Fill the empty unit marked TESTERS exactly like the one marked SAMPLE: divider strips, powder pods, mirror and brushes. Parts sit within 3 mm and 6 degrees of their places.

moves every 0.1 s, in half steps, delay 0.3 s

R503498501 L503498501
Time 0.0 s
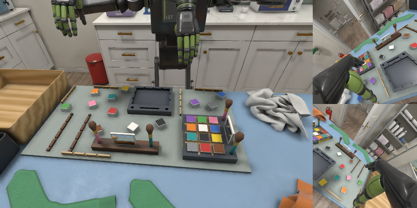C542 R427547418500600501498501400096t515488623i521606624m504606625r487607622l472604602e394545491 L520569406500600500502500600096t515512623i521394624m504394625r487393622l472396602e598525425

hold
Ri501500500r500489501l500498501
R503496503i502500500m501500500r500458494l502476507 L501498504
Ri502500500m502500500r502437467l506446496
Rm502500500r503450448l507439468
Rl505462455
Rl501489465
Rl500500486
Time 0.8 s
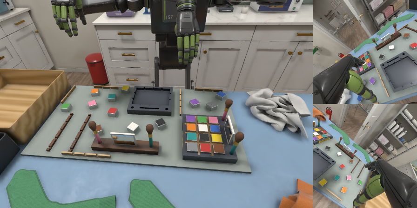C542 R427547418500600501498501400096t515488623i523605624m505606625r488562613l474576609e394545491 L520569406500600500502500600096t515512623i521394624m504394625r487393622l472396602e598525425

Rt500501500i500499500m500499500r500501495l500502494 Lt500499500i500501500m500501500r500501500l500501500
R503498486t500512501i500485501m500488500 L519498503500502500500t500489501i500512501m500512500r500512500l500509505
R502496458 L545498505500506500500t500488501i500514501l500508504
R505496427t500514501i501487500m500488500 L577498508500512500500t500486501i500513500m500512500r500512500
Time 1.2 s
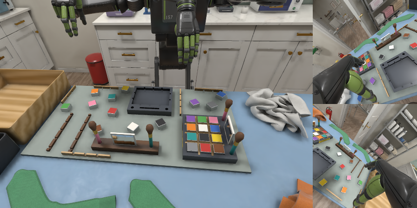C542 R427547418500600501498501400096t515488623i523606624m506606625r490539571l478538563e394545491 L520569406500600500502500600096t515512623i521394624m504394625r487393622l472396602e598525425

R511496405498502501500t500512500i501489500m500488500e532512407 L601498509501516502500t500487500i500512500m500512500r500512500l501511503
R511496394t500513500i500488500m500488500e536500412 L613498513501516502500t500489500i500505500m500512500r500512500l500506502
R508494391499502503500t500513500i500488500m500488500 L614498515500516500500t500495500i500505500m500505500r500505500l500505501
R504496388499502503500t500512500i500488500m500488500 L613500517500518500500i500501500r500503500l499501499
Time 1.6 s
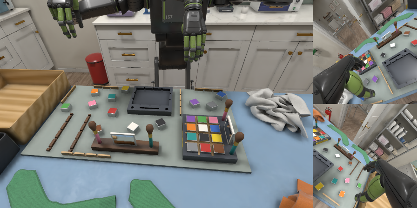C542 R427547409500600501498501400077t515500624i523590625m506594625r490540566l478539560e397550478 L529569407501600500507500600077t515499624i521409625m504406625r488406622l472406607e608527427

R503496389t500510500i500495500m500488500 L612498515500518500500t500492500i500506500m500501500l499500499
R505498388496504501500t500503500i500495500m500495500 L613498513500516500500t500501500i500501500m500501500l499498498e599516611
R505498390t500502500m500496500 L613498513500516500500t500491500i500505500m500504500l499497498
R504496388t500500499i500499500m500499500 L614498515500518500500t500502500i500499500m500501500l499497499
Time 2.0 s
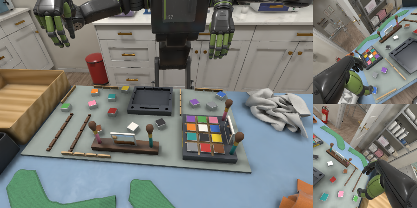C542 R429546388500600502497502400049t515514624i524577625m506581625r490540566l478539560e406549459 L550569408500600500517500598059t515490624i521416625m504416625r488416622l473416611e634531442

R502496387496502500500t501509498i499496499m500494498r500500498l500500499 L616498514500518500500l500499499
R503500400t500501500i500499500m500499500r500500499 L603500510500514500500
R501506418496504501500t500507499i500496499m500496499r500500499 L584500509500512500500
R499510427t499498501i500501501m500501501r500500501l501500500 L573502509499512498500t500501500
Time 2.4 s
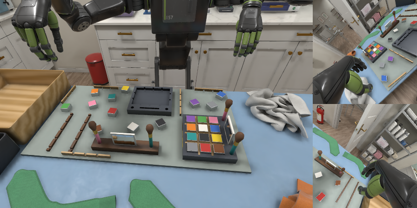C542 R430546361500600502495502400035t515521624i524571625m506571625r490540566l478539560e420544443 L577569411500600500532500595050t515484625i521420625m504418625r488417622l472415610e654535468

R496528437m500502501 L568516509499512498500
R497562449i500503501 L567542510500514500500
R497594465498504501500i500501500m500501500 L555560508500514500500
R498610484 L530560505499510498500
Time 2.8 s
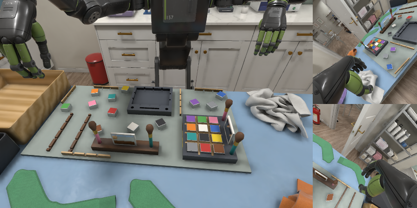C542 R431548342500600501494501400026t515526623i524568625m506568625r490540565l479540559e435533432 L597570413500600500541500591055t515488625i521418625m504417625r488417622l473416609e660538488

R494616496 L507544501499508498500
R493616503497502499500 L496520501
R497616503
R499612503
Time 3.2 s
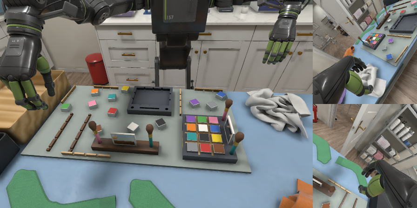C542 R431562334500600501493501400032t515524624i523570626m506570626r490540566l479540559e441537429 L608579414499600500549500587056t515488625i521418625m504417625r488417622l473416609e661539498

R499608503499502498500
R501606502
R501596502500502500500
R499576503
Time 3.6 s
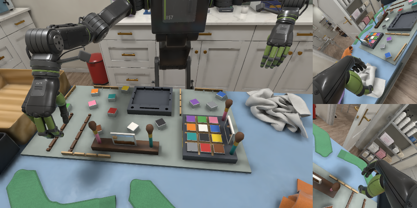C542 R430590333500600500492500400032t515524624i523570626m506570625r490540566l479540559e437554432 L608584414500600500551500586056t515488625i521418625m504417625r488417622l473416609e661539499

R497546503498502501500
R499518503
hold
hold
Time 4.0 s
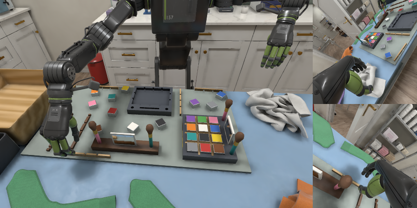C542 R431609334500600501491501400032t515524624i523570626m506570625r490540566l479540559e440562433 L608584414500600500551500586056t515488625i521418625m504417625r488417622l473416609e661539499

hold
hold
hold
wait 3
R500496504 L499496503
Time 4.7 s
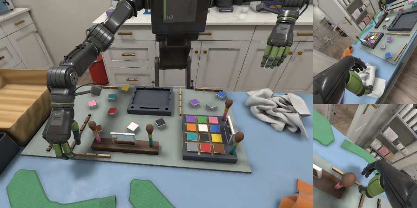C542 R430614334500600500490500401032t515524624i523570626m506570625r490540566l479540559e441563433 L608584414500600500551500586056t515488625i521418625m504417625r488417622l473416609e661539499

R498496505 L498494505
hold
L499498503
hold
Rt500505500i500494500m500495500
R501498504
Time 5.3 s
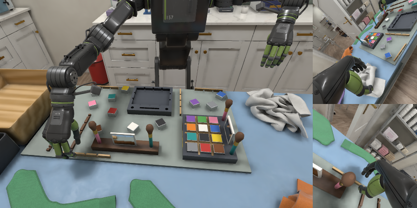C542 R430613334500600500490500401032t515524624i523570626m506570625r490540566l479540559e440564433 L608583414500600500551500586056t515488625i521418625m504417625r488417622l473416609e661539499

R501502508t500505500i500494500m500495500
R499514509502498499500i500497499m500499499
R499524507t501512497i499493498m500494498r500500498l500500499
R499530503t500503499i500497499m500498499r499500500l500499500
R501530502t501510497i499495499m500495499r500500498l500500499
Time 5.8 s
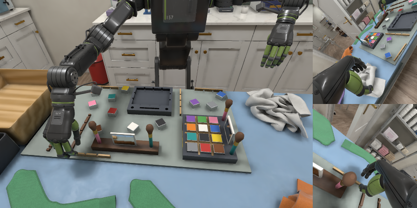C542 R431614334500600500490500401022t515528624i523564626m506565625r490540566l479540559e440564434 L608584414500600500551500586056t515488625i521418625m504417625r488417622l473416609e661539499

R501522502t500498501i500502501m500501501r500500501l500500501
R499516503t501506498i500498499m500497499r500500499l500500499
R499508503t499493502i501504501m500502501r500500501l500500501
Rr500500501
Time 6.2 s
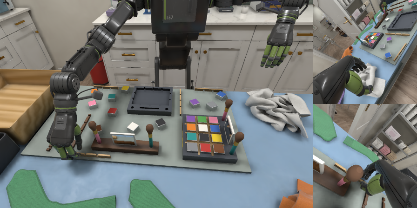C542 R430619335500600501491501400011t515535623i523559624m506562624r490540565l479539559e442565433 L608584414500600500551500586056t515488625i521418625m504417625r488417622l473416609e661539499

hold
Rt500498501
Rt500504500i500496500m500496500
Rt500505500i500495500
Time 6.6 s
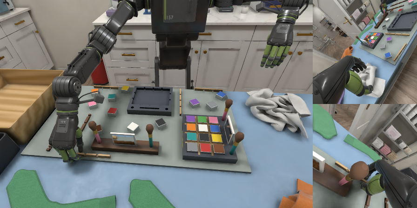C542 R431623335500600501491501400013t515533624i523561625m506562625r490540566l479539559e443566433 L608584414500600500551500586056t515488625i521418625m504417625r488417622l473416609e661539499

Rt500505500i500495500m500496500
Rt500504500i500495500m500496500
Rt500504500i500495500m500496500
Rt500504500i500494500m500496500
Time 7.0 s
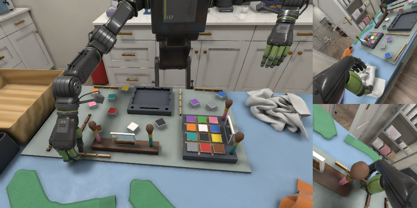C542 R431623335500600501491501400009t515535624i524558625m506559625r490540566l479539560e443566433 L608584414500600500551500586056t515488625i521418625m504417625r488417622l473416609e661539499

Rt500499500i500500499m500495500
Rt501506498i499497498m500498499r500500499
Rt502514495i498494497m500497497r500500497l500500498
Rt502520492i498492497m500495496l501500497
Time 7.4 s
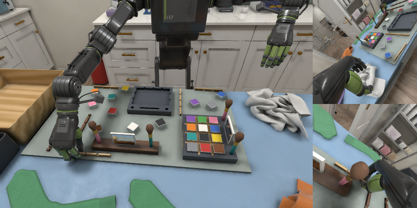C542 R431622335500600501491501400003t515537625i524554626m506555625r490540566l479539560e443566433 L608584414500600500551500586056t515488625i521418625m504417625r488417622l473416609e661539499

R499496503t502518493r500500497
R500476504t502516494m499493497r500500497l501501497
R500452504i498491497r500500497
R497426503r500500497l500500498
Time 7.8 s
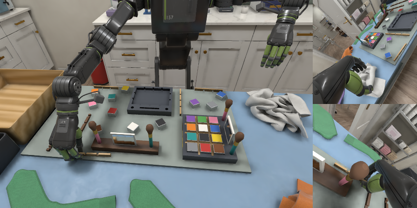C542 R431623335500600501491501400001t515538624i524554625m506555625r490540564l479539558e443566433 L608584414500600500551500586056t515488625i521418625m504417625r488417622l473416609e661539499

R499406503r500500497l500500498e476464499
R500394504502500499500e484454492
R500392506506500500500r500501498l500501498e497444486
R515402522508500499500
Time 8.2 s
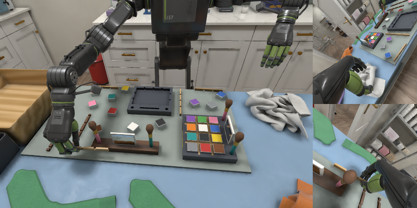C542 R430614335500600501491501400001t515539624i524554625m506555625r490540560l479540555e439565434 L608584414500600500551500586056t515488625i521418625m504417625r488417622l473416609e661539499

R530414542506500500500
R544446566506500500500r499501499l500501499
R555476583508500499500
R560494590508500499500
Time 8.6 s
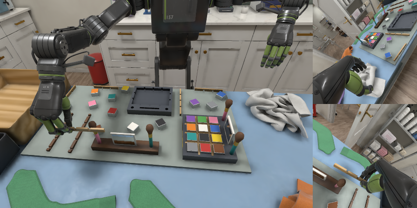C542 R433590337500600504490504401001t515539624i524554625m506555625r490541558l478541552e436555433 L608584414500600500551500586056t515488625i521418625m504417625r488417622l473416609e661539499

R562500589508500499500m500492496r500501499l500500499
R565502590508500499500
R564500589510500498500
R563500591510500498500
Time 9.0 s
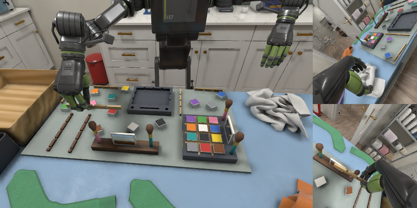C542 R444584354499600508490508401001t515539624i524554625m506555625r490541557l478542552e427562441 L608583414500600500551500586056t515488625i521418625m504417625r488417622l473416609e661539499

R562500589508500499500
R562500589508500499500
R562500589508500499500e494502507
R564500589510500498500e486482503
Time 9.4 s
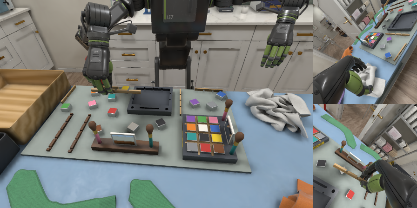C542 R458584373500599513489513401001t515539624i524554625m507555625r490542556l478542551e423567446 L608584414500600500551500586056t515488625i521418625m504417625r488417622l473416609e661539499

R565502590510500498500e481470501
R562506589508500499500e485462495
R559514588508500499500e491462493
R548540571510500498500e490472497
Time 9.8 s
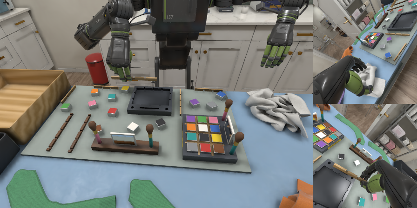C542 R472584392500598518489518402001t515539624i524554625m507555625r490542556l478542551e421568448 L608584414500600500551500586056t515488625i521418625m504417625r488417622l473416609e661539499

R535572550510500498500e493490503
R519592527507500497500
R506596510507500497500
R500580504
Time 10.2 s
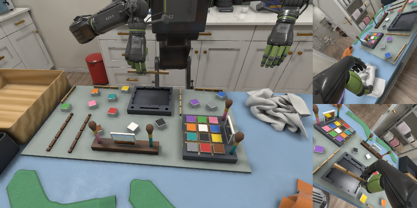C542 R483590408499597523489523403001t515539624i524554625m507555625r490542556l478542551e418560448 L608584414500600500551500586056t515488625i521418625m504417625r488417622l473416609e661539499

R499558503504500499500
R499530503
R499510503500500500500
hold
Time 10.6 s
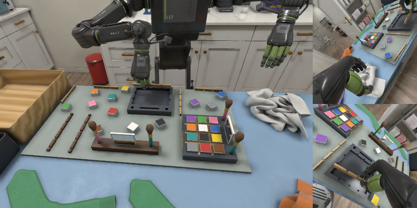C542 R485609410500596527489527404001t515539624i524554625m507555625r490542556l478542551e418566451 L608584414500600500551500586056t515488625i521418625m504417625r488417622l473416609e661539499

hold
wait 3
R498498501497502499500
R499500496493506499500
R497502493489508500500
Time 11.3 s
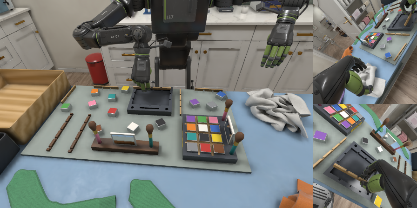C542 R485612410500596528489528405001t515539624i524554625m507555625r490542556l478542551e418568451 L608584414500600500551500586056t515488625i521418625m504417625r488417622l473416609e661539499

R495502493489508500500
R497504497493506499500
R498508501
R498510501498500501500
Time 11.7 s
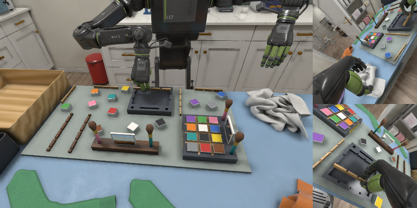C542 R485612409501597524486524404001t515539624i524554625m507555625r490542556l478542551e418569452 L608584414500600500551500586056t515488625i521418625m504417625r488417622l473416609e661539499

R500508500
R500504500501502502500
R498500501501506502500
R500500500
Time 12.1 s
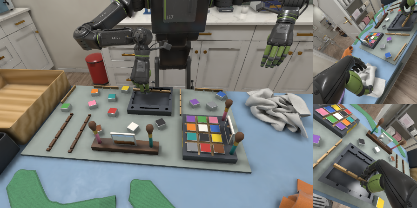C542 R485614408502598520483520404001t515539624i524554625m507555625r490542556l478542551e417570453 L608584414500600500551500586056t515488625i521418625m504417625r488417622l473416609e661539499

R503502501499502498500
R503502501499500496500
R499502503498500494500
R498502501498496494500
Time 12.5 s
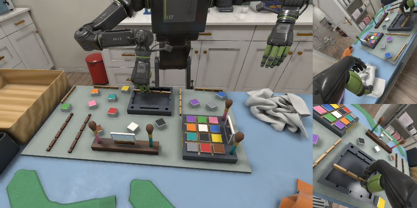C542 R485615408502598521480520404001t515539624i524554625m507555625r490542556l478542551e418570452 L608584414500600500551500586056t515488625i521418625m504417625r488417622l473416609e661539499

R499500496499494496500
R499500498491494499500
R498502505479496502500
R497502510470500501500t503516494i499493497r500501500e487504520
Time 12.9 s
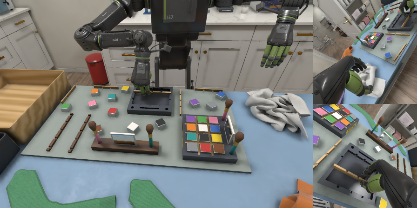C542 R485616408504598519482520404001t515539624i524554625m507555625r490542556l478542551e417571453 L608584414500600500551500586056t515488625i521418625m504417625r488417622l473416609e661539499

R497504510466502501500
R499506509472500500500
R499508507483500500500
R500508504492500501500
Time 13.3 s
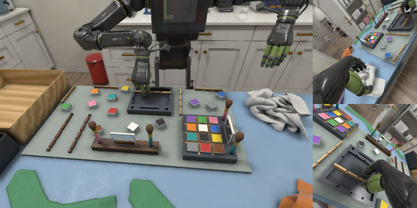C542 R485616408503600507485507401001t515538624i524553625m507554625r490542556l478542551e415571456 L608584414500600500551500586056t515488625i521418625m504417625r488417622l473416609e661539499

R501508502
R499506503
hold
hold
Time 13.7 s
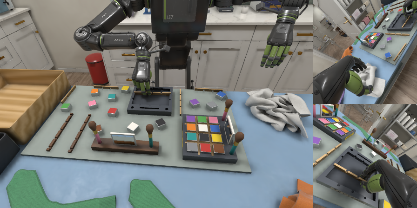C542 R485618408502600492485493401001t515538624i524554625m507554625r490543556l478542551e414574460 L608584414500600500551500586056t515488625i521418625m504417625r488417622l473416609e661539499

hold
hold
Ri498494497
Rt501507498i499497499m499497498
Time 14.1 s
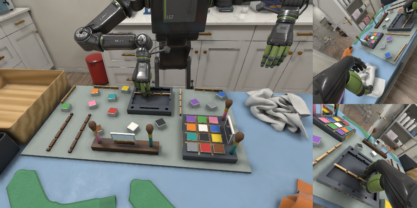C542 R485619408502600492485493401001t515538624i524554625m507554625r490543556l478542551e414574460 L608584414500600500551500586056t515488625i521418625m504417625r488417622l473416609e661539499

Rt500499500i501500500m500501500
Rt500497500i500502500m500502500
Rt500496500i500504500m500504500
Rt500494500i500508500m500507500r500499502l500499502
Ri499507500r500497504l500499503
Ri499504500r500498506l501498506
R499498503t500497500l501499504
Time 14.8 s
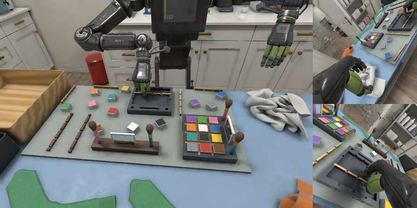C542 R485619408502600492485493401006t515535624i525556625m506557625r490543556l478542551e414574460 L608584414500600500551500586056t515488625i521418625m504417625r488417622l473416609e661539499

R499494503r500500503l500500503
R500490500r500500502l500500502
R506480500500498500500t500501500r500500502
R515468500500494500500r500500502l501500502
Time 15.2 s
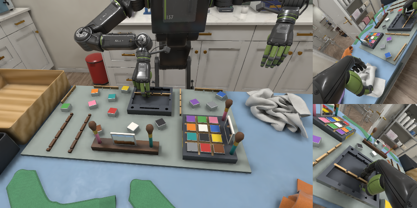C542 R485619408502600492485493401017t515531624i524563625m507563625r490540562l478540556e414574460 L608584414500600500551500586056t515488625i521418625m504417625r488417622l473416609e661539499

R523466497501482502500r500500502
R527478498501470504500l501500501
R527490498501464502500l500499501
R530494499501462502500e497484493
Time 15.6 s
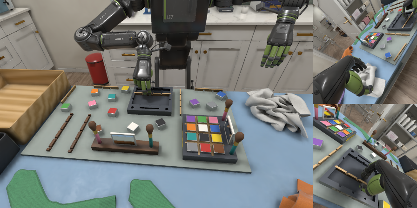C542 R486616408502600492486493401018t515530624i524563625m507563625r490540564l478540558e415573458 L608584414500600500551500586056t515488625i521418625m504417625r488417622l473416609e661539499

R529496497499462503500e498482490
R529498497499462503500
R530498499501462502500
R530498499501462502500
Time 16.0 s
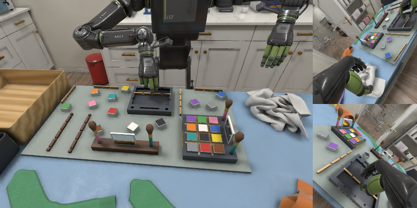C542 R493612407502600494512494401017t515531624i524563625m507563625r490540566l479539560e415570456 L608584414500600500551500586056t515488625i521418625m504417625r488417622l473416609e661539499

R531498496501462502500
R531500496501462502500
R530498499501462502500
R530498499503462501500
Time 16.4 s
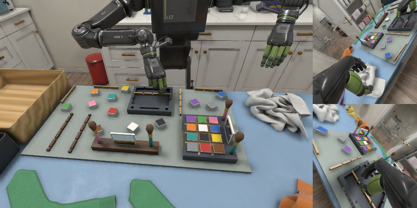C542 R500612406501600495539495408017t515531624i524563625m507563625r490540566l478539560e416568453 L608584414500600500551500586056t515488625i521418625m504417625r488417622l473416609e661539499

R529498497503462501500
R529498497500462500500
R529500497500462500500
R529500497501462502500
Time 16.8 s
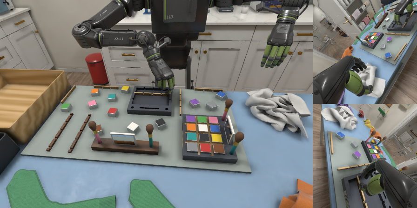C542 R507612405500600497564497423017t515531624i524563625m507563625r490540566l478539560e418566450 L608584414500600500551500586056t515488625i521418625m504417625r488417622l473416609e661539499

R529500497501462502500
R530500499503462501500
R529502497502462499500
R531504496500462500500
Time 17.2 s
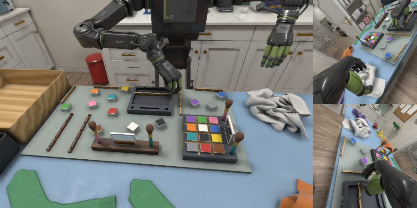C542 R514612404500600498583499444017t515531624i524563625m507563625r490540566l478539560e422564445 L608584414500600500551500586056t515488625i521418625m504417625r488417622l473416609e661539499

R525510497501462502500
R519516499503464501500e531502481
R511514500502472499500e521500487
hold
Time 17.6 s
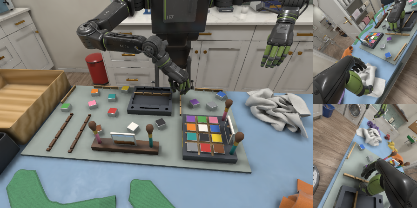C542 R521613403499600499596500470017t515531624i524563625m507563625r490540566l478539560e429563440 L608584414500600500551500586056t515488625i521418625m504417625r488417622l473416609e661539499

R498500501
hold
hold
hold
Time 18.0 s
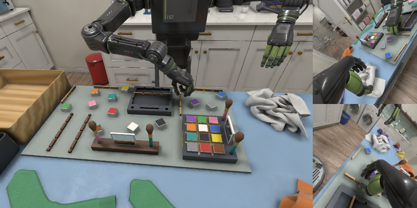C542 R524616403499600501599501490017t515531624i524563625m507563625r490540566l478539560e433563437 L608584414500600500551500586056t515488625i521418625m504417625r488417622l473416609e661539499

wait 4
R496500501
hold
hold
hold
R494498502
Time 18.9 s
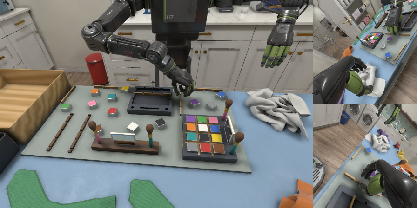C542 R524616403499600500599501489017t515531624i524563625m507563625r490540566l478539560e433563437 L608584414500600500551500586056t515488625i521418625m504417625r488417622l473416609e661539499

R493502503498498501500
R493508503
R494514502
R496516501499500498500
R499514503
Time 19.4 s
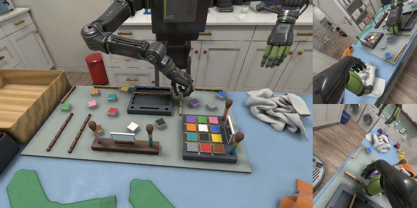C542 R523617403499600500600501490017t515531624i524563625m507563625r490540566l478539560e433563437 L608584414500600500551500586056t515488625i521418625m504417625r488417622l473416609e661539499

R499510503
R498506501
R498504501
hold
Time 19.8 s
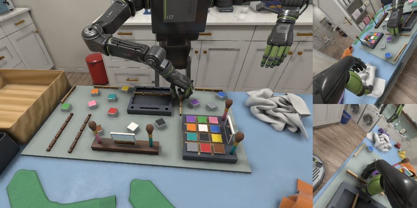C542 R523621403499600500600501490017t515531624i524563625m507563625r490540566l478539560e432565438 L608584414500600500551500586056t515488625i521418625m504417625r488417622l473416609e661539499

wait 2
Rt500504500i500495500m500496500
hold
Ri500495500m500496500
Rt500503500i500495500m500496500
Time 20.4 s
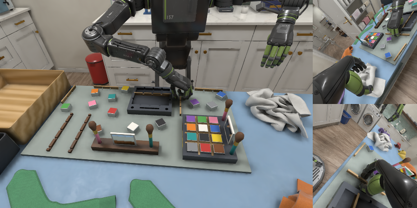C542 R523622403499600500600501490017t515531624i524563625m507563625r490540566l478539560e433566438 L608584414500600500551500586056t515488625i521418625m504417625r488417622l473416609e661539499

Rt500503500i500495500m500496500
Rt500503500i500495500m500496500
Rt500499500i500498500m500496500
Ri500500499m500498500
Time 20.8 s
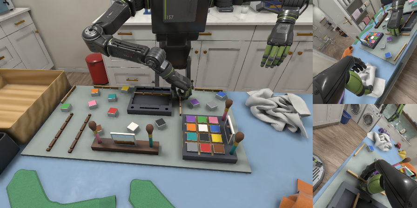C542 R523622403499600500600501490008t515535624i524557625m507559625r490540566l478539560e433566438 L608584414500600500551500586056t515488625i521418625m504417625r488417622l473416609e661539499

Rt501507498i499496498m500498499l501500499
Rt501515496i498493498m499497498r500500497l501500497
Rt502519493i498491497m499494496
Rt502516494r500500497l501500497
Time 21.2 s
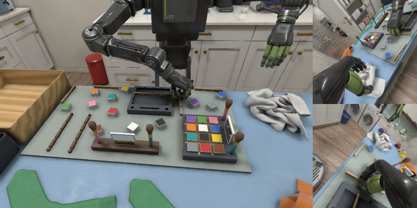C542 R523621403499600500600501490004t515535624i524554626m507555625r490540566l478539560e433566438 L608584414500600500551500586056t515488625i521418625m504417625r488417622l473416609e661539499

R498488501t502516494i498490496m500492496r500500497l501500497
R498468501500502500500
R496456501502512499500m499493497r500500497l500500498
R492460501504524500500r500500497l500500498
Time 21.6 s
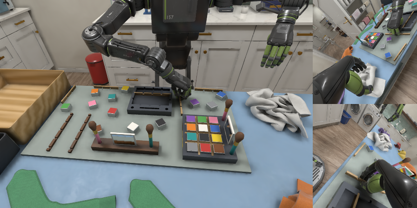C542 R523621403499600500600501490001t515538624i524553626m506555625r490540563l479539557e433566438 L608584414500600500551500586056t515488625i521418625m504417625r488417622l473416609e661539499

R487470499506534500500
R484474498506538500500r500501498l500501498
R480478497506538500500
R477480496507538501500
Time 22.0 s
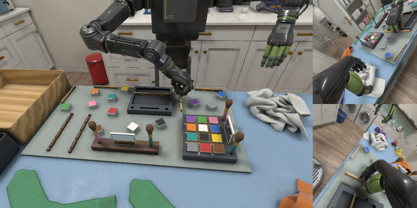C542 R522614403499600501598501481001t515537624i525552625m506555625r490540559l479539554e431563438 L608584414500600500551500586056t515488625i521418625m504417625r488417622l473416609e661539499

R474486495507536501500r499501499l500501499
R474488493507536501500
R472492494507536501500
R472494494508538503500r500501499l500501499e486492508
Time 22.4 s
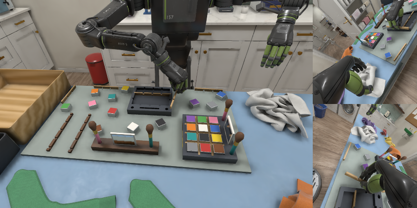C542 R518610402500600506589503454001t515537624i525552625m506555625r490541557l479540552e427560440 L608584414500600500551500586056t515488625i521418625m504417625r488417622l473416609e661539499

R473498496508538503500e491488504
R470498495506538504500e490494506
R470498495506536504500e493498505
R472498494509536505500
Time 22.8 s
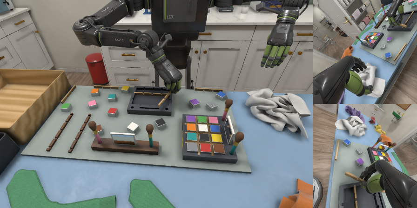C542 R512608401501599511573507432001t515537624i525552625m506555625r490542557l478541551e424559442 L608584414500600500551500586056t515488625i521418625m504417625r488417622l473416609e661539499

R472500494509536505500
R472498494507536506500
R470500495507536508500
R472502494507536508500
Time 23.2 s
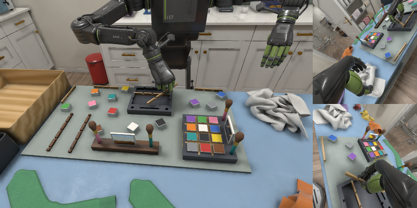C542 R506608399502599516551513415001t515537624i525552625m506555625r490542556l478542551e422558443 L608584414500600500551500586056t515488625i521418625m504417625r488417622l473416609e661539499

R471504492507538508500
R471506492507536508500i496490496r500501500
R476510494507536508500
R482516499507536508500
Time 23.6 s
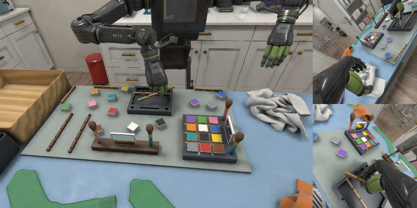C542 R501608398503598520529519406001t515537624i525552625m506555625r490542556l478542551e422558443 L608584414500600500551500586056t515488625i521418625m504417625r488417622l473416609e661539499

R489516500507528506500
R494508500504514505500
hold
hold
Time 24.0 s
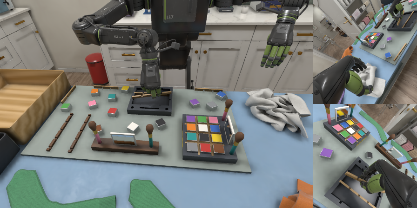C542 R496611397504597525498526403001t515537624i523552626m506554625r490543556l478542550e424559442 L608584414500600500551500586056t515488625i521418625m504417625r488417622l473416609e661539499

hold
hold
hold
hold
R499498503495506498500
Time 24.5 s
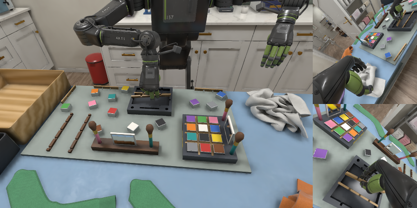C542 R495612397504596527491527404001t514538624i523552626m506554625r490543556l478542550e425559441 L608584414500600500551500586056t515488625i521418625m504417625r488417622l473416609e661539499

R499500503488516498500
R499502503488518498500e497504503
R498506501493510499500
R498508501
R498508501
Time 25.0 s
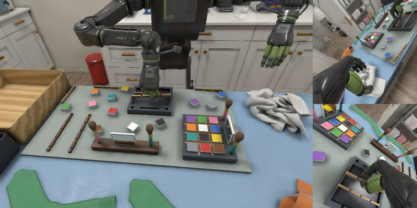C542 R495613396506597522484522404001t514538624i523552626m506554625r490543556l478542550e425560441 L608584414500600500551500586056t515488625i521418625m504417625r488417622l473416609e661539499

R498504501499498498500
R498502501499494498500
R496500501500494500500
R494502500
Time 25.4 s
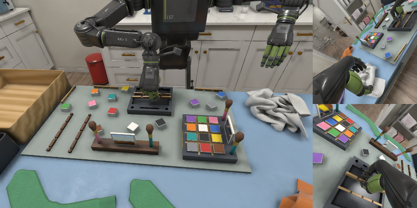C542 R495614396507598520482521404001t514537624i523553626m506554625r490543556l478542550e425561441 L608584414500600500551500586056t515488625i521418625m504417625r488417622l473416609e661539499

R494502502501500502500
R496502501500502504500
R498502501500504504500
R499502496500506504500
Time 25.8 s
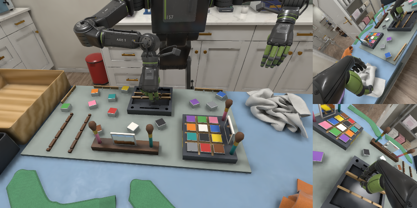C542 R495615396507598520485521403001t515537624i523553626m506554625r490543556l478542550e424561442 L608584414500600500551500586056t515488625i521418625m504417625r488417622l473416609e661539499

R497502499494506502500
R499502503482502503500
R499502509471500503500
R500504511467500503500e491510510
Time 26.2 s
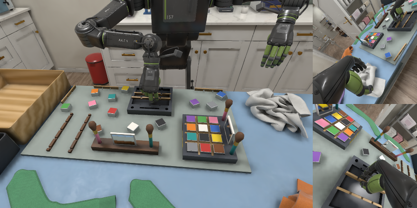C542 R495616396504598519481520404001t514537624i523552625m506554625r490543556l478542550e426561441 L608584414500600500551500586056t515488625i521418625m504417625r488417622l473416609e661539499

R500506511470500501500
R499506509481500501500
R499506507490500502500
R500508504
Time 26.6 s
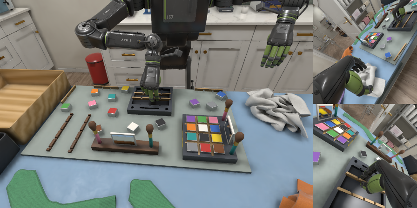C542 R495616396502600499481499402001t514537624i523552625m506554625r490543556l478542550e425563443 L608584414500600500551500586056t515488625i521418625m504417625r488417622l473416609e661539499

R499506503
hold
R499500503
hold
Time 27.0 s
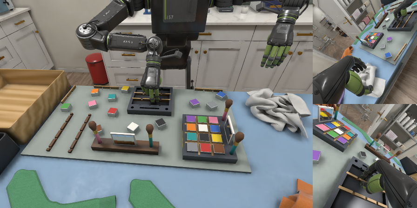C542 R495618397501600492481492402001t514537624i523552625m506554625r490543556l478542550e425565444 L608584414500600500551500586056t515488625i521418625m504417625r488417622l473416609e661539499

hold
Lt500501500i500499500
Lt500505500i501493501m500497500r500505499
Lt500513501i502485501m501489501r500523490l502515500
Lt500520499i502483500m502482500r502541467l505537487
Lt500518498i502487499m502481500r503535451l506542466
Li501491498m501487499r502517461l504527454
Ll501508466
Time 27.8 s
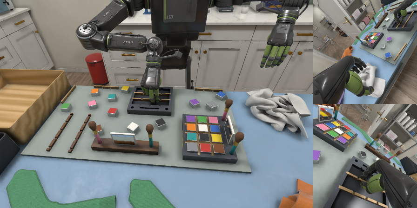C542 R495618397501600492480492402001t514537624i523552625m506554625r490543556l478542550e425565444 L608584414500600500551500586062t515491625i522413626m504416625r488421621l473416609e661539499

hold
Lr500500498
Rt501509498i499494498m500497499 L488496503500498500500t500490501i500511501m500511500r500499496l501500498
Rt500501500i500499500m500499500 L465496505500494500500t500489501i500512501m500512500
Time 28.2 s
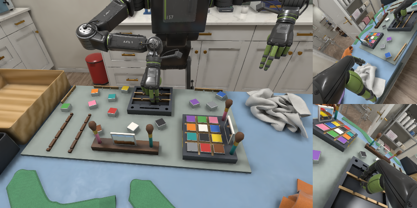C542 R495618397501600492481492402001t514537624i523552625m506554625r490543556l478542550e425565444 L608584414500600500551500586096t515512623i524396625m506395626r490460572l479462568e661539499

R499496503t500498500i500502500m500502500 L440498507500492500500t500486501i500512500m500512500
R499492503t500496500i500504500m500504500 L418498510500490500500t500488500i500511500m500512500
R498480501t500491500i501515501m500510500r500499502l500499501 L405498510500486500500t500488500i500512500m500512500
R496458501t501491500i500514499m500511500r500497503l500499503 L399498511500486500500t500488500i500512500m500512500e485500409
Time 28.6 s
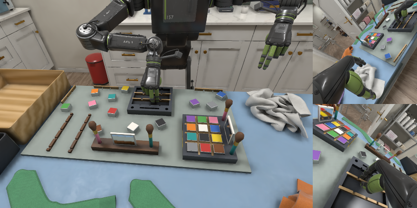C542 R495618397501600492480492402002t514536624i523553626m506554625r490543556l478542550e425565444 L605583414500600500549500587085t515504624i524404626m506403625r490460567l479461559e661539497

R496436501500498500500t501495500i500509499m500508500r500498506l501498506 L397498511500486500500t500489500i500511500m500512500e474496394
R498414501500496500500i500502499r500499505 L397496511500484500500t500490500i500511500m500512500e463498386
R496400501500490500500l500500502 L399504511500484500500t500491500i500505500m500505500e449502378
R494394502501480502500r500500502l500500502 L405520510500484500500t500498500i500504500m500505500e435506382
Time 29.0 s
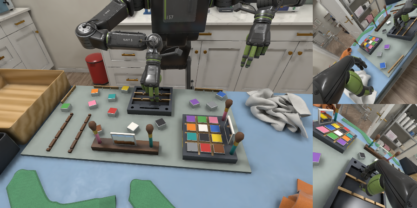C542 R495614397501600492481493402021t514528624i524565626m506564625r490542558l478541552e424563443 L586584416500600500541500591056t515489624i524419626m506417625r490460566l479461559e659540482

R480402508503474503500r500500502 L420544511500486500500t500497500
R455416516503472503500r500500502 L449570508500486500500t500495499i500505499m500504499
R430440524503470503500r500500502l500500502 L474588506500486500500t500498500i500501500m500501500
R415470530503470501500 L491590506500486500500
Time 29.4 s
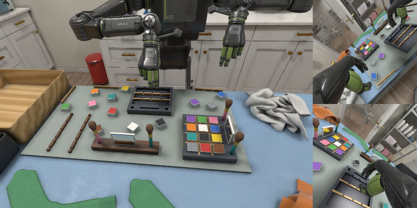C542 R495597397501600492486493401025t515527624i524567625m506567625r490541563l478540556e422553442 L567585418500600500532500595036t515479625i524428626m506427625r490460566l479461559e648540457

R405490532503472501500 L500580504500488500500
R401500531503472501500r500500501l501500501 L501564502500490500500e490534497
R401502533503472501500 L501540502
R402500531503472501500 L501516502
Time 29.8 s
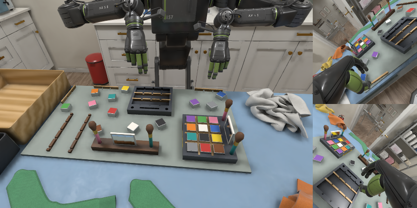C542 R481581401500600495511495401025t515527624i524567625m506567625r490541565l478539559e407545456 L558603419500600500520500598031t515476624i524430625m506430625r490460566l479461559e640551448

R402500531503472501500 L503504501500498500500
R406502529503474501500
R420506526503476501500
R441512519501482502500
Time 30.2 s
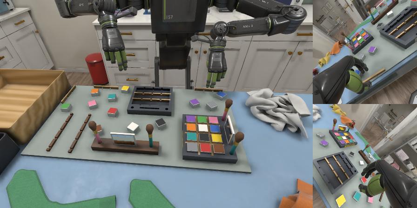C542 R462582407500600497529497404025t515527624i524567625m506567625r490541566l479539560e395542483 L557613419500600501516499599032t515477625i524430626m506430625r490460566l479461559e639556448

R466514512501488502500
hold
hold
hold
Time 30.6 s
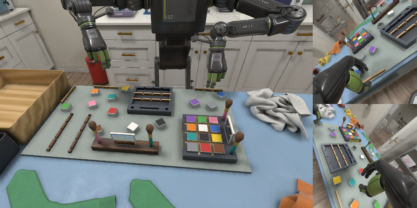C542 R442583414500600499547499412025t515527624i524567625m506567625r490541566l479539560e393539500 L558613419500600501515499599032t515477625i524430626m506430625r490460566l479461559e639556448

hold
hold
hold
hold
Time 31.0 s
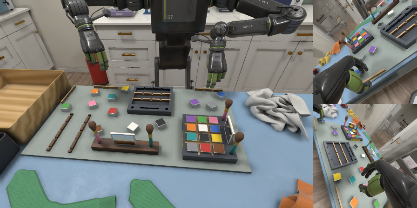C542 R440585414499600500549500413025t515527624i524567625m506567625r490541566l479539560e393539501 L558613419500600501515499599032t515477625i524430626m506430625r490460566l479461559e639556448

hold
hold
R503498503 L503498501
R505498502 L504498500
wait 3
L503512501498502501500t500495500i500506500m500505500
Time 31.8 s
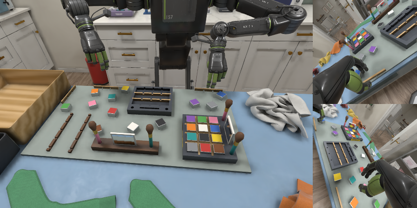C542 R440585414499600500549500413025t515527624i524567625m506567625r490541566l479539560e393539501 L558613419500600501515499599032t515477625i524430626m506430625r490460566l479461559e639556448

L503526501
L503530501t500495500i500506500m500505500
L501524502t500495500i500506500m500505500
L501520502t500495500i500506500m500505500
L501514504t500495500i500506500m500505500
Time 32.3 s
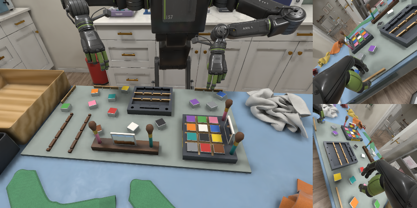C542 R440585414499600500549500413025t515527624i524567625m506567625r490541566l479539560e393539501 L558615418500600500516500599027t515475625i524433626m506433626r490460566l479461559e639558449

Lt500495500i500506500m500505500
L503502501t500495500i500506500m500505500
L503500501t500495500i500507500m500506500
Lt500495500m500506500
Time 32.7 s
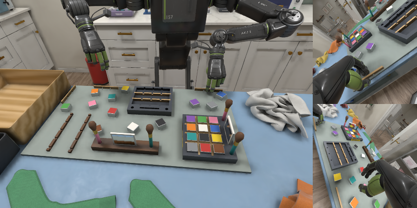C542 R441585414499600500549500413025t515527624i524567625m506567625r490541566l479539560e393539501 L558620418500600500516500599012t515468625i524441626m506440626r490460566l479461559e639560450

Lt500498499i499503499m500501499
Lt501492497i498505498m500502498r500500499
Lt501485495i498507497m500505497r500500497l500500498
L501494502t502482493i498508496m500507496l501500497
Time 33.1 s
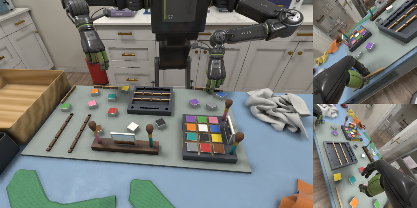C542 R441585414499600500549500413025t515527624i524567625m506567625r490541566l479539560e393539501 L558621418500600500516500599004t515464625i524447627m506445626r490460566l479461559e639560450

L498476501500502500500t502483494r500500497
L496458500501508502500i498509497m499508496r500500497l501499497
L488452496501518504500r500500497e509462496
L478456494502530506500r500500497l500500498
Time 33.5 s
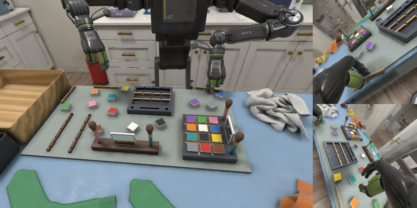C542 R441585414499600500549500413025t515527624i524567625m506567625r490541566l479539560e393539501 L558620419500600500516500599001t515463624i524448626m507445625r490460564l479461557e639560450

L467464492500536506500r500500497l500500498
L459476489499536509500
L454486486499536509500t503484494r500499497l500499498
L454494486499536509500
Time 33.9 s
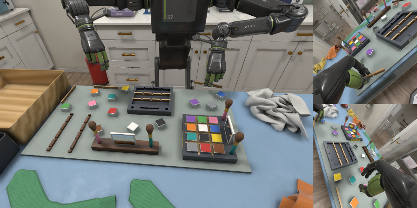C542 R441585414499600500549500413025t515527624i524567625m506567625r490541566l479539560e393539501 L555612418498600501529499596001t515462624i525448626m506445625r490460560l479460554e640554449

L452498487499536509500
L452498489499536509500
L452498489499536507500i497510496r499499499l500499499
L452498487497536508500
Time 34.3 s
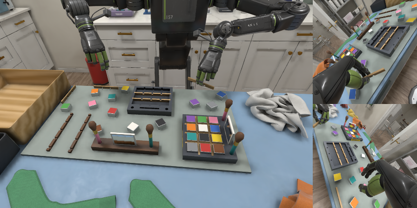C542 R440585414499600500549500413025t515527624i524567625m506567625r490541566l479539560e393539501 L545608415493600502554502584001t515462624i525448626m506445625r490459557l479460552e638552446

L452498487497536510500e470490473
L454498488497534510500i497509496r500498499e470486473
L452498487496536510500e465484471
L454500488495536509500e463488472
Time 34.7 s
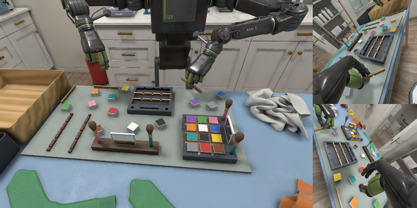C542 R440585414499600500549500413025t515527624i524567625m506567625r490541566l479539560e393539501 L534608412488599504574506567001t515463624i524448626m506445625r490458556l478459551e633551441

L454498486495536509500
L454498486495534509500
L454498486495534509500
L452500489494536511500
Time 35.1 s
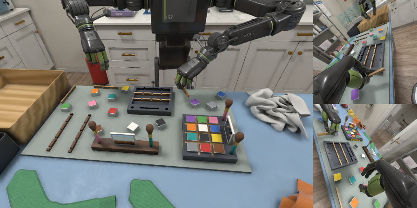C542 R440585414499600500549500413025t515527624i524567625m506567625r490541566l479539560e393539501 L523609409483598506589512545001t515463624i524448626m506445625r490457556l478459551e625548435

L452498489494536511500
L452500489493534509500
L457504489493532509500
L465506493493528509500
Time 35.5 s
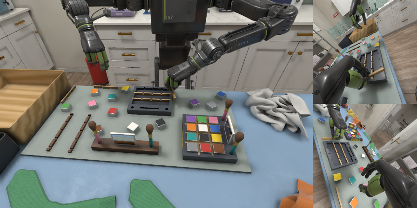C542 R440585414499600500549500413025t515527624i524567625m506567625r490541566l479539560e393539501 L513609406479598507596518523001t515463624i524448626m506445625r490457556l478459551e616551430

L481504497496518506500
R503496503
L503498501
hold
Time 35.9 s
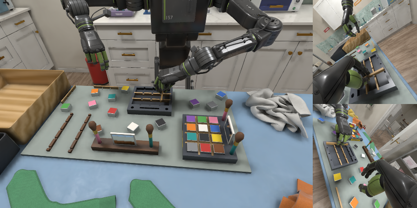C542 R440585414499600500549500413025t515527624i524567625m506567625r490541566l479539560e393539501 L503609404474596509597526498001t515463624i524448626m506445625r490457556l478459551e606561428

hold
hold
hold
L501500502501494502500
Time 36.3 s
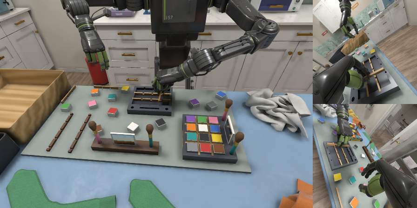C542 R441585414499600500549500413025t515527624i524567625m506567625r490541566l479539560e393539501 L501610403473596509596528493001t515463624i524448626m506445625r490457556l478459551e604562428

L503506501505486507500
L503510503508484510500e512512508
L503510503507490506500
L501508502
L501508502
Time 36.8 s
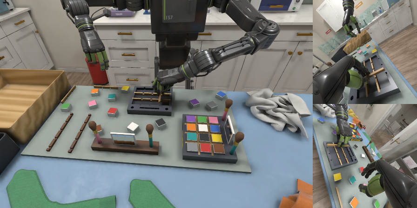C542 R440585414499600500549500413025t515527624i524567625m506567625r490541566l479539560e393539501 L501611403470595510595531500001t515463624i524448626m506445625r490457556l478459551e606563429

L503504501500498500500
L504502500502494499500
L507500501501494502500
L504500499498496501500
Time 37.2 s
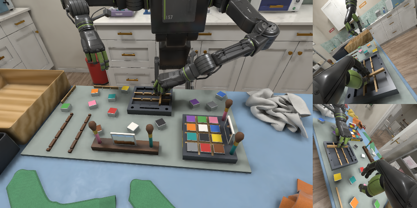C542 R441585414499600500549500413025t515527624i524567625m506567625r490541566l479539560e393539501 L501613403468594511595532503001t515463624i524448626m506445625r490457556l478459551e606565429

L501502497496498500500
L500504500491500499500
L503506503487504501500
L507502501490508502500
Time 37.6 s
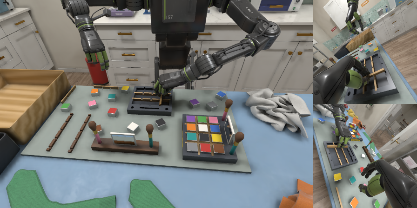C542 R441585414499600500549500413025t515527624i524567625m506567625r490541566l479539560e393539501 L501614403467594510594532507001t515463624i524448626m506445625r490457556l478459551e607565430

L507502501495508498500
L501502502498504486500
L494502502498502473500
L493502503495500465500e455434469
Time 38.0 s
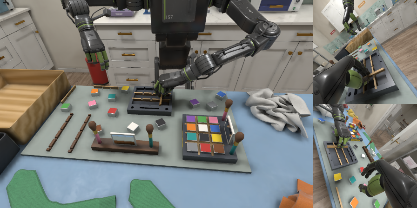C542 R441585414499600500549500413025t515527624i524567625m506567625r490541566l479539560e393539501 L502614403467594505594533501001t515462624i524447626m506445625r490457556l478459551e608565430

L494502500495498467500e453440474
L497500497497498477500
L498498494498500490500
L501498497
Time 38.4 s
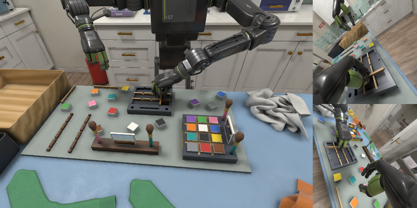C542 R440585414499600500549500413025t515527624i524567625m506567625r490541566l479539560e393539501 L501616403486599502599514499001t515462624i524447626m506445625r490457556l478459551e602557426

L503498503
L503498507
L503498512
L501498508500500500500
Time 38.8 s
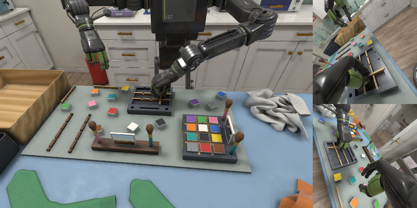C542 R441585414499600500549500413025t515527624i524567625m506567625r490541566l479539560e393539501 L501616403494600502600506499001t516462624i524447626m506445625r490457556l478459551e597552424

L500500500
L500498496
L501498493
hold
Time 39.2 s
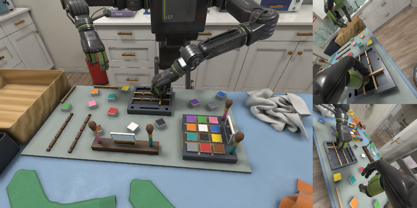C542 R441585414499600500549500413025t515527624i524567625m506567625r490541566l479539560e393539501 L501616404494600501600506499001t515462624i524447626m506445625r490457556l478459551e598552424

L502498499
L502498506
L502498510
L502498510
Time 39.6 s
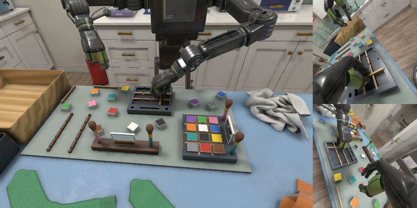C542 R441584414499600500549500413025t515527624i524567625m506567625r490541566l479539560e393539501 L501616403494600502600506499001t516462624i524447626m506445625r490457556l478459551e597553424

L501500504e495494498
L502502499
L502500499
hold
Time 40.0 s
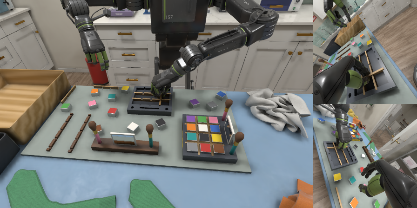C542 R441585414499600500549500413025t515527624i524567625m506567625r490541566l479539560e393539501 L501616404494600501600506499001t515462624i524447626m506445625r490457556l478459551e598552424

hold
hold
hold
R491498521500508500500t500496500i500503500m500503500 Lt502490497i498507498m500505498
R479500539500518500500 L501496502t500498499i500502499m500501499
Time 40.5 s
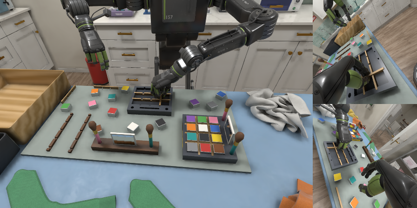C542 R441585414499600500549500413025t515527624i524567625m506567625r490541566l479539560e393539501 L501617403494600501600506499001t515462624i524447626m506445625r490457556l478459551e597552424

R470508553500526500500t500497500i500503500e503490572 L501490502t500502500i500499500m500499500
R469522558500532500500 L501482502t500503500i500495500m500496500
R476542546500534500500 L503466501t500506500i500492500m500493500r500501501l500500501
R483560533503534501500 L503444501t500511500i499486499m500489500r500502504l500501503
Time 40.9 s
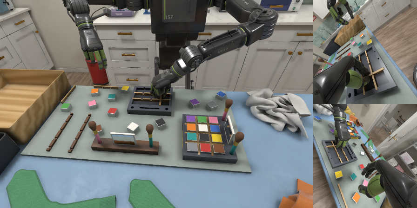C542 R437585419499600500541500409031t515524624i524569625m506570625r490541566l479539560e393537507 L500617403494600502600506499003t515464624i524447626m506445625r490457556l478459551e597552424

R492570516500532500500 L502418499500496500500t500507500i500490499m500492500r500501503l501503504
R500574506500532500500 L502400499500492500500r500502506l501502505e507434497
R503572503500532500500 L505394502502486499500i500499500r500501504
R503570503500532500500 L513392506501478497500r500500504
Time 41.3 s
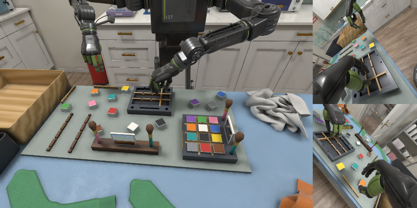C542 R432596428499600500517500401032t515523624i524570625m506570625r490541566l479539560e395535519 L501608403494600501600506500021t515472624i524436625m506436625r490458558l478459553e598548424

R503558501498528501500 L542410507501474497500r500500502l500500502
R503542501499520503500 L573436509502474499500r500500502e568446529
R503520501501510502500 L597466510502474499500r500500502l500500502e587464538
R503504501500504500500 L607486513502476499500r500500502e590478546
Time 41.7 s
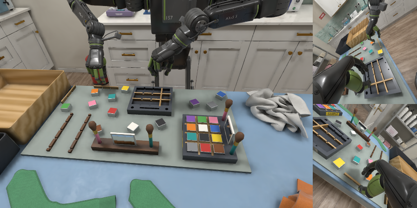C542 R432612428499600500494500400032t515523624i524570625m506570625r490541566l479539560e394537514 L503586403495600501599505512025t515474624i524433625m506433625r490459563l479461557e601533424

L609498514501476497500
L607500515501474497500r500501501
L607500513501474497500
L607500513501476497500
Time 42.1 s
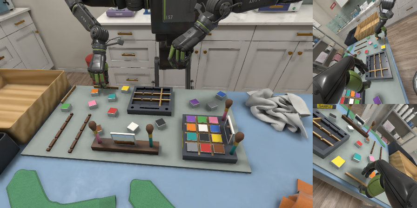C542 R432616428499600500487500401032t515523624i524570625m506570625r490541566l479539560e393538509 L523580405495600501595504531025t515474624i524433625m506433625r490459566l478461559e619525432

L608500512501476497500e574504576
L611500513501474497500
L609498514501474497500
L607500515501474497500
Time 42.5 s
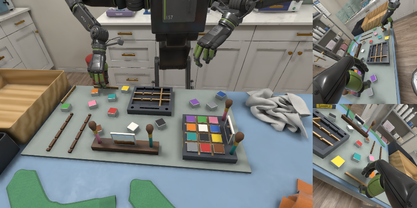C542 R432616428499600500487500401032t515523624i524570625m506570625r490541566l479539560e393538510 L546580408497600500587503549025t515474624i524433625m506433625r490460566l478461559e637526446

L607500513501476497500
L608500510501476497500
L606500511501474497500
L608500512499474498500
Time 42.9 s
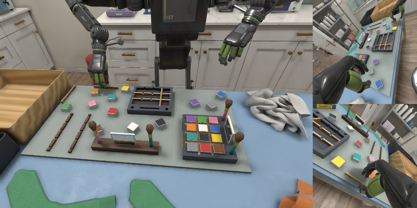C542 R432616428499600500487500401032t515523624i524570625m506570625r490541566l479539560e393538510 L567580410498600500577502563025t515474624i524433625m506433625r490460566l478461559e652529465

L604500512499476498500
L598504512501478497500
L575510509501482497500
L549514504501486497500
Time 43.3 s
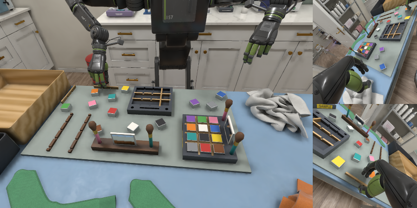C542 R432616428499600500487500401032t515523624i524570625m506570625r490541566l479539560e393538510 L593580412499600500562501578025t515474624i524433625m506433625r490460566l478461559e659536485

L524510501
hold
hold
hold
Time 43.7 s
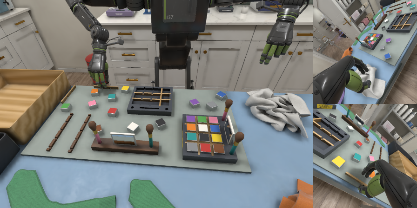C542 R432616428499600500487500401032t515523624i524570625m506570625r490541566l479539560e393538510 L608583414500600500552500586025t515474624i524433625m506433625r490460566l478461559e661540497

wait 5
R497500499 L497500499
hold
hold
L500498500
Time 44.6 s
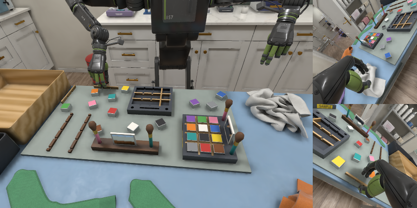C542 R432616428499600500487500401032t515523624i524570625m506570625r490541566l479539560e393538510 L608583414500600500552500585025t515474624i524433625m506433625r490460566l478461559e661540498

hold
R500502500t500506500i500496500m500495500
R501508502
R499516503i500496500m500495500
R499518503t500504500i500496500m500495500
R500516500t500504500i500496500m500495500
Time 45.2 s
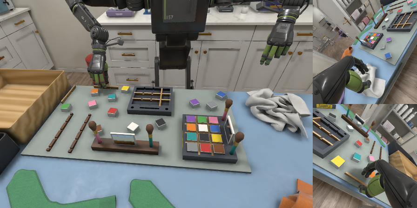C542 R432617428499600500487500401027t515526624i524568625m506567625r490541566l479539560e393538509 L607583413500600500552500585025t515474624i524433625m506433625r490460566l478461559e661540497

R500512500t500504500i500495500m500495500
R500510500t500504500i500495500m500495500
Rt500504500i500495500m501495500
R500500500t500504500i500495500m501495500
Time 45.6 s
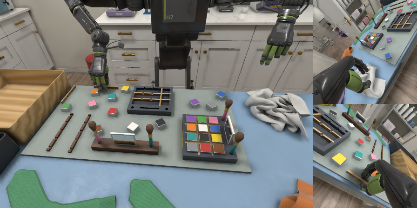C542 R432620428499600500487500401016t515532624i524563625m506561625r490541566l479539560e393539508 L607583413500600500552500585025t515474624i524433625m506433625r490460566l478461559e661540497

Rt500504500i500495500m500495500
Rt500505500i500495500m500495500
Rt500500499i500494500m500499500
Rt500506498i499498499m500497498r500500499l500500499
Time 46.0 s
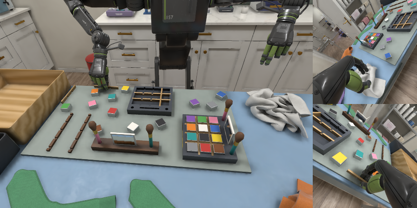C542 R432622428499600500487500401006t515536624i524558625m507556625r490541566l479539560e393539507 L607583413500600500552500585025t515474624i524433625m506433625r490460566l478461559e661540497

Rt501513495i498496497m499495496r500500497l500500497
R500496500t502518494i498495497m499492496
R502478499500496500500r500500497l501500497
R506456498500492500500t502515495r500500497l501501498
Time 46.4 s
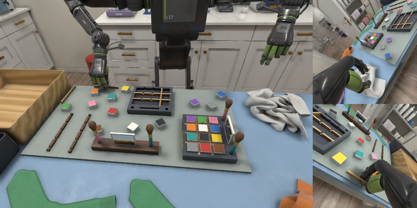C542 R431621428499600500487500401003t515536624i524554626m507554626r490541566l479539559e393539507 L607583413500600500552500585025t515474624i524433625m506433625r490460566l478461559e661540497

R512452493499480496500i499493497m499492496r500500497l501501498
R519458488500468494500t501514495r500500497l500500498
R528468484500464494500
R536478481500462494500r500501497l500500498
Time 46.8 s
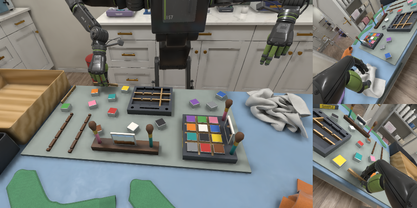C542 R432617428499600500489500401001t515538624i523555625m507554626r490540562l479540556e393538509 L607583413500600500552500585025t515474624i524433625m506433625r490460566l478461559e661540497

R539488480499462492500
R541494479499462492500
R541496479499462492500r499501498l500501498
R541498479497462493500
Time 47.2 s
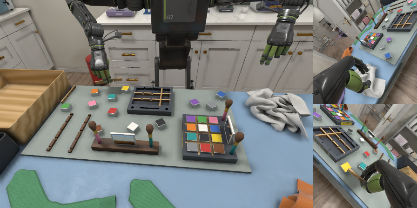C542 R439610425504600500519500402001t515538624i524555625m506554625r490541559l479540553e393537509 L607583413500600500552500585025t515474624i524433625m506433625r490460566l478461559e661540497

R539500480495462493500
R541498479495462493500
R541498479497462493500
R541498479497462493500
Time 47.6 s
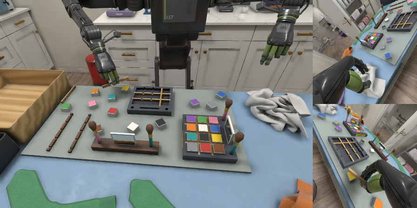C542 R448610420510600501546497411001t515538624i524555625m506554625r490542556l478541551e393540502 L607583413500600500552500585025t515474624i524433625m506433625r490460566l478461559e661540497

R541500479495462493500
R539500480493464492500e510512449
R541498479493464492500
R541498479493464492500
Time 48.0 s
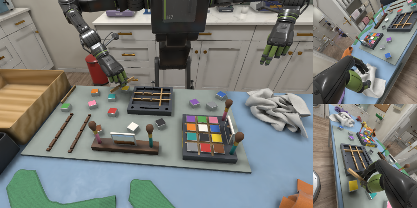C542 R458609415515599503568492428001t515538624i524555625m506554625r490542556l478541551e393544492 L607583413500600500552500585025t515474624i524433625m506433625r490460566l478461559e661540497

R542500481494462491500
R539500480493462492500
R541500479491462493500
R540500482491464493500
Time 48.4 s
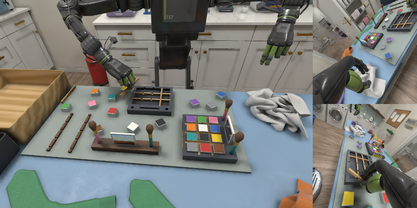C542 R467610410520598503585484449001t515538624i524555625m506554625r490542556l478541551e396547481 L607583413500600500552500585025t515474624i524433625m506433625r490460566l478461559e661540497

R538504482493466492500
R533506485493470492500
R520504492496482495500
R506500500497494499500
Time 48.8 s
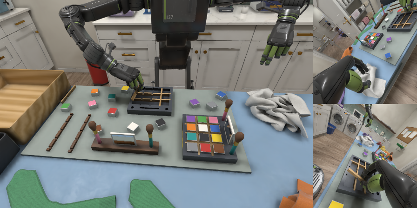C542 R476610406525597503594477476001t515538624i524555625m506554625r490542556l478541551e401553470 L608583413500600500552500585025t515474624i524433625m506433625r490460566l478461559e661540497

hold
R497498503500500500500
hold
R500498500
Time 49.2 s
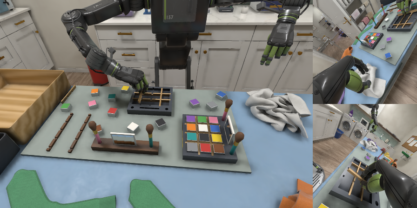C542 R480611404527596504596474487001t515538624i524555625m506554625r490542556l478541551e404556464 L608583413500600500552500585025t515474624i524433625m506433625r490460566l478461559e661540497

hold
hold
hold
hold
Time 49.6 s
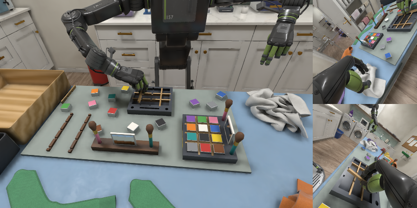C542 R480611404527596504596474487001t515538624i524555625m506554625r490542556l478541551e404556464 L608583413500600500552500585025t515474624i524433625m506433625r490460566l478461559e661540497

hold
R497498503
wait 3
R499500503497496497500
R500504504490492491500
R500508506488490487500
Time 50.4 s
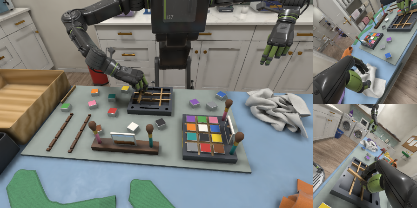C542 R479611404527596504596474487001t515538624i524555625m506554625r490542556l478541551e404556464 L608583413500600500552500585025t515474624i524433625m506433625r490460566l478461559e661540497

R500510504493492492500
R499510503499496496500
R500508500
R501506502
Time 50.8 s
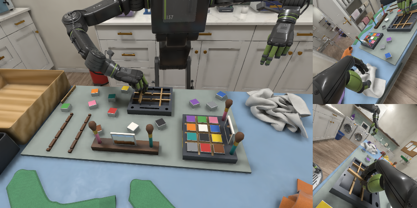C542 R480612404531595501595469492001t515538624i524555625m506554625r490542556l478541551e404558465 L608583413500600500552500585025t515474624i524433625m506433625r490460566l478461559e661540497

R499502503503504501500t500514495m499491495r500501499l500501500
R495500504503508501500
R496500500498506501500
R497502497496502500500
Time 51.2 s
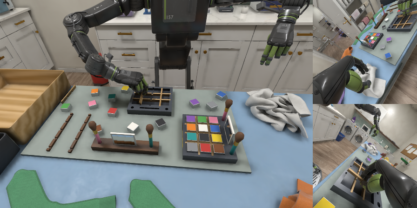C542 R480614404534594500594466495001t515538624i524555625m506554625r490542556l478541551e405560465 L608583413500600500552500585025t515474624i524433625m506433625r490460566l478461559e661540497

R499504498492500501500
R501504502487498501500e497496503
R496502501489496500500
R494502500494492502500
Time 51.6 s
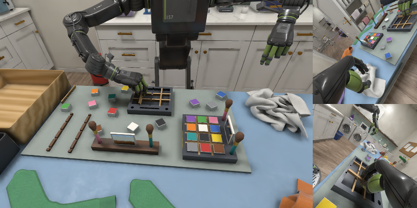C542 R479615404533594499594467492001t514538624i524555625m505554625r490543556l478542551e404560466 L608583413500600500552500585025t515474624i524433625m506433625r490460566l478461559e661540497

R496502501498492512500
R503502501502496525500
R507504501502500532500
R509504501503502533500
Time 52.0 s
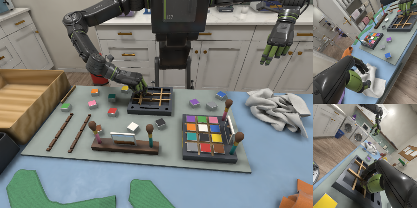C542 R479616404533594494594467496001t515538624i524555625m505554625r490543556l478542551e404559466 L608583413500600500552500585025t515474624i524433625m506433625r490460566l478461559e661540497

R506502498502502525500
R502498495500500515500
R501498497
R499498503
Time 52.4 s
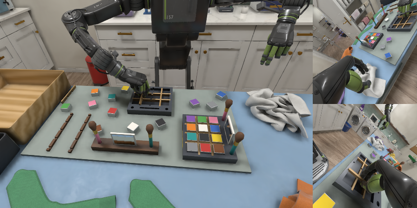C542 R480617404512599495599488498001t515538624i524555625m505553625r490543556l478542551e406556461 L608583413500600500552500585025t515474624i524433625m506433625r490460566l478461559e661540497

R499500509
R501500513
hold
R501498502
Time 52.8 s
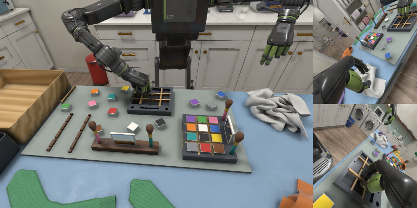C542 R480617404505600495600495498001t515538624i524555625m505553625r490543556l478542551e407555460 L608583413500600500552500585025t515474624i524433625m506433625r490460566l478461559e661540497

R499500498
R500500494
R499498492
R499498498
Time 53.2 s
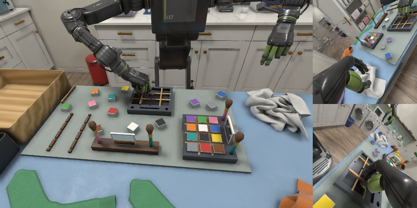C542 R480617405505600495600494498001t514538624i524555625m505553625r490543556l478542551e406555460 L608583413500600500552500585025t515474624i524433625m506433625r490460566l478461559e661540497

R500498504
R499500509
R500500511e495490504
R500500506e499492498
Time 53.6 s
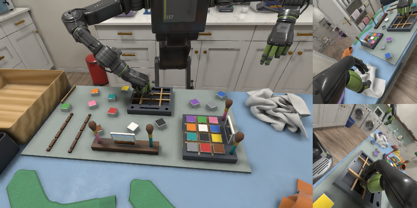C542 R480617404506600496600494498001t515538624i524555625m505553625r490543556l478542551e407555459 L608583413500600500552500585025t515474624i524433625m506433625r490460566l478461559e661540497

R500500500
R500504500
R498504501
R498504501
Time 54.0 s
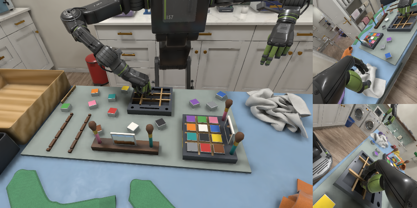C542 R480617405506600495600494498001t514538624i524555625m505553625r490543556l478542551e406554460 L608583413500600500552500585025t515474624i524433625m506433625r490460566l478461559e661540497

hold
hold
hold
Rt500508498i499496499m500495498
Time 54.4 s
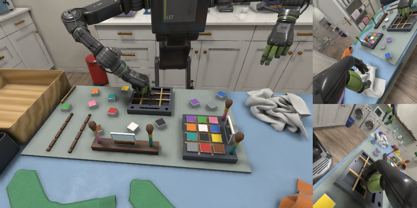C542 R480619404506600496600494498001t515538624i524555625m505553625r490543556l478542551e407554459 L608583413500600500552500585025t515474624i524433625m506433625r490460566l478461559e661540497

R499496503t500501500i500499500m500499500
Rt500498500i500502500m500502500
Rt500496500i500504500m500504500
Rt500494500i500507500m500508500r500499502l500499501
Rt500495500i500506500r500499504l501498503
Rm501505500r500497504l501498506
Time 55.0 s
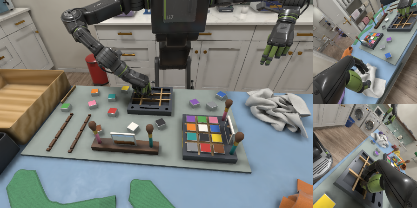C542 R480619404506600496600494498003t515537625i524556625m505554626r490543556l478542551e407554459 L608583413500600500552500585025t515474624i524433625m506433625r490460566l478461559e661540497

Rr500499505l500499504
R500496500
R500492500r500500502l500500502
R496480501501502502500r500500502
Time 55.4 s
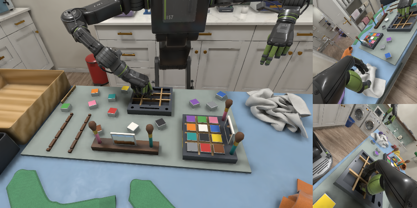C542 R480618404506600495600494498016t514531624i523562625m505562626r490541559l478540554e407554460 L608583413500600500552500585025t515474624i524433625m506433625r490460566l478461559e661540497

R487462505501504502500r500500502
R467456509501510504500r500500502l501500501
R436466513502520510500r500500502l501500501
R414482517504528516500r500500502
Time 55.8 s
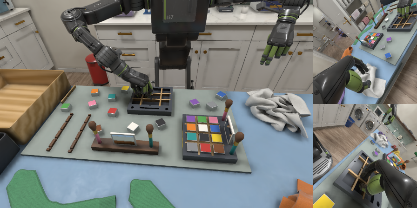C542 R480617404505600496600495498017t515531624i524563625m506563625r490540563l478540557e406554460 L608583413500600500552500585025t515474624i524433625m506433625r490460566l478461559e661540497

R406492518502532516500l500499501
R403498517500532517500
R405500517501532519500
R406500518501532519500
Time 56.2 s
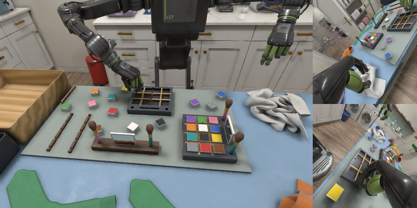C542 R467610407498600497599502484017t515531624i524563625m506563625r490540565l479540559e401549468 L608583413500600500552500585025t515474624i524433625m506433625r490460566l478461559e661540497

R406500518499532518500
R404500519497530519500
R403500517495530519500
R403500517495532519500
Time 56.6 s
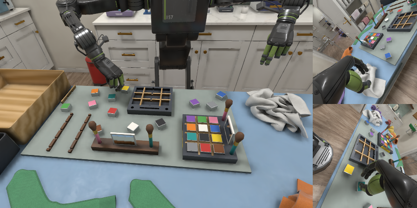C542 R446610411484599500591515460017t515531624i524563625m506563625r490540566l478539559e395545482 L607583413500600500552500585025t515474624i524433625m506433625r490460566l478461559e661540497

R405502517495532519500
R405502517493530520500
R405500517490528519500
R408500518490528519500
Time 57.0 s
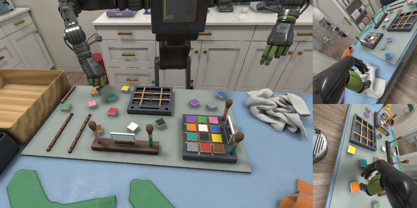C542 R425610415471596502576524440017t515531624i524563625m506563625r490540566l478539559e393542494 L607583413500600500552500585025t515474624i524433625m506433625r490460566l478461559e661540497

R408502518490528519500
R420508515492524518500
R442514511493520514500
R465514505493512509500e499504509
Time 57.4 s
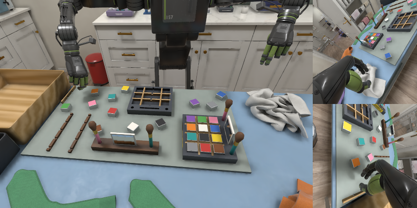C542 R403610418458591504557530423017t515531624i524563625m506563625r490540566l478539559e393539504 L607583413500600500552500585025t515474624i524433625m506433625r490460566l478461559e661540497

R486506503
R498500501499502503500
hold
hold
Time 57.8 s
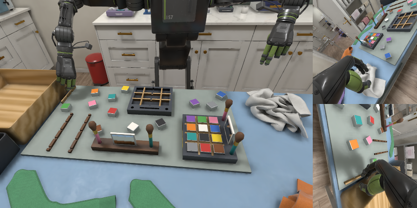C542 R390613421450587506542530414017t515531624i524563625m506563625r490540566l478539559e393538508 L607583413500600500552500585025t515474624i524433625m506433625r490460566l478461559e661541497

hold
hold
hold
hold
hold
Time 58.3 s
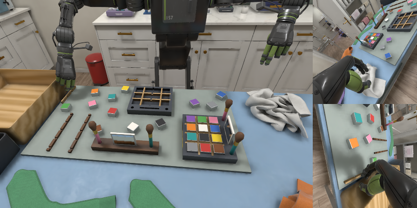C542 R389613421449586506541530414017t515531624i524563625m506563625r490540566l478539559e393539508 L607583413500600500552500585025t515474624i524433625m506433625r490460566l478461559e661541497

R502498499
hold
R502498499
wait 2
R501506502
R501516504500498500500
R501520504
R501518502
R500514500
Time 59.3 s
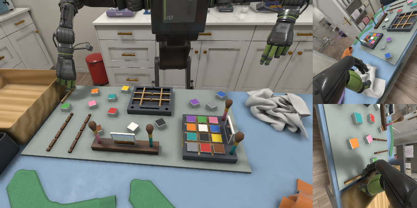C542 R390614421449586506541530414017t515531624i524563625m506563625r490540566l478539559e393539508 L607583413500600500552500585025t515474624i524433625m506433625r490460566l478461559e661541497

R500508500
hold
hold
hold
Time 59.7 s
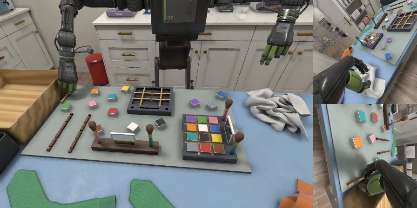C542 R390618421449586506541531414017t515531624i524563625m506563625r490540566l478539559e393539507 L607583413500600500552500585025t515474624i524433625m506433625r490460566l478461559e661541497

R501500502
R501502502
hold
R503504501
R508504499
R519502499
R527502498m501504502
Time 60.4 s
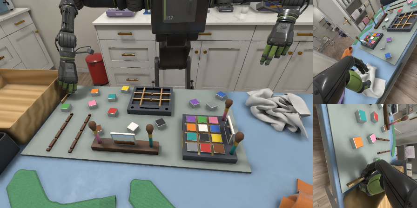C542 R390618421449586506541530414017t515531624i524563625m506562625r490540566l478539559e393539507 L607583413500600500552500585025t515474624i524433625m506433625r490460566l478461559e661541497

R529502497
R527500498
R523500497
R513498499m499499499
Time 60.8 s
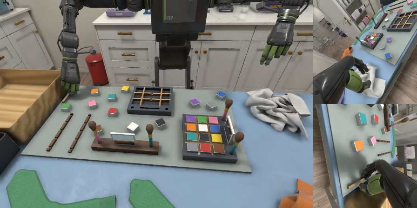C542 R392619421449586506541530414016t515531624i524563625m506561624r490540566l478539559e393540506 L607583413500600500552500585025t515474624i524433625m506433625r490460566l478461559e661541497

R504498500
hold
hold
R500494500
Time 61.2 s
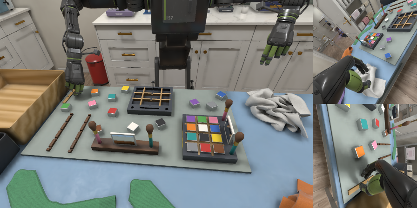C542 R397619420449586506541530414018t515531624i524563625m507564626r490540566l478539559e393540504 L607583413500600500552500585025t515474624i524433625m506433625r490460566l478461559e661541497

R500488500
R501478502
R501474502
R500480500
hold
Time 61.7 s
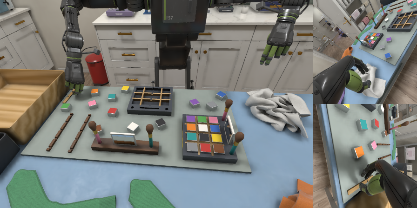C542 R397618420449586506541530414017t515531624i524563625m506563625r490540566l478539559e393540504 L607583413500600500552500585025t515474624i524433625m506433625r490460566l478461559e661541497

hold
hold
hold
R501496497505490491500t500488500i500512500m500512500
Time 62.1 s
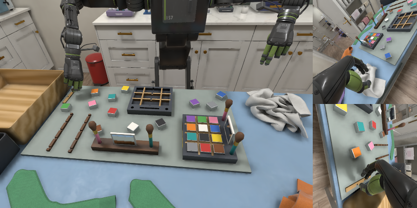C542 R397615420449586506541530414017t515531624i524563625m506563625r490540566l478539559e393540506 L607583413500600500552500585025t515474624i524433625m506433625r490460566l478461559e661541497

R500494496511478485500t500476500i500524500m500524500
R498494494511472480500t500475500i500525500m500525500
R498496494510472481500
R499496492510472481500i500506500
R500496494510472481500
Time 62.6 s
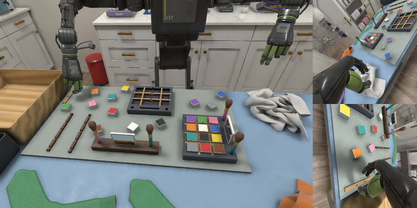C542 R398614420455589506552531421050t515515625i524580626m506580625r490540566l478539559e393540505 L607583413500600500552500585025t515474624i524433625m506433625r490460566l478461559e661541497

R500498494508472482500
R498498494505470481500
R498500494505470481500
R499500496506470483500
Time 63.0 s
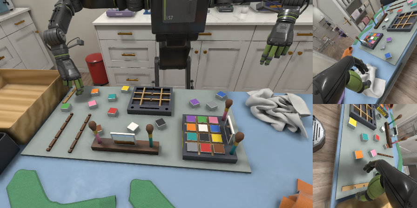C542 R398614418466594504570528434072t514503625i524590625m506590625r490540566l478539559e393541502 L607583413500600500552500585025t515474624i524433625m506433625r490460566l478461559e661541497

R500502496504470483500
R499504496503470481500
R497506499501470482500
R497504499501470482500
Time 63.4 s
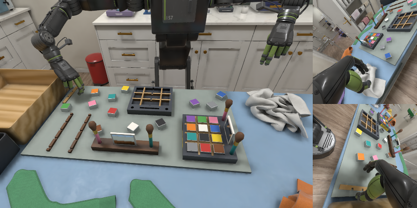C542 R398614417481598502588518455072t514503625i524590625m506591625r490540566l478539559e393543496 L607583413500600500552500585025t515474624i524433625m506433625r490460566l478461559e661541497

R497504499500470483500
R498504501498472484500
R499502503498482490500
R501500502
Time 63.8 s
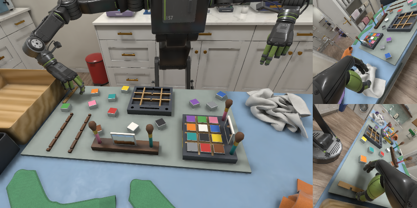C542 R398616416495600500597505476072t514503625i524590625m506591625r490540566l478539559e394546488 L607583413500600500552500585025t515474624i524433625m506433625r490460566l478461559e661541497

hold
R501498502501500502500
hold
hold
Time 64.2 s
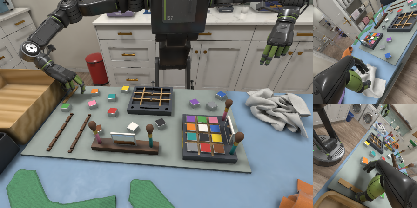C542 R398617416502600499599498487072t514503625i524590625m506591625r490540566l478539559e395548483 L607583413500600500552500585025t515474624i524433625m506433625r490460566l478461559e661541497

hold
R499502503
R498508505
R500512504
R501514502
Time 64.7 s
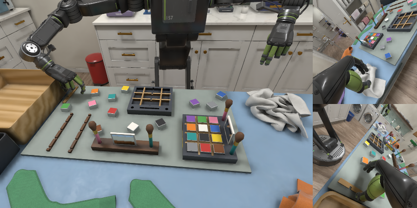C542 R398617416501600499599499487072t514503625i524590625m506591625r490540566l478539559e395548483 L607583413500600500552500585025t515474624i524433625m506433625r490460566l478461559e661541497

R501512502
R501510502
R503506501
R503504501
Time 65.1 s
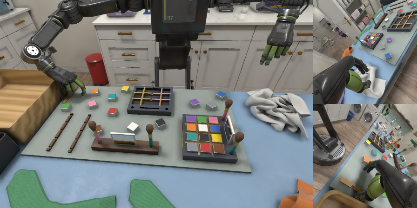C542 R398620417501600499599499487072t514503625i524590625m506591625r490540566l478539559e396549483 L607583413500600500552500585025t515474624i524433625m506433625r490460566l478461559e661541497

R501502502
hold
hold
hold
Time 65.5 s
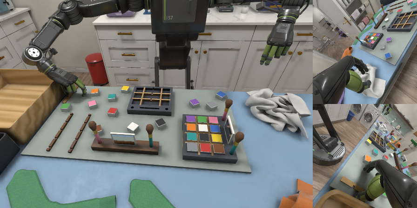C542 R398621417501600499599499487072t514503625i524590625m506591625r490540566l478539559e396550482 L607583413500600500552500585025t515474624i524433625m506433625r490460566l478461559e661541497

R503498501t501511500i500488500m500488500
R504498500
R506498500t500511500i500489500m500488500
R509498501t500503500m500495500
R511498500t500503500
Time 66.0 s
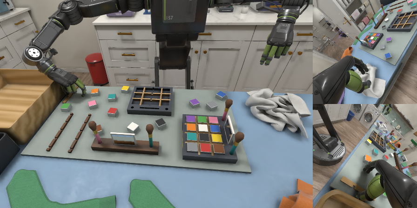C542 R398622417501600499599499487062t515507625i524584626m506584625r490540566l478539559e396550482 L607583413500600500552500585025t515474624i524433625m506433625r490460566l478461559e661541497

R509498501t500503500
R509498501t500504500
R509498501t500504500i500497500m500498500r500500499
R508498499t500509499i500495499m500495499r500500497l501501498
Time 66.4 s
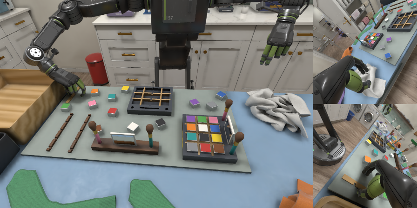C542 R400621417501600499599499487048t515514625i524577626m506577625r490540566l478539559e396549483 L607583413500600500552500585025t515474624i524433625m506433625r490460566l478461559e661541497

R506498500t500501500i500501500m501500500r500500501l501500500
R504498500i500502500m500502500r500500501
R503498501l500500501
R503496501t500498500
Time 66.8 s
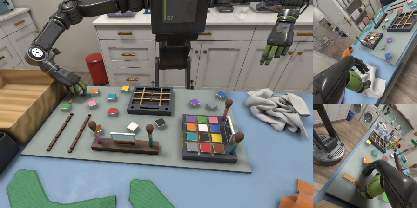C542 R401621416501600499599499487038t515521624i524573625m506573625r490540564l479539558e396549483 L607583413500600500552500585025t515474624i524433625m506433625r490460566l478461559e661541497

R501492502t500498500
R501484502t500499500
R501478497
R504472483501500502500
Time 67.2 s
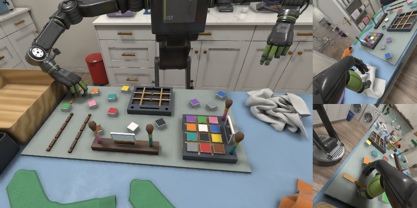C542 R402621416501600499599499487043t515518625i524576625m506576625r490540566l479539559e396549483 L607583413500600500552500585025t515474624i524433625m506433625r490460566l478461559e661541497

R508468467e507494474
R509468458501500502500
R508470460
R506482478
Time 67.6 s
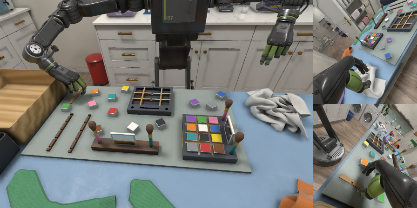C542 R402617415500600499599500487044t515517625i524576625m506576625r490540566l479539559e396549483 L607583413500600500552500585025t515474624i524433625m506433625r490460566l478461559e661541497

hold
hold
hold
hold
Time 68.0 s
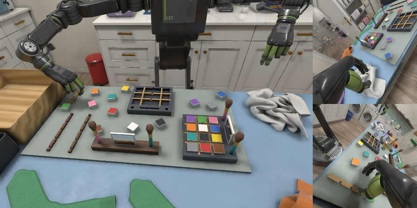C542 R404612407500600500599500487044t515517625i524576625m506576625r490540566l479539559e397548476 L607583413500600500552500585025t515474624i524433625m506433625r490460566l478461559e661541497

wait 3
Ri500502500m500499500
Rt500493501i498509502m500491497
Rt500483501i496516501m499475480
Rt501479500i494523499m500469460
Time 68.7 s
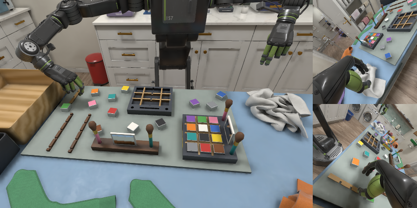C542 R404612407500600500599500487044t515517625i524576625m506576625r490540566l479539559e397548476 L607583413500600500552500585025t515474624i524433625m506433625r490460566l478461559e661541497

Rt501480498i495520497m500481461
Rt500486497i495512497m501492475
Rm501499488
hold
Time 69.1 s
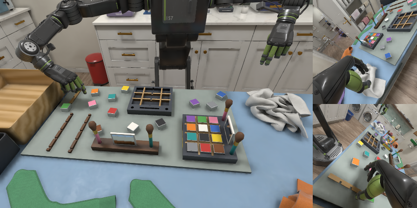C542 R404612407500600500599500487059t515498625i519598626m505546594r490540566l479539559e397548476 L607583413500600500552500585025t515474624i524433625m506433625r490460566l478461559e661541497

Rm500500496
Rt500510502i500495502
Rt500516500i500489501m500500499
R501496502t500516497i500489501
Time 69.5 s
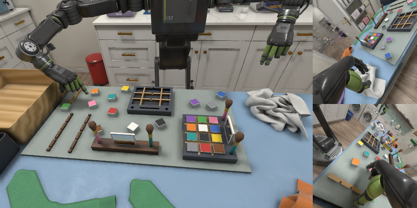C542 R404612407500600500599500487071t515488623i515605624m506544576r490540566l479539559e397548476 L607583413500600500552500585025t515474624i524433625m506433625r490460566l478461559e661541497

Rt500512493i500488496
Rt500512485i500488488
Rt501511486i501487483
Rt501511490i501490487
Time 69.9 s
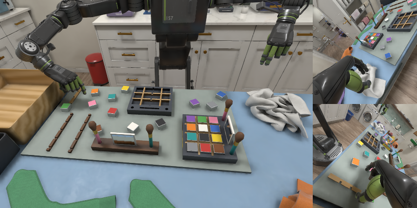C542 R404612407500600500599500487051t515503623i515594625m506543574r490540566l479539559e397548476 L607583413500600500552500585025t515474624i524433625m506433625r490460566l478461559e661541497

Rt501510496i501490494
Rt500506499i501490499
Ri501495500
Ri501495500
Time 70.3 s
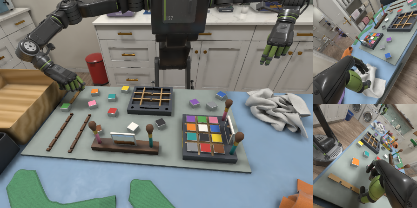C542 R404612407500600500599500487028t516517608i516578609m506543574r490540566l479539559e397548476 L607583413500600500552500585025t515474624i524433625m506433625r490460566l478461559e661541497

hold
Rt501502500
Rt501504500
Rt500501499i500497499m500500499
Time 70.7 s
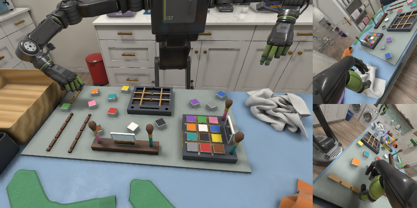C542 R404612407500600500599500487017t516524607i517568608m506543574r490540566l479539559e397548476 L607583413500600500552500585025t515474624i524433625m506433625r490460566l478461559e661541497

Rt500502500i499500500m500501500
Rm500500501
Ri500501500m500500501
R498500501
R485502495501498502500
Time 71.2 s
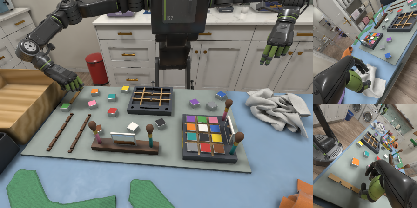C542 R404612407500600500599500487013t517527606i517566608m506544574r490540566l479539559e397548476 L607583413500600500552500585025t515474624i524433625m506433625r490460566l478461559e661541497

R474506489
R472520485498498501500
R476536488498496501500
R484540493
R495532498501498502500
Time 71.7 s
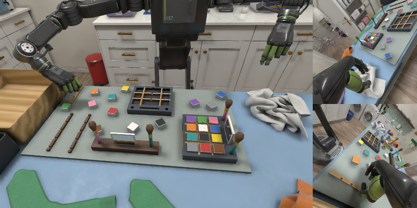C542 R400613406499600500599501488012t517527607i517566608m506544575r490540566l479539559e399549473 L607583413500600500552500585025t515474624i524433625m506433625r490460566l478461559e661541497

R500516500
hold
hold
hold
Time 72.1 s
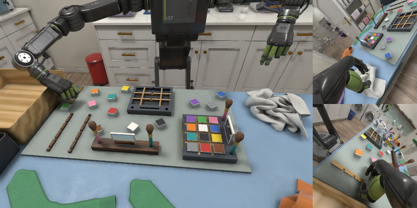C542 R397620404499600500599501490012t517527607i517566608m506544575r490540566l479539559e402553467 L607583413500600500552500585025t515474624i524433625m506433625r490460566l478461559e661541497

R501498502
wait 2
R501506504
R501514504
R503516501
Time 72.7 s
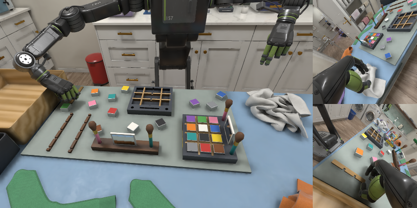C542 R397621404499600500599501490012t517527607i517566608m506544575r490540566l479539559e402553467 L607583413500600500552500585025t515474624i524433625m506433625r490460566l478461559e661541497

R503512501
R501508502
R499506503
hold
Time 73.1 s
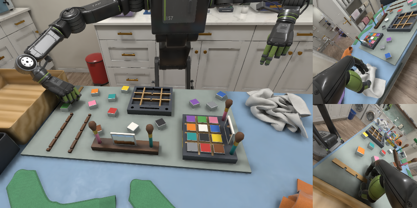C542 R397625404499600500599501490012t517527607i517566608m506544575r490540566l479539559e402555467 L607583413500600500552500585025t515474624i524433625m506433625r490460566l478461559e661541497

hold
hold
hold
hold
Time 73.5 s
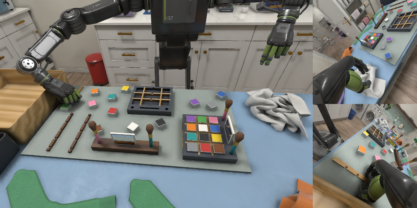C542 R397626404499600500599501490012t517527607i517566608m506544575r490540566l479539559e403555466 L607583413500600500552500585025t515474624i524433625m506433625r490460566l478461559e661541497

R501498502
R501500502
R501502502
hold
R501502502
R501504502
R501498502
hold
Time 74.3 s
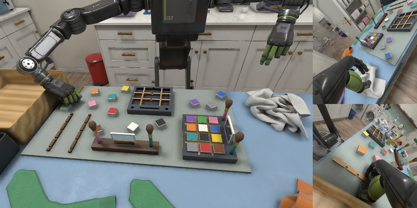C542 R397626404499600500599501490012t517527607i517566608m506544575r490540566l479539559e403556466 L607583413500600500552500585025t515474624i524433625m506433625r490460566l478461559e661541497

hold
hold
hold
hold
Rt500505499i500496500
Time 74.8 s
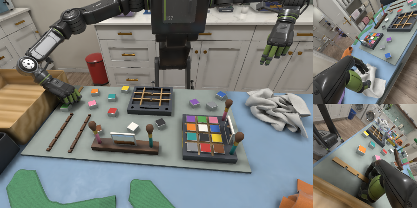C542 R397626404499600500599501490012t517527607i517566608m506544575r490540566l479539559e403556466 L607583413500600500552500585025t515474624i524433625m506433625r490460566l478461559e661541497

Ri500495500
Rt501504500
Ri501495500
Rt500501500i500495500
Rt500502500i501495500
Rt500499500i500499500
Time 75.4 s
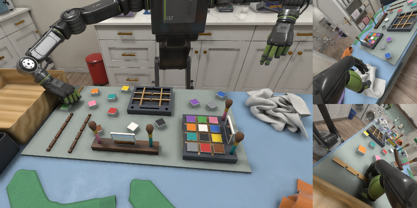C542 R397626404499600500599501490005t517532606i518562608m506543575r490540566l479539559e403556466 L607583413500600500552500585025t515474624i524433625m506433625r490460566l478461559e661541497

R500500500t500501499i500498499m500500499r500500499l500500499
Rt501504498i501497498m500500497r500500497l500500497
Rl501500497
R501500502t501505498i501495498m500500497r500500497
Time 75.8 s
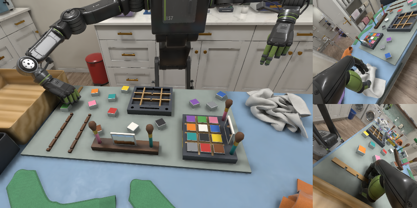C542 R397626404499600500599501490004t518532607i518558608m506543575r490540566l479539559e403556466 L607583413500600500552500585025t515474624i524433625m506433625r490460566l478461559e661541497

Rt500504498m500500497r500500497l501501498
Rm500500497l500500498
Rm500500497r500500497l500500498
R501502502m500500497l500500498
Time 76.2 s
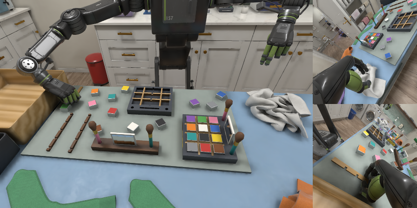C542 R397626404499600500599501490003t518533606i519558608m506544571r490540562l479539556e403556466 L607583413500600500552500585025t515474624i524433625m506433625r490460566l478461559e661541497

Rm500500497r500501497l500501498
R501500502
Rm500500497r500501498l500501498
hold
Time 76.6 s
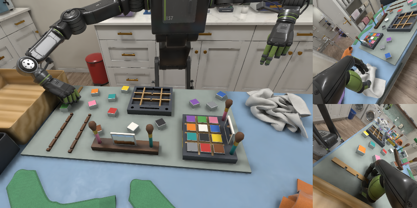C542 R397626404499600500599501490003t518533606i519558608m506544567r490540559l479540554e403556466 L607583413500600500552500585025t515474624i524433625m506433625r490460566l478461559e661541497

hold
Rm500501499r499501499l500501499
hold
hold
Rr500502499
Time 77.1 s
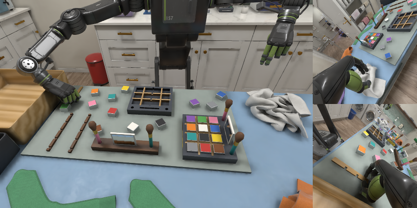C542 R397626404499600500599501490003t518533606i519558608m506544563r490542557l478542551e403556466 L607583413500600500552500585025t515474624i524433625m506433625r490460566l478461559e661541497

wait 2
R501496502
R501494502
R501490502
R501482502
R499472503
R501468502
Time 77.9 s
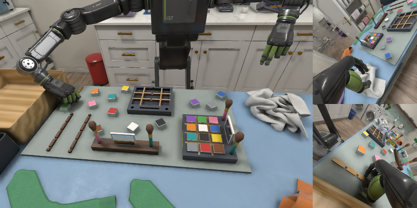C542 R397626404499600500599501490003t518533606i519558608m506545563r490543556l478542551e403556466 L607583413500600500552500585025t515474624i524433625m506433625r490460566l478461559e661541497

R503478501499500498500
R501490502
hold
hold
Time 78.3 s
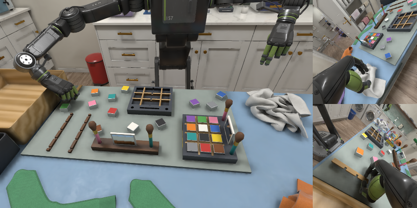C542 R397621404498600500599502490003t518533606i519558608m506545563r490543556l478542551e402554467 L607583413500600500552500585025t515474624i524433625m506433625r490460566l478461559e661541497

hold
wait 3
Re501510502
Re501520504
R501498502e503522501
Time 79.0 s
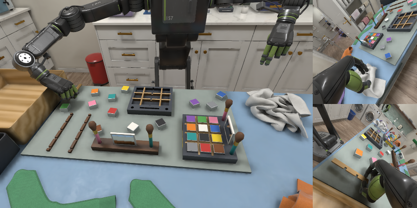C542 R397620404499600500599501490003t518533606i519558608m506545563r490543556l478542551e402553468 L607583413500600500552500585025t515474624i524433625m506433625r490460566l478461559e661541497

Re503520503
Re504520505
Re505522502
R501496502e506522500
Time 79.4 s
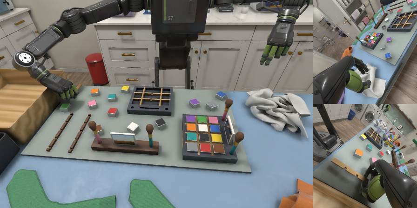C542 R397620404499600500599501490003t518533606i519558608m506545563r490543556l478542551e402557468 L607583413500600500552500585025t515474624i524433625m506433625r490460566l478461559e661541497

Re506522500
Re508524499
R500498500e511524500
R500496500e509522496
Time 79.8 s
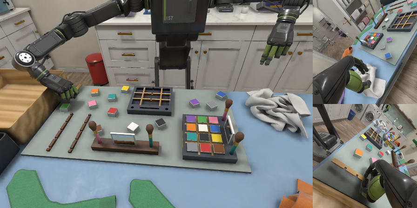C542 R397620404499600500599501490003t518533606i519558608m506545563r490543556l478542551e403561469 L607583413500600500552500585025t515474624i524433625m506433625r490460566l478461559e661541497

Re511522496
Re514524497
R501498502499500503500e511524496
R501484502e506514498
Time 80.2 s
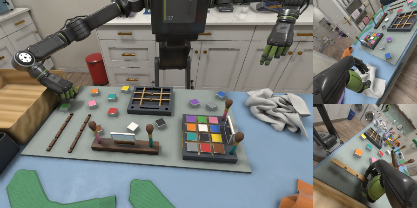C542 R397620404500600500599500490003t518533606i519558608m506545563r490543556l478542551e405566468 L607583413500600500552500585025t515474624i524433625m506433625r490460566l478461559e661541497

R501460502e494492502
R500434500500500500500
R500410500
R511412496497502499500
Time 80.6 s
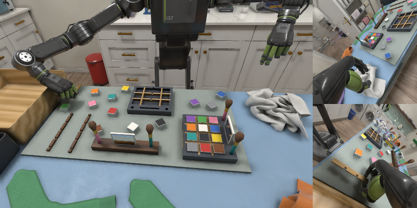C542 R397620404499600500599501490003t518533606i519558608m506545563r490543556l478542551e407570468 L607583413500600500552500585025t515474624i524433625m506433625r490460566l478461559e661541497

R528436489491508499500
R549470478484514498500
R570502470479520496500t500503499i501494496
R580516463474524493500
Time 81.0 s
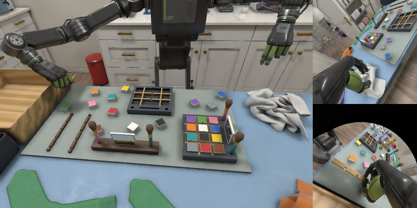C542 R398603403499600499599501489003t518533606i519558608m506545563r490543556l478542551e405565468 L607583413500600500552500585025t515474624i524433625m506433625r490460566l478461559e661541497

R582518463471524492500
R583514464471524492500
R581510465472524490500e506534536
R581506465471524488500
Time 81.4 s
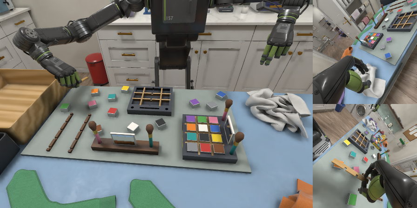C542 R411602396499599484597497476003t518533607i519558608m506545563r490543556l478542551e403571475 L607583413500600500552500585025t515474624i524433625m506433625r490460566l478461559e661541497

R578502469471522488500t500505497i500496498
R577498471471522488500
R576494474471522486500
R575490476470522484500
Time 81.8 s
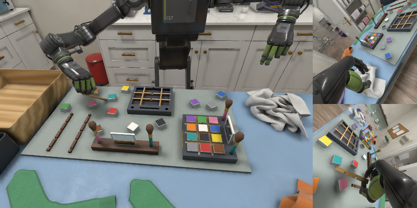C542 R428604387500594465591485460003t518532607i519557607m506545563r490543556l478542551e405578482 L607583413500600500552500585025t515474624i524433625m506433625r490460566l478461559e661541497

R572486480472520483500
R571484484472520483500
R571482489472518483500
R571480493473518481500
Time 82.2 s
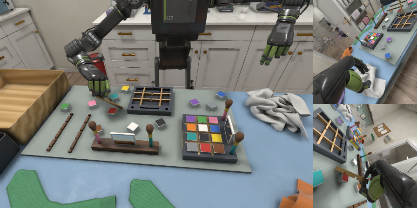C542 R442603381501586448582470452003t518533607i519557607m506545563r490543556l478542551e410588486 L607583413500600500552500585025t515474624i524433625m506433625r490460566l478461559e661541497

R569478494472518479500e584574511
R566476497470516480500t500502499i500498500e598574514
R561476501473514481500t500502502i500498503m500499511r500497510l501497509
R534484504485508489500
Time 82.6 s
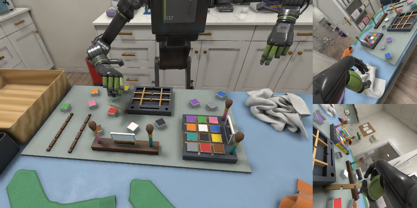C542 R460599376502571430568448449000t518536605i519554605m506545563r490543556l478542551e421600489 L607583413500600500552500585025t515474624i524433625m506433625r490460566l478461559e661541497

R510496503t500503502i500498502r500498508
Rt500504500
R496498500t500502499i500499499
R484496492510496504500t500499499i500502499
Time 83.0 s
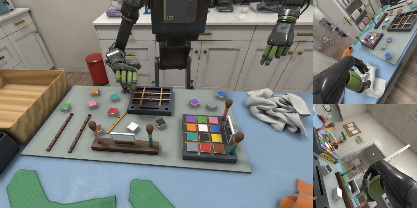C542 R472595375503558419556432453000t518538606i519552607m507543569r490541561l479540555e439612491 L608583413500600500552500585025t515474624i524433625m506433625r490460566l478461559e661541497

R468496479522492511500t500493500i499508499
R456498470529490514500t500489502i499513500
R451498468531490513500t500489500i499512500
R449500469533488513500i499507500
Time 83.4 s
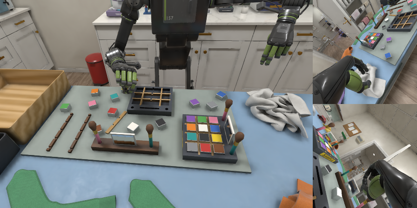C542 R471594374503560420557433452000t518540606i519553608m507544574r490540566l479539560e437611490 L608583413500600500552500585025t515474624i524433625m506433625r490460566l478461559e661541497

R451502470533486513500
R454512471533486513500
R459522473533486513500
R470534480532486511500
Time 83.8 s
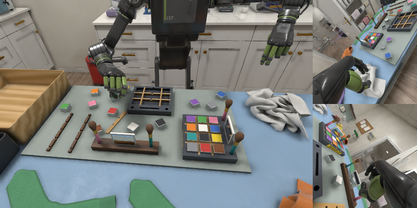C542 R461595368502577436567451444012t518528607i518566608m507544574r490540566l479539560e424599477 L608583413500600500552500585025t515474624i524433625m506433625r490460566l478461559e661541497

R479542485532484509500
R487550490532484509500
R495552493531484507500
R498554494533484506500
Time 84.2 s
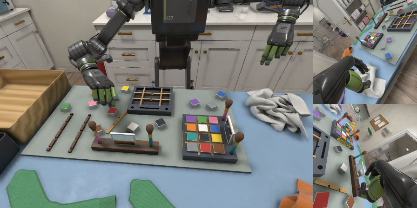C542 R452600363501590457576472442013t518527606i517567608m507544574r490540566l479539560e420588465 L608583413500600500552500585025t515474624i524433625m506433625r490460566l478461559e661541497

R499554496533484506500
R499548496530484505500
R499544496526486505500
R499528498516492502500
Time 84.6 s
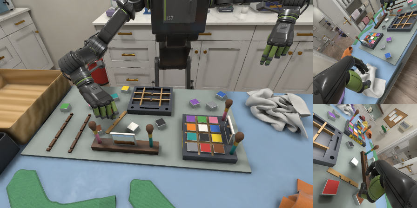C542 R451612362500598480584489447013t518527606i517567608m507544574r490540566l479539560e425583454 L608583413500600500552500585025t515474624i524433625m506433625r490460566l478461559e661541497

hold
hold
R497498503500500500500
R499498503
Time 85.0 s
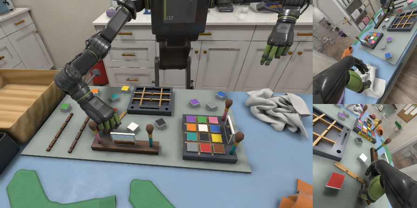C542 R451622362499600498589500455013t518527606i517567608m507544574r490540566l479539560e432578444 L608583413500600500552500585025t515474624i524433625m506433625r490460566l478461559e661541497

hold
hold
hold
R503508507
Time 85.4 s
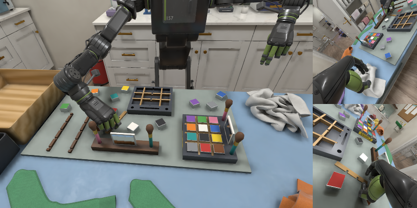C542 R451622362499600499589500455013t518527606i517567608m507544574r490540566l479539560e432578444 L608583413500600500552500585025t515474624i524433625m506433625r490460566l478461559e661541497

R504516511
R504516509
R501512504
R500510500
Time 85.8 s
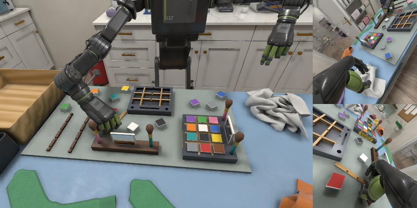C542 R451623362499600499589500455013t518527606i517567608m507544574r490540566l479539560e432578444 L608583413500600500552500585025t515474624i524433625m506433625r490460566l478461559e661541497

R498506501
hold
R499500503
hold
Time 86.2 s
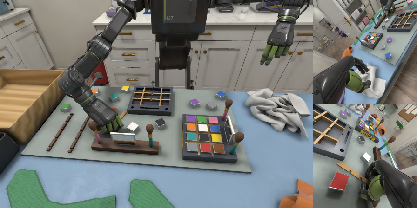C542 R452626363499600499589500455013t518527606i517567608m507544574r490540566l479539560e433580445 L608583413500600500552500585025t515474624i524433625m506433625r490460566l478461559e661541497

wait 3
R501500502
hold
R499502503
R499502503
R499502503
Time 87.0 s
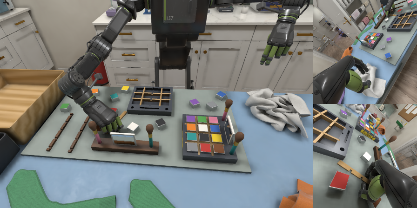C542 R452627363499600499589500455013t518527606i517567608m507544574r490540566l479539560e433580445 L608583413500600500552500585025t515474624i524433625m506433625r490460566l478461559e661541497

R499504503
R499498503
hold
hold
hold
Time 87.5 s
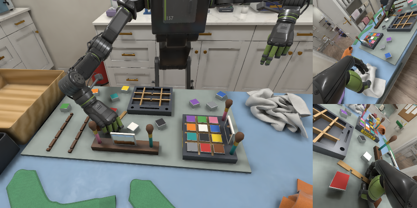C542 R452627363500600499589500455013t518527606i517566607m507544574r490540566l479539560e433580445 L608583413500600500552500585025t515474624i524433625m506433625r490460566l478461559e661541497

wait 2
Rt500501500i500499501
Rt500505500i500495500
hold
Ri501495500
Rt500502500i501495500
hold
Rt500502500i500495500
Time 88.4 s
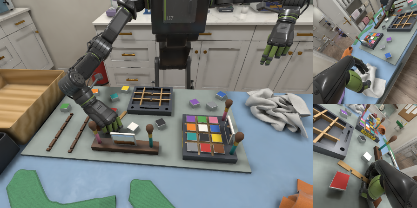C542 R452627363499600499589500455007t518531606i518562607m507544574r490540566l479539560e433580445 L608583413500600500552500585025t515474624i524433625m506433625r490460566l478461559e661541497

Rt500499499i500499499
R498500501t500502498i500498498m500500498r500500498l500500498
Rt501503498i501497498m500500497r500500497l501500497
R499500503t501505499m500500497
Ri501496499m500500497r500500497l501501497
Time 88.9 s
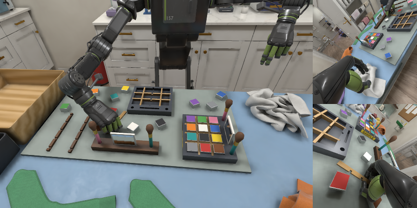C542 R452627363499600499589500455004t517532606i518558607m507544574r490540566l479539559e433580445 L608583413500600500552500585025t515474624i524433625m506433625r490460566l478461559e661541497

Rt500503499m500500497r500500497
Rt500504498i501495498m500500497l500500498
R499502503m500500497r500500497l500500498
hold
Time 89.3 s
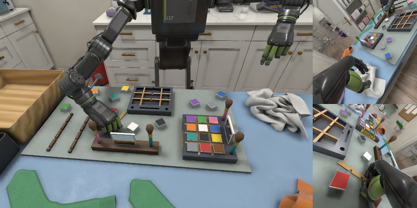C542 R452627363499600499589500455003t518533606i519558607m507544570r490540562l479540556e433580445 L608583413500600500552500585025t515474624i524433625m506433625r490460566l478461559e661541497

Ri500495498m500500497r500501497l500501498
hold
Rm500500497l500501498
hold
Rm500501498r500501499l500501499
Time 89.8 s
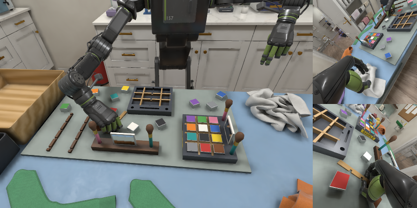C542 R452627363499600499589500455003t518533606i519558607m507544565r490541558l479540553e433580445 L608583413500600500552500585025t515474624i524433625m506433625r490460566l478461559e661541497

R498500501
hold
Rr499501499
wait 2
R499496503
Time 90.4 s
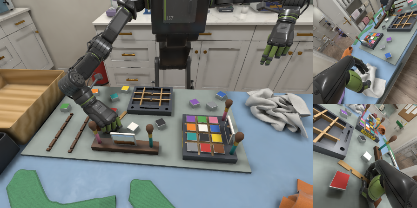C542 R452627363499600499589500455003t518533606i518558608m507545562r490542556l478542551e433580445 L608583413500600500552500585025t515474624i524433625m506433625r490460566l478461559e661541497

R501494502
R501490502
R499482503
R498472501
R498468501
R499478503
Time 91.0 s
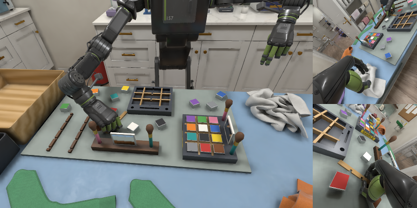C542 R452626363499600499589500455003t518533606i518558608m507545562r490542556l478542551e433580445 L608583413500600500552500585025t515474624i524433625m506433625r490460566l478461559e661541497

hold
hold
hold
hold
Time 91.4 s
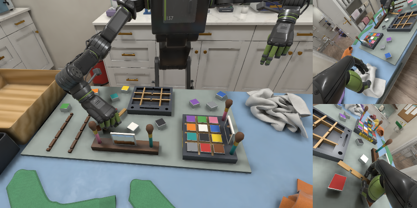C542 R452622363499600499589500455003t518533606i518558608m507545562r490542556l478542551e432579445 L608583413500600500552500585025t515474624i524433625m506433625r490460566l478461559e661541497

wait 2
R501476502
R501450502
R498424501
R498412501
R504412500497502499500
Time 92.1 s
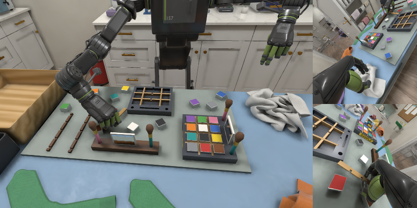C542 R452620363499600499589500455003t518533606i518558608m507545562r490542556l478542551e431578445 L608583413500600500552500585025t515474624i524433625m506433625r490460566l478461559e661541497

R513426501493506499500
R530460499483512496500
R544486497475518491500
R551496499471522488500
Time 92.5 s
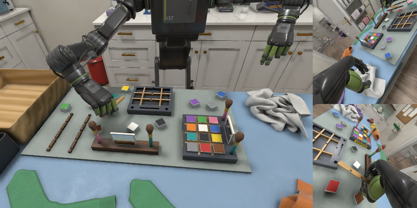C542 R452603363500600498589500455003t518533606i518558608m507545562r490542556l478542551e429573443 L608583413500600500552500585025t515474624i524433625m506433625r490460566l478461559e661541497

R549494499470522489500
R548492502469520487500
R547490505470518484500t499503498r500501500
R547490509470518484500
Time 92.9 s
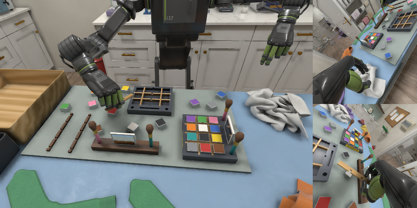C542 R461597361503598482583487445003t518533606i518558608m507545562r490542556l478542551e427580449 L608583413500600500552500585025t515474624i524433625m506433625r490460566l478461559e661541497

R546488512470520484500
R543488515471518482500
R544490517471518482500
R541490520473518481500
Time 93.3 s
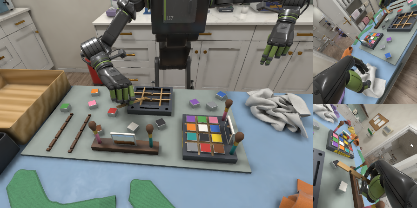C542 R471596361508591459572467439003t517534606i518558608m507545562r490543556l478542551e428590458 L608583413500600500552500585025t515474624i524433625m506433625r490460566l478461559e661541497

R538492526472516479500
R536494531470514480500
R535496533472514479500
R535496538471514477500
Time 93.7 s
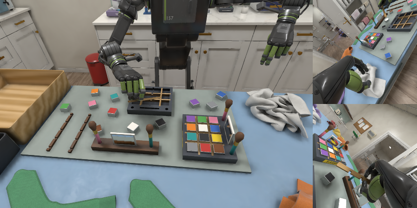C542 R481593363512579440557445439003t517534606i518558608m507545562r490543556l478542551e434602467 L608583413500600500552500585025t515474624i524433625m506433625r490460566l478461559e661541497

R532500543471514475500
R529504546473512476500
R528506549473512476500
R528508553472510474500
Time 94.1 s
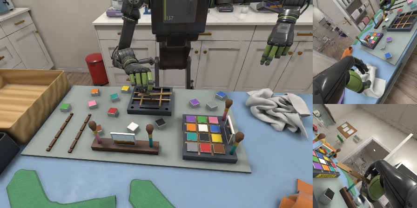C542 R489592369516562423540425448003t517534606i518558608m507545562r490543556l478542551e448614481 L608583413500600500552500585025t515474624i524433625m506433625r490460566l478461559e661541497

R527510556474508474500
R524510553477508475500
R519510546479506480500
R509506527487502488500
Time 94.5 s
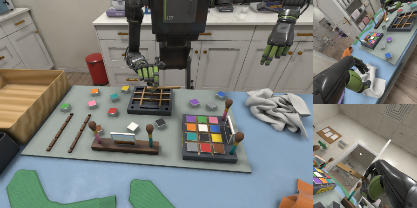C542 R496593379518542411522410462003t517534606i518558608m507545562r490543556l478542551e462620499 L608583413500600500552500585025t515474624i524433625m506433625r490460566l478461559e661541497

R501502508
hold
hold
hold
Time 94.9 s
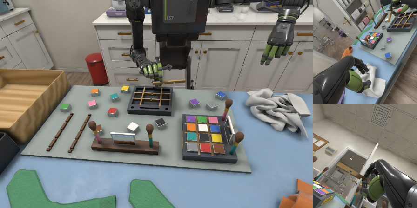C542 R501594388519526405507403475003t517534606i518558608m507545562r490543556l478542551e468620510 L608583414500600500552500585025t515474624i524433625m506433625r490460566l478461559e661541497

hold
hold
Rt500503499i501494497
hold
R496500500
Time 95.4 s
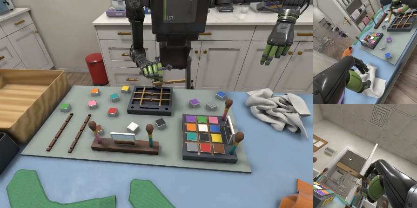C542 R501594388519526405507403475003t517534606i518558608m507545562r490543556l478542551e467620510 L608583413500600500552500585025t515474624i524433625m506433625r490460566l478461559e661541497

hold
hold
hold
L474498495503496501500i500499500
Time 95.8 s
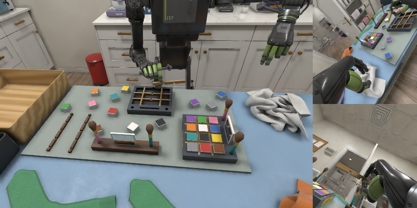C542 R501594388519526405507403475003t517533607i518558608m507545562r490543556l478542551e467620510 L608583413500600500552500585025t515474624i524433625m506433625r490460566l478461559e661541497

L448498489504490500500
L421498480505484502500
L404498476507480501500
L396498477510480503500
L393498476508480503500e460464391
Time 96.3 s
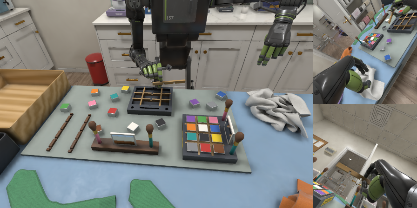C542 R501594388519526405507403475003t517533607i518558608m507545562r490543556l478542551e467620510 L603583412500600502549499587026t515474624i524433625m506433625r490460566l478461559e661540492

R498498501 L393498476507478501500
L396498477509478501500
L394498478510478503500
L393498476509480501500
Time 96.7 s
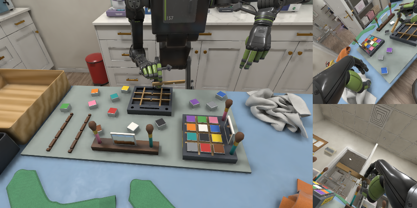C542 R501594388519526405507403475003t517533607i518558608m507545562r490543556l478542551e467620510 L584583408498600507538494592026t515474624i524432625m506433625r490460566l478461559e655533471

L396498477509480501500e408474410
L394498478509478501500e402478419
L396496477509478501500e398484429
L397498479508480499500e394486439
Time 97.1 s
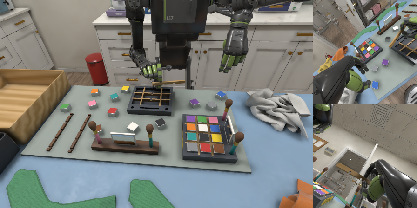C542 R501594388519526405507403475003t517533607i518558608m507545562r490543556l478542551e467620510 L562583403495599513523488597026t515474624i524432625m506433625r490460566l478461559e639527447

L396498477508480499500e388490448
L398498477508480499500e388496457
L401500479508480499500e390502467
L408504481508482499500e393506476
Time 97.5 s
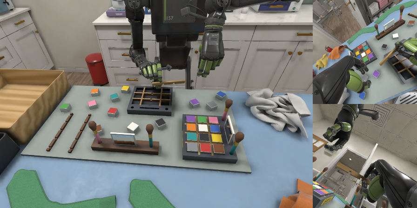C542 R501594388519526405507403475003t517533607i518558608m507545562r490543556l478542551e467620510 L537583398493598521505480598026t515474624i524432625m506433625r490460566l478461559e616523432

L432514486506486500500e419510485
L458518493504490500500
L484514498
L498504501498498501500
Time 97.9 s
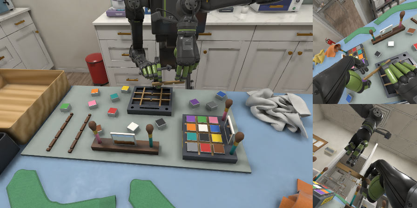C542 R500594388519526405507403475003t517533607i518558608m507545562r490543556l478542551e467620510 L517584394491596526492474596026t515474624i524432625m506433625r490460566l478461559e592523424

L503498501
hold
L501498502500500500500
hold
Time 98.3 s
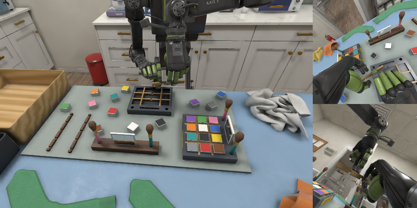C542 R500594388519526405507403475003t517533607i518558608m507545562r490543556l478542551e467620510 L509587392490595528486471595026t515474624i524432625m506433625r490460566l478461559e585525423

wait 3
L503496503
Rt501503499
hold
hold
L498504501495500498500
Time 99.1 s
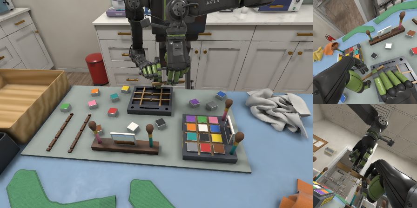C542 R500594388519526405507403475003t517533607i518558608m507545562r490543556l478542551e467620510 L509587392490596528486471595026t515474624i524432625m506433625r490460566l478461559e586525423

L496508500490502497500
L496510501491502499500
L499510503496500500500
L501508504
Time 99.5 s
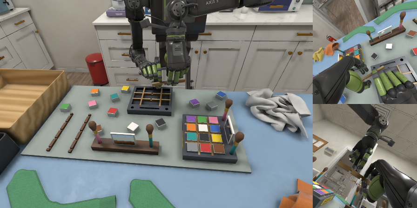C542 R500594388519526405507403475003t518533607i518558608m507545562r490543556l478542551e467620510 L509587392490596526486473595026t515474624i524432625m506433625r490460566l478461559e585525423

L501504504
hold
L501500502
hold
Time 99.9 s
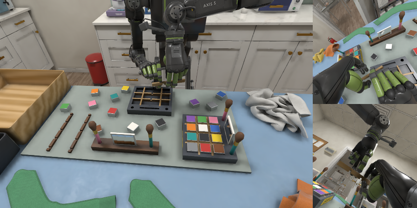C542 R500594388519526405507403475003t518533607i518558608m507545562r490543556l478542551e467620510 L509590392491597523486476596026t515474624i524432625m506433625r490460566l478461559e585526423

hold
Lt500495500i500504500m500505500
hold
Lt500495500i500504500m500505500
Lt500496500i500504500m500505500
Lt500496500i500504500m500505500
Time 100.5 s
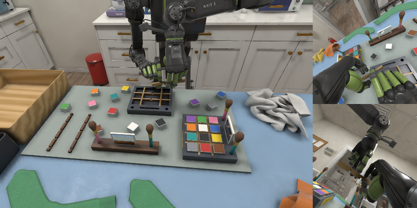C542 R500594388519526405507403475003t518533607i518558608m507545562r490543556l478542551e467620510 L509590392491597523486476596024t515473624i524433625m506434625r490460566l478461559e585526423

Lt500496500i500505500m500505500
Lt500496500i500505500m500505500
Lt500496500i500505500m500505500
Lt500496500i500505500m500505500
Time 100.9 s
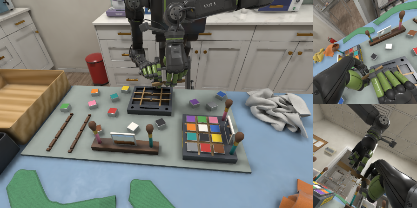C542 R500594388519526405507403475003t518533607i518558608m507545562r490543556l478542551e467620510 L509590392491597523486476596012t515467624i524439625m506441625r490460566l478461559e585526423

Lt499500500i500505500m500500499
Lt500496499i500501500m500502499
Lt501490496i499503498m499505497r500500498l501500499
Lt501484494i498506497m499508497r500500497l501500497
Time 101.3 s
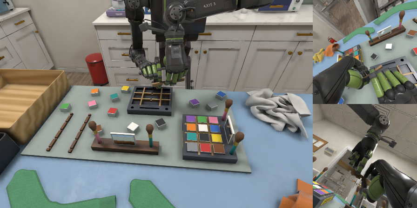C542 R500594388519526405507403475003t518533607i518558608m507545562r490543556l478542551e467620510 L509590392491597523486476596004t515464625i524444626m507446626r490460566l478461559e585526423

Lt501483494i498508497m499508496r500500497
Lr500500497l501500497
Lr500500497
Lr500500497l501499498
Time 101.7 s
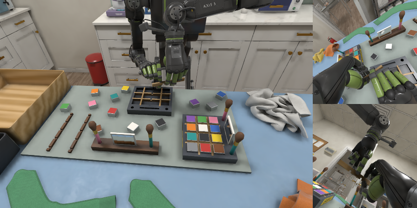C542 R500594388520526405507403475003t518533607i518558608m507545562r490543556l478542551e467620510 L509590392491597523486476596002t515462624i524445625m506446625r490460565l479461558e585526423

Lr500500497l500500498
hold
Lr500499497l500500498
hold
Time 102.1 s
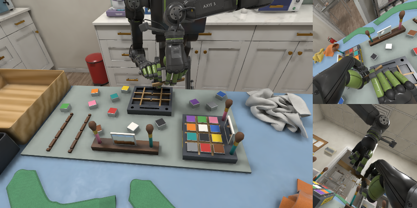C542 R500594388519526405507403475003t518533607i518558608m507545562r490543556l478542551e467620510 L509590392491597523486476596001t515462624i524445625m506447625r490460561l479461555e585526423

Ri501496498
Rt500501499i500499499 Lr499499499l500499499
Rt500499500i500501500
Rt500496500i499503500
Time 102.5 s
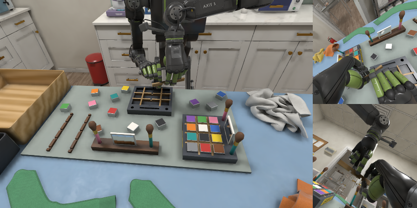C542 R500594388519526405507403475003t518533607i518558608m507545562r490543556l478542551e467620510 L509590392491597523486476596001t515462624i524445625m506447625r490460558l479461552e585526423

Rt500494501i499505500 Lr500499499l500499499
Rt499489500i499512500m500499505r500498503l500498504
Rt499494500i499510500m500499506r500499503l500499503
Rt499497499m500501507r500498507l501498506
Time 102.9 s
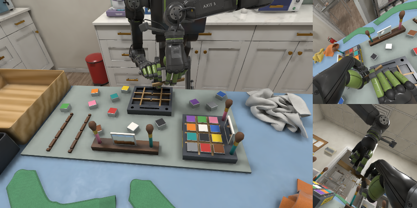C542 R500594388519526405507403475005t518531607i518559608m507545562r490543556l478542551e467620510 L509590392491597523486476596001t515462624i524445626m506447625r490459557l479460551e585526423

Rm500500506r500500504
Rm500500505r500500504l500500503
Rm500499504r500500502l500500502
Rr500500502
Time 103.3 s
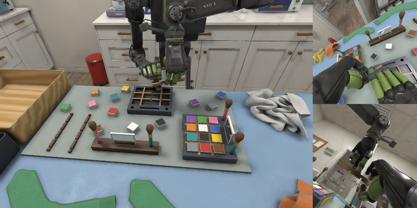C542 R500594388519526405507403475019t517523607i517570608m507544568r490541560l478540555e467620510 L509590392491597523486476596001t515462624i524445626m506447625r490458556l478459551e585526423

R501498504
R499496509r500499501l501500501
R498494516r500499501
R495490526
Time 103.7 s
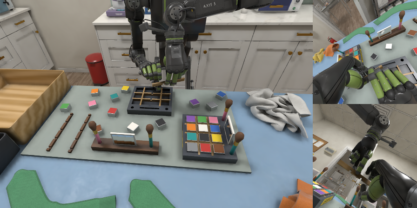C542 R500594388519526405507403475019t517523606i517571608m507543574r490541564l478539559e467620510 L509590392491597523486476596001t515462624i524445626m506447625r490458556l478459551e585526423

R493488535r500500501
R492488544
R492486544
R497490529
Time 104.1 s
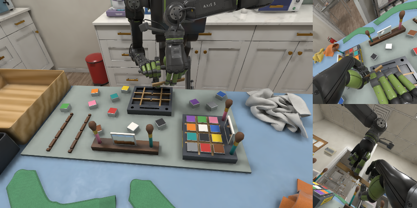C542 R499593392519526405507403475019t517523606i517571608m507543574r490540566l479539559e467619513 L509590392491597523486476596001t515462624i524445626m506447625r490458556l478459551e585526423

R500496511
hold
hold
hold
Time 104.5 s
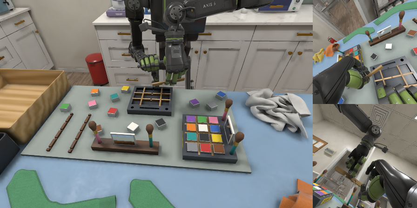C542 R498591399519526405507403475019t517523606i517571608m507543574r490540566l479539560e465618520 L509590392491597523486476596001t515462624i524445626m506447625r490458556l478459551e585526423

hold
R501496504
R504496505
Li498508496m500507497r500499499l500499500
hold
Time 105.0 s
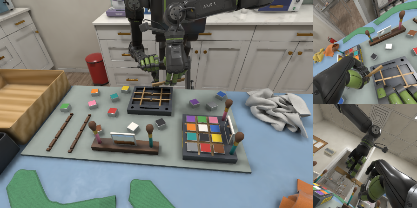C542 R498591399519526405507403475019t517523606i517571608m507543574r490540566l479539560e465618520 L509590392491597523486476596001t515462624i524445626m506447625r490458556l478459551e585526423

hold
R477498503
R449500503
R428502499503500501500
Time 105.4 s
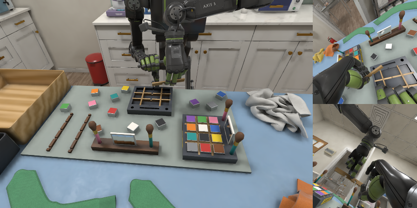C542 R499591399519526405507403475019t517523606i517571608m507543574r490540566l479539560e465618521 L509590392491597523486476596001t515462624i523445625m506446626r490457556l478458551e585526423

R423504490508500503500
R437510472519498510500
R456514455528498515500
R463514450532498515500
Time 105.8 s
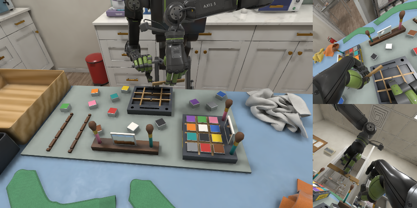C542 R491592399519526405507403475019t517523606i517571608m507543574r490540566l479539560e457616521 L509590392491597523486476596001t515462624i523445625m507446626r490457556l478458551e585526423

R461512456534496514500
R457506463534496514500
R454500467535496516500
R452494476534496514500e438472443
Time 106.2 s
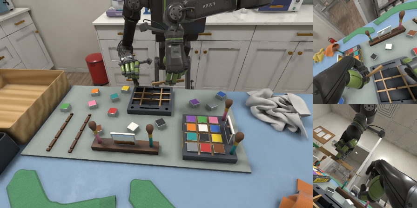C542 R478595392518542411514409460019t517523606i517571608m507543574r490540566l479539560e447615513 L508590392491597523486476596001t515462624i523445625m507446626r490457556l478458551e585526423

R451488485534494514500e432460448
R454480497534494514500e425448453
R453472506534494514500e423438458
R455468518533494513500
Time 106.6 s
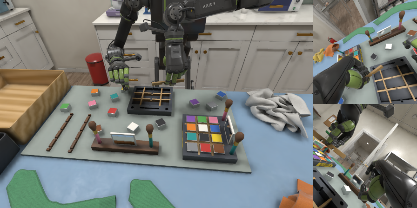C542 R466597384515567427526426437019t517523606i517571608m507543574r490540566l479539560e434611501 L508590392491597523486476596001t515462624i523445625m507446626r490457556l478458551e585526423

R457466528533494513500
R460464540535492512500
R463462547535492512500
R465460557535492512500
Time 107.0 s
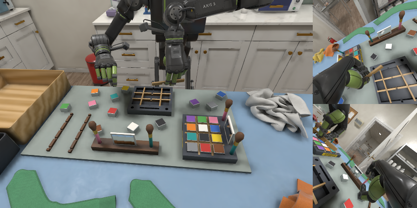C542 R455593385510584447535447423019t517523606i517571608m507543574r490540566l479539560e418598492 L508590392491597523486476596001t515462624i523445625m507446626r490457556l478458551e585526423

R470462564537492511500
R474462569536492509500
R477464572533492508500
R482470561526494507500
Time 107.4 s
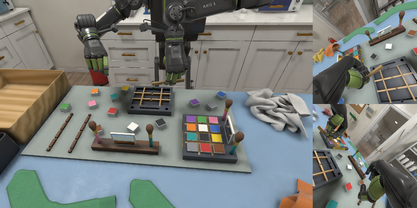C542 R447586394506594468542468415019t517523606i517571608m507543574r490540566l479539560e405582490 L508590392491597523486476596001t515462624i523445625m507446626r490457556l478458551e585526423

R487476548522496506500
R493486526514496503500 Lt501485495i499507498m499508496
R499494509
hold
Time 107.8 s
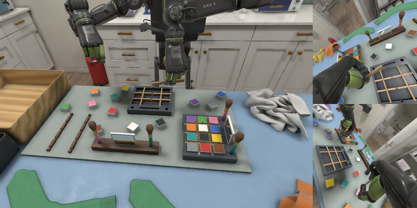C542 R441578411500600494548494413019t517523606i517571608m507543574r490540566l479539560e398568492 L508590392491597523486476596001t515462624i523445625m507446626r490457556l478458551e585526423

hold
hold
hold
L493498509498514505500
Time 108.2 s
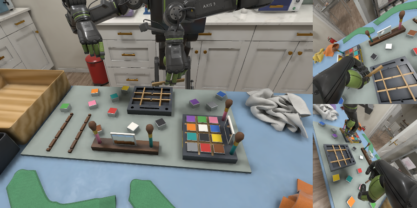C542 R440577414499600500550500413019t517523606i517571608m507543574r490540566l479539560e397565492 L508590392491597523486476596001t515462624i524445625m506446626r490457556l478458551e585526423

L484498515496530510500
L481498518494536511500
L480496519492536512500
L480496519492536512500
L480498519492536512500e515508500
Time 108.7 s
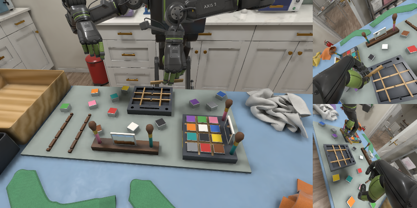C542 R440577414499600500550500413019t517523606i517571608m507543574r490540566l479539560e397565492 L507590393490597522497477597001t515462624i524445625m506446626r490457556l478458551e587527423

L481500518492534512500
L481500518492534512500
L481502518492536512500
L481502516491536510500
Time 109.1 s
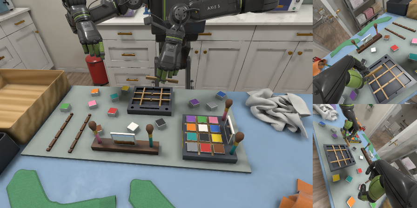C542 R440577414499600500550500413019t517523606i517571608m507543574r490540566l479539560e397565492 L502590396488597520522483596001t515462624i524445625m506446626r490457556l478458551e591529423

L481506518491536510500
L483508518491534510500
R501498504 L484512515491534510500
L488516513491536510500
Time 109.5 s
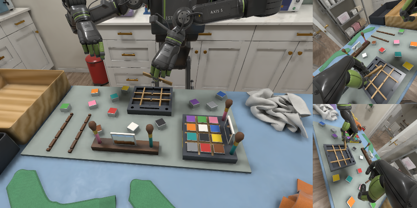C542 R440577414499600500550500413019t517523606i517571608m507543574r490540566l479539560e397565492 L497591400485597517551493586001t515462624i524445625m506446626r490457556l478458551e594533423

L490520513491536510500e509524501
L491522510491536510500e506522500
L494522507491534510500
L498524505490534508500
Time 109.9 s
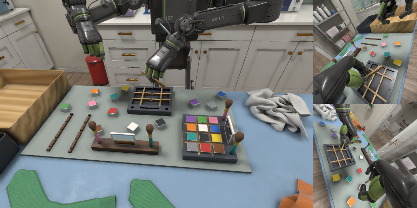C542 R440577415499600500550500413019t517523606i517571608m507543574r490540566l479539560e397565492 L493594403482597515572502570001t515462624i524445625m506446626r490457556l478458551e596538423

L500524504489534509500
L502524506489536509500
L503526503489536509500
L501526504489536509500
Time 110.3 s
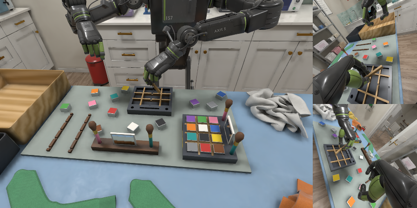C542 R440577415499600500550500413019t517523606i517571608m507543574r490540566l479539560e397565492 L491599404480597514587511548001t515462624i524445625m506446626r490457556l478458551e597543423

L501526504488536507500
L501526504488536507500
L503526503488536507500
L503524503488534507500
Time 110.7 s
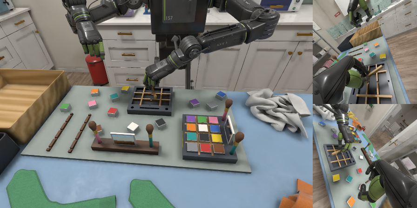C542 R440577415499600500550500413019t517523606i517571608m507543574r490540566l479539560e397565492 L491605405476596512595520523001t515462624i524445625m506446626r490457556l478458551e598553424

L503514501491520506500
hold
hold
hold
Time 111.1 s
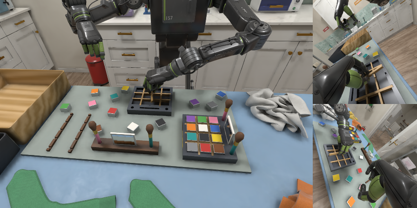C542 R440577415499600500550500413019t517523606i517571608m507543574r490540566l479539560e397565492 L491610405474596510596527496001t515462624i524445625m506446626r490457556l478458551e596564426

hold
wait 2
L501498502501504502500i498508497
L501498502504512505500
L501500502506512504500
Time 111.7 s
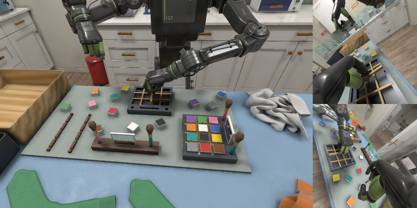C542 R440577415499600500550500413019t517523606i517571608m507543574r490540566l479539560e397565492 L491611405473596509596528493001t515462624i524445625m506446626r490457556l478458551e596565427

L500504500
L501508502502502499500
L503508501
L503504501500498500500
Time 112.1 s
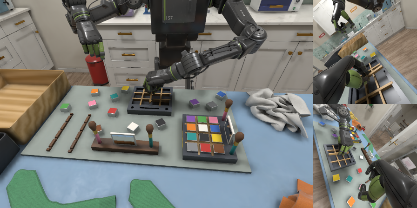C542 R440577415499600500550500413019t517523606i517571608m507543574r490540566l479539560e397565492 L491611405472595513595530488001t515462624i524445625m506446626r490457556l478458551e594568427

L505500502501494502500
L507500501500492500500
L504502499498496501500
L500502496496500500500
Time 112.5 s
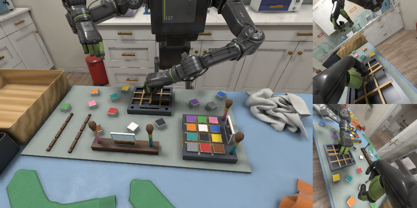C542 R440577415499600500550500413019t517523606i517571608m507543574r490540566l479539560e397565492 L491613405472595515595530487001t515462624i524445625m506446626r490457556l478458551e593569427

L501504502491502499500
L503502503487504501500e506494498
L508502503490508502500
L505502502496508495500
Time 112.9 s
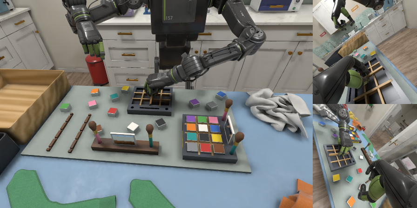C542 R440577415499600500550500413019t517523606i517571608m507543574r490540566l479539560e397565492 L491614404471595513595530490001t515462624i524446625m506446626r490457556l478458551e594569428

L499500503497504482500
L495502504497502471500
L493504503495500467500
L494502500495498472500
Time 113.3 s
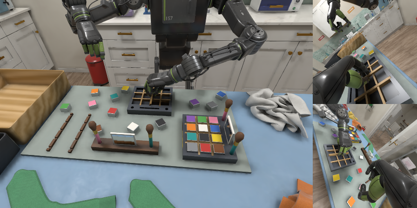C542 R440577415499600500550500413019t517523606i517571608m507543574r490540566l479539560e397565492 L491614404472596508595528484001t515462624i524445625m506446626r490457556l478458551e594568427

L497498497497498482500
L500496496498500490500
L503496501
L502498506
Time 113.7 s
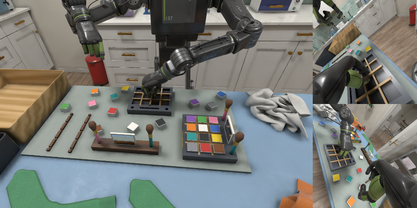C542 R440577415499600500550500413019t517523606i517571608m507543574r490540566l479539560e397565492 L490616404494600505598507483001t515462624i524445625m506446626r490457556l478458551e586559424

L502498510e502492499
L503498512
L502498506
L502498499
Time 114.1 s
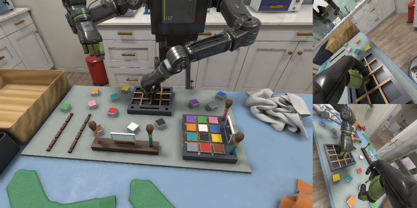C542 R440577415499600500550500413019t517523606i517571608m507543574r490540566l479539560e397565492 L490616404499600504599502483001t515462624i524445625m506446626r490457556l478458551e584558423

L500498496
L501498493
hold
L503498501
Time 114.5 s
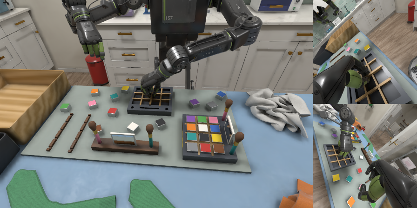C542 R440577415499600500550500413019t517523606i517571608m507543574r490540566l479539560e397565492 L490616405499600504599502483001t515462624i524445625m506446626r490457556l478458551e584557423

L503500507
L503500512
hold
L501500504
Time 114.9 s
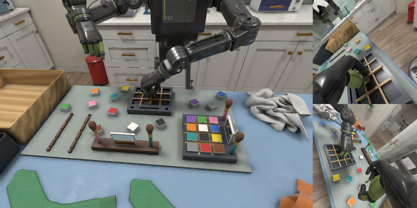C542 R440577415499600500550500413019t517523606i517571608m507543574r490540566l479539560e397565492 L490616404499600504599502483001t515462624i524445625m506446626r490457556l478458551e584557423

L502502499
L502506499
L503506501
hold
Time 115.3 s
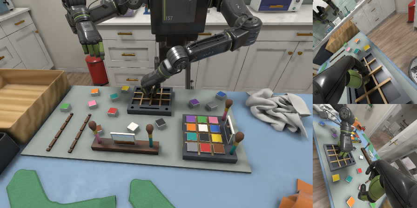C542 R440577414499600500550500413019t517523606i517571608m507543574r490540566l479539560e397565492 L490616405499600504599502483001t515462624i524445625m506446626r490457556l478458551e584557423

hold
hold
Lt502488496i498507497m499507496
Lt501496499i499503499m500503499
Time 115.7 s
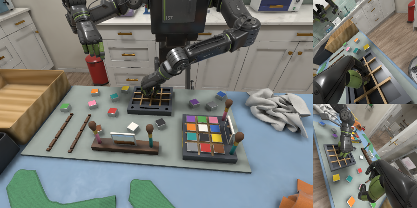C542 R440577415499600500550500413019t517523606i517571608m507543574r490540566l479539560e397565492 L490618405499600504599502483001t515462624i524445625m506446626r490457556l478458551e584558423

Lt500501500i500499500m500499500
Lt500503500i500497500m500497500
Lt500505500i500495500m500495500
Lt500515499i501485499m500483499r500501502l500501501
L501496502t500525500i500476500m500475500r500502506l501502505
Lt500522500i500478500m500477500r500501504l501503505
Lm500484500r500501507l501502505
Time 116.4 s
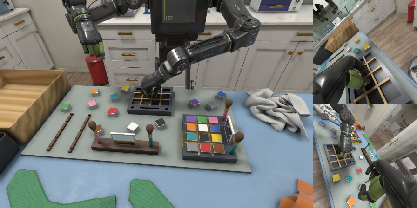C542 R440577415499600500550500413019t517523606i517571608m507543574r490540566l479539560e397565492 L491618404499600504599502483010t515466625i523441625m506441626r490457556l478458551e584558423

Lt500509500i500495500m500486500l500500503
Lt500511500i500495500m500486500r500501504l500500503
Lt500513500i500494500m500485501r500500502
Lt500514500i501493500m500484502
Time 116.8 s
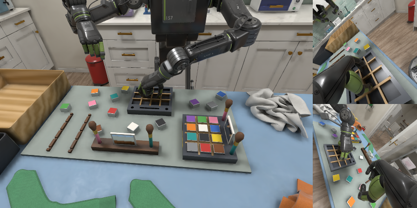C542 R440577415499600500550500413019t517523606i517571608m507543574r490540566l479539560e397565492 L491617404498600504599502483045t515482624i523420625m506424624r490459563l479461556e584558423

Lt500516500i501492500m500484502l501500501
Lt500517500i501491500m500483502
Lt500519499i501490500m500482502
Lt500520499m500480502
Lt500522499i501489500m500479502
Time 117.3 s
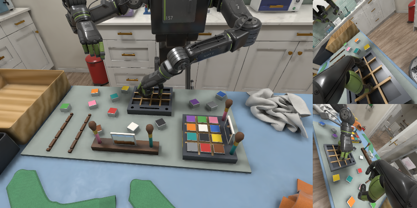C542 R440577415499600500550500413019t517523606i517571608m507543574r490540566l479539560e397565492 L491617404498600504599503483047t515483624i523420625m506421624r490460566l479461559e584558423

Lt500524499i501488500m500478502
Lt500526498i501488499m500477501
Lt500527498i501487499m500476501
L499500503t500529498i501486499
L501494504t500530497m500475501
L507478501501498497500t500531497i501485499m500474501
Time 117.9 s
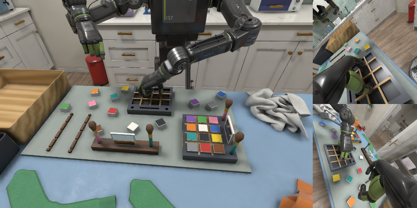C542 R440577415499600500550500413019t517523606i517571608m507543574r490540566l479539560e397565492 L491617404498600504599503483047t515482624i524419626m506421624r490460566l479461559e584558423

L519462499499496498500t500532496m500474500
L551460492499486498500t501526496i500490499m500478499e549466498
L581476487499474498500t500491501i499506501m500510500e577464503
L598488480497468499500t499482503i499510501m500519500e589470512
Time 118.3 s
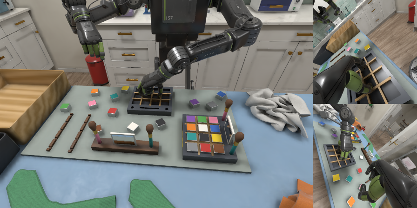C542 R440577414499600500550500413019t517523606i517571608m507543574r490540566l479539560e397565492 L491616404498600504599503484049t515482625i524417625m506419625r490460566l479461559e585557423

L599496479497466499500t499482503i500509501m500518500e588484521
L598500480499466498500t500490501e584486526
Re503508497 L598502482499466496500i500502500e578482529
L597504483497468497500e576484534
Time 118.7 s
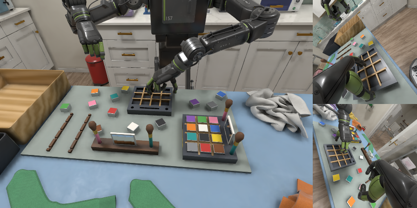C542 R440577415499600500550500413019t517523606i517571608m507543574r490540566l479539560e397565492 L506610401499600503600501501077t515501624i524411625m506406626r490460566l479461559e601550424

L588504484497470499500m500501500e568490535
L568508488500476500500e545496525
L546516492499484498500
L525510497499490498500
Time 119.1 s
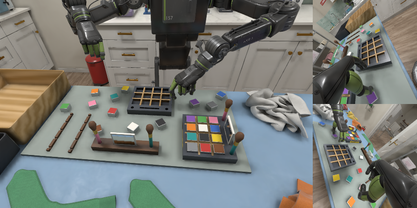C542 R440577415499600500550500413019t517523606i517571608m507543574r490540566l479539560e398566492 L527611396500600501597500526060t515491625i524416626m506415625r490460566l479461559e618547431

hold
hold
hold
hold
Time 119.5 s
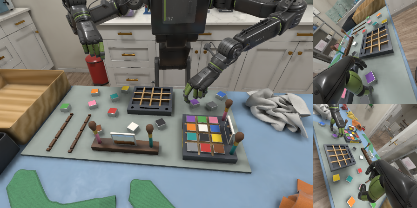C542 R440577415499600500550500413019t517523606i517571608m507543574r490540566l479539560e397566492 L537613394500600500592500539060t515491625i524416626m506416626r490460566l479461559e626546435

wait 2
L499508503498502501500t500496500i500504500m500505500
L498516505
L500520504i500505500m500505500
L501516502t500496500i500505500m500505500
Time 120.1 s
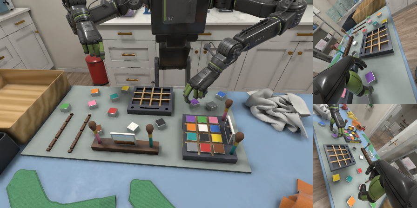C542 R440577415499600500550500413019t517523606i517571608m507543574r490540566l479539560e397566492 L537613394500600500592500539060t515491625i524416626m506416626r490460566l479461559e626546435

L503512501t500496500i500505500m500505500
L503508501t500496500i500505500m500505500
L503504501t500496500i500505500m500505500
Lt500495500i500506500m500506500
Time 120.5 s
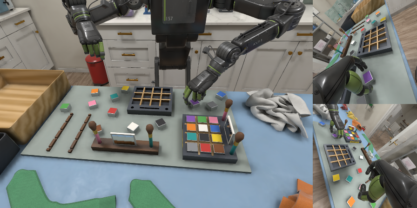C542 R440577415499600500550500413019t517523606i517571608m507543574r490540566l479539560e397566492 L537617394500600500592500538050t515486625i524421626m506422626r490460566l479461559e625549435

Lt500495500i500506500m500506500
Lt500495500i500506500m500506500
Lt500495500i500506500m500506500
Lt500498499i500501499m500501499
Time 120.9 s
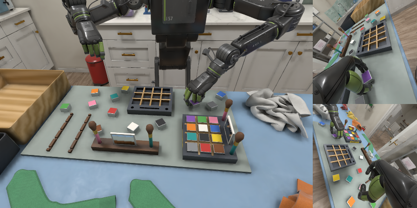C542 R440577415499600500550500413019t517523606i517571608m507543574r490540566l479539560e397566492 L537619394500600500592500538038t515481625i524428626m506429626r490460566l479461559e625549435

Lt500492498i500503499m500503498r500500499l500500499
L501494504t501486497i499505499m500505498r500500497l500500497
L500474504499502498500t501484497i499507499m500507498
L492454507499506498500i499507498r500500497l501500497
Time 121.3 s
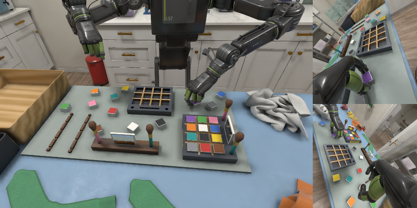C542 R440577415499600500550500413019t517523606i517571608m507543574r490540566l479539560e397566492 L537619394500600500592500538031t515479625i524433626m506433626r490460566l479461559e625549435

L470448521503518497500i499509497m500508497r500500497l501499498
L443454536505530496500t501485497l501499498
L425470545507536495500i499508498r500500497l500500498e441484466
L421488549507538495500
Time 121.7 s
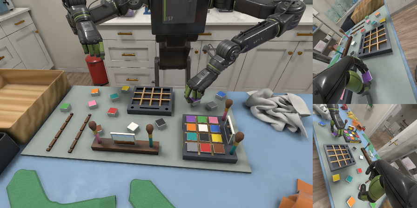C542 R440577415499600500550500413019t517523606i517571608m507543574r490540566l479539560e397566492 L536614395501600499593499537029t515477624i524433626m506433626r490460563l479461556e625547435

L420496552507538497500r500499497l500500498
L423498550507534497500
L437502543507528497500
L456504531506522498500t502484496r499499498l500499499
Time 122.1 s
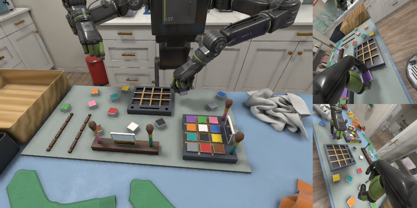C542 R440577415499600500550500413019t517523606i517571608m507543574r490540566l479539560e397567492 L524608402504600503599495516029t515477625i524433625m507433625r490460560l479460554e614544428

L479504517502512499500
hold
hold
Lr500498499l500499499
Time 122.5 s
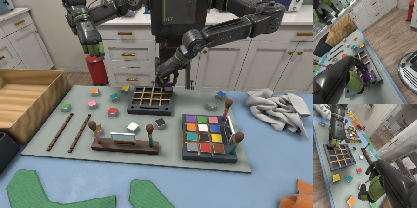C542 R440577415499600500550500413019t517523606i517571608m507543574r490540566l479539560e397567492 L508608412509599507599492490029t515477625i524433625m507433625r490459557l479460552e600547424

hold
hold
hold
hold
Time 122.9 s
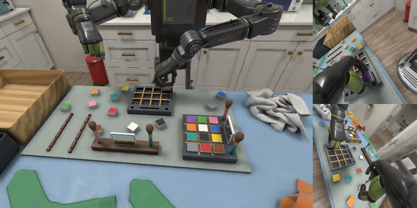C542 R440577415499600500550500413019t517523606i517571608m507543574r490540566l479539560e397567492 L507609413509599506599492488029t515477624i524433625m507433625r490457556l478458551e599548424

L501498502501502502500
L499500503503504501500
L497504503
L499508503
L501510502
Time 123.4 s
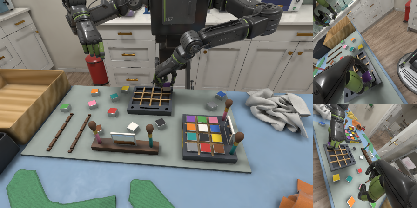C542 R440577415499600500550500413019t517523606i517571608m507543574r490540566l479539560e397567492 L507609413508599507599493488029t515477624i524433625m507433625r490457556l478458551e599548424

L503508501
L501508502
L501506502
L497502499
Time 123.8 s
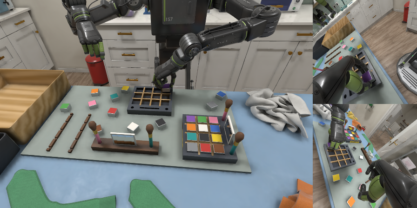C542 R440577415499600500550500413019t517523606i517571608m507543574r490540566l479539560e397567492 L506611413508599508599493487029t515477624i524433625m507433625r490457556l478458551e598550424

L497500497
L500502500498500501500
L503502503495500504500
L507502506493500509500
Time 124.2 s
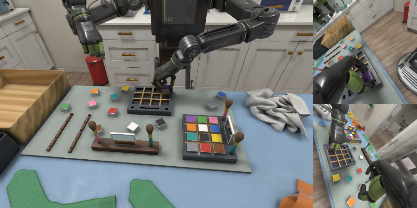C542 R440577415499600500550500413019t517523606i517571608m507543574r490540566l479539560e397567492 L506612413508599508599493487029t515477624i524433625m507433625r490457556l478458551e598551423

L507502508490500513500
L507506506492500512500
L504508505
L503504503499500503500
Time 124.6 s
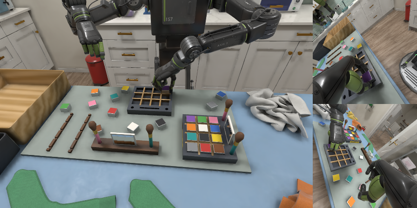C542 R440577415499600500550500413019t517523606i517571608m507543574r490540566l479539560e397567492 L506613413504600504599497487029t516477624i524433625m507433625r490457556l478458551e599551424

hold
hold
hold
Lt501490498i499505499m499505499
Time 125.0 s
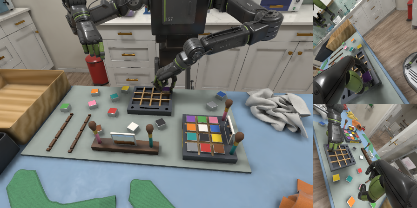C542 R440577415499600500550500413019t517523606i517571608m507543574r490540566l479539560e397567492 L507615413500600501599500487029t516477624i524433625m507433625r490457556l478458551e603553425

Lt500498500i500501500m500501500
Lt500502500i500499500m500499500
Lt500503500i500497500m500496500
L501496502t500506500i500492500m500492500r500501501l500500501
Lt500514500i500484500m500484500r500502504l500502504
Lt500510500r500501503l501503504
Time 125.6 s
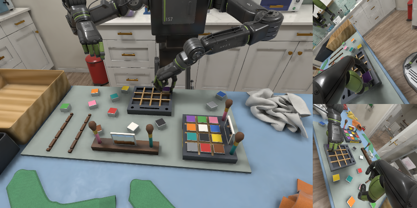C542 R440577415499600500550500413019t517523606i517571608m507543574r490540566l479539560e397567492 L507615413500600501599501487032t515479625i524432626m506432626r490457556l478458551e603553425

L503498501r500502506l500501504
Li500498500r500501504l500500502
Lr500500504l500500502
Lr500500502l501500502
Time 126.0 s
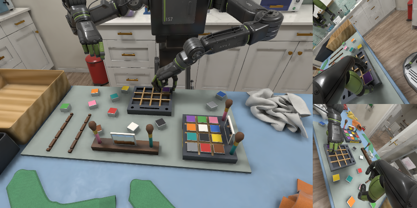C542 R440577415499600500550500413019t517523606i517571608m507543574r490540566l479539560e397567492 L506614413500600501599501487057t515490625i524418626m506418626r490458559l478460554e603553425

L501492502r500500502
L502484499r500500502l500500502
L500470489498498501500r500500502l500500502
L496464469498492501500
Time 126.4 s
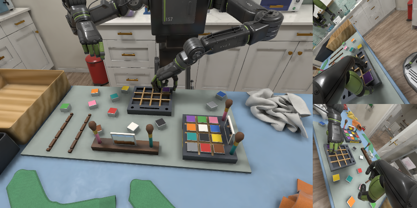C542 R440577415499600500550500413019t517523606i517571608m507543574r490540566l479539560e397567492 L507614413500600501599501487061t515491625i524416626m506415626r490459564l478460557e603553425

L492472438500482500500e480482493
L490484416500472500500l501501501e470482490
L489494403497466499500
L488500401497464499500
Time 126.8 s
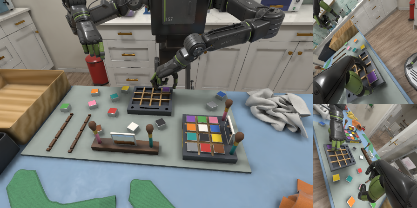C542 R440577415499600500550500413019t517523606i517571608m507543574r490540566l479539560e397567492 L506609410499600500599501489061t515491625i524416626m506415626r490459566l478460559e602551425

L488498401498464501500
L489500403498466501500
L488504406498466501500
L490512418498468501500e441504498
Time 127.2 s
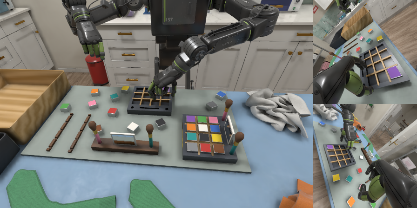C542 R440577415499600500550500413019t517523606i517571608m507543574r490540566l479539560e397567491 L503608393500600500600500509061t515491625i524416626m506415626r490459566l479461560e595549423

L494522447497476499500
L497524471496484500500
L501518491
hold
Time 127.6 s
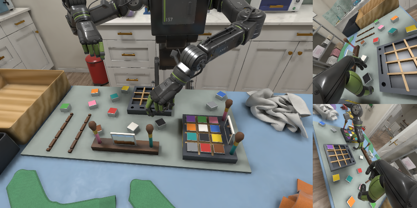C542 R440577415499600500550500413019t517523606i517571608m507543574r490540566l479539560e397567492 L500609370500600501593500537061t515491625i524416626m506415626r490459566l479461560e583550422

L503498501
L503498501500498500500
hold
hold
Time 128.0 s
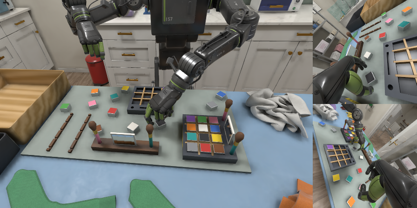C542 R440577415499600500550500413019t517523606i517571608m507543574r490540566l479539560e397567492 L499613366500600499590500543061t515491625i524416626m506415626r490459566l479461560e580552422

hold
L502506506498498501500t500495500i500504500m500505500
L501514508499496503500e498500501
L500518506i500505500m500505500e492504501
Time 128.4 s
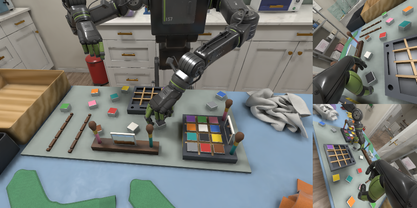C542 R440577415499600500550500413019t517523606i517571608m507543574r490540566l479539560e397567492 L499613366500600500590500544061t515491625i524416626m506415626r490459566l479461560e580552422

L501514502t500496500i500505500m500505500e493508503
L503516503t500496500i500505500m500506500
L503508501t500496500i500506500m500506500
Lt500496500i500506500m500506500
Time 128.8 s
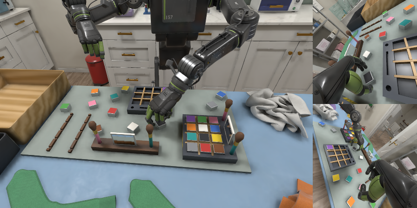C542 R440576415499600500550500413019t517523606i517571608m507543574r490540566l479539560e398566492 L499616366499600499589501545052t515487625i524420626m506420626r490459566l479461560e580552422

Lt500496500i500506500m500506500
Lt499496500i500506500m500506500
Lt499495500i500506500m500506500
Lt500495500i500506500m500506500
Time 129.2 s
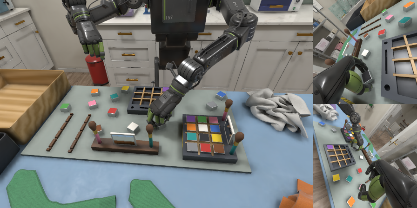C542 R440577415499600500550500413019t517523606i517571608m507543574r490540566l479539560e398566492 L499618366499600499589501545039t516482625i524428626m506428626r490459566l479461560e580554423

Lt500498499i500502499m500501499
Lt501493498i499503498m500503498r500500499l500500499
L501494504t501486497i499505498m500505497r500500497l500500497
L502476506500502500500t501484497i499507499m500507498l501500497
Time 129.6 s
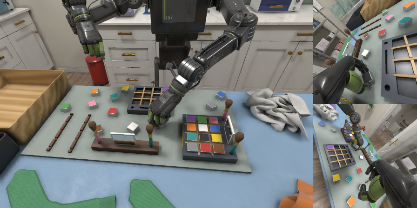C542 R440577415499600500550500413019t517523606i517571608m507543574r490540566l479539560e398566492 L499618366499600499589501545031t515480625i524433626m506434626r490459566l479461560e580554423

L500458511499506498500i499507499r500500497
L491448532501516497500m499507498r500500497l501499497
L481452555505526496500i499508498
L473468573507532495500r500500497l500500498
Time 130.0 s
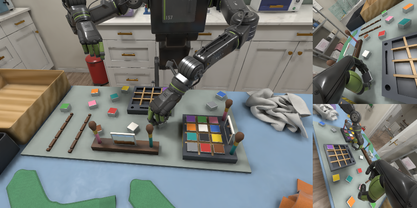C542 R440577415499600500550500413019t517523606i517571608m507543574r490540566l479539560e398566492 L499617366499600499589501545030t515478624i524433625m507434625r490459564l479461557e580553422

L470484581507534495500m500507497r500500497l500500498e488492498
L470496586505534496500e489498500
L470498586505534496500r500499497l500499498e483504500
L472498585507534497500e478504500
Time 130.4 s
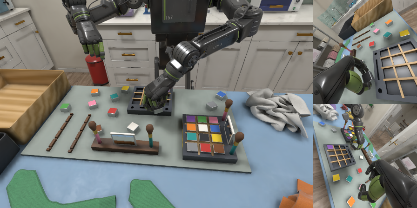C542 R440577415499600500550500413019t517523606i517571608m507543574r490540566l479539560e398566492 L495608379503600502596497526029t515478624i523433626m506434626r490460560l479461554e581548422

L472500580507534497500
L479502565506526498500r499499499l500499499
L483504548506520498500
L493504526
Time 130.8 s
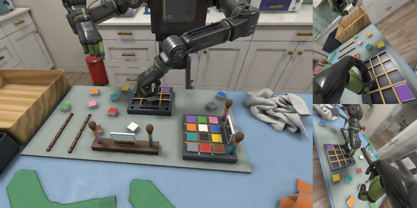C542 R440577415499600500550500413019t517523606i517571608m507543574r490540566l479539560e398566492 L489608397507600505600493501029t515478624i524434626m506434625r490459557l479460552e579548422

hold
hold
hold
hold
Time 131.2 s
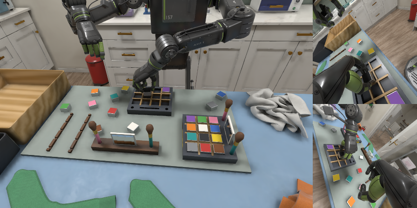C542 R440577415499600500550500413019t517523606i517571608m507543574r490540566l479539560e398566492 L485609405509599506599492488029t515478624i524434626m506434625r490458556l478459551e576550422

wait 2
L499498503502502499500
L494498502506504500500
L494500502
L499506503
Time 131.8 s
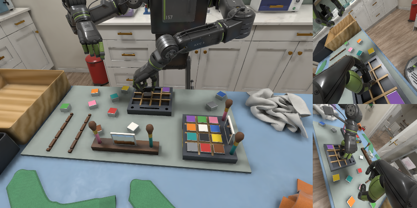C542 R440577415499600500550500413019t517523606i517571608m507543574r490540566l479539560e398566492 L486609405509599507599492488029t515478624i524434626m506434625r490458556l478459551e576550422

L503508501500500500500
L503508501
L501508504
L501506502
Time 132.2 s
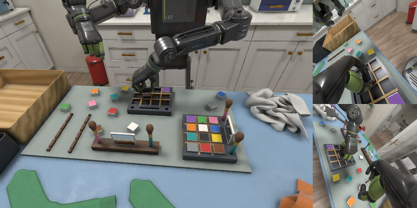C542 R440577415499600500550500413019t517523606i517571608m507543574r490540566l479539560e398566492 L484610405509599509599492487029t515478624i524434626m506434625r490458556l478459551e573551423

L497502499
L497500497
L500502500
L503502503497500503500
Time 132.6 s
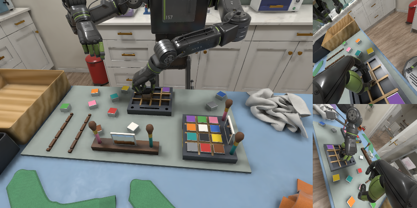C542 R440577415499600500550500413019t517523606i517571608m507543574r490540566l479539560e398566492 L484612405509599510599492487029t515478624i524434626m506434625r490458556l478459551e573553423

L507502506491500510500
L509502507490500513500
L507506506493500509500
L504508505496500506500
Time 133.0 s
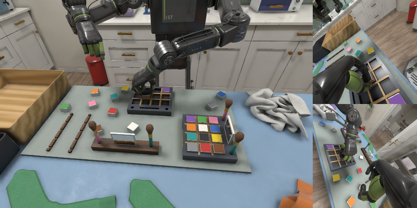C542 R440577415499600500550500413019t517523606i517571608m507543574r490540566l479539560e398566492 L484612405507599508599494487029t515478624i524434626m506434625r490458556l478459551e573553423

L503506503497500503500
hold
hold
Lt502487497i499506498m499506498r500499499l500499500
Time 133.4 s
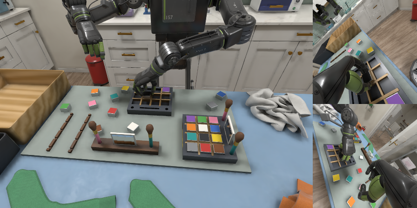C542 R440577415499600500550500413019t517523606i517571608m507543574r490540566l479539560e398566492 L485614405501600503599499487029t515478624i524434626m506434625r490458556l478459551e578555423

Lt501494499i500503499m500503499r500499500
Lt500501500i500499500m500499500r500501500l500501500
Lt500502500i500497500m500497500r500501500l500501500
Lt500504500i500495500m500495500
Lt500512500i500485500m500485500r500501502l501501502
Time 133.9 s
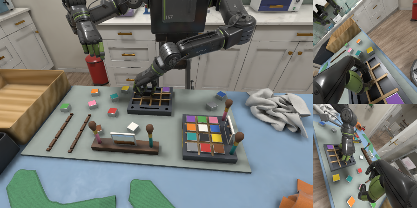C542 R440577415499600500550500413019t517523606i517571608m507543574r490540566l479539560e398566492 L485614405501600503599500487029t515478624i523434625m506434625r490458556l478458551e579555423

Lt500512500i500485500m500484500r500501506l501501505
Lt500507500m500489500r500500505l501501505
Lr500500503l500501503
Lr500500502l500500502
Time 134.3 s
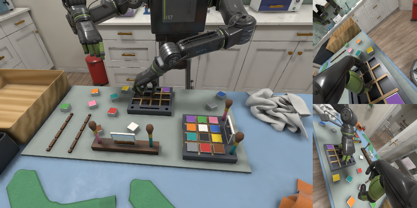C542 R440577415499600500550500413019t517523606i517571608m507543574r490540566l479539560e398566492 L485614405501600503599500487043t515484624i524426626m506427625r490459557l478459552e579555423

Lr500500502
L503492501r500500502l501500502e497492499
L503488501r500500502e499486498
L511476500r500500502l500500502
L523466499500498500500r500500502l500500501
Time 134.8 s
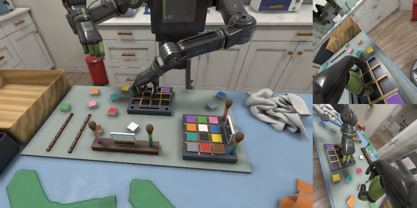C542 R440577415499600500550500413019t517523606i517571608m507543574r490540566l479539560e398566492 L485614405501600503599500487060t515491624i524416625m506416625r490459563l478460557e579555423

L550464491500492500500
L580478485500484500500
L598490480498478501500
L604498480498478501500e592488515
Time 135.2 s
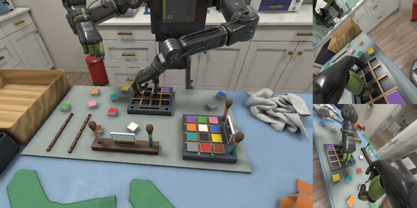C542 R440577415499600500550500413019t517523606i517571608m507543574r490540566l479539560e398566492 L487610405501600503599500487060t515491624i524416625m506416625r490459565l478461559e581552422

L604500480500478500500e588488521
L602500480500478500500e583486525
L601502479499478498500
L602500480499478498500
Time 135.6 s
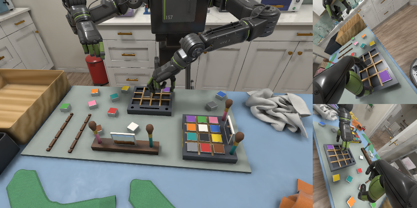C542 R440577415499600500550500413019t517523606i517571608m507543574r490540566l479539560e398566492 L506607400500600502600500502060t515491624i524416625m506416625r490459566l478461559e600549424

L604500480500478500500
L604502480498478501500
L599506479498478501500e560496541
L594508482500480500500
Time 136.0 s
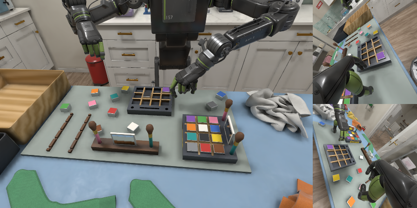C542 R440577415499600500550500413019t517523606i517571608m507543574r490540566l479539560e398566492 L525608396500600501599499516060t515491624i524416625m506416625r490459566l478461559e618547431

L574516485499482498500
L545526493499488498500
L521522498500494500500
hold
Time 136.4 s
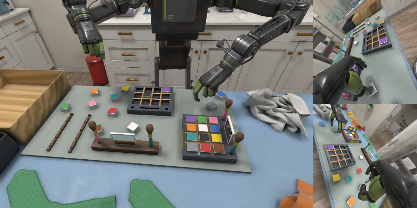C542 R440577415499600500550500413019t517523606i517571608m507543574r490540566l479539560e398566492 L549609390499600500594500534060t515491624i524416625m506416625r490459566l478461559e632546440

hold
hold
hold
L501498502
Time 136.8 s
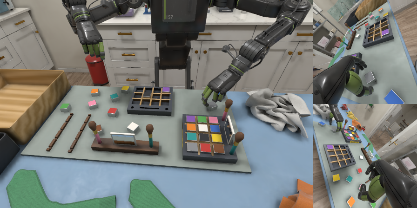C542 R440577415499600500550500413019t517523606i517571608m507543574r490540566l479539560e398566492 L555614389500600500592500540060t515491624i524416625m506416625r490459566l478461559e635548443

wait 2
L501506502497498499500t500495500i500505500m500505500
L500514504497496499500
L500516504t500495500i500505500m500505500
L501514504t500496500i500505500m500505500
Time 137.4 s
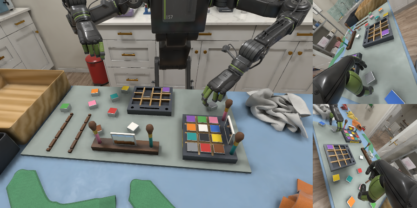C542 R440577415499600500550500413019t517523606i517571608m507543574r490540566l479539560e398566492 L555614389500600500592500540060t515491624i524416625m506416625r490459566l478461559e635548443

L503512501t500496500i500505500m500505500
L503508501t500496500i500505500m500505500
Lt500496500i500505500m500505500
Lt500496500i500505500m500505500
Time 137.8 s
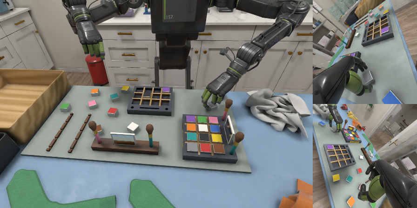C542 R440577415499600500550500413019t517523606i517571608m507543574r490540566l479539560e398566492 L554617389500600499591500541047t515485624i524423625m506423625r490459566l478461559e635549443

Lt500496500i500505500m500505500
Lt500496500i500505500m500505500
Lt500495500i500505500m500505500
Lt499500500i500506500m500503500
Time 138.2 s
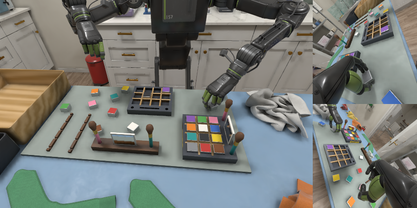C542 R440577415499600500550500413019t517523606i517571608m507543574r490540566l479539560e398566492 L554618389500600499591500541036t515480625i524429625m506429625r490459566l478461559e635550443

Lt500495499i500502499m500502499
L501496502t501488498i499504499m500504498r500500497l501500498
L501476502t502482496i499505498m500506497
L493452505499502498500t502484496r500500497l501500497
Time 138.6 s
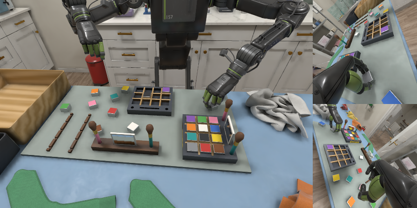C542 R440577415499600500550500413019t517523606i517571608m507543574r490540566l479539560e398566492 L554618389500600499591500541032t515480625i524434626m506433626r490459566l478461559e635550443

L470436512497508499500t501484497i499508498m499508498r500500497e490466487
L442436521497516499500t501485497i499509498l500500498
L417456529499518496500r500500497l500500498
L400482536499518496500
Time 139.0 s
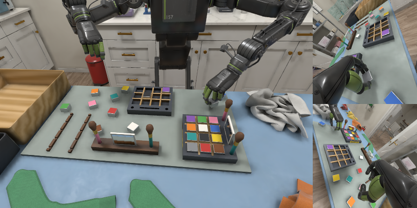C542 R440577415499600500550500413019t517523606i517571608m507543574r490540566l479539560e398566492 L553612390501600499592500540029t515477624i524432625m507433625r490460563l479461557e635548443

L396496536497518497500m500508497r500499497l500499498
L394498536497520499500e423492453
L395498538497520499500r500499497l500499498e418492458
L399498539497520497500
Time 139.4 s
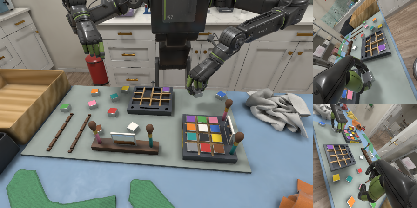C542 R440577415499600500550500413019t517523606i517571608m507543574r490540566l479539560e398566492 L535605396503600497596498528029t515477625i523433625m506433626r490460560l479461554e627543436

L395496538497520497500
L396498537499518498500i499508498r500499499l500499499
L396498537499518498500
L398498537499518496500e397496485
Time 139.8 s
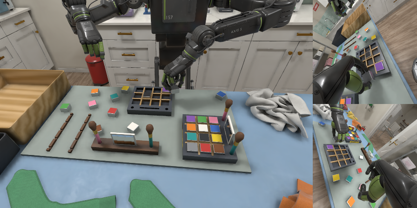C542 R440577415499600500550500413019t517523606i517571608m507543574r490540566l479539560e398566492 L512605404505600494599496513029t515477625i523433625m506433626r490459557l478459552e609542426

L400500536497518497500
L408504533497518497500
L433516527499514498500e427532506
L461522516498510501500e455542507
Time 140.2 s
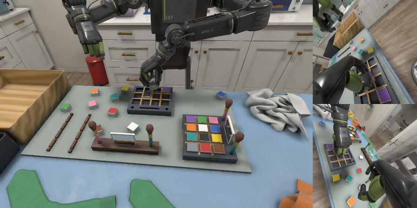C542 R440577415499600500550500413019t517523606i517571608m507543574r490540566l479539560e398566492 L489605412507600493600493499029t515477625i523433625m506433626r490458556l478458551e588543422

L486518508
hold
hold
L501496502500500500500
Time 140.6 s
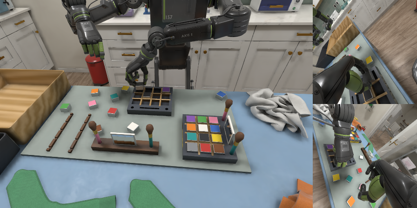C542 R440577415499600500550500413019t517523606i517571608m507543574r490540566l479539560e398566492 L476608416508599492599492490029t515477625i523433625m506433626r490458556l478458551e572548422

hold
hold
hold
hold
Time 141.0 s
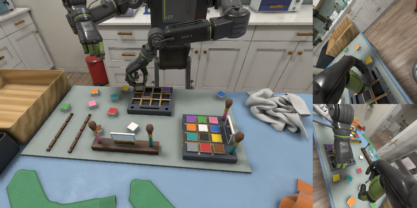C542 R440577415499600500550500413019t517523606i517571608m507543574r490540566l479539560e398566492 L476609416507599491599492490029t515477625i523433625m506433626r490458556l478458551e571549423

L501496504
L499496507497502499500e490510502
L499498507497504497500e493512503
L500504506e493514503
L501506502e497516503
L503510501
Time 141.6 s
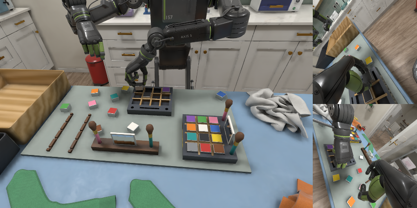C542 R440577415499600500550500413019t517523606i517571608m507543574r490540566l479539560e398566492 L476609417507599491599492489029t515477625i523433625m506433626r490458556l478458551e571550423

L503510501
L501506504
L499502507
L499500507
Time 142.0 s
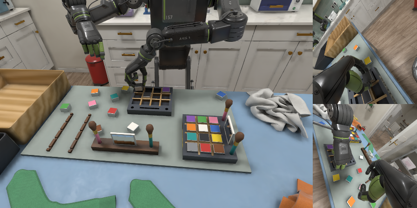C542 R440577415499600500550500413019t517523606i517571608m507543574r490540566l479539560e398566492 L475610417508599490599491488029t515477625i523433625m506433626r490458556l478458551e570553423

L500500504501500502500
L503502501504500505500
L506502498510500509500
L507504497511500511500
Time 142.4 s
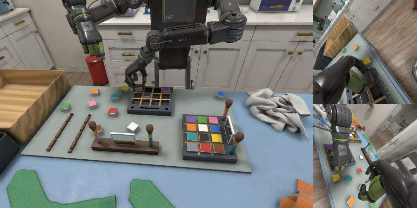C542 R440577415499600500550500413019t517523606i517571608m507543574r490540566l479539560e398566492 L475612417508599490599490488029t515477625i523433625m506433626r490458556l478458551e570554423

L506506498507500508500
L504508499506500504500
L503508501
L503504501
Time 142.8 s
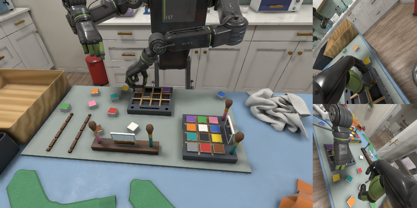C542 R440577415499600500550500413019t517523606i517571608m507543574r490540566l479539560e398566492 L475612417504600495599495488029t515478625i523433625m506434625r490458556l478458551e573557424

hold
hold
Li499507498m500507497r499499499
Lt500493499i500503499m500503499
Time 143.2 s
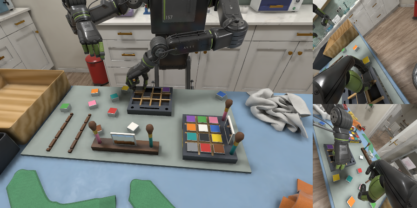C542 R440577415499600500550500413019t517523606i517571608m507543574r490540566l479539560e398566492 L475614417501600498599498488029t515478625i523433625m506434625r490458556l478458551e573559424

Lt500501500i500499500m500499500r500501500
Lt500502500i500498500m500498500r501501500
Lt500504500i500496500m500496500
Lt500510500i500487500m500487500r500501502l500501502
Lt500513500i500483500m500484500r500501506l501502503
Lt500508500m500488500r500501505l501502505
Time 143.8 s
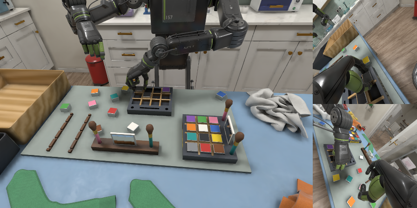C542 R440577415499600500550500413019t517523606i517571608m507543574r490540566l479539560e398566492 L475615417501600498599498488033t515480625i524432625m506432626r490458556l478458551e573559424

Li500494500l500500504
Li500499500r499500502l500500502
Li500501500l500500502
L503494503r500500502
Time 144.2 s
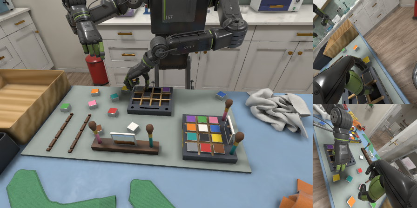C542 R440577415499600500550500413019t517523606i517571608m507543574r490540566l479539560e398566492 L475615417501600498599498488060t515491625i524416626m506417626r491459561l479460554e573559424

L503488503r500500502l500500502
L509476501r500500502
L521464498501498502500r500500502
L548464496501490502500r500500502
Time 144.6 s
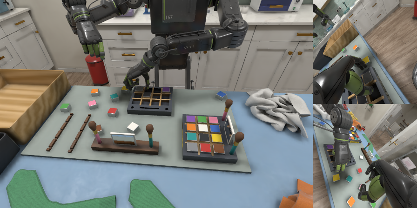C542 R440577415499600500550500413019t517523606i517571608m507543574r490540566l479539560e398566492 L475615417501600498599498488061t515491625i524415625m506415626r490460563l478460557e573559424

L578476495500482500500l501501501
L598490493500476500500e598484502
L604496490501474502500
L604498490503474501500
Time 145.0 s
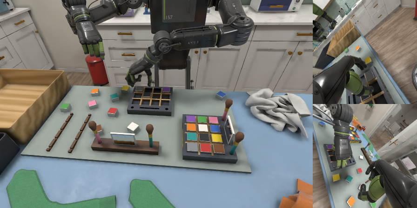C542 R440577415499600500550500413019t517523606i517571608m507543574r490540566l479539560e398566492 L480608416501600498600499491061t515491625i524416625m506415626r490460565l478460559e579556423

L605500492502474499500
L605502492500474500500
L602502491500474500500e588494538
L606500490502474499500e589488544
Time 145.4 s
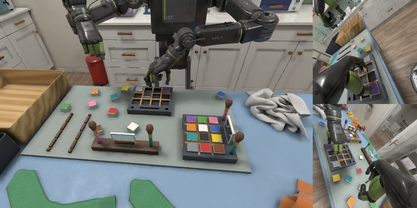C542 R440577415499600500550500413019t517523606i517571608m507543574r490540566l479539560e398566492 L499607414500600498600500507061t515491625i524416625m506415626r490460566l479461560e601554425

L604498490502476499500
L605500492502474499500
L605500492500474500500
L604500490500474500500
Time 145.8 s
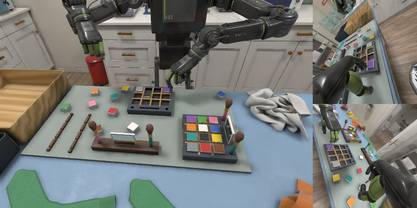C542 R440577415499600500550500413019t517523606i517571608m507543574r490540566l479539560e398566492 L524608411500600499596500529061t515491625i524416625m506415626r490460566l479461560e622553434

L602500491500474500500
L600504492500476500500
L600508492502476499500e550482566
L578516495502480499500
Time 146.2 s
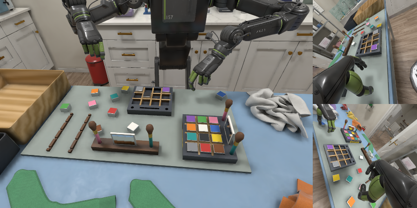C542 R440577415499600500550500413019t517523606i517571608m507543574r490540566l479539560e398566492 L544608409500600499589500545061t515491625i524416625m506415626r490460566l479461560e639552447

L548524496500484500500
L523522499500490500500
hold
hold
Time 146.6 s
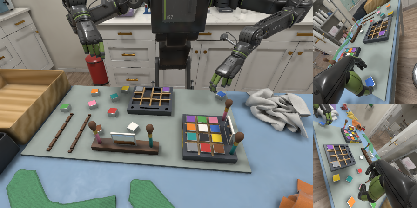C542 R440577415499600500550500413019t517523606i517571608m507543574r490540566l479539560e398566492 L566610407500600500579500562061t515491625i524416625m506415626r490460566l479461560e650549461

hold
L501498502
hold
hold
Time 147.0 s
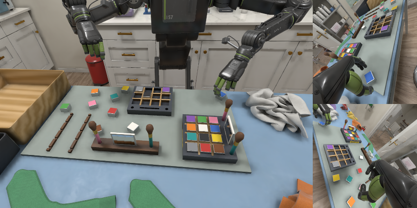C542 R440577415499600500550500413019t517523606i517571608m507543574r490540566l479539560e398566492 L569613406500600500576500565061t515491625i524416625m506415626r490460566l479461560e651550463

L498506501499500498500t500497500i500505500m500505500
L497514499499500496500
L498518501499500496500t500497500i500505500m500505500
L501516502t500497500i500505500m500505500
L501512502t500496500i500505500m500506500
L501508502i500505500m500506500
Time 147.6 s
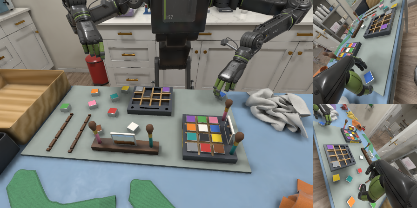C542 R440577415499600500550500413019t517523606i517571608m507543574r490540566l479539560e398566492 L569615406501600500576499565054t515489625i523420625m506420626r490460566l479461560e650551462

Lt500496500i500505500m500506500
Lt500495500i500505500m500506500
Lt500495500i500505500m500506500
Lt500494500i500505500m500506500
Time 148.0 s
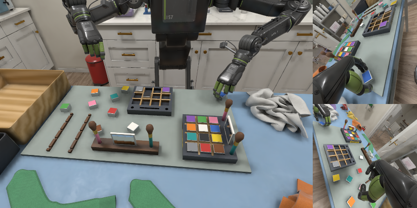C542 R440577415499600500550500413019t517523606i517571608m507543574r490540566l479539560e398566492 L569618406502600499576499565044t515485625i523426626m506427626r490460566l479461560e650552461

Lt500494500i500505500m500506500
Lt500499500i500506500m500501500
Lt500495499i500502500m500502499
L501496502t501489498i500503499m500505498r500500498l500500498
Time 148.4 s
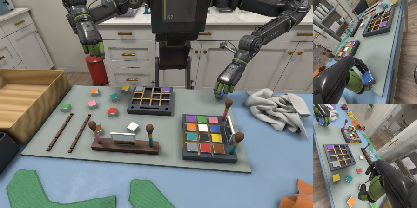C542 R440577415499600500550500413019t517523606i517571608m507543574r490540566l479539560e398566492 L569618406502600499576499565033t515480625i523432626m506433626r490460566l479461560e650552461

L499476503500498500500t501483496i499505498m500507497r500500497
L491452499500496500500t501483496i499507498m500508497l501500497
L463442493501486502500t501483496i499508498m499509497r500500497
L431446489501476504500r500500497l501499497
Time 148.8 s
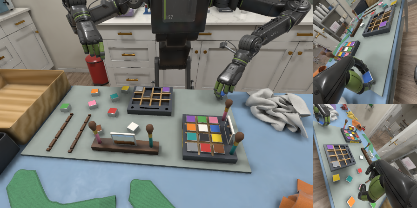C542 R440577415499600500550500413019t517523606i517571608m507543574r490540566l479539560e398566492 L569618406502600500576499565030t515479625i524433626m507434626r490460565l479461559e650552461

L405464484503470503500r500500497
L394486482503470503500e418518410
L389496482503470503500r500500497l500500498e406518411
L391498481503468503500e396520419
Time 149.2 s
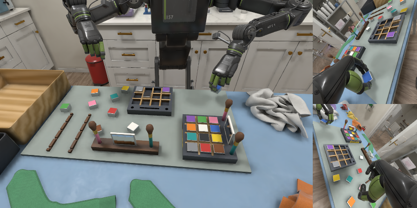C542 R440577415499600500550500413019t517523606i517571608m507543574r490540566l479539560e398566492 L558607404500600501567499575029t515478625i524433626m506434626r490460561l479461555e646551456

L391498481503468503500e389520428
L392498483503468503500r500499498l500499498e382516438
L392498483505470502500e376516449
L394496482505470502500e374510460
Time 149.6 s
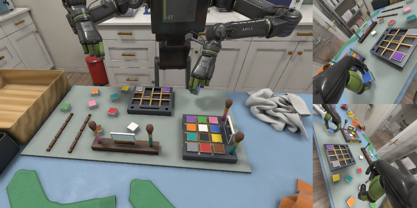C542 R440577414499600500550500413019t517523606i517571608m507543574r490540566l479539560e398566492 L537606401498600504550498586029t515478625i524433626m506434626r490460559l479460553e627555437

L396498482503470501500i499509498r499499499l500499499e374506471
L401500484503472501500e381504483
L420502489503478501500e403506494
L446504494501484502500r500498499e431504500
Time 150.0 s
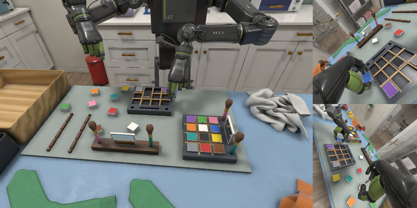C542 R440577415499600500550500413019t517523606i517571608m507543574r490540566l479539560e398566492 L510606396495600508526494596029t515478625i524433626m506434626r490459557l479459551e600558426

L475504497501490502500
hold
hold
hold
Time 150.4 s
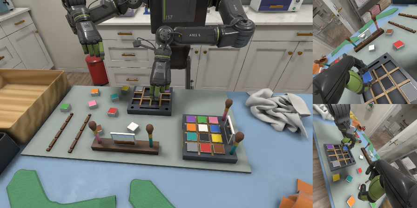C542 R440577415499600500550500413019t517523606i517571608m507543574r490540566l479539560e398566492 L495607394494599509512492599029t515478625i524434626m506434626r490457556l478458551e579559424

hold
hold
hold
hold
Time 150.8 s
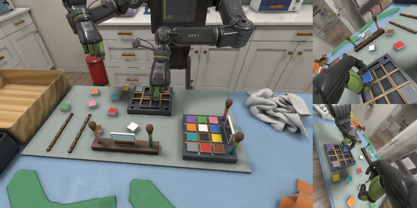C542 R440577415499600500550500413019t517523606i517571608m507543574r490540566l479539560e398566492 L495607394493599509511492599029t515478625i524434626m506434626r490457556l478458551e578559424

L503498501
L502502499498504501500
L500506496498508501500
L500508496498510501500
L501508497
L503508501
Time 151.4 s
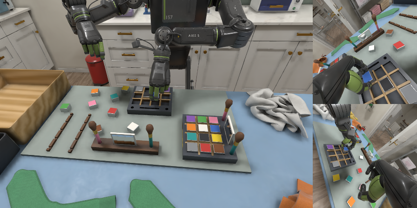C542 R440577415499600500550500413019t517523606i517571608m507543574r490540566l479539560e398566492 L495608393493599509512492599029t515478625i524434626m506434626r490457556l478458551e578559424

L503508503
L503508501
L503506501
L504502499
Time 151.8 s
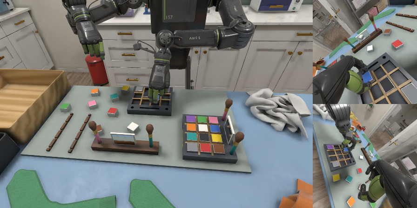C542 R440577415499600500550500413019t517523606i517571608m507543574r490540566l479539560e398566492 L494610393494599508517493598029t515478625i524434626m506434626r490457556l478458551e579560424

L506500498
L506500498
L503502501497500497500
L500502504491500493500
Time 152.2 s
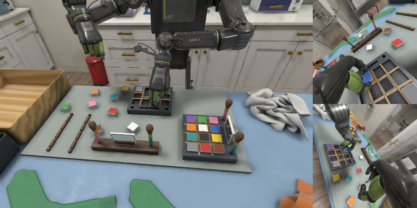C542 R440577415499600500550500413019t517523606i517571608m507543574r490540566l479539560e398566492 L495612392494599508516493598029t515478625i524434626m506434626r490457556l478458551e579561424

L497502508487500490500
L497506508491500493500
L498508505494500496500
L501508504497500497500
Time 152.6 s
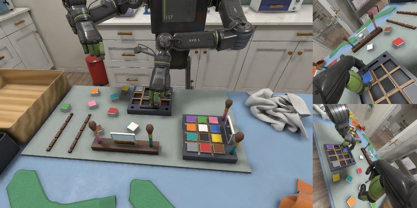C542 R440577415499600500550500413019t517523606i517571608m507543574r490540566l479539560e398566492 L495612392496600505516495599029t515478625i524434626m506435626r490457556l478458551e579561424

hold
hold
hold
Ri500500501
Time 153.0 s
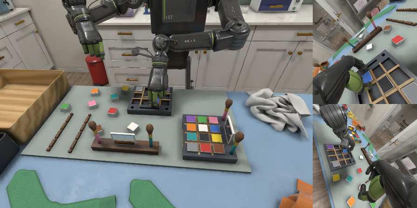C542 R440577415499600500550500413019t517523606i517571608m507543574r490540566l479539560e398566492 L494614393500600500516500599029t515478625i524434626m506435626r490457556l478458551e576562425

Rt501496506i500506508m499500508
Rt502485515i501519516m498508528
Rt501474517i503529515m499535546
Rt498471509i504527506m500557539
Rt497480502i506514500m502546521
Rm502528503
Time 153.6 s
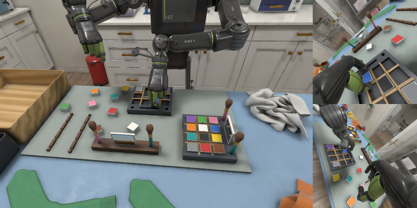C542 R440577415499600500550500413037t518513618i517585622m505546595r490540566l479539560e398566492 L494615393500600500516500599029t515478625i524434626m506435626r490457556l478458551e576562425

Rt499497499m501513500
hold
hold
R486498482500502500500t499512502i500493501m500492500 Lt501488498i499506498m500506498
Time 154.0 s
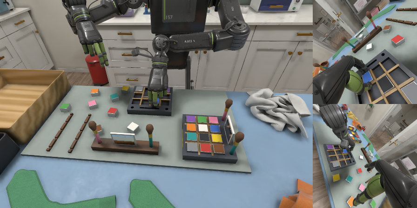C542 R440577415499600500550500413096t516489623i523604625m506601625r490540566l479539560e398566492 L494615393500600500516500599029t515478625i524434626m506435626r490457556l478458551e576562425

R470498458t500517502i500488501m500488500 L503496501t500497500i500502500m500502500
R453498437498504501500t500515501i500491500m500489500 L503492501t500501500i500499500m500499500
R444506426498504501500t500510500i500496498m500489500 L501484502t500503500i500496500m500497500
R448534430498506501500t500511500i500494499m500488500 L501464502t500505500i500493500m500493500
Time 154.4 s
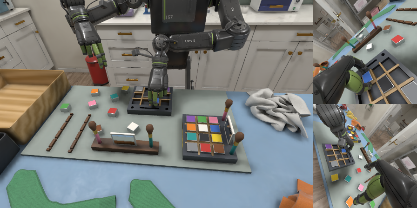C542 R438577412499600500549500413090t515494624i523599627m506601626r490540566l479539560e398565492 L494614393500600500516500599029t515479625i524434626m506435626r490457556l478458551e576562425

R459562447t500506500i500490500m500488500 L501440502t500512499i500485499m500484499r500501502l500501501e494466491
R478586472498504501500t500504500i500489500m500489500 L503414503t500507499i500489499m500487499r500502506l500502505e500452489
R494600491498506501500t500503500i500490500m500495500 L504396505500504500500t500502500i500494500m500493500r500502504l500501504e500444489
R503604501498506501500i500496500m500496500 L513392506500508500500t500498500m500499500r500501506l501501506e511444491
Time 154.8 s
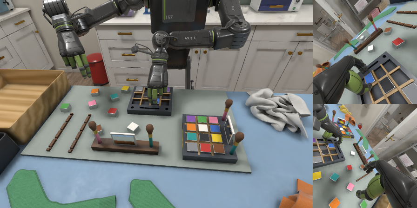C542 R426582397499600500546500411061t515511625i523589626m506586626r490540566l479539560e399565484 L494609393500600500516500599040t515483625i524428626m506429626r490457556l478458551e576560424

R503596503498504501500t500503500i500497500 L529398508500508500500r500501505
R503578503t500500499 L561424512500508500500r500501505l501501504
R503554501498502501500t500505499i500496499m500497499r500500499l500500499 L589456518500510500500r500500502l500500502
R503528501t499500500i500499500m500500499r500499500l500499500 L608480521500510500500r500500501l500500501
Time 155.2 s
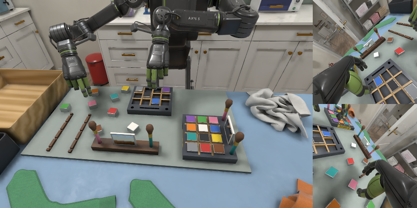C542 R424604395499600500543500410049t515514625i523578626m506578626r490540566l479539560e402573487 L496588393500600500520500598054t515488624i524419626m506419626r490459562l478460557e578549422

R503506503t500501500m500501500l500500501 L613494523502508499500e610502520
Rl500500501 L611500524502508499500e612504531
Rr500501500 L611500524502510499500e609504540
L611500524502510499500e609504551
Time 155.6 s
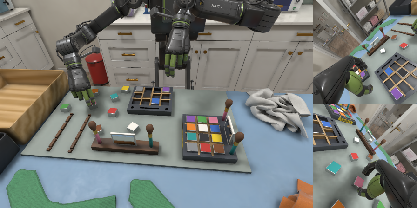C542 R424614395499600499542500409044t515516624i523576625m506576625r490540566l479539559e404578489 L515580397500600499526501596053t515487624i524419626m506419625r490460566l479461559e595545423

L611502524502510499500e607504562
L611500524500510500500e608502575
L613502523500508500500e604500585
L610498522502508499500
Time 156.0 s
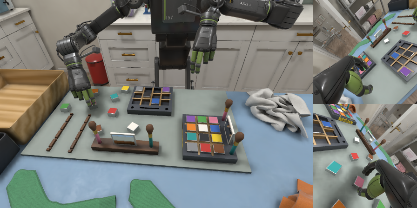C542 R424614395499600499542499409045t515517624i523576626m506577625r490540566l478539560e403578490 L536580401500600500532500595053t515487624i524419626m506419625r490460566l479461559e620546431

L611498524502510499500
L611498524500510500500
L611500524500508500500
L610500522500508500500
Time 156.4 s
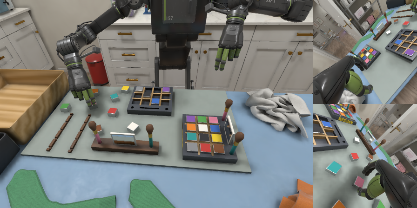C542 R425614395499600499542499409045t515517624i523576626m506577625r490541566l478539560e403579489 L559580405500600500538500592053t515487624i524419626m506419625r490460566l479461559e642546449

L610500522502510499500
L610500522500510500500
L603502521500508500500
L580508517500506500500
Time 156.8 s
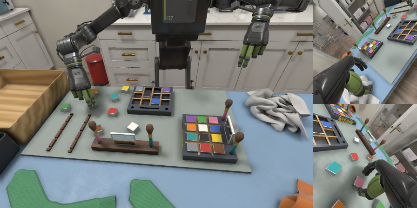C542 R425614395499600499542499409045t515517624i523576626m506577625r490541566l478539560e403579489 L586581410500600500546500589053t515487624i524419626m506419625r490460566l479461559e657544475

L552514511
L526512505502502499500
hold
L501500502
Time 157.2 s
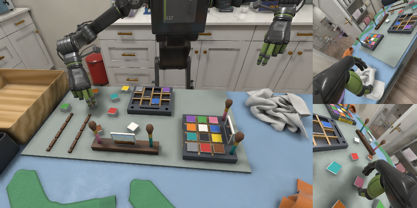C542 R425614395499600499542499409045t515517624i523576626m506577625r490541566l478539560e403579489 L605582414500600500550500586053t515487624i524419626m506419625r490460566l479461559e661540496

hold
hold
hold
hold
hold
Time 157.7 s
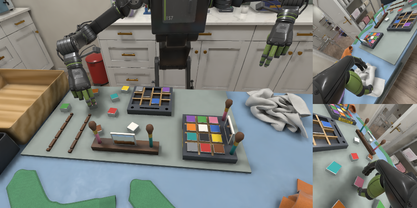C542 R425614395499600499542499409045t515517624i523576626m506577625r490541566l478539560e403579489 L607583414500600500551500586053t515487624i524419626m506419625r490460566l479461559e661539498

hold
R498498501 L498498501
hold
R500498500 L498498501
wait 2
R500508504502502499500
R500518506503502501500
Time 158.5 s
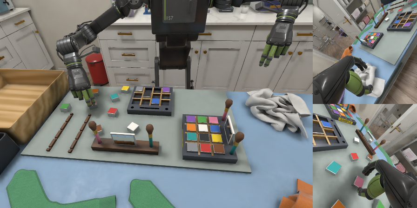C542 R424614395499600499542499409045t515517624i523576626m506577625r490541566l478539560e403579489 L607583414500600500551500586053t515487624i524419626m506419625r490460566l479461559e661540498

R502520506
R501516502
R500510500
R501508502
R501504502
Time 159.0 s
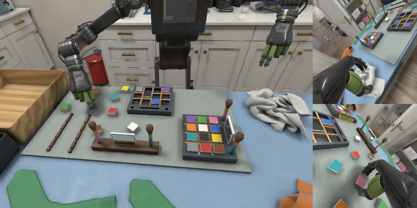C542 R425617395499600500542501409045t515517624i523576626m506577625r490541566l478539560e404579490 L607583414500600500551500586053t515487624i524419626m506419625r490460566l479461559e661540498

hold
R500500500
hold
hold
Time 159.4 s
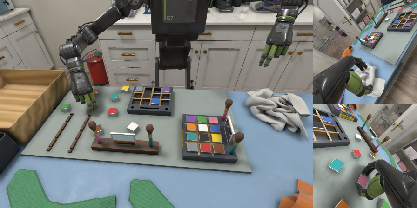C542 R425619395498600500542501409045t515517624i523576626m506577625r490541566l478539560e404580490 L607583414500600500551500586053t515487624i524419626m506419625r490460566l479461559e661540498

hold
Rt500505500i500494500m500495500
hold
Ri500494500m500495500
Rt500504500i500494500m500495500
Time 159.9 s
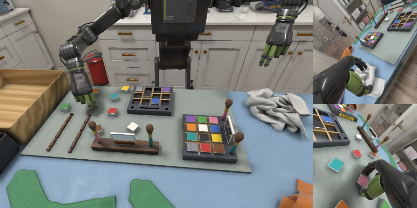C542 R425620395498600500542501409045t515517624i523576626m506577625r490541566l478539560e404580490 L607583414500600500551500586053t515487624i524419626m506419625r490460566l479461559e661540498

Ri500494500m500495500
Rt499500500i500499500m500495500
Rt500499500m500495500
Rt500505499i500496499m500499499l500500499
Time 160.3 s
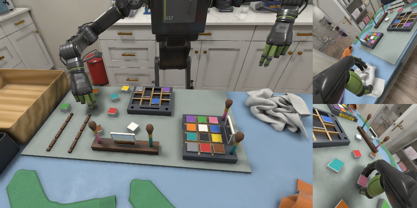C542 R425619395498600500542501409032t515522624i523568626m506570625r490541566l478539560e404580490 L607583414500600500551500586053t515487624i524419626m506419625r490460566l479461559e661540498

Rt501512498i500493498m500497498r500500498l501500498
Rt501517497i499491498m500495498r500500497l501500497
R501486502r500500497
R501464502t502515497m499494498r500500497l501500497
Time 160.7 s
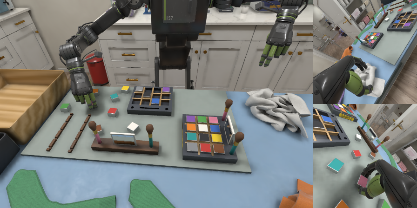C542 R425619395498600500542501409032t515520624i523567626m506567626r490541566l478539560e404580490 L607583414500600500551500586053t515487624i524419626m506419625r490460566l479461559e661540498

R517444500499504498500i499491498r500500497
R544434497501512497500r500500497l501501498
R570444498504516499500r500500497l500500498
R592468498503518497500
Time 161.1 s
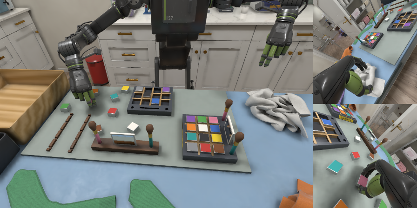C542 R425615395499600500541501409029t515523624i523567626m506568625r490540562l479539556e404579490 L607583414500600500551499586053t515487624i524419626m506419625r490460566l479461559e661540498

R606488496503518497500r500501497l500500498
R608496495503520497500
R608496495503520497500
R606498496503518497500m500494498r499501499l500501499
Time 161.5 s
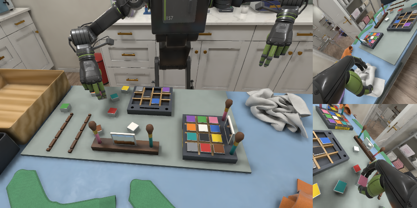C542 R441606394501600502530502405029t515523624i524567626m506568625r490540559l479539554e405579484 L607583414500600500551499586053t515487624i524419626m506419625r490460566l479461559e661540498

R606498496503518497500
R606498496503518497500
R606496496503518497500r500501499l500501499e586530441
R606498496504520499500e592524444
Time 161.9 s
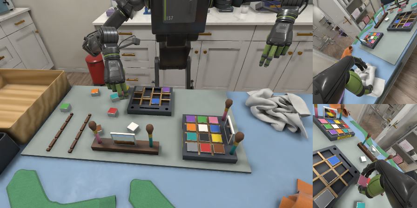C542 R465606393503600504516503401029t515523624i524567626m506568625r490542557l479540552e415587471 L607583414500600500551499586053t515487624i524419626m506419625r490460566l479461559e661540498

R604500495504520499500
R600502496504518499500
R583508497501516497500
R556520499501512497500
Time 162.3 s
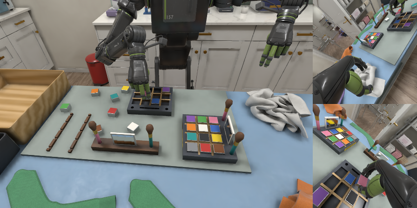C542 R488606391505600506501506400029t515523624i524567626m506568625r490542556l478541551e433594458 L607583414500600501551499586053t515487624i524419626m506419625r490460566l479461559e661539498

R526522500
R507512501500502500500
hold
L498498501
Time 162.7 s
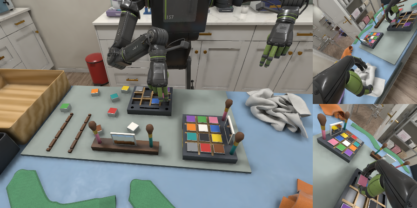C542 R504608390507600507491507401029t515523624i524567626m506568625r490542556l478541551e449596451 L608583414500600501551500586053t515487624i524419626m506419625r490460566l479461559e661539498

hold
hold
hold
hold
hold
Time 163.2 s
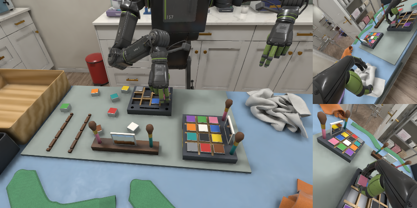C542 R505610390507600507490508401029t515523624i524567626m506568625r490542556l478541551e450597452 L607583414500600500551500586053t515487624i524419626m506419625r490460566l479461559e661539498

hold
R497498503
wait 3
R496498501502504499500
R495500504505508496500
R495502504505508496500
R497506503
R499508503500502500500
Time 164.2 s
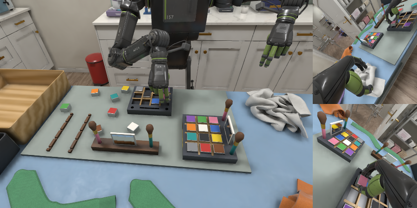C542 R504610391507599507489508401029t515523624i524567626m506568625r490542556l478541551e450597452 L607583414500600500551500586053t515487624i524419626m506419625r490460566l479461559e661539498

R499510503
R499508503
R496506501
R493502499
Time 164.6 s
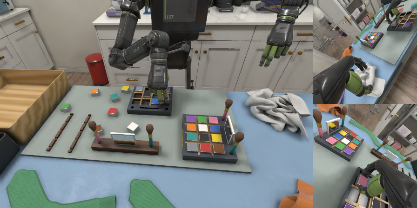C542 R504611391509599509485510402029t515523624i524567626m506568625r490542556l478541551e450598452 L607583414500600500551500586053t515487624i524419626m506419625r490460566l479461559e661539498

R492500497
R496500500498500501500
R499502503495500504500
R502504506493500509500
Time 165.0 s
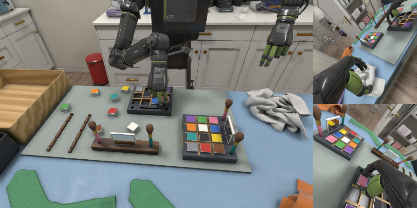C542 R504613391509599509485510402029t515523624i524567626m506568625r490542556l478541551e450598453 L607583414500600500551500586053t515487624i524419626m506419625r490460566l479461559e661539498

R503504507491500510500
R502506506492500507500
R501508504494500507500
R500506504i499490497
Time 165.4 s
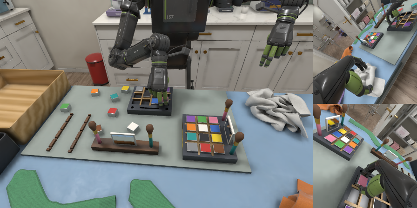C542 R504614391506600506485507401029t515523624i524567626m506568625r490542556l478541551e450599453 L607583414500600500551500586053t515487624i524419626m506419625r490460566l479461559e661539498

R499502503
hold
hold
R499498503t502514497i498491498m500495499
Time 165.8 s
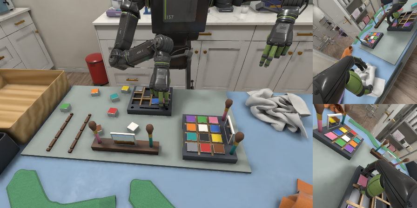C542 R504616391500600502485502401029t515523624i524567626m506568625r490542556l478541551e450599454 L607583414500600500551500586053t515487624i524419626m506419625r490460566l479461559e661539498

Rt501507499i499496499m500498499
Rt500499500i501500500m500501500
Rt500497500i501502500m500502500
Rt500496500i500504500m500504500
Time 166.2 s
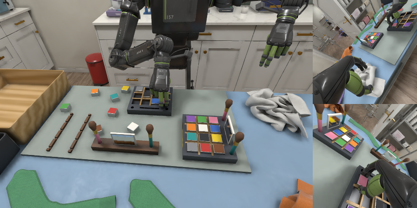C542 R504616391501600502485502401029t515523624i524566626m506568625r490542556l478541551e450599454 L607583414500600500551500586053t515487624i524419626m506419625r490460566l479461559e661539498

Rt500489500i500514500m500512500r500499502l500499501
Rt500488500i499520499m500514500r500499504l500499503
Rt500492500m500511500r500497505l501497504
R498498501i499507499r500499506l501499505
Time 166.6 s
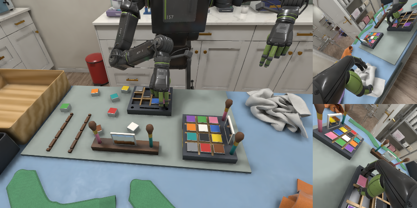C542 R504616391501600502485502401037t515519625i524570626m506571625r490542556l478541551e450599454 L607583414500600500551500586053t515487624i524419626m506419625r490460566l479461559e661539498

Ri500499500
Rr500501503l500501503
R499494503i500497501r500500502l500500502
R499490503r500500502
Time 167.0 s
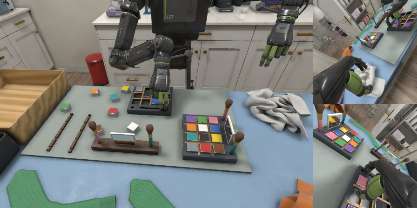C542 R504616391501600502485502401062t515509625i523587625m506584625r490540563l479539556e450599454 L607583414500600500551500586053t515487624i524419626m506419625r490460566l479461559e661539498

R490478502i500499500l501500501
R477464501
R451464501
R419478502498498501500
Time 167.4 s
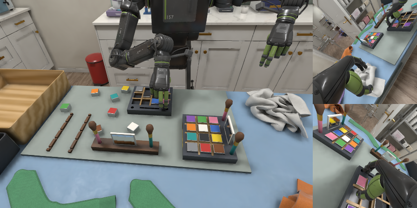C542 R504615391501600502485502401060t515509625i523584626m506584625r490540565l478539559e450599454 L607583414500600500551500586053t515487624i524419626m506419625r490460566l479461559e661539498

R399490502e420486532
R393496502500498500500
R393500502500498500500
R393500502
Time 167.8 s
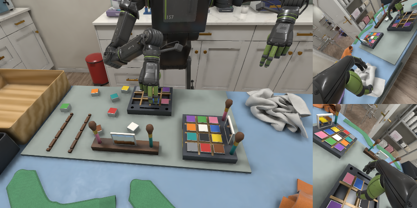C542 R492609391500600501486501401060t515509625i523584625m506584625r490541566l479539559e443597455 L608583414500600500551500586053t515487624i524419626m506419625r490460566l479461559e661539498

R393500502500498500500
R395500501
R392500500499498503500
R390500501
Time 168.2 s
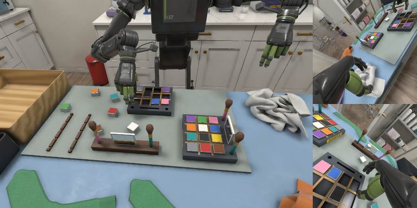C542 R471609391500600501487501401060t515509625i523584625m506584625r490541566l479539559e426593465 L607583414500600500551500586053t515487624i524419626m506419625r490460566l479461559e661539498

R393500502498498501500
R395500501
R395500501500498500500
R395500501
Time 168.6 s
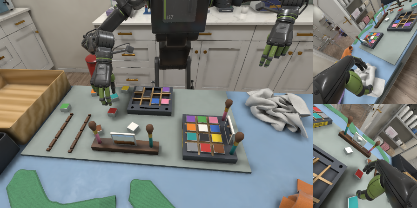C542 R445609391500600501489501401060t515509625i523584625m506584625r490541566l479539559e413586476 L607583414500600500551500586053t515487624i524419626m506419625r490460566l479461559e661539498

R395498501498498501500
R392498500
R397502501
R401506501499500503500
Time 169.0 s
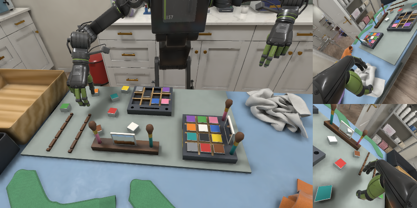C542 R423609392500600501490501400060t515509625i523584625m506584625r490541566l479539559e404578486 L607583414500600500551500586053t515487624i524419626m506419625r490460566l479461559e661539498

R420516500499498503500
R451526501
R477522501
hold
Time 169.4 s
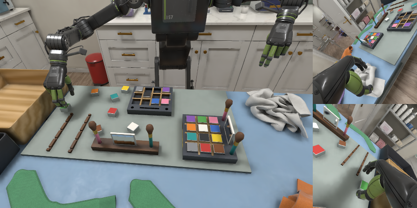C542 R401610392499600500491500400060t515509625i523584625m506584625r490541566l479539559e400572491 L607583414500600500551500586053t515487624i524419626m506419625r490460566l479461559e661539498

R501500502
hold
hold
hold
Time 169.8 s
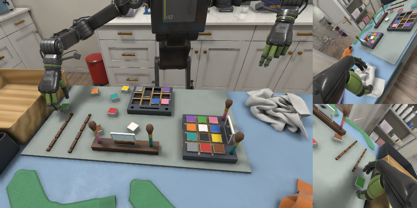C542 R396614392499600500492500400060t515509625i523584625m506584625r490541566l479539559e401573491 L607583414500600500551500586053t515487624i524419626m506419625r490460566l479461559e661539498

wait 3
R503498501
R504498500
hold
hold
R500498500500498500500i500499500m500499500
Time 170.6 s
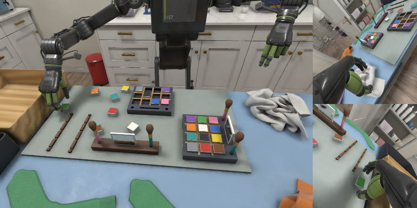C542 R396614392499600500492500400060t515509625i523584625m506584625r490541566l479539559e401573491 L607583414500600500551500586053t515487624i524419626m506419625r490460566l479461559e661539498

R498506501500490500500t500504500i500495500m500495500
R497514503499484498500
R497516503499488498500t500504500i500495500m500495500
R499514503t500504500i500495500m500495500
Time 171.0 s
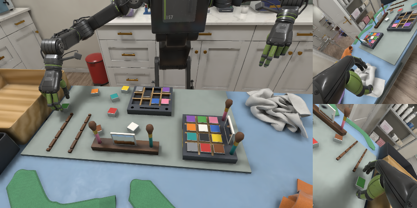C542 R396615392499600500494500400060t515509625i523584625m506584625r490541566l479539559e401573491 L607583414500600500551500586053t515487624i524419626m506419625r490460566l479461559e661539498

R501512502t500504500i500495500m500495500
R500508500t500504500i500495500m500495500
R500504500t500504500i500495500m500495500
Rt500505500i500495500m500495500
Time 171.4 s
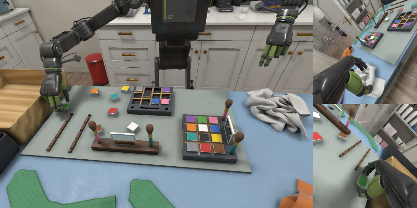C542 R396618392500600500501500400049t515513625i523578625m506578625r490541566l479539559e401574491 L607583414500600500551500586053t515487624i524419626m506419625r490460566l479461559e661539498

Rt500505500i500495500m500495500
Rt500505500i500495500m500495500
Rt500505500i500495500m500495500
Rt500501500i500499500m500499500
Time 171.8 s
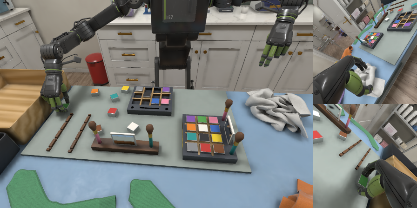C542 R396619392500600500500500400036t515519625i523570625m506570625r490541566l479539559e401575491 L607583414500600500551500586053t515487624i524419626m506419625r490460566l479461559e661539498

Rt500507499i500498499m500498499
R501494502t501513497i500496499m500496498r500500497l500500498
R503476501t501516496i499493498m500493497
R507454501500496500500r500500497l501500497
R529436503501484502500t501515497i499491498m499491497r500500497
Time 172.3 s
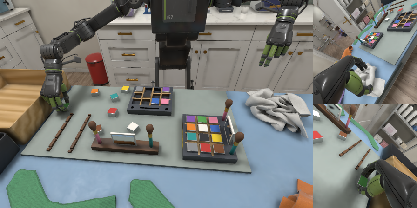C542 R396619392500600500500500400031t515521625i524568626m506568626r490541566l479539559e401575491 L607583414500600500551500586053t515487624i524419626m506419625r490460566l479461559e661539498

R557434507503470501500l501500498
R580456511503464501500r500500497l500500498
R594480509503464501500
R603494510503462501500i499493498m500493498r500501497l500500498
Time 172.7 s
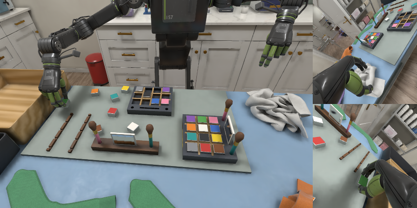C542 R399611392499600500506500400029t515523624i524567625m507567625r490540562l479539556e400571490 L607583414500600500551499586053t515487624i524419626m506419625r490460566l479461559e661539498

R604496512503462501500
R601498511504462500500r500501497l500501498
R603498510504462500500
R603498510502464499500
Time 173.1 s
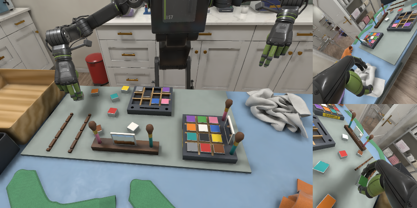C542 R415605393498600501529502404029t515522625i524567625m506567625r490540560l479539554e400571488 L607583414500600500551500586053t515487624i524419626m506419625r490460566l479461559e661539498

R601498511502464499500r499501499l500501499
R602498513504462499500
R601496511504462500500
R601496511504462500500
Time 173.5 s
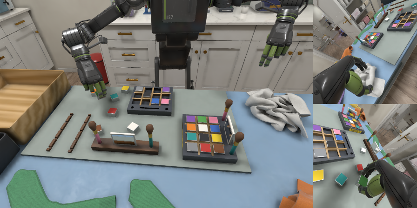C542 R440605395496600503557505418029t515523625i524567625m506567625r490541557l479540552e404575481 L607583414500600500551499586053t515487624i524419626m506419625r490460566l479461559e661539498

R601498511504464499500
R601498511504464499500
R602498513504462499500
R600496512504462499500
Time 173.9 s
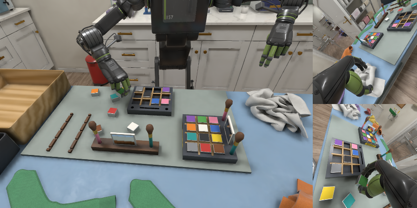C542 R459605397495600505576507435029t515523625i524567625m506567625r490542556l478541551e412580470 L607583414500600500551499586053t515487624i524419626m506419625r490460566l479461559e661539498

R601498511504464499500
R600500512504464499500
R591504511504466499500
R568514507502472499500
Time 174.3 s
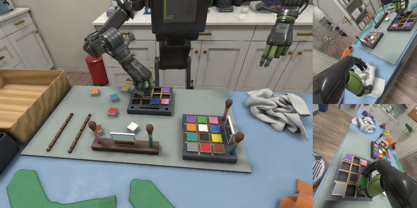C542 R484605399494600507592508462029t515523625i524567625m506567625r490542556l478541551e423584458 L607583414500600500551499586053t515487624i524419626m506419625r490460566l479461559e661539498

R541522505502480499500
R517516504501490497500
hold
hold
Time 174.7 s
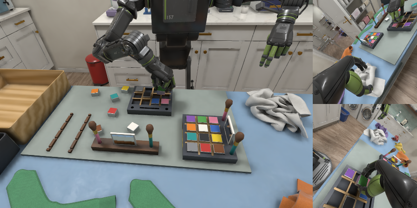C542 R502606401492599508598509484029t515523625i524567625m506567625r490542556l478541551e436585448 L607583414500600500551500586053t515487624i524419626m506419625r490460566l479461559e661539498

hold
hold
hold
hold
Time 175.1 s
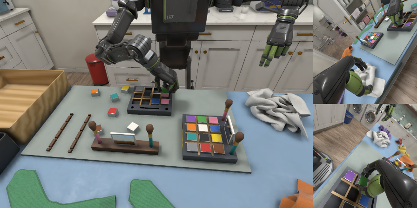C542 R506609401493599508599508491029t515523625i524567625m506567625r490542556l478541551e438586447 L607583414500600500551500586053t515487624i524419626m506419625r490460566l479461559e661539498

hold
hold
R497500503
R494500502
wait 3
R500498504
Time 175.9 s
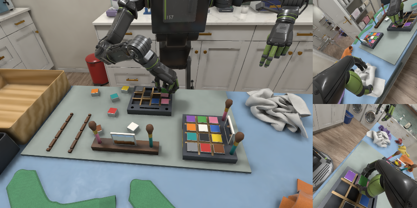C542 R506610401493599508599508490029t515523625i524567625m506567625r490542556l478541551e438586447 L607583414500600500551500586053t515487624i524419626m506419625r490460566l479461559e661539498

R502500506502500499500
R502504506
R501508504
R499510503
R498508501
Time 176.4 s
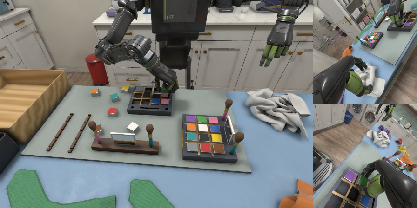C542 R506610401493599508599508490029t515523625i524567625m506567625r490542556l478541551e438586448 L607583414500600500551500586053t515487624i524419626m506419625r490460566l479461559e661539498

R496508501
R498506501
R501502497
R503500497
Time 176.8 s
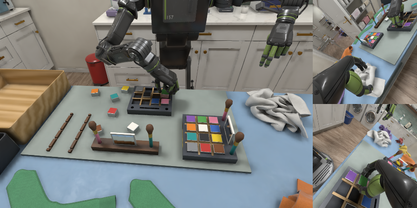C542 R506612402493599509599508490029t515523625i524567625m506567625r490542556l478541551e438587448 L607583414500600500551500586053t515487624i524419626m506419625r490460566l479461559e661539498

R502500499
R499502503497502497500
R494502507491500493500
R492504507487500490500
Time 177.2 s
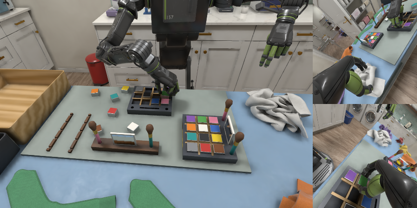C542 R506613401493599509599508490029t515523625i524567625m506567625r490542556l478541551e438588448 L607583414500600500551500586053t515487624i524419626m506419625r490460566l479461559e661539498

R494506507490500491500
R496508506495500493500
R497506503
hold
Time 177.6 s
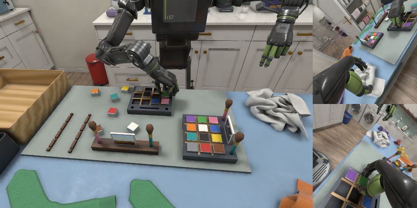C542 R506614401496600505599504490029t515523625i524567625m506567625r490542556l478541551e436589451 L607583414500600500551500586053t515487624i524419626m506419625r490460566l479461559e661539498

R498498501498500501500
hold
hold
hold
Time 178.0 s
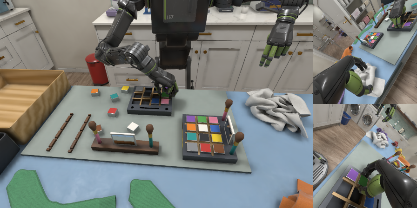C542 R506616402500600502599500490029t515523625i524567625m506567625r490542556l478541551e435591454 L607583414500600500551500586053t515487624i524419626m506419625r490460566l479461559e661539498

Rt501508499i499496499m500496499
Rt500499500i500499500m500499500
Rt500498500i500502500m500502500
Rt500496500i500504500m500504500
Rt500491500i500512500m500512500r500499502l500499501
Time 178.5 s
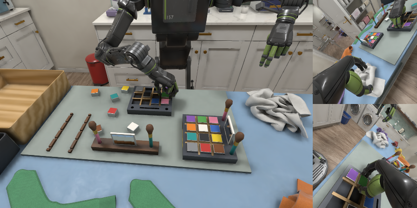C542 R506616402500600501599501490030t515522625i523567625m506567626r490542556l478541551e435591454 L607583414500600500551500586053t515487624i524419626m506419625r490460566l479461559e661539498

Rt500487500i500516500m500516500r501497503l501497503
Rt500491500i500512500r500499506l501498505
Rr500500504
Rm500501500r500499503l500500502
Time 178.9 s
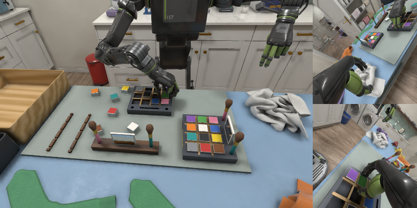C542 R506616402500600501599501490040t515517625i524573626m506573626r490542557l478541551e435591454 L607583414500600500551500586053t515487624i524419626m506419625r490460566l479461559e661539498

Rr500500502l500500502
R499494503t500501500r500500502
R499490503r500500502
R492480497r500500502l501500502
R483466485500504500500r500500502
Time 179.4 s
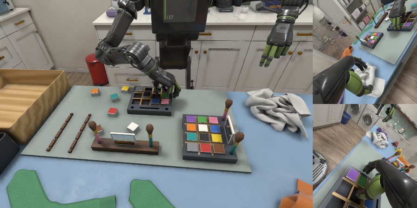C542 R506616402500600501599501490061t515508625i524584626m507585626r490540562l478539556e435591454 L607583414500600500551500586053t515487624i524419626m506419625r490460566l479461559e661539498

R468464463500510500500
R449476438500520500500
R436490422500526500500
R431496414498530501500
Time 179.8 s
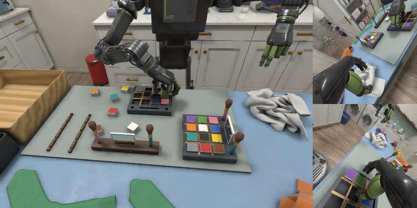C542 R505612400500600501599500489060t515509625i524584626m506584626r490540565l479539559e434589452 L607583414500600500551500586053t515487624i524419626m506419625r490460566l479461559e661539498

R431500414498530501500
R429500414498530501500
R432502417498528501500
R434506417496528501500
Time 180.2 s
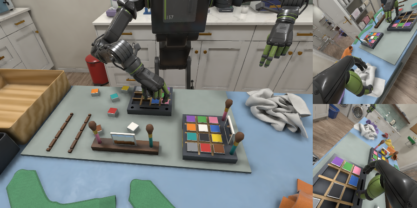C542 R492609385500600501596501471060t515509625i524584626m506584626r490540566l479539559e433584449 L607583414500600500551500586053t515487624i524419626m506419625r490460566l479461559e661539498

R444514432496526501500
R463524457496520501500
R480524478498512501500
hold
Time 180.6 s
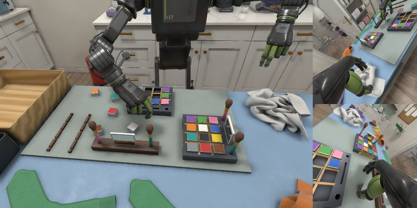C542 R478610367500600501588501452060t515509625i524584626m506584626r490540566l479539559e434579444 L607583414500600500551500586053t515487624i524419626m506419625r490460566l479461559e661539498

R498502501
hold
R499498503
hold
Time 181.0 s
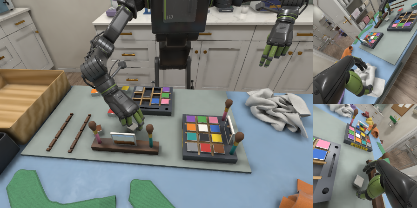C542 R473614360499600501582501443060t515509625i524584626m506584626r490540566l479539559e436579443 L607583414500600500551500586053t515487624i524419626m506419625r490460566l479461559e661539498

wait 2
R501500504t500504500i500495500m500495500
R502502506
R500508506497502499500i500495500m500494500
R500514504t500503500i500496500
R499516503500500500500t500503500
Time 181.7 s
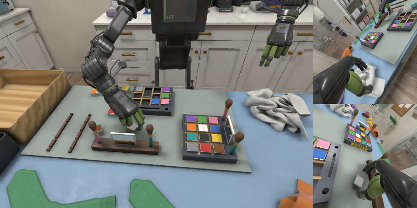C542 R473614360499600500582501443058t515510625i524583626m506583626r490540566l479539559e436579443 L607583414500600500551500586053t515487624i524419626m506419625r490460566l479461559e661539498

R499514503t500501500i500499500m500498500
R499510503t500506499i500496500m500496499r500500499l500501499
R499508503t500502499i500498499m500498499r500501500l500501500
R499504503t500501500i500501500m500501500r500500501l500500501
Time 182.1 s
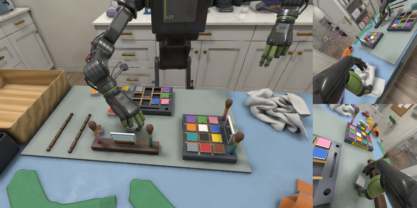C542 R473617361499600499582500443049t515514625i524578626m506578626r490540566l479539559e436581444 L607583414500600500551500586053t515487624i524419626m506419625r490460566l479461559e661539498

Ri500502500r500500501
hold
hold
Rt500506500i500495500m500495500
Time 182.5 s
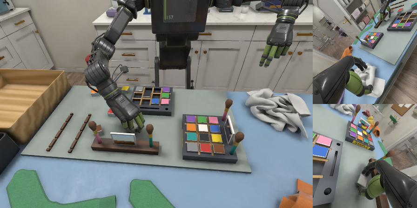C542 R473619361499600500582500443043t515517624i524575625m506575625r490540566l479539559e436581445 L607583414500600500551500586053t515487624i524419626m506419625r490460566l479461559e661539498

hold
R498498501t500506500i500495500m500495500
Rt500505500i500495500m500495500
Rt500505500i500495500m500495500
Rt500500499i500498500m500497500
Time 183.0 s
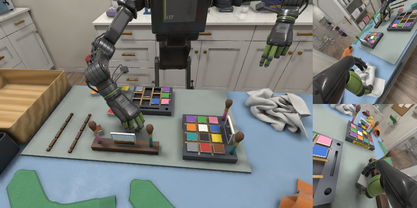C542 R473619361499600499582500443036t515521625i524572625m506572625r490540566l479539560e436581445 L607583414500600500551500586053t515487624i524419626m506419625r490460566l479461559e661539498

Rt500506499m500498499r500500499l500500499
Rt501512497i499496499m500496498r500500497l500500497
Rt501517496i499494498m500494497l501500497
Rt501515496r500500497
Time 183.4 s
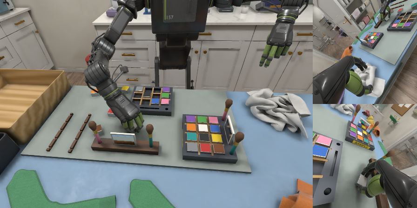C542 R473619361499600499582500443032t515522625i524569626m506569626r490540566l479539560e436581445 L607583414500600500551500586053t515487624i524419626m506419625r490460566l479461559e661539498

R499486503i500492499m499492498r500500497l501501497
R500464504t501514497i500492499r500500497
R504448509498510501500r500500497l500500498
R508444520498524501500i499492498r500500497l500500498
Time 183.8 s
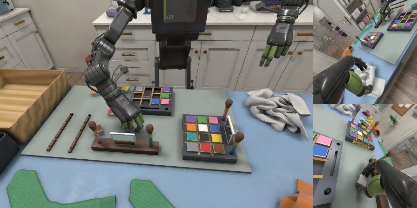C542 R473619361499600500582500443029t515525624i523570625m507570625r490540563l479539557e436581445 L607583414500600500551500586053t515487624i524419626m506419625r490460566l479461559e661539498

R515452537498532501500
R524466549496536501500
R527480556498536501500i499493498r500501498l500501498
R528490558498536501500
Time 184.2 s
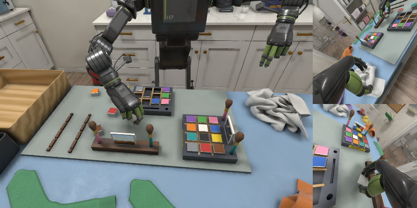C542 R475609363498600498575500434029t515525624i524569626m506569625r490540559l479540553e433580446 L607583414500600500551500586053t515487624i524419626m506419625r490460566l479461559e661539498

R529496557498536501500
R530500559498536501500r499501499l500501499
R528500560498536501500
R528500558496536501500
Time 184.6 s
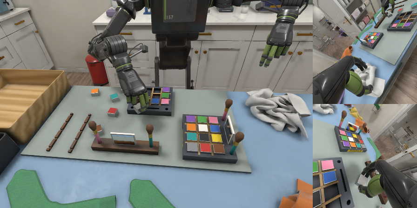C542 R480605373496600496557499418029t515524624i524569625m506569625r490541557l479541552e429584453 L607583414500600500551500586053t515487624i524419626m506419625r490460566l479461559e661539498

R530498557496536501500r500502499
R530498557496536501500
R528500558496536501500
R530504557496536500500
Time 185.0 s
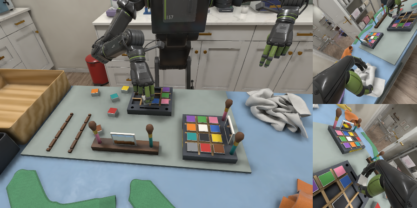C542 R487606387493600495530497405029t515524624i524569625m506569625r490542556l478542551e430590457 L607583414500600500551500586053t515487624i524419626m506419625r490460566l479461559e661539498

R525512550497534499500
R518522538498530501500
R510522524498520501500
R504510511498510501500
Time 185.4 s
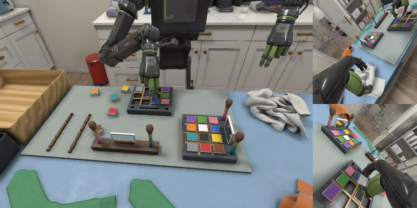C542 R493606399492599493503493400029t515524624i524569625m506569625r490543556l478542551e437596459 L607583414500600500551500586053t515487624i524419626m506419625r490460566l479461559e661539498

hold
R498498501
hold
hold
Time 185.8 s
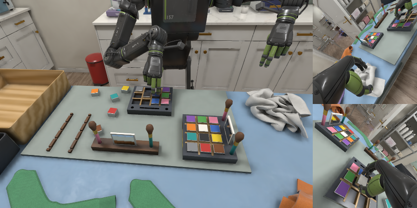C542 R496610403490599492490491401029t515524624i524569625m506569625r490543556l478542551e442600460 L607583414500600500551500586053t515487624i524419626m506419625r490460566l479461559e661539498

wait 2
R498502501
R498506501503500501500
R496510501503500503500
R498508501501500504500
R499508503
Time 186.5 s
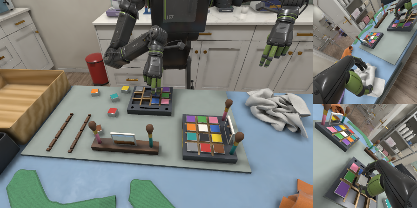C542 R496610403490599492490491401029t515524624i524569625m506569625r490543556l478542551e442600460 L607583414500600500551500586053t515487624i524419626m506419625r490460566l479461559e661539498

R499506503
R501504504
R502502506
R501502504502500499500
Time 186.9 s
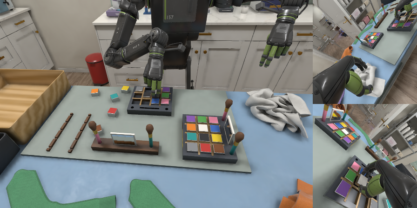C542 R495612403488599494490493401029t515524624i524569625m506569625r490543556l478542551e442601460 L607583414500600500551500586053t515487624i524419626m506419625r490460566l479461559e661539498

R498502501503500497500
R493502499508500488500
R490502496513500484500
R492500497509500490500
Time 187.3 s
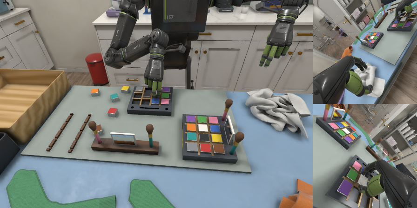C542 R496613403488599495490494401029t515524624i524569625m506569625r490543556l478542551e443601461 L607583414500600500551500586053t515487624i524419626m506419625r490460566l479461559e661539498

hold
hold
hold
Rm500494498
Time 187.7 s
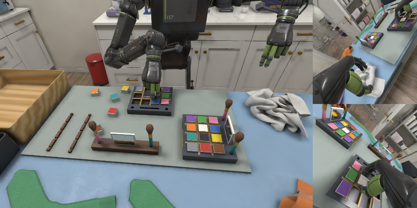C542 R495614403496600501490501401029t515524624i524569625m506569625r490543556l478542551e442601462 L607583414500600500551500586053t515487624i524419626m506419625r490460566l479461559e661539498

Rt500507499i500497500m500497499
Rt500499500i500501500m500501500
Rt500498500i500502500m500502500
Rt500496500i500505500m500504500
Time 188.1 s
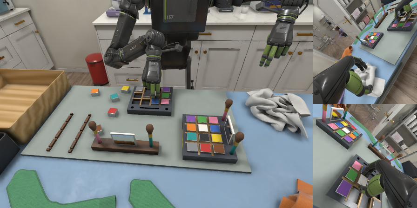C542 R495614403496600501490501401029t515524624i524569625m506569625r490543556l478542551e442601462 L607583414500600500551500586053t515487624i524419626m506419625r490460566l479461559e661539498

Rt500489500i500513500m500511500r500498502l500499502
Rt500486500i500519500m500514500r500499504l500499503
Rt500490500i500521500m500513500r500497504l501498506
Rt500496500i500515499m500506500r500499506l500500504
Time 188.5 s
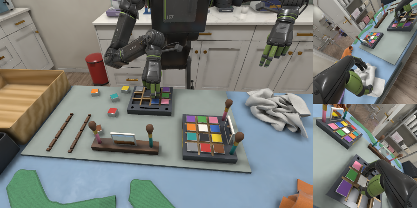C542 R495614403496600501490501401035t515520625i523570625m506572625r490543556l478542551e442601462 L607583414500600500551500586053t515487624i524419626m506419625r490460566l479461559e661539498

Ri500505499m500503500r500499503l500500502
Ri500495500r500500502l500500502
R499496503i500492501r500500502
R498490501
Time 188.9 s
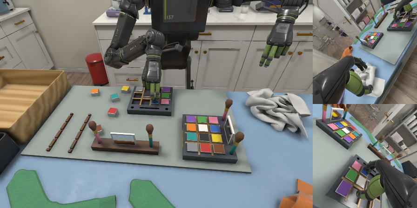C542 R495614403496600501490501401064t515509625i523592625m506584625r490540562l478540556e442601462 L607583414500600500551500586053t515487624i524419626m506419625r490460566l479461559e661539498

R490478502r500500502l500500502
R478466505500498500500m500499500r500500502
R451466507499488498500l501500501
R421478508501476497500l501499501e415470536
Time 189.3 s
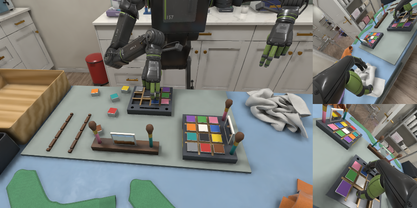C542 R495613403496600501490501401061t515509625i523585625m506586625r490540564l478540558e442601461 L607583414500600500551500586053t515487624i524419626m506419625r490460566l479461559e661539498

R400492510501470497500
R394498510499466498500
R394502510499466498500
R396502510499468498500
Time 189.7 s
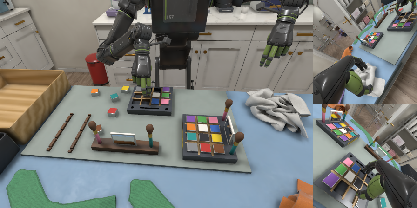C542 R483607404497600501502501400061t515509625i523585625m506585625r490540566l479539560e432597464 L608583414500600500551500586053t515487624i524419626m506419625r490460566l479461559e661539498

R400506508499468498500
R406514508499468498500
R427522506499474498500
R457532505499482498500
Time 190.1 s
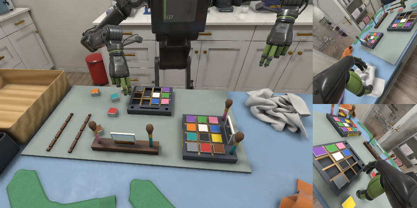C542 R463608405498600501524501403061t515509625i523585626m506585625r490540566l479539560e410586482 L607583414500600500551500586053t515487624i524419626m506419625r490460566l479461559e661539498

R482528503500488500500
hold
R501502502
hold
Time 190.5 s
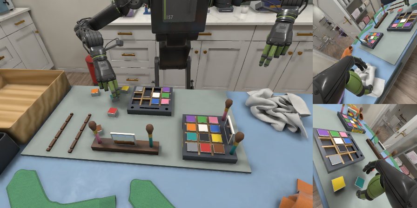C542 R447614407499600500543500410061t515509625i523585626m506585625r490540566l479539560e401575494 L607583414500600500551500586053t515487624i524419626m506419625r490460566l479461559e661539498

hold
hold
hold
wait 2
R502498499
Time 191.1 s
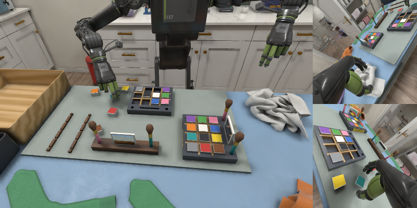C542 R447615407499600500544501410061t515509625i523585626m506585625r490540566l479539560e401575494 L607583414500600500551500586053t515487624i524419626m506419625r490460566l479461559e661539498

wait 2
R500500500t500499500i500499500m500499500
R500506500t500503500i500495500m500495500
R500514500499500503500
R500518500t500504500i500495500m500495500
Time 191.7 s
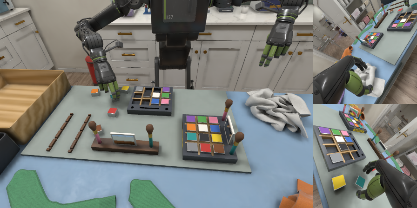C542 R447615407499600500544501410061t515509625i523585626m506585625r490540566l479539560e401575494 L607583414500600500551500586053t515487624i524419626m506419625r490460566l479461559e661539498

R500516500t500503500i500495500m500495500
R501512502t500504500i500495500m500495500
R501508502t500504500i500495500m500495500
Rt500504500i500495500m500495500
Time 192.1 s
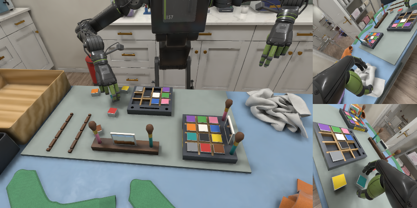C542 R447617406498600500544501410053t515512625i523580626m506580625r490540566l479539560e402577494 L607583414500600500551500586053t515487624i524419626m506419625r490460566l479461559e661539498

Rt500504500i500495500m500495500
Rt500505500i500495500m500495500
Rt500505500i500495500m500495500
Rt500505500i500494500m500495500
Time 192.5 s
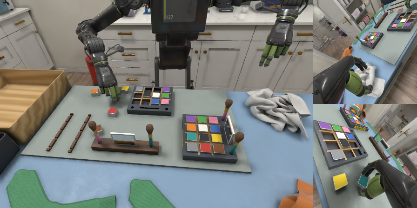C542 R447619406498600500544501410041t515517625i523572626m506573625r490540566l479539560e403577495 L607583414500600500551500586053t515487624i524419626m506419625r490460566l479461559e661539498

Rt500506500i500494500m500495500
Rt500504499i500498499m500499499
R500496500t501510498i500497499m500497499r500500498l500501498
R500478500t501516496i499495498m500495497r500500497l501500497
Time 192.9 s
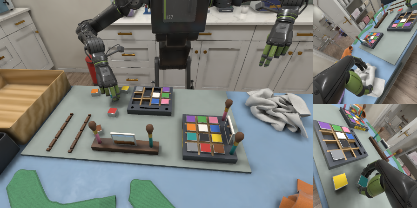C542 R447619406498600500544501410031t515521625i524567626m506567626r490540566l479539560e403577495 L607583414500600500551500586053t515487624i524419626m506419625r490460566l479461559e661539498

R505458502500502500500t501516496i499493498m500493497r500500497l501500497
R525440507499514503500t501516496i499491497m500492497r500500497l501500497
R546438512497524503500t501515497i499491498r500500497
R571456517495530504500r500500497l500500498e531544459
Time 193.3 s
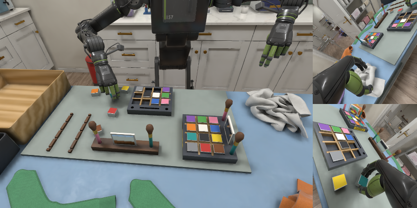C542 R447616406497600500544501410029t515523624i524567626m506567625r490540564l479539558e402577494 L607583414500600500551500586053t515487624i524419626m506419625r490460566l479461559e661539498

R587478519495534504500r500500497l500500498
R597492521494536502500
R594498520494534502500r500501497l500501498
R592502519494534502500
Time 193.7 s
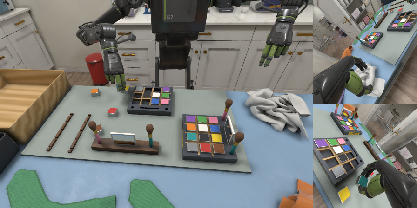C542 R459606409495600498527499404029t515522624i524566625m507567625r490540560l479539555e405580489 L607583414500600500551500586053t515487624i524419626m506419625r490460566l479461559e661539498

R585506518494532502500
R564514515494526502500t502516496r499501499l500501499
R536520509496518501500
R514516507
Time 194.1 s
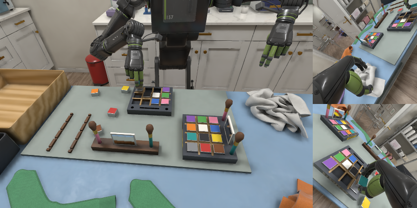C542 R479606413492600495501495400029t515522624i524566625m507567625r490541557l479540552e422595475 L607583414500600500551500586053t515487624i524419626m506419625r490460566l479461559e661539498

R501506504r500502499l500501499
hold
hold
hold
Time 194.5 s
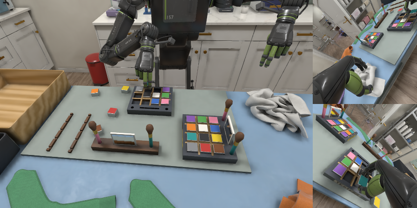C542 R487610414490599494490493401029t515523624i524566626m507567625r490541557l478541552e433601470 L608583414500600500551500586053t515487624i524419626m506419625r490460566l479461559e661539498

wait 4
R496500501
R494500500
hold
hold
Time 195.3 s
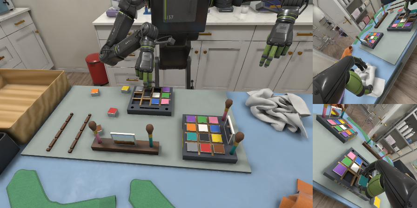C542 R487610414490599494490493401029t515523624i524566626m507567625r490543556l478542551e433601470 L607583414500600500551500586053t515487624i524419626m506419625r490460566l479461559e661539498

hold
R498500501500502500500
R498506501
R497508499500502500500
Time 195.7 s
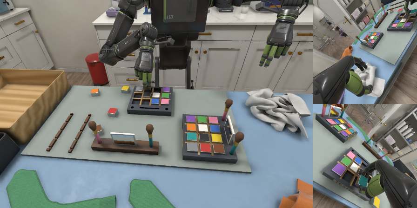C542 R486610414490599494490493401029t515523624i524566626m507567625r490543556l478542551e433601470 L607583414500600500551500586053t515487624i524419626m506419625r490460566l479461559e661539498

R497510499497504499500
R497508499
R498508501
R501504504
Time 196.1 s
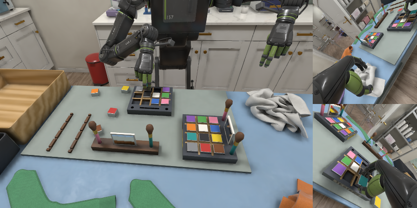C542 R486611414490599494489493401029t515523624i524566626m507567625r490543556l478542551e433602471 L607583414500600500551500586053t515487624i524419626m506419625r490460566l479461559e661539498

R504502505
R502502506502500499500
R499504503503500497500
R495502498507500491500
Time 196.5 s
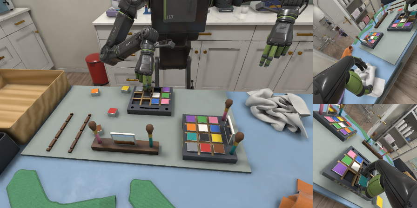C542 R486613414490599493488492401029t515523624i524566626m507567625r490543556l478542551e433602472 L607583414500600500551500586053t515487624i524419626m506419625r490460566l479461559e661539498

R490502496511500485500
R490500497510500487500
hold
hold
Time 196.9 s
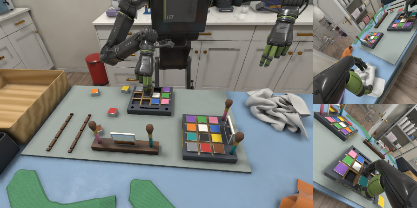C542 R486614414495600497488496401029t515523624i524566626m507567625r490543556l478542551e433603473 L607583414500600500551500586053t515487624i524419626m506419625r490460566l479461559e661539498

Rt502514497i499493498m499494498
Rt501506499i500497499m500497499
Rt500499500i500501500m500501500
Rt500497500i500503500m500503500
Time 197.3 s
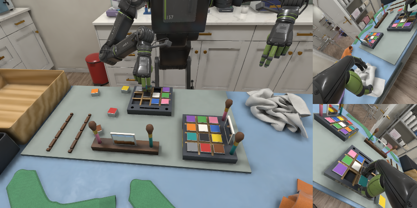C542 R486614414499600500487500401029t515522624i524566626m507567625r490543556l478542551e432602473 L607583414500600500551500586053t515487624i524419626m506419625r490460566l479461559e661539498

R498498501t500496500i500505500m500505500
Rt500487500i500517500m500515500r500499504l501498502
Rt500489500i500521499m500514500l500499503
R497500499t500493500i500521499m500512500r500498507l501498506
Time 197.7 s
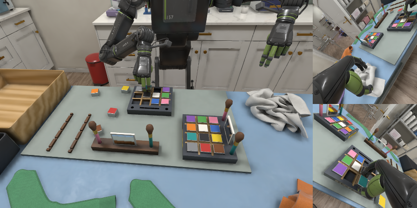C542 R486614414499600500487500401034t515520624i524568625m507569625r490543556l478542551e432602474 L607583414500600500551500586053t515487624i524419626m506419625r490460566l479461559e661539498

Ri500507499l500499504
Ri500498501m500503501r500501503
Ri500495501r500500502l500500502
R498496501i500496501m500502501r500500502
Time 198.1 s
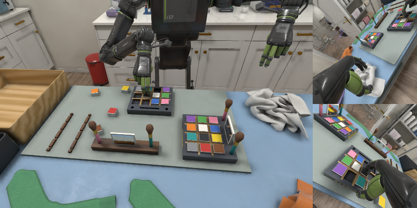C542 R486614413499600500487500401061t515509625i524588625m507583625r490541561l478540554e432602473 L607583414500600500551500586053t515487624i524419626m506419625r490460566l479461559e661539498

R498490501r500499502
R487476501i500499500l501500501
R471462503500498500500m500499500
R439468505500494500500
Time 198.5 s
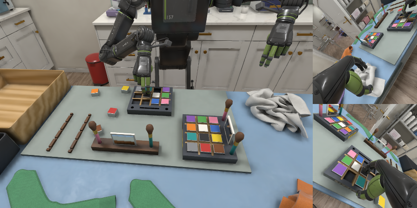C542 R486614413499600500487500401061t515509625i524585626m507585626r490541565l478540558e432602473 L607583414500600500551500586053t515487624i524419626m506419625r490460566l479461559e661539498

R410482506500490500500l500500501
R391494507500488500500
R389500508500486500500
R387502509500486500500
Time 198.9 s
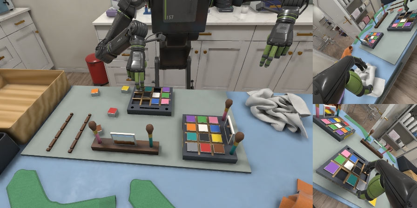C542 R477608414499600500490500400061t515509625i524584625m507585626r490541566l479539559e427599474 L608583414500600500551500586053t515487624i524419626m506419625r490460566l479461559e661539498

R391500507500488500500
R392500505500488500500
R389500504501488502500e470444575
R391504503499488503500e491476564
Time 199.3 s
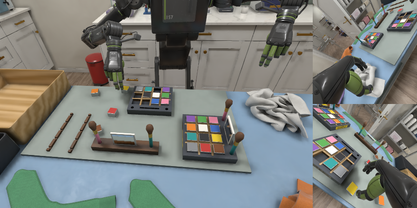C542 R455608415499600500499500400061t515509625i524584625m507585626r490541566l479539560e408585493 L607583414500600500551500586053t515487624i524419626m506419625r490460566l479461559e661539498

R396512503498488501500
R424524505500490500500
R458534504501494502500
R483528500
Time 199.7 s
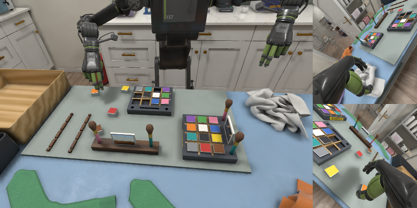C542 R429608417499600500510500401061t515509625i524584625m507585626r490541566l479539560e401574509 L607583414500600500551500586053t515487624i524419626m506419625r490460566l479461559e661539498

hold
hold
hold
R501500502500498500500
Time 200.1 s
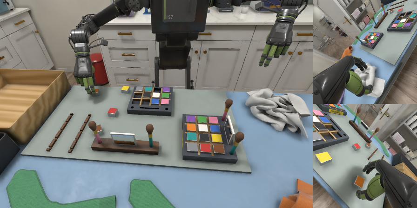C542 R421614417499600501514501401061t515509625i524584625m507585626r490541566l479539560e402575514 L607583414500600500551500586053t515487624i524419626m506419625r490460566l479461559e661539498

hold
R500498500
hold
hold
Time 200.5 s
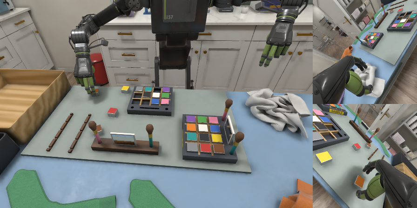C542 R421614417498600501515501401061t515509625i524584625m507585626r490541566l479539560e402575514 L607583414500600500551500586053t515487624i524419626m506419625r490460566l479461559e661539498

hold
hold
R502498499
R504498499
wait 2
R501508502498500501500t500503500i500497500m500496500
R503516503499500503500t500504500i500495500m500494500
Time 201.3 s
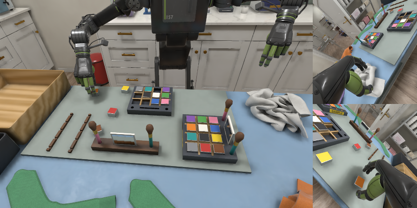C542 R421614417498600501515501401061t515509625i524584625m507585626r490541566l479539560e402575514 L607583414500600500551500586053t515487624i524419626m506419625r490460566l479461559e661539498

R503518503t500504500i500495500
R501514502t500504500i500495500m500494500
R500512500t500504500i500495500m500494500
R500510500t500504500i500495500m500494500
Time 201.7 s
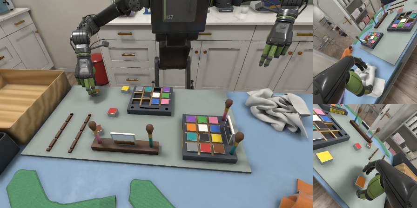C542 R422616417498600500515501401056t515511625i524582625m507581626r490541566l479539560e402576514 L607583414500600500551500586053t515487624i524419626m506419625r490460566l479461559e661539498

Rt499504500i500495500m500494500
Rt499504500i500495500m500494500
Rt500504500i500495500m500494500
Rt500505500i500495500m500494500
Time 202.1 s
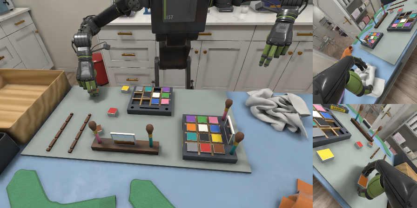C542 R422619417497600500515501401044t516516625i524576626m507574626r490541566l479539560e403577514 L607583414500600500551500586053t515487624i524419626m506419625r490460566l479461559e661539498

Rt500505500i500494500m500494499
Rt500501500i500494500m500499499
Ri500497500
R500496500t500508498i500498499m500496498l500500499
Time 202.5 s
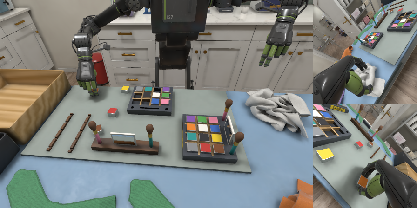C542 R422619417497600500515501401033t515520625i524569626m507567626r490541566l479539560e403577514 L607583414500600500551500586053t515487624i524419626m506419625r490460566l479461559e661539498

R500478500t501514497i499496498m499493498r500500497l500500497
R504458500498502501500t502518496i499494498m499491497
R526442500498504501500i499493498r500500497l501501497
R551438499499506503500t501516497r500500497l501501498
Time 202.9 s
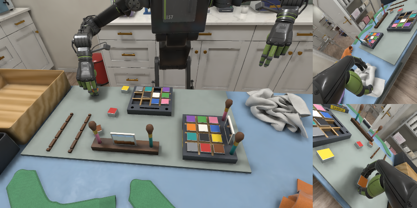C542 R422619417497600500515501401031t515520625i524566626m507566625r490541566l479539559e403577514 L607583414500600500551500586053t515487624i524419626m506419625r490460566l479461559e661539498

R576454497499508503500l501501498
R594478497498510501500r500500497l500500498
R600494496498510501500
R602500496498508501500r500501497l500500498
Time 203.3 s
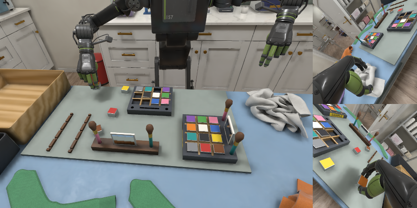C542 R425610417497600499513500401029t515522624i524567625m506566625r490540562l479540556e401574512 L607583414500600500551500586053t515487624i524419626m506419625r490460566l479461559e661539498

R602500496496508501500
R604498495496508501500r500501498l500501498
R604498495496508501500
R602498496496508501500r499501498
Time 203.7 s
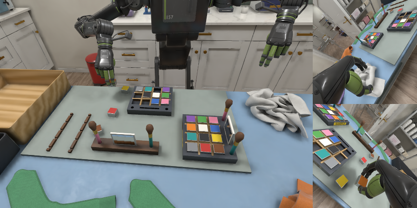C542 R445606416494600498506498400029t515522624i524566625m506566625r490540559l479540554e401575498 L607583414500600500551500586053t515487624i524419626m506419625r490460566l479461559e661539498

R602498496497508503500
R600498496497508503500
R597502495498508501500
R589506496498508501500
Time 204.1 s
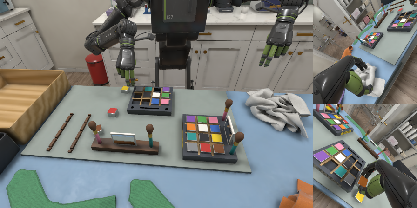C542 R470606414493600495498495400029t515522624i524566625m506566625r490542557l478541552e416592479 L607583414500600500551499586053t515487624i524419626m506419625r490460566l479461559e661539498

R564516498498508501500
R537522500498504501500
R512516502498502501500
R501506502
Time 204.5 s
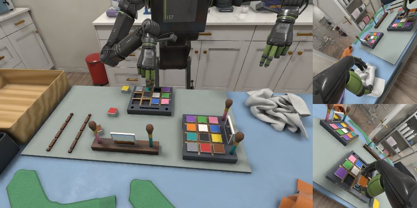C542 R491607413490599494492494401029t515522624i524566625m506566625r490542556l478541551e438601464 L608583414500600500551500586053t515487624i524419626m506419625r490460566l479461559e661539498

hold
hold
hold
hold
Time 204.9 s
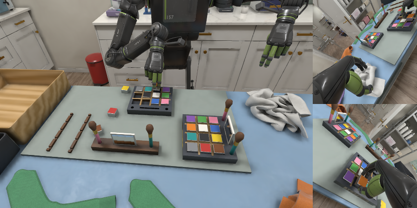C542 R496610413489599493489492401029t515522624i524566625m506566625r490542556l478541551e442603463 L607583414500600500551500586053t515487624i524419626m506419625r490460566l479461559e661539498

hold
Rt500516497m500492498r500501500l500500499
hold
R496498501
hold
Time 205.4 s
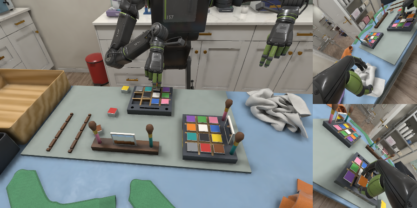C542 R497610413489599493490492401029t515522624i524566625m506566625r490542556l478541551e442603464 L607583414500600500551500586053t515487624i524419626m506419625r490460566l479461559e661539498

R497498503
hold
hold
hold
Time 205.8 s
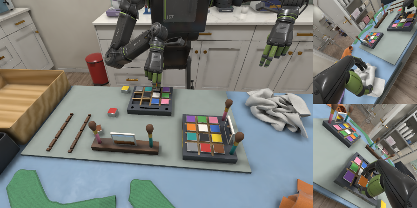C542 R496610413489599493490492401029t515522625i524566625m506566626r490543556l478541551e442603464 L607583414500600500551500586053t515487624i524419626m506419625r490460566l479461559e661539498

R504498500501498502500e490478476
R509498501502496510500e473442440
R502500499503498512500e473436438
R496506500501500508500
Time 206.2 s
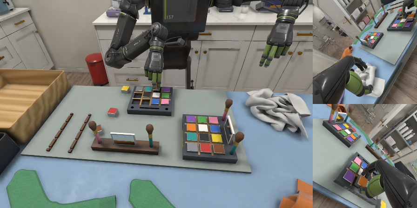C542 R496610413489599494490492401029t515522625i524566625m506566626r490543556l478541551e442603464 L607583414500600500551500586053t515487624i524419626m506419625r490460566l479461559e661539498

R496510501501500502500
R499508503
R498506501
R499506503
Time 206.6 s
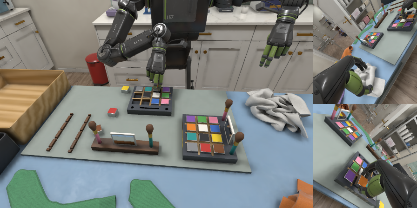C542 R497611413483598494492493401029t515522625i524566625m506566626r490543556l478541551e437593454 L607583414500600501551499586053t515487624i524419626m506419625r490460566l479461559e661539498

R502504506
R504500505
R501502504501500497500
R499504503504500494500
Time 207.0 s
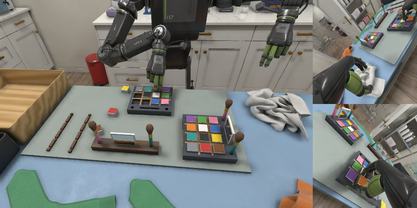C542 R497613413483598494492493401029t515522625i524566625m506566626r490543556l478541551e437594455 L607583414500600500551500586053t515487624i524419626m506419625r490460566l479461559e661539498

R494502500510500487500
R490502497513500484500
hold
hold
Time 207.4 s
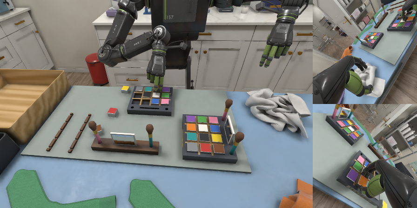C542 R497613413486599496491495401029t514522625i524567625m506566626r490543556l478541551e437594456 L607583414500600500551500586053t515487624i524419626m506419625r490460566l479461559e661539498

hold
Rt501513497m500492497
Rt501505499i500497499m500497499
Rt500499500i500501500m500501500
Rt500498500i500503500m500503500
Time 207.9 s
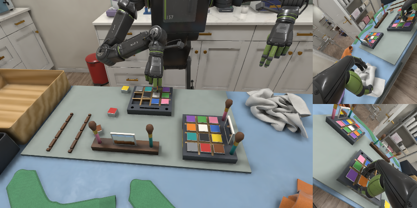C542 R497614412492600501491500400029t514522625i524567625m506566626r490543556l478541551e435594458 L607583414500600500551500586053t515487624i524419626m506419625r490460566l479461559e661539498

Rt500496500i500505500m500505500
Rt500487499i500515500m500517499r500498503l501499503
Rt500488500i500520500m499520499r500497504l500499503
Rt500493500i500521500m499519499r500500505l501498506
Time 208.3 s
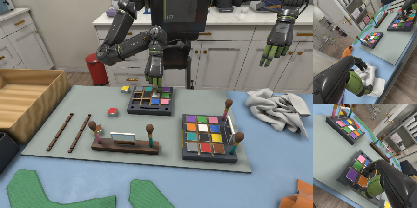C542 R497614412492600501491500400033t514520625i524568625m507568626r490543556l478541551e435594458 L607583414500600500551500586053t515487624i524419626m506419625r490460566l479461559e661539498

Ri500519499m500507499r500500504l500499503
Rm500498500r500500502
R498498501t501500500m500495500r500500502l500500502
R499494503i500498501r500500502
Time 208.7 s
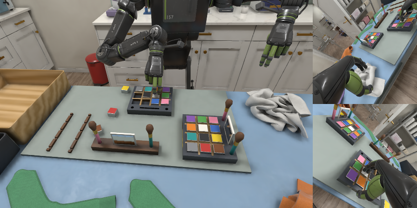C542 R497614413492600501491500400063t514509624i524586625m506588625r490541560l478540554e435594458 L608583414500600500551500586053t515487624i524419626m506419625r490460566l479461559e661539498

R497488503i500492501m500497500r500500502
R490476497500496500500i500491501r500500502l501500502
R480464489500492500500e480476489
R469468482502482499500r500499501
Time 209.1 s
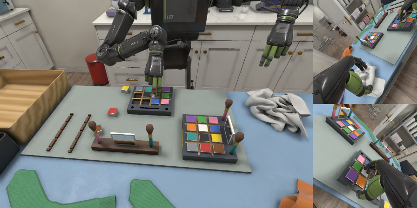C542 R497613413492600501491500400065t515509624i523593625m506585625r490541564l478539558e435594458 L607583414500600500551500586053t515487624i524419626m506419625r490460566l479461559e661539498

R459480478503470497500r500499501
R453490474503464497500m500501500
R453496474501462497500
R455500473501462497500
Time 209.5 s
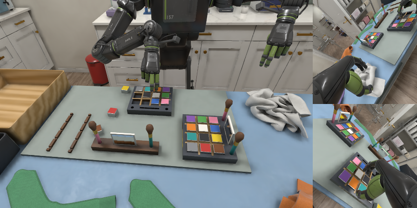C542 R492607409492600501501501400061t515509624i523585625m506584625r490541565l479539559e431590456 L608583414500600500551500586053t515487624i524419626m506419625r490460566l479461559e661539498

R455500473501462497500
R452500472501462497500
R452500472501464497500
R453498474501464497500
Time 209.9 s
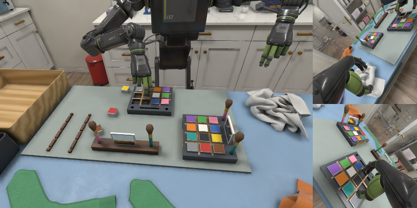C542 R482607403493600501529503404061t515509624i523585625m506585625r490540566l479539559e417583463 L607583414500600500551500586053t515487624i524419626m506419625r490460566l479461559e661539498

R454496471501462497500
R454498471501462497500
R452500472499462498500
R455500473499464498500
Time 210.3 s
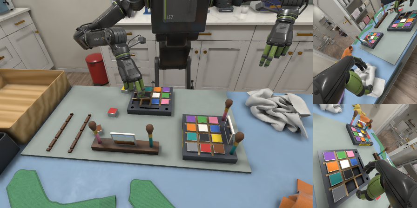C542 R472607397495600501555504416061t515509624i523585625m506585625r490540566l479539559e410576468 L607583414500600500551500586053t515487624i524419626m506419625r490460566l479461559e661539498

R455500473499462498500
R455500473499462498500
R454502471499462498500
R455508473500462500500
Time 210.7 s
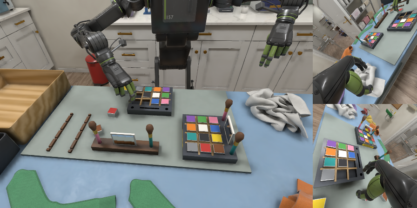C542 R464607392496600501574503432061t515509624i523585625m506585625r490540566l479539559e408572468 L607583414500600500551500586053t515487624i524419626m506419625r490460566l479461559e661539498

R457514474500462500500
R467524481500464500500
R481532490500468500500
R490524497500478500500
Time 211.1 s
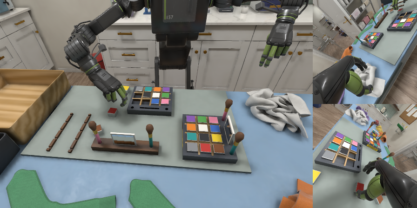C542 R454608385498600500590502456061t515509624i523585625m506585625r490540566l479539559e410571463 L607583414500600500551500586053t515487624i524419626m506419625r490460566l479461559e661539498

hold
hold
hold
hold
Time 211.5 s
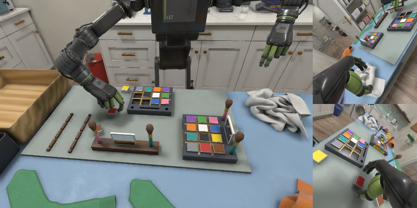C542 R449614383499600501598501478061t515509624i523585625m506585625r490540566l479539559e415572457 L607583414500600500551499586053t515487624i524419626m506419625r490460566l479461559e661539498

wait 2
R501508502497500499500t500505500i500495500m500495500
R501516502495502498500
R499516503i500495500m500495500
R499514503t500504500i500495500m500495500
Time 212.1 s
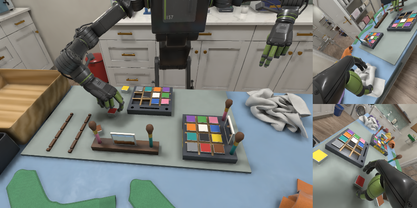C542 R449614383499600501597502478061t515509624i523585625m506585625r490540566l479539559e415572457 L607583414500600500551500586053t515487624i524419626m506419625r490460566l479461559e661539498

R499512503t500504500i500495500m500495500
R501508502t500504500i500495500m500496500
Rt500504500i500495500m500496500
R501500502t500504500i500495500m500496500
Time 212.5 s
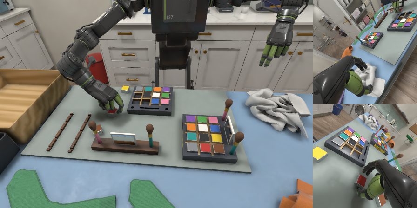C542 R449618383500600498597500477050t515514624i523579625m506579625r490540566l479539559e415574459 L607583414500600500551500586053t515487624i524419626m506419625r490460566l479461559e661539498

Rt500504500i500495500m500496500
Rt499504500i500495500m500496500
Rt499505500i500495500m500496500
Rt500505500i500495500m500496500
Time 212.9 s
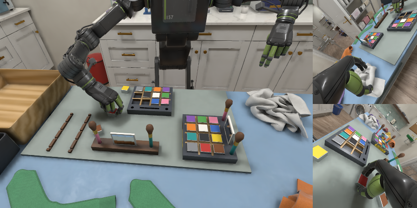C542 R450619383499600499597500477038t516519625i523572625m506573625r490540566l479539559e415575459 L607583414500600500551500586053t515487624i524419626m506419625r490460566l479461559e661539498

Rt500500499i500501500m500499500
R499494503t501506498i500497499m500499499
R499478503500498500500t501512497i499495498m500496498r500500497l500500498
R505460507t501516497i499492498m500494498
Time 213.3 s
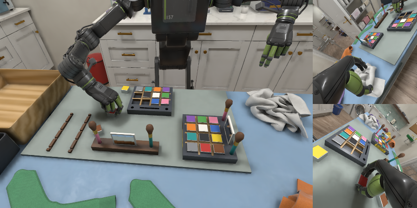C542 R450619383499600499597500477031t515522625i524568626m506569625r490540566l479539559e415575459 L607583414500600500551500586053t515487624i524419626m506419625r490460566l479461559e661539498

R524450523503496497500r500500497l501500497
R545454542506492493500t501514497r500500497
R560470558506490493500m500494498l501501498
R567486566506490493500r500500497l500500498
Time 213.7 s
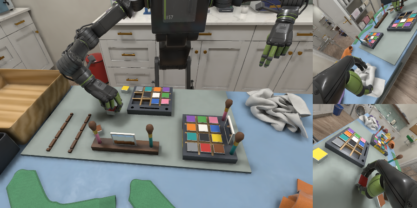C542 R450616383499600498597500478030t515523624i524568625m506569625r490540564l479539558e415573459 L607583414500600500551499586053t515487624i524419626m506419625r490460566l479461559e661539498

R569496565506490493500e492508518
R565500560506490493500r500501497l500500498e495508515
R551504546506492493500
R535508533r500501498l500501498
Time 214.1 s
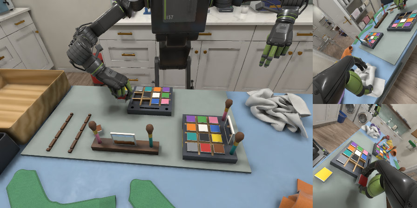C542 R462609394504600502599497484029t515524624i524568625m506569625r490540561l479540555e412574462 L607583414500600500551500586053t515487624i524419626m506419625r490460566l479461559e661539498

R516506519503498497500
R503500507r500501498l500501498
hold
hold
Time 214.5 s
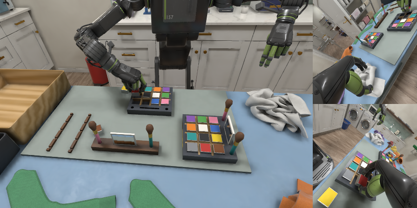C542 R474610404507600506599494489029t515524624i524568625m506569625r490541558l479540553e412576465 L607583414500600500551500586053t515487624i524419626m506419625r490460566l479461559e661539498

Rr499502499l500501500
hold
hold
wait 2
R501498504499504498500
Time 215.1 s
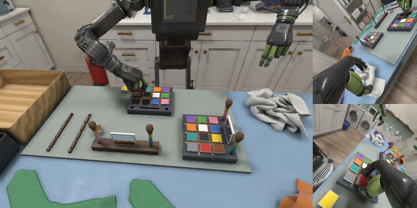C542 R474610404508599507599493490029t515524624i524568625m506569625r490543556l478542551e412576465 L607583414500600500551500586053t515487624i524419626m506419625r490460566l479461559e661539498

R502498506499508498500
R500502504499508498500
R501506502
R501508502
R501510502
R498508501
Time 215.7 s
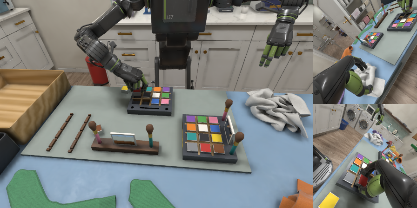C542 R475610405509599506599492485029t515524624i524568625m506569625r490543556l478542551e411576467 L607583414500600500551500586053t515487624i524419626m506419625r490460566l479461559e661539498

R496504500
R495500498
R496500500
R498502501499500503500
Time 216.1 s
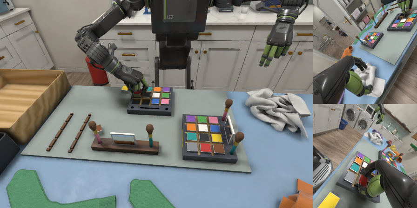C542 R475613405509599506599492485029t515524624i524568625m506569625r490543556l478542551e411577467 L607583414500600500551500586053t515487624i524419626m506419625r490460566l479461559e661539498

R502504506493500509500
R507502508486500514500
R506500509487500512500
hold
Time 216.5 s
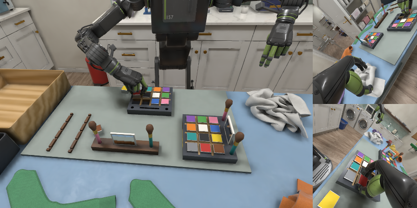C542 R474613404509599506599492485029t515524624i524568625m506569625r490543556l478542551e411577467 L607583414500600500551500586053t515487624i524419626m506419625r490460566l479461559e661539498

hold
hold
Rt501508499i500495499m500496499
Rt500501500i500499500m500499500
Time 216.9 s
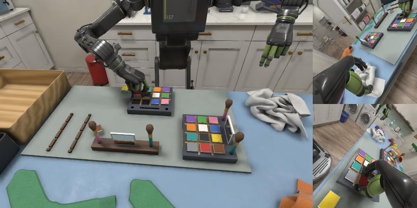C542 R475614405501600499599499486029t515524624i524568625m506569625r490543556l478542551e410576468 L607583414500600500551500586053t515487624i524419626m506419625r490460566l479461559e661539498

R499498503501500502500t500498500i500502500m500502500
Rt500497500i500504500m500504500
Rt500493500i500510500m500508500r500499501l500499501
Rt500487500i500518500m500513500r500499502l500500503
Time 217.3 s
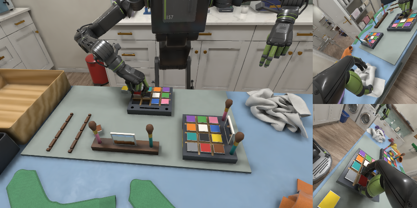C542 R475614405501600499599499486030t515523624i524568625m506569625r490543556l478542551e410576468 L607583414500600500551500586053t515487624i524419626m506419625r490460566l479461559e661539498

Rt500490500i500520499r500498506l500499504
Ri499515499r500499504l501498506
Ri500503500m500502500r500499507
Ri500496501r500499505l501500502
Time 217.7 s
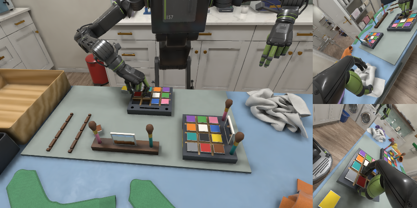C542 R475614405500600499599499486047t515515624i524577625m506578625r490542557l478541552e411576468 L607583414500600500551500586053t515487624i524419626m506419625r490460566l479461559e661539498

R501496502i500494501l501500502
R501492502i500496500
R497482503500498500500
R489470509500494500500
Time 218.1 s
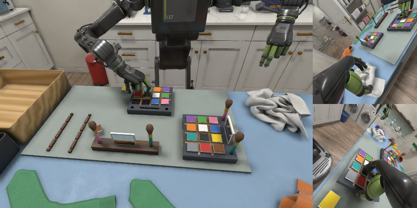C542 R475614405500600499599499486061t515509624i524588625m506584625r490541564l478540558e411576468 L607583414500600500551500586053t515487624i524419626m506419625r490460566l479461559e661539498

R484466515500486500500
R483476518500474500500
R483488518500466500500
R483494516500462500500
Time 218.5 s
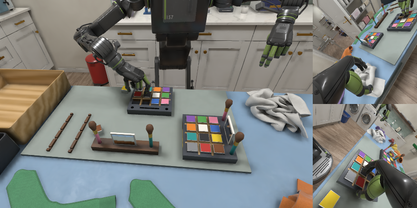C542 R474611406500600499599500488060t515509624i523584625m506584625r490540566l479540559e410575467 L607583414500600500551500586053t515487624i524419626m506419625r490460566l479461559e661539498

R483496516501462502500
R481498518501460502500
R481498518500462500500
R483498518500462500500
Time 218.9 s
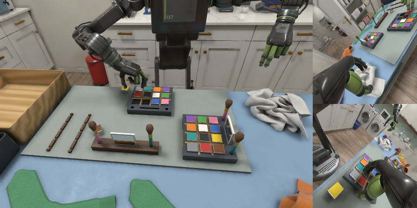C542 R471607409501600499600499507060t515509624i523584625m506584625r490540566l479540559e410573466 L607583414500600500551500586053t515487624i524419626m506419625r490460566l479461559e661539498

R483500518501462502500
R481500516501462502500
R481500516501462502500
R483502518501462502500e501484487
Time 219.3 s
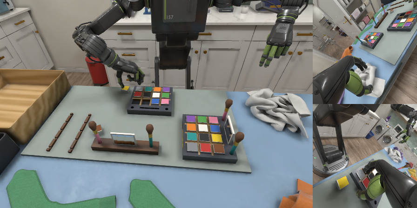C542 R467607412501600499594500535060t515509624i523584625m506584625r490540566l479540559e411573463 L607583414500600500551500586053t515487624i524419626m506419625r490460566l479461559e661539498

R483502518501462502500e495472487
R481502518500462500500e491466489
R481506518500462500500e493466488
R483508518501462502500e495468487
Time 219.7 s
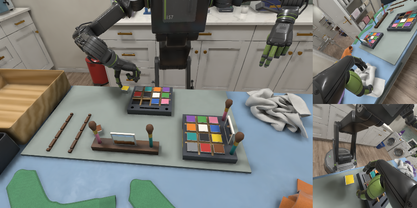C542 R463608416500600500577500563060t515509624i523584625m506584625r490540566l479540559e412571461 L607583414500600500551500586053t515487624i524419626m506419625r490460566l479461559e661539498

R484510515501462502500e498472486
R486514514502462499500e502474484
R489516511502462499500e504474483
R494520507500462500500e509476479
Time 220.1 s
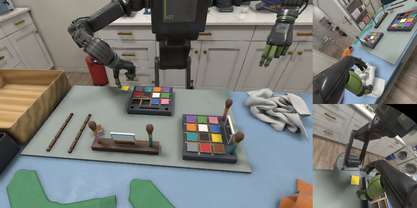C542 R460609419499600500556500583060t515509624i523584625m506584625r490540566l479540559e411564458 L607583414500600500551500586053t515487624i524419626m506419625r490460566l479461559e661539498

R497518503500468500500e510482481
R499510503500482500500e506490489
hold
hold
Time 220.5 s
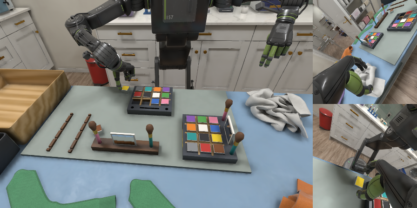C542 R458613421499600501530499595060t515509624i523584625m506584625r490540566l479540559e411559455 L607583414500600500551499586053t515487624i524419626m506419625r490460566l479461559e661539498

hold
hold
hold
hold
hold
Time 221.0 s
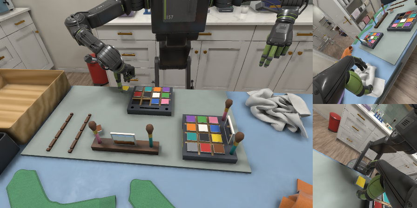C542 R458614421499600501522499598060t515509624i523584625m506584625r490540566l479540559e412558453 L607583414500600500551500586053t515487624i524419626m506419625r490460566l479461559e661539498

hold
hold
R501498502
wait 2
R499498503
Rt500503500i500496500m500497500
R499504503499500498500t500505500i500495500m500495500
R501512502499500496500i500495500
R501516502t500504500i500495500m500495500
R499514503t500504500i500495500m500495500
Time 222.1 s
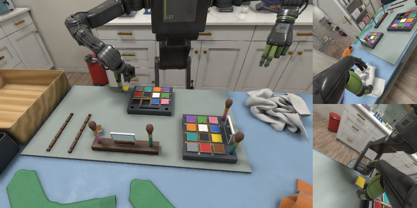C542 R458614421499600501522499598057t515511624i523582625m506582625r490540566l479540559e412558453 L607583414500600500551500586053t515487624i524419626m506419625r490460566l479461559e661539498

R499512503t500504500i500495500m500495500
R501508502t500504500i500495500m500495500
R500504500t500504500i500496500m500496500
Rt500504500i500496500m500496500
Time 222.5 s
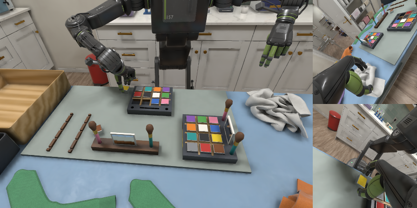C542 R458618421501600500522500598045t515516624i523576625m506576625r490540566l479540559e412559454 L607583414500600500551500586053t515487624i524419626m506419625r490460566l479461559e661539498

R499498503t500504500i500496500m500496500
Rt500504500i500496500m500496500
Rt500505500i500496500m500495500
Rt500501500i501500500m499500500
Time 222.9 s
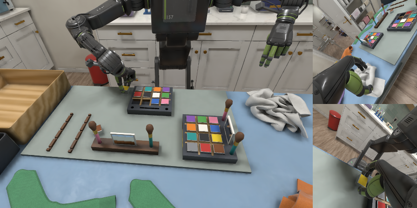C542 R458619421501600500522500598035t515521624i523571625m506570625r490540566l479540559e412560453 L607583414500600500551500586053t515487624i524419626m506419625r490460566l479461559e661539498

Rt500506499i500498499m500498499
Rt501511497i499496499m500496498r500500497l500500498
R500480500t501515496i499493498m500493497
R503456497499498498500t501514497r500500497l501500497
R520444479497494497500i499492498m500493498r500500497e512472476
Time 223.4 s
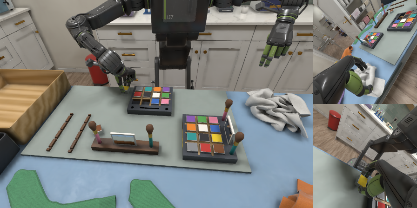C542 R458619421501600500522500598031t515522625i524569625m506568625r490540566l479540559e412559454 L607583414500600500551500586053t515487624i524419626m506419625r490460566l479461559e661539498

R541446458495492498500l501501498e533464452
R561462439493492499500t501514497i499493499r500500497l500500498e554462435
R571484426492492497500e569472431
R571496424492490497500r500501497l500500498
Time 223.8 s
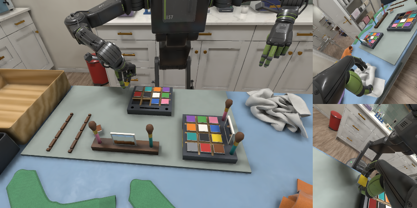C542 R461610418502600499520501598029t515524624i524568625m506568625r490540562l479540556e413556452 L607583414500600500551500586053t515487624i524419626m506419625r490460566l479461559e661539498

R568500427492490497500
R559502442492492497500r500501498l500501498
R540506460
R521506478496498500500
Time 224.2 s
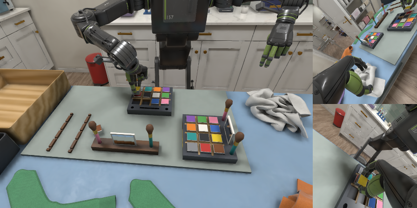C542 R474607404504600495514505599029t515524624i524568625m507568625r490540559l478540554e427551438 L607583414500600500551499586053t515487624i524419626m506419625r490460566l479461559e661539498

R504502494497498499500r500501499l500501499
hold
hold
Rr500501499
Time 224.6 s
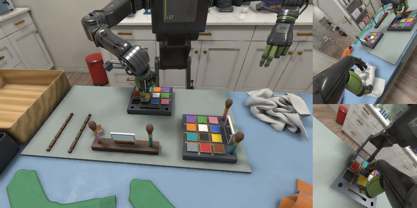C542 R484608394505600492510508599029t515524624i524568625m507568625r490541557l478541552e439552431 L608583414500600500551500586053t515487624i524419626m506419625r490460566l479461559e661539498

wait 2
R498500501
R499504503
R499508503
R499510503
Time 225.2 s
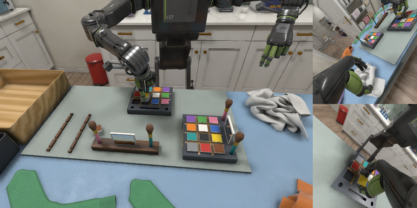C542 R484608394506599491510508599029t515524624i524568625m507568625r490543556l478542551e439552431 L607583414500600500551500586053t515487624i524419626m506419625r490460566l479461559e661539498

R499510503
R500510504501500497500
R499508503
R497506503
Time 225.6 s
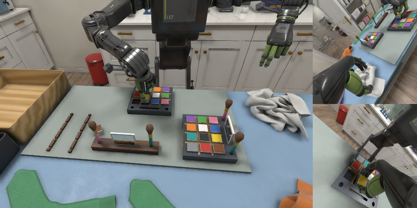C542 R484610394506599491510508599029t515524624i524568625m507568625r490543556l478542551e439553431 L607583414500600500551500586053t515487624i524419626m506419625r490460566l479461559e661539498

R496502506
R494500507
R495500504501500502500
R498504501504500505500
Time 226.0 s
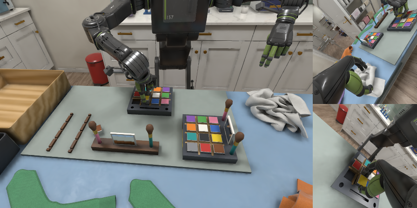C542 R484612394507599492510507599029t515524624i524568625m507568625r490543556l478542551e439554431 L607583414500600500551500586053t515487624i524419626m506419625r490460566l479461559e661539498

R505504496513500510500
R506504493516500513500
hold
hold
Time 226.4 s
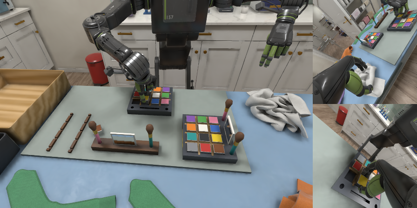C542 R484613394504600495510505599029t515524624i524568625m507568625r490543556l478542551e440554431 L607583414500600500551500586053t515487624i524419626m506419625r490460566l479461559e661539498

hold
Rt501512497i499494498m499494498
Rt500505499i500498499m500498499e503494497
Rt500499500i500501500m500501500
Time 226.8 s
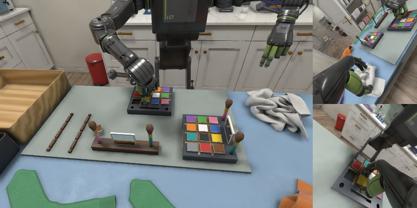C542 R485613394500600501510499600029t515524624i524568625m507568625r490543556l478542551e446555428 L608583414500600501551500586053t515487624i524419626m506419625r490460566l479461559e661539498

Rt500497500i500503500m500503500
Rt500496500i500505500m500505500
Rt500486500i500516500m500515500r500500503l501498502
Rt500488500i500518500r500499504l501498503
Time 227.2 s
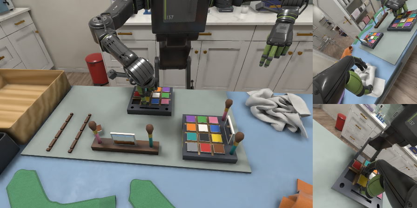C542 R484613394500600501510499600031t515523624i524568625m506569625r490543556l478542551e446554428 L607583414500600500551500586053t515487624i524419626m506419625r490460566l479461559e661539498

R497498503t500492500i500517500m500511500r500497504l501498506
Rm500506500r500498505
Ri500499500r500500504
Ri500495500m500501500r500500504l500500502
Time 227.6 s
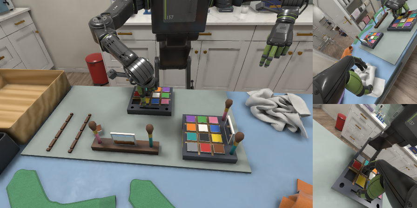C542 R484613394500600501510499600059t515510624i524585625m506582625r490542559l479540554e446554428 L607583414500600500551500586053t515487624i524419626m506419625r490460566l479461559e661539498

R499494503l500500502e501488497
R498488501m500499500r500500502e499478498
R492476497500504500500
R486468493500508500500
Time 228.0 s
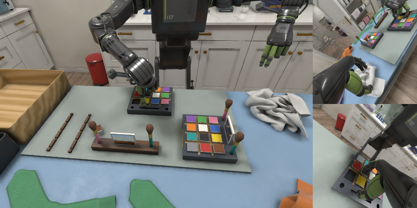C542 R484613394500600501510499600062t515509624i523587625m506586625r490540564l479539558e446554428 L607583414500600500551500586053t515487624i524419626m506419625r490460566l479461559e661539498

R483470490500520500500m500499500
R484482492500532500500
R484492492500536500500
R483496490500538500500
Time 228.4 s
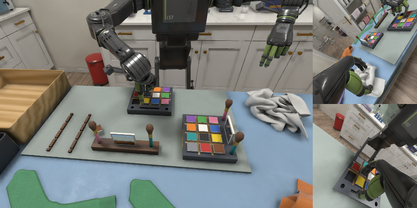C542 R483608392500600500514500599061t515509624i523585625m506585625r490540566l479539559e445550428 L607583414500600500551500586053t515487624i524419626m506419625r490460566l479461559e661539498

R485496491500538500500
R484496492498538501500
R484496492498538501500e473494513
R484496492500538500500
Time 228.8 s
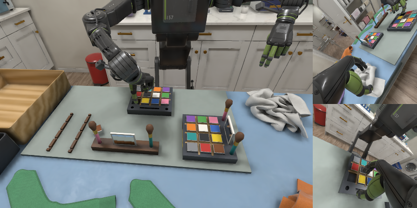C542 R479607390499600501540499592061t515509624i523585625m506585625r490540566l479539559e441550430 L607583414500600500551500586053t515487624i524419626m506419625r490460566l479461559e661539498

R485496489499538498500
R483500490499538498500
R483500490500536500500
R484498492500538500500
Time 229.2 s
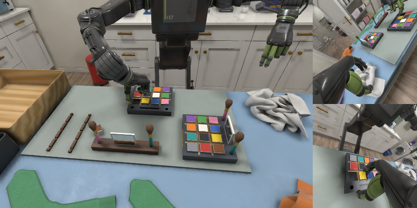C542 R477606388499600501562500579061t515509624i523585625m506585625r490540566l479539559e435549432 L607583414500600500551500586053t515487624i524419626m506419625r490460566l479461559e661539498

R485498491498538501500
R484498492498538501500
R484498492499538498500
R484498492499538498500
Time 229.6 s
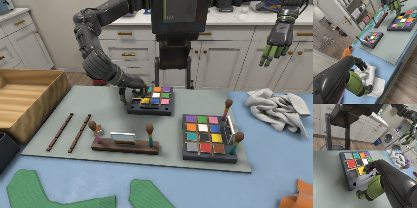C542 R473606385499600501584500555061t515509624i523585625m506585625r490540566l479539559e430550436 L607583414500600500551500586053t515487624i524419626m506419625r490460566l479461559e661539498

R485498491500536500500
R485498489498538501500
R485498489498538501500
R484498492499538498500
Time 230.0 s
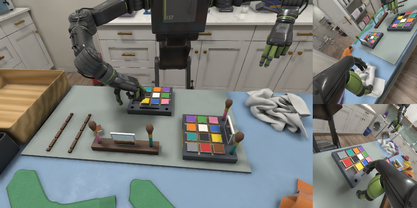C542 R470607383499600501596501529061t515509624i523585625m506585625r490540566l479539559e424551440 L607583414500600500551500586053t515487624i524419626m506419625r490460566l479461559e661539498

R484498492499538498500
R484500492500538500500
R485500491498538501500
R485498489498538501500e480488519
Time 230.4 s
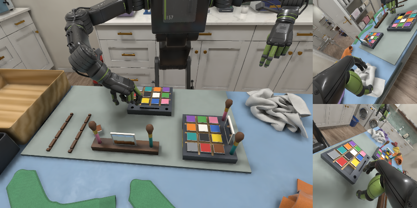C542 R467607380499600501600501505061t515509624i523585625m506585625r490540566l479539559e418551445 L607583414500600500551500586053t515487624i524419626m506419625r490460566l479461559e661539498

R485498491500536500500
R484498492499538498500
R484500492499538498500
R483498490498538501500
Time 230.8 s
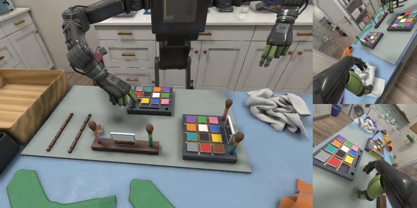C542 R463607377499600500596501473061t515509624i523585625m506585625r490540566l479539559e414550449 L607583414500600500551499586053t515487624i524419626m506419625r490460566l479461559e661539498

R485498491498538501500
R487498490500538500500
R485498491500538500500
R485498491500536500500
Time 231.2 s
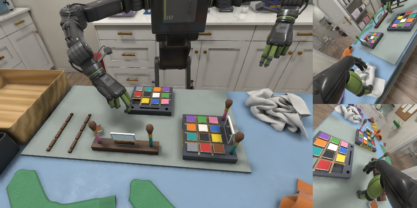C542 R460607375499600500585501447061t515509624i523585625m506585625r490540566l479539559e410549453 L607583414500600500551500586053t515487624i524419626m506419625r490460566l479461559e661539498

R485498491500536500500
R485498491498538501500e494484507
R485498491498538501500
R485498491499538498500
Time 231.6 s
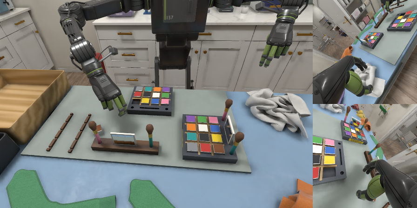C542 R457607372499600501566501425061t515509624i523585625m506585625r490540566l479539559e408547456 L607583414500600500551500586053t515487624i524419626m506419625r490460566l479461559e661539498

R485500491499538498500
R485500491500538500500
R485500491500538500500
R487498490500538500500
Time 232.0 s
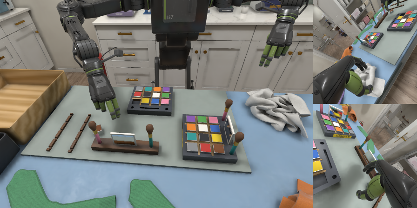C542 R454607370499600500543500410061t515509624i523585625m506585625r490540566l479539559e407545457 L607583414500600500551500586053t515487624i524419626m506419625r490460566l479461559e661539498

R485498491500538500500
R485498489500538500500
R485500489500538500500
R485500489500538500500e510496487
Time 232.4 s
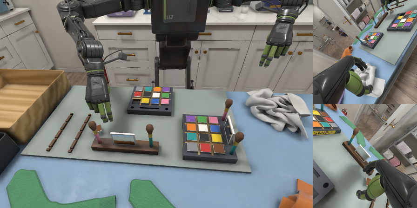C542 R451607367499600500515500401061t515509624i523585625m506585625r490540566l479539559e408545456 L607583414500600500551499586053t515487624i524419626m506419625r490460566l479461559e661539498

R485500491499538503500
R485498489499538503500
R485500491500538500500
R485500491500538500500
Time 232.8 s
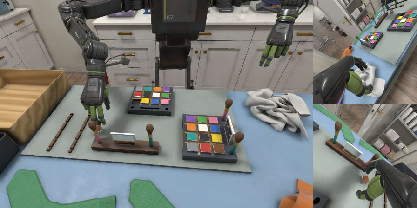C542 R447608365499600500487500401061t515509624i523585625m506585625r490540566l479539559e410545453 L607583414500600500551500586053t515487624i524419626m506419625r490460566l479461559e661539498

R485502489500538500500
R485502489500536500500
R485504491500536500500
R485504491498538501500e523500478
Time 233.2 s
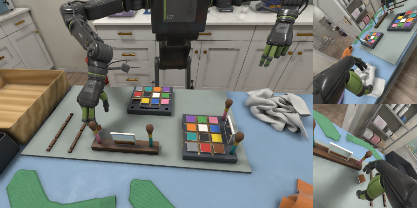C542 R445608363499600500462500407061t515509624i523585625m506585625r490540566l479539559e413545450 L607583414500600500551499586053t515487624i524419626m506419625r490460566l479461559e661539498

R485506491498538501500e529500471
R488508492500538500500
R489512494500538500500
R491512495500538500500
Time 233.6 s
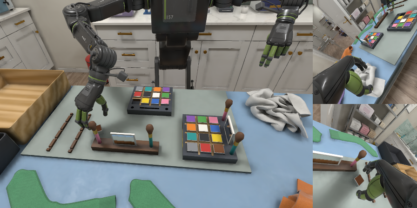C542 R441609360499600499435499424061t515509624i523585625m506585625r490540566l479539559e417546445 L607583414500600500551500586053t515487624i524419626m506419625r490460566l479461559e661538498

R495514498501538502500
R496518501501536502500
R498512501498524501500
hold
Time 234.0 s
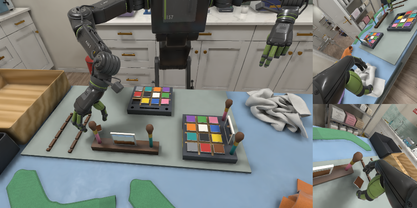C542 R439612358499600500416499445061t515509624i523585625m506585625r490540566l479539559e424548440 L607583414500600500551500586053t515487624i524419626m506419625r490460566l479461559e661539498

R499498503500502500500
hold
hold
hold
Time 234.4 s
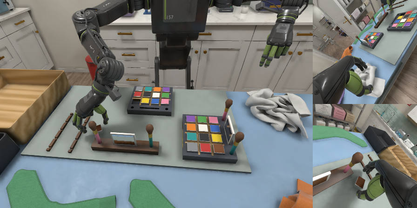C542 R439614358499600499409499458061t515509624i523585625m506585625r490540566l479539559e428550437 L607583414500600500551500586053t515487624i524419626m506419625r490460566l479461559e661538498

hold
R501506502501498502500t500505500i500495500m500495500
R503512503501498504500
R503514503t500505500i500495500m500495500
R501512502t500504500i500495500m500495500
R498510501t500504500i500495500
R496508501t500504500i500495500m500495500
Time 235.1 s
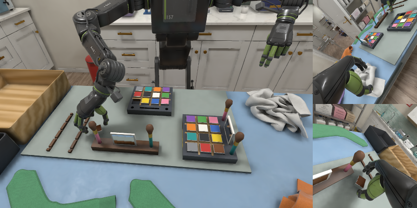C542 R440616358497600501410498457053t515512624i523581625m506581625r490540566l479539559e429551436 L607583414500600500551500586053t515487624i524419626m506419625r490460566l479461559e661538498

Rt500504500i500496500m500496500
R499500503t500504500i500496500m500496500
Rt500504500i500496500m500496500
Rt500504500i500496500m500496500
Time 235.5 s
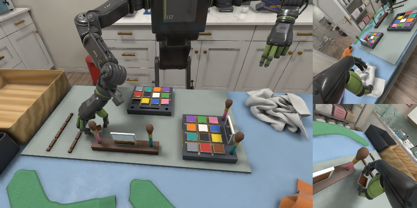C542 R440618358497600501410498457043t515517624i523575625m506576625r490540566l479539559e430552436 L607583414500600500551500586053t515487624i524419626m506419625r490460566l479461559e661538498

Rt500504500i500496500m500496500
Rt500504500i500496500m500496500
Rt500501500i500501500m500501500
R499494503t500506499i500499500m500498500
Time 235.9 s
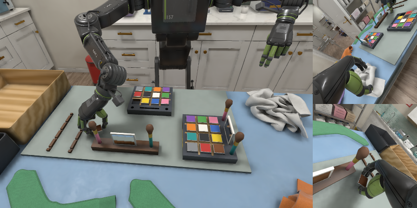C542 R440619358497600501410497457035t515521624i523571625m506571625r490540566l479539559e430553436 L607583414500600500551500586053t515487624i524419626m506419625r490460566l479461559e661538498

R500478504502498499500t501512497i500496499m500496498r500500497l500500497
R502460506502494499500t501515496i499493498m500493497l501500497
R513454516501484497500t501513497i499493498r500500497e474470515
R525456529501472497500t501513497i499492498m499492498r500500497l501501498
R531470539503466497500l500500498
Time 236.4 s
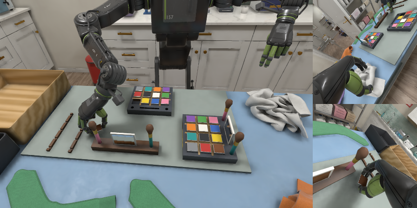C542 R440617359497600501410498457030t515524624i524569625m506569625r490540565l479539559e429552436 L607583414500600500551500586053t515487624i524419626m506419625r490460566l479461559e661539498

R536484546504464494500r500500497l500500498
R538494547502466495500t501514497m500493498r500500497l500500498
R538496547502466495500
R540500546502466495500r499501498l500501498
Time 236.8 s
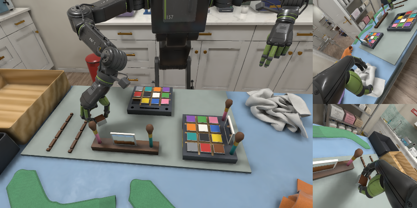C542 R444609362498600502417499444029t515524624i523569625m506569625r491540561l479540556e423547440 L607583414500600500551500586053t515487624i524419626m506419625r490460566l479461559e661538498

R540500546502466495500
R540498546502466495500
R539498549502464495500r500501499l500501499e480492521
R539500549501464493500
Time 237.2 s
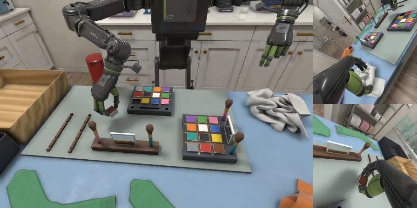C542 R453608373501600504437503422029t515524624i524568625m506568625r490541558l479540553e416546446 L607583414500600500551500586053t515487624i524419626m506419625r490460566l479461559e661538498

R538500547501466493500
R540500546501466493500r500501499
R539500544500466494500
R534502542500470494500
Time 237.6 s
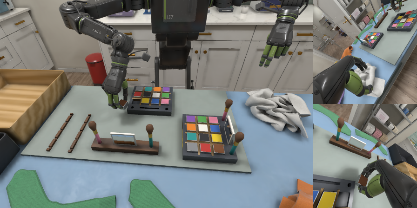C542 R463608383504600505460506409029t515524624i524568625m506568625r490542557l478541552e411545451 L607583414500600500551500586053t515487624i524419626m506419625r490460566l479461559e661539498

R527506534500476496500
R515504520501486497500
R503500507
hold
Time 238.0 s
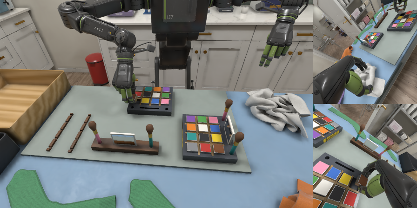C542 R470609391506600506481507402029t515524624i524568625m506568625r490542556l478541551e408546455 L607583414500600500551500586053t515487624i524419626m506419625r490460566l479461559e661539498

hold
hold
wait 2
R502498499498498501500
R503496497496498501500
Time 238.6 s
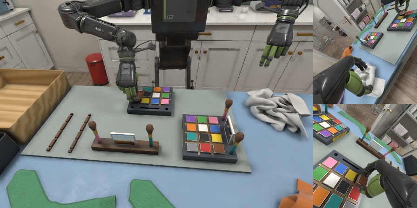C542 R473610395507599508489508401029t515524624i524568625m506568625r490542556l478541551e408547456 L607583414500600500551500586053t515487624i524419626m506419625r490460566l479461559e661539498

R503498497495500504500
R502502499
R501508502
R499510503
R499508503
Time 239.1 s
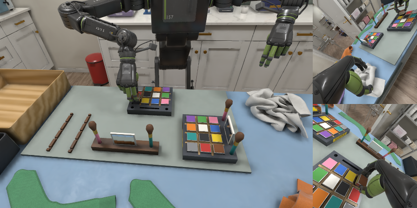C542 R474610394505600505490506401029t515524624i524568625m506568625r490542556l478541551e408547455 L607583414500600500551500586053t515487624i524419626m506419625r490460566l479461559e661539498

R496506501
R495504498
R495502498
hold
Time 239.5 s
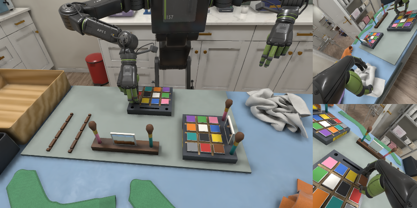C542 R474612394505600505490506401029t515524624i524568625m506568625r490542556l478541551e409548455 L607583414500600500551500586053t515487624i524419626m506419625r490460566l479461559e661539498

R499502503495500504500
R503504507490500513500
R506504509487500516500e511502485
hold
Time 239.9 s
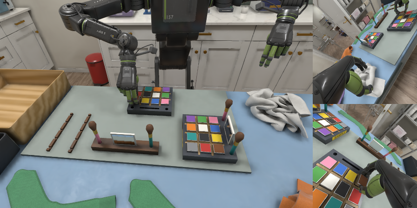C542 R473613393505600505490506401029t515524624i524568625m506568625r490542556l478541551e409548455 L607583414500600500551500586053t515487624i524419626m506419625r490460566l479461559e661539498

hold
hold
Rt500512498i499494499m500494498
Rt500505499i500498499m500497499
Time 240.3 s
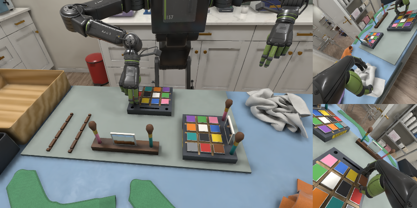C542 R474613393496600498490498401029t515524624i524568625m506568625r490542556l478541551e410549453 L607583414500600500551499586053t515487624i524419626m506419625r490460566l479461559e661539498

R501498502t500499500i500501500m500501500
Rt500497500i500502500m500502500
R499498503t500495500i500504500m500504500
Rt500492500i500507500m500507500r500500503l500499502
R499498503t500490500r500499504l501498505
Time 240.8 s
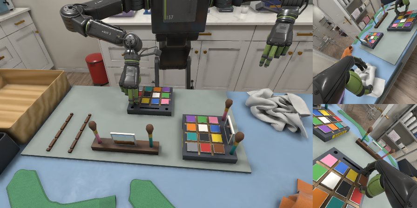C542 R474613394496600498490498401030t515524624i524569625m506569625r490542556l478541551e410549453 L607583414500600500551500586053t515487624i524419626m506419625r490460566l479461559e661539498

Rt500490501i500503500r500497504
Rt500489501r500499505l500499502
Rt500494501r500499505l500500502
hold
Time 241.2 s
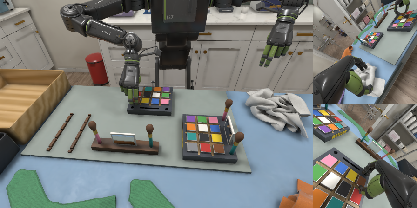C542 R474613393496600498490498401039t515522624i524576625m506576625r490542559l478540554e410548453 L607583414500600500551500586053t515487624i524419626m506419625r490460566l479461559e661539498

R499496503t500499500
R499490503r500500501l500500502
R498472501t500502500r500500501
R497452499t500503500
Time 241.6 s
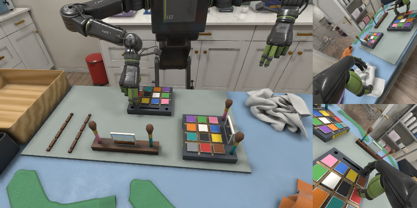C542 R474613394496600498490498401049t515513625i524577625m506577625r490540565l478539557e410548453 L607583414500600500551500586053t515487624i524419626m506419625r490460566l479461559e661539498

R497434482t500504500l501500501
R495426461
R493444434e515470479
R492472411e528482467
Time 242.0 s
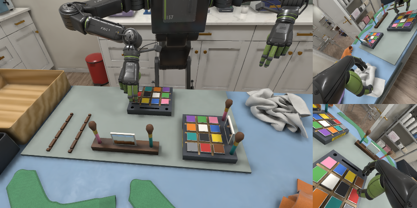C542 R474608394496600498490498401048t515514625i524577625m506577625r490540566l478539559e410546453 L607583414500600500551499586053t515487624i524419626m506419625r490460566l479461559e661539498

R491490398e533492463
R490498396499500498500
R489500399499500498500
R489500399
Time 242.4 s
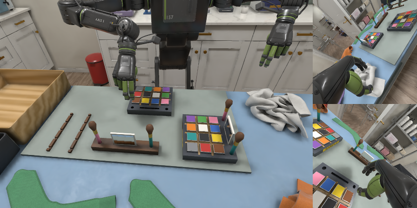C542 R473597380497600499490499401045t515517625i524577625m506577625r490540566l479539559e413541449 L607583414500600500551500586053t515487624i524419626m506419625r490460566l479461559e661539498

R490500400
R492504404497500499500
R493510425e555508465
R492516449e540506477
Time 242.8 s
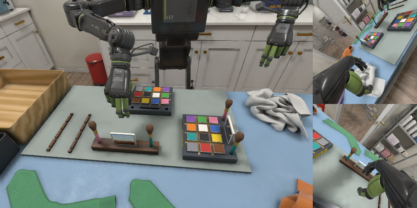C542 R471597358498600500490500401045t515517625i524577625m506577625r490540566l479539559e423542440 L607583414500600500551500586053t515487624i524419626m506419625r490460566l479461559e661539498

R494512474
hold
hold
hold
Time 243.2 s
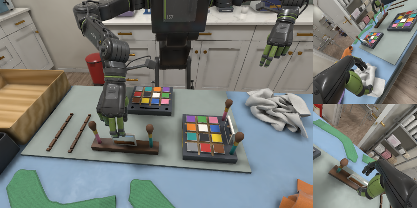C542 R470598342498600500490500401045t515517625i524577625m506577625r490540566l479539559e434543433 L607583414500600500551500586053t515487624i524419626m506419625r490460566l479461559e661538498

hold
hold
hold
hold
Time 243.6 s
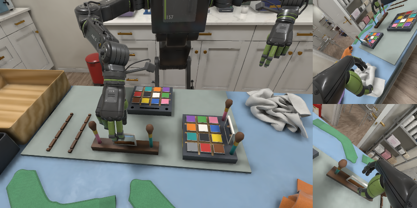C542 R469600340498600499490499401045t515517625i524577625m506577625r490540566l479539559e435544432 L607583414500600500551500586053t515487624i524419626m506419625r490460566l479461559e661538498

R497516503502500499500t500505500i500496500m500495500
R494532502
R494536502t500505500i500495500m500495500
R496530501499502498500t500505500i500496500m500495500
R499524503t500505500i500496500m500495500
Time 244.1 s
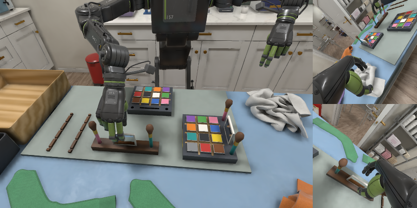C542 R469602340498600500490500401041t515519625i524575625m506575625r490540566l479539559e435544432 L607583414500600500551500586053t515487624i524419626m506419625r490460566l479461559e661538498

R499516503t500505500i500496500m500495500
R499508503t500505500i500496500m500495500
Rt500505500i500496500m500495500
Rt500505500i500496500m500495500
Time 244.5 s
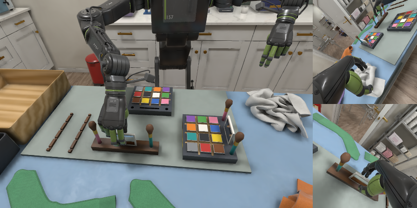C542 R468609340499600500489500401029t515525625i524569625m506568625r490540566l479539559e436548432 L607583414500600500551500586053t515487624i524419626m506419625r490460566l479461559e661538498

Rt500505500i500496500m500495500
Rt500505500i500496500m500495500
Rt500505500i500496500m500494500
Rt500506500i500496500m500494500
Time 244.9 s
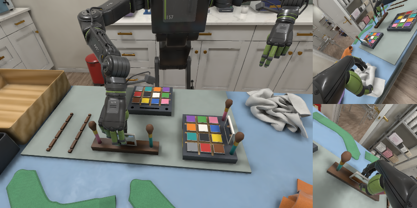C542 R468610340499600500489500401019t515530625i524565625m506563625r490540566l479539559e436549432 L607583414500600500551500586053t515487624i524419626m506419625r490460566l479461559e661538498

Rt500506500i500495500m500494500
Ri500495500
Rt500500499i500495500m500499499
Ri500495500
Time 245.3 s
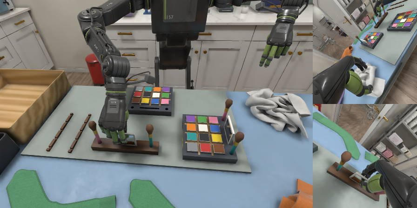C542 R469610340499600500489500401006t515537625i524559625m506556626r490540566l479539559e436549432 L607583414500600500551500586053t515487624i524419626m506419625r490460566l479461559e661538498

R499496503t500505499i500499500m500497499
R499482503t500512497i499499499m500495498r500500499l500500499
R500466504t501518495i499496498m499492497r500500497l500500497
R508458525506498498500t502520493i498493497m499490495
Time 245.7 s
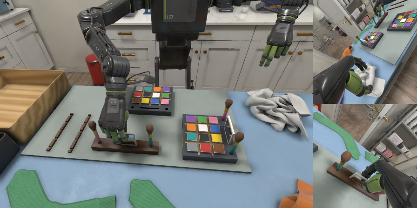C542 R468609340499600500489500401004t515536625i524554626m507555626r490540566l479539559e436549432 L607583414500600500551500586053t515487624i524419626m506419625r490460566l479461559e661538498

R519458548513498495500i498492497r500500497l501500497
R530472568520500492500r500500497l501501498e480480510
R537488580524500490500r500500497l501501498e482484509
R537498586529498491500r500500497l500500498e483492511
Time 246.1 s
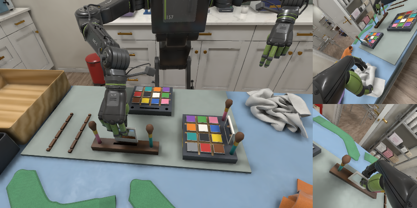C542 R470603344500600503490503401001t515539625i524556626m507555626r490540563l479539557e434546433 L607583414500600500551500586053t515487624i524419626m506419625r490460566l479461559e661538498

R538500588528498489500e486498508
R536500585528498489500t501518493r500501497l500500498e485498510
R535500581526498490500e490498506
R527502562520498492500
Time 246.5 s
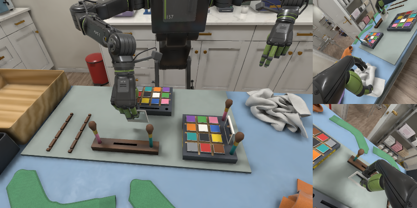C542 R477601359506598518491518402001t516539625i523556626m507555626r490540560l479540554e429543435 L607583414500600500551500586053t515487624i524419626m506419625r490460566l479461559e661538498

R518506545515500494500t501517494r499501499l500501499
R509506522509500496500
R501502508
R499498503r500501499l500501499
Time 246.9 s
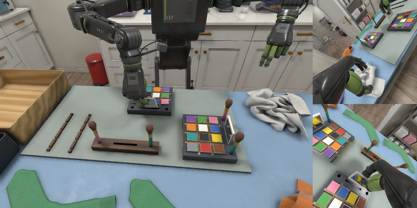C542 R486601376513593535494536407001t516539625i523556626m507555626r491541557l479540552e427543437 L607583414500600500551500586053t515487624i524419626m506419625r490460566l479461559e661539498

hold
hold
hold
hold
R498498501497496499500
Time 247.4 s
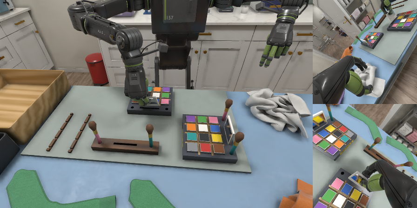C542 R487602378514591538495539408001t516539625i523556626m507555626r490542557l478542551e426543437 L607583414500600500551500586053t515487624i524419626m506419625r490460566l479461559e661539498

R499498503497492497500
R499500503497492497500
R498504501497496497500
R498508501
R497508499
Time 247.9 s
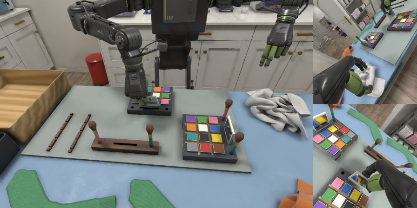C542 R487602378514592537498538407001t516539625i523556626m507555626r490542556l478542551e426544438 L607583414500600500551500586053t515487624i524419626m506419625r490460566l479461559e661539498

R499506496498500501500
R499500503487500501500
R498498512479502502500
R499496518477504501500
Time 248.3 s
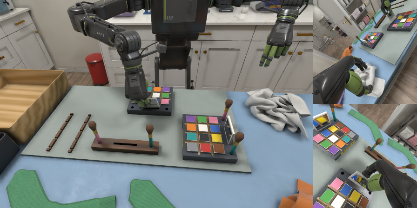C542 R487604378514592536500537407001t516539625i523556626m507555626r490542556l478542551e425545438 L607583414500600500551500586053t515487624i524419626m506419625r490460566l479461559e661539498

R499496518477504501500
R499498518477502503500
R500500517479502502500
R499500518481502501500
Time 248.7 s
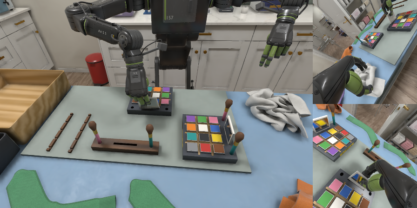C542 R487604379513597522498523403001t516539625i523556626m507554626r490542556l478542551e422545441 L607583414500600500551500586053t515487624i524419626m506419625r490460566l479461559e661539498

R496498517483502500500
R493498516486502502500
R493500514486502502500
R497502510489500504500
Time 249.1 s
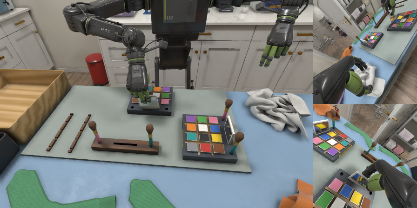C542 R487604381512599508496509400001t516539625i523556626m507554626r490542556l478542551e418546445 L607583414500600500551500586053t515487624i524419626m506419625r490460566l479461559e661539498

R504504505496500510500
R508508503502500514500e521494478
R509508501502500514500e521492478
R507508501502500510500
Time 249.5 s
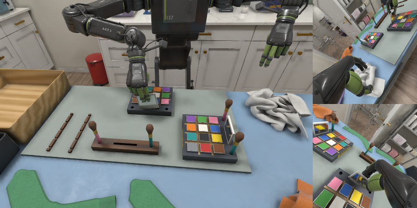C542 R486604383510599497495498400001t516539625i523556626m507554626r490542556l478542551e415548447 L607583414500600500551500586053t515487624i524419626m506419625r490460566l479461559e661539498

R505508502500500506500
R503508503500500504500
R501508502
R501506502
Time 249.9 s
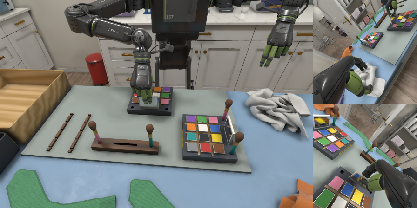C542 R488607383500600499495499400001t516539625i523556626m507554626r490542556l478542551e420547443 L608583414500600501551499586053t515487624i524419626m506419625r490460566l479461559e661539498

R499502503
R499500503
hold
hold
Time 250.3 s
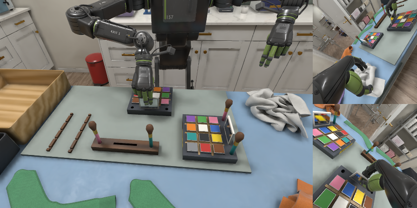C542 R488608383499600498495498400001t516539625i523556626m507554626r490542556l478542551e421548442 L607583414500600500551500586053t515487624i524419626m506419625r490460566l479461559e661539498

Rt500509497i500496498m499495498
Rt501500500i500499500m500499500
R498498501t500498500i500502500m500502500
Rt500496500i500504500m500504500
Rt500490499i500511499m500511499r500499502l500499501
Rt500479499i500520500m500521499r500497503l501497503
R499498503m500519499r500499506l500499504
Rt499488500m499511500r500500504l500499503
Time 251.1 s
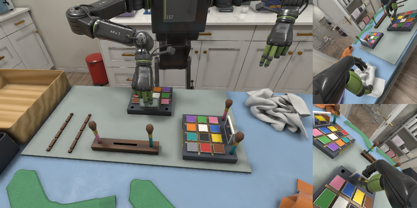C542 R488608383499600498495498400006t516536625i523558626m507557626r490542556l478542551e421548442 L607583414500600500551500586053t515487624i524419626m506419625r490460566l479461559e661539498

Rr500499503
Rr500500502l500500503
Rr500500502
Rr500500502l500500503
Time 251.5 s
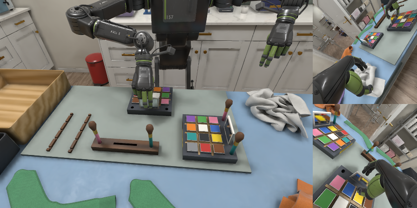C542 R488608383499600498495498400045t515517624i524577626m507577625r490540561l478540555e421548442 L607583414500600500551500586053t515487624i524419626m506419625r490460566l479461559e661539498

R498494501r500500502
R498490501r500500502l501500501
R497478503l501499501
R497460503
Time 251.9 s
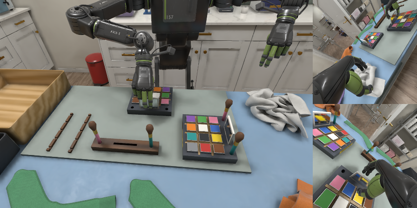C542 R488608383499600498495498400047t515515625i524578626m506578626r490540564l478540558e421548442 L607583414500600500551500586053t515487624i524419626m506419625r490460566l479461559e661539498

R499438498500498500500
R500418494500494500500e497456499
R500418474500486500500
R502430445500480500500
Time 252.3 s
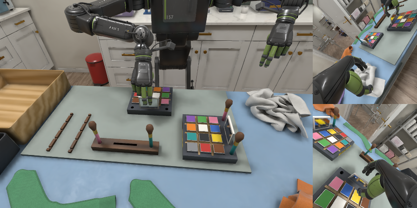C542 R488602383499600498495498400047t515515625i524578626m506578626r490540566l479539559e420546442 L607583414500600500551500586053t515487624i524419626m506419625r490460566l479461559e661539498

R505456421502474499500
R506480407500472500500
R503496402500474500500
R505500401500474500500e553504466
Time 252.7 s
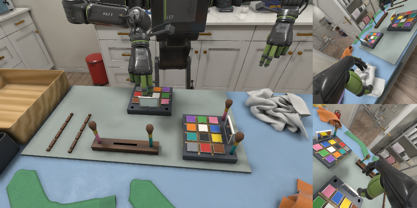C542 R489587375499600499506499400047t515515625i524578626m506578626r490540566l479539559e421538441 L607583414500600500551500586053t515487624i524419626m506419625r490460566l479461559e661539498

R506502403498474501500e564504461
R505502405497476499500
R503508421497478499500
R500514446498484501500
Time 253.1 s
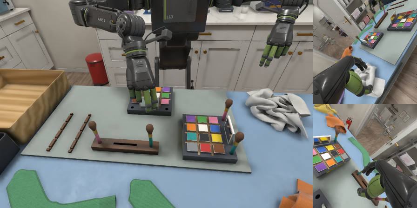C542 R490586353499600501527501404047t515515625i524578626m506578626r490540566l479539559e430538434 L607583414500600500551500586053t515487624i524419626m506419625r490460566l479461559e661539498

R499516470498490501500
hold
hold
hold
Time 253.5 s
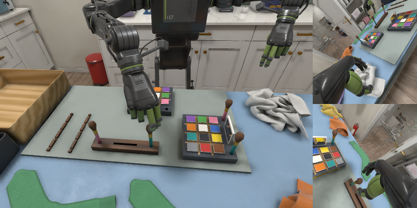C542 R491588338499600501540501409047t515515625i524578626m506578626r490540566l479539559e444541428 L607583414500600501551499586053t515487624i524419626m506419625r490460566l479461559e661539498

hold
hold
hold
hold
R499512503496500501500
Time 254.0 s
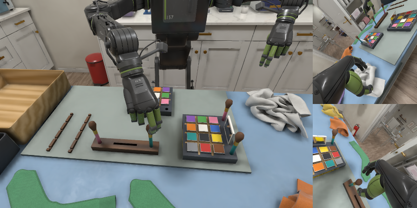C542 R491589338499600500541500409047t515515625i524578626m506578626r490540566l479539559e446542427 L607583414500600500551500586053t515487624i524419626m506419625r490460566l479461559e661539498

R498528505494500502500
R498542505
R497546503
R499550503
R499546503
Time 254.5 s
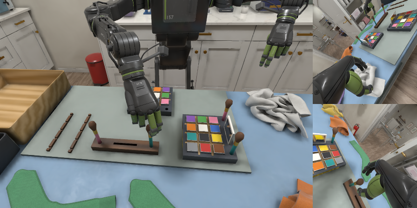C542 R491592338498600498541499409047t515515625i524578626m506578626r490540566l479539559e445544427 L607583414500600500551500586053t515487624i524419626m506419625r490460566l479461559e661539498

R499538503
R496528501
R496518501
R499510503e503500501
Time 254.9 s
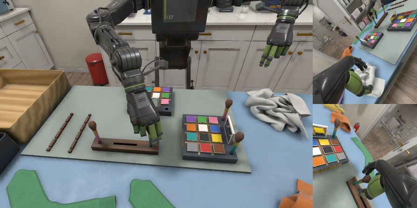C542 R491603338498600498541499409047t515515625i524578626m506578626r490540566l479539559e446549428 L607583414500600500551500586053t515487624i524419626m506419625r490460566l479461559e661539498

R499504503
R499498503
hold
hold
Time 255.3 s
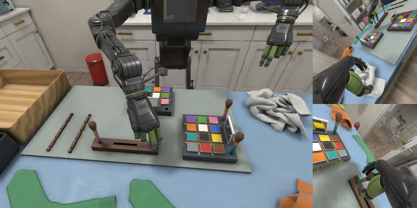C542 R491608338498600498541499409047t515515625i524578626m506578626r490540566l479539559e446551428 L607583414500600500551500586053t515487624i524419626m506419625r490460566l479461559e661539498

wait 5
Rt500506500i500495500m500495500
hold
Ri500495500m500494500
Rt500505500i500495500m500494500
Rt500505500i500494500m500494500
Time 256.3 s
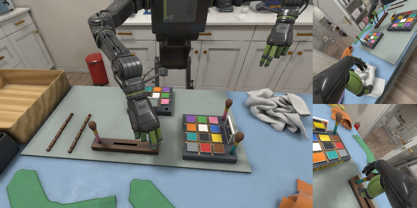C542 R491608338498600498541499409045t515516625i524577626m506577626r490540566l479539559e446551428 L607583414500600500551500586053t515487624i524419626m506419625r490460566l479461559e661539498

Rt500505500i500494500m500494500
Rt500505500i500494500m500494500
Rt500506500i500494500m500494500
Rt500506500i500494500m500494500
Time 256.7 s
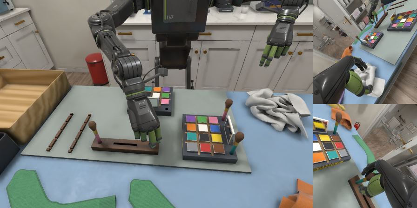C542 R491608338498600498541499409029t515524625i524568626m506568626r490540566l479539559e446551428 L607583414500600500551500586053t515487624i524419626m506419625r490460566l479461559e661539498

Rt500505500i500494500m500494500
Rt500506500i500494500m500494500
Rt500506500i500494500m500494500
Rt500506500i500494500m500494500
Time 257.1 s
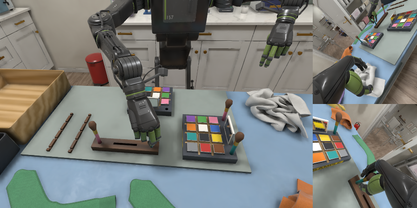C542 R491608338498600498541499409014t515531625i524561626m506560626r490540566l479539559e446551428 L607583414500600500551500586053t515487624i524419626m506419625r490460566l479461559e661539498

Rt500502499m500498499
R497498503t501508497i499497498m500497497r500501499l500501499
Rt501515494i498495497m500495496r500500497l500500498
Rt502518493i498494496m500493496l501500497
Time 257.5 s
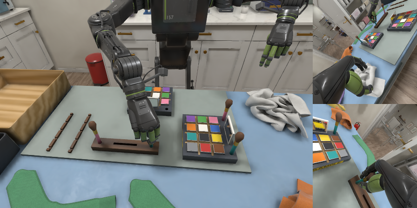C542 R491608338498600498541499409005t515535626i524555626m506554627r490540566l479539559e446551428 L607583414500600500551500586053t515487624i524419626m506419625r490460566l479461559e661539498

Ri498492497r500500497l501501497
R498486501t501515495r500500497l501501497
R498468501m499492497r500500497
R489458520503504497500r500500497l500500498
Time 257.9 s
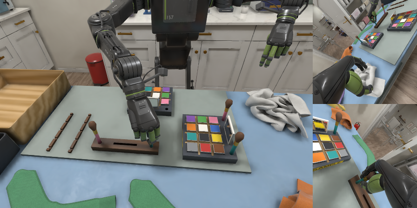C542 R491608338498600498541499409003t516537624i524556625m507555625r490540563l479539557e446551428 L607583414500600500551500586053t515487624i524419626m506419625r490460566l479461559e661539498

R472462548508508493500
R455474574513512490500r500501497l500500498
R446486591519514488500e416486543
R445494598523516487500
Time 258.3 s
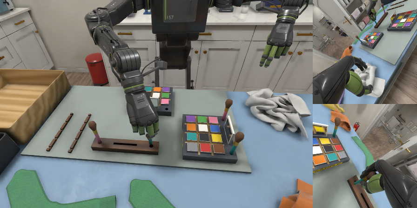C542 R490602341499600499539500408002t516537624i523555626m506554625r490540560l479540554e444549428 L608583414500600500551500586053t515487624i524419626m506419625r490460566l479461559e661539498

R446498597523518487500r499501499l500501499
R446500595525518488500
R448502594526516490500
R455504581522512491500r500501499l500501499
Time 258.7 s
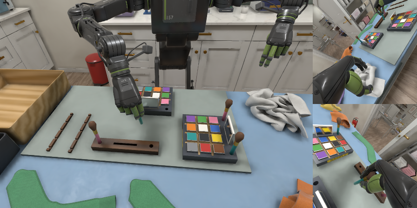C542 R479599360508599511529508405002t516537624i523555626m506554625r491541557l479540552e425546438 L607583414500600500551500586053t515487624i524419626m506419625r490460566l479461559e661539498

R465508562517510493500
R479508539511508496500
R492504518
hold
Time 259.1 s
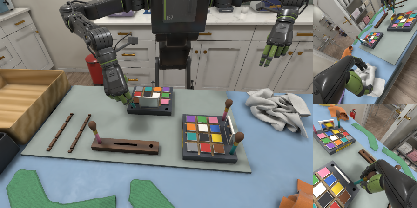C542 R469600378517595525520521404002t516537624i523555626m506554625r490542556l478541551e412546450 L607583414500600500551500586053t515487624i524419626m506419625r490460566l479461559e661539498

hold
R498498501
hold
hold
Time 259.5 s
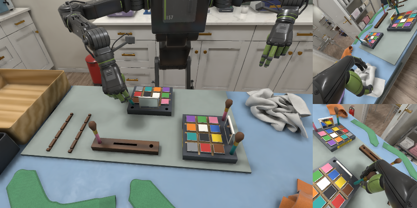C542 R468601381519594527518524405002t516537624i523555626m506554625r490542556l478542551e409546454 L607583414500600500551499586053t515487624i524419626m506419625r490460566l479461559e661539498

hold
R499498503497500499500e497494503
R498498505491500499500
R496502506491500499500
R497508503496500500500
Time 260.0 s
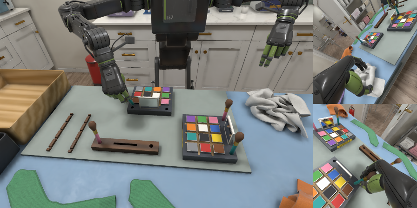C542 R468601381519594527518524405002t516537624i523555626m506554625r490542556l478542551e409546454 L607583414500600500551500586053t515487624i524419626m506419625r490460566l479461559e661539498

R498508501
R497506497
R493504494
R494504496498500501500
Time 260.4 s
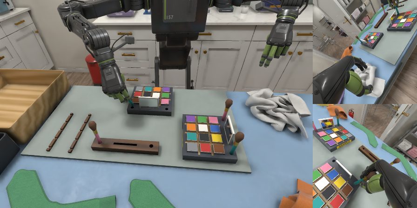C542 R467602382519595523518520404002t516537624i523555626m506554625r490542556l478542551e408546456 L607583414500600500551500586053t515487624i524419626m506419625r490460566l479461559e661539498

R497502499494500502500
R502500506490500506500
R506498510487500510500
R508498514485500510500
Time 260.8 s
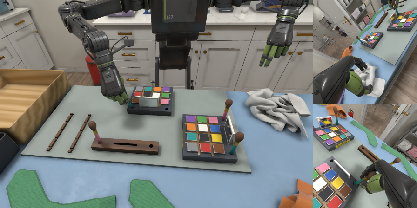C542 R466604380519596523518519403002t516537624i523555626m506554625r490542556l478542551e408547455 L607583414500600500551499586053t515487624i524419626m506419625r490460566l479461559e661539498

R508500514483500511500
R508502514483500511500
R508502514485500510500t500514495m499493496r500501500
R506504515487500510500
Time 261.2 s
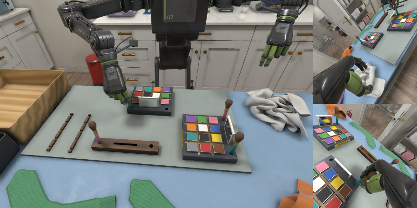C542 R467604381513598514517512402002t516537624i523555626m506554625r490542556l478542551e407547457 L607583414500600500551500586053t515487624i524419626m506419625r490460566l479461559e661539498

R505504513487500510500
R507504512487500510500
R506506509492500507500
R503508507495500504500
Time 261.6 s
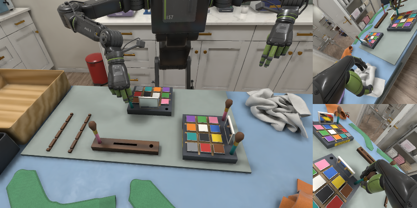C542 R469605384505600502516502401002t515537624i523555626m506553625r490543556l478542551e406547459 L607583414500600500551500586053t515487624i524419626m506419625r490460566l479461559e661539498

R502510506
R500510506496500501500
R500508504496500501500
hold
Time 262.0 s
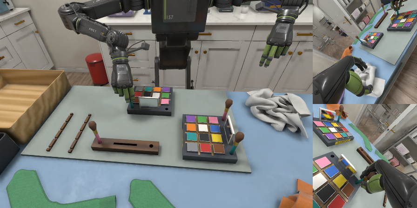C542 R470606385499600495516496401002t515537624i523555626m506553625r490543556l478542551e406549459 L607583414500600500551500586053t515487624i524419626m506419625r490460566l479461559e661539498

hold
hold
Rt499511496i499493497m500496498
Rt500504499i500498499m500499499
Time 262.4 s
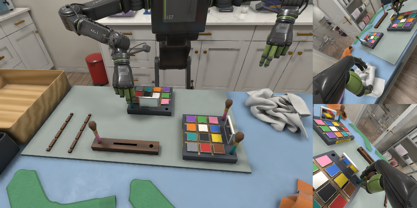C542 R470608385498600493516494402002t515537624i523555626m506553625r490543556l478542551e406550459 L607583414500600500551500586053t515487624i524419626m506419625r490460566l479461559e661539498

Rt500499500i500501500m500501500
Rt500497500i500503500m500503500
R501498502498500501500t500495500i500505500m500505500
Rt500483500i500517500m500518500r500499502l500498504
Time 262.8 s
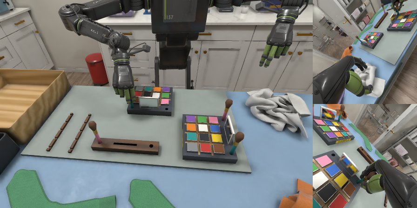C542 R470608385498600493516494401003t515537624i524555625m506554625r490543556l478542551e406550459 L607583414500600500551500586053t515487624i524419626m506419625r490460566l479461559e661539498

Rt500481500i499521500m500523500r500498506l500499503
R499498503t500486500i499515500m500516500r500499504l501498505
Ri500506500l500500503
Rr500500502l500500503
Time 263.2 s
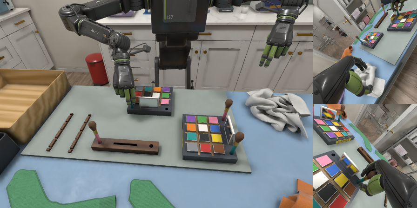C542 R470608385498600493516493402026t515526625i524567626m506566625r490542557l478540553e406550459 L607583414500600500551499586053t515487624i524419626m506419625r490460566l479461559e661539498

Rl500500502
Rr500500502
Rr500500502l501500501
Rr500500502l501500501
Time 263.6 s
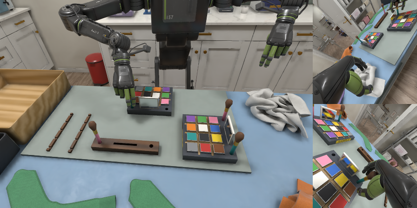C542 R470608385498600493516493402047t515516624i524578626m506578625r490541562l478540557e406550459 L607583414500600500551500586053t515487624i524419626m506419625r490460566l479461559e661539498

R498496501r500500502
R498494501l500499501
R496492500r500499501e501490497
R493490499r500499501
R491482499
R494466500
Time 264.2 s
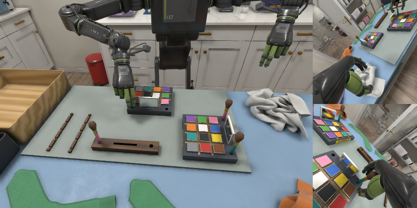C542 R470608385498600493516493402047t515516624i524578626m506578625r490541565l479540559e406550459 L607583414500600500551500586053t515487624i524419626m506419625r490460566l479461559e661539498

R496446501
R499422503
R497410497501498502500
R482426466503494501500
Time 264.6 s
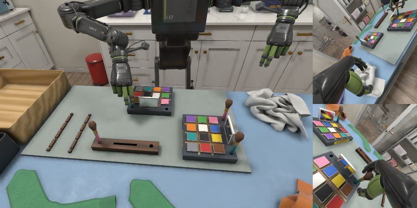C542 R468604385498600493516493402047t515516624i524578626m506578625r490540566l478539559e405547460 L607583414500600500551500586053t515487624i524419626m506419625r490460566l479461559e661539498

R466454432503488501500
R455478410503484501500e517488472
R451494405503484501500e524492464
R449500406503484501500e529498460
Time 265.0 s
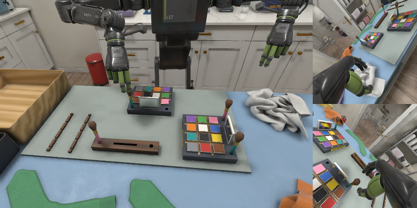C542 R467588382498600493518494402047t515516624i524578626m506578625r490540566l478539559e405542459 L607583414500600500551500586053t515487624i524419626m506419625r490460566l479461559e661539498

R449500406503484501500
R450500408501486502500
R453504415501486502500
R466512436501488502500
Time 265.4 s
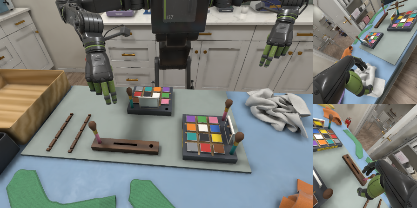C542 R457585362498600497530498405047t515516624i524578626m506578625r490540566l478539559e411540452 L607583414500600500551499586053t515487624i524419626m506419625r490460566l479461559e661539498

R476516458500492500500
R488510481498496501500
hold
hold
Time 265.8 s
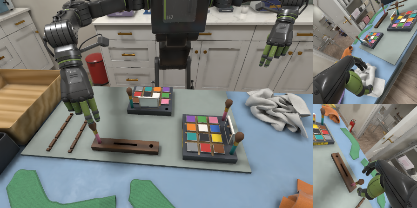C542 R448587345498600499540500408047t515516624i524578626m506578625r490540566l478539559e422542440 L607583414500600500551499586053t515487624i524419626m506419625r490460566l479461559e661539498

R497500503
hold
hold
R501498502
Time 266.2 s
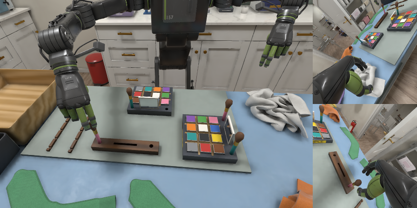C542 R446588342498600498542499409047t515516624i524578626m506578625r490540566l478539559e425543438 L607583414500600500551500586053t515487624i524419626m506419625r490460566l479461559e661539498

hold
hold
hold
R500500504
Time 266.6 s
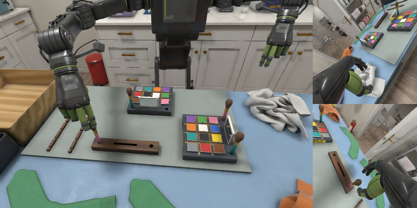C542 R446589342498600498541499409047t515516624i524578626m506578625r490540566l478539559e425543438 L607583414500600500551500586053t515487624i524419626m506419625r490460566l479461559e661539498

R499504509
R499514509498502501500
R498524505
R499538503
R501546502
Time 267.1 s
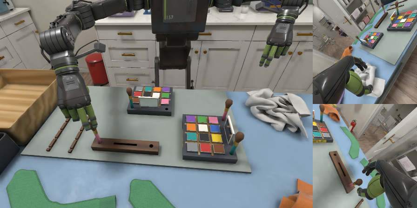C542 R446589343498600498541499409047t515516624i524578626m506578625r490540566l478539559e424543439 L607583414500600500551500586053t515487624i524419626m506419625r490460566l479461559e661539498

R501550502
R499546503
R497538503e504512499
R497530503
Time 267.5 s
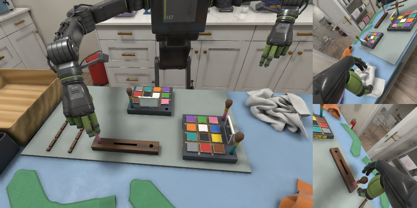C542 R446598343498600498541499409047t515516624i524578626m506578625r490540566l478539559e424547440 L607583414500600500551500586053t515487624i524419626m506419625r490460566l479461559e661539498

R499518503
R501510502
hold
R501500502
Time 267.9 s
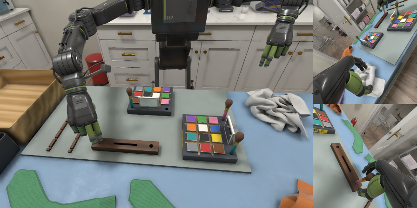C542 R446606343497600498541499409047t515516624i524578626m506578625r490540566l478539559e424551440 L607583414500600500551500586053t515487624i524419626m506419625r490460566l479461559e661539498

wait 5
R501498502
hold
hold
hold
Rt500505500i500494500m500496500
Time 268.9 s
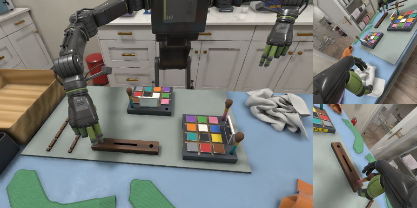C542 R446608343497600498541499409047t515516624i524578626m506578625r490540566l478539559e425551439 L607583414500600500551500586053t515487624i524419626m506419625r490460566l479461559e661539498

hold
Rt500505500i500494500m500496500
Rt500504500i500494500m500496500
Rt500504500i500494500m500496500
Rt500504500i500493499m501496500
Rt500504500i500493500m501496501
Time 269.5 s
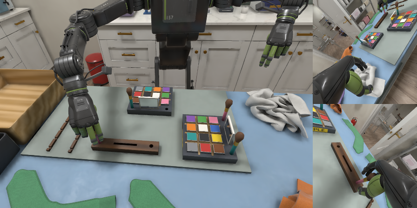C542 R447608343497600498541499409038t515520624i524572626m506574625r490540566l478539559e425552439 L607583414500600500551500586053t515487624i524419626m506419625r490460566l479461559e661539498

Rt500504500i500494500m500496500
Rt499505500i500495500m500495500
Rt499505500i500494500m500494500
Rt500505500i500494500m500495500
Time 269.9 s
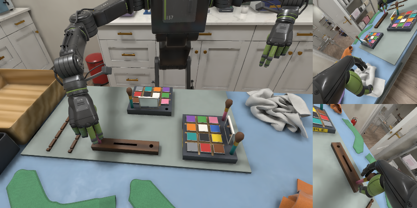C542 R447608343497600498541499409028t516524624i524565625m506569625r490540566l478539559e425552439 L607583414500600500551500586053t515487624i524419626m506419625r490460566l479461559e661539498

Rt500505500i500494500m500495500
Rt500505500i500494500m500494500
Rt500505500m500495500
Rt500505500m500494500
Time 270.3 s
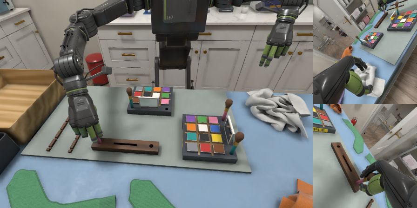C542 R446608343497600498541499409015t515530625i524558626m507563626r490540566l478539559e425552439 L607583414500600500551500586053t515487624i524419626m506419625r490460566l479461559e661539498

Rt500503499i499496499m500498499
Rt501509497i498494498m499496498r500500499l500500499
Rt501514495i498492497m499494496r500500497l501500497
R499488503t501516494m499492496
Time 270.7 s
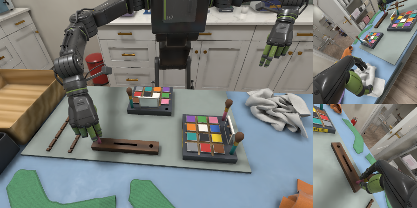C542 R447608343497600498541499409004t515535625i524551626m507557626r490540566l478539559e425552439 L607583414500600500551500586053t515487624i524419626m506419625r490460566l479461559e661539498

R499472503t501514496r500500497l501501497
R501448502t501512496i499497499m500491496r500500497l501501497
R501424502502500499500r500500497
R513412510506500498500t500511496i498495498r500500497l500500498
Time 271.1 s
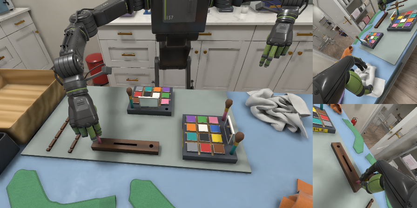C542 R446607343497600498541499409000t515537624i523547625m506557625r490540563l479539557e424551439 L607583414500600500551499586053t515487624i524419626m506419625r490460566l479461559e661539498

R535414523509500496500
R558438537511498496500t500512496r500501497l500500498e496462500
R575468547513500495500t501514495l500501498
R586490554513500495500t501515495i498495498
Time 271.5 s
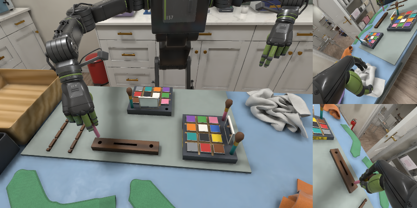C542 R448593344498600499541500409000t515537624i523547625m506557626r491540560l479540554e424545439 L607583414500600500551500586053t515487624i524419626m506419625r490460566l479461559e661539498

R589498555513500495500r499501499l500501499
R589498555513500495500m499490496l500501499
R589498555513500495500
R587498555513500495500t501514495r500501499
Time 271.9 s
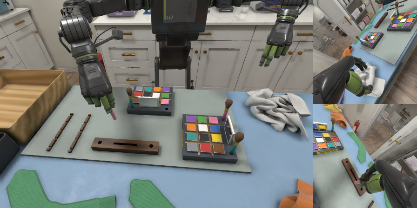C542 R461585351501600507541506409000t515537624i523546624m506557625r491541557l479540552e422540440 L607583414500600500551500586053t515487624i524419626m506419625r490460566l479461559e661539498

R587500555513500495500e520488485
R586504554513500495500
R586510554513500495500
R571532547513500495500
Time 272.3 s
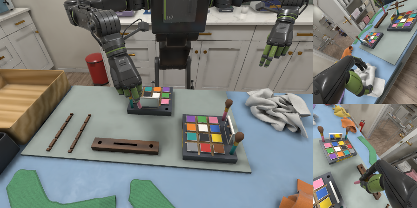C542 R483585364505598517541513410000t515537624i523547624m505557626r490542556l478541551e424539439 L607583414500600500551500586053t515487624i524419626m506419625r490460566l479461559e661539498

R549560532513500495500
R527570519511500496500
R507560508507500497500
R501538502505500496500
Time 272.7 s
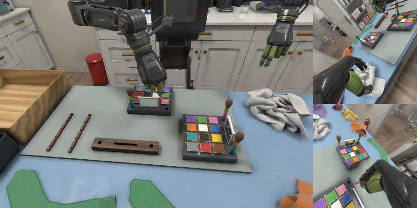C542 R501588375508596526541520411000t515537624i523547624m505557626r490542556l478541551e429539435 L608583414500600500551500586053t515487624i524419626m506419625r490460566l479461559e661539498

R498516501
Rt500514495r500501500
hold
hold
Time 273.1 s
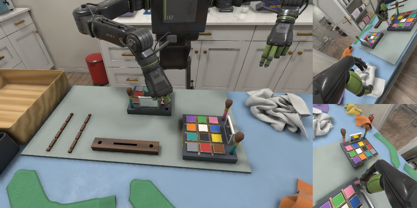C542 R505601377511594532542525413000t515537624i523547624m505557626r490542556l478541551e432546434 L607583414500600500551499586053t515487624i524419626m506419625r490460566l479461559e661539498

hold
hold
hold
hold
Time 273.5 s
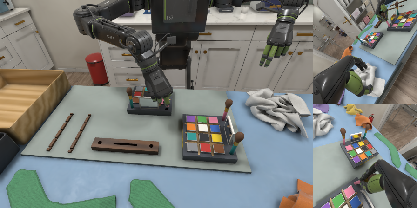C542 R505601377511594532542525413000t515537624i522547624m505557626r490543556l478541551e432546434 L607583414500600500551500586053t515487624i524419626m506419625r490460566l479461559e661539498

hold
hold
R496498501
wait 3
R500496504497498503500
R502496506493496509500t499513495m500490495
R504498505493496509500
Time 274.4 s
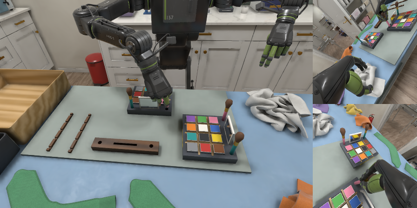C542 R505601377511594532542525413000t515537624i522547624m505557626r490543556l478541551e432546434 L607583414500600500551500586053t515487624i524419626m506419625r490460566l479461559e661539498

R501504504
R498508501
R495508498
R495504493
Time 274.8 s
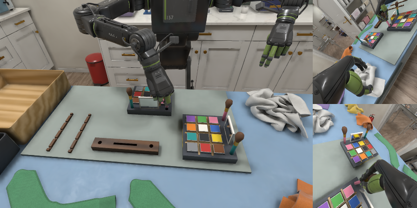C542 R505601378506596529542524413000t514537624i522546624m505556626r490543556l478541551e432545433 L607583414500600500551500586053t515487624i524419626m506419625r490460566l479461559e661539498

R496502495498500501500e502496499
R497502499494500502500e500494500
R500500504488500503500e494492502
R500500511484500504500
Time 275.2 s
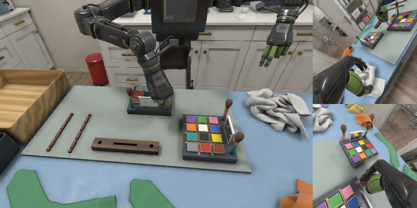C542 R505603376506596529542524413000t514537624i522546624m505556626r490543556l478541551e433546433 L607583414500600500551500586053t515487624i524419626m506419625r490460566l479461559e661539498

R502500514483500507500
R502500516481500507500
R502502516481500507500
R502504514483500507500
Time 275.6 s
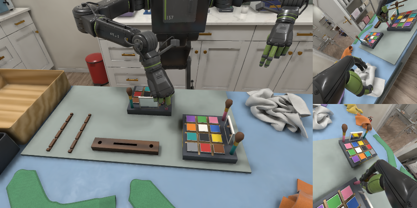C542 R505604377503598520542517411000t514537624i522546624m505556625r490543556l478541551e432545434 L607583414500600500551500586053t515487624i524419626m506419625r490460566l479461559e661539498

R502504514485500506500
R502506514485500506500
R502504514485500506500
R501506513489500504500
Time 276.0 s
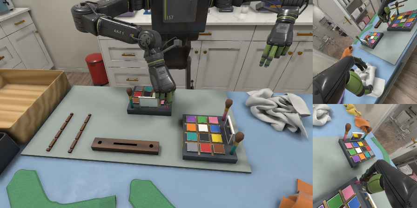C542 R506604379497600507541508409000t514537624i522546624m505556625r490543556l478541551e430544435 L607583414500600500551500586053t515487624i524419626m506419625r490460566l479461559e661539498

R499508509493500503500
R500510506494498502500
R500510504
R500510504496500501500
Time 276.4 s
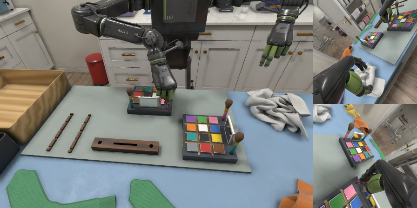C542 R506606381494600498541501409000t514537624i522546624m505557626r490543556l478541551e429545435 L607583414500600500551500586053t515487624i524419626m506419625r490460566l479461559e661539498

R500506504
hold
R497502503
hold
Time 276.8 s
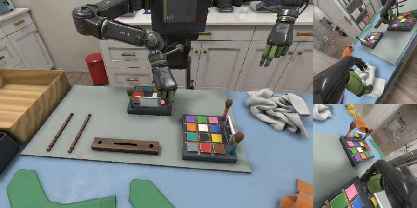C542 R507608381493600494541498409000t514537624i522546624m505556625r490543556l478541551e429547435 L607583414500600500551500586053t515487624i524419626m506419625r490460566l479461559e661539498

R498498501500500500500
hold
hold
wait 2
Rt500507498i500498499m500495497
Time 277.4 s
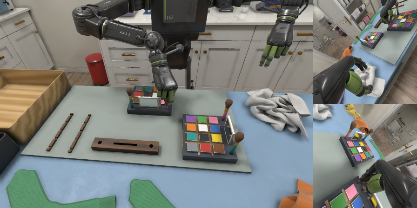C542 R507608381492600494541498409000t514537624i522546624m505556625r490543556l478541551e430547435 L607583414500600500551500586053t515487624i524419626m506419625r490460566l479461559e661539498

R497500503t500499500i500501500m500499500
Rt500498500i500503501m500502500
R497500503t500496500i501505501m500504500
Rt501490500i500516501m500510500r500499502l500499501
Rt501479500i501534499m500520499r500500504l500498505
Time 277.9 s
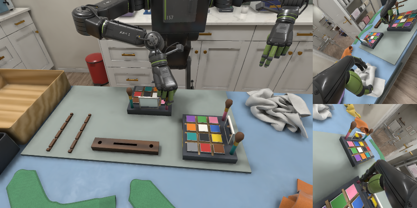C542 R507608382492600494541498409001t513535624i522545624m505557626r490543556l478541551e430547435 L607583414500600500551500586053t515487624i524419626m506419625r490460566l479461559e661539498

Rt501484500i500539496m501520500r500499505l501498505
Ri500529496m501511500r500497505l501498504
Ri500506501m501502500r500498504l501500504
Ri501494503r500498503
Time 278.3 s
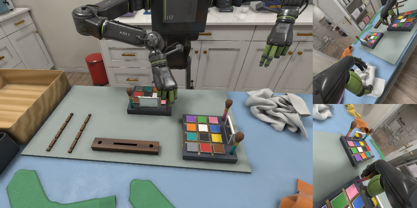C542 R507608382492600495541498409035t514521624i523568625m505573625r490542559l478540554e429547435 L607583414500600500551500586053t515487624i524419626m506419625r490460566l479461559e661539498

Ri501492503m500499500r500500502l500500503
Rr500500502
Rl500500501
Ri500499500
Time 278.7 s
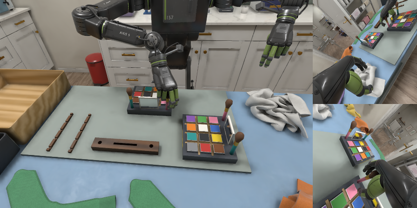C542 R507608382492600494541498409050t514515624i523581625m507579625r490540564l479539558e429547435 L607583414500600500551500586053t515487624i524419626m506419625r490460566l479461559e661539498

R496496501
R496494500
R493492499
R488488498
R488474498
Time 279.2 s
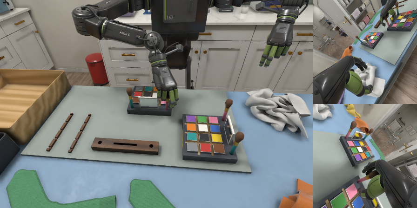C542 R506608382492600494541498409048t515515624i524578625m506579625r490540566l479539560e429547435 L607583414500600500551500586053t515487624i524419626m506419625r490460566l479461559e661539498

R494452500
R496430501
R496408501
R482406509e482448514
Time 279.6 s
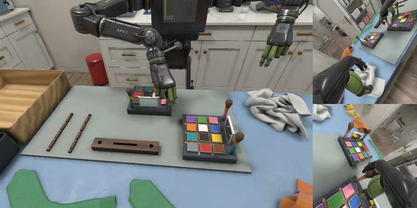C542 R505604381492600494541498409048t515515624i524578625m506579625r490540566l479539560e428545436 L607583414500600500551500586053t515487624i524419626m506419625r490460566l479461559e661539498

R456418524501498497500
R429446537503496497500
R410474545503496497500
R404496550504496499500
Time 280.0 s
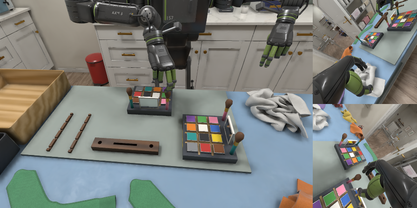C542 R503586382493600494542498409048t515515624i524578625m506579625r490540566l479539560e426537438 L608584414500600501551500586053t515487624i524419626m506419625r490460566l479461559e661539498

R400502551504496499500e426508590
R402500550503496497500e434504598
R404500550503496497500
R402502550503496497500
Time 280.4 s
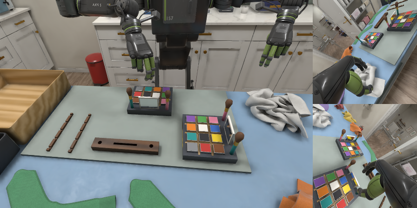C542 R484581392495600496544499410048t515515624i524578625m506578625r490540566l479539560e411535452 L607583414500600500551500586053t515487624i524419626m506419625r490460566l479461559e661540498

R402500550503496497500
R404502550
R405502549504498499500
R416508543504496499500
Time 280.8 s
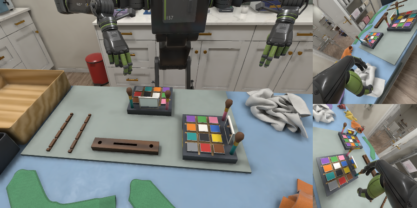C542 R462581403498600497547499412048t515515624i524578625m506578625r490540566l479539560e398537475 L607583414500600500551500586053t515487624i524419626m506419625r490460566l479461559e661539498

R435514532
R461514520502498499500
R484508509
hold
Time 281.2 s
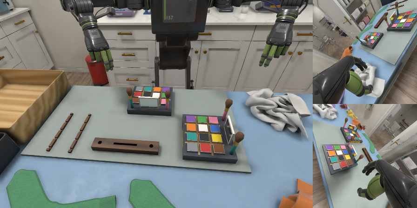C542 R444583413499600499549500413048t515515624i524578625m506578625r490540566l479539560e393540496 L607583414500600500551500586053t515487624i524419626m506419625r490460566l479461559e661539498

hold
hold
R500498500
hold
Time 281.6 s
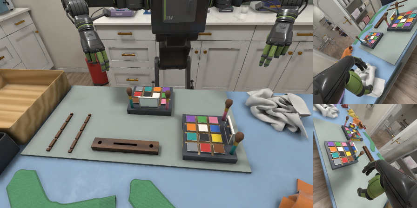C542 R440585415499600500549500413048t515515624i524578625m506578625r490540566l479539560e393540502 L607583414500600500551500586053t515487624i524419626m506419625r490460566l479461559e661539498

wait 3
R502498499
hold
hold
R500500500
hold
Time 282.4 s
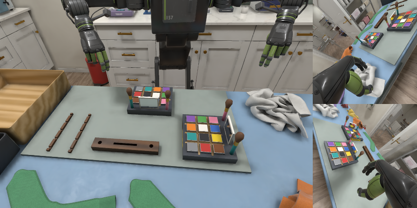C542 R440585414499600500549500413048t515515624i524578625m506578625r490540566l479539560e393540501 L607583414500600500551500586053t515487624i524419626m506419625r490460566l479461559e661539498

L496498500t500499500m500501500
L475498493500494500500t500494500i500503500m500503500r500500499l500500499
L448498484500488500500t500499500i500500499m500501500r500500501l501500500
L421500476500480500500i500501500
L404500470500474500500r500500501l500500501
L394498467498472501500
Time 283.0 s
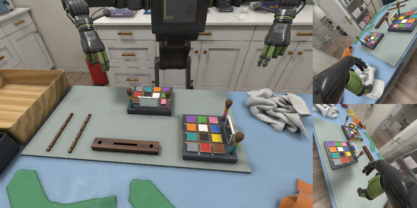C542 R440585414499600500549500413048t515515624i524578625m506578625r490540566l479539560e393540501 L604583413500600501548499588049t515485624i524421626m506421625r490460565l478461559e661540496

L394498467498472501500e447524368
L391498466500472500500e432520364
L394498467500472500500e415514368
L392498468500472500500
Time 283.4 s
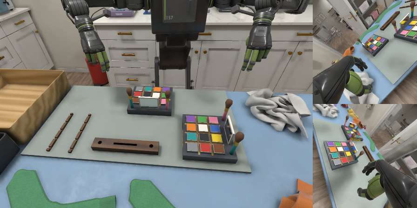C542 R440585414499600500549500413048t515515624i524578625m506578625r490540566l479539560e393540501 L583583407500600500531500595051t515486624i524421626m506420625r490460567l479461560e657546475

L393498470500472500500
L393498470500472500500
L393498470498472501500
L395498469497472499500
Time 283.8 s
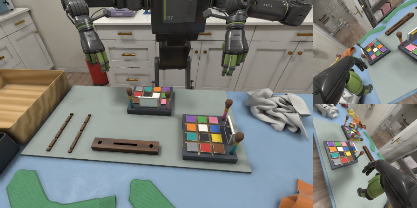C542 R440585414499600500549501413048t515515624i524578625m506578625r490540566l479539560e393540501 L560583399500600501511499599051t515486624i524421626m506420625r490460567l478461560e639549447

L397498470499472498500e372490446
L396498471500472500500e371474457
L395498469498472501500e378452470
L399500469498472501500e376450481
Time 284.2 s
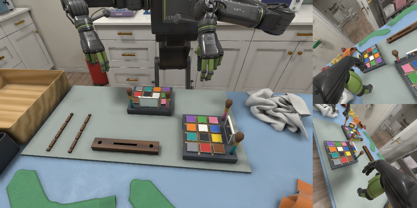C542 R440585414499600500549500413048t515515624i524578625m506578625r490540566l479539560e393540501 L536583392500600501489499599051t515486624i524421626m506420625r490460567l478461560e613550428

L406502471498474501500e381474494
L433516479499480503500e410502502
L461526490499486503500e443502504
L487520494
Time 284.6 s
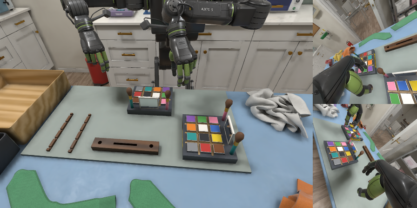C542 R440585414499600500549500413048t515515624i524578625m506578625r490540566l479539560e393540501 L514584385501600501469499595051t515486624i524421626m506420625r490460567l478461560e585542422

L498506501498498501500
hold
hold
hold
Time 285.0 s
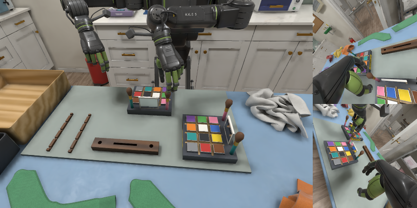C542 R440585414499600500549500413048t515515624i524578625m506578625r490540566l479539560e393540501 L506588383500600501460499592051t515486624i524421626m506420625r490460567l478461560e572542422

hold
L503498501
hold
hold
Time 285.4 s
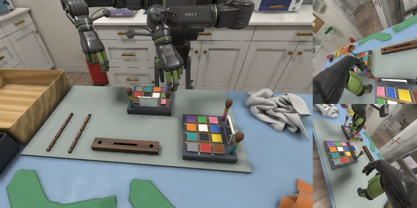C542 R440585414499600500549500413048t515515624i524578625m506578625r490540566l479539560e393540501 L506588383500600500460500592051t515486624i524421626m506420625r490460567l478461560e572542422

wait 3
L503496503
hold
L503498503
hold
hold
L504512500t500495500i500505500m500505500
L504530500503498501500
L504542500t500495500i500505500m500505500
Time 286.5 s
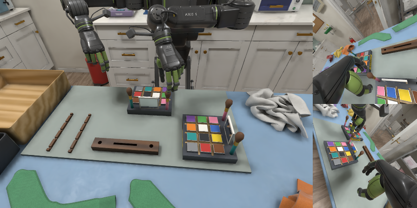C542 R440585414499600500549500413048t515515624i524578625m506578625r490540566l479539560e393540501 L506588383500600500460500592051t515486624i524421626m506420625r490460567l478461560e572542422

L503548501500500500500t500498500m500501500r500500499
L503552503t500493499i500504499m500503499r500500498l500500498
L501548504t500498500i500501500m500502500r500500499l501500500
L501540502i500499500m500501500e494514502
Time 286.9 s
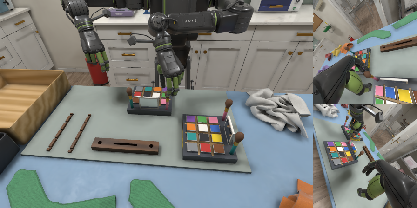C542 R440585414499600500549500413048t515515624i524578625m506578625r490540566l479539560e393540501 L506595383500600502459498591040t515481624i524426626m506426625r490460567l478461560e572545422

L503530501r500500501l500500501e496510501
L503518501t500501500
L501510504
hold
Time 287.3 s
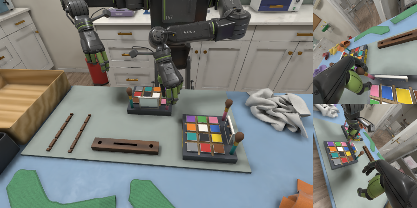C542 R440585414499600500549500413048t515515624i524578625m506578625r490540566l479539560e393540501 L506605383500600501459499591036t515479624i524427626m506427625r490460565l479461560e572551423

L503500501
L503498501
hold
Lt500495500i500505500m500505500
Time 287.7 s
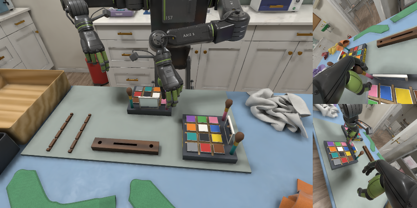C542 R440585414499600500549500413048t515515624i524578625m506578625r490540566l479539560e393540501 L506607383500600501459499591037t515479624i524427626m506427625r490460566l478461560e572552423

hold
Li500506500m500505500
Lt500497500i500506500m500505500
Lt500497500i500506500m500505500
Lt500497500i500506500m500505500
Lt500496500i500506500m500505500
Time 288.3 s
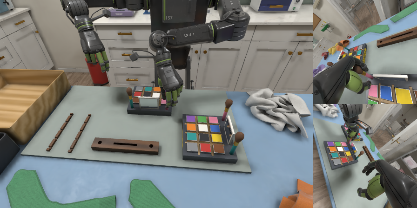C542 R440585414499600500549500413048t515515624i524578625m506578625r490540566l479539560e393540501 L506607383500600501459499591028t515475624i524432626m506432625r490460566l478461560e572552423

Lt500496500i500506500m500505500
Lt500496500i500506500m500505500
Lt500496500i500506500m500505500
Lt500496500i500506500m500505500
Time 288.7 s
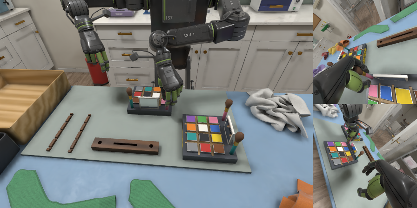C542 R440585414499600500549500413048t515515624i524578625m506578625r490540566l479539560e393540501 L506607383500600501459499591018t515471624i524439626m506438625r490460566l478461560e572552423

Lt500496500i500505499m500505500
Lt500499500i499503499
Lt500495499i499504499m500501499r500500499l501500499
Lt501492497i498504498m500502498r500500497l501500497
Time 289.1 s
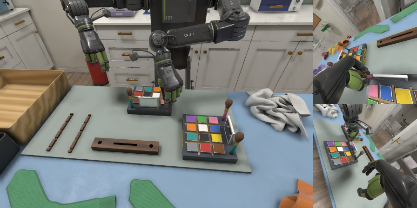C542 R440585414499600500549500413048t515515624i524578625m506578625r490540566l479539560e393540501 L506607383500600501459499591007t515467624i524446626m506445625r490460566l478461560e572552423

Lt501493498m500501499
Lt501493498i499505498m500503498r500500497l500500497
Lm500503499r500500497l500500498
Lr500500497l500500498
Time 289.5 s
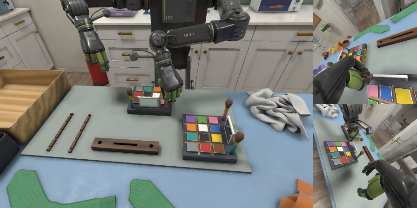C542 R440585414499600500549500413048t515515624i524578625m506578625r490540566l479539560e393540501 L506607383500600501459499591005t515467625i524447626m506446626r490460565l479461559e572552423

hold
Lr500499498l500499498
hold
hold
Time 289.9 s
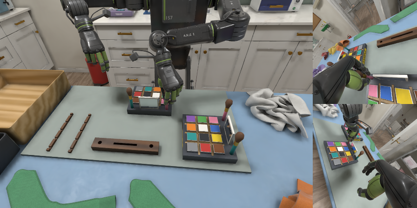C542 R440585414499600500549500413048t515515624i524578625m506578625r490540566l479539560e393540501 L506607383500600501459499591004t515466624i525448626m506446625r490460561l479461555e572552423

L500498500
Lr499499499
L500498500
hold
hold
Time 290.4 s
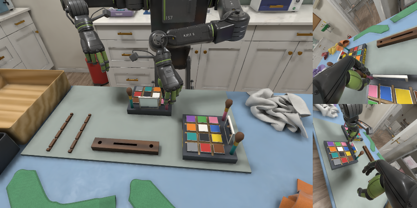C542 R440585414499600500549500413048t515515624i524578625m506578625r490540566l479539560e393540501 L506607383500600501459499591004t515466624i524448626m506446625r490459559l479460554e572552423

hold
Lt501496499i499502499m500502499
Lt500501500i500500501m500501500
Lt500502500i500498500m500498500
Lt500504500i500496500m500495500
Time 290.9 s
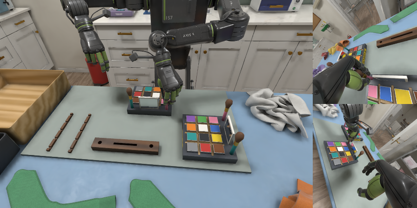C542 R440585414499600500549500413048t515515624i524578625m506578625r490540566l479539560e393540501 L506608382500600502459499591004t515466624i524448626m506446625r490459558l478460553e572552423

Lt500510500i500485499m500486500r500500502l500500502
Lt500517500i501477499m500479500l501501503
Lt500511500i499482499m500484500l501502503
Li499491500r500500502l501501503
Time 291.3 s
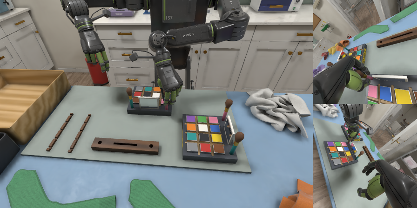C542 R440585414499600500549500413048t515515624i524578625m506578625r490540566l479539560e393540501 L506607382500600501459499591010t515469624i524445626m506443625r490459559l478460554e572552423

Ll500500503
Lr500500502l500500502
Lr500500502l500500502
Lr500500502
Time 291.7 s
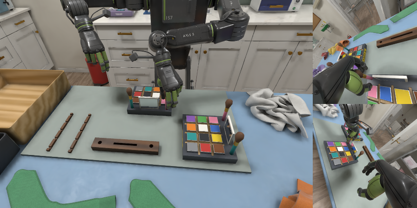C542 R440585414499600500549500413048t515515624i524578625m506578625r490540566l479539560e393540501 L506608382500600501459499591042t515482624i524425625m506424625r490459562l479461557e572552423

Lr500500502
hold
Lr500501501
Lr500501501
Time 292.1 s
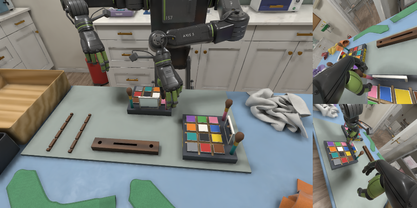C542 R440585414499600500549500413048t515515624i524578625m506578625r490540566l479539560e393540501 L506608382500600501459499591043t515482624i524425625m506424625r490459564l478461560e572552423

hold
Lt500503500i500497500m500497500
L503496501
Lm500498500
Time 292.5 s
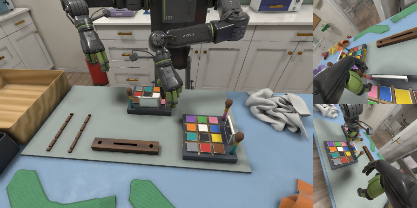C542 R440585414499600500549500413048t515515624i524578625m506578625r490540566l479539560e393540501 L506608382500600501459499591043t515482624i524425625m506424625r490460566l478461560e572552423

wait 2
L503496503
L503494503
L503494503
L506492504
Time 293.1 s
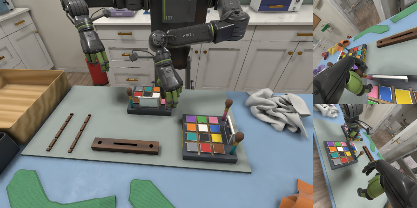C542 R440585414499600500549500413048t515515624i524578625m506578625r490540566l479539560e393540501 L506607382500600502459499591048t515485624i524422625m506422625r490460566l478461560e572552423

L509488505
L509474505
L506454504
L503432503
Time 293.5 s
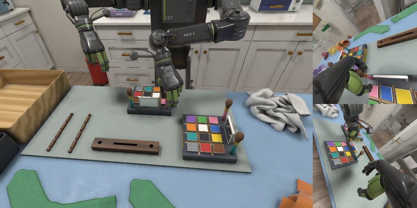C542 R440585414499600500549500413048t515515624i524578625m506578625r490540566l479539560e393540501 L507606383500600501460499591048t515485624i524422625m506422625r490460566l478461560e572552423

L501412502e501446497
Re500498500 L515404505500506500500e516426496
L540414514500514500500e549430498
L568440524500520500500
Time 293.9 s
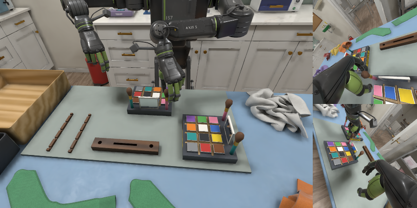C542 R440585414499600500549500413048t515515624i524578625m506578625r490540566l479539560e393540501 L508600383500600501459499591048t515485624i524422625m506422625r490460566l478461560e574547422

L592468530500524500500
L604490533500528500500
L604500533501528502500
L602502534503528501500e623506539
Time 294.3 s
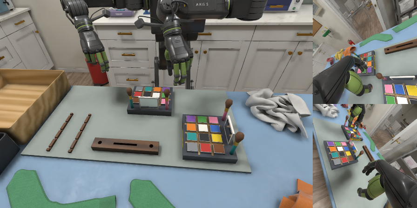C542 R440585414500600500549500413048t515515624i524578625m506578625r490540566l479539560e393540501 L515580385500600501468499595048t515485624i524422625m506422625r490460566l478461560e584534422

L600502535502526499500e615502549
L600500535500526500500e615512561
L604500533500528500500e617520576
L606500533500528500500
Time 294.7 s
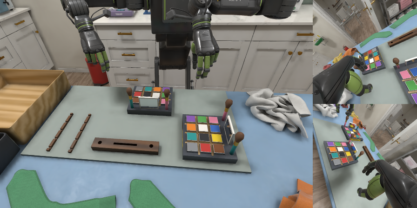C542 R440585414499600500549500413048t515515624i524578625m506578625r490540566l479539560e393540501 L537580392499600501488499599048t515485624i524422625m506422625r490460566l478461560e612536427

L604500533500526500500
L605502535502526499500
L604500533502528499500
L604500533500528500500
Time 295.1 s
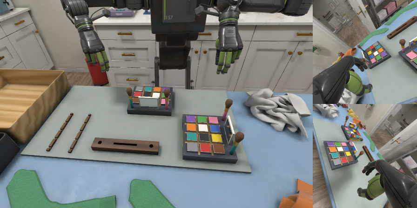C542 R440585414499600500549500413048t515515624i524578625m506578625r490540566l479539560e393540501 L559580399500600500509500600048t515485624i524422625m506422625r490460566l478461560e636538443

L602500534500528500500
L604502533500526500500
L601500532500526500500
L589506529500524500500
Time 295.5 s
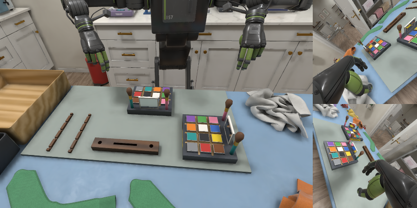C542 R440585414499600500549500413048t515515624i524578625m506578625r490540566l479539560e393540501 L581580406500600501529500596048t515485624i524422625m506422625r490460566l478461560e654540469

L567514521500520500500
L542514513500514500500
L517508506
hold
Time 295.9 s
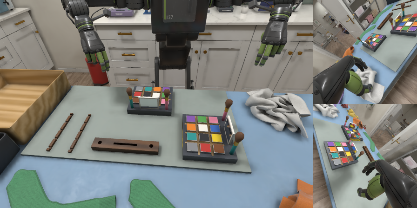C542 R440585414499600500549500413048t515515624i524578625m506578625r490540566l479539560e393540501 L602581412500600500546500589048t515485624i524422625m506422625r490460566l478461560e661540493

hold
hold
hold
hold
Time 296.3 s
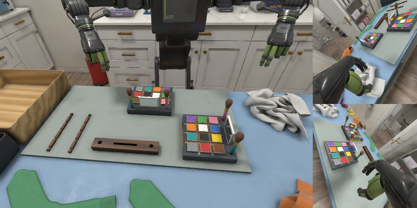C542 R440585414499600500549500413048t515515624i524578625m506578625r490540566l479539560e393540501 L608583414499600500552500586048t515485624i524422625m506422625r490460566l478461560e661539498

hold
L498500501
L497500499
hold
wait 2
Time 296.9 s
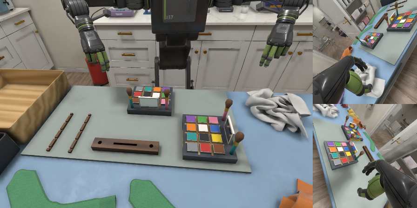C542 R440585414499600500549500413048t515515624i524578625m506578625r490540566l479539560e393540501 L607584414500600500552500586048t515485624i524422625m506422625r490460566l478461560e661539498

hold
hold
hold
hold
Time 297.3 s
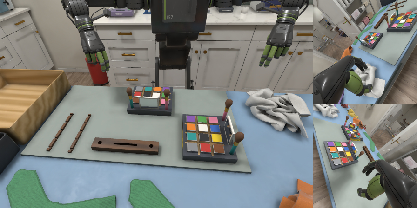C542 R440585414499600500549500413048t515515624i524578625m506578625r490540566l479539560e393540501 L607584414500600500552500586048t515485624i524422625m506422625r490460566l478461560e661539498

hold
hold
hold
hold
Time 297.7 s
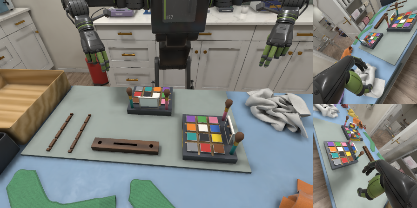C542 R440585414499600500549500413048t515515624i524578625m506578625r490540566l479539560e393540501 L607584414500600500552500586048t515485624i524422625m506422625r490460566l478461560e661539498

done
